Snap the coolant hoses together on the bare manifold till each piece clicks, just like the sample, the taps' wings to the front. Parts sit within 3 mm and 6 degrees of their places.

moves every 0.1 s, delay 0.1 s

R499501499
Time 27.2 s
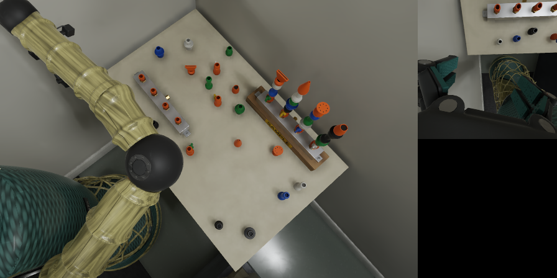C576 R388693357500600500537500407112e468633269

R499498499
R499491500e508498497
R499483500e508490498
R498477499e508484498
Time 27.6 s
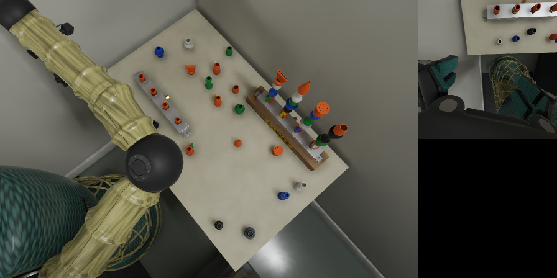C576 R388689357500600500537500407112e468629269

R498475499e507483497
R499476500e507485497
R499480500e508488497
R499483499e509489498
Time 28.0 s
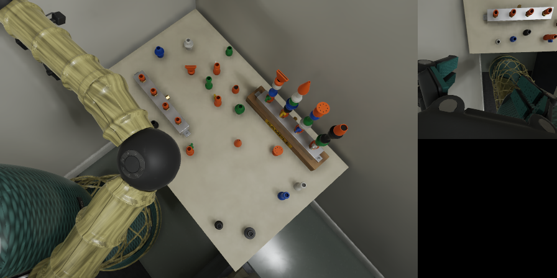C576 R388678357500600500537500407112e467620268

R499484499e509488498
R499489499e509492498
hold
hold
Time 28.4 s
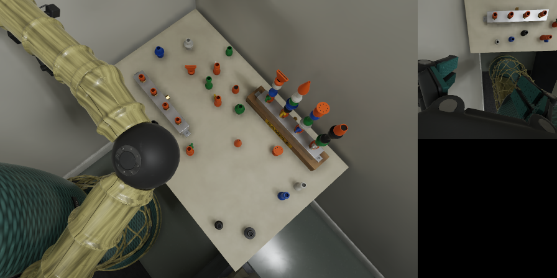C576 R388674356500600500537500407112e468614269

R499500500
hold
hold
hold
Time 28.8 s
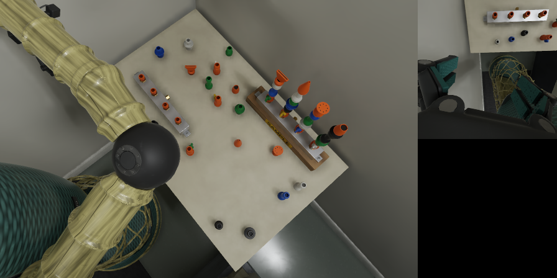C576 R388674357500600500537500407112e468614269

R499501500
R500502501501502499500
R501503502502503498500
R502505502502504498500
R504506503503506498500
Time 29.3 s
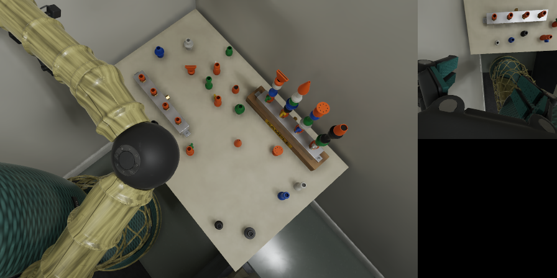C576 R389675357502600502533501406112e467613268

R505507505504507497500
R506509505504509497500
R507510505505510496500
R510510506506510496500
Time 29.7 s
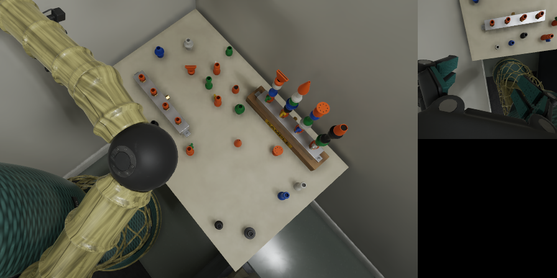C576 R391678360506600507523505403112e466610267

R511511507507511496500
R513512507508512496500
R514512508509513496500
R516511508509514496500e505494491
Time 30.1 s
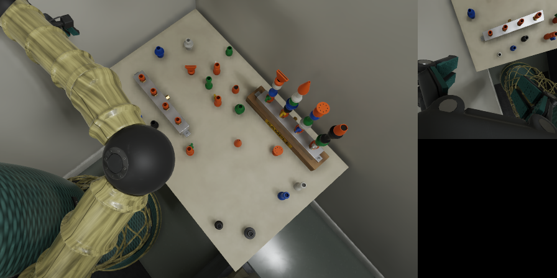C576 R397683363514598516506515401112e466607265

R518511507510514496500e504492490
R518511507511514497500e505493489
R519512507512514497500e505494490
R521511506512514497500e504494490
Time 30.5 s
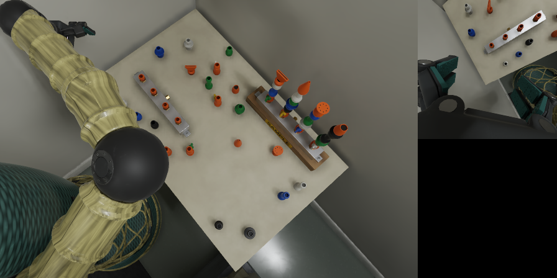C576 R406688367523594526485530406112e463601262

R522510505513514498500e504493488
R523510505514514499500e504492488
R524509503514513500500e503491488
R524509502514512501500e503491487
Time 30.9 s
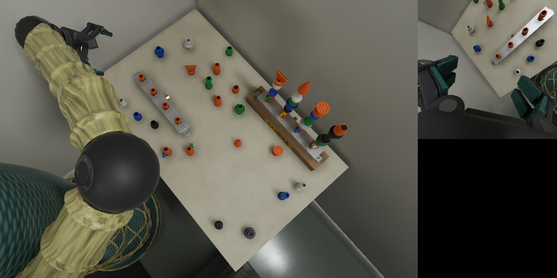C576 R416693369532587538467548419112e461594258

R524509500514512502500e502491487
R525508498513511502500e501491488
R526508495513511503500e501490487
R525508493513510505500e500489487
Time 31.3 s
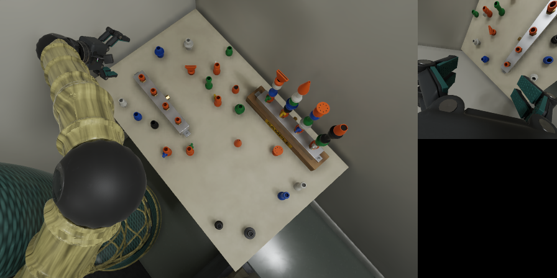C576 R428697370537579549452562437112e457587252

R526508491512509506500e499489487
R525508488511509506500e498490487
R525508485510509507500e496490488
R526508482509509508500e495489487
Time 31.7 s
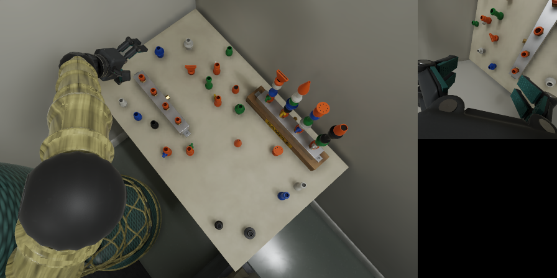C576 R439700365538573557438566457112e452579247

R525508478507509509500e495489487
R525508475506509510500e494489488
R524507473505509510500e493488488
R524507470504509510500e492489489
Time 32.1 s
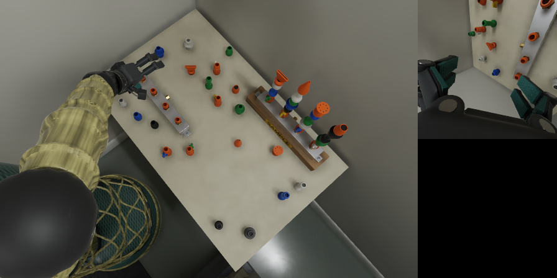C576 R451704356536572560425560473112e447572240

R524506468503509511500e491489488
R524504466502509512500e492489488
R524503463501510512500e492490488
R525502461500510512500e493491487
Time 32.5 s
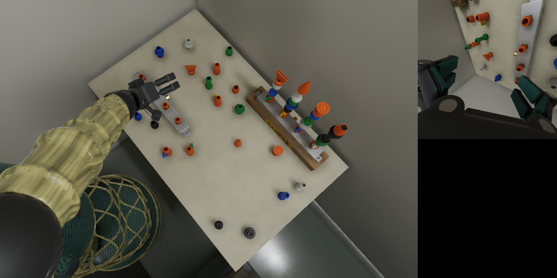C576 R462706342531575559412547487112e441565232

R525501459499509512500e495492486
R526499456498509512500e497493485
R526499453496509512500e500494484
R526499451495509512500e502496484
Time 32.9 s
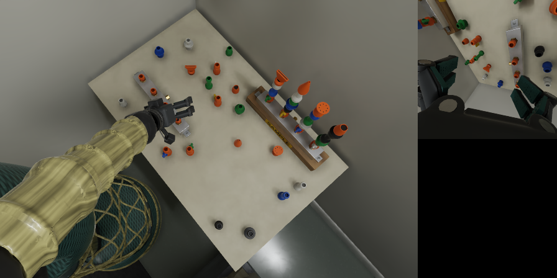C576 R474706323524581554404529499112e438559221

R526499448494510512500e504497484
R525499445493510511500e506498484
R523499443491509510500e508499484
R520500443490509510500e509501485
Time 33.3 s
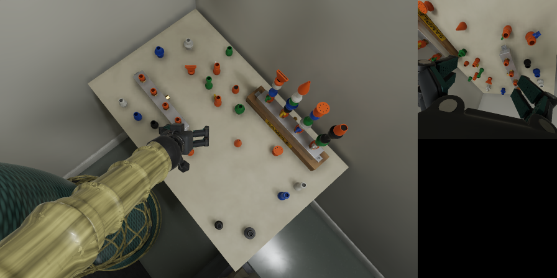C576 R486705300516588544401512511112e436556209

R518500443490510509500e510502487
R516500444490510507500e511502488
R513500446490510506500e512503490
R511501448489510506500e512504492
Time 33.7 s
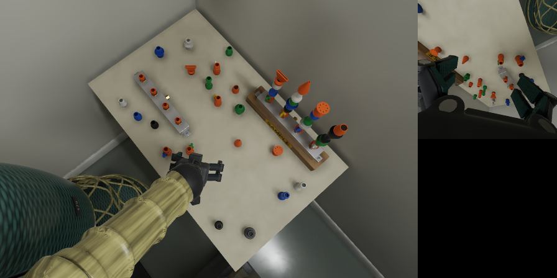C576 R493705275509595530403502525112e436554198

R509500450489509505500e512505494
R508500453490508505500e513505495
R506499457491508504500e514505496
R505499461492507503500e514505498
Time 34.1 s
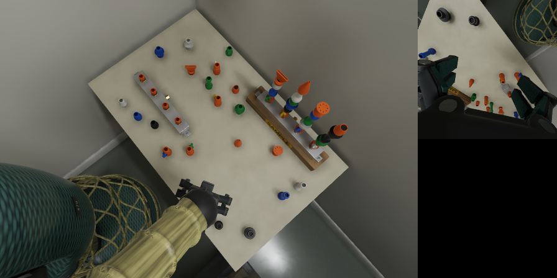C576 R498705254504599515408498538112e435553190

R504500466492506502500e515506500
R503500471493506502500e516507501
R502500476494505502500e516507502
R501499481495504501500e516507504
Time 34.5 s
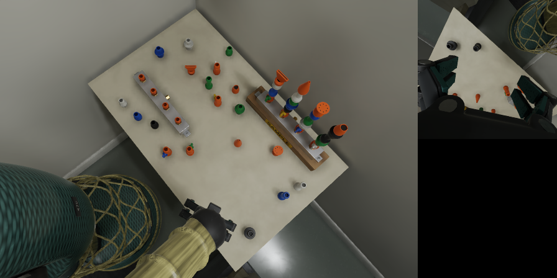C576 R500704239501600505412499547112e435552186

R501499486496503501500e516506505
R500500491e517507507
R499501496e517507507
R499500499499500500500e517507508
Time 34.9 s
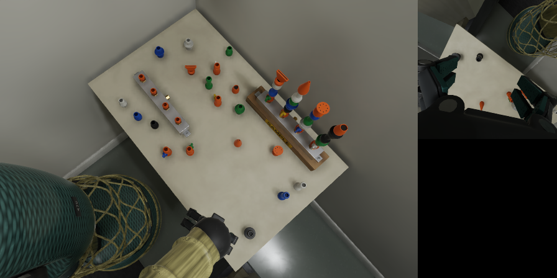C576 R500704233500600501414499551112e434552185

hold
R499500500
hold
hold
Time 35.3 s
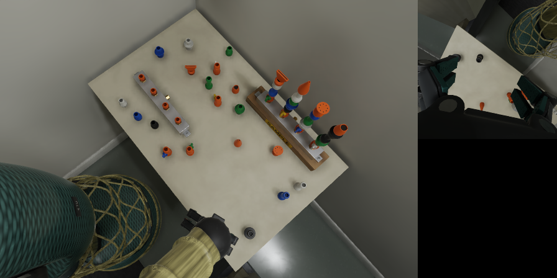C576 R500704233500600500414500551112e434552185

hold
R498500500
hold
R498500500
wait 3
B500500507
B500500520
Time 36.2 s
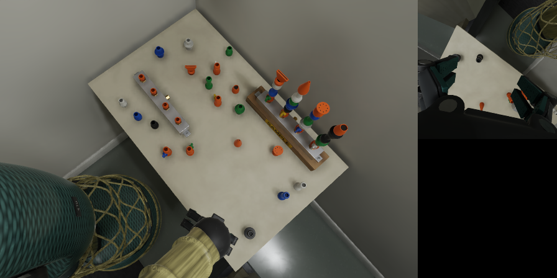C576 R500704234500600500414500551112e434552186

R499501501 B500500534
B500500547
B500500558
R498500501 B500500566
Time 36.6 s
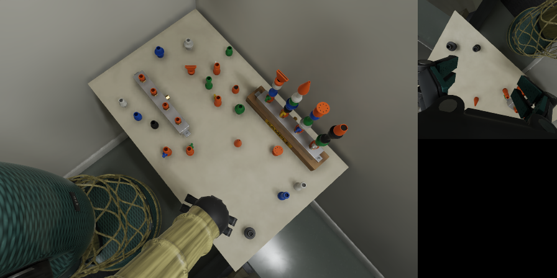C576 R499704251500600500408500540112e440552197

B500500570
B499500571
B499500569
B500500563
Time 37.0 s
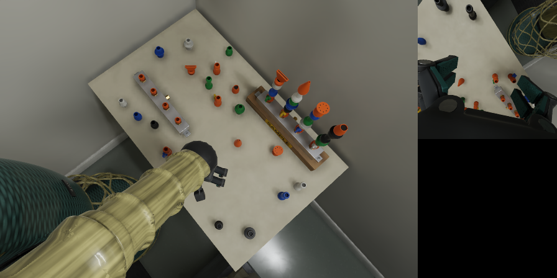C576 R490704282500600500402500520112e444552217

B501500555
B500500544
B499500533
R498499497 B499500518
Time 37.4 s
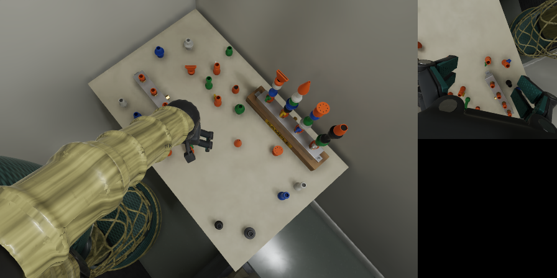C576 R481704302500600499400500505112e445552229

hold
R501501498
hold
R499500499
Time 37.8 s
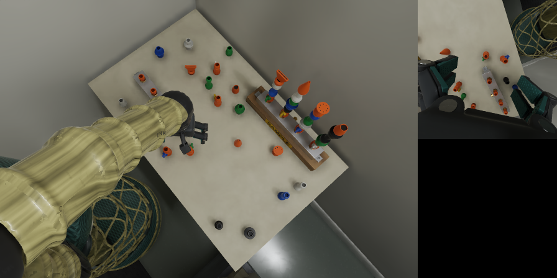C576 R480704304500600500400500503112e445552230

hold
hold
hold
hold
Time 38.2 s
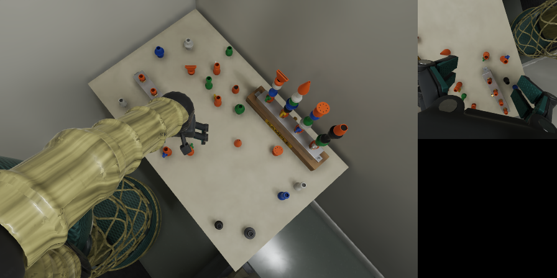C576 R480704303500600500400500503112e445552230

hold
R499507497500500500460e508507523
R500516495500501500460e504509533
R500528497500501500460e505513546
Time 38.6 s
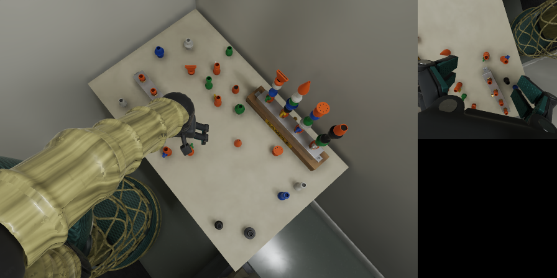C576 R480707302500600500400500504102e444553234

R500538499500501500460e509519557
R500546499500500499478e517524560
R500549499e527529555
R499545499
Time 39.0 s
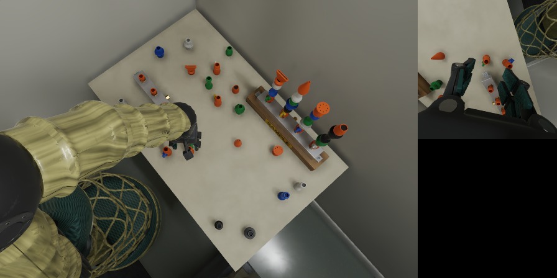C576 R481723302500600499400500504057e447560254

R499538498
R499526499
R498516499
R499507499
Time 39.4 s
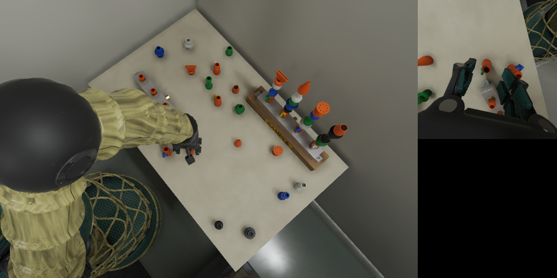C576 R481738302500600499400500504056e453567264

R499503499
hold
hold
R499501499501484500500
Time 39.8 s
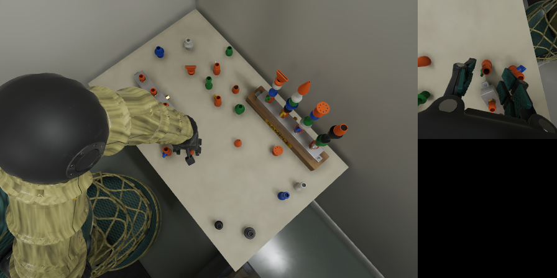C576 R481739302500600500400500504056e453567264

R499501499501467500500
R499502499500461500500e526511496
R499502500500460500500
R499502500500461500500
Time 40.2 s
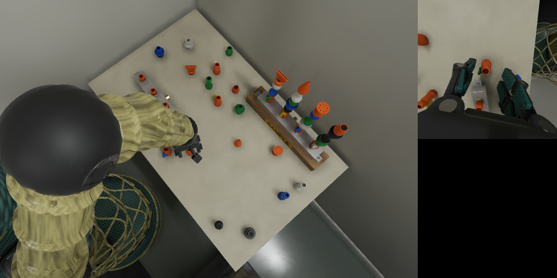C576 R481740302500600500409500459056e460568259

R499502500500461499500e528513495
R499503500500461499500
R499503500500462500500
R499502500500462500500
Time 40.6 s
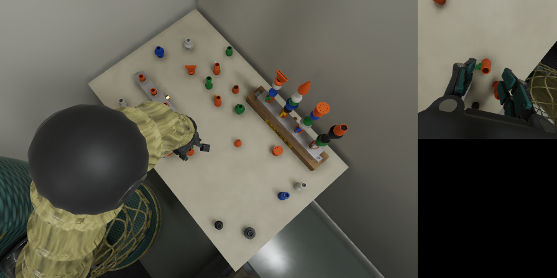C576 R481741302500600500448500414056e468570255

R499502499500461500500e534517488
R499503499500461500500
R499504499500462500500e537521487
R499504500500462500500e538522486
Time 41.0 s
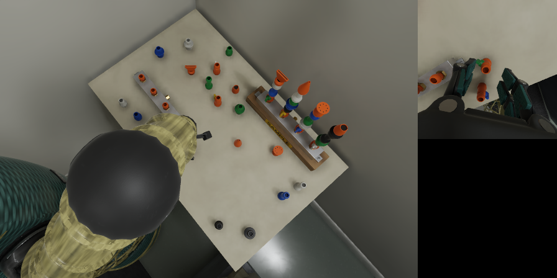C576 R481742302500600500513500401056e478574248

R499503500500462500500e538524486
R499503499500461500500
R498504499500461500500e537527486
R498505500501462500500e536528488
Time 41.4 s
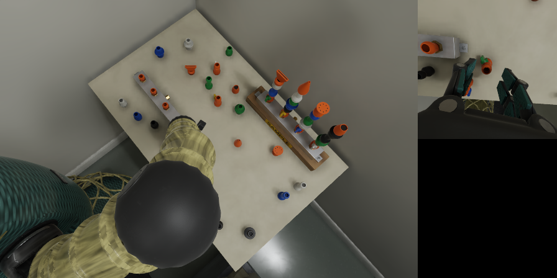C576 R481743302500600500561500420056e489579240

R499506500501463500500e533529491
R499510499500468499500e529529498
R499515500500476499500e524528507
R499525500500486500500
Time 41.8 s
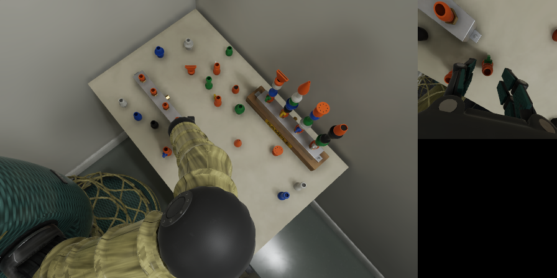C576 R481746302500600500592500461056e498587237

R498533500
R498532499
R498524499e509523526
R499514499e510519515
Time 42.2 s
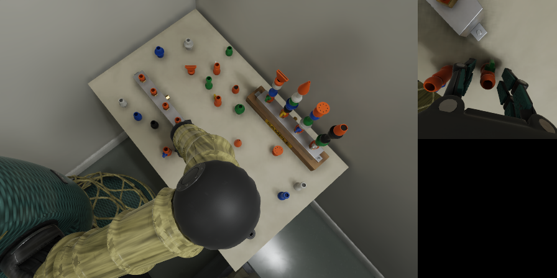C576 R481758303500600500595500468056e498593249

R499508499e509516508
Re509513503
hold
hold
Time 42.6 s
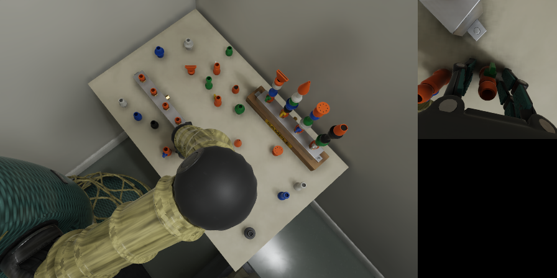C576 R481761303500600500595500468056e498594251

hold
hold
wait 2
R498502499
hold
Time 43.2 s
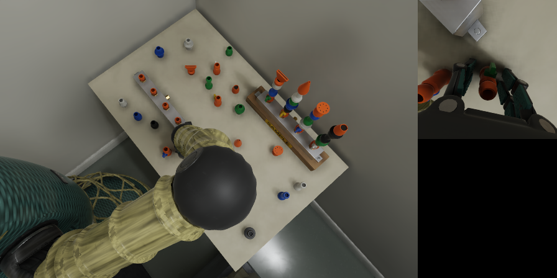C576 R481761303500600500595500468056e498594252

hold
hold
R499494501
R500488503
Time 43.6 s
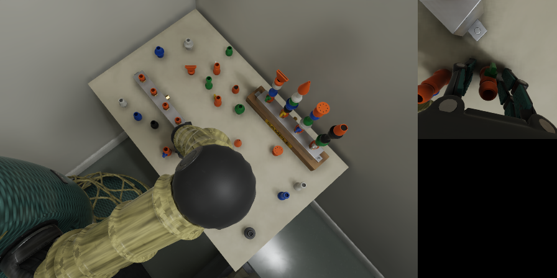C576 R480761303500600500595500468056e498593251

R500489504
R500495505500501500500
R500505504e512517506
R499513501e511520513
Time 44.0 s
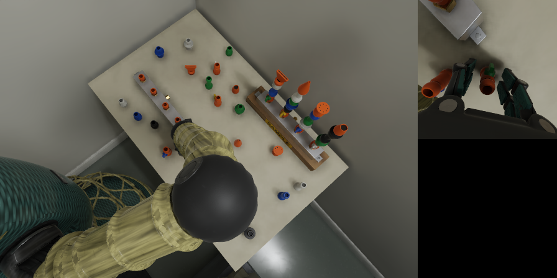C576 R481757305500600500595500467056e498593249

R499512499e510518513
R499507499e510516508
Re510514504
R498502499e510513501
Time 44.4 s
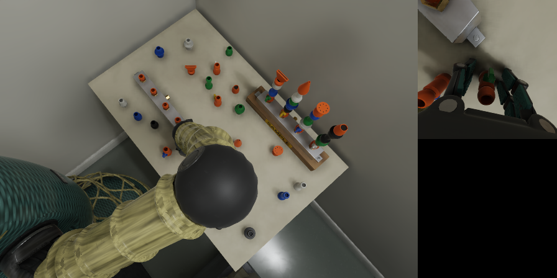C576 R481761305499600500595501467056e499594252

Re510513501
R499501500500500499500
hold
R498501499
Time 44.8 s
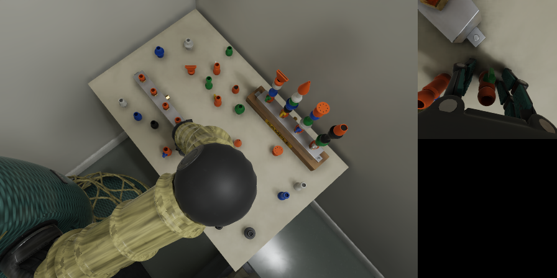C576 R481761305500600500594500467056e498594253

hold
R499499499
R499498498
hold
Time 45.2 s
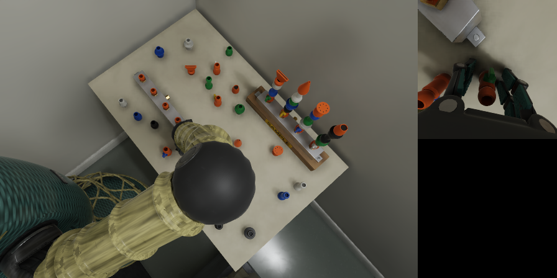C576 R481761305500600500595500467056e498593252

R498500497
Re513514497
hold
hold
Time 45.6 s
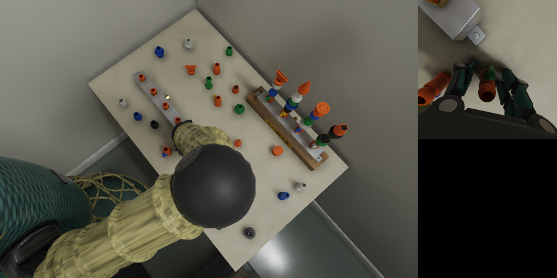C576 R481761304500600500594500467056e498594251

R499501500500500500460
R499501500500500500460
R499501499500500500460
R499501499501500500469
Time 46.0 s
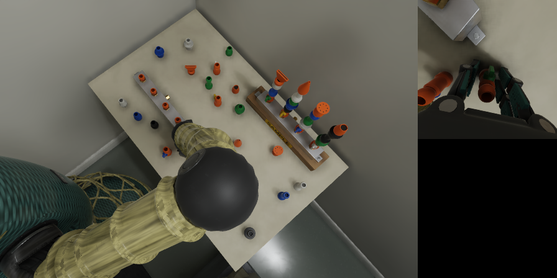C576 R481761304500600500595500467030e499594251

R498500499
R498493499500500499500
R498484500500499499500
R495473505500495500500
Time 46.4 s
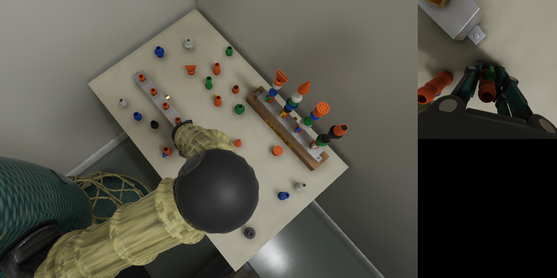C576 R481758304500600500595500468029e498591248

R490466511500489500500e512503475
R484466520500479500500e513508483
R479470528500470500500e513514496
R475476535500465500500e512518510
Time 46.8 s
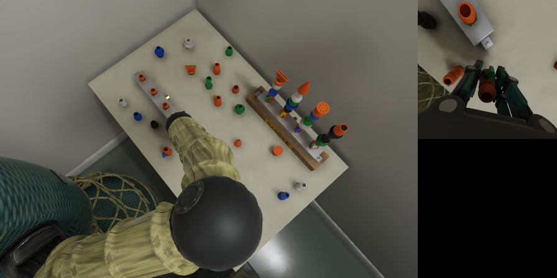C576 R476744310500600500600500491029e499589239

R473481538500462500500e512522520
R471486539500460500500e511525527
R472489539500460500500e510526530
R471491538500460501500e508527533
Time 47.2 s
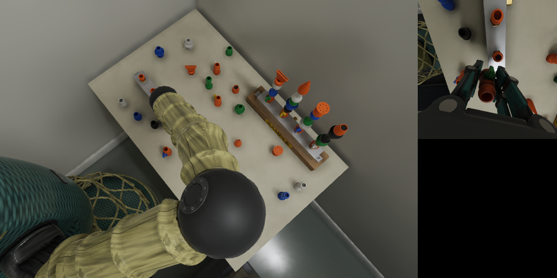C576 R465736327501600500588500547029e501594247

R471492538501460501500e507527534
R472492539501460500500e505528535
R473492539501461500500e503528536
R472493538500461501500e501528536
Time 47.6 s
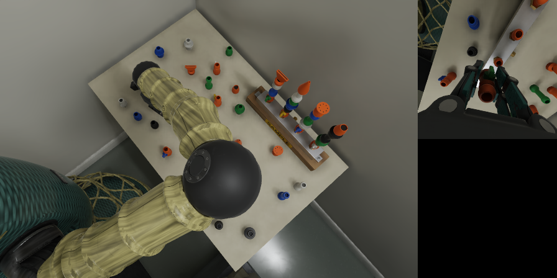C576 R453732344501600500546500589029e500602260

R472493537500461501500e499529536
R472493538501461500500e497529536
R472493538501461500500e496529537
R472495538501460500500e494531538
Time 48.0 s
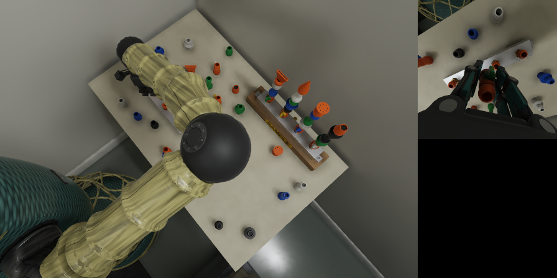C576 R441728361500600500488501599029e498610274

R473500536501461500500e493532537
R479508529501470500500e494533533
R485515520501479500500
R492515509501488500500
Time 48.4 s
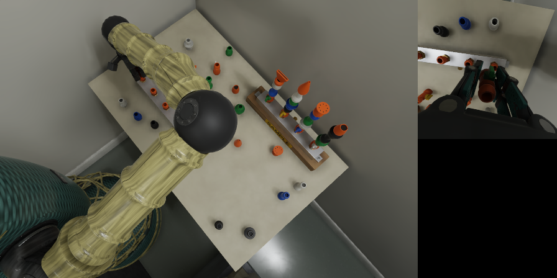C576 R431729375500600500441500581029e494619286

R497511502
R499506499
hold
hold
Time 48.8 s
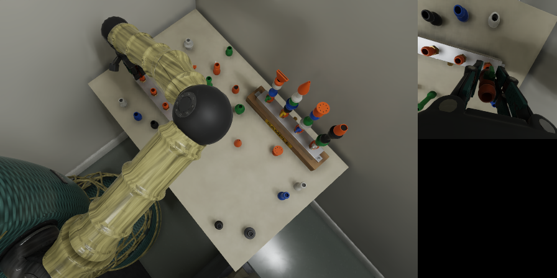C576 R430733377500600500435500576029e493621288

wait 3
R500500499
hold
R499500499
hold
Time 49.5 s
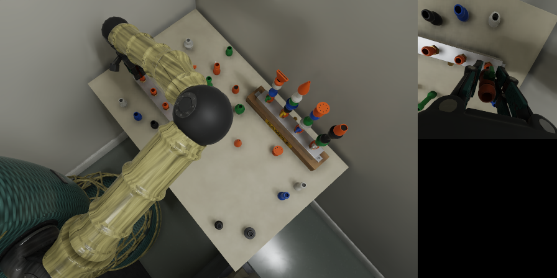C576 R430733377500600500435500576029e493620288

hold
R498506500
R498512500
R498516501
R498517501
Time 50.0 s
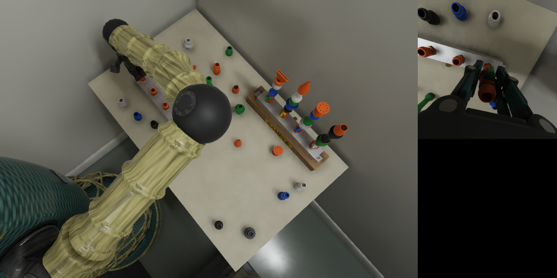C576 R430737377500600500435500576029e493622289

R499518499e503523510
R499517499
R499516499
R499513499
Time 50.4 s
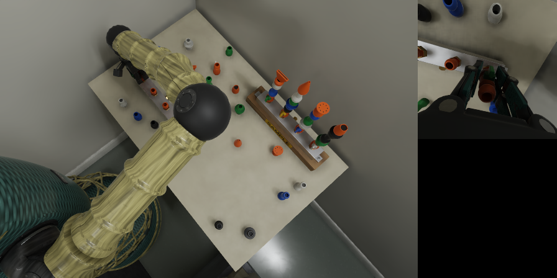C576 R430745377500600500435500576029e493626292

R498511499
R499508498
R499507498
hold
hold
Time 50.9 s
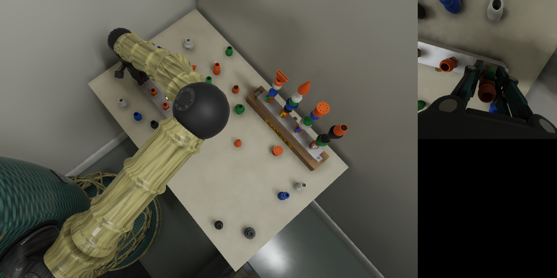C576 R430747378500600501435499576029e492627293

R499503498
R499499499
hold
R499498499
hold
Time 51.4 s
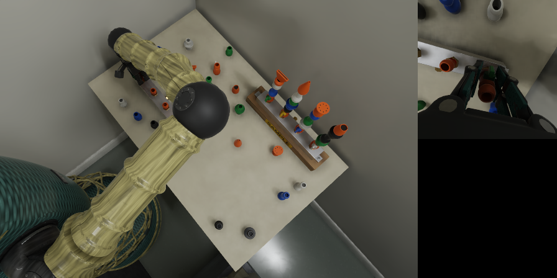C576 R430747378500600501435500576029e492627292

hold
R499500499
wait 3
R499500499500500500526
hold
R499499499
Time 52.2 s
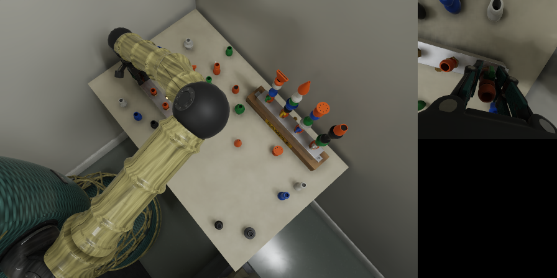C576 R430747378500600501435499576044e492627292

hold
R499498500
R499491499
R499481499
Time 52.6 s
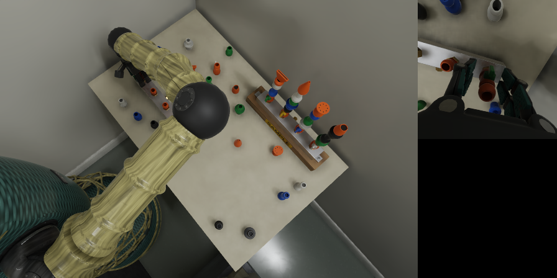C576 R430746378500600501435500576056e492626292

R499469499e503497495
R499463497499502500500e504494492
R502465492499507500500e504490489
R505470485500515500500e505487485
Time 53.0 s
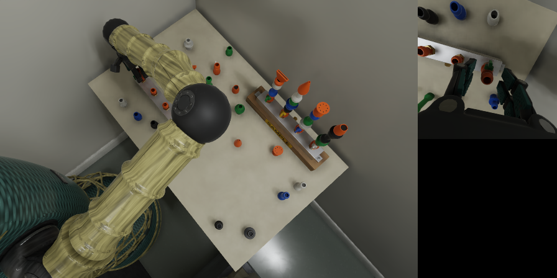C576 R430732377500600500437500578056e493618286

R507478475500524500500e507485480
R510485467500531500500e508484477
R513492463500536500500e508484475
R514498460499539500500e506485476
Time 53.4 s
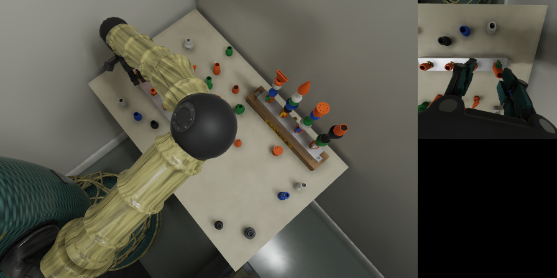C576 R434723365500600501472499596056e495606274

R513503460499539500500e505487478
R513504461500538500500e503488480
R513506460499539500500e502487481
R513507460499539500500e501488482
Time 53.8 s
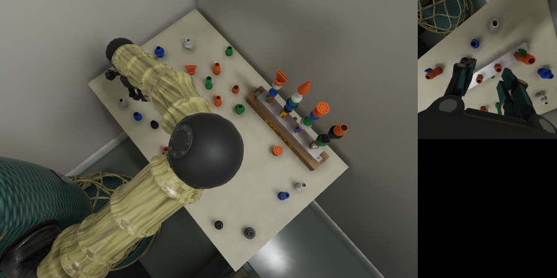C576 R441724348500600501530499595055e494595261

R513507461499538500500e499489483
R513507460499539499500e497488483
R513507460500539499500e496488484
R513507460500539500500
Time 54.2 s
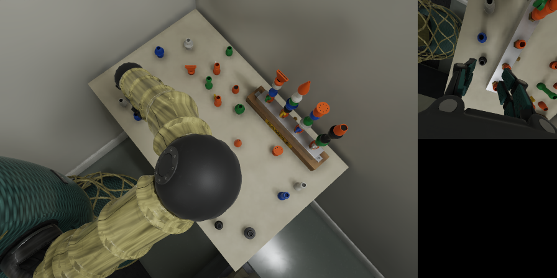C576 R447727331500600500578500562055e491586250

R513507460499539500500
R513508460499539500500e491488491
R512510461499538499500e491490495
R512514463500536499500
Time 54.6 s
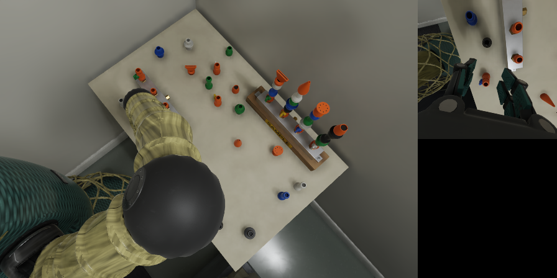C576 R453731313499600501600501507055e483576243

R510520468500531499500
R508522476499524500500
R503520488499512500500
R501514496500504499500
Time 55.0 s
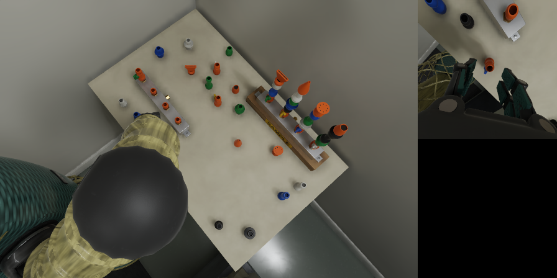C576 R458739301499600500594501466055e474572249

R499507498
hold
hold
hold
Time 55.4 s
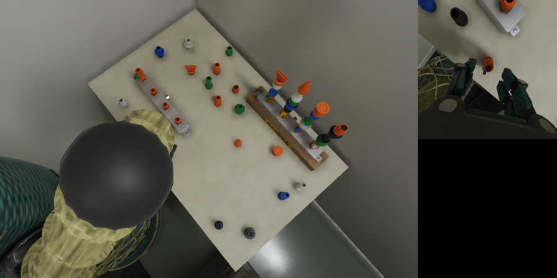C576 R458741301500600500594500465056e472572253

hold
hold
R498501500
R498502501
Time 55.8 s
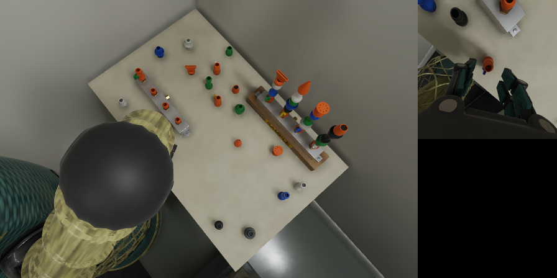C576 R458741301500600500594500465056e471572253

Re522515500
hold
hold
R501507502500504500500
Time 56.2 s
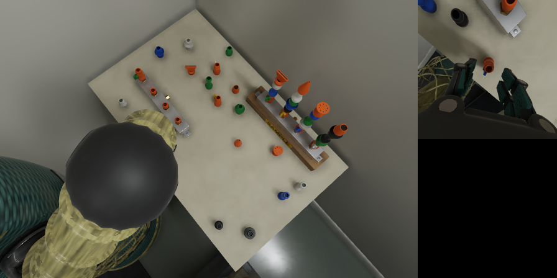C576 R458741301500600500594500465055e473572252

R502515506500507500500
R501525506500506500500
R500532503500504500500
R499533500
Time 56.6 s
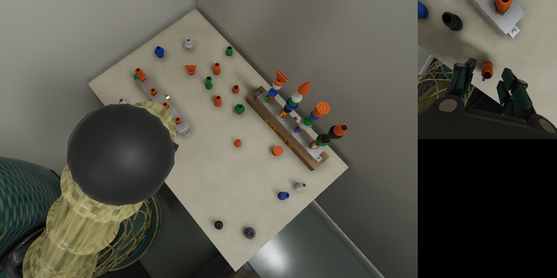C576 R459749303500600500590500457056e468577267

R498530499
R498521499
R498512499
R498505498
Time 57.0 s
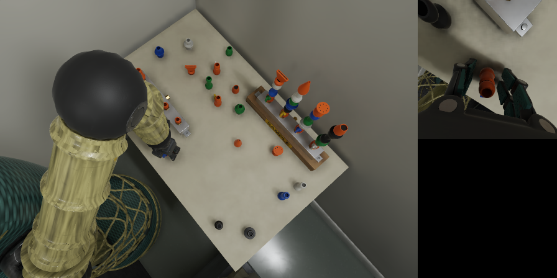C576 R459760304500600500590500456056e458582283

R498503498
hold
hold
hold
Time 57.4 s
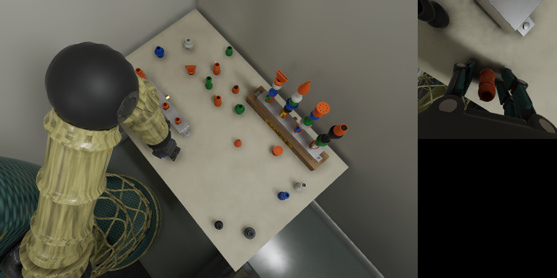C576 R459760303500600500590500456056e457582284

hold
R498502498
hold
hold
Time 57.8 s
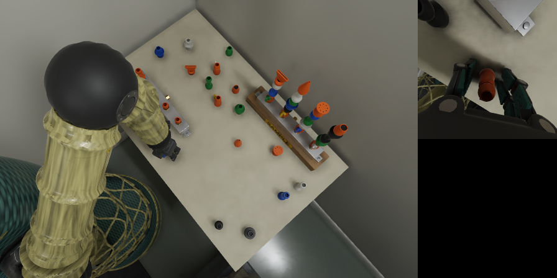C576 R459761303500600500590500456056e457582284

hold
R498502499500500500460
R498502499500500500460
R498502498500500499460
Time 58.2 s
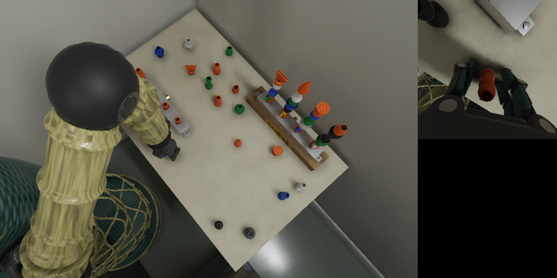C576 R459761303499600500590500456037e458582283

R498501498500500499463
hold
hold
R499498499
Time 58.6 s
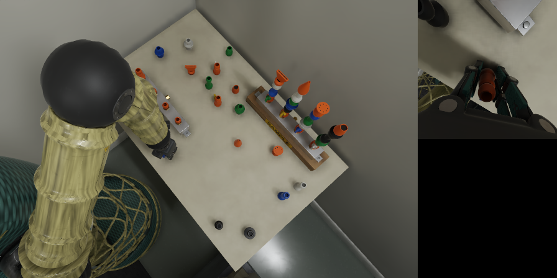C576 R459760303500600499590500456029e456582284

R498491500
R498482502e552500458
R498473506501502500500e557499447
R498468514501505501500e552501449
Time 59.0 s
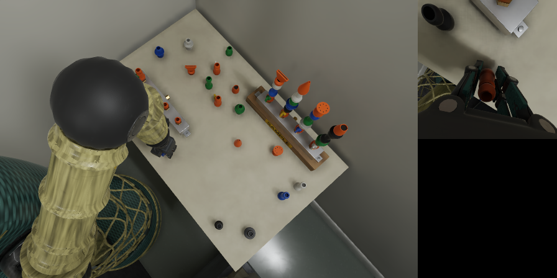C576 R459752305501600500589500455029e466578270

R496468526500507501500e542505462
R495472537500509500500e531511480
R495477543500511500500
R496481546500512500500
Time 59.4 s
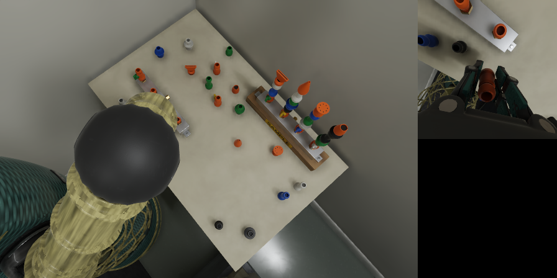C576 R458739319500600500583500444029e473576259

R496484547500512500500
R495487548501512500500e507518523
R495492546501511500500e506520526
R496500538501509500500e505522529
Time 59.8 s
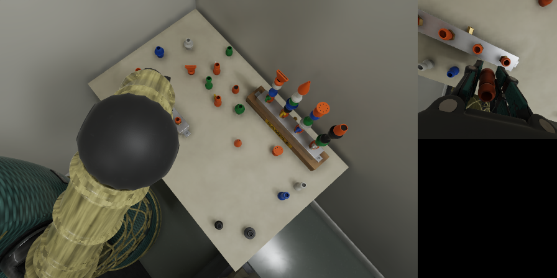C576 R456734340500600499571500430029e472578266

R497509526501507500500
R498514514501504500500
R499512505
R499507500
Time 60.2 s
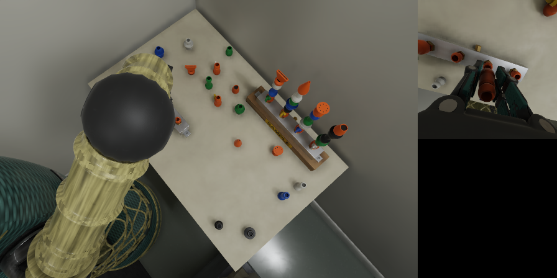C576 R456738348500600500566500425029e470582273

hold
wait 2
R499501500
hold
hold
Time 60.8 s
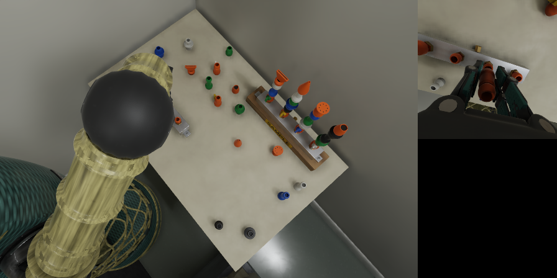C576 R456739348500600500566500425029e470583274

R499500500
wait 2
R501508500
R503515501
R502518501
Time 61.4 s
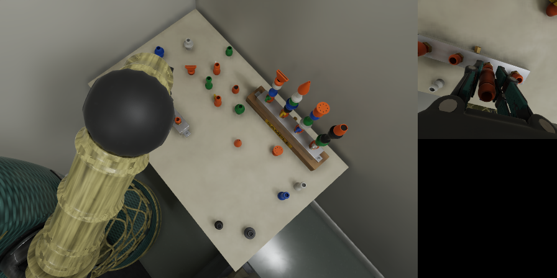C576 R456742348500600500566500425029e470585276

R501517499500501499500
R499513498e511519514
R499509500e513518510
Re511515508
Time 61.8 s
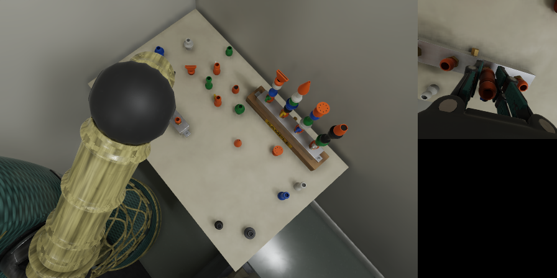C576 R456747348500600500566500425029e470587280

hold
hold
hold
R500502500
R499500500
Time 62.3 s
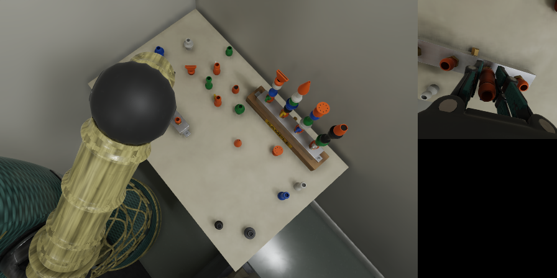C576 R456747348500600500566500425029e470587280

R499499500
hold
hold
R499499500500500500527
R499500500
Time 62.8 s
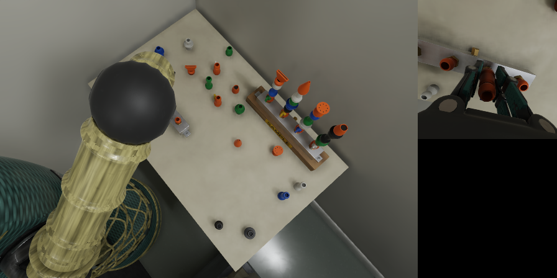C576 R456747348500600500566500424029e470587280

hold
hold
hold
hold
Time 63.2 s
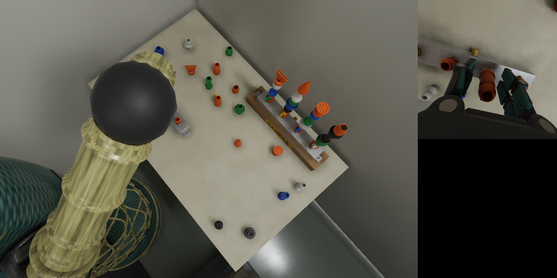C576 R456747348500600500566500424056e470587280

R499496499
R499488499
R500477500500501500500
R503467500500504500500
R511465500500512500500
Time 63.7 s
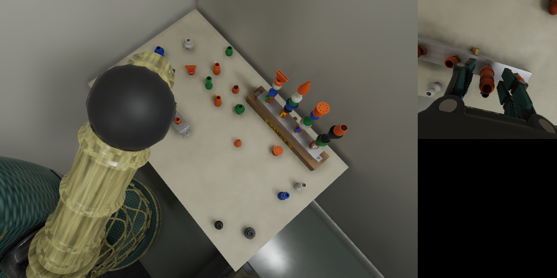C576 R457739348500600500564500424056e470582273

R522468502500521500500e512498484
R531476504500529500500e511502491
R538486504500536500500e507506501
R541493505500540500500e504509510
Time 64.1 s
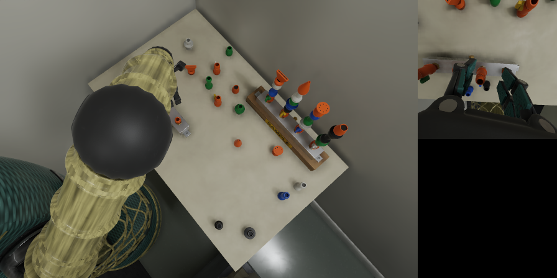C576 R468727349500600500534500406056e470577265

R542499505500540500500e504512516
R542503505500540499500e505515520
R543506505500541499500
R542510505500541499500
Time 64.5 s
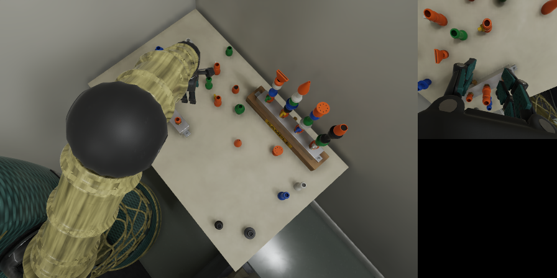C576 R487726352500600500472500404056e468578269

R542513505500540499500
R538519504500536499500e511530530
R531526503501529499500
R520527501501519499500
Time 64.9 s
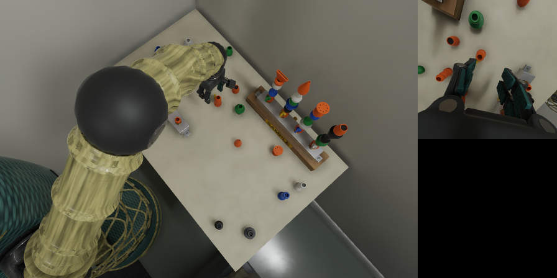C576 R505733354500600500424499435056e469585278

R508521500500509499500
R500513500
hold
hold
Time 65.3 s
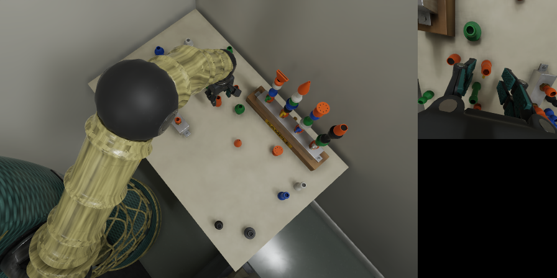C576 R509741355500600500416500445056e470589282

hold
R499501499
hold
R499500499
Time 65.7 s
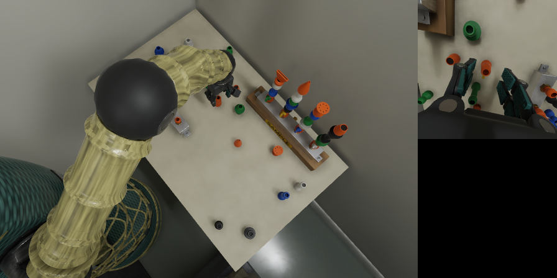C576 R509741355500600500417500445056e470589282

hold
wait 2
R499507500
R499516501500499500500
R499526501
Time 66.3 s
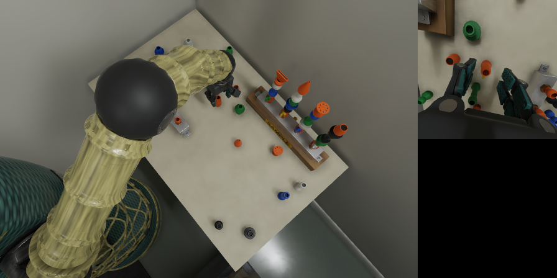C576 R508743355500600500417500445056e471591284

R500532500
R499533499e518535519
R499528500
R499518499
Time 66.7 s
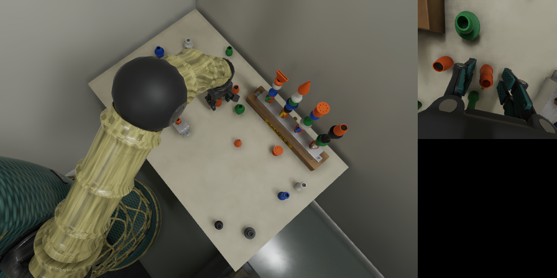C576 R509757355500600499417500444056e475600289

R499510499
hold
R499501500
hold
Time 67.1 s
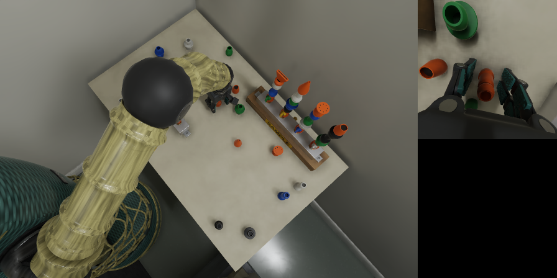C576 R509760355500600500417500444056e475602290

hold
R499500499500500500460
R499500499500500500460
R499500499500500500460
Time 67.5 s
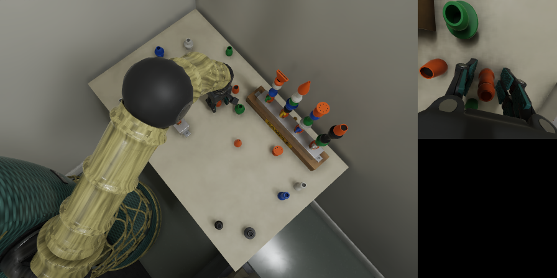C576 R509761355500600500417500444030e475602290

R499500499500500500470
R499499499
R499492500
R498482500501499500500
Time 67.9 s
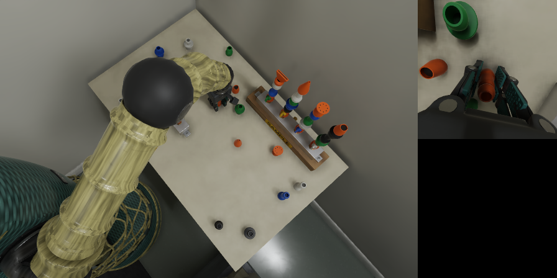C576 R509759355500600500417500444029e475601290

R494470500500496500500
R489461500500493500500
R479460502500486500500e497487489
R470462504500479500500e498489489
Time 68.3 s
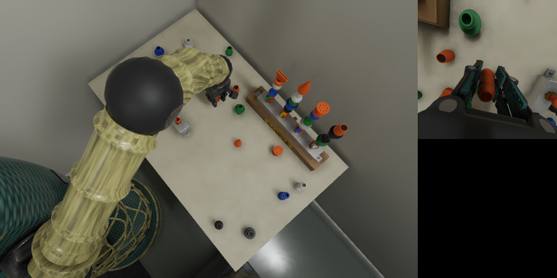C576 R504744356500600501425501434029e470590283

R462466504499473500500e497491491
R455471505499468500500e499494493
R450476506500464500500
R448480506500462501500
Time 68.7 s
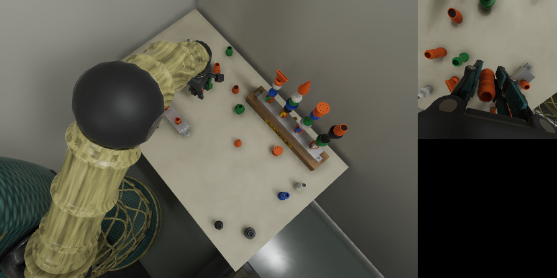C576 R485731358501600500463501407029e465581276

R447484507500462501500
R446487507500461501500e508508504
R446492507500460500500e511512508
R447497506500462500500e511516513
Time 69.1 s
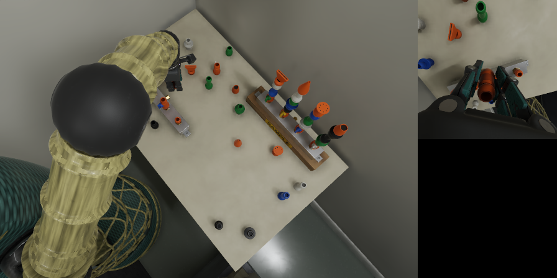C576 R462725361501600500522500402029e463578274

R452507505499466501500e511521520
R459517505500470501500e511525525
R472526504500479501500e510528528
R484529502500489500500e509528527
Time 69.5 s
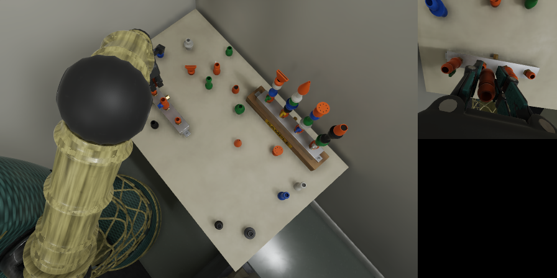C576 R445731363500600500561500421029e462583281

R493523500e511525521
R497514499501499500500
hold
R499502499
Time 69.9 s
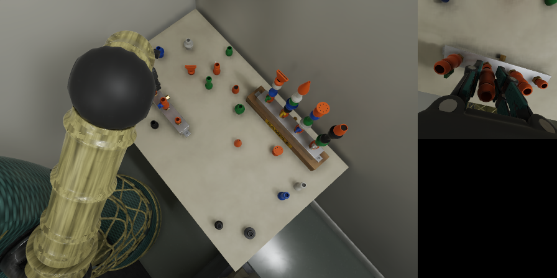C576 R444738363500600500564500423029e462586285

hold
hold
R500508500
R500516500
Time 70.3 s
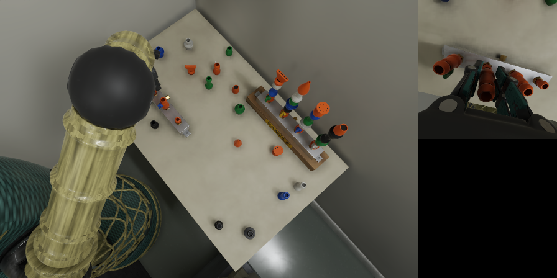C576 R444739363500600500564500423029e462587286

R499519500
R499518500
R499513500
R499509499
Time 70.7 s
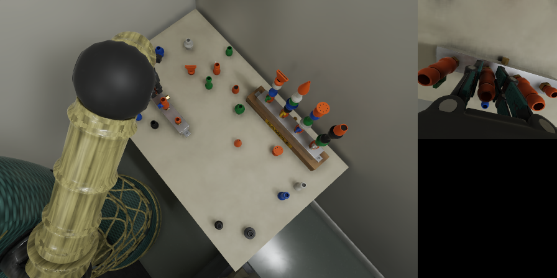C576 R444747363500600500564500423029e461591290

hold
hold
R499502499
R499499499
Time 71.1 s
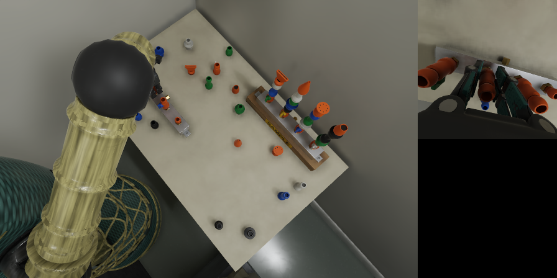C576 R444747363500600500564500423029e461591290

hold
hold
R499499499500500500527
hold
hold
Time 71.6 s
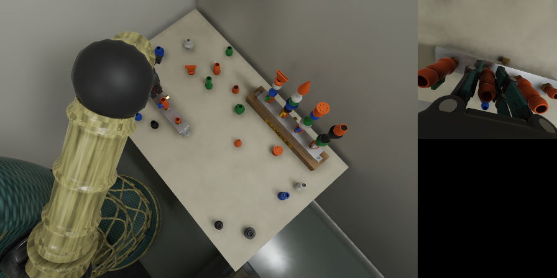C576 R444747363500600500564500423034e461590290

hold
hold
hold
R499496499
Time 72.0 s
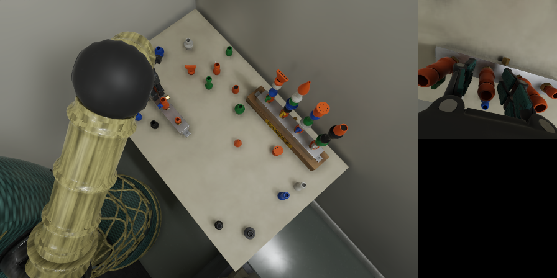C576 R444746363500600500564500423056e461590290

R499488499e513508498
R501478501500501500500e515503493
R505470502500504500500e515500489
R514469506500508500500e516501489
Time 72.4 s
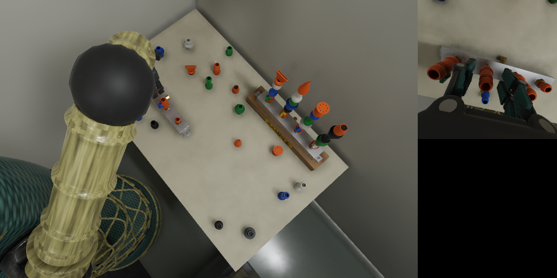C576 R445737364500600500562500422056e462586285

R525474511500513500500e518506493
R532481514500517500500e518511499
R535489515500519500500e516516505
R535494515500519500500e515519510
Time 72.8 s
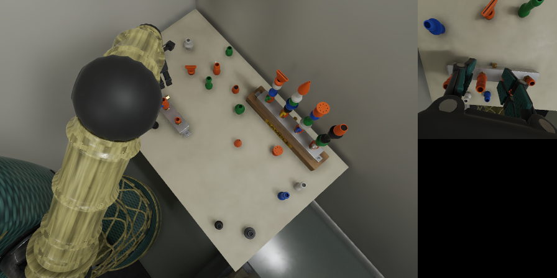C576 R458728370500600500542500409056e466585280

R536497515500519499500e514521513
R536499515500519499500
R536500515500519500500
R536501516500519500500
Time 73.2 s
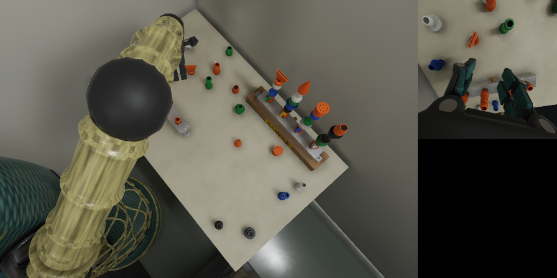C576 R474727377499600500513500401056e469589282

R535502515500518499500
R535502515501519499500e512528519
R535503515501519499500e514531520
R536506515500519499500e514534522
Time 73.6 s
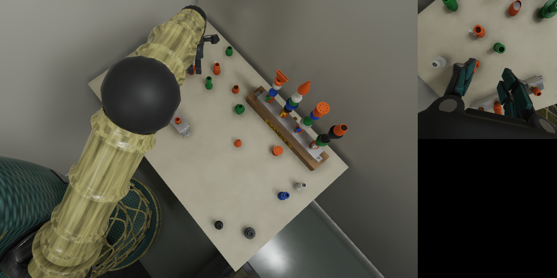C576 R490728384500600500485500401056e472595286

R536509516500519499500
R532516514501517499500
R527523511501515500500
R519525507501510500500
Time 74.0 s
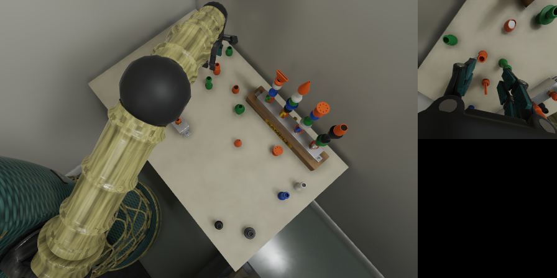C576 R505735390499600500459500409056e475604293

R509522503500505499500
R501513501
hold
hold
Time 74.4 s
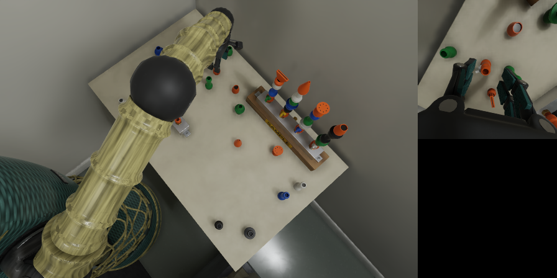C576 R507741392500600500455500411056e476609296

hold
R499501499
R499501500500508500500
R499502500501524500500
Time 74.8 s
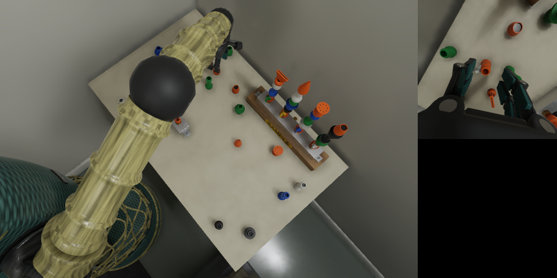C576 R508741392500600500451500413056e475609296

R499504501501535500500e492518518
R499506500500538500500e491520520
R499509500500538500500e490522522
R499513500500538500500e490524523
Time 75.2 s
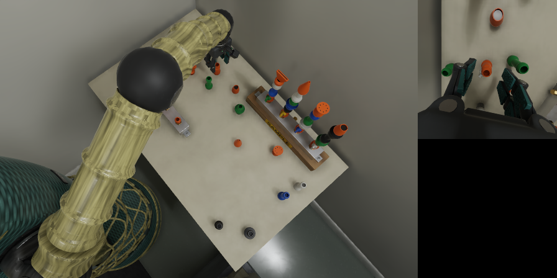C576 R508744392500600500412500452056e468609301

R499520499500529500500e495529522
R499528499500514499500e503535520
R500531500500505499500
R500527499
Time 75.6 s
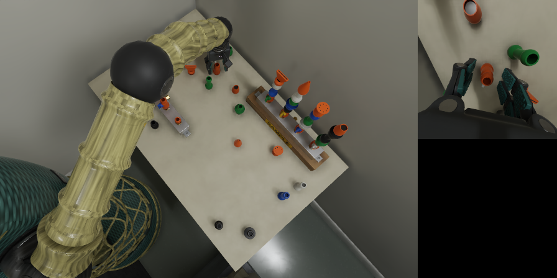C576 R508755392500600500402500478056e465616307

R499518499
R498509499
R499503499
hold
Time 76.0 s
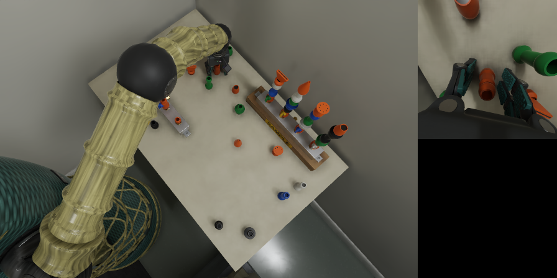C576 R508760392500600500402500478056e466619309

hold
R499500500
hold
R499500499500500500460
R499500499500500500460
R499500499500500500460
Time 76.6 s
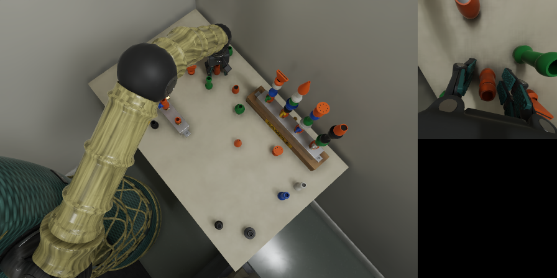C576 R508761392500600500402500478050e466619309

R499500499500500500460
hold
hold
R499496500
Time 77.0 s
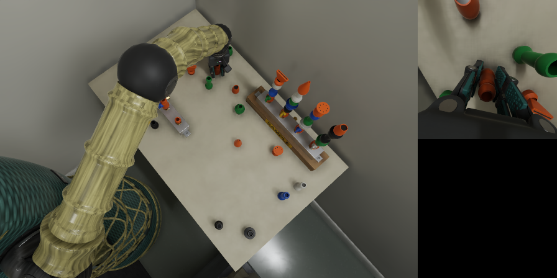C576 R508761392500600500402500478029e466619309

R499488500
R498476498500498500500
R496464495500496500500
R494458491500492500500e505487489
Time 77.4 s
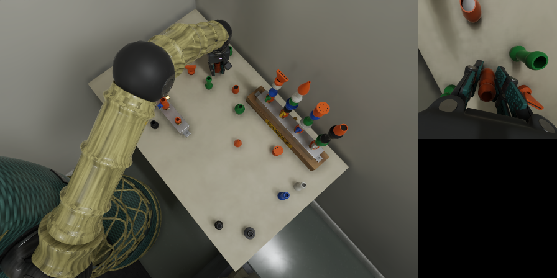C576 R507751391500600500403500476029e464612305

R490459485500487500500e508484485
R486464479500480500500
R483469473499474501500
R478475468499469501500
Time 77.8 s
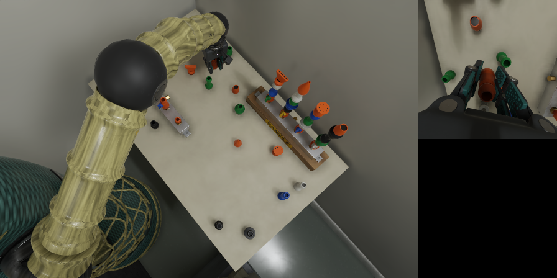C576 R501733381500600500417501444029e464596294

R476481464499464500500e518486473
R474487461499461500500
R473491459499460501500
R472495458499459501500
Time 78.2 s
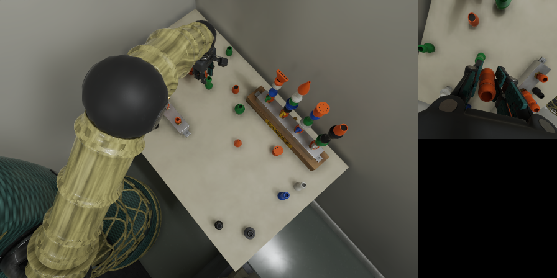C576 R491728366501600501455501410029e468584278

R473497459499459500500e525499474
R473499459500459500500e527502474
R473500459499460501500e526504476
R473504459499460501500e526507480
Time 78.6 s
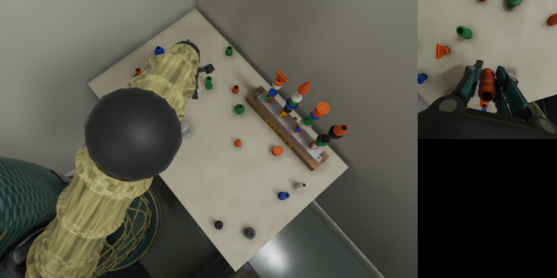C576 R480727348500600501516501401029e474579263

R473509460499460500500e526510484
R477516466499467500500
R484523476500477500500
R490524486500486500500
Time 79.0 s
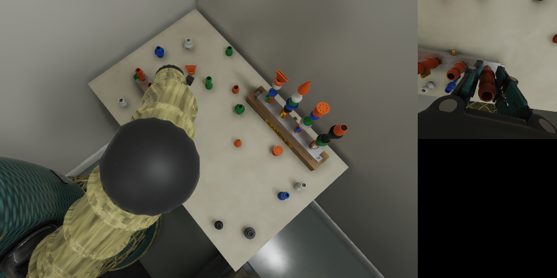C576 R471733334500600501561500421029e479579257

R495518494500494500500
R497509498
R498503499500500500500
hold
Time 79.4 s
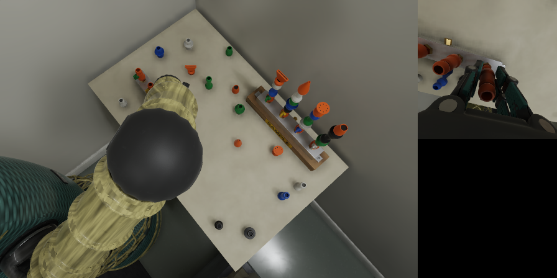C576 R470738332500600500565500424029e479581260

R499501500
hold
hold
R499508500
R498516501e513522518
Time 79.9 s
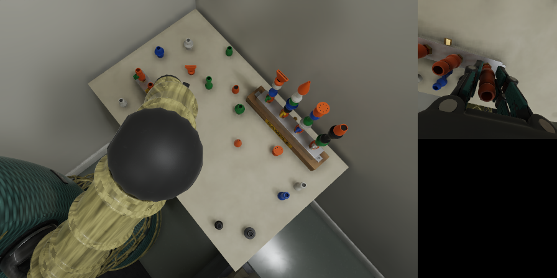C576 R470739333500600500565500424029e479582261

R498519501
R499517500
R499513499
R499509500
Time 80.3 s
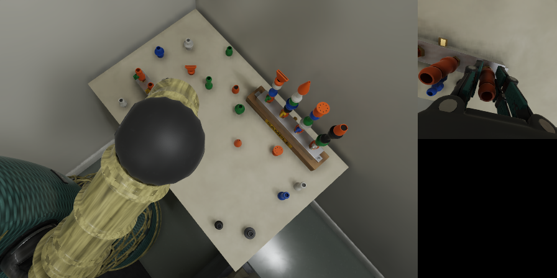C576 R469746333500600500565500424029e480585267

R500506501
R500506501
hold
hold
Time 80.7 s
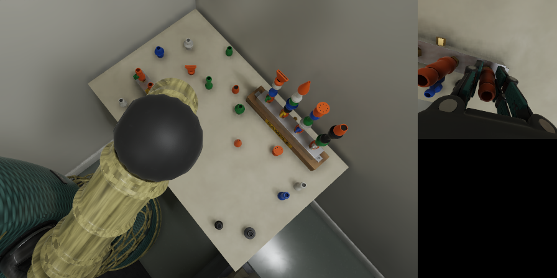C576 R469747333500600500565500424029e480585267

R499503500
R499500499
R499499499
hold
hold
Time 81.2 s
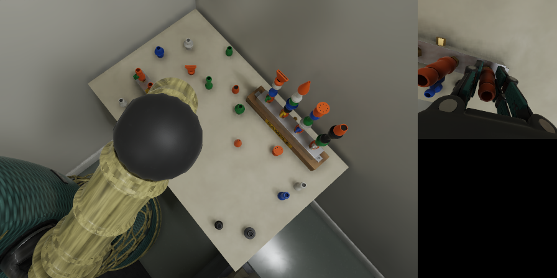C576 R469747333500600500565500424029e479585267

R499499499500499500527
hold
R499500499
hold
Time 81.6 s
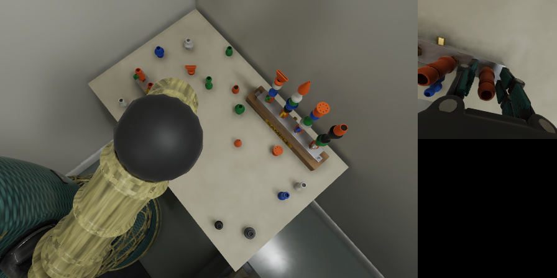C576 R469746332500600500565500424056e479585266

hold
hold
R499497499
R499491500
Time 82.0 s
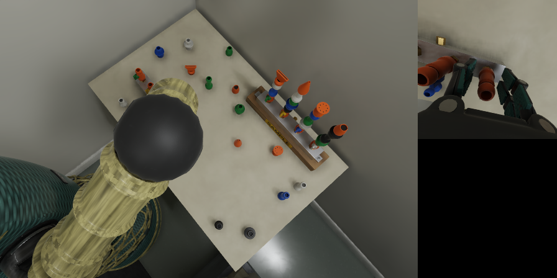C576 R470746332500600500565500424056e479585266

R498483500
R498476499e513502486
R500471498500501500500e514500481
R502467497e513499478
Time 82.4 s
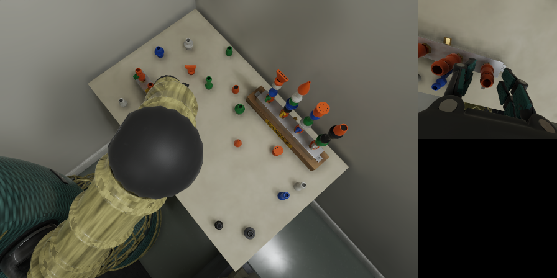C576 R470736332500600500565500424056e480580258

R507468493500502500500e513499476
R515472488500505500500e515501475
R525479481500508500500e518503474
R534486474500510500500e519506474
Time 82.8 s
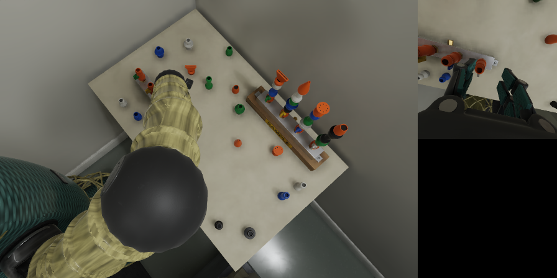C576 R476723327500600501559500420056e482575243

R540493469500512500500e520508474
R545498465499514500500e521511475
R548502463499515500500e521512477
R549505462500515499500e521513479
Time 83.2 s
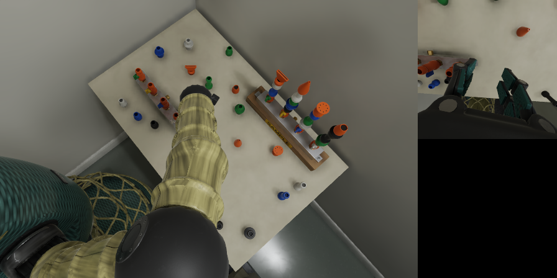C576 R496722313499600500542501409056e488575226

R549506462500515499500e520514482
R550506462499516499500e519515484
R550506462499515499500e519516485
R550505462499515499500e519517486
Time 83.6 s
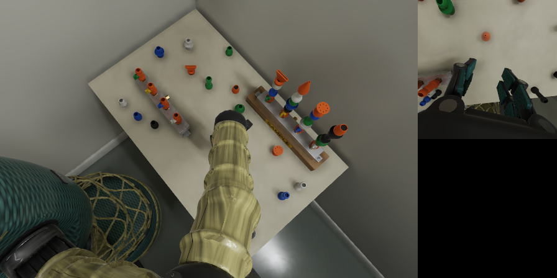C576 R518724297499600501520501402056e494579211

R550505462499515499500e518517488
R550506462499515499500e518518490
R550506462499515499500e518519492
R550505462499516499500e518519493
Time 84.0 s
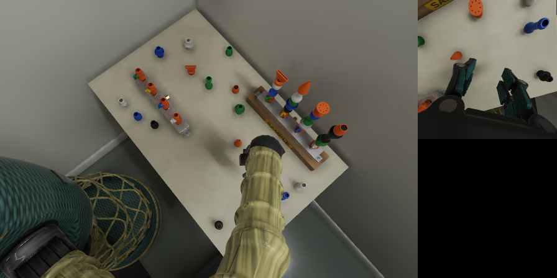C576 R540727280499600501497501400056e499584200

R549505463499515499500e518520495
R546506464499514498500e518520498
R541507468500512498500
R535509473500511499500
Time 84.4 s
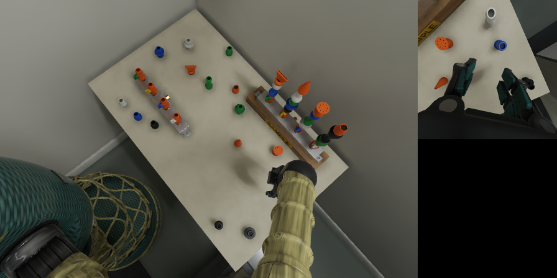C576 R561729265499600501477501403056e503589191

R527513479499509499500
R519517485499506499500
R511516492500503499500e518520515
R504513496e516517516
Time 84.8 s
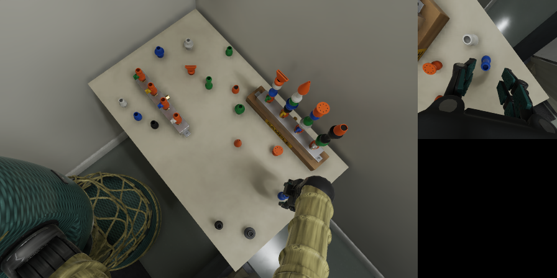C576 R570736259499600501467500406056e507595191

R500508499e513513517
R498504500e511511515
R498501500e509510514
Re509509513
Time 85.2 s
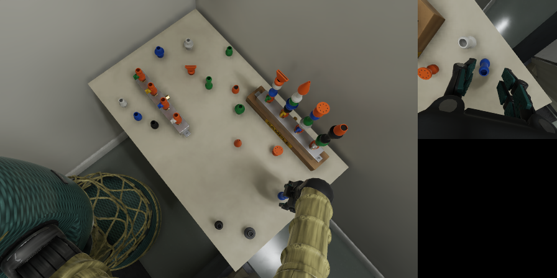C576 R570739259500600501467500406056e508596192

hold
R499504501
R501512503
R501522504e518522524
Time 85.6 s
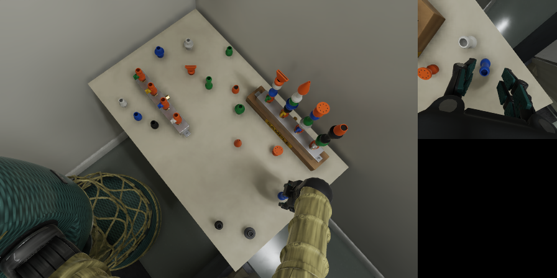C576 R571741259500600501467500406056e510597193

R500532503e521527526
R499537501e522530525
R499536499e521530524
R499528499500500499500e518526521
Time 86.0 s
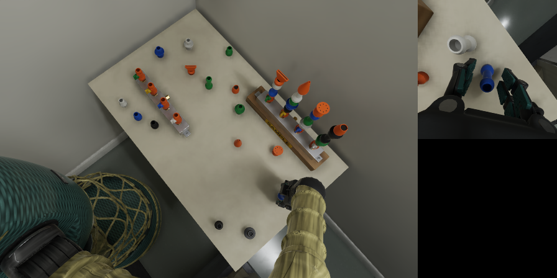C576 R571756260499600500467500406056e516605199

R498516499e513519517
R498506499e509514513
R498501500e508512511
hold
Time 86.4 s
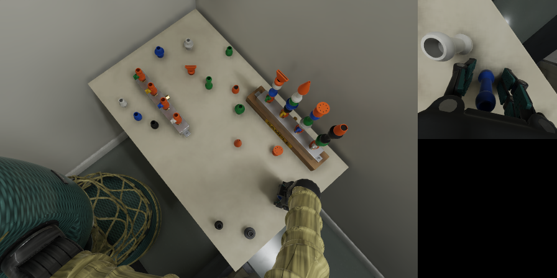C576 R571761260500600500467500406056e517607201

hold
hold
hold
hold
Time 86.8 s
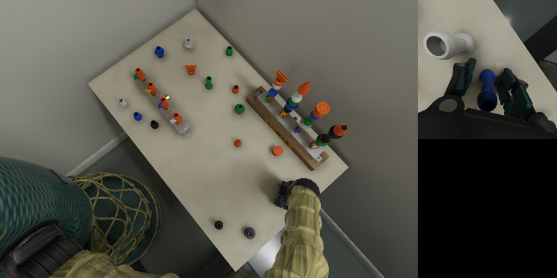C576 R571761261500600500467500406056e518607201

R500499499
hold
hold
R498499499
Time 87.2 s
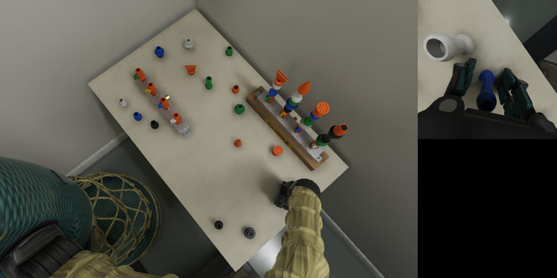C576 R571761260500600500467500406056e518607201

hold
R499500499500500500460
R499500500500500500460
R499499500500500500460
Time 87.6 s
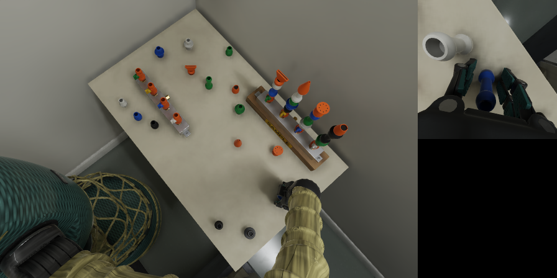C576 R571761260500600500467500406035e518608201

R499499499500500500465
R499499499
R498492500
R497483501
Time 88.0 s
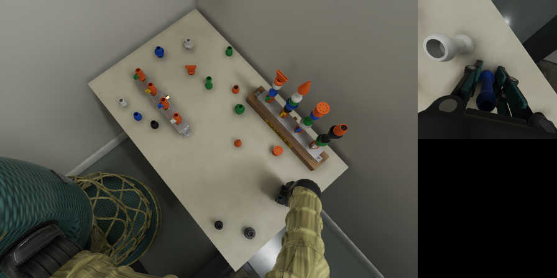C576 R571759260500600500467500406030e517607200

R492475505500499499500
R484470512499497499500e494490510
R472472523499494500500e493490517
R461477532500492500500e493490526
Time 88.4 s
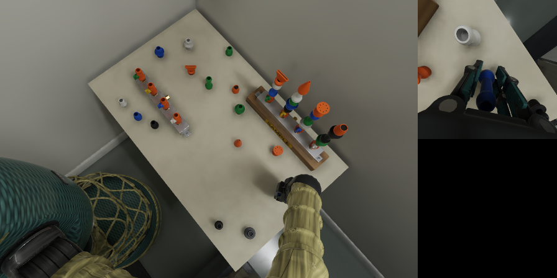C576 R565748266500600500472501404030e511598201

R454482538500491500500e494491532
R451485541500490500500e496494534
R451487541500490501500e497497535
R451488541500489501500e497498535
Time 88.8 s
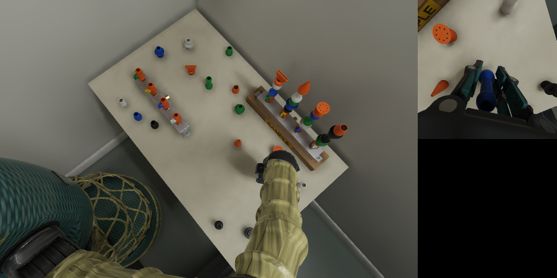C576 R544741283501600500486500401030e504589213

R452489540500489501500e496499535
R453490539501490501500e495500536
R452489540501490501500e494501536
R451487542501490500500e493501537
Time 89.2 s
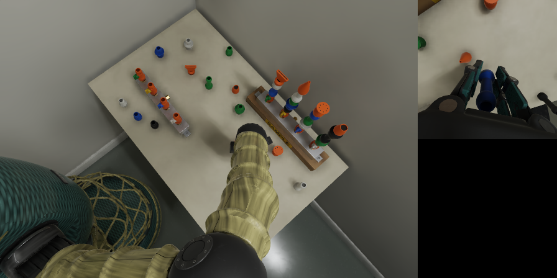C576 R524736300500600500501500400030e496583225

R450487542500489500500e493502538
R451488541500489500500e493504537
R451489540501490501500
R451489541501490501500
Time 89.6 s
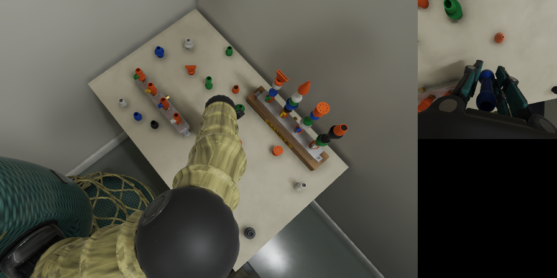C576 R502731318501600500517499401030e488579239

R451488541501490501500e493508538
R451488541500490501500e495510536
R452488541501489501500e494511537
R451489541501489500500e492512537
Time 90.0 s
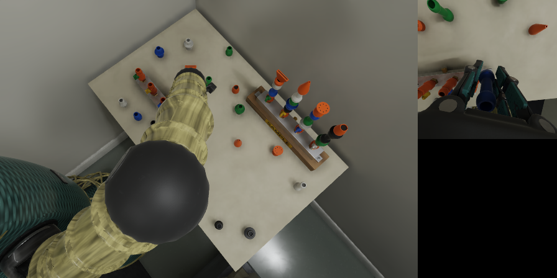C576 R481726336500600499533499406030e479577252

R451488541501490500500
R451488541500490501500
R452488541501490501500e492516538
R452489541501490501500e493517538
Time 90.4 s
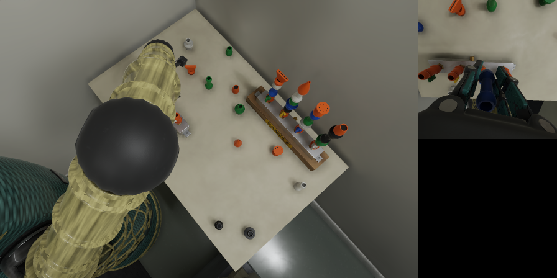C576 R460721354501600499547499412030e470577265

R451489541501489500500e491519539
R452491540501490500500
R456498537500491500500
R461505532500492501500e493526539
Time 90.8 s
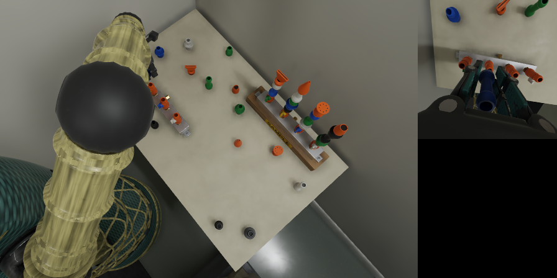C576 R440717371501600499560499420030e461580279

R472515523501494501500e499528535
R483521514501496500500e502527530
R492518506501498500500e505523522
R497512501
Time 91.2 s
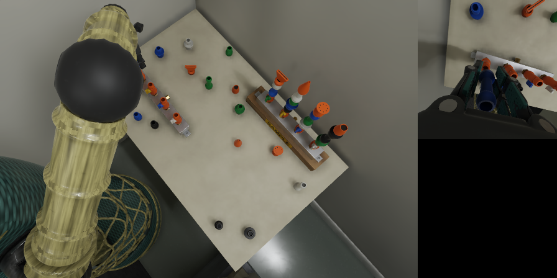C576 R431725378500600499565499424030e457586288

R499506499
hold
hold
hold
R501505500
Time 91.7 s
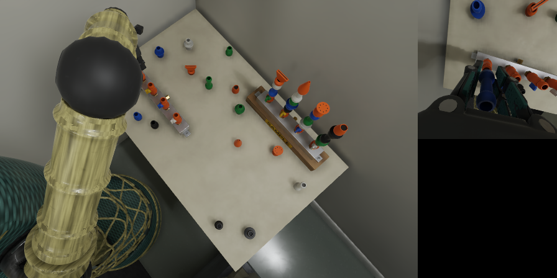C576 R431726378500600500565500424030e457587289

R502511501
R501515501
R500515500
R499513500
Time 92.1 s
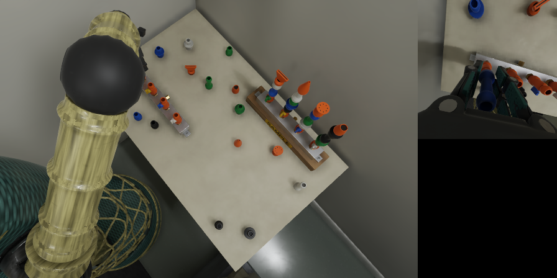C576 R432732379500600500565500424030e457590292

R498512499
R500511499
R501510499
R501507499
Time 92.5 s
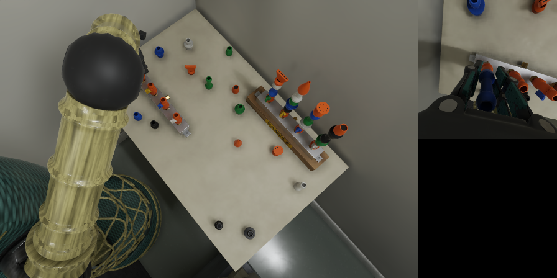C576 R431735379500600500565500424030e457591294

hold
hold
R500503499e511515507
R500499499
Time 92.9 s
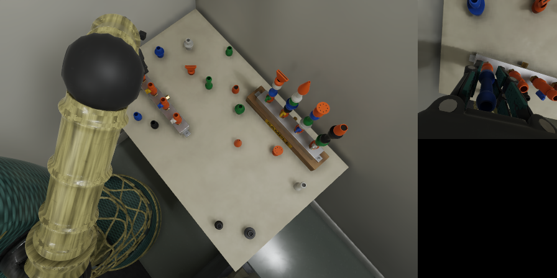C576 R431735379500600500565500424030e457591294

R500498499
hold
hold
R499500498500500500500
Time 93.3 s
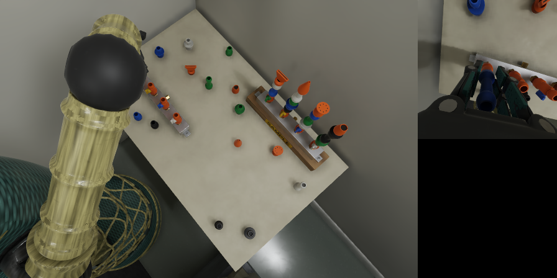C576 R431735379500600500565500424030e457591293

hold
hold
hold
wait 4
R499500499500500500526
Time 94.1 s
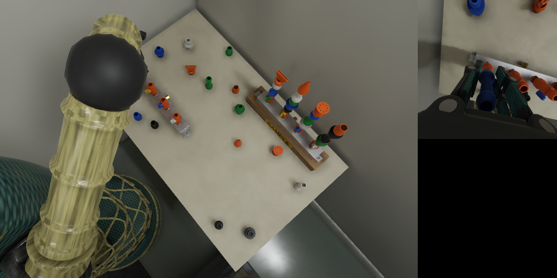C576 R431735379500600500565500424030e457591293

hold
R500499500500500499500
hold
R499498500
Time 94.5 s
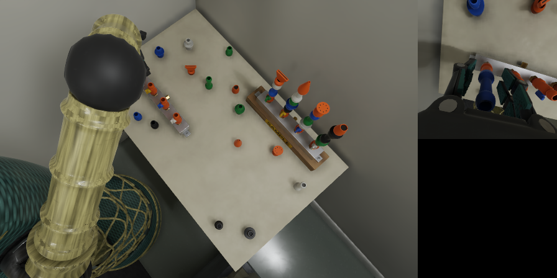C576 R431734379500600500565500424056e457591293

R499492499
R499482498
R499468497
R499458495e513494485
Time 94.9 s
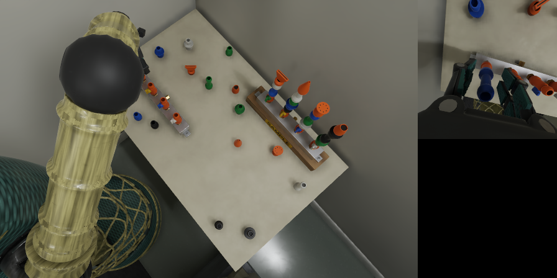C576 R431727379500600500565500424056e457587289

R501457489
R504462482
R505474474
R506486467e519496481
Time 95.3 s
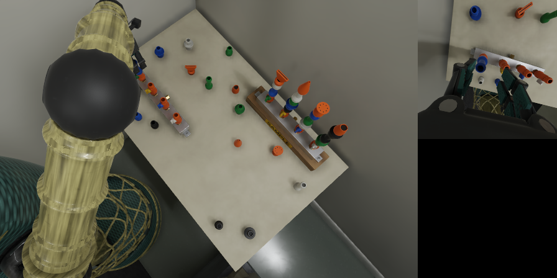C576 R433710371500600500565500424056e459577276

R508500461
R510511458
R510520455
R509525454e518507493
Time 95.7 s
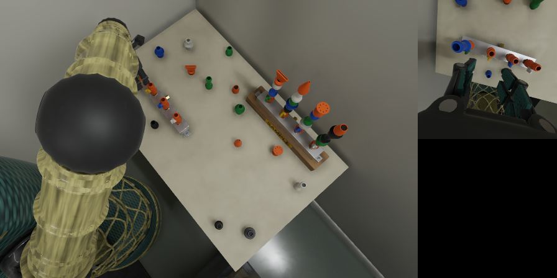C576 R438714353500600500565500424056e463572266

R509531456
R510535460
R508538465
R505541470e509519523
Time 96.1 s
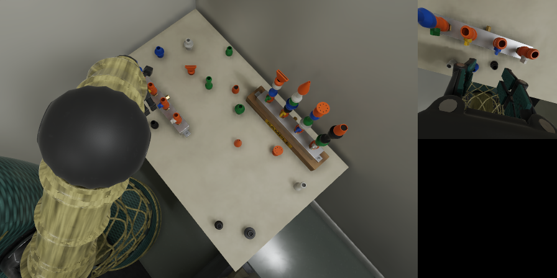C576 R442729336500600500565500424056e463573265

R503542478
R502539487
R500530494
R499518498
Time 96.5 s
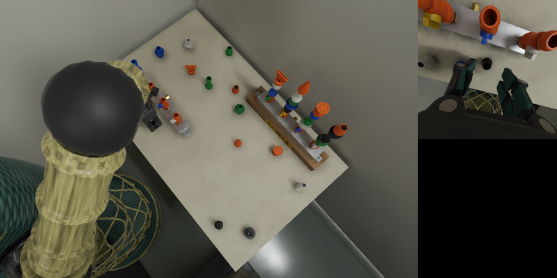C576 R444745329500600500565500424056e460578276

R499507499
R499502499
hold
hold
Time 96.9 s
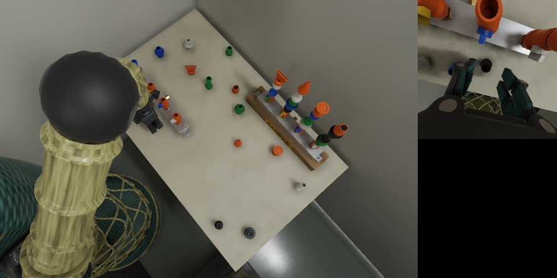C576 R444747329500600500565500424056e458579278

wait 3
R499501500
hold
hold
R499502500
R500508503
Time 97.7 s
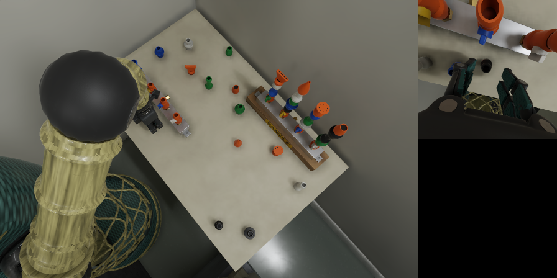C576 R444747329500600500565500424056e458579278

R501516505
R501525504e515528523
R500529502
R499523500
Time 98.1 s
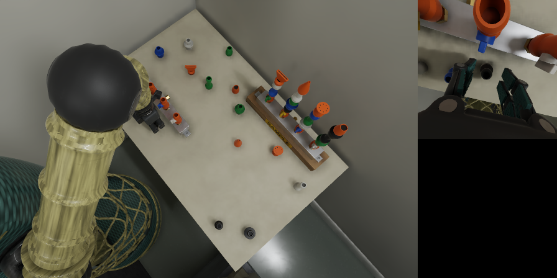C576 R445755331500600500565500424056e457585287

R499514500
R498506499
hold
R499501499
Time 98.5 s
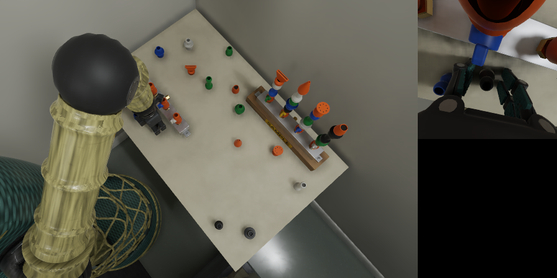C576 R445760331500600500565500424056e455588291

hold
R499501500500500500460
R499500500500500500460
R498500499500500500460
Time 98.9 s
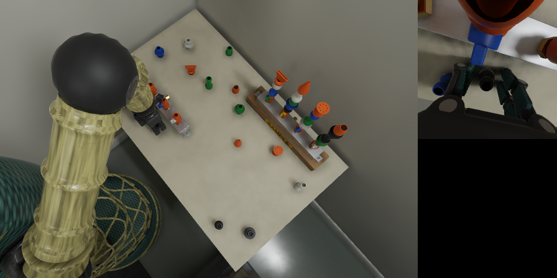C576 R445761331500600500565500424040e456588291

R498500499501500500470
hold
R499494499
R499485500
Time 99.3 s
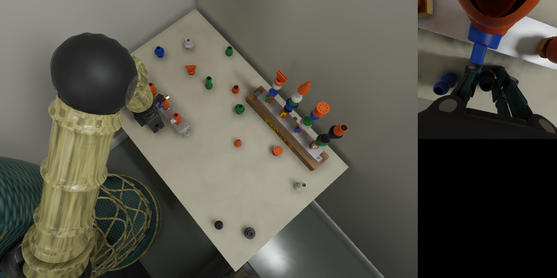C576 R445760331500600500565500424030e455587290

R499473501
R498464502e535494468
R498458507
R498455513
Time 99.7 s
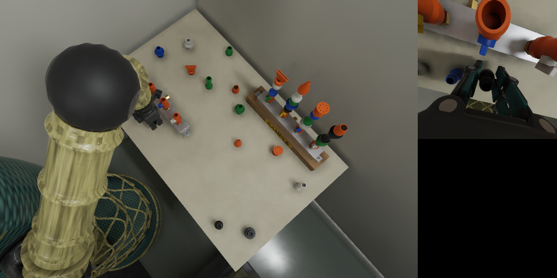C576 R445747332500600501565500424030e461579276

R498457520
R498460528e526507486
R498468534
R499475539
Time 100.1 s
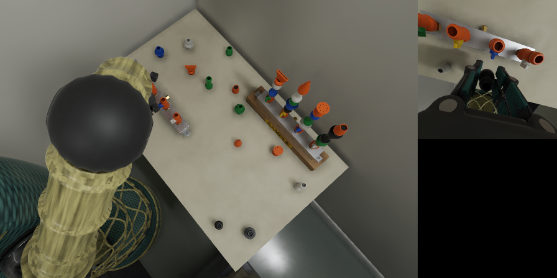C576 R444728342500600500565500424030e466576267

R498482542
R498489541500500500500
R498501530e511525526
R499510519
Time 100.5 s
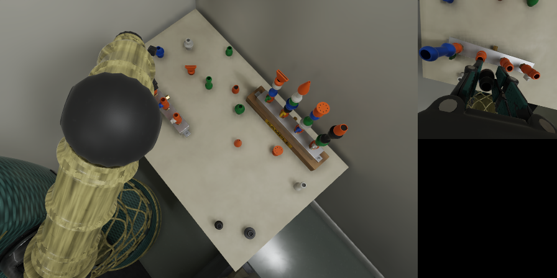C576 R444721360500600500565500424030e467580273

R499512509
R498509502
R498505499
hold
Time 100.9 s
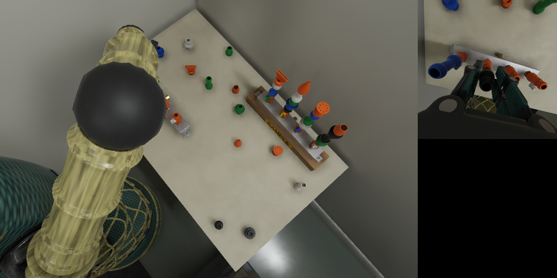C576 R444726363500600500565500424030e466582277

hold
hold
R499507500
R499514500
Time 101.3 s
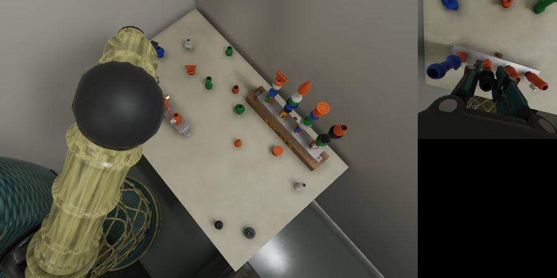C576 R444727363500600500565500424030e466583278

R499517500
R499516499
R498513499
R499508499
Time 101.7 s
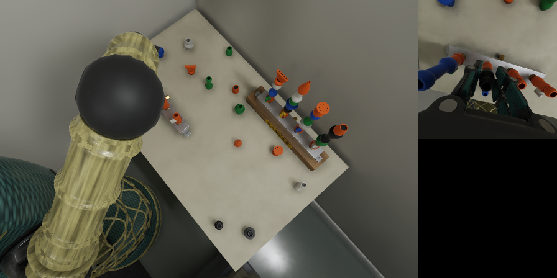C576 R444734363500600500565500424030e465586282

R499504499
hold
hold
R499501499
R499499500e513514506
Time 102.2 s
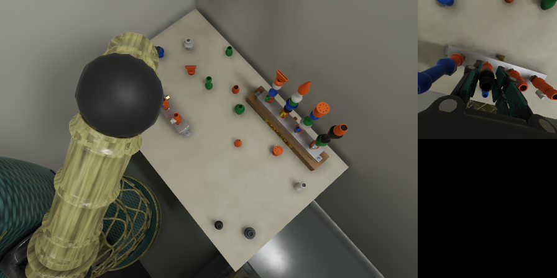C576 R444734363500600500565500424030e465586282

hold
hold
R499499499500500500526
hold
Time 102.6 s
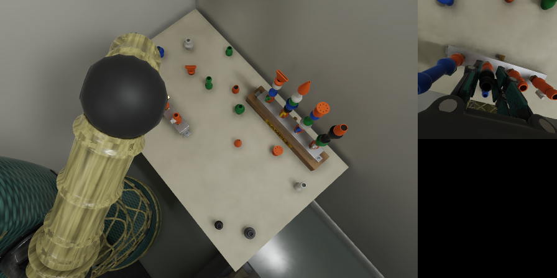C576 R444734363500600500565500424035e467586282

R499500500
R499501500
R499500500
R499493499
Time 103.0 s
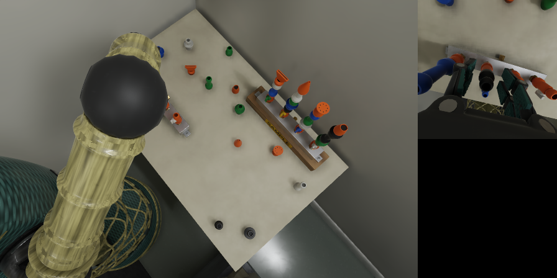C576 R444733364500600500565500424056e467586282

R499484500
R501476503
R504472509
R511477521e516515504
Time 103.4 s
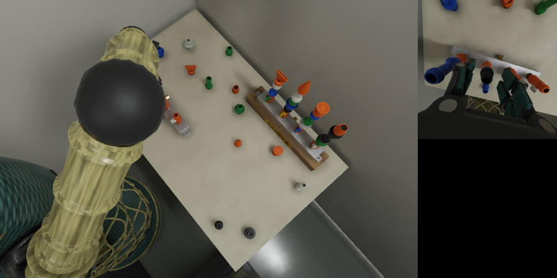C576 R445724366500600500565500424056e467583277

R517484531e518525514
R522493540e517532523
R524499544e515537530
R524503545e513541533
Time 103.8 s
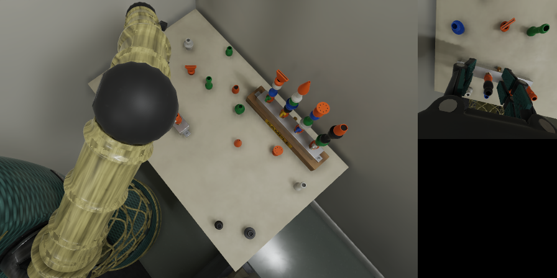C576 R454720382499600499565500424056e471590282

R524505545e510543534
R525507544501500499500e508546535
R525509544e506549536
R523514544e504553538
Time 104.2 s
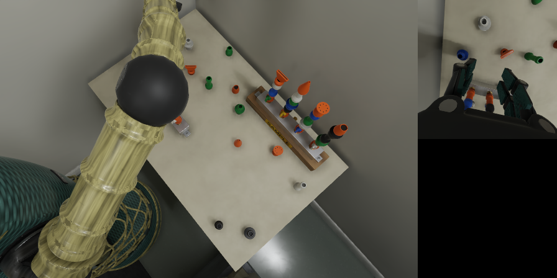C576 R466722402499600499565500424056e473604294

R522519542e501556539
R520524536e500558537
R516529529
R511532521
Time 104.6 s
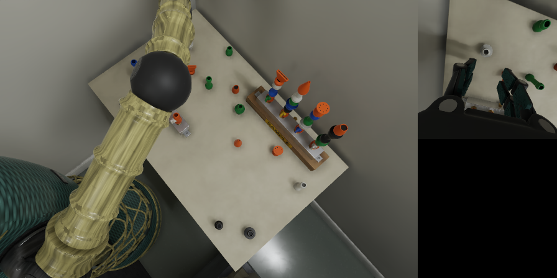C576 R474732418499600499565500424056e473621305

R506533513
R502527505
R499518501
R499508499
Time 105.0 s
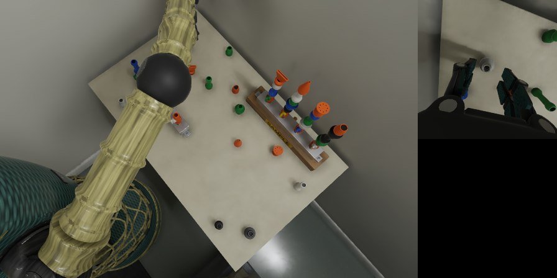C576 R476743422500600500565500424056e472630310

hold
R499501499
hold
R499501499
R500506501
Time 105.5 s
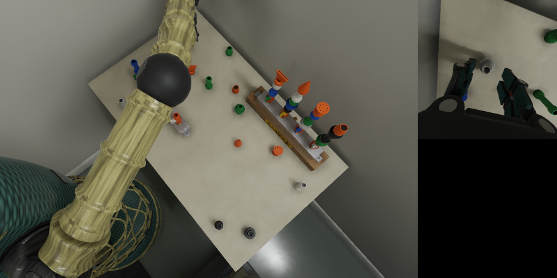C576 R476744422500600500565500424056e472630310

R501513502
R500523502e502539513
R500528501
R500528499
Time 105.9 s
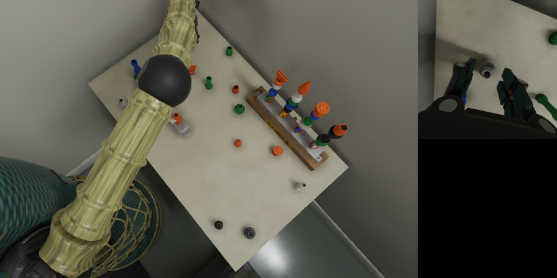C576 R477751423500600500565500424056e473637313

R499524499
R499516499
R499509499
R499504499
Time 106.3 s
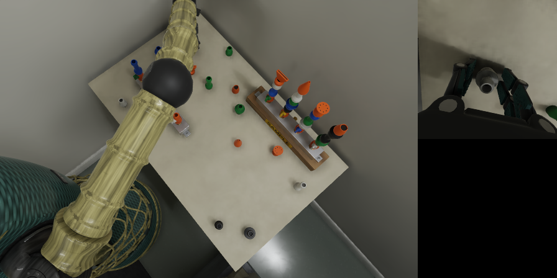C576 R477760423500600500565500424056e473642314

hold
hold
R499500499500500500460
R499500499500500500460
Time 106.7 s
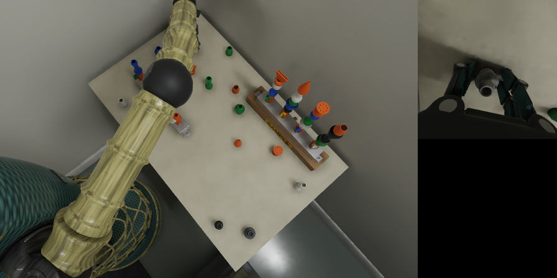C576 R477761423500600500565500424053e473642314

R499500499500500500460
R499499499500500500461
R499498499
R499492499
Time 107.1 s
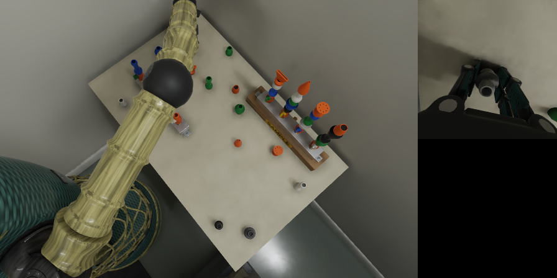C576 R477760423500600500565500424039e473642314

R498484499
R498473495
R497465490e504493495
R495461482e507485490
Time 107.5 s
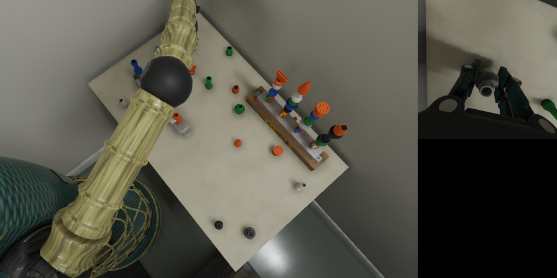C576 R476750421500600500565500424039e473633311

R492464473e507479486
R490468466e508476482
R489471460e509475479
R487475455e509476477
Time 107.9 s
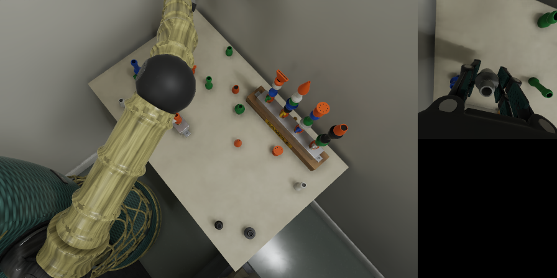C576 R473736408500600501565501424039e476614299

R486479452e509478477
R486483451e509480477
R486485450499500500500e508481477
R486486450e507483477
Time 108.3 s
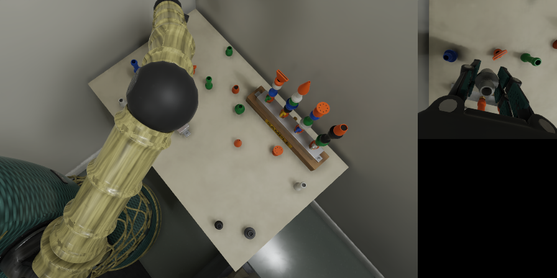C576 R467727387500600501565500424039e477598285

R486487450e506484477
R486488450e506485476
R486488449e506486476
R486491450e505488478
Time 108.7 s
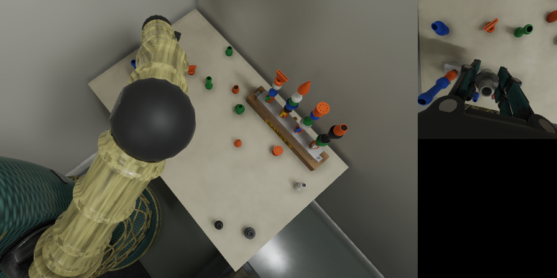C576 R461722365500600501565500424039e476585270

R486496453e505492481
R489505464
R493513476
R496515487
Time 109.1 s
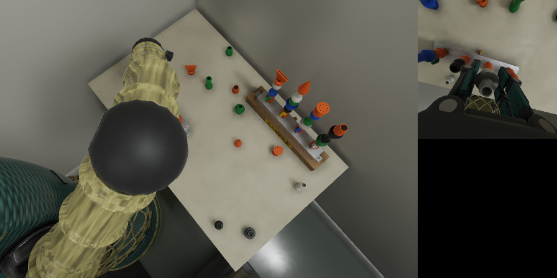C576 R457723349500600500565500424039e475579262

R498512495
hold
hold
hold
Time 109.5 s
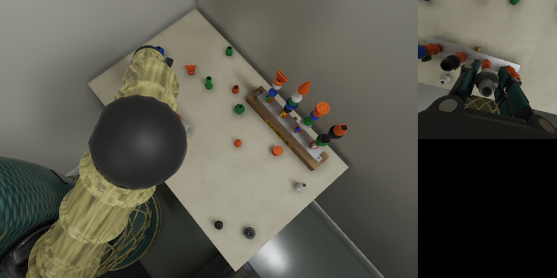C576 R457726348500600500565500424039e474579264

R498509500
R498517500
R498520499
R499518499e512520518
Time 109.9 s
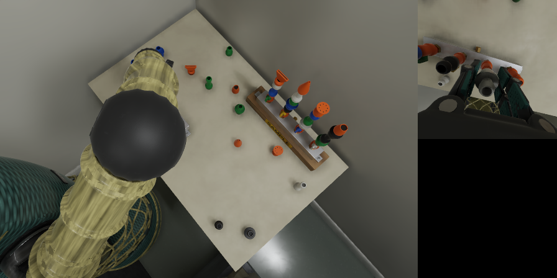C576 R457732348500600500565500424039e474581268

R499513499
R499509499
hold
hold
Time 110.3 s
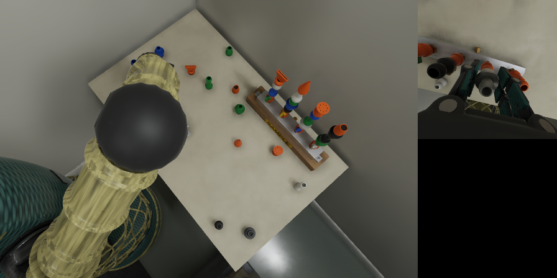C576 R457734348500600500565500424039e474583270

R500503499
R499500499
R499499499
hold
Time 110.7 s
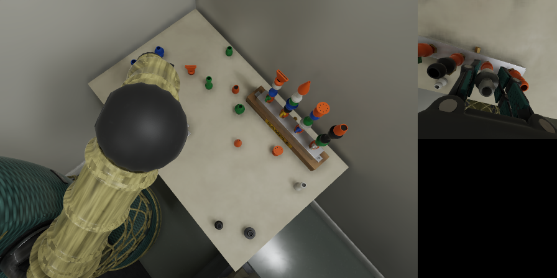C576 R457734348500600500565500424039e474583269

hold
R499499500500500500517
hold
R499500499
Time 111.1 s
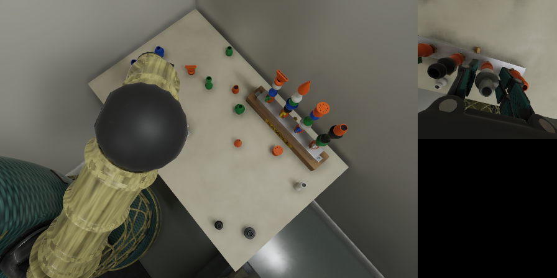C576 R457734348500600500565500424056e474583269

hold
R499497500
R498489500
R499479499
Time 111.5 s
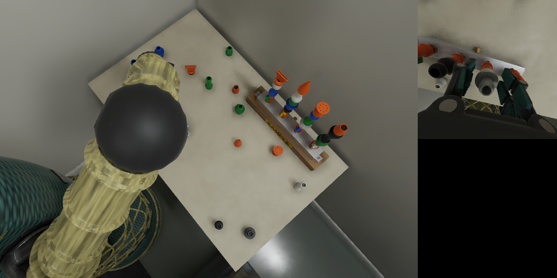C576 R457732348500600500565500424056e474582268

R500470498e512501487
R506468499e516502484
R515473499e519506486
R526481499e523511489
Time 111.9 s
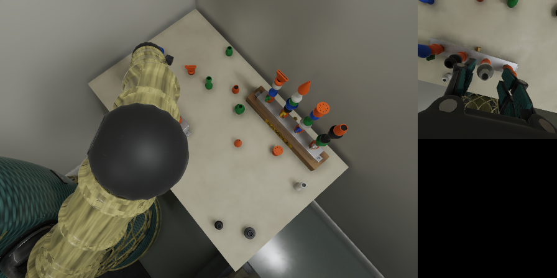C576 R460719348500600500565500424056e477577258

R536490498e528517491
R544498498e531523495
R549505498e532526498
R551510498e531528501
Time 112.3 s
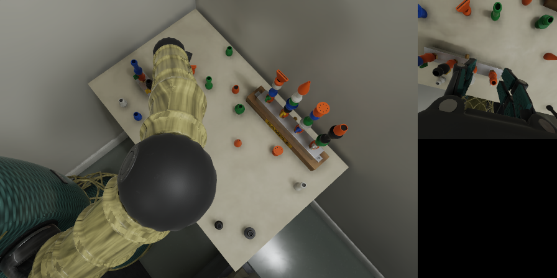C576 R479717347499600500565500424056e487582251

R550513498e530530503
R549515497e528531505
R549514498e527531506
R549515498e526533507
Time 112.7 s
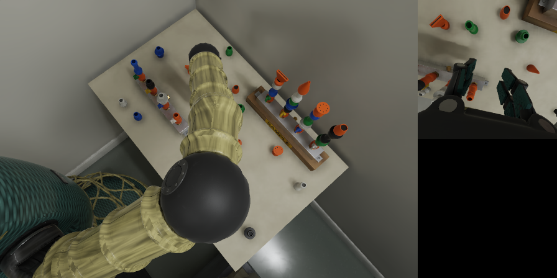C576 R504724347499600500565500424056e497591247

R549516498e525534508
R547519498e524536510
R545523498e523537513
R538527498e521538516
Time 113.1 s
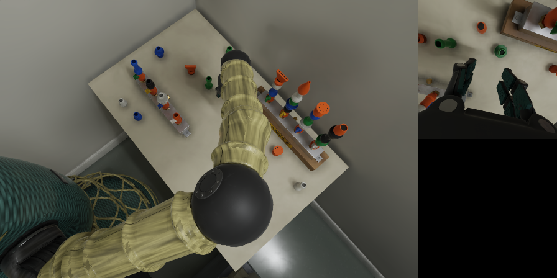C576 R522731346499600500565500424056e506601246

R527530499
R516528499
R505521500
R500512500
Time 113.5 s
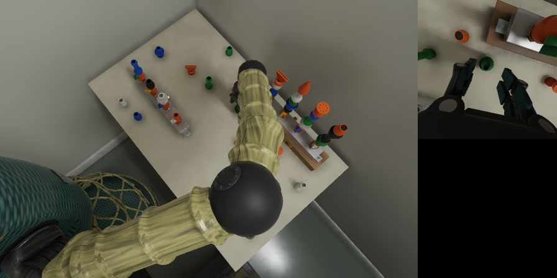C576 R531744346499600500565500424056e511609249

hold
hold
hold
hold
R499506502
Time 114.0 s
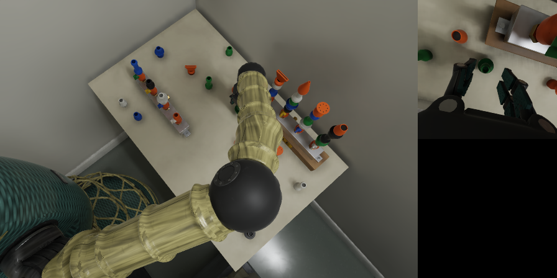C576 R531744346500600500565500424056e511609250

R500513505
R500522505e508529521
R499528502e509532521
R499529500e507531521
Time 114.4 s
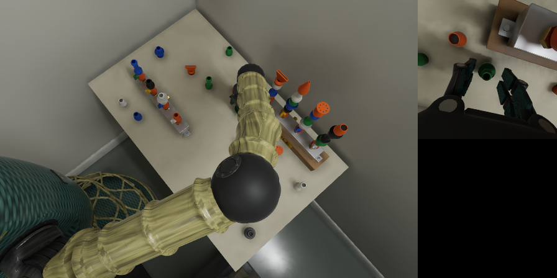C576 R531753348500600500565500424056e512615254

R499524500e506528519
R499516500
R499509499
R499504499
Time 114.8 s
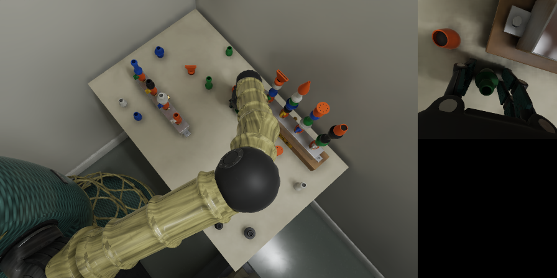C576 R532760348500600500565500424056e513619257

hold
hold
hold
R498499499500500500460
R498499499500500500460
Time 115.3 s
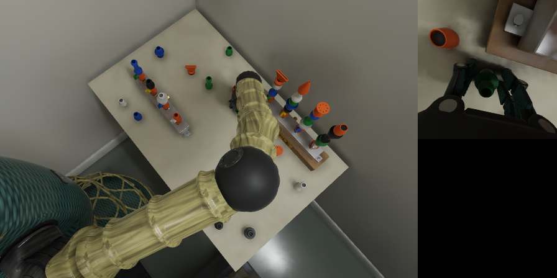C576 R531761348500600500565500424055e513619257

R499500500500500499460
R499500500500500499461
hold
hold
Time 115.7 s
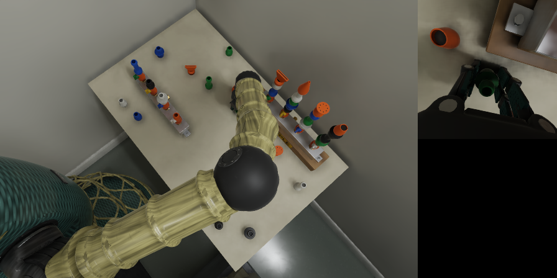C576 R531761348500600500565500424039e513619257

R499496499
R499488499
R496478499
R489468497e498495497
R478463495
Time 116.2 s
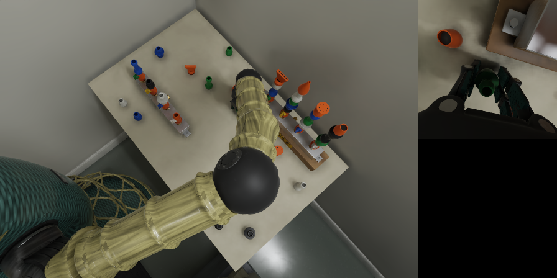C576 R530754348500600500565500424039e511613254

R467464492
R458469490
R453474489e488483501
R450477488
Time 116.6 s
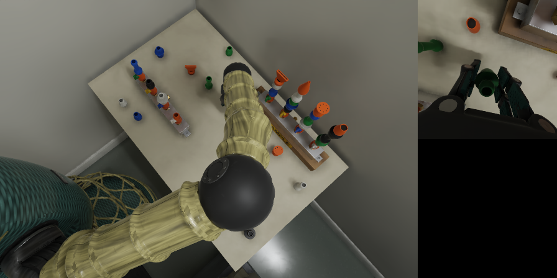C576 R516739344501600501565500424039e503599249

R450480488
R449482488e487487506
R448482488
R449482487
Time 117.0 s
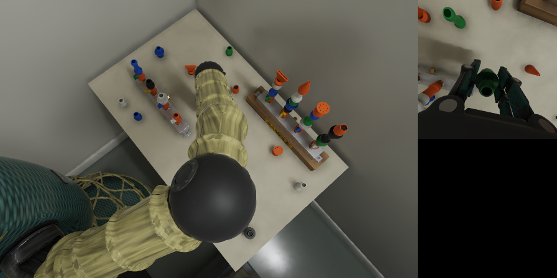C576 R494730339501600500565500424039e494587247

R449482487
R454487490e489494507
R462495492
R475503494
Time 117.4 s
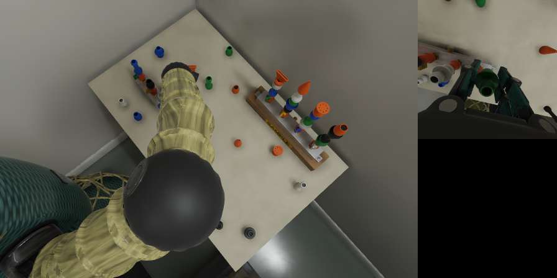C576 R474724334501600500565499424039e483578247

R488507497
R495508499500500501500
hold
hold
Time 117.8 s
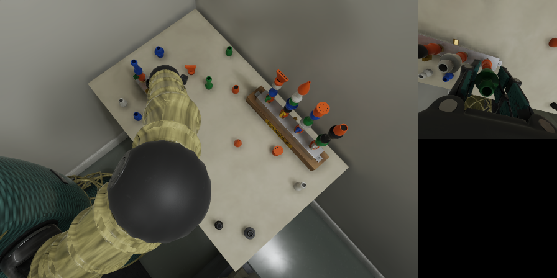C576 R470726333500600500565500424039e483578249

hold
hold
R499508499
R499516499
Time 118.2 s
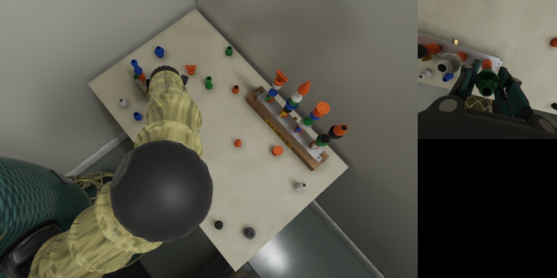C576 R470726333500600500565500424039e482578250

R499519500
R499517500
R499512499e512517516
R499508499e512516512
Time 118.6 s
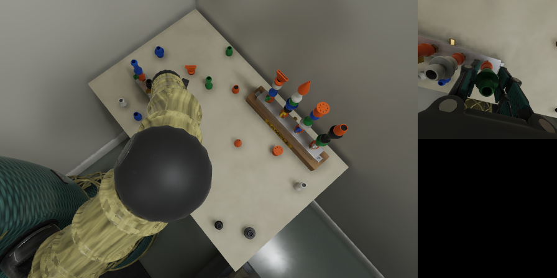C576 R470734333500600500565500424039e483581255

R499505499
R499505499
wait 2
R499502499
R499500499
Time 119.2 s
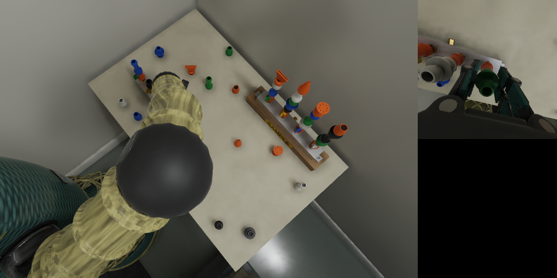C576 R470734333500600500565500424039e483581255

R499499499
hold
hold
R499500499
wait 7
R499500499500500500517
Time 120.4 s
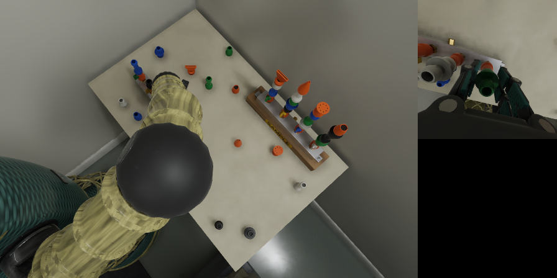C576 R470734333500600500565500424039e483581255

hold
hold
hold
R498498500
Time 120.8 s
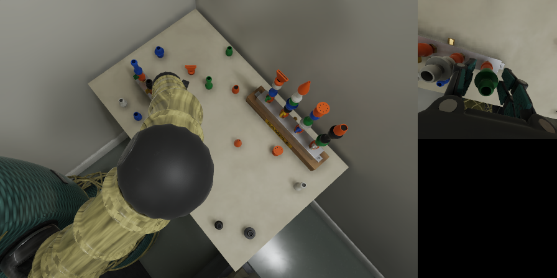C576 R470734332500600500565500424056e483581255

R498492500
R499483500
R499472501
R497466504e508501488
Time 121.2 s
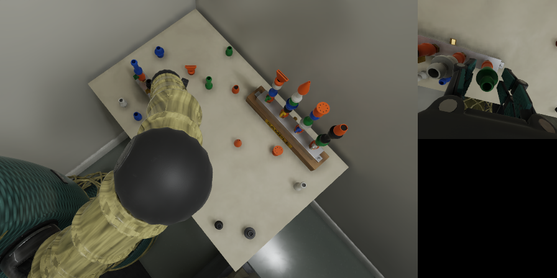C576 R469729333500600500565500424056e482578250

R494468513e507504497
R492475524e504509513
R488484538e501514530
R484492548e498520544
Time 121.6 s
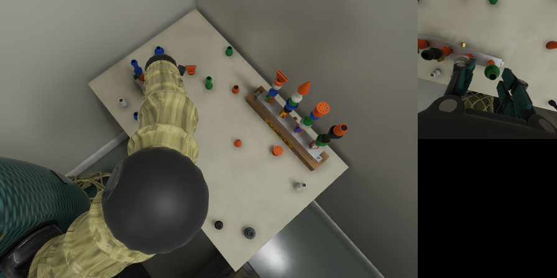C576 R467716340500600500565500424056e480576250

R482500555e496525554
R481505559e495530559
R480509561e493534561
R480511560e492537559
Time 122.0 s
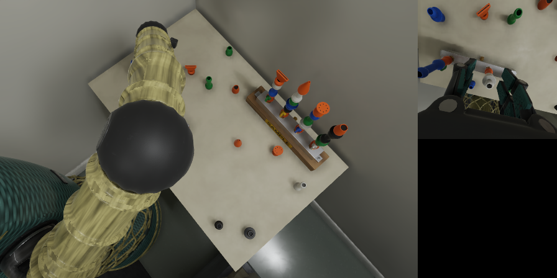C576 R460716365500600499565499424056e474584271

R481513560e491540558
R481515558e490543556
R482520555e489547555
R483524552e488550552
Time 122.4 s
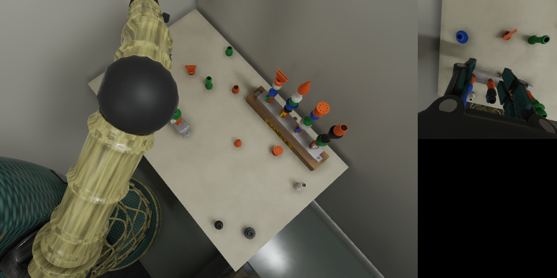C576 R450723394500600499565499424056e467597292

R486528545e490551547
R489532536e492550541
R492534524e496546533
R495533514e499541526
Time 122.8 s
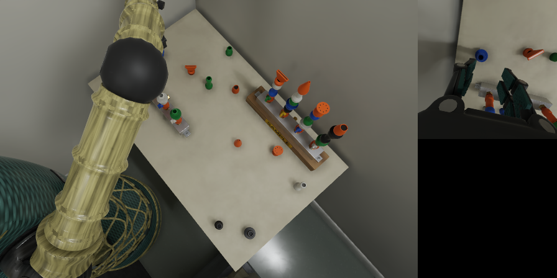C576 R446734409499600499565500424056e462612307

R498526506e502533518
R499517501e503526512
R500508499501500499500e504521509
hold
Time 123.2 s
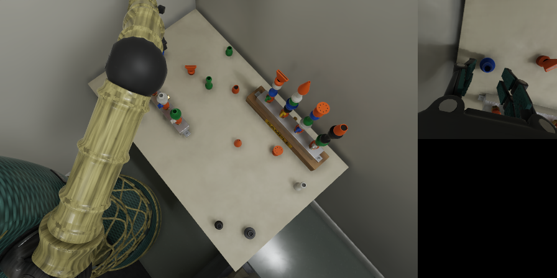C576 R445744412500600500565500424056e461617310

hold
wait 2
R499501499
R501506501
R502513502
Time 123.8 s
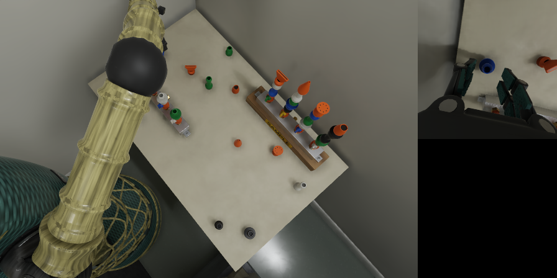C576 R445744412500600500565500424056e461618311

R501522502
R500529501
R499528500
R499524500
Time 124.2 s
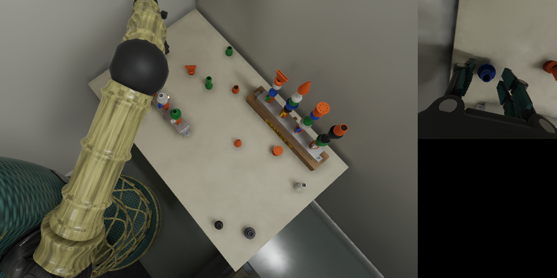C576 R446754413500600500565500424056e461624314

R499517499e505529510
R499509499e507525507
R500503499
R499501499
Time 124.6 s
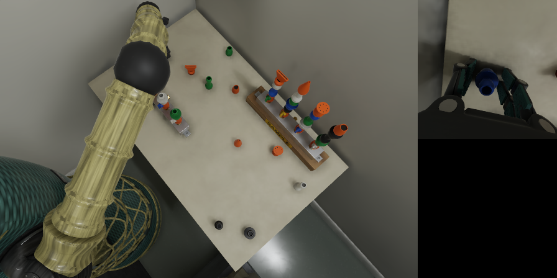C576 R446761413500600500565500424056e461628316

hold
hold
R499500500500500500460
R499500500500500500460
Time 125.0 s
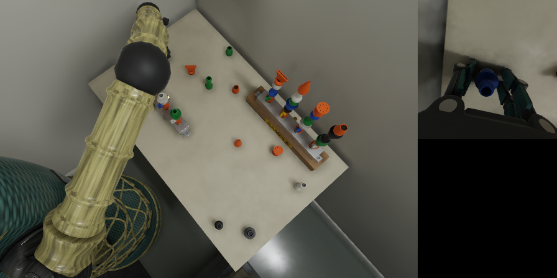C576 R446761413500600500565500424056e461628316

R499500499500500500460
R499500499500500500460
R499498499500500500490
R499492499500500500490
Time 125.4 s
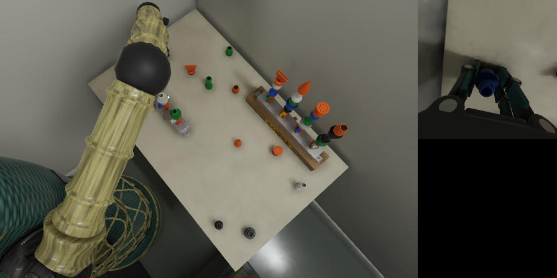C576 R446761413500600500565500424039e461628316

R499483499500500500490
R499469498
R499458496
R499450492e507485489
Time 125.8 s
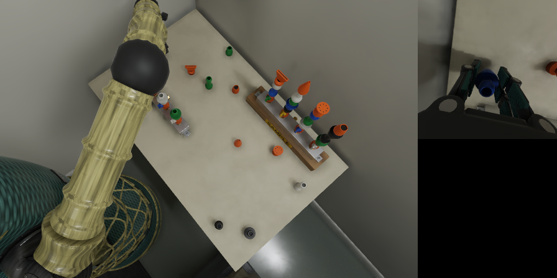C576 R446748413500600500565500424039e461619312

R498448488e508482485
R499450482500500500500e508480483
R498453476e509480481
R497458470e510479478
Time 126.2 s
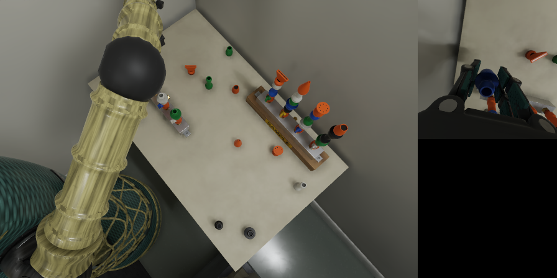C576 R445727406500600501565500424039e462603301

R497463464e511479476
R497469458e512480474
R497475452e513481472
R497481448e513483471
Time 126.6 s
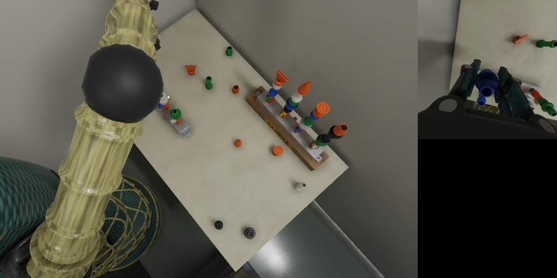C576 R445713388500600501565501424039e465588285

R496487448e513486472
R496496452e512492479
R497506459e512499488
R498518472e511508502
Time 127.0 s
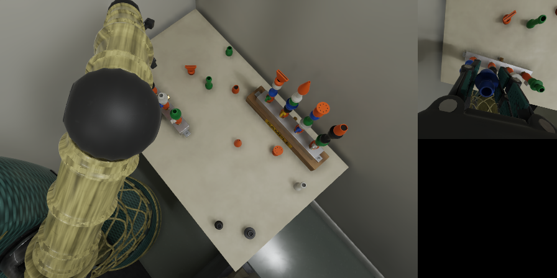C576 R444710367500600501565501424039e466578271

R499525483e510515513
R499522492e509517516
R499513497e508516515
R499506499e508514512
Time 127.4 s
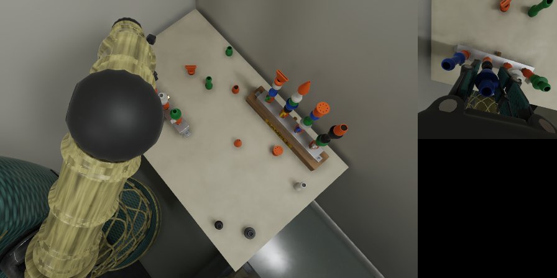C576 R444719363500600500565500424039e467579273

Re509513510
R499500499
hold
hold
hold
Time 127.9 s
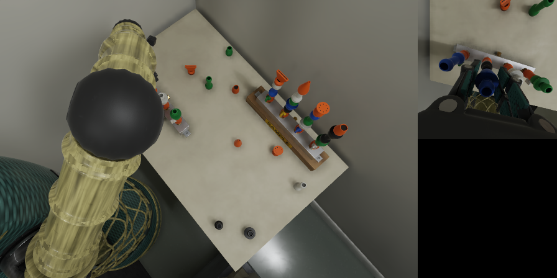C576 R444719363500600500565500424039e467580273

R499508500
R500516500
R500519500
R499517500
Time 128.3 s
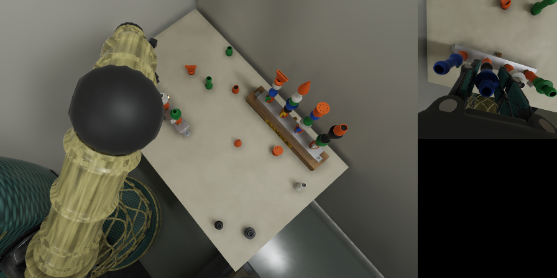C576 R444724363500600500565500424039e466582276

R499513499
R499509499
R499505499
hold
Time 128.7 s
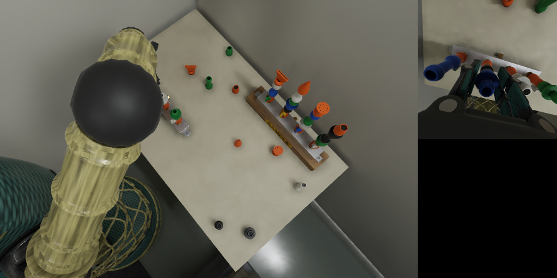C576 R444727363500600500565500424039e466583278

hold
R499502499
R499499499e512513506
hold
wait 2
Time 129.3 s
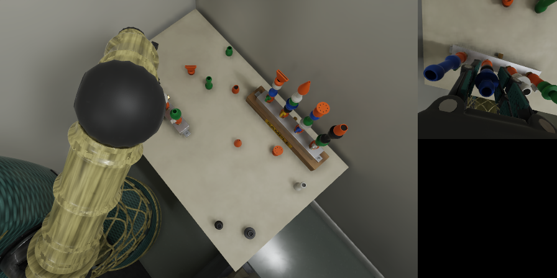C576 R444727363500600500565500424039e467583278

hold
R499499499500500500517
hold
R499500499
hold
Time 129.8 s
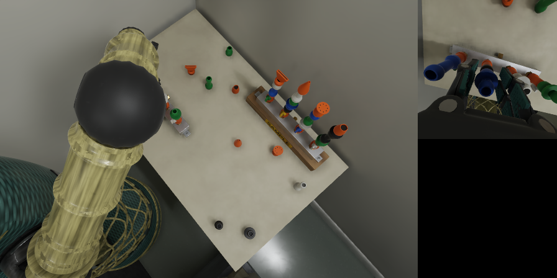C576 R444727363500600500565500424056e467583277

R499496500
R499488500
R500478500
R503469500
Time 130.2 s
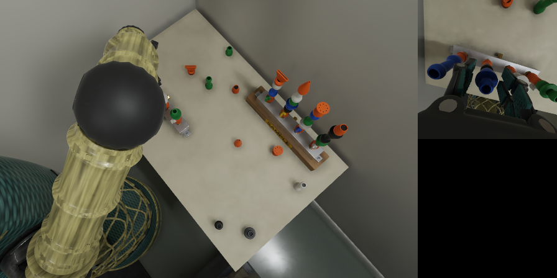C576 R444723363500600500565500424056e466581274

R511468502e517504489
R522473504e523510491
R534485506e527517498
R544495509e530524503
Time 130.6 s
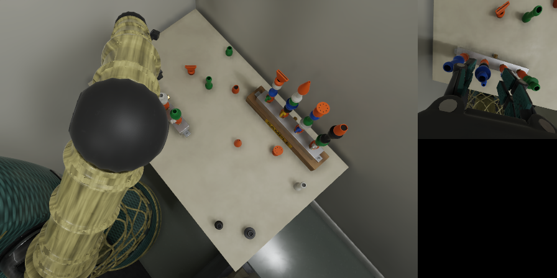C576 R451711365500600500565500424056e472579267

R549505510e531530508
R551512511e531533512
R551517510e530535515
R549521510e527537517
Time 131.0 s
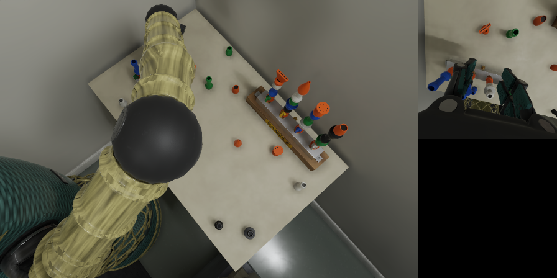C576 R473713370499600500565500424056e483588267

R547526510e526540519
R543531509e524542521
R536535507e521543522
R526538505e517542523
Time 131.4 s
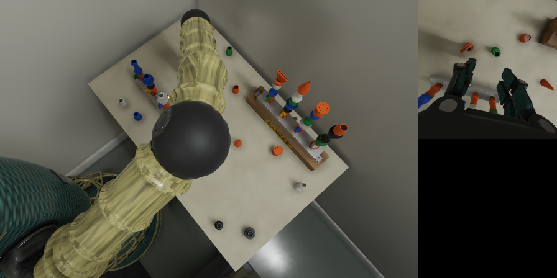C576 R494725374499600500565500424056e492601271

R514533503e512536522
R504524501e507528519
R499513500e504521516
R498505500e503517513
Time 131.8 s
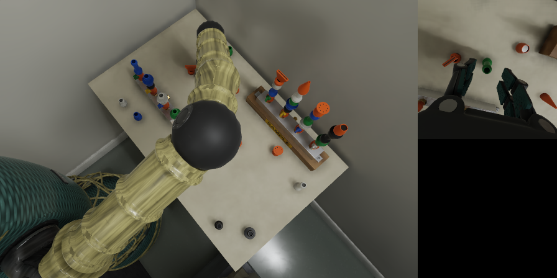C576 R499738376499600500565500424056e495607275

R499501500e503515510
Re504516510
hold
R499504499
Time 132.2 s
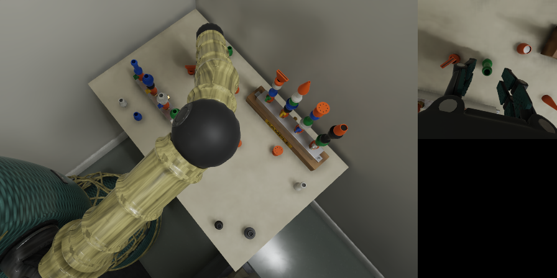C576 R500738376500600500565500424056e495607275

R500513500
R500524500
R500534500
R499538500e507537522
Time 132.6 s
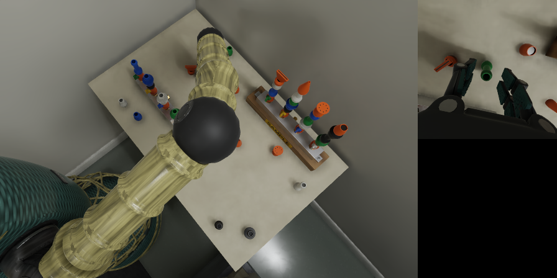C576 R500748376500600500565500424056e495612279

R499535499e508537520
R499527499e506532517
R499516499e504525513
R499508499e504521510
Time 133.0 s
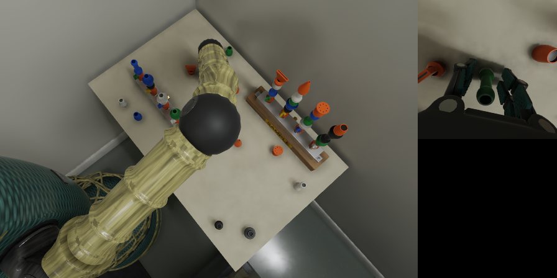C576 R500760376500600500565500424056e496619283

Re504518508
hold
hold
R499500500500500499460
R499500500500500499460
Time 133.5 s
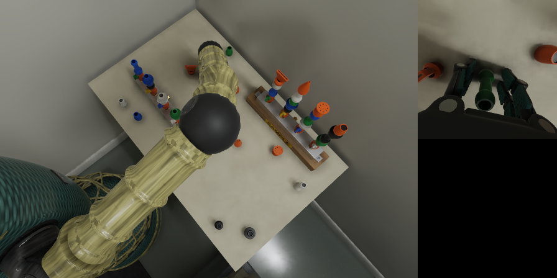C576 R500761376500600500565500424055e496620283

R498500500500500500460
R499500499500500500460
R499500499
hold
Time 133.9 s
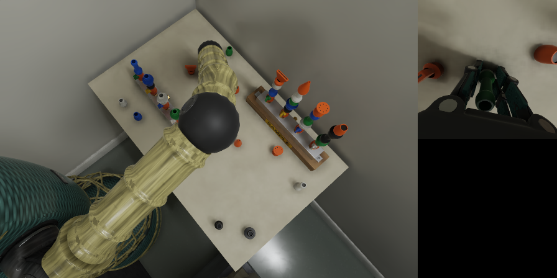C576 R500761376500600500565500424030e496619284

R498496500
R499489500
R497478498
R494467496e503496493
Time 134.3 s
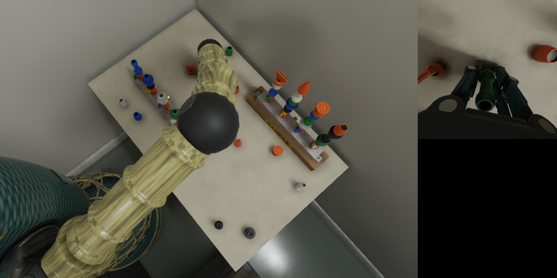C576 R500756376500600500565500424030e495616282

R488461493
R482460488
R474460483
R468463480e494482489
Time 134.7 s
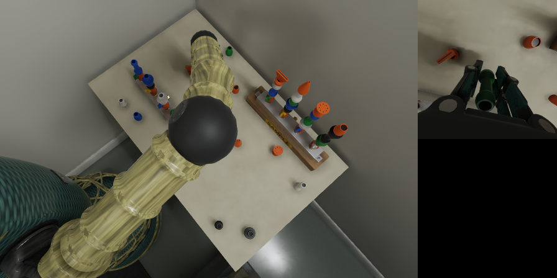C576 R493739371500600501565500424030e492602274

R465467478
R464471478
R462472477
R461473476e492486490
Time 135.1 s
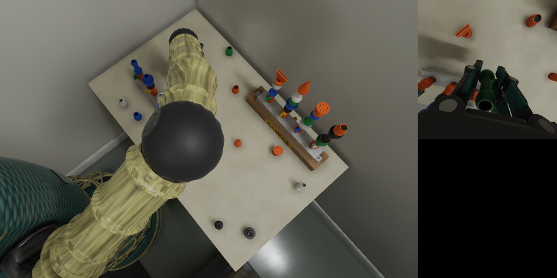C576 R477725361501600501565500424030e484588265

R461474475
R462476475
R465481478
R471490483e498499500
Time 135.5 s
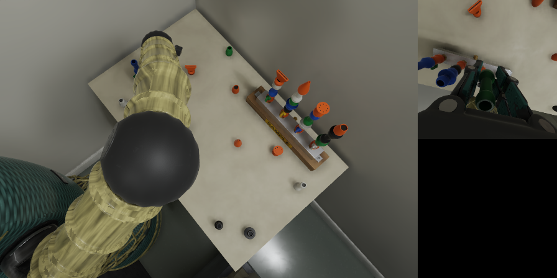C576 R462715351501600500565500424030e476577257

R480499489e505506506
R491506494e508511512
R497507498e509513514
hold
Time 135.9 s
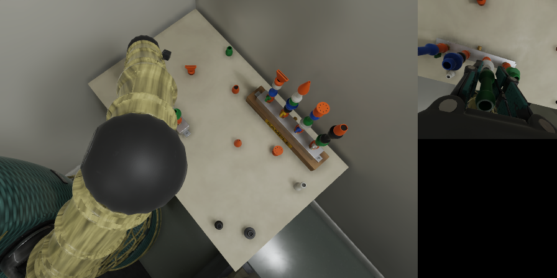C576 R457716348500600500565500424030e475576257

hold
R499500499
hold
Re501507512
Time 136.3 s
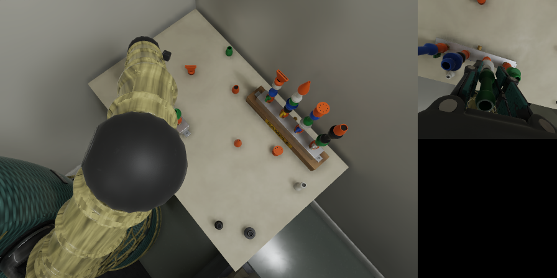C576 R457716348500600500565500424030e475576257

Re487500516
Re478496520
Re475496521
Re475497521
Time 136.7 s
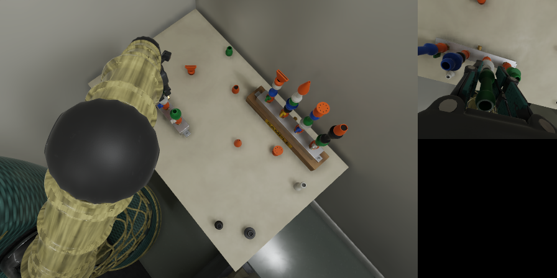C576 R457716348500600500565500424030e463570260

Re477499521
Re478501521
Re478502521
Re481503521
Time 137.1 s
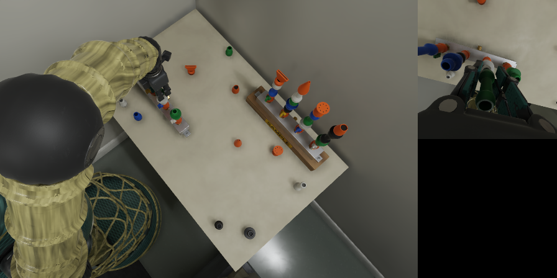C576 R457716348500600500565500424030e449566265

R499500500
Re504509513
hold
hold
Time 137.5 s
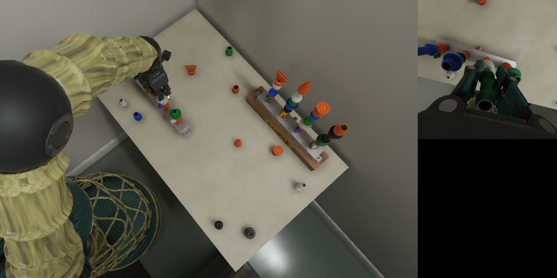C576 R457716348500600500565500424030e444565266

hold
R499509499
R500517499
R500520500
R500518500501500500500
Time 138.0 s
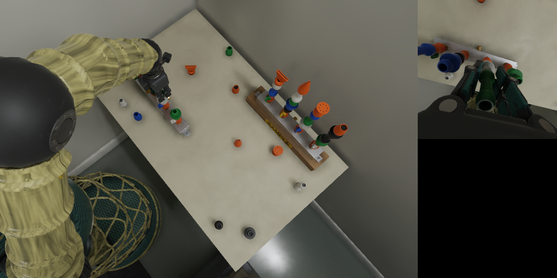C576 R457721348500600500565499424030e445568270

R499514499
R499509499
hold
R500505499
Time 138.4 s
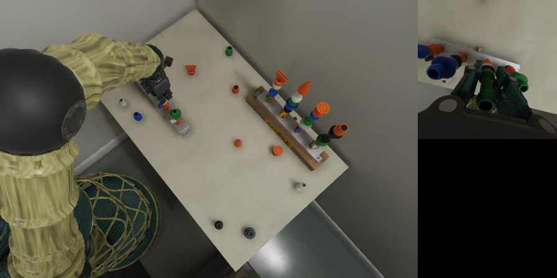C576 R457725348500600501565501424030e446569272

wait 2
R499502499
R498499499
hold
R499498499
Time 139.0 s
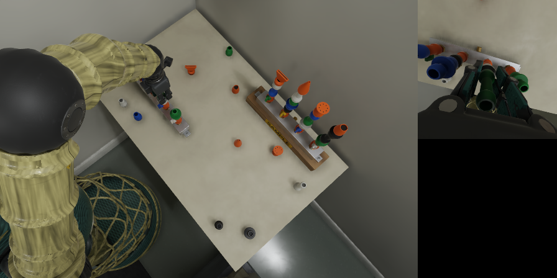C576 R457725348500600501565500424030e445569272

hold
hold
R499500499
hold
hold
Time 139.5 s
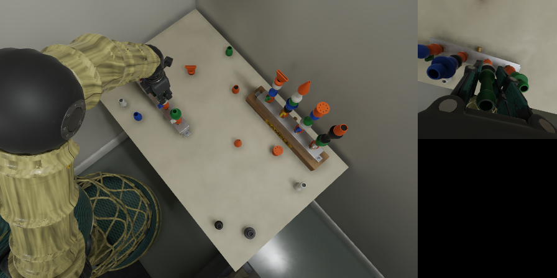C576 R457725348500600501565500424030e445569272

hold
R499500499500500500526
hold
R498499500
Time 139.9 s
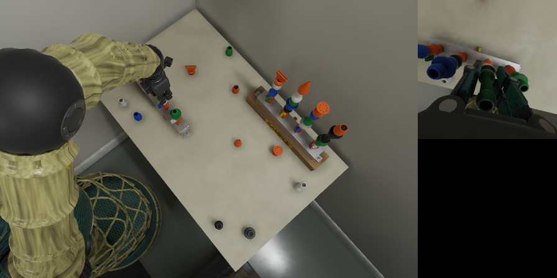C576 R457725348500600501565501424051e445569272

hold
R499497500
R499491499
R499481499
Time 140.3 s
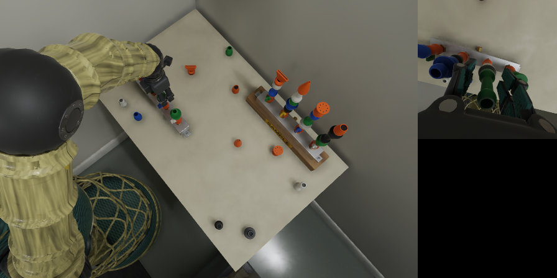C576 R457723348500600500565500424056e445568271

R499469499
R499461498
R500460496
R503465491
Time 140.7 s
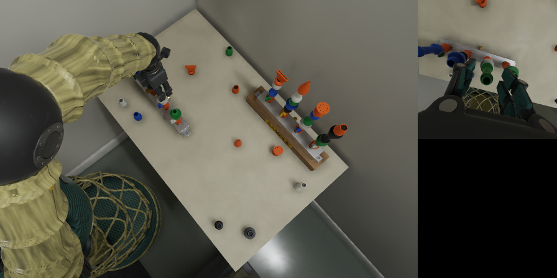C576 R457707347500600501565500424056e442561260

R507474482e515498482
R512484471500501500500
R517493458499502500500
R520500450499502500500
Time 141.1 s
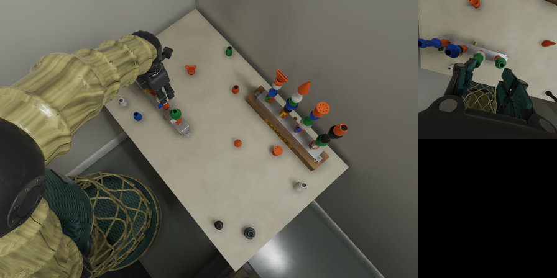C576 R463699335500600500564500423056e444556245

R522507447500502500500
R524513445500502500500e526503480
R524515444499503500500e526505483
R524516444499503500500
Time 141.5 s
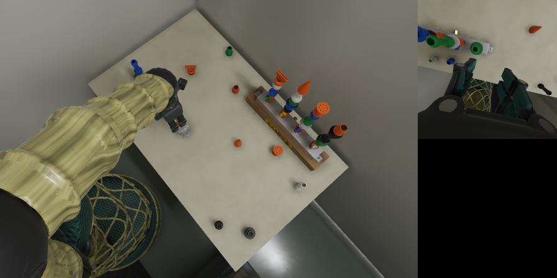C576 R473703312499600501561501421056e450554230

R523516445499502499500
R523516444499502499500
R524516444499502499500
R524516444499503499500e523508485
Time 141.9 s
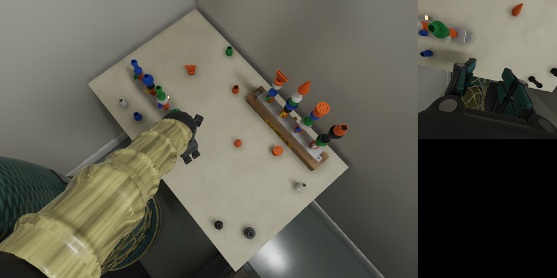C576 R484710288499600501558501419056e455554217

R524516444499503499500e524509485
R524516444499502499500
R524516444499502499500
R525516444499503499500
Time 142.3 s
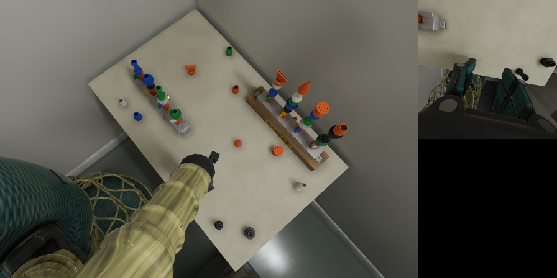C576 R494717264499600501555502417056e461557203

R525516444499503499500
R524519445e524514490
R523523448498502499500e528516496
R520527455e532517506
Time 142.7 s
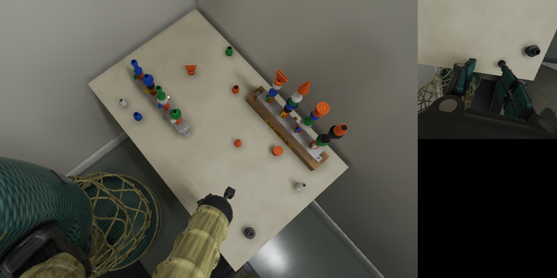C576 R505726241499600501552502415056e467561192

R514530467499502498500e534517519
R508529479
R504522490
R501514496
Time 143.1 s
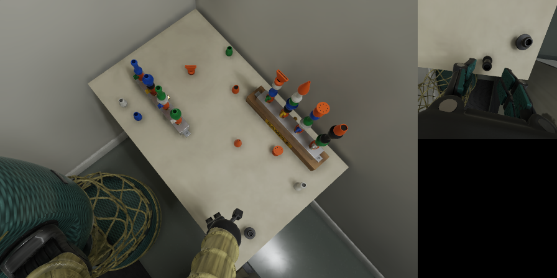C576 R509737232499600501551501414056e477566196

hold
R499501499
hold
hold
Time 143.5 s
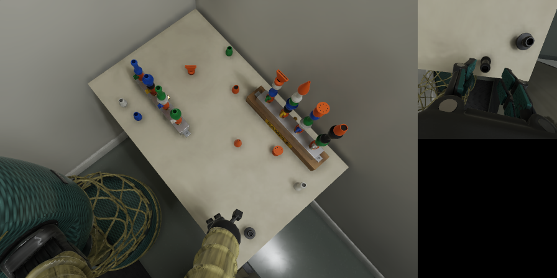C576 R509739231500600501551500414056e478567199

hold
R501508503
R502517507
R502528507
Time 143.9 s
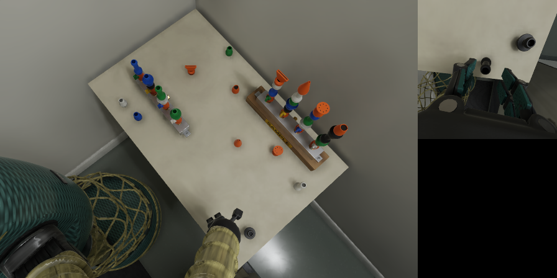C576 R510742233500600500551500414056e482569204

R501535504
R500537500500500500500
R499534499
R498524499
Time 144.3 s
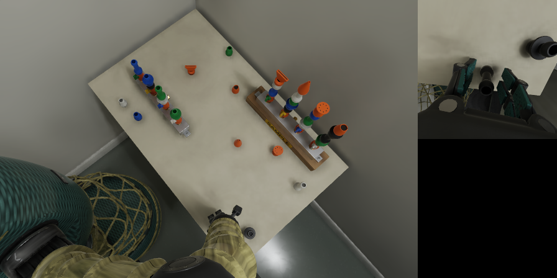C576 R511757234499600500551500414056e494580220

R498514499
hold
R499501499
hold
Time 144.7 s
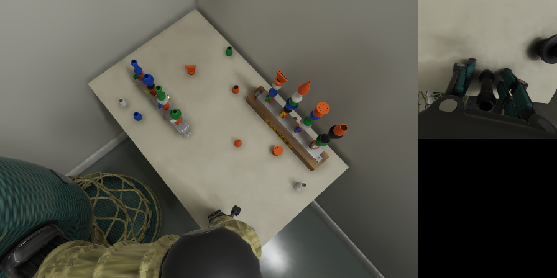C576 R510761234500600500551501414056e497583224

hold
R499501499500500500460
R499500499500500500460
R499500499500500500460
R499501499500500500460
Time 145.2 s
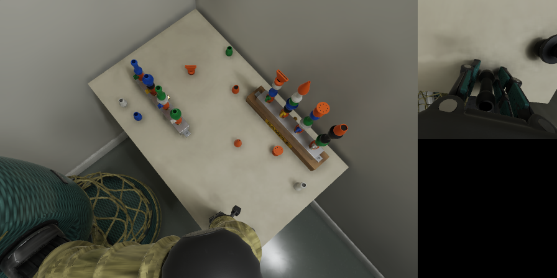C576 R511761234500600500551501414031e497583224

hold
hold
R499497500
R499489500
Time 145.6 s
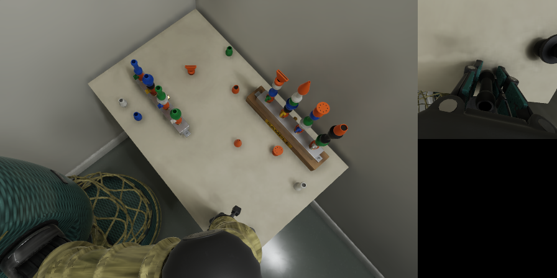C576 R511760234499600500551501414030e496582223

R497479502
R494470507
R491465519500499500500e478480486
R486464532499498500500e477481495
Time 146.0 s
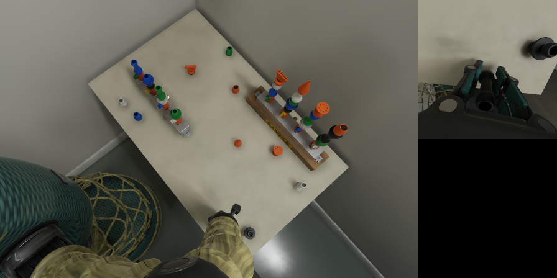C576 R509748238500600501551501414030e486573215

R482468542499498500500e479485507
R480472549500497500500e483490515
R478476553501497500500e488494519
R477478555501497501500e492497522
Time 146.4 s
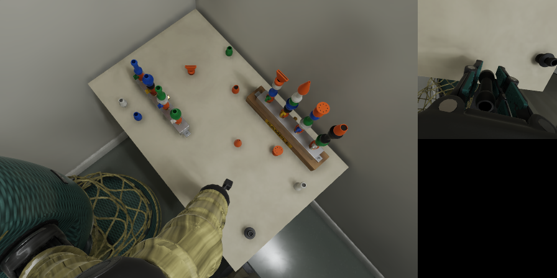C576 R500735259501600499555499416030e473564220

R476480555501497501500e496500522
R476480556501497501500e497502522
R477480555502497501500e498503524
R477480556502497501500e500504524
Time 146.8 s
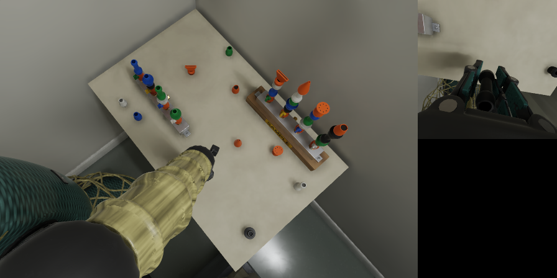C576 R490726283501600499558499419030e464560228

R476480556501497501500e502506526
R476480556501497501500e501508528
R477480555501497501500e502509529
R477480556e503510531
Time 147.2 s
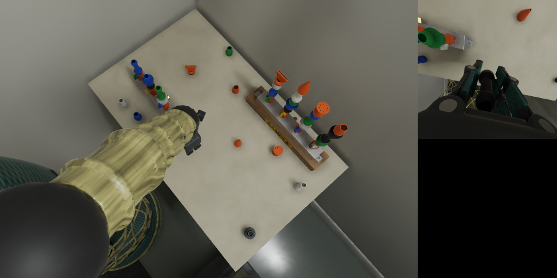C576 R481717307500600499562499421030e458559237

R477483554501498500500e504511533
R478487551501497500500e505513535
R482496542501497501500e507516536
R487507530e511518536
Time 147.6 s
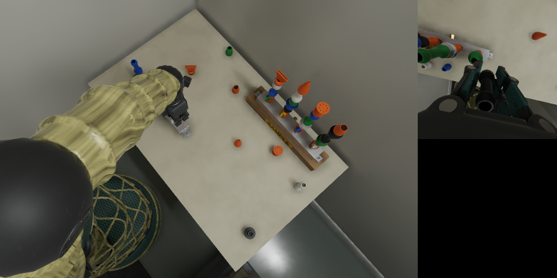C576 R471711328500600499565499424030e454561247

R493513518
R497513507
R499509501
hold
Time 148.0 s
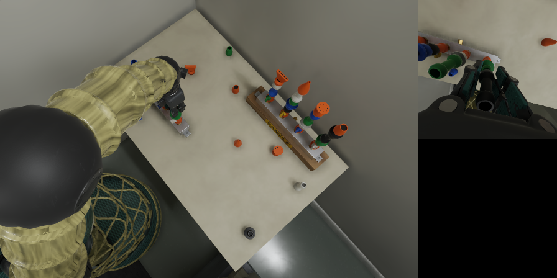C576 R470716333500600499565500424030e455563254

hold
hold
R499508500
R500517501
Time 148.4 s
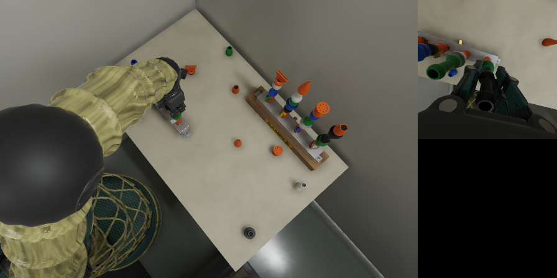C576 R470717333500600500565500424030e455564255

R500520502
R499518501
R499514499
R499510499
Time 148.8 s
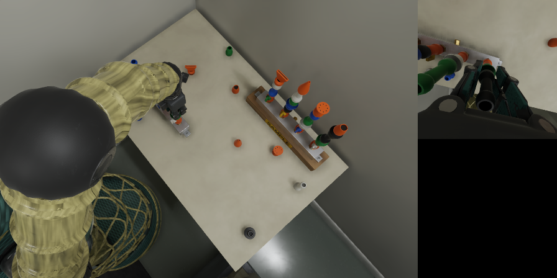C576 R470725333500600499565500424030e456567261

hold
hold
R499502500
R499499499
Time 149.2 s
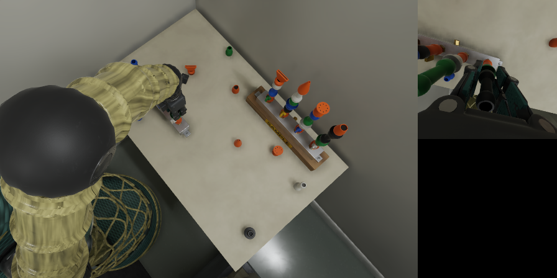C576 R470725333499600500565500424030e456567261

hold
hold
R499500499500500500500
hold
hold
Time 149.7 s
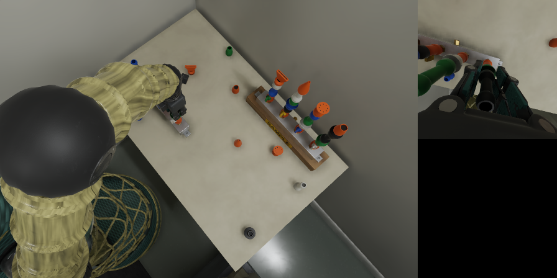C576 R470725333499600500565501424030e456567260

hold
Re514511508
R499500499500499499500e523514504
Re532516499
Re536519497
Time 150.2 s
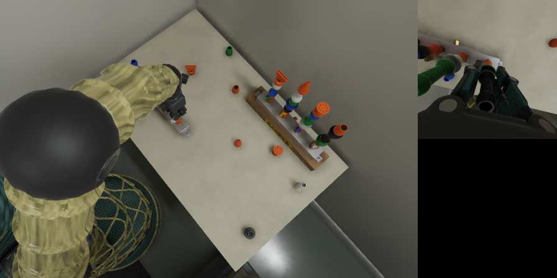C576 R470725333500600500565500424030e461568258

R499501499e537520497
Re538521497
Re539523497
Re540525496
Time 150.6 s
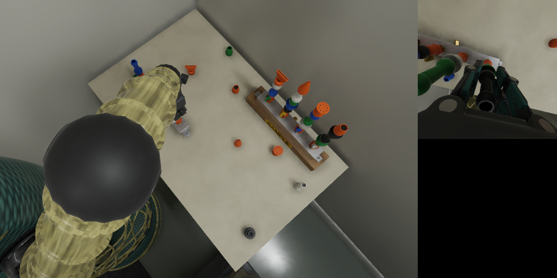C576 R470725333500600500565500424030e473573252

Re540527495
Re540529495
Re540531495
R499501499499500500526e539533496
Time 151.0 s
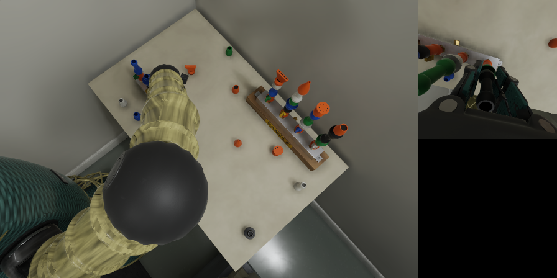C576 R470725333500600501565500424030e486580246

Re529527500
hold
R498499500
hold
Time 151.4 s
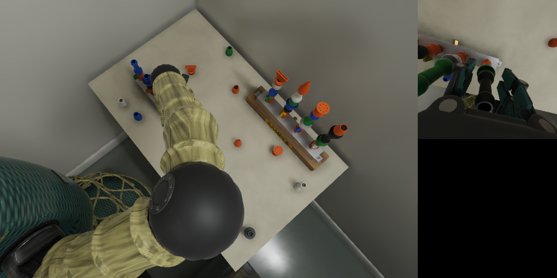C576 R470725333500600500565500424056e492584244

R498494500
R499487500
R499475499e507503493
R498464499e507501487
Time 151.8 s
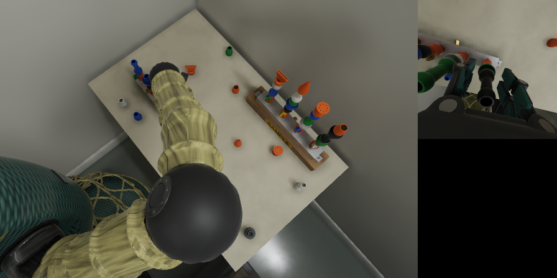C576 R470718333500600500565500424056e491582240

R497460500
R494461502
R485469505
R474479508500500500500e495500515
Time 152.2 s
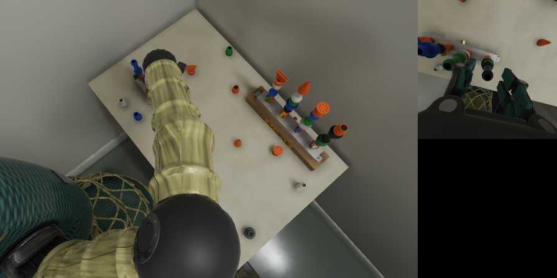C576 R468703334500600500565500424056e488577232

R463490512e492501527
R455499514e487501538
R448506517e482501546
R443512518e479504552
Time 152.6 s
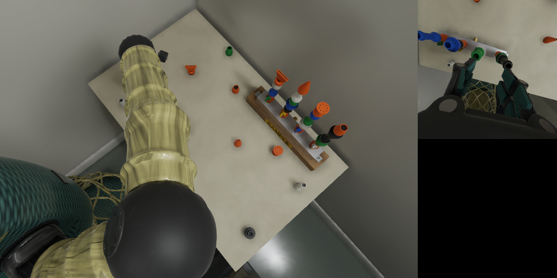C576 R452700339500600500565500424056e479573243

R444517518e479507553
R448521517e479510553
R453526515e481514552
R457531514e482518551
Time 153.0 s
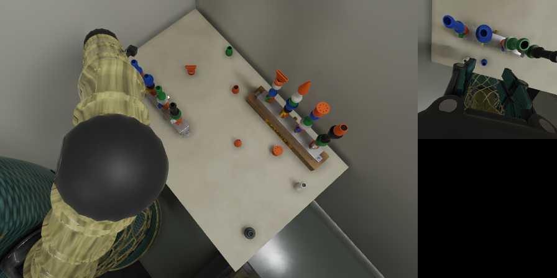C576 R429708347501600499565499424056e465572262

R463536512e484521550
R469540510e486524548
R476544508e489527547
R482548506e491530545
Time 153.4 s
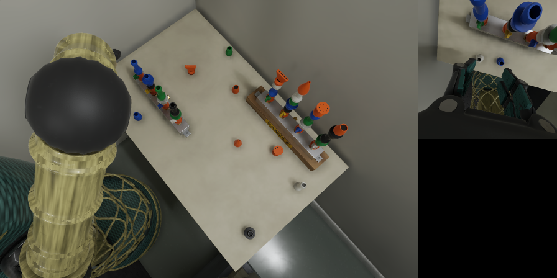C576 R414724351500600499565499424056e453578280

R488547503e493531541
R493543501e497531536
R497533500e502526527
R498522500e505522519
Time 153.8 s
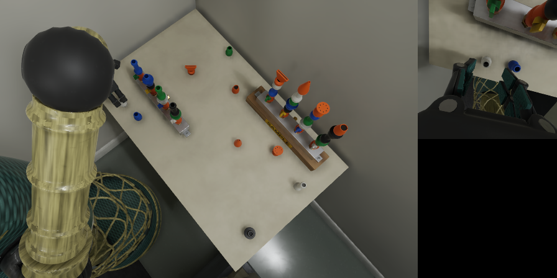C576 R409743353500600499565499424056e446586294

R499512499e509517512
R499504499
hold
hold
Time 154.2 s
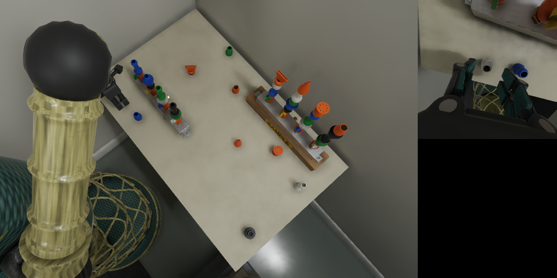C576 R409747353500600500565500424056e445587295

R501508502
R502517504
R501526504
R500529502e507529522
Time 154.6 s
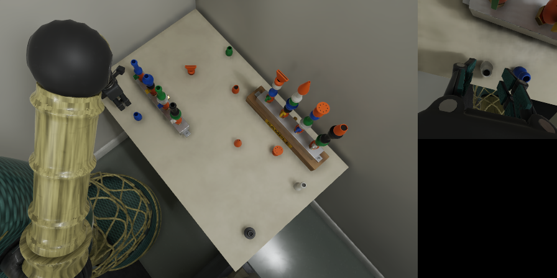C576 R410754354500600500565500424056e444591300

R499523500e509525518
R499514499e510519512
R499506499e513514507
hold
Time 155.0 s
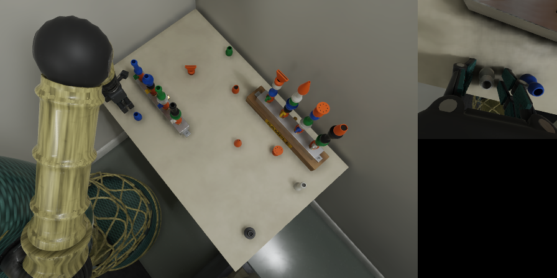C576 R410761354500600500565500424056e442596304

hold
hold
R499500499500500500460
R499501499500500500460
R499501500501500500460
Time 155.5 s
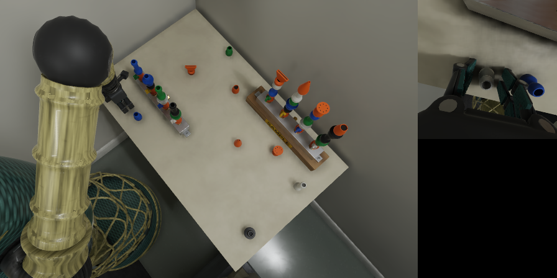C576 R410761354500600500565500424045e442596304

R498500500501500500460
R498500499500500499490
R499500499500500499490
R499496500500500500490
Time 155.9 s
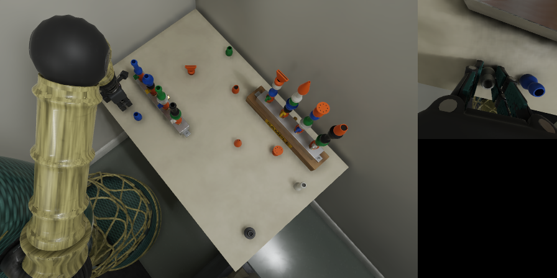C576 R410761355500600500565500424028e440595305

R499488499
R499476499
R499464500e531493481
R501454502e535490475
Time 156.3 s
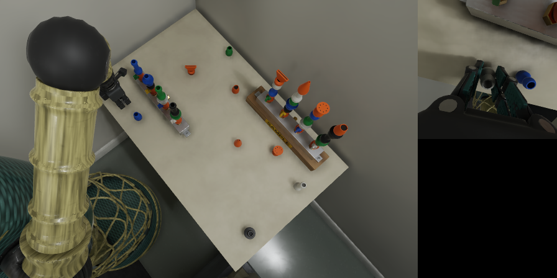C576 R410750355500600500565500424028e444590298

R503449504e536490472
R506447507e535492473
R509448511e533496476
R513452516e531501481
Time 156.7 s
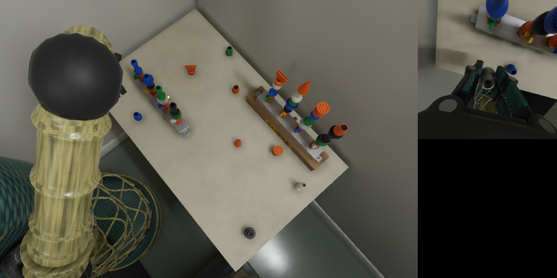C576 R413728358500600501565500424028e454581284

R517458520e529507489
R522465526e528513497
R526472531e526518504
R527480532500500500500
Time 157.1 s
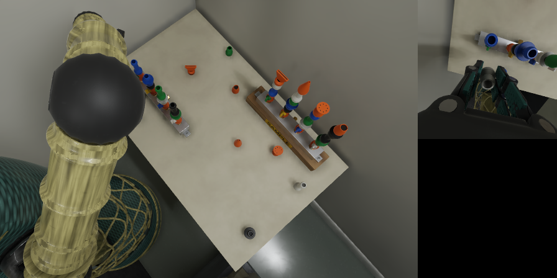C576 R423711369500600500565500424028e462581278

R524489527
R516498519
R507506509
R501508502
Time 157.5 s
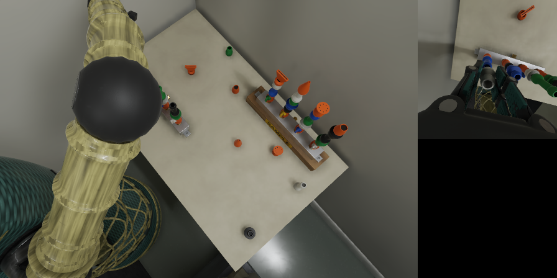C576 R431709378500600500565500424028e465584280

hold
hold
hold
R498509499e509518513
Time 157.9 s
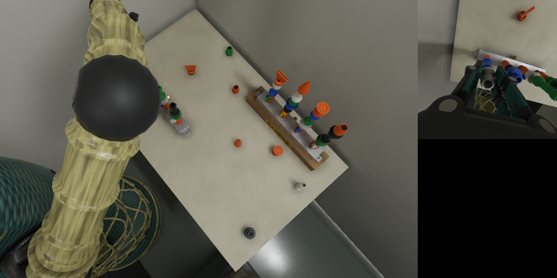C576 R431710378500600500565500424028e465584280

R498517500e509521517
R499520500e507521518
R499518500e507519517
R498514499
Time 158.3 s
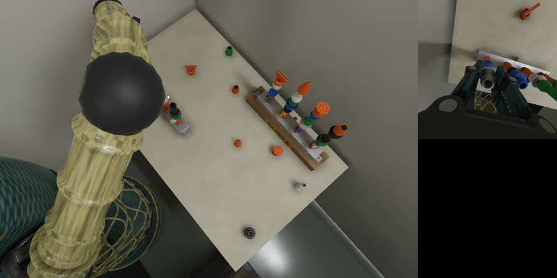C576 R430718378500600500565500424028e465588284

R499509499
R499507499
hold
hold
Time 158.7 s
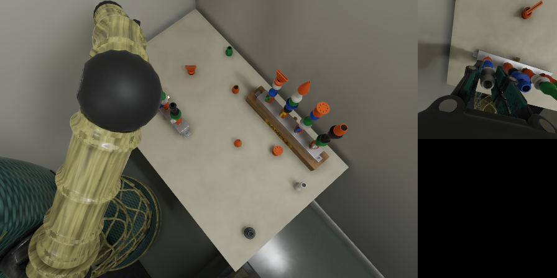C576 R430719378501600500565500424028e464588285

R499503499
R499499499
hold
hold
R498498499
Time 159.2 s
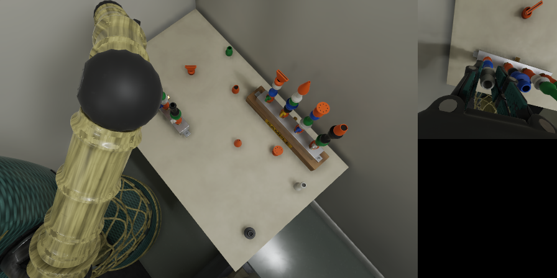C576 R430719378500600500565500424028e464588285

hold
R499499499500500500528
hold
hold
hold
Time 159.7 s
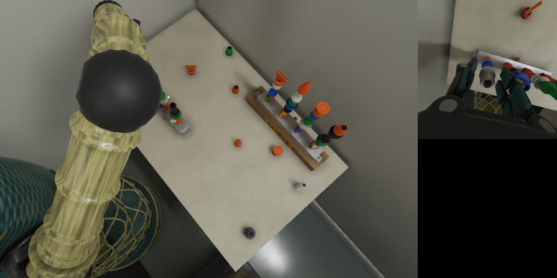C576 R430718378500600500565500424056e464587284

hold
hold
R498496499
R499489499
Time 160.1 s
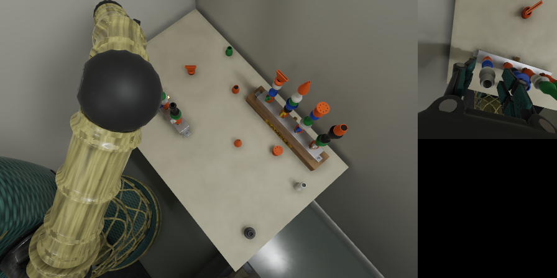C576 R430718378500600500565500424056e464587284

R501481500
R504473502e513507497
R512473505
R522481508
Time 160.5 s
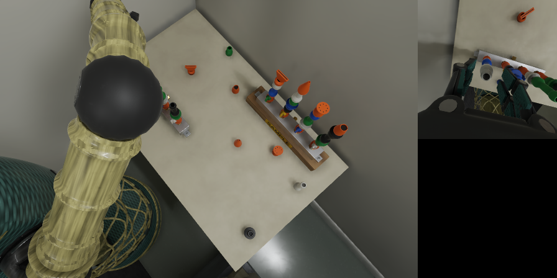C576 R433708379500600500565500424056e466585279

R533492513
R542502517e526530512
R548510520
R552517521
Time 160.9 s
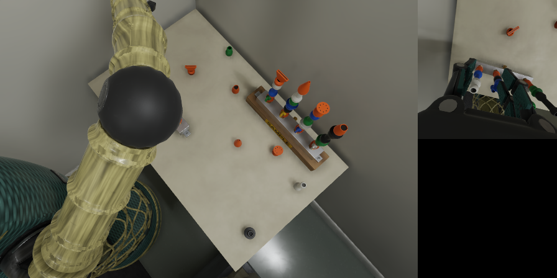C576 R451707387500600500565500424056e475591279

R552519521e525542521
R552520521e525545521
R554522521e522547523
R553522521e518548524
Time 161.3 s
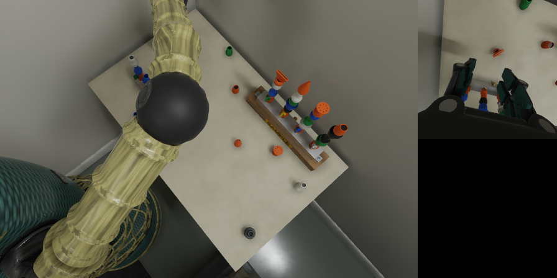C576 R474716396500600500565500424056e484604284

R552522522e515550525
R551521522e513552526
R552522521
R553523521
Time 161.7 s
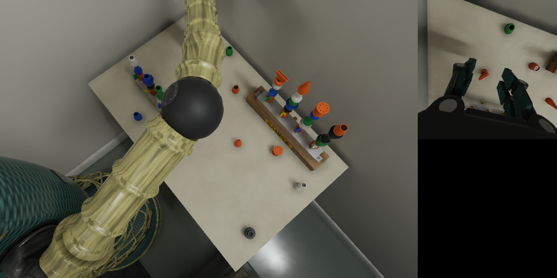C576 R498725406499600500565500424056e490620291

R550526520
R545529519
R536532515e498568530
R525533510
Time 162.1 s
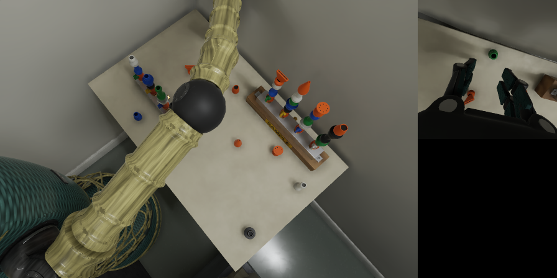C576 R518737415499600499565500424056e491639299

R513529505
R503520502
R498511501
hold
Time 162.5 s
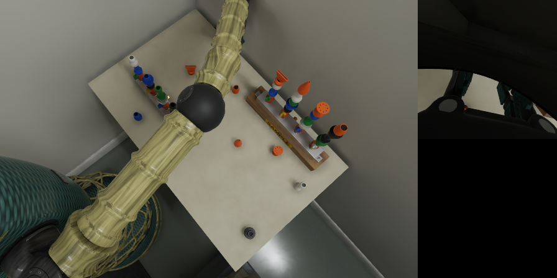C576 R522746417500600500565500424056e491648302

hold
hold
R498509498
R497518498
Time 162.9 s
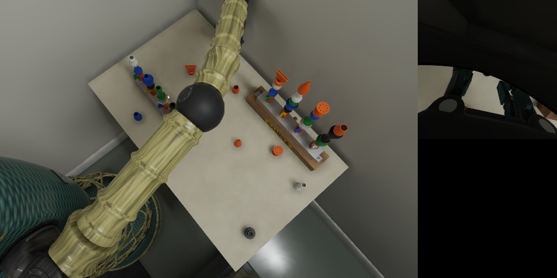C576 R522748416500600500565500424056e491648302

R497526498
R499528499
R499523498
R498514499
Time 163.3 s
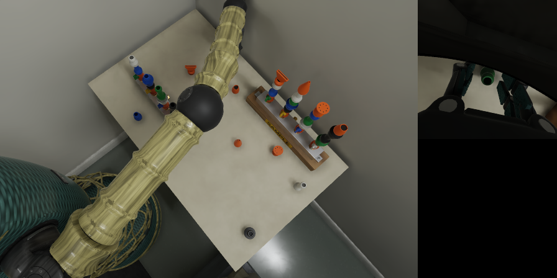C576 R521759416500600500565500424056e491654304

R498505499
hold
hold
hold
R499500499500500500460
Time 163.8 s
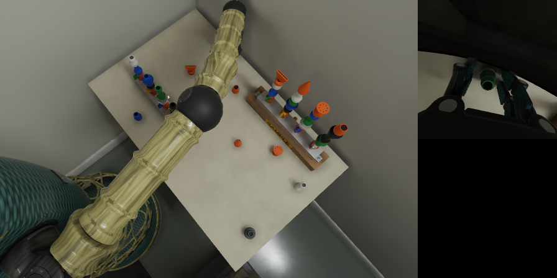C576 R521760416500600500565500424056e491655304

R499500499500500500460
R499500499500500500460
R499499499500500499462
hold
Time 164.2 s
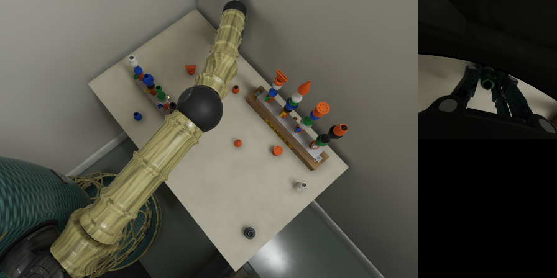C576 R521761416500600500565500424028e491655304

hold
R499499498
R499492498
R498483498e495517509
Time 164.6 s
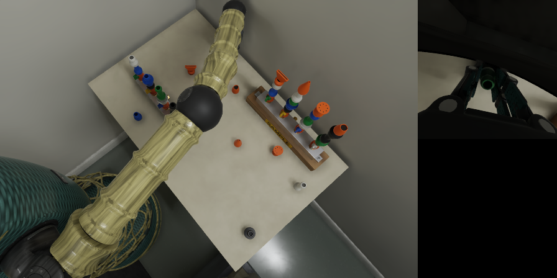C576 R521760416500600500565500424028e491654304

R494473496e497507504
R488467491
R478461484
R467462478
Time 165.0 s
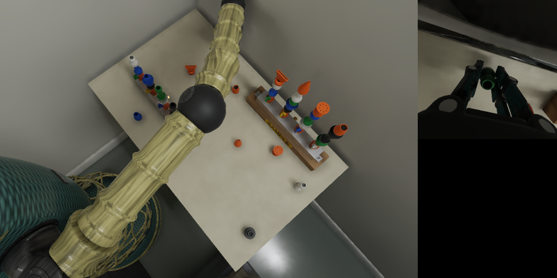C576 R518748414501600501565500424028e493640298

R459465472499500501500e500470487
R454469469e500472486
R452473468e498473486
R451474467e495474488
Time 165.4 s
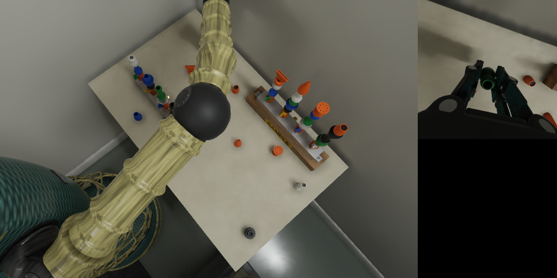C576 R500733401501600501565500424028e492618287

R450475467e493476489
R450475467e492477489
R450475467e491478489
R450475467e490479490
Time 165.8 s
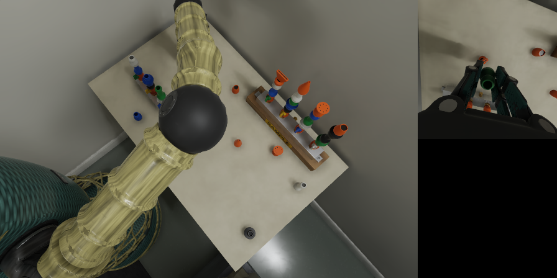C576 R476721385501600501565500424028e487601277

R450475467e489480490
R450475467e488481490
R452476468e489483491
R456479471e490486493
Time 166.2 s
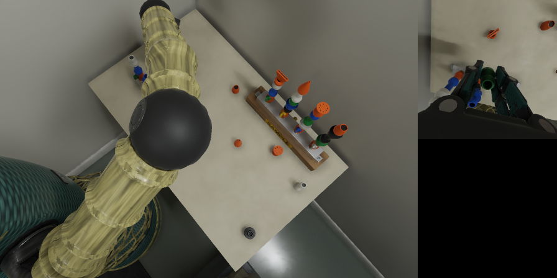C576 R458711372501600501565500424028e479586268

R464488476e493493499
R472497482e497501504
R484504491e503509510
R493508497
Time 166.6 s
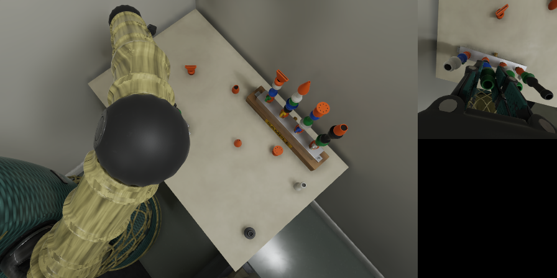C576 R444707363500600500565500424028e475580265

hold
R499502499
R499500499
hold
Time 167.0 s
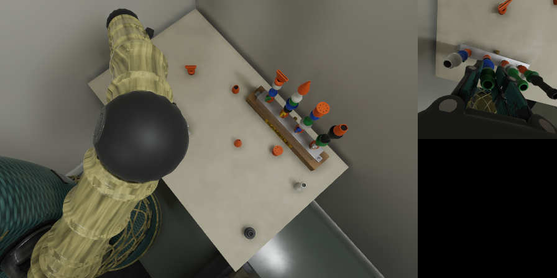C576 R444709363500600500565500424028e475581266

R499502500
R498508499
R497514499
R497517499
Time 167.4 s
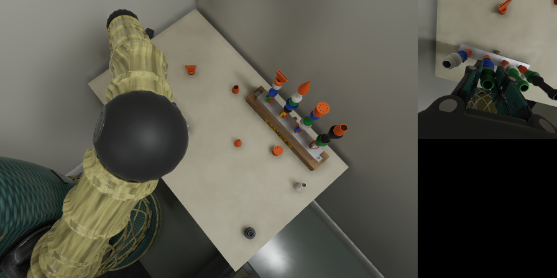C576 R444711362500600500565500424028e474582267

R498517500
R499513499e509517515
R499508499e510516512
R499504499
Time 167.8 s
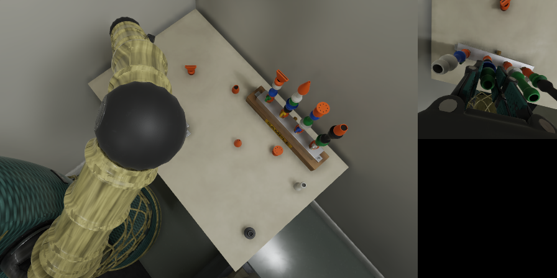C576 R443717363500600500565500424028e474584270

hold
R499504499
hold
R499503499
R499501499
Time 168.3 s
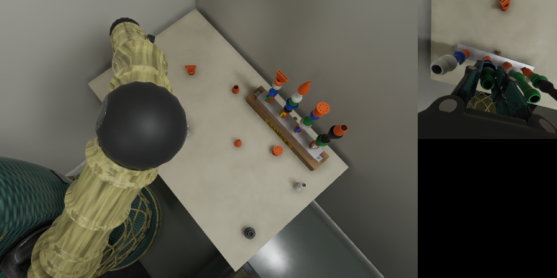C576 R443717363500600500565500424028e474584270

R499499499
hold
R499499499501500500500
hold
hold
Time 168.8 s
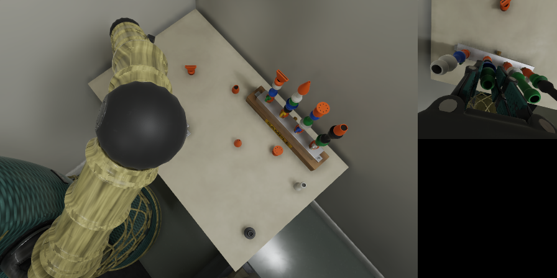C576 R443717363500600500565500424028e474583270

R499499499500500500528
hold
hold
hold
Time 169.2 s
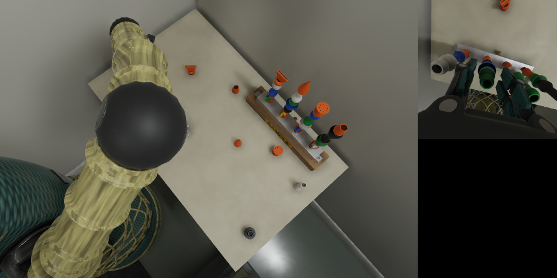C576 R443717363500600500565500424056e474583270

R499497500
R499490500
R500482500501501500500
R503475502500502500500e510506497
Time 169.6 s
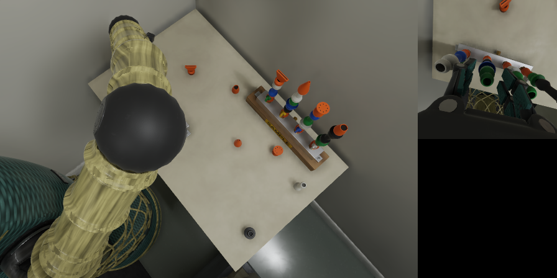C576 R444713363500600500565500424056e474581268

R510476508500506500500e511509502
R520484516500510500500
R528494522500514500500
R531501525500516500500e509523523
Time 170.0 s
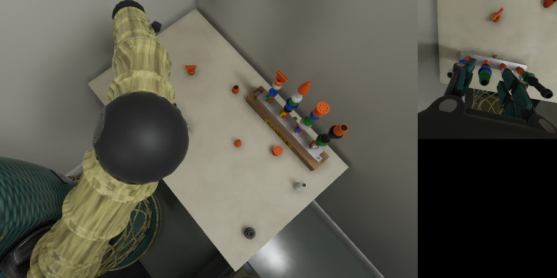C576 R452705369500600500553500415056e475581267

R534507526500517500500e510527527
R535512527500517500500e508529530
R534517526500517499500e507531532
R530522525501516499500e508534533
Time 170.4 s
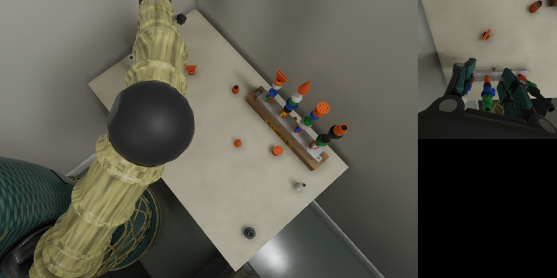C576 R467710381499600499530499404056e477589275

R527528522501514499500e508536534
R523534518501512499500e508538534
R519541514501509499500e509540533
R513546510501507499500e509542532
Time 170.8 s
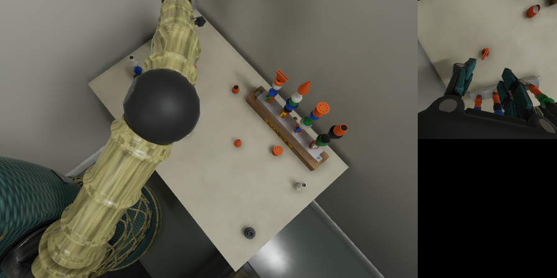C576 R478724390500600500512500401056e479599285

R508546506501505499500
R504541503
R501533501500501500500
R499522500
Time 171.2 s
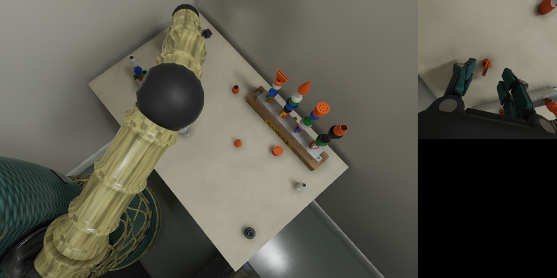C576 R481741392500600500506500400056e480609292

R499512499
hold
hold
R499500499
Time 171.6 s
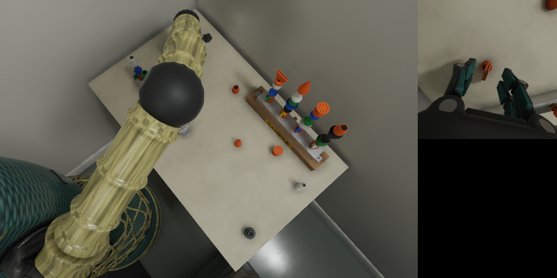C576 R481744392500600500506500400056e479610294

hold
R498506500500501500500
R497515500500504500500e505525512
R497526500500504499500e505531516
R499534499501502499500
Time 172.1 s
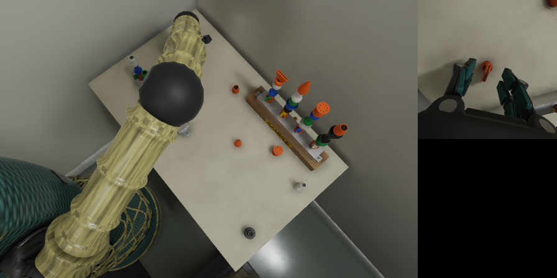C576 R480749392500600500503500400056e480614296

R499531499501501500500
R499522499
R499511500
R498504499
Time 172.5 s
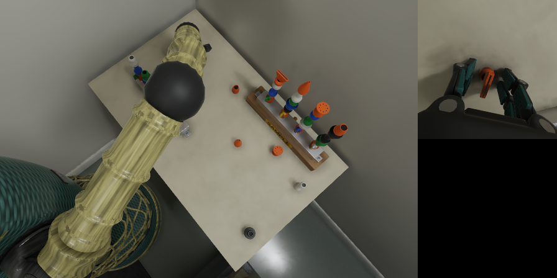C576 R480760392500600500501500400056e480620300

hold
hold
hold
R499500500500500500460
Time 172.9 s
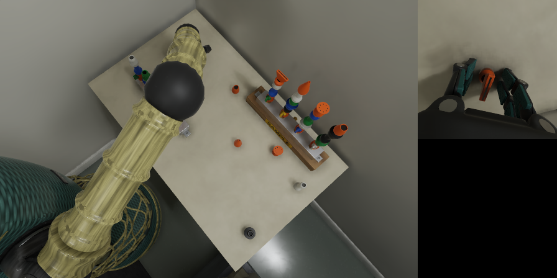C576 R480761392500600500501500400056e480620300

R499500499500500500460
R499500499500500500460
R499500499500500499470
hold
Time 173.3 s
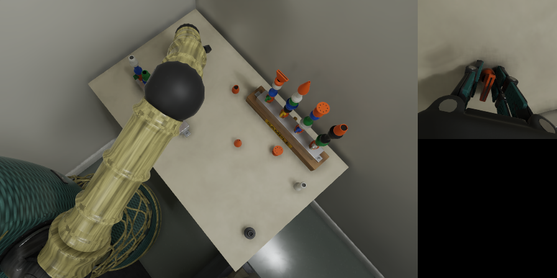C576 R480761392500600500501500400028e479619300

R499500500500500500500
R499496500
R499488499
R498475499
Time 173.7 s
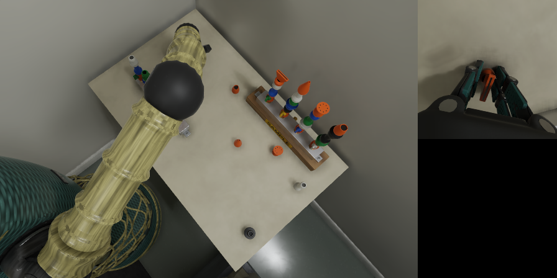C576 R480759392500600500501500400028e479618299

R496462499500501500500e504495494
R493453498500503500500e501489491
R489450496500505500500e496484491
R482449495499508500500e491482493
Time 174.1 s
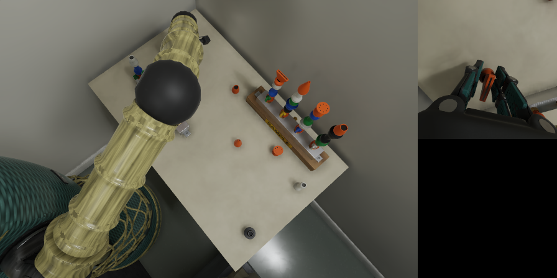C576 R478740391500600501497501400028e477606292

R477449494499511500500e487480494
R471454492500514500500e482480496
R467459491500516500500e478480498
R463464490499517500500e476482500
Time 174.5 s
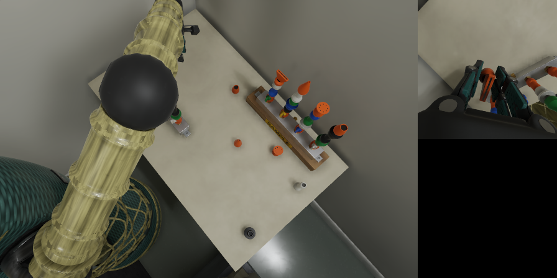C576 R466719388501600501477501403028e466590285

R462469489499518501500
R461473489500519501500
R461475489500519500500
R460477489499519500500
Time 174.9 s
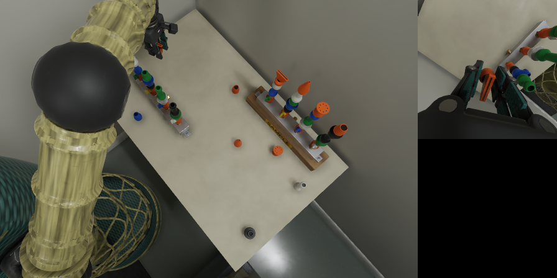C576 R450707383501600501451501413028e450577281

R461479490500519501500e475492503
R464484490500518501500e479495503
R467492490500517500500e480499507
R474500493500513500500e487504512
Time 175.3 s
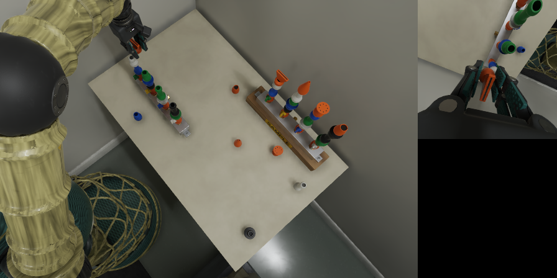C576 R435700379501600501429501430028e435569277

R485508496e498510516
R495510499500502501500
R499506499
hold
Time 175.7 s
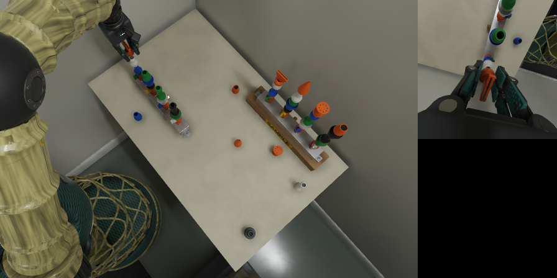C576 R431703378500600500424500435028e432569279

R498500499
hold
hold
R499501499
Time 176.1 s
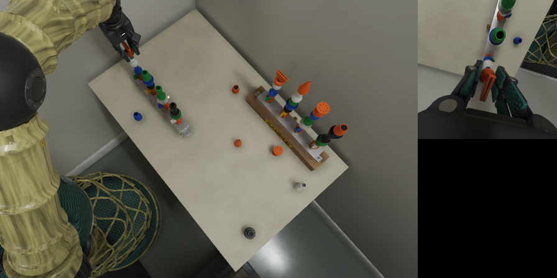C576 R431703378500600500425500434028e432569279

hold
hold
hold
hold
R499501499
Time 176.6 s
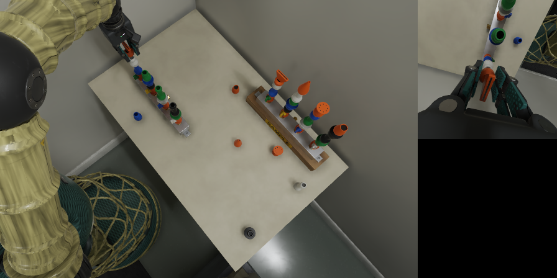C576 R431703378500600500425500434028e432569279

hold
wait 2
R499501499
hold
hold
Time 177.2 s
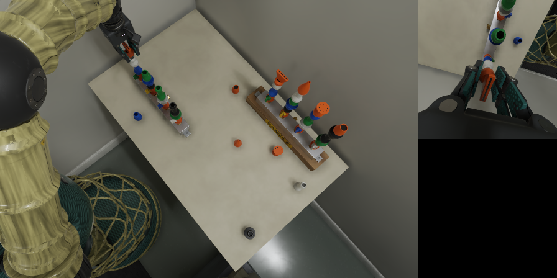C576 R431703378500600500425500434028e432569279

hold
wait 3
R498509499500498500500
R497517498500497500500
R498521498
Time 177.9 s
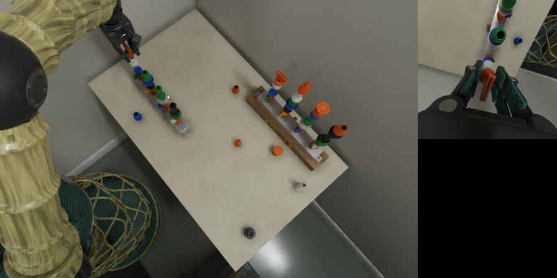C576 R430706378500600500426500433028e432571281

R499519499
R499514499
R498511499e513517517
Re513516516
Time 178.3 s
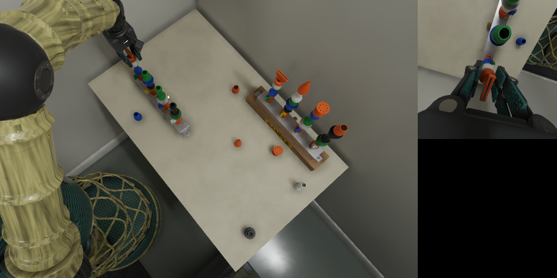C576 R430712378500600501426500433028e432573284

hold
hold
hold
R499503499
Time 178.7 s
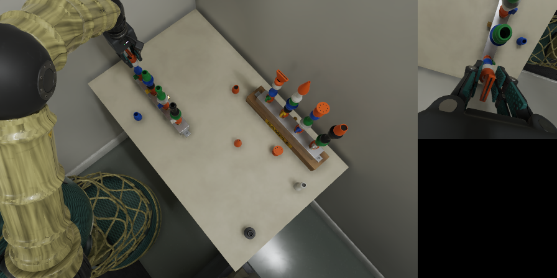C576 R430712378500600501426501433028e433573284

R499499499
R499498499
hold
hold
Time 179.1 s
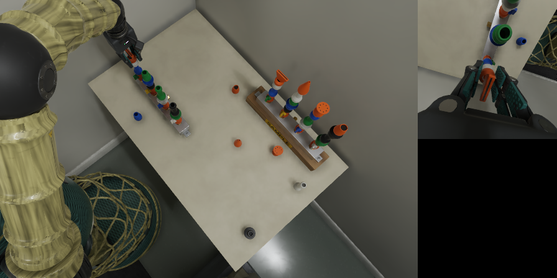C576 R430712378500600500426500432028e433573284

R499500498
hold
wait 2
R499500499500500500528
hold
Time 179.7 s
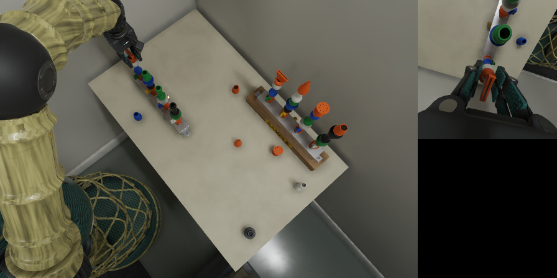C576 R431712378500600501426500433030e433573283

R499499499
R499499500499499499500
R499497500
R498492499500500500500
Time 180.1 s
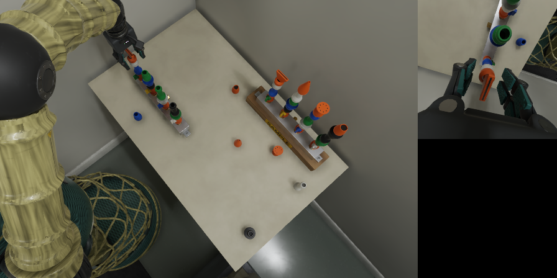C576 R431712378500600500427500432057e432572284

R499484498
R501477497
R505473495e514500495
R511472491500501500500e518499491
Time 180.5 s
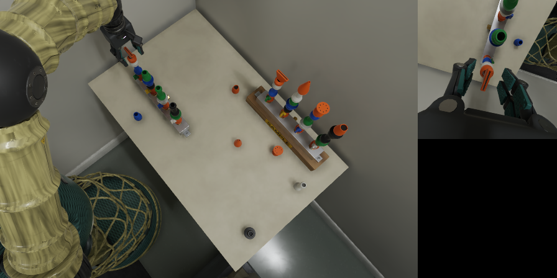C576 R432702377500600500427500432057e432568278

R519476485e521499489
R528483478500501500500e525500488
R535490474500501500500e530502487
R541497469500502500500e534504487
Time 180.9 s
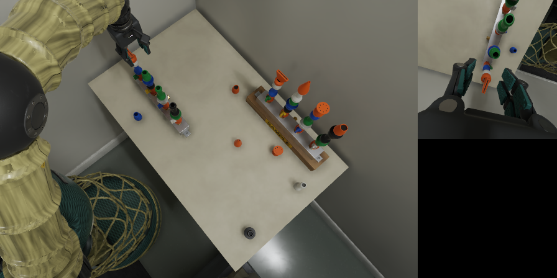C576 R443694368500600500426500433056e439564267

R547502466e535505487
R549507463499502500500e537508488
R550511462499502499500e538510489
R551513462500502499500e537511490
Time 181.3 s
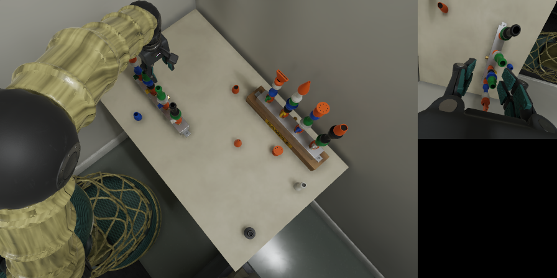C576 R465697353500600500424500435056e451563255

R551513462500502500500e537512490
R550513462499502500500e536514491
R551513463499503499500e536515491
R551513463e536516490
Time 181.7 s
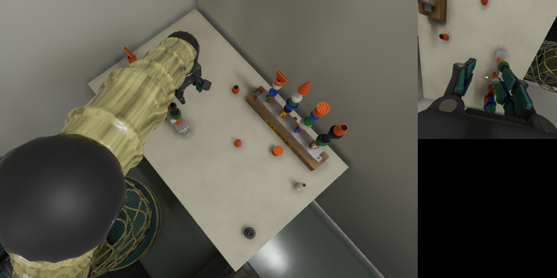C576 R491703335499600500421500439057e464564244

R551513462500502499500e536517489
R551513462500502499500e535518490
R552512462499502499500e534520490
R552512463499502499500e534521490
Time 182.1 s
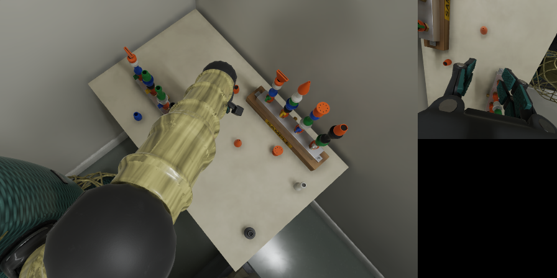C576 R511707321499600500420500440057e476568232

R551513463500502499500e534522490
R551513462500502499500e533523490
R551512462500503499500e533525491
R551512463e532526491
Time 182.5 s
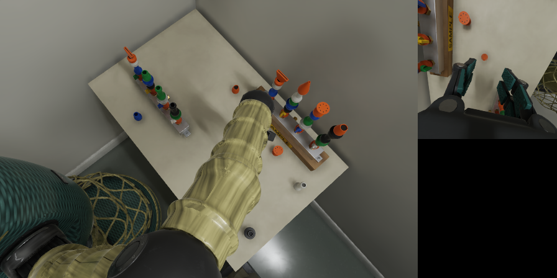C576 R533713305499600501418500443056e487574221

R552512463499502499500e532527492
R552512462499502499500e532528492
R551512463500502499500e531529493
R551512463500502499500e530530494
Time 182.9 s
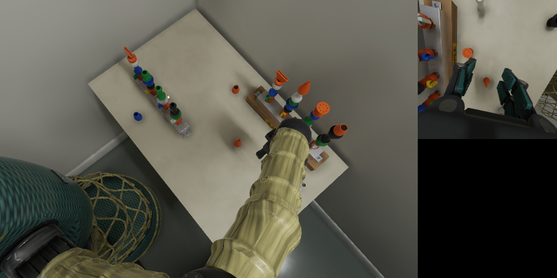C576 R559720287499600501416499446056e498583210

R550512464499502499500e529532495
R548514466499502498500e528533497
R543517469500502498500
R536520473500502499500
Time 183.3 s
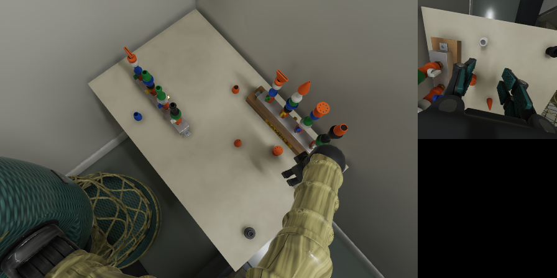C576 R577726274499600500415500448056e507593202

R527521480
R517522488
R509520493e518525516
R503516497e516522515
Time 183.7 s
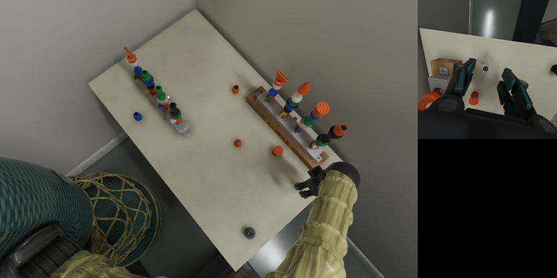C576 R587735268499600500414499449056e513601202

R499510499500501499500
R498504501
R497500501
hold
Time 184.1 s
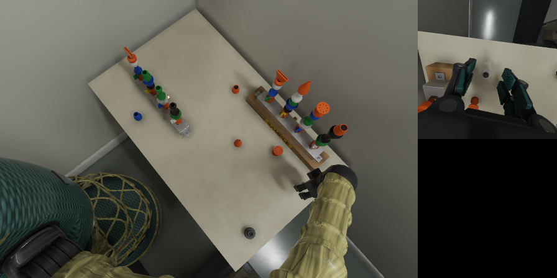C576 R587739268500600500414500450056e514602203

hold
hold
hold
R500499499
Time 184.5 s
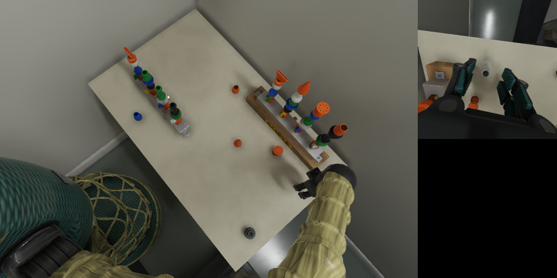C576 R587738268500600500414500449057e514602202

hold
hold
hold
R498499500
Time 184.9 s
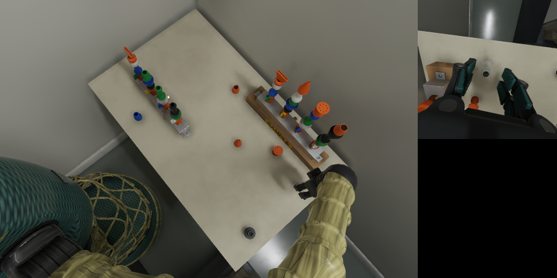C576 R587738268500600500414500450056e514602202

hold
R498505502
R498514504
R498526503
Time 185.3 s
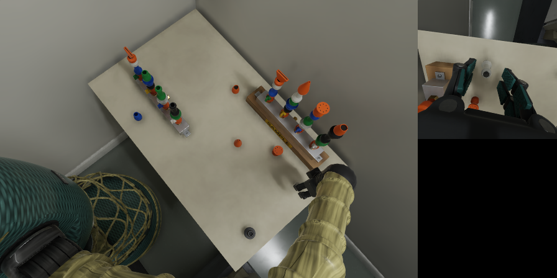C576 R587741269500600500414500449056e515604204

R499536501e519532522
R499537499e520534521
R500534498e517531521
R499523500e513525519
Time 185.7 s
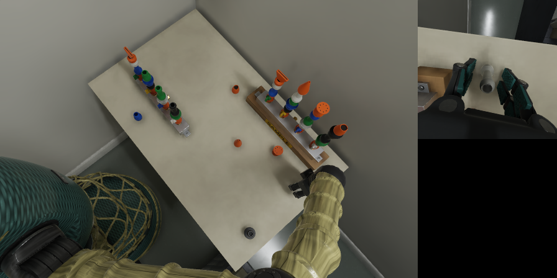C576 R587757269499600500414499449057e520612209

R497513501e510520515
R497504500
hold
hold
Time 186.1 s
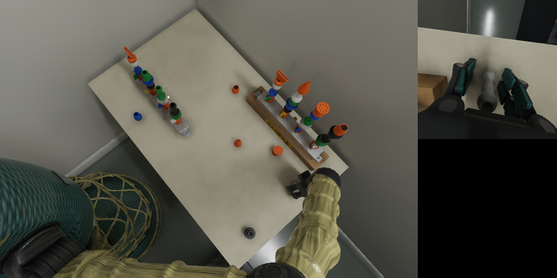C576 R587761269500600500414500449057e521614210

hold
hold
hold
R499500500500500500460
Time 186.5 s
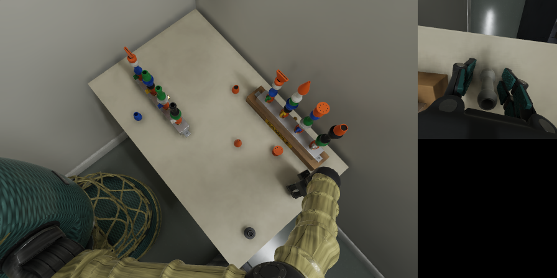C576 R587760270500600500414500449057e521614210

R499500499500500500460
R500500498500500500460
R500501498500500500460
R500501499500500500490
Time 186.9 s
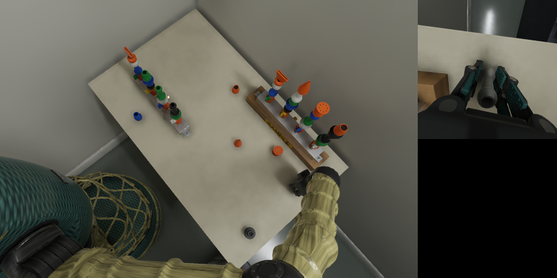C576 R587760269500600500414500449029e521614210

R499501499500500499490
R498498499500500499490
R498490499
R497480501500499500500
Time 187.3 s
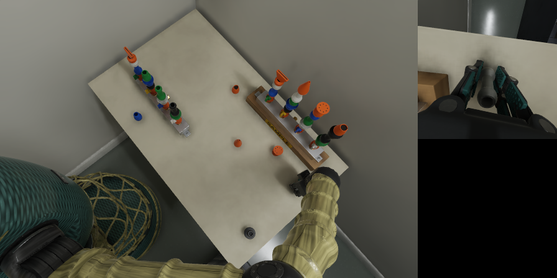C576 R587759269501600500414501449029e521613209

R492470505500497500500e497494505
R483464510499494500500e494489506
R470463517499491500500
R460465525499487500500
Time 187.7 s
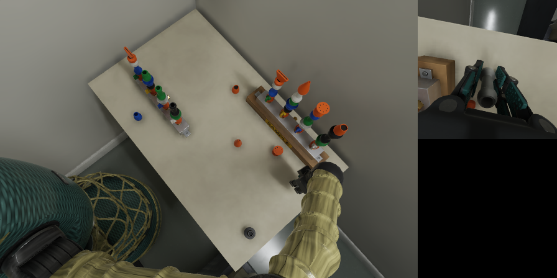C576 R580745273501600501418501442029e514602207

R453469531499484500500e490487517
R448473534500483501500e492491516
R447477534500482501500e494493518
R448479534500482501500e495494520
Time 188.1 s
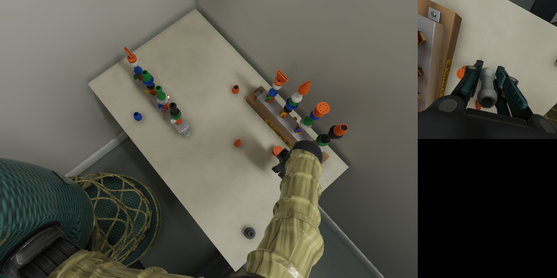C576 R559733287501600500435501424029e505591211

R448480533500482501500e495495521
R450481531500482501500e495496521
R450482531500482501500e495497522
R448480534501482501500e495497524
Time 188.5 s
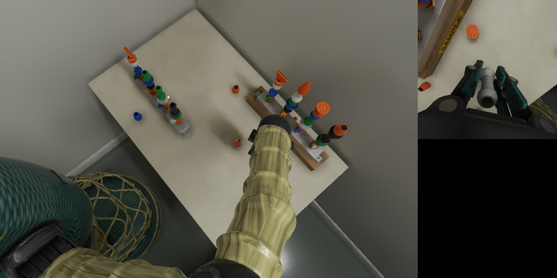C576 R537724301501600500459500409029e499584215

R448478534500482500500e495498525
R447479533500482500500e496499527
R448480533500482501500e496500529
R449480533500483501500e496502529
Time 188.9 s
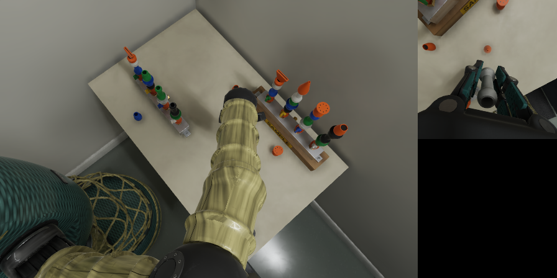C576 R514715316501600500485500401029e492578222

R448480534500482501500e497503530
R448480534501482501500e497503531
R447479534501482501500e496504533
R447480534501482501500e496506534
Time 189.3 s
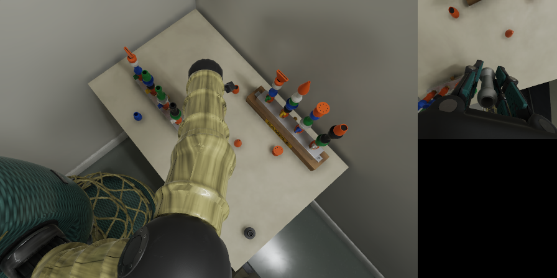C576 R492706330501600500511500401029e486574230

R448480534500482501500e496507535
R448480534500482501500e496508537
R448480534500482501500e496508538
R448482534501482501500e495509539
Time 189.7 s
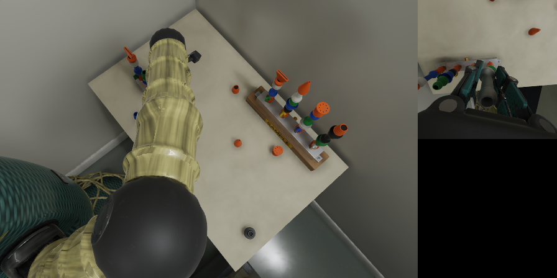C576 R470697345501600499538499407029e479573241

R448486533501483501500e495512541
R452493530500484501500e495514542
R459501526500486500500e497516542
R468510521501489500500
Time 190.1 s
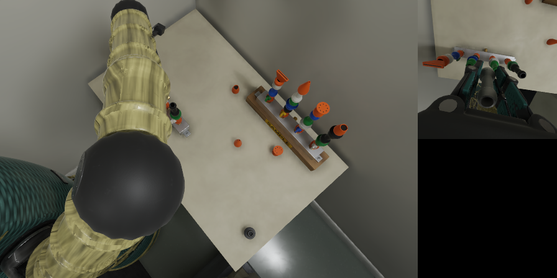C576 R449693358501600499559499419029e473574254

R479519513501493501500
R488523506501496501500
R495519502
R498511500
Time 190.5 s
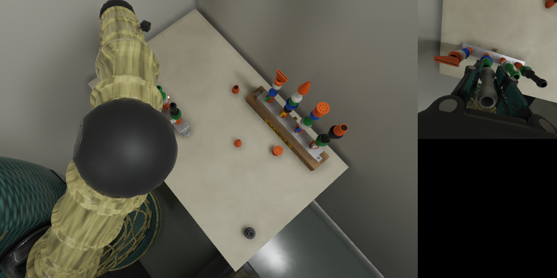C576 R443701362500600500565500424029e472576262

R499504499500500500500
hold
hold
hold
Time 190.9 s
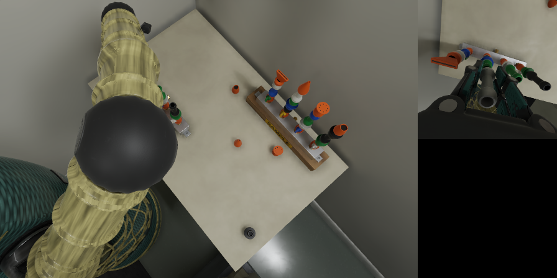C576 R443702362500600500565500424029e472577262

hold
hold
R499501499
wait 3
R499508501
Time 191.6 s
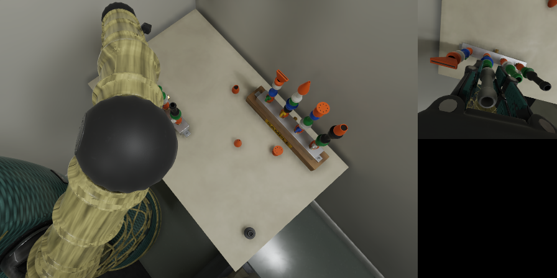C576 R443702362500600500565500424029e472577262

R499516502e510519520
R499519502
R499517500
R498513499
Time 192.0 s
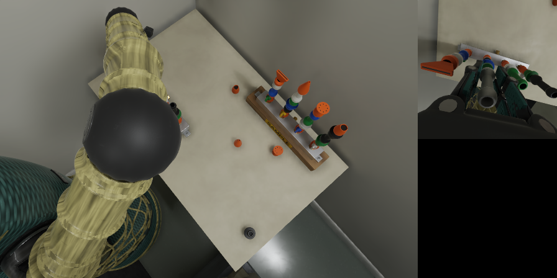C576 R444710363500600500565500424029e472580267

R498509499
hold
R500509499
hold
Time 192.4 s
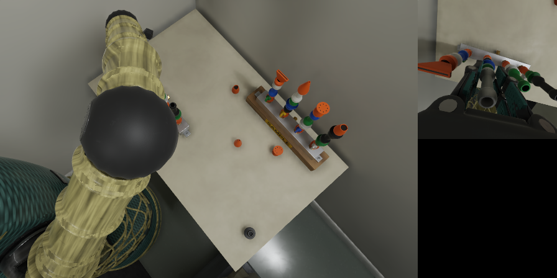C576 R443710363500600500565500424029e472580267

hold
R499504499
R499500499
R498499499
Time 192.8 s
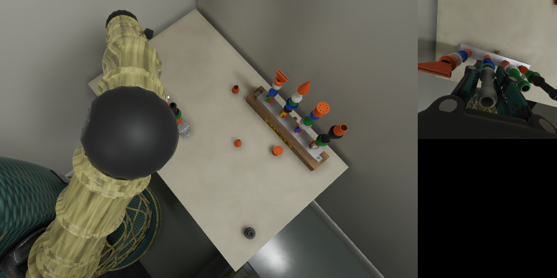C576 R443710363500600500565500424029e472579267

hold
hold
R499499499500500500527
R499500499
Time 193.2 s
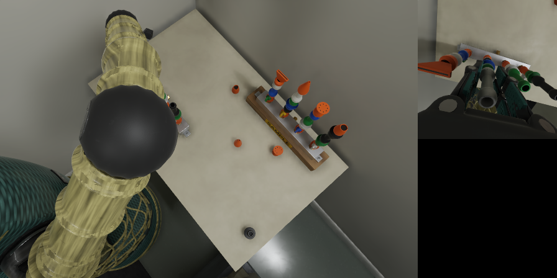C576 R443710363500600500565500424029e471579267

hold
hold
R499499499
R499493499e510511506
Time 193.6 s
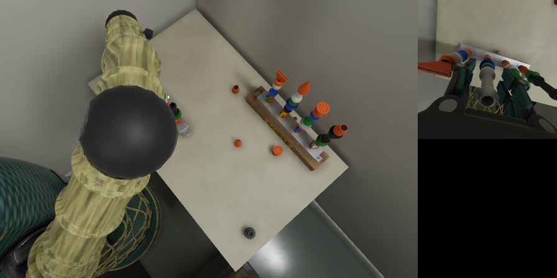C576 R443710363500600500565500424056e471579267

R498485499e510508502
R497473498e508503496
R496464496e505499492
R492463490e503496489
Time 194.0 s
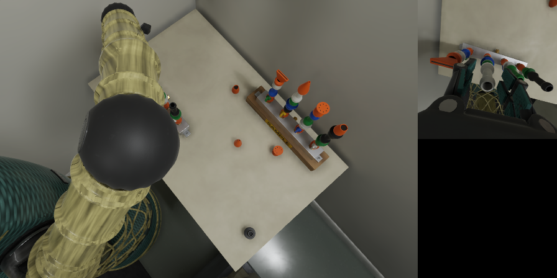C576 R443699362500600500565500424056e472576261

R488469484e502496489
R483481477e501496490
R479494472e500497493
R479507472e501500500
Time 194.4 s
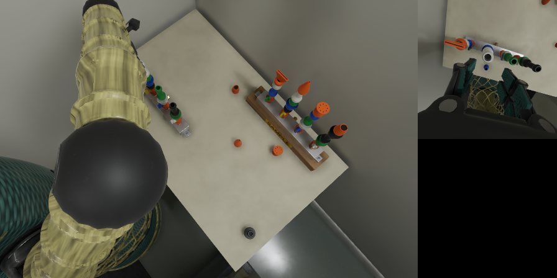C576 R436690353501600500565500424056e469570251

R481516476e502504507
R484528480e503508515
R487536483e503512523
R490543486e503515531
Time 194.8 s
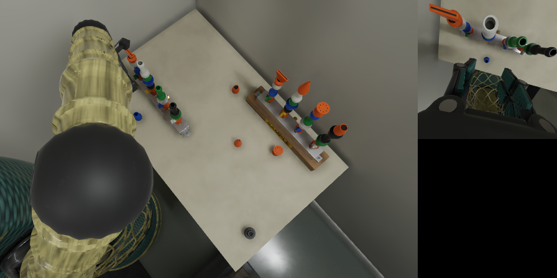C576 R430701344501600500565500424056e466569252

R492549489e502518537
R494551492e502522541
R496551494e501524542
R496551496e499526544
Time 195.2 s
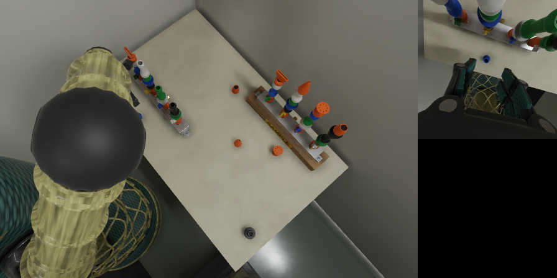C576 R427723340500600500565499424056e462573266

R497550497e498528544
R498545498e499528540
R499538499e501527535
R499527499e504523526
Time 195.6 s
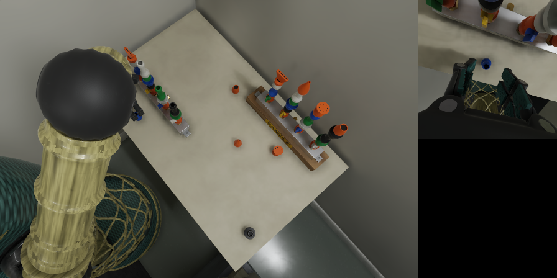C576 R427743339500600499565500424056e456581282

R498517499e507519517
R499507499e511514510
R499502499e514512506
hold
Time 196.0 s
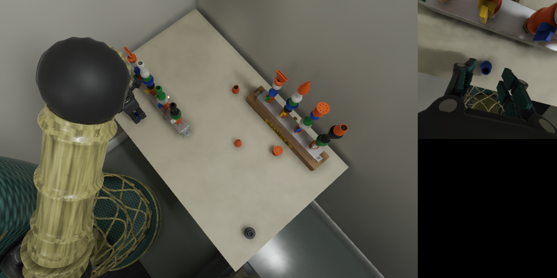C576 R427747339500600500565500424056e454582286

hold
R498508500
R498518501
R498526502
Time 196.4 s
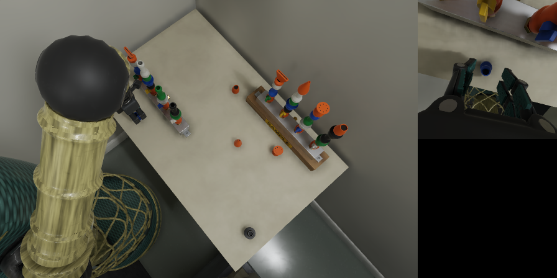C576 R427751339500600500565500424056e452585289

R499528501e506527524
R498522499e509525519
R499514498
R499506499
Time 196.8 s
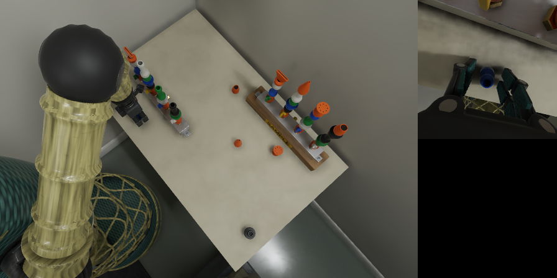C576 R427760340500600500565500424056e448590296

hold
hold
hold
R499501499500500500460
R499501499500500500460
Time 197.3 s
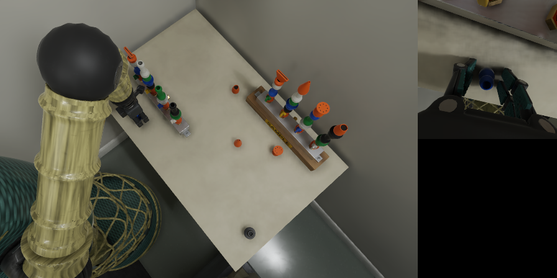C576 R427760340500600500565500424053e448590297

R499501499500500500460
R498500499500500500467
hold
hold
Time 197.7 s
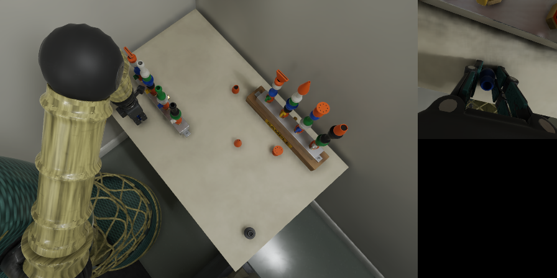C576 R427760340500600499565500424030e448590297

R499497500
R499490500
R499479499
R499468499e530493477
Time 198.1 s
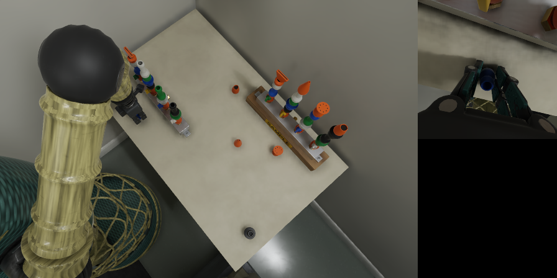C576 R427756340500600500565500424030e450587293

R500458500e534490469
R501453500e536490465
R502451500500500500500e536492464
R505450501e534493465
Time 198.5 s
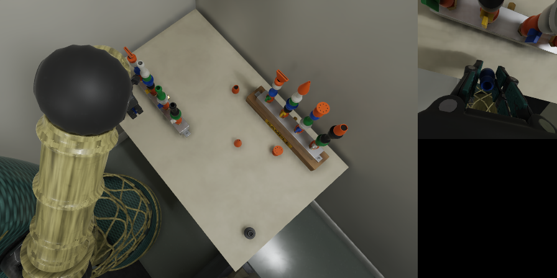C576 R428736340500600500565500424030e458578276

R507450502e532496466
R510451503e530498468
R514452504e528501470
R519455505e528503474
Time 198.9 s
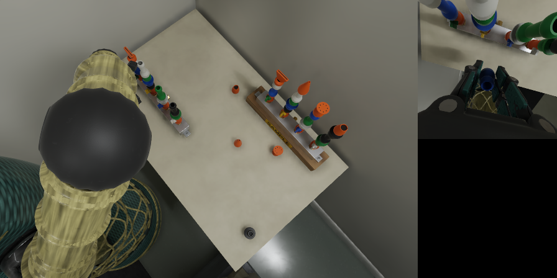C576 R432714341500600500565500424030e467572258

R524462505e527507480
R529469507
R533476509
R536481509
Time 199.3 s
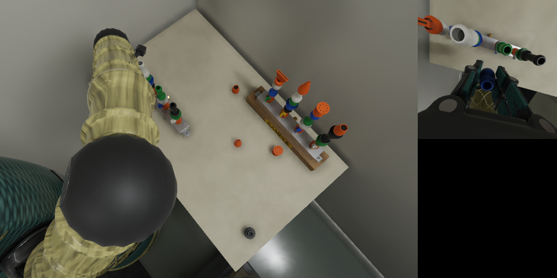C576 R445699344500600500565500424030e474571247

R533491508e524518502
R524503506
R514510503
R504510502
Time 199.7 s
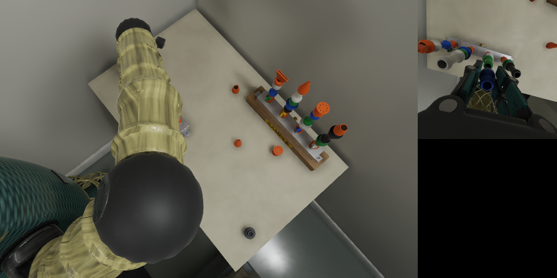C576 R456699347500600500565500424030e480575245

R499507500
R499504499
hold
hold
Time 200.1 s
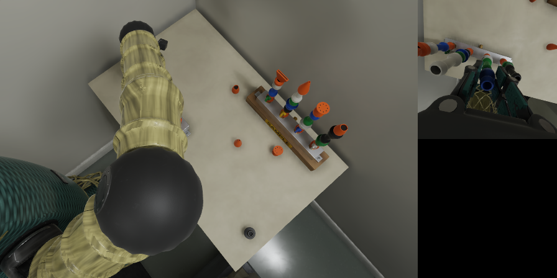C576 R457701347500600500565500424030e480575246

hold
Re500505513
Re486496516
Re475490519
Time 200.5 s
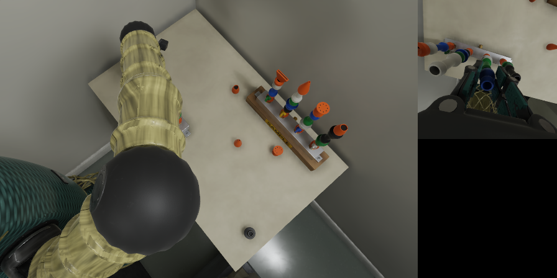C576 R457701347500600500565500424030e476572247

Re471490520
Re472492521
Re472493522
Re473495522
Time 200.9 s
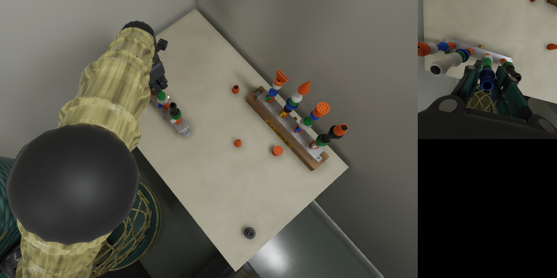C576 R457701347500600500565500424030e460564251

R498499499e474498522
Re474499523
Re475500524
Re477502524
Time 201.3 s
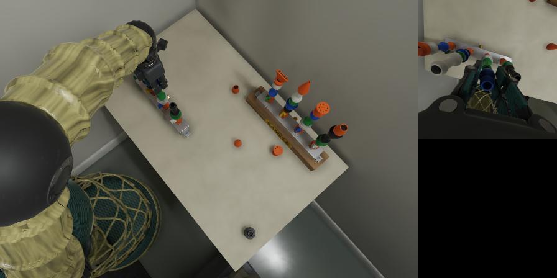C576 R457700347500600500565500424030e444560255

Re489506520
R499500500
hold
hold
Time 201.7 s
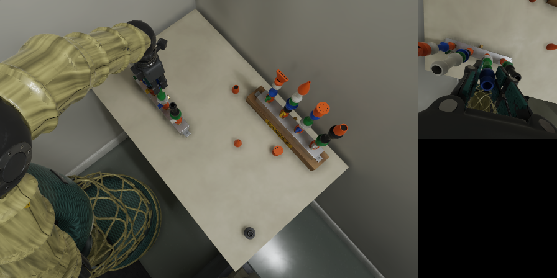C576 R457700347500600500565499424030e438559257

hold
R498508499
R499516500
R499519500501500501500
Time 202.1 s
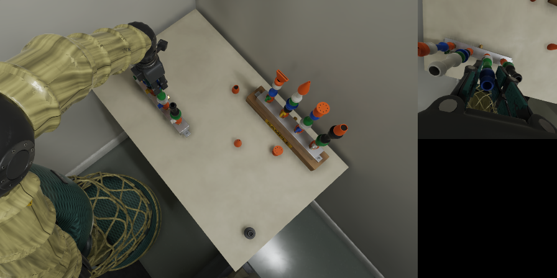C576 R456704348500600500565500424030e439560259

R499516500
R499512499
R499508499
R499505499
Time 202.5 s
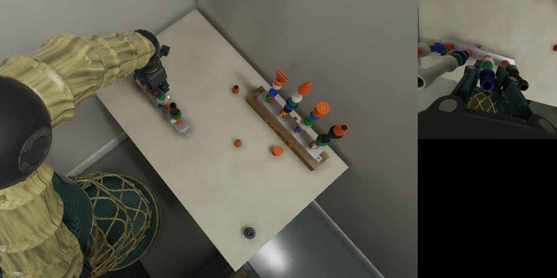C576 R457709348500600500565501424030e440562262

hold
hold
R498501499
R498499499
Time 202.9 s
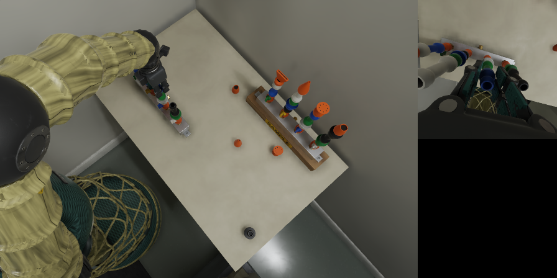C576 R457709348500600500565500424030e440562262

hold
hold
R498499499500500500526
hold
hold
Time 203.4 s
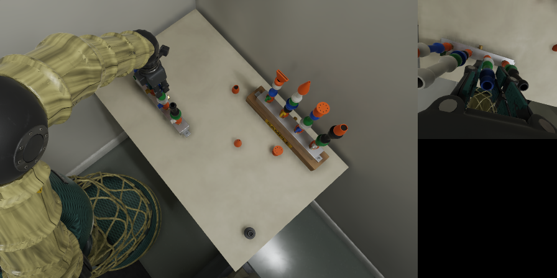C576 R456709348500600500565500424033e439562262

R499500499
hold
hold
R499496500
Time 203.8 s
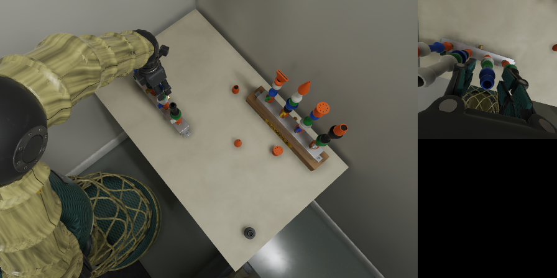C576 R456709348500600500565500424056e440562262

R499489499
R500480497
R502472494500501500500
R506472487500502500500
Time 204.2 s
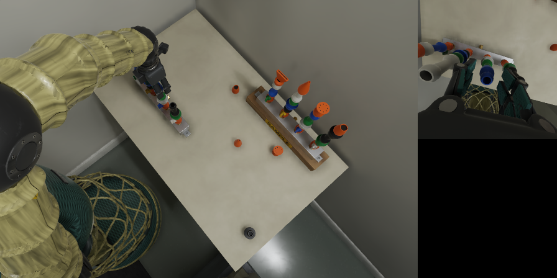C576 R457702347500600500565500424056e438559256

R513478478500503500500
R520486468500504500500
R525495459500505500500
R529502452500505500500e526502481
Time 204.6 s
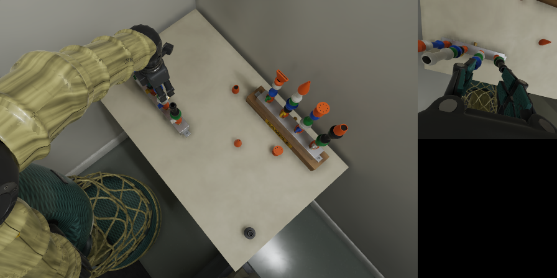C576 R464694336500600501561501421056e440554242

R532508449500506500500
R534512448499506500500
R532513448499506500500
R531513448499506499500
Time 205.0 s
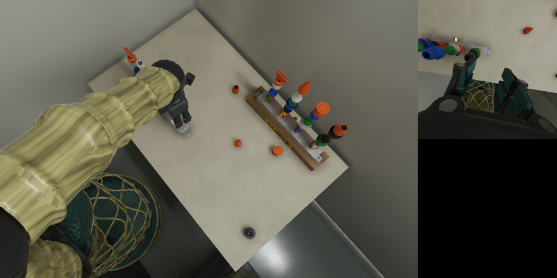C576 R478697314499600501554501416056e447553228

R532513448499507499500
R533514448499507499500e526509488
R533514448499506499500e527510488
R534514447499506499500
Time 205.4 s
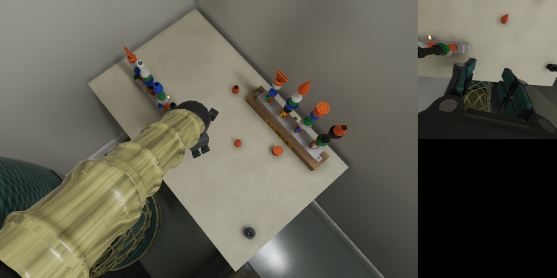C576 R493703292499600501545501411056e454554215

R533513448499506499500
R532513447499506499500
R533513447499506499500
R534514448499507499500e527513491
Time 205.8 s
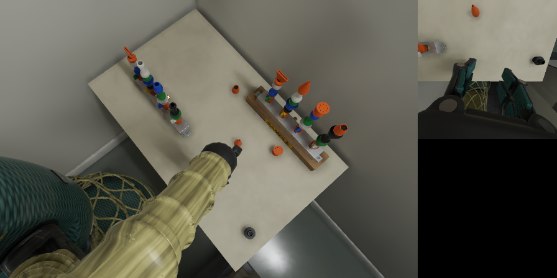C576 R507709270499600501537502407056e460557204

R534516448499507499500e529514492
R533518448499506499500e530515494
R532520449499506499500e531517497
R530524452498506499500e533519500
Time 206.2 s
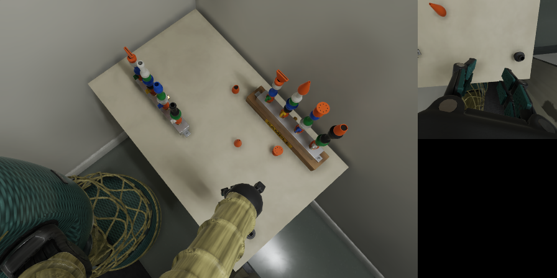C576 R524717245498600502527502404056e468562193

R528528456498505499500e536522503
R524531463499504498500e537523507
R519531470499504498500
R513532478499503499500
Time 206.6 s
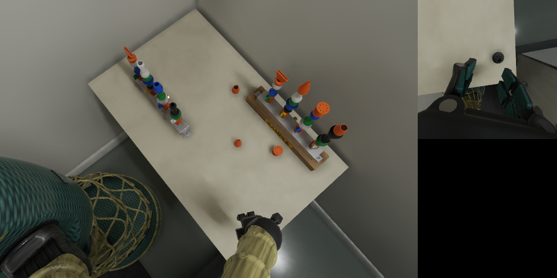C576 R533729230499600501521502402056e480569188

R509534485499502499500
R506530491
R502522496
R499512498
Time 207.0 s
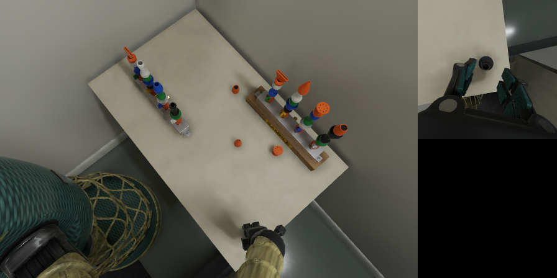C576 R537742225499600500518501402056e490576192

R498504499
hold
hold
hold
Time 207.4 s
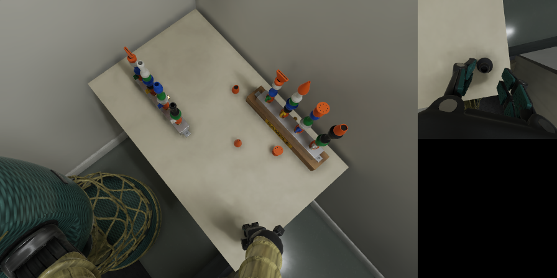C576 R537744225500600500518500402056e491577194

R501505503
R502512506
R502521505
R501528502
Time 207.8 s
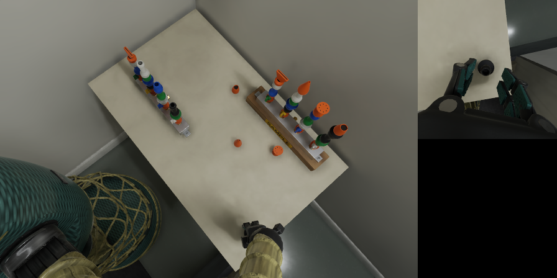C576 R538748227500600500518500402056e495580198

R500528500
R499524500
R498517500
R498510499
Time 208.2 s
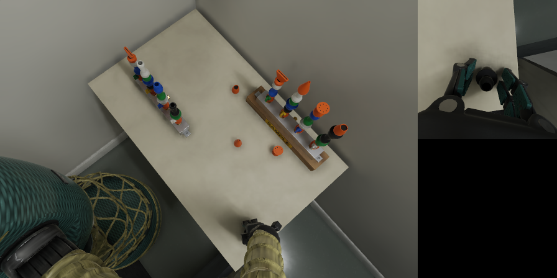C576 R538759227499600500518500402056e503588203

hold
hold
hold
R499500500
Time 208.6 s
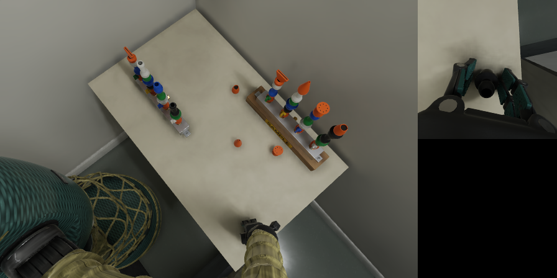C576 R538761227500600500518500402056e503588203

hold
R499500500
R499500500
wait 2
R499500499500500500460
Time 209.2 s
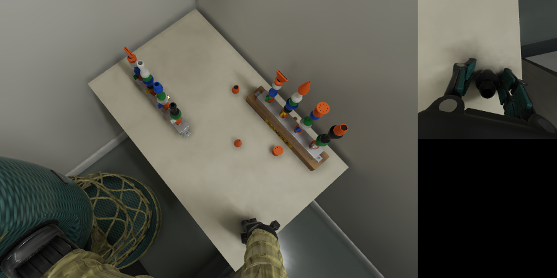C576 R538761227500600500518500402056e503588204

R499500499500500500460
R499500499500500500460
R499501500500500500490
R499496500500500500490
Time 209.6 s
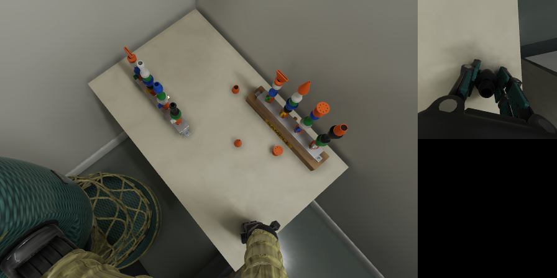C576 R538761227500600500518500402038e503588204

R499489500500500500490e499499500
R497478502
R493468507500499500500
R487462518500497500500
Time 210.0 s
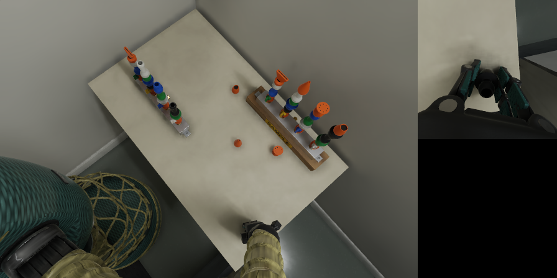C576 R538754228500600500519500402038e497582200

R480462530500496500500
R473465540500494500500
R469469546500493500500e482485528
R467473549500493500500e485488529
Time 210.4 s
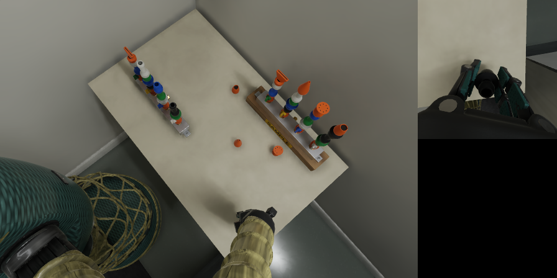C576 R529738242500600500526500403038e483570207

R467476550500493501500
R468477550501493501500
R466477551501493501500
R465476551501492501500
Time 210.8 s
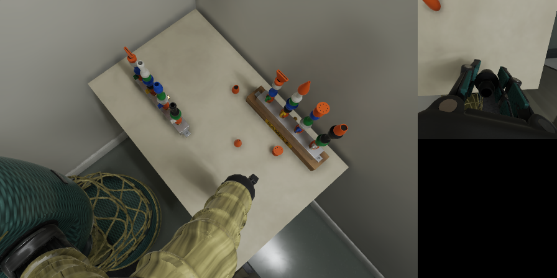C576 R515727264500600499536499407038e471563218

R466476552501492501500e491498524
R467477552501493501500e493500523
R467477552501493500500e494501525
R466476552502493500500e495501525
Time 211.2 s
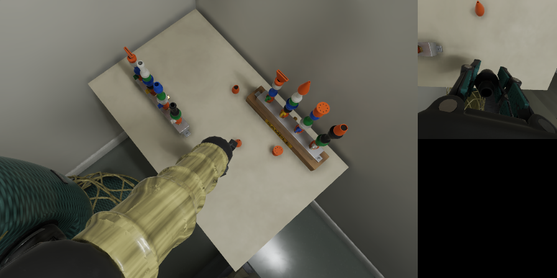C576 R500717286500600499546499411038e461558225

R466476552502493501500
R467476551501492501500
R467477552501492501500
R467477551501493501500
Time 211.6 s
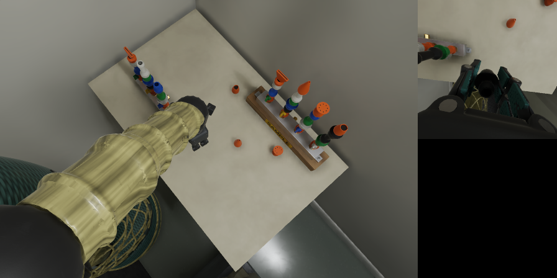C576 R485707309501600499556499417038e452556233

R468478549501493501500e502509530
R472483543501494501500e506511529
R478492534501495501500e509512530
R485501523501497501500
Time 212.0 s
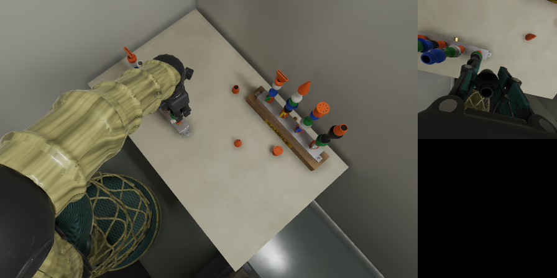C576 R473698328501600499563499423038e448556241

R493507511
R498507502
R499504499
R499501499
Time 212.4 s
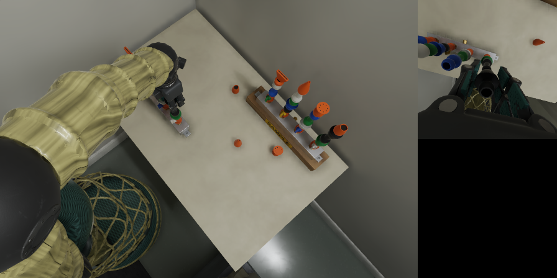C576 R470701332500600500565500424038e448557244

hold
hold
R499508500
R499516501
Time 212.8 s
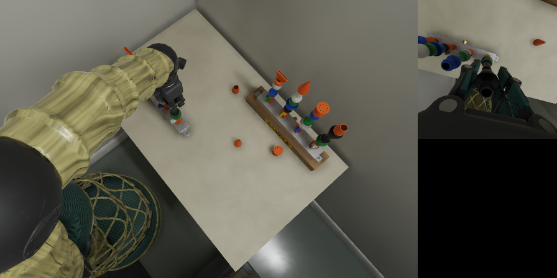C576 R470701333500600500565500424038e448558245

R499520501
R499518501
R498513499
R499509499
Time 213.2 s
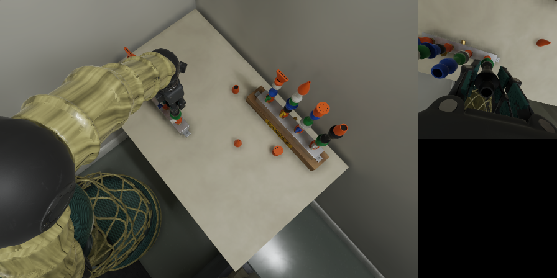C576 R470709333499600500565500424038e450560251

hold
R499505500
hold
hold
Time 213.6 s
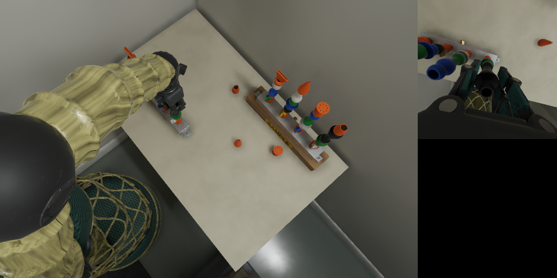C576 R470709333500600500565500424038e449560251

R499502500
R499499500
hold
hold
R499499500500500500517
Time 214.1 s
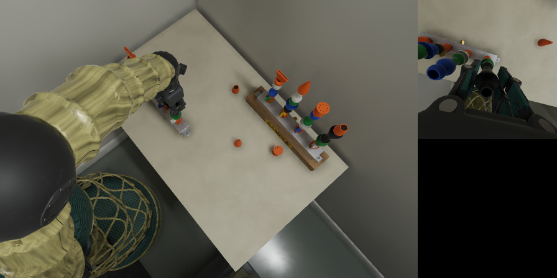C576 R470709333500600500565500424038e449560251

hold
hold
hold
R499496499
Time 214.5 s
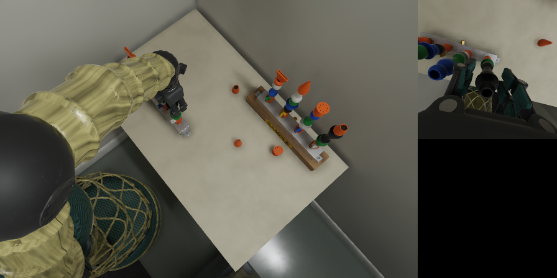C576 R470709333500600500565500424056e449560251

R499488500
R498477499
R498466499e507499489
R503462498
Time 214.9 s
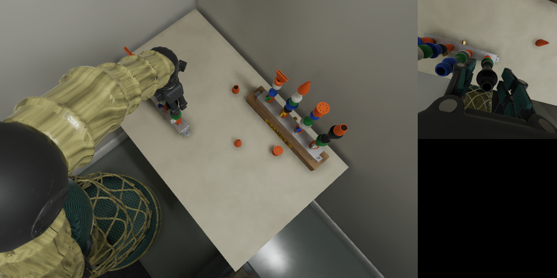C576 R470702333500600500565500424056e447557244

R511467495
R522478493
R533491490
R543504486
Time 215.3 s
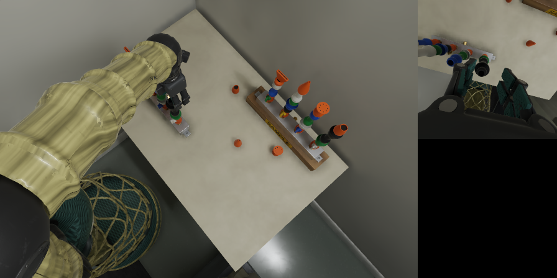C576 R477689331500600500565500424056e451556235

R552514483
R556521482e548524509
R557525482
R557528481
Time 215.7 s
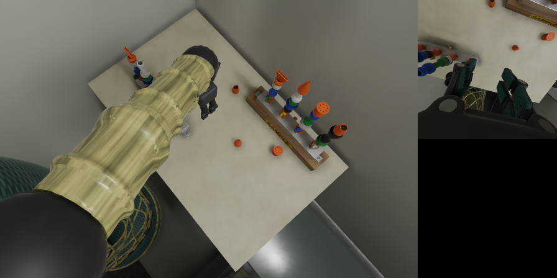C576 R500695324499600500565501424056e466562232

R556527481
R555527481
R556527482e546535510
R557528482
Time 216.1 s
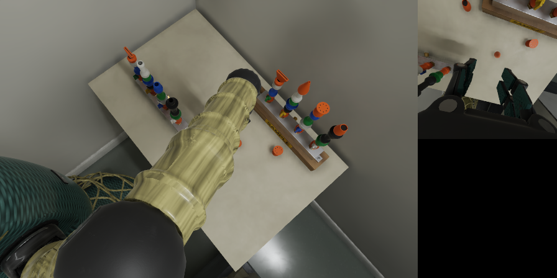C576 R525707317499600500565501424056e482572230

R556530482
R553532483
R551535484
R546537485
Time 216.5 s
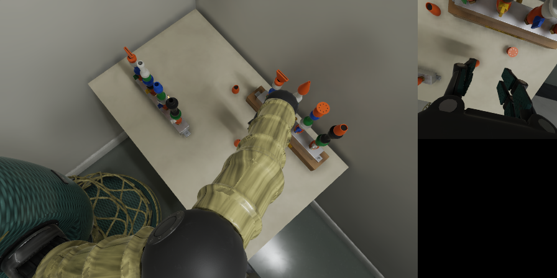C576 R549720310499600500565501424056e497585230

R539540487e537545514
R529540490
R519540494
R510534497
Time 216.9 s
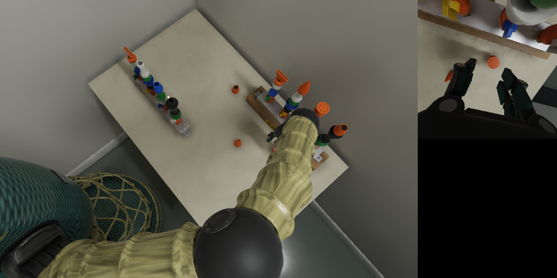C576 R565738304499600500565501424056e509598231

R503524499
R499513499
R498505500
hold
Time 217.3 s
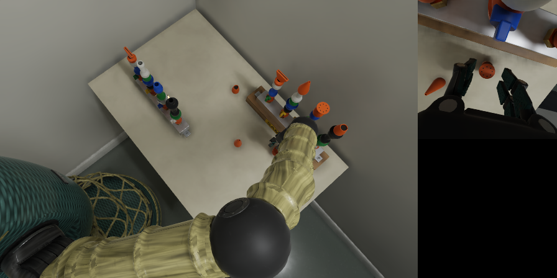C576 R567747304499600500565500424056e511602234

hold
hold
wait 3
R498499499
hold
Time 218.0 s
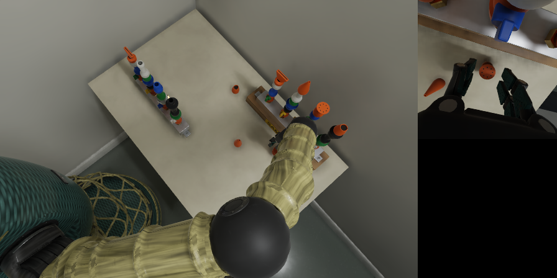C576 R567747304500600500565500424056e511602234

hold
hold
R500508500
R500518501
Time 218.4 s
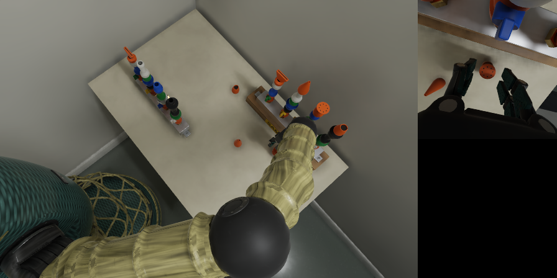C576 R567748304500600500565500424055e511603234

R500527501
R500529500
R499523499
R499513499
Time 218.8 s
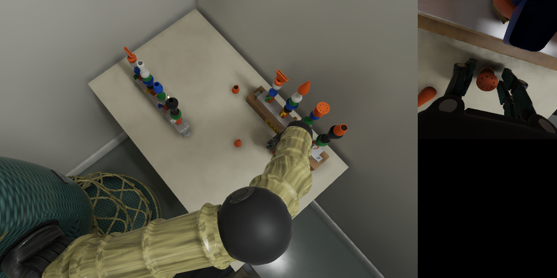C576 R568759305499600500565500424056e514609239

R498505499
hold
hold
R499500500
hold
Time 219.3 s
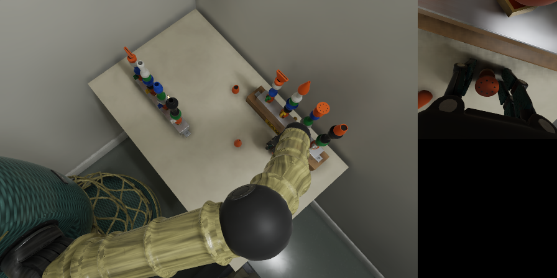C576 R567761305500600500565500424056e515610239

hold
R499499499500500500460
R499499499500500500460
R499500500500500499460
R499500500500500499463
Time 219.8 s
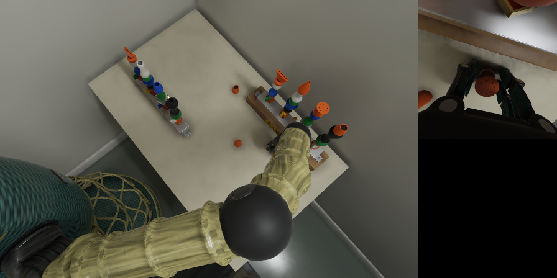C576 R568761304500600500565500424033e514610240

Re507516506
hold
R499495499
R498486499
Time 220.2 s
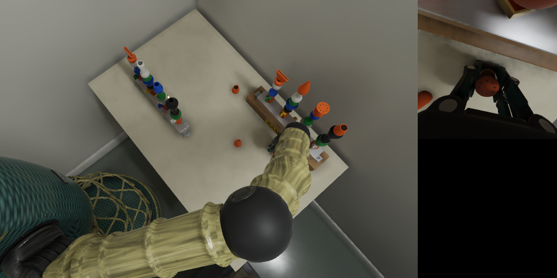C576 R568761304500600500565500424032e515610238

R496473501
R493460502
R486452505
R477450508
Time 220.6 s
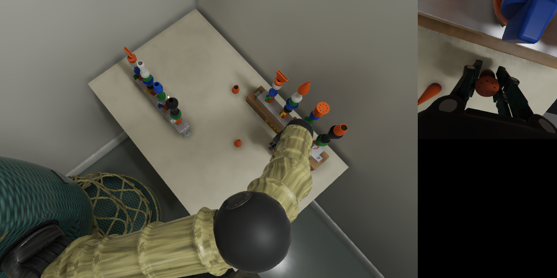C576 R565744305500600501565500424032e509600234

R470452512
R463455514e483481507
R456458517e481482509
R450460519e477481514
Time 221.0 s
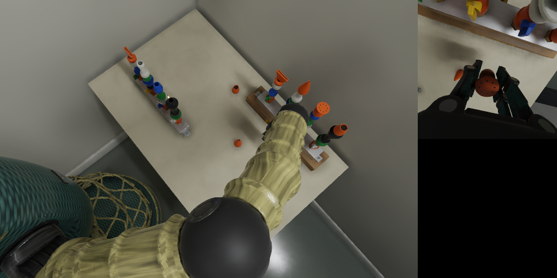C576 R552727310501600500565500424032e497585232

R445462522e475481518
R442465524e474483520
R440469523e474485522
R439472523e474488522
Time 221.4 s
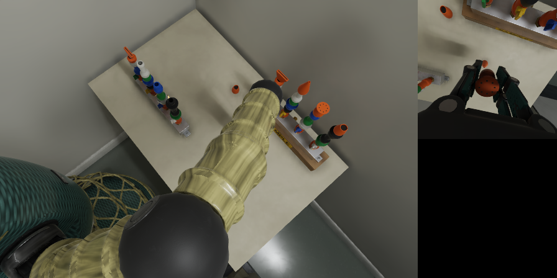C576 R529711320501600500565499424032e480572235

R438473524e474489523
R438475525
R437475526
R437475525
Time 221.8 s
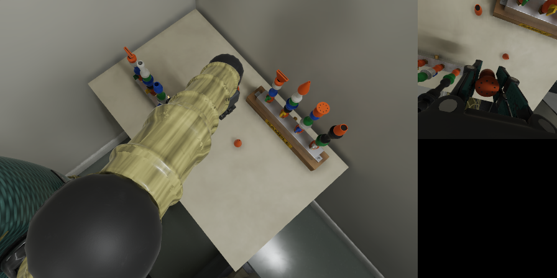C576 R503699330501600500565499424032e463562240

R437475524
R437476524e479497521
R438481524e483500522
R441487523e482502526
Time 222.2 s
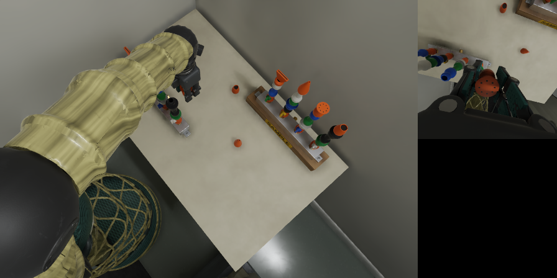C576 R476689340502600500565499424032e447557243

R450497519e488506530
R464510514e497510532
R479517508e506513530
R491515504e511513525
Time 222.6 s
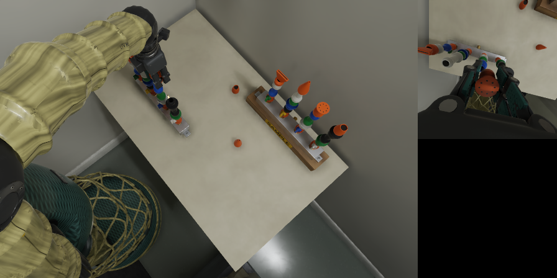C576 R458690347501600499565499424032e439557250

R497508501e513511519
R498503499e513510516
Re511509514
R499501499
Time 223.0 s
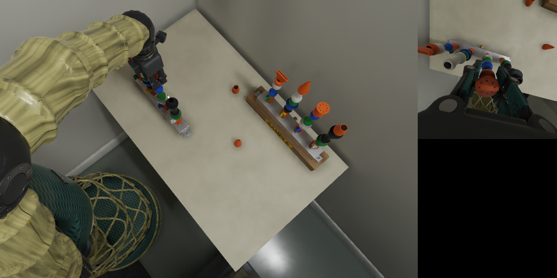C576 R457693348500600500565500424032e440557251

hold
hold
hold
R499501500
hold
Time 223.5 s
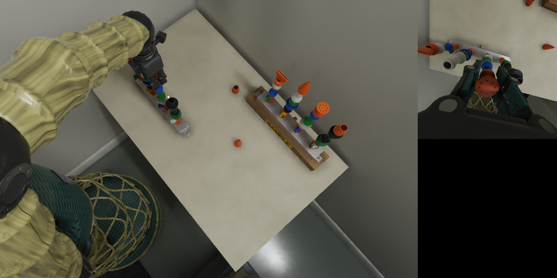C576 R457693348500600500565500424032e440557252

hold
hold
R498501499
hold
hold
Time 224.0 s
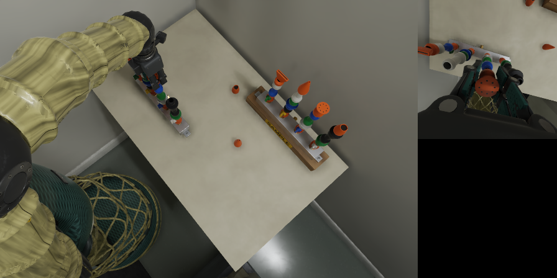C576 R457693348500600500565500424032e440557252

hold
hold
R499501499
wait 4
R499508499
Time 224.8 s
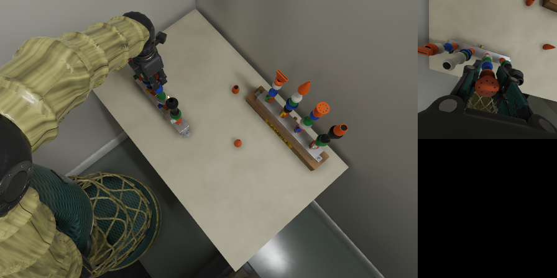C576 R457694348500600500565500424032e440557252

R499516499
R499519500
R498517499
R498513499
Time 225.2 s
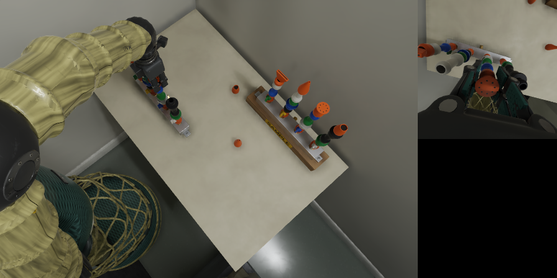C576 R457700348500600500565500424032e440559256

R498509499
R499508499
hold
hold
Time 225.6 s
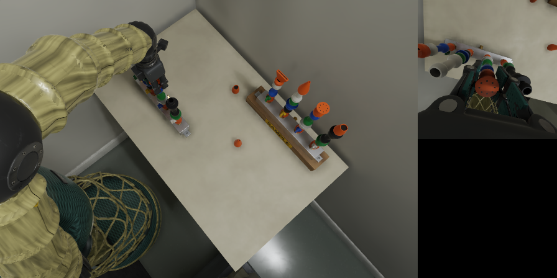C576 R457702348500600500565500424032e441560258

hold
R498501499
R498498500
hold
R499498499
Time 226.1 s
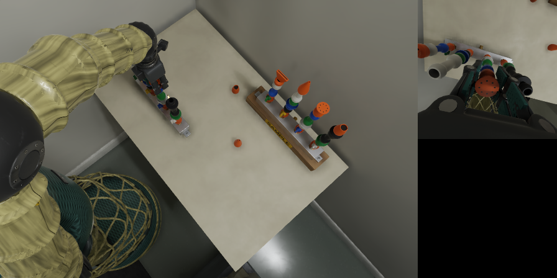C576 R457702348500600500565500424032e440560257

hold
hold
R499500499
hold
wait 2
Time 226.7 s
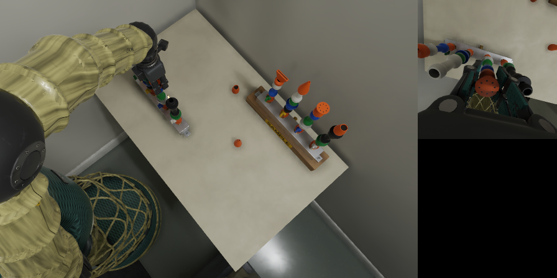C576 R457702348500600500565500424032e441560257

R499500499500500500524
hold
R498499500
R498499500
hold
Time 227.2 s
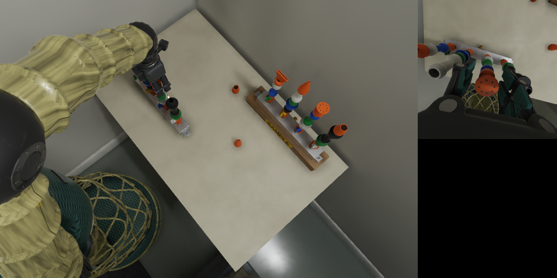C576 R457702348500600500565500424056e440560257

R499494499
R499485499
R501476500
R505471501
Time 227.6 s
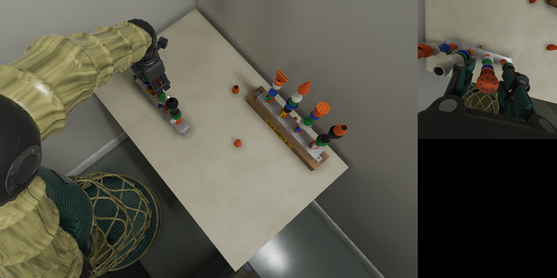C576 R457697348500600500565500424056e440558253

R514474503
R523481506
R533492510
R542501513
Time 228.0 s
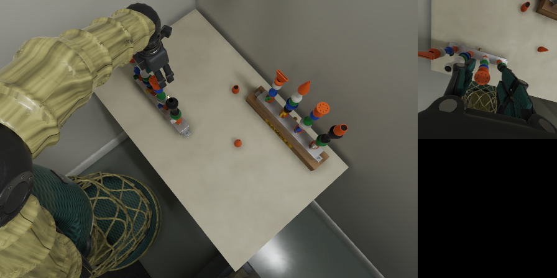C576 R465687350500600500565500424056e444558250

R550510515500499500500e544528528
R555517517e548534531
R556522516e545537534
R554526516e543540535
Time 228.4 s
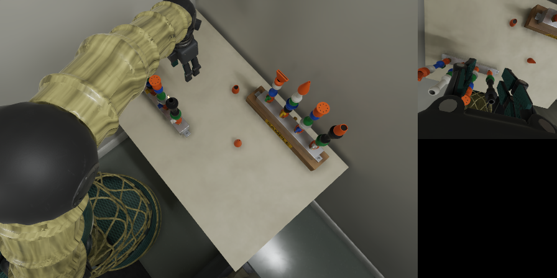C576 R487692358499600500565500424056e460568258

R550529516e541542535
R547533515
R543536512
R537538510
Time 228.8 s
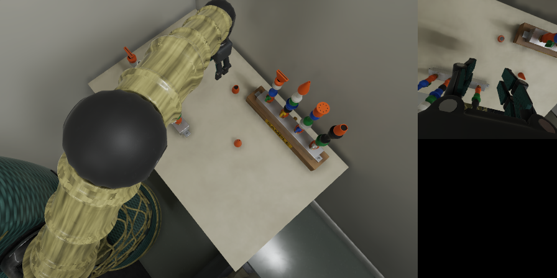C576 R509705365499600499565500424056e473581267

R530541509
R525545508
R520551507
R516554506e525552530
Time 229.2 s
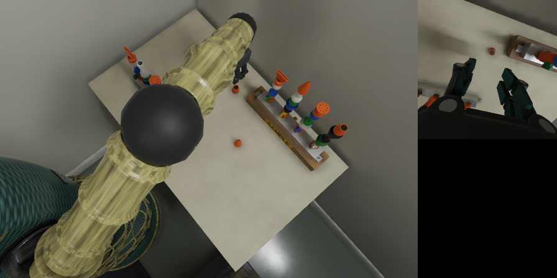C576 R523723369499600500565500424056e483595276

R510552503e521550527
R504545501e516544524
R500533501e512537521
R499520500e509529516
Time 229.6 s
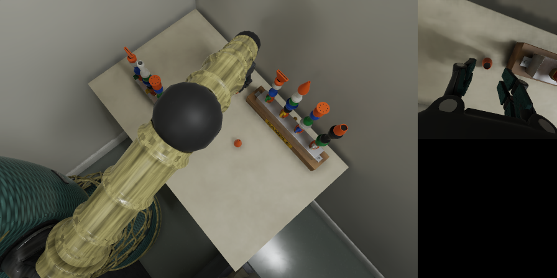C576 R527746371499600500565500424056e488608283

R498510499
R498503499
hold
hold
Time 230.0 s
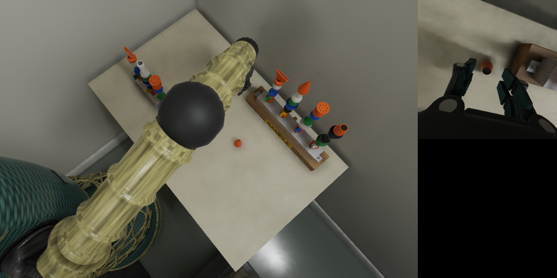C576 R527748371500600500565500424056e488609284

R499508501
R499516502
R499524501
R500525500
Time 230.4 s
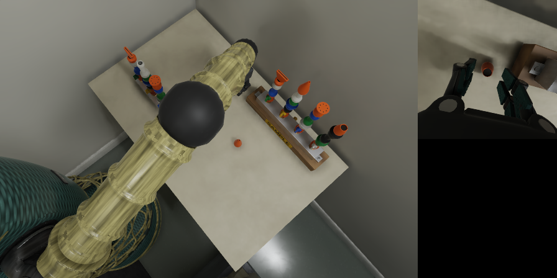C576 R527753371500600500565500424056e489613286

R499520499
R499512500
R499505500
hold
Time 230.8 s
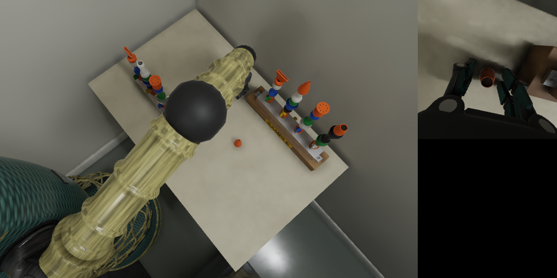C576 R528761371500600500565500424056e490617288

hold
R499500499500500500460
R499500499500500500460
R499500500500500499460
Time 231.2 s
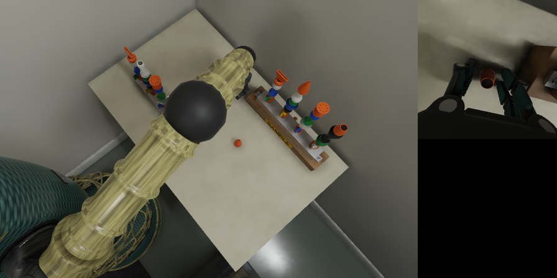C576 R528761371500600500565500424040e490617288

R498500500500500499471
R498499499
R499492499
R499482499
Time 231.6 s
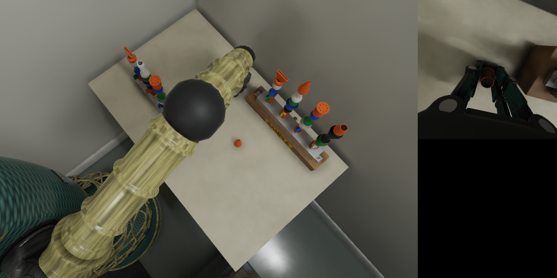C576 R527760371500600500565500424028e489616288

R496468498
R492457496e499489492
R486450491
R480449486
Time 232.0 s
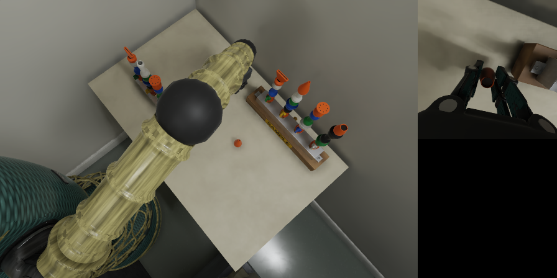C576 R524743369501600501565500424028e486603281

R473449482
R467450479
R462451476
R459454474e484473480
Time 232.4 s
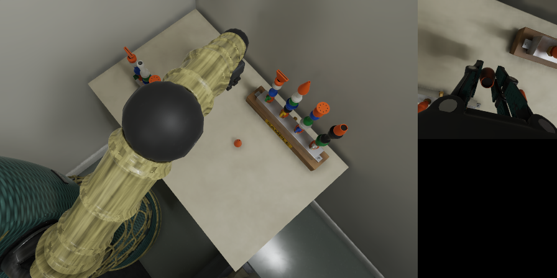C576 R513723362501600501565500424028e475584269

R457457472499500501500e484475478
R456459471
R454460470
R454461470
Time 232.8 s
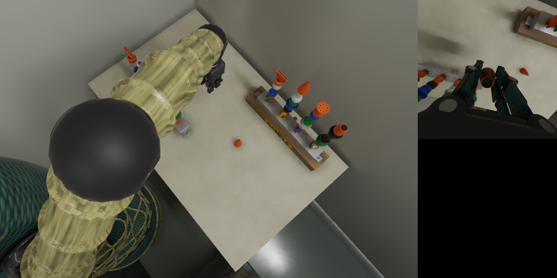C576 R495705350501600501565500424028e461567254

R454462471
R457465472
R462475475e489490484
R469487480
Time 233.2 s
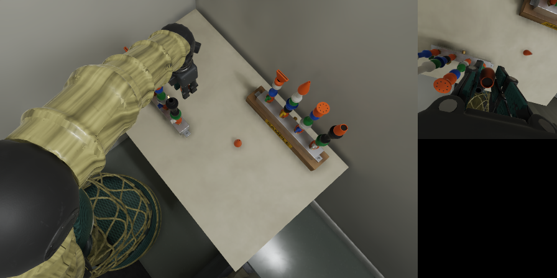C576 R477689337501600501565500424028e448556238

R480501487
R489509493
R495509498
hold
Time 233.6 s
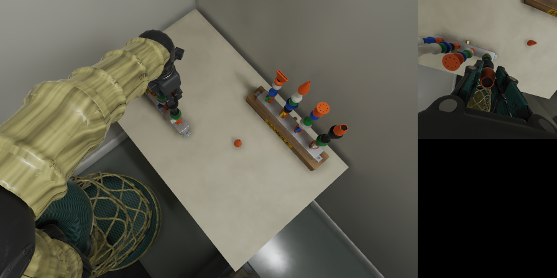C576 R470689332500600500565500424028e445554237

hold
R499500499
hold
hold
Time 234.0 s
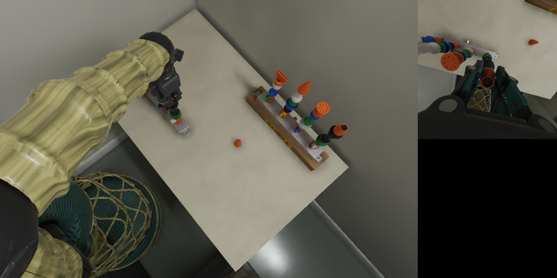C576 R469690332500600500565500424028e445555237

R499501499
hold
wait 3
R499501499
hold
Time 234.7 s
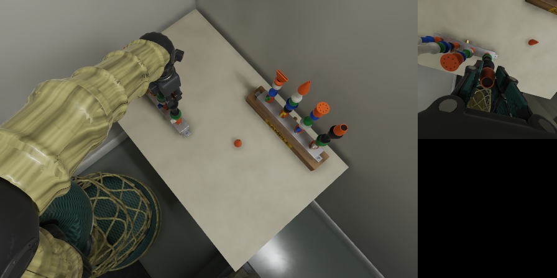C576 R470690332500600500565500424028e446555237

hold
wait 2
R499501500
hold
hold
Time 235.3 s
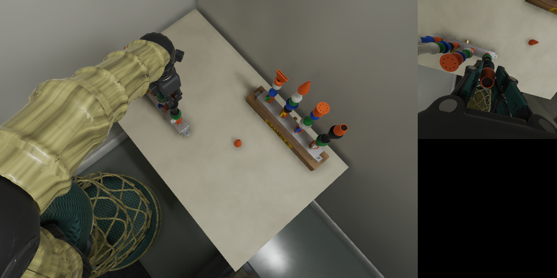C576 R470691332500600500565500424028e446555238

R498500499
hold
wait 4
R499501499
hold
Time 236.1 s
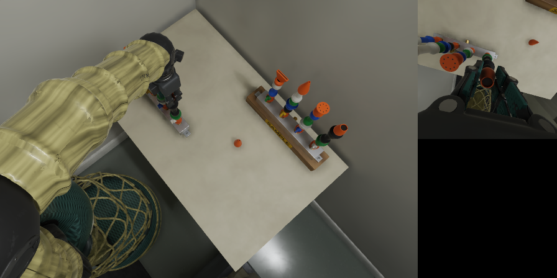C576 R469691332500600500565500424028e446555238

hold
R499500499
hold
R499501499
R499508500
R498516500
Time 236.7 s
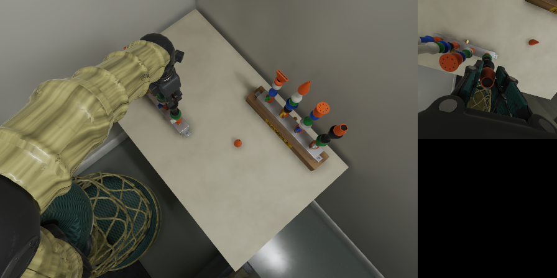C576 R470691332500600500565500424028e446555239

R498519500
R499517500
R499513499
R499511499
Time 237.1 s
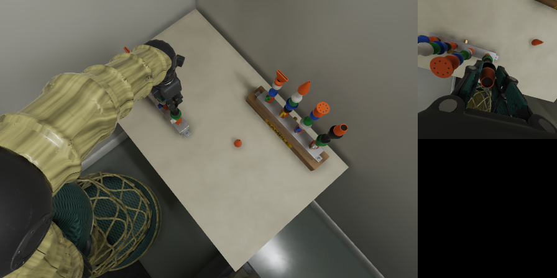C576 R469698332500600500565500424028e447557243

hold
R499508500
hold
hold
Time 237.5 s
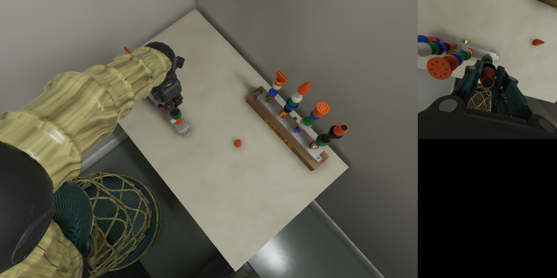C576 R469699332500600500565500424028e447557244

R499503499
R499499499
hold
hold
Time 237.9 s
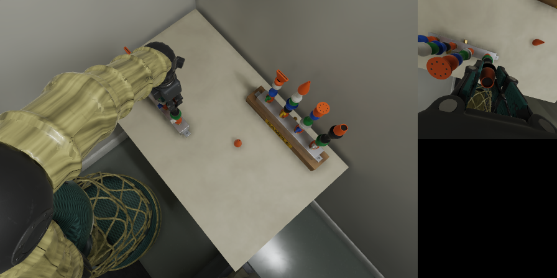C576 R469699332500600500565500424028e447557243

R498499500
hold
R499499499500500500527
hold
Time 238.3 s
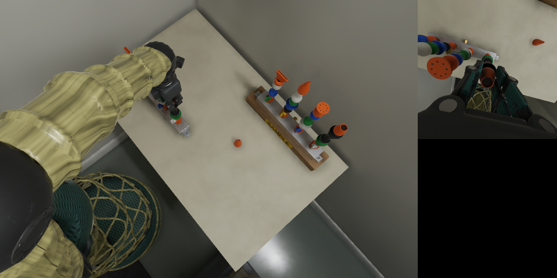C576 R469699332500600500565500424031e446557243

hold
hold
R498497500
R498490500
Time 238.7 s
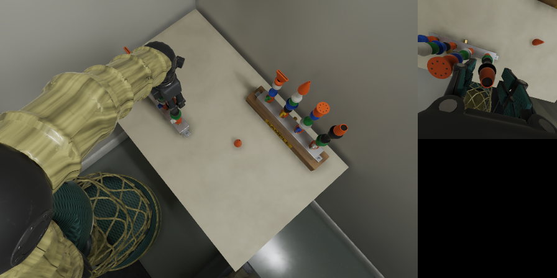C576 R469699332500600500565500424056e446556243

R501480498
R504473497e512503494
R512473495
R522479492
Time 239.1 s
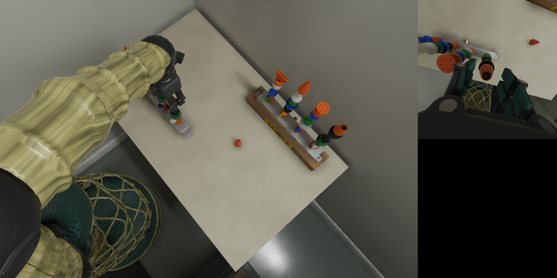C576 R471689332500600500565500424056e446555235

R532489488
R540497485
R547504483
R552510481
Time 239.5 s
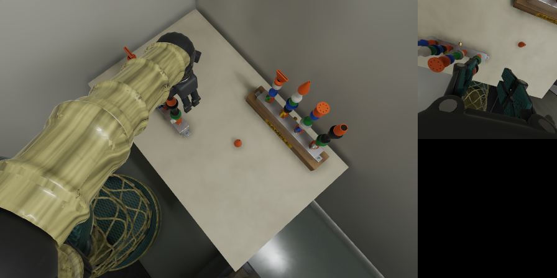C576 R486685327500600500565500424056e455556228

R552516482e544521508
R548521483
R542525485
R535528486
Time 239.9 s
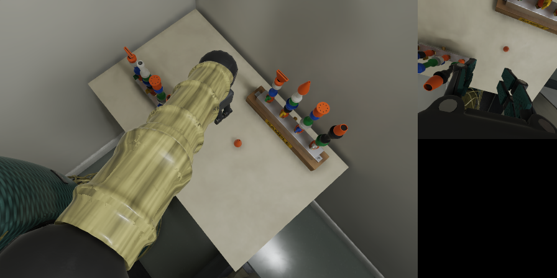C576 R509692319499600500565501424056e469562226

R530532489
R526536491
R522542492e534530526
R518546493
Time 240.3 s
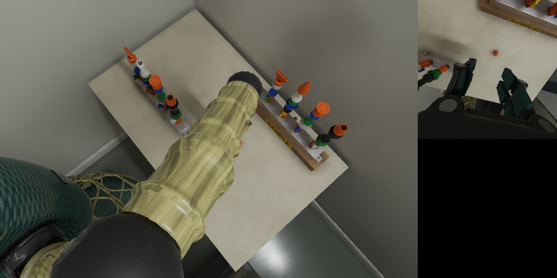C576 R522707315499600500565500424056e480570230

R514550494
R510554496
R506553497
R503546498
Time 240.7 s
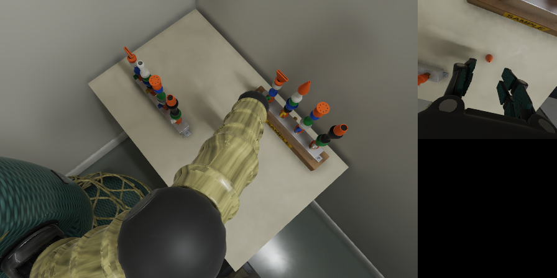C576 R528729313499600500565500424056e489580240

R500534499e521530526
R498522500
R498512500
hold
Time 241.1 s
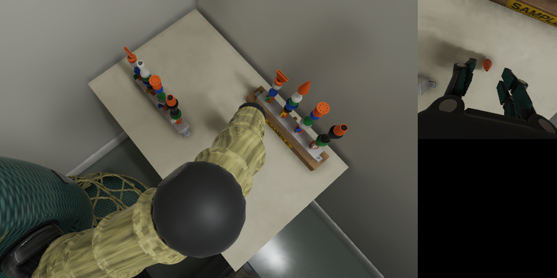C576 R529742313500600500565500424056e493586245

hold
R498500499
hold
R499504500
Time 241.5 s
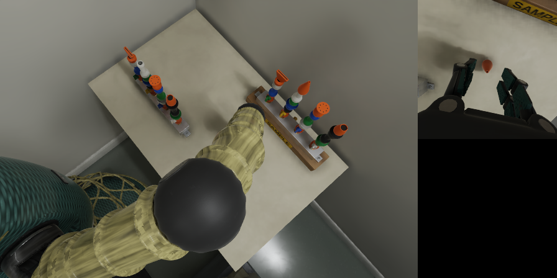C576 R529743313500600500565500424056e493586246

R499510500
R499520499
R499528499
R499531500
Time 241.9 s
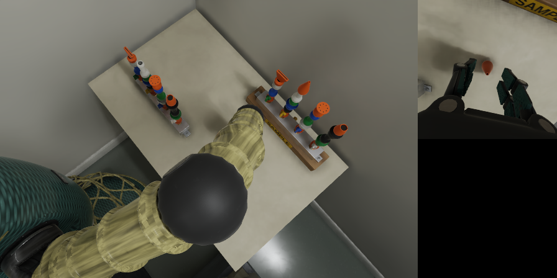C576 R529749313500600500565500424056e495591250

R499529500
R499522499
R499513499
R499506499
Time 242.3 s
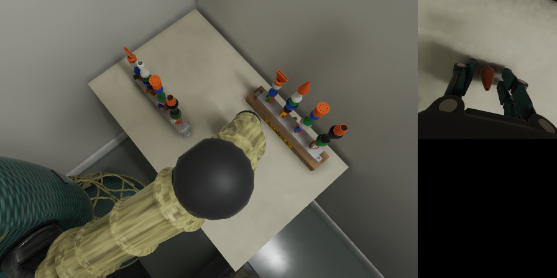C576 R529760313500600500565500424056e498597256

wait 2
R499500500
hold
R499500500500500500460
R499500499500500500460
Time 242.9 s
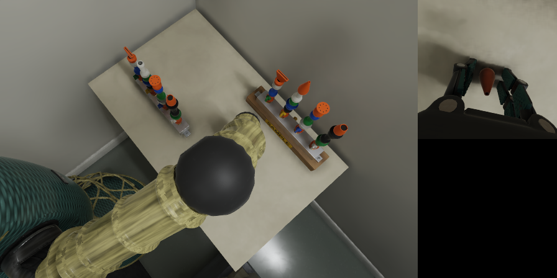C576 R529761313500600500565500424056e498597256

R499500499500500500460
R499500500500500500463
hold
hold
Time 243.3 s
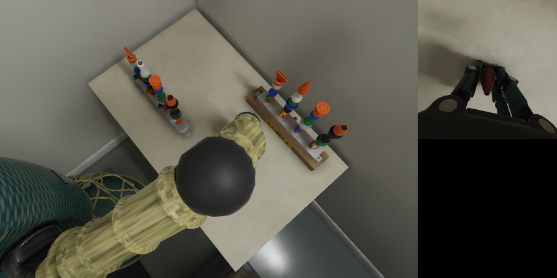C576 R529761313500600500565500424029e498597256

R499495499
R499486499
R498472500e500495492
R496457501e495487486
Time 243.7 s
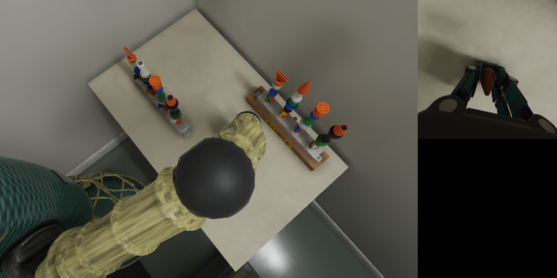C576 R529757313500600500565500424029e497593252

R493446503e490481483
R488441505e487479484
R484440509e484479487
R479442512e482482492
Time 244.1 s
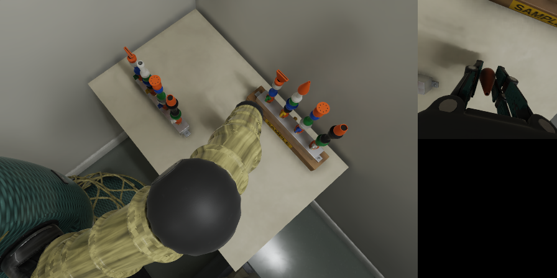C576 R526733315500600500565500424029e487579241

R474446514e481484497
R470451516e482487502
R467456519e482490507
R463459522e482492511
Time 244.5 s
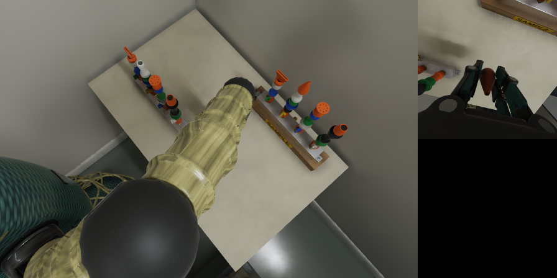C576 R515710321500600500565500424029e474568236

R458462525e480492516
R452464527e480494520
R448468530e479496523
R445471533e478497527
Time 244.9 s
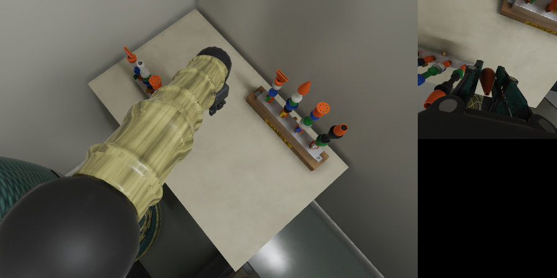C576 R493692334501600500565499424029e459561238

R443474533e479499530
R442475534e479500530
R441477534e479503532
R440479534e479504534
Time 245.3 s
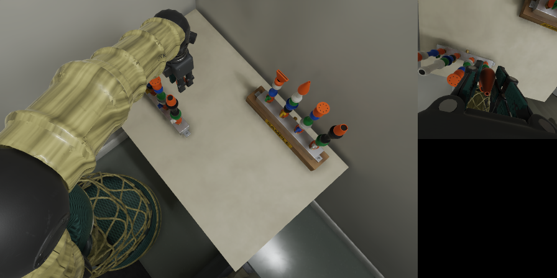C576 R472682346501600500565499424029e444557245

R443486532e482507535
R449495529e486510536
R460507523e493513537
R472518517e500515537
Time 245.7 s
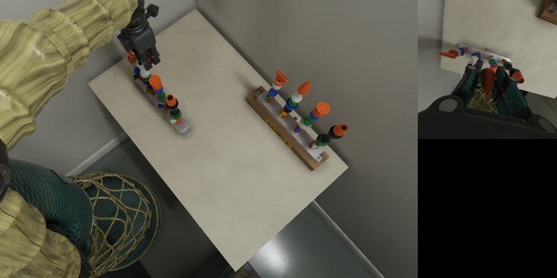C576 R449678359501600499565499424029e432557254

R483522510e507515532
R493517503
R498509499
R499504498
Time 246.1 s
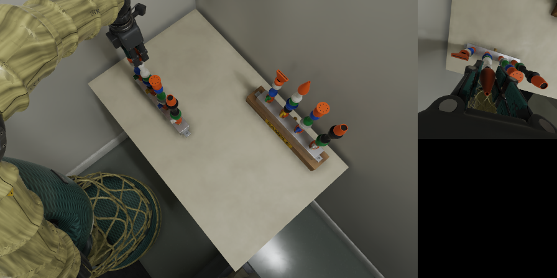C576 R444685363500600499565500424029e432559259

hold
hold
hold
hold
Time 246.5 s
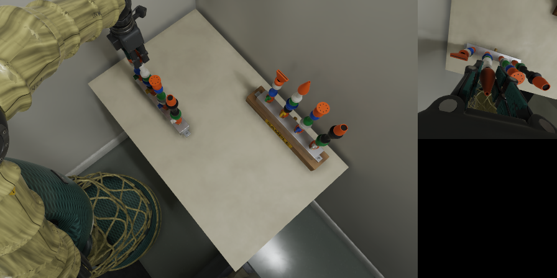C576 R443686363500600500565500424029e432559259

hold
R499501500
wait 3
R499501499
hold
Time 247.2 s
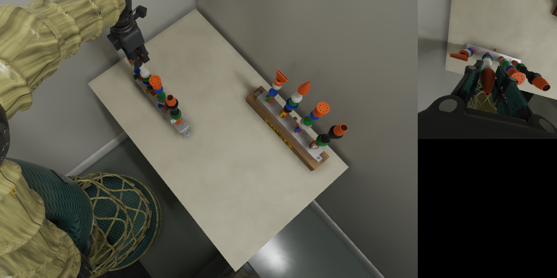C576 R444686363500600500565500424029e432559260

hold
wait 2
R498501499
hold
hold
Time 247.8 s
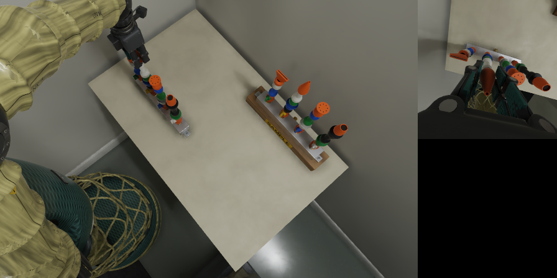C576 R443687363500600500565500424029e432559260

hold
R499506499
R499511499
R499515499
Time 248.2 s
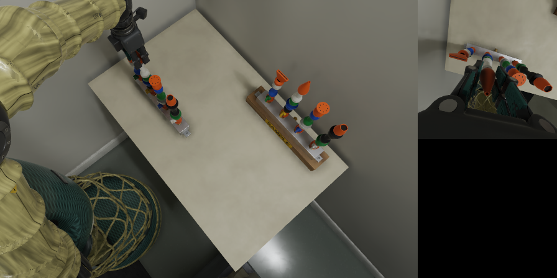C576 R443689363500600500565500424029e432559261

R499515499
R498514499
R498512499
R499511499
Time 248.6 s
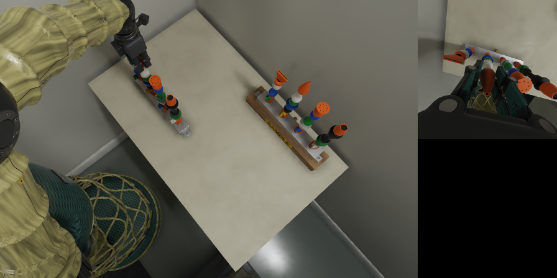C576 R443694363500600500565500424029e432561264

R499511499
R499510499
R499508499
hold
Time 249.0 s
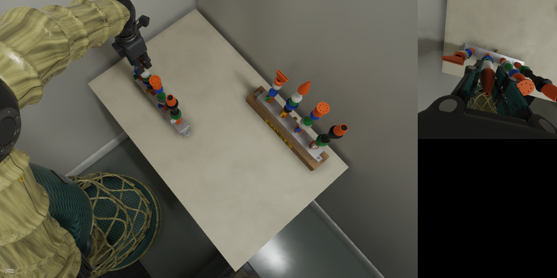C576 R443696363500600500565500424029e432561265

hold
R499503500500500500500
R499499500
hold
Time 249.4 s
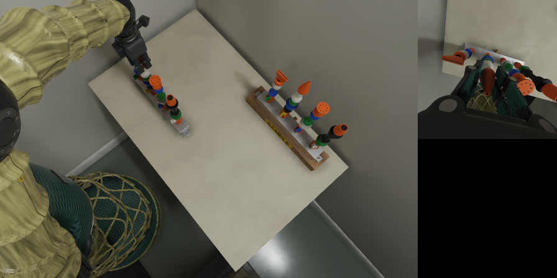C576 R443695363500600500565500424029e432561264

hold
hold
R499499500500500500527
hold
hold
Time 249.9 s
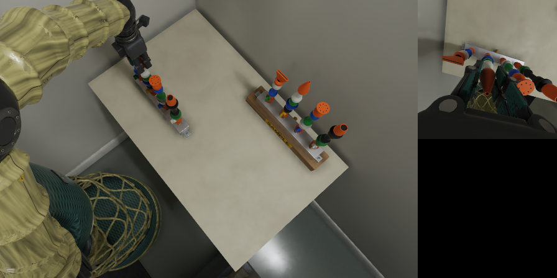C576 R444695363500600500565500424041e432561265

hold
R499497499
R499490499
R498481498
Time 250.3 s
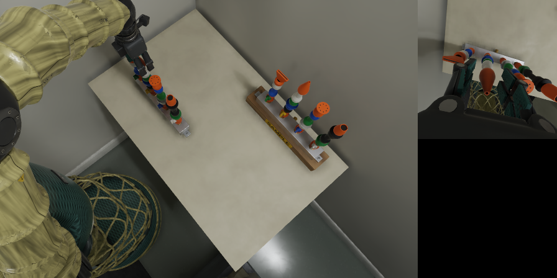C576 R444694363500600500565500424056e432561263

R496471495
R491468487e505496490
R485470478e502493483
R480476469e498492480
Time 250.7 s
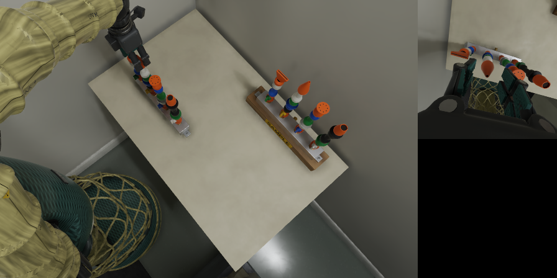C576 R441682359500600500565500424056e429555253

R476482462e496492478
R475488462e497493480
R478492466e503496485
R483495474e514500492
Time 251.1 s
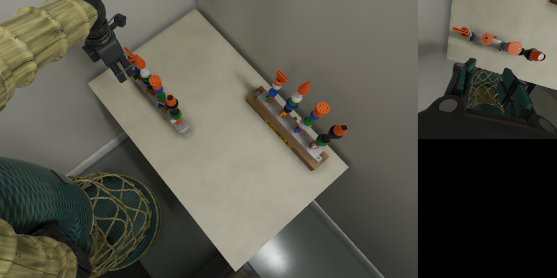C576 R432675344500600501565500424056e423549237

R489498482e521503500
R493499490e520505507
Re516506514
hold
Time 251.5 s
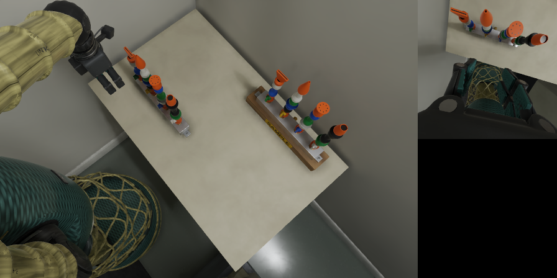C576 R428673337500600500565500424056e426549232

hold
hold
hold
hold
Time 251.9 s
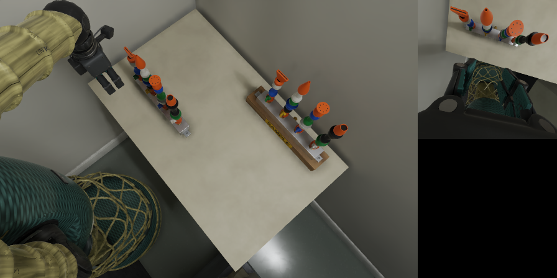C576 R428673337500600500565500424056e426549232

hold
hold
hold
hold
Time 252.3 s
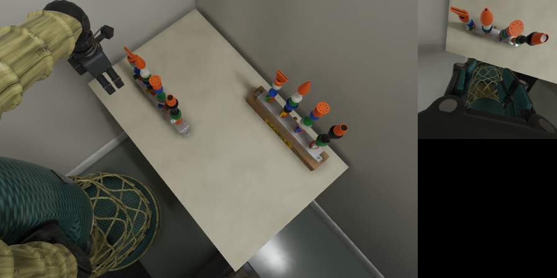C576 R428673337500600500565500424056e426549232

hold
hold
hold
hold
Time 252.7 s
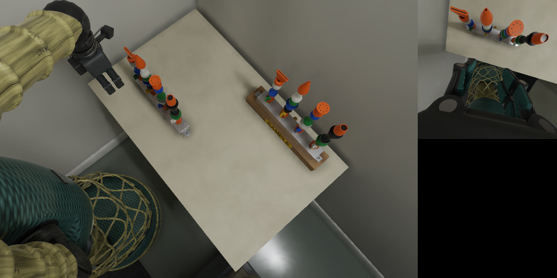C576 R428673337500600500565500424056e426549232

done
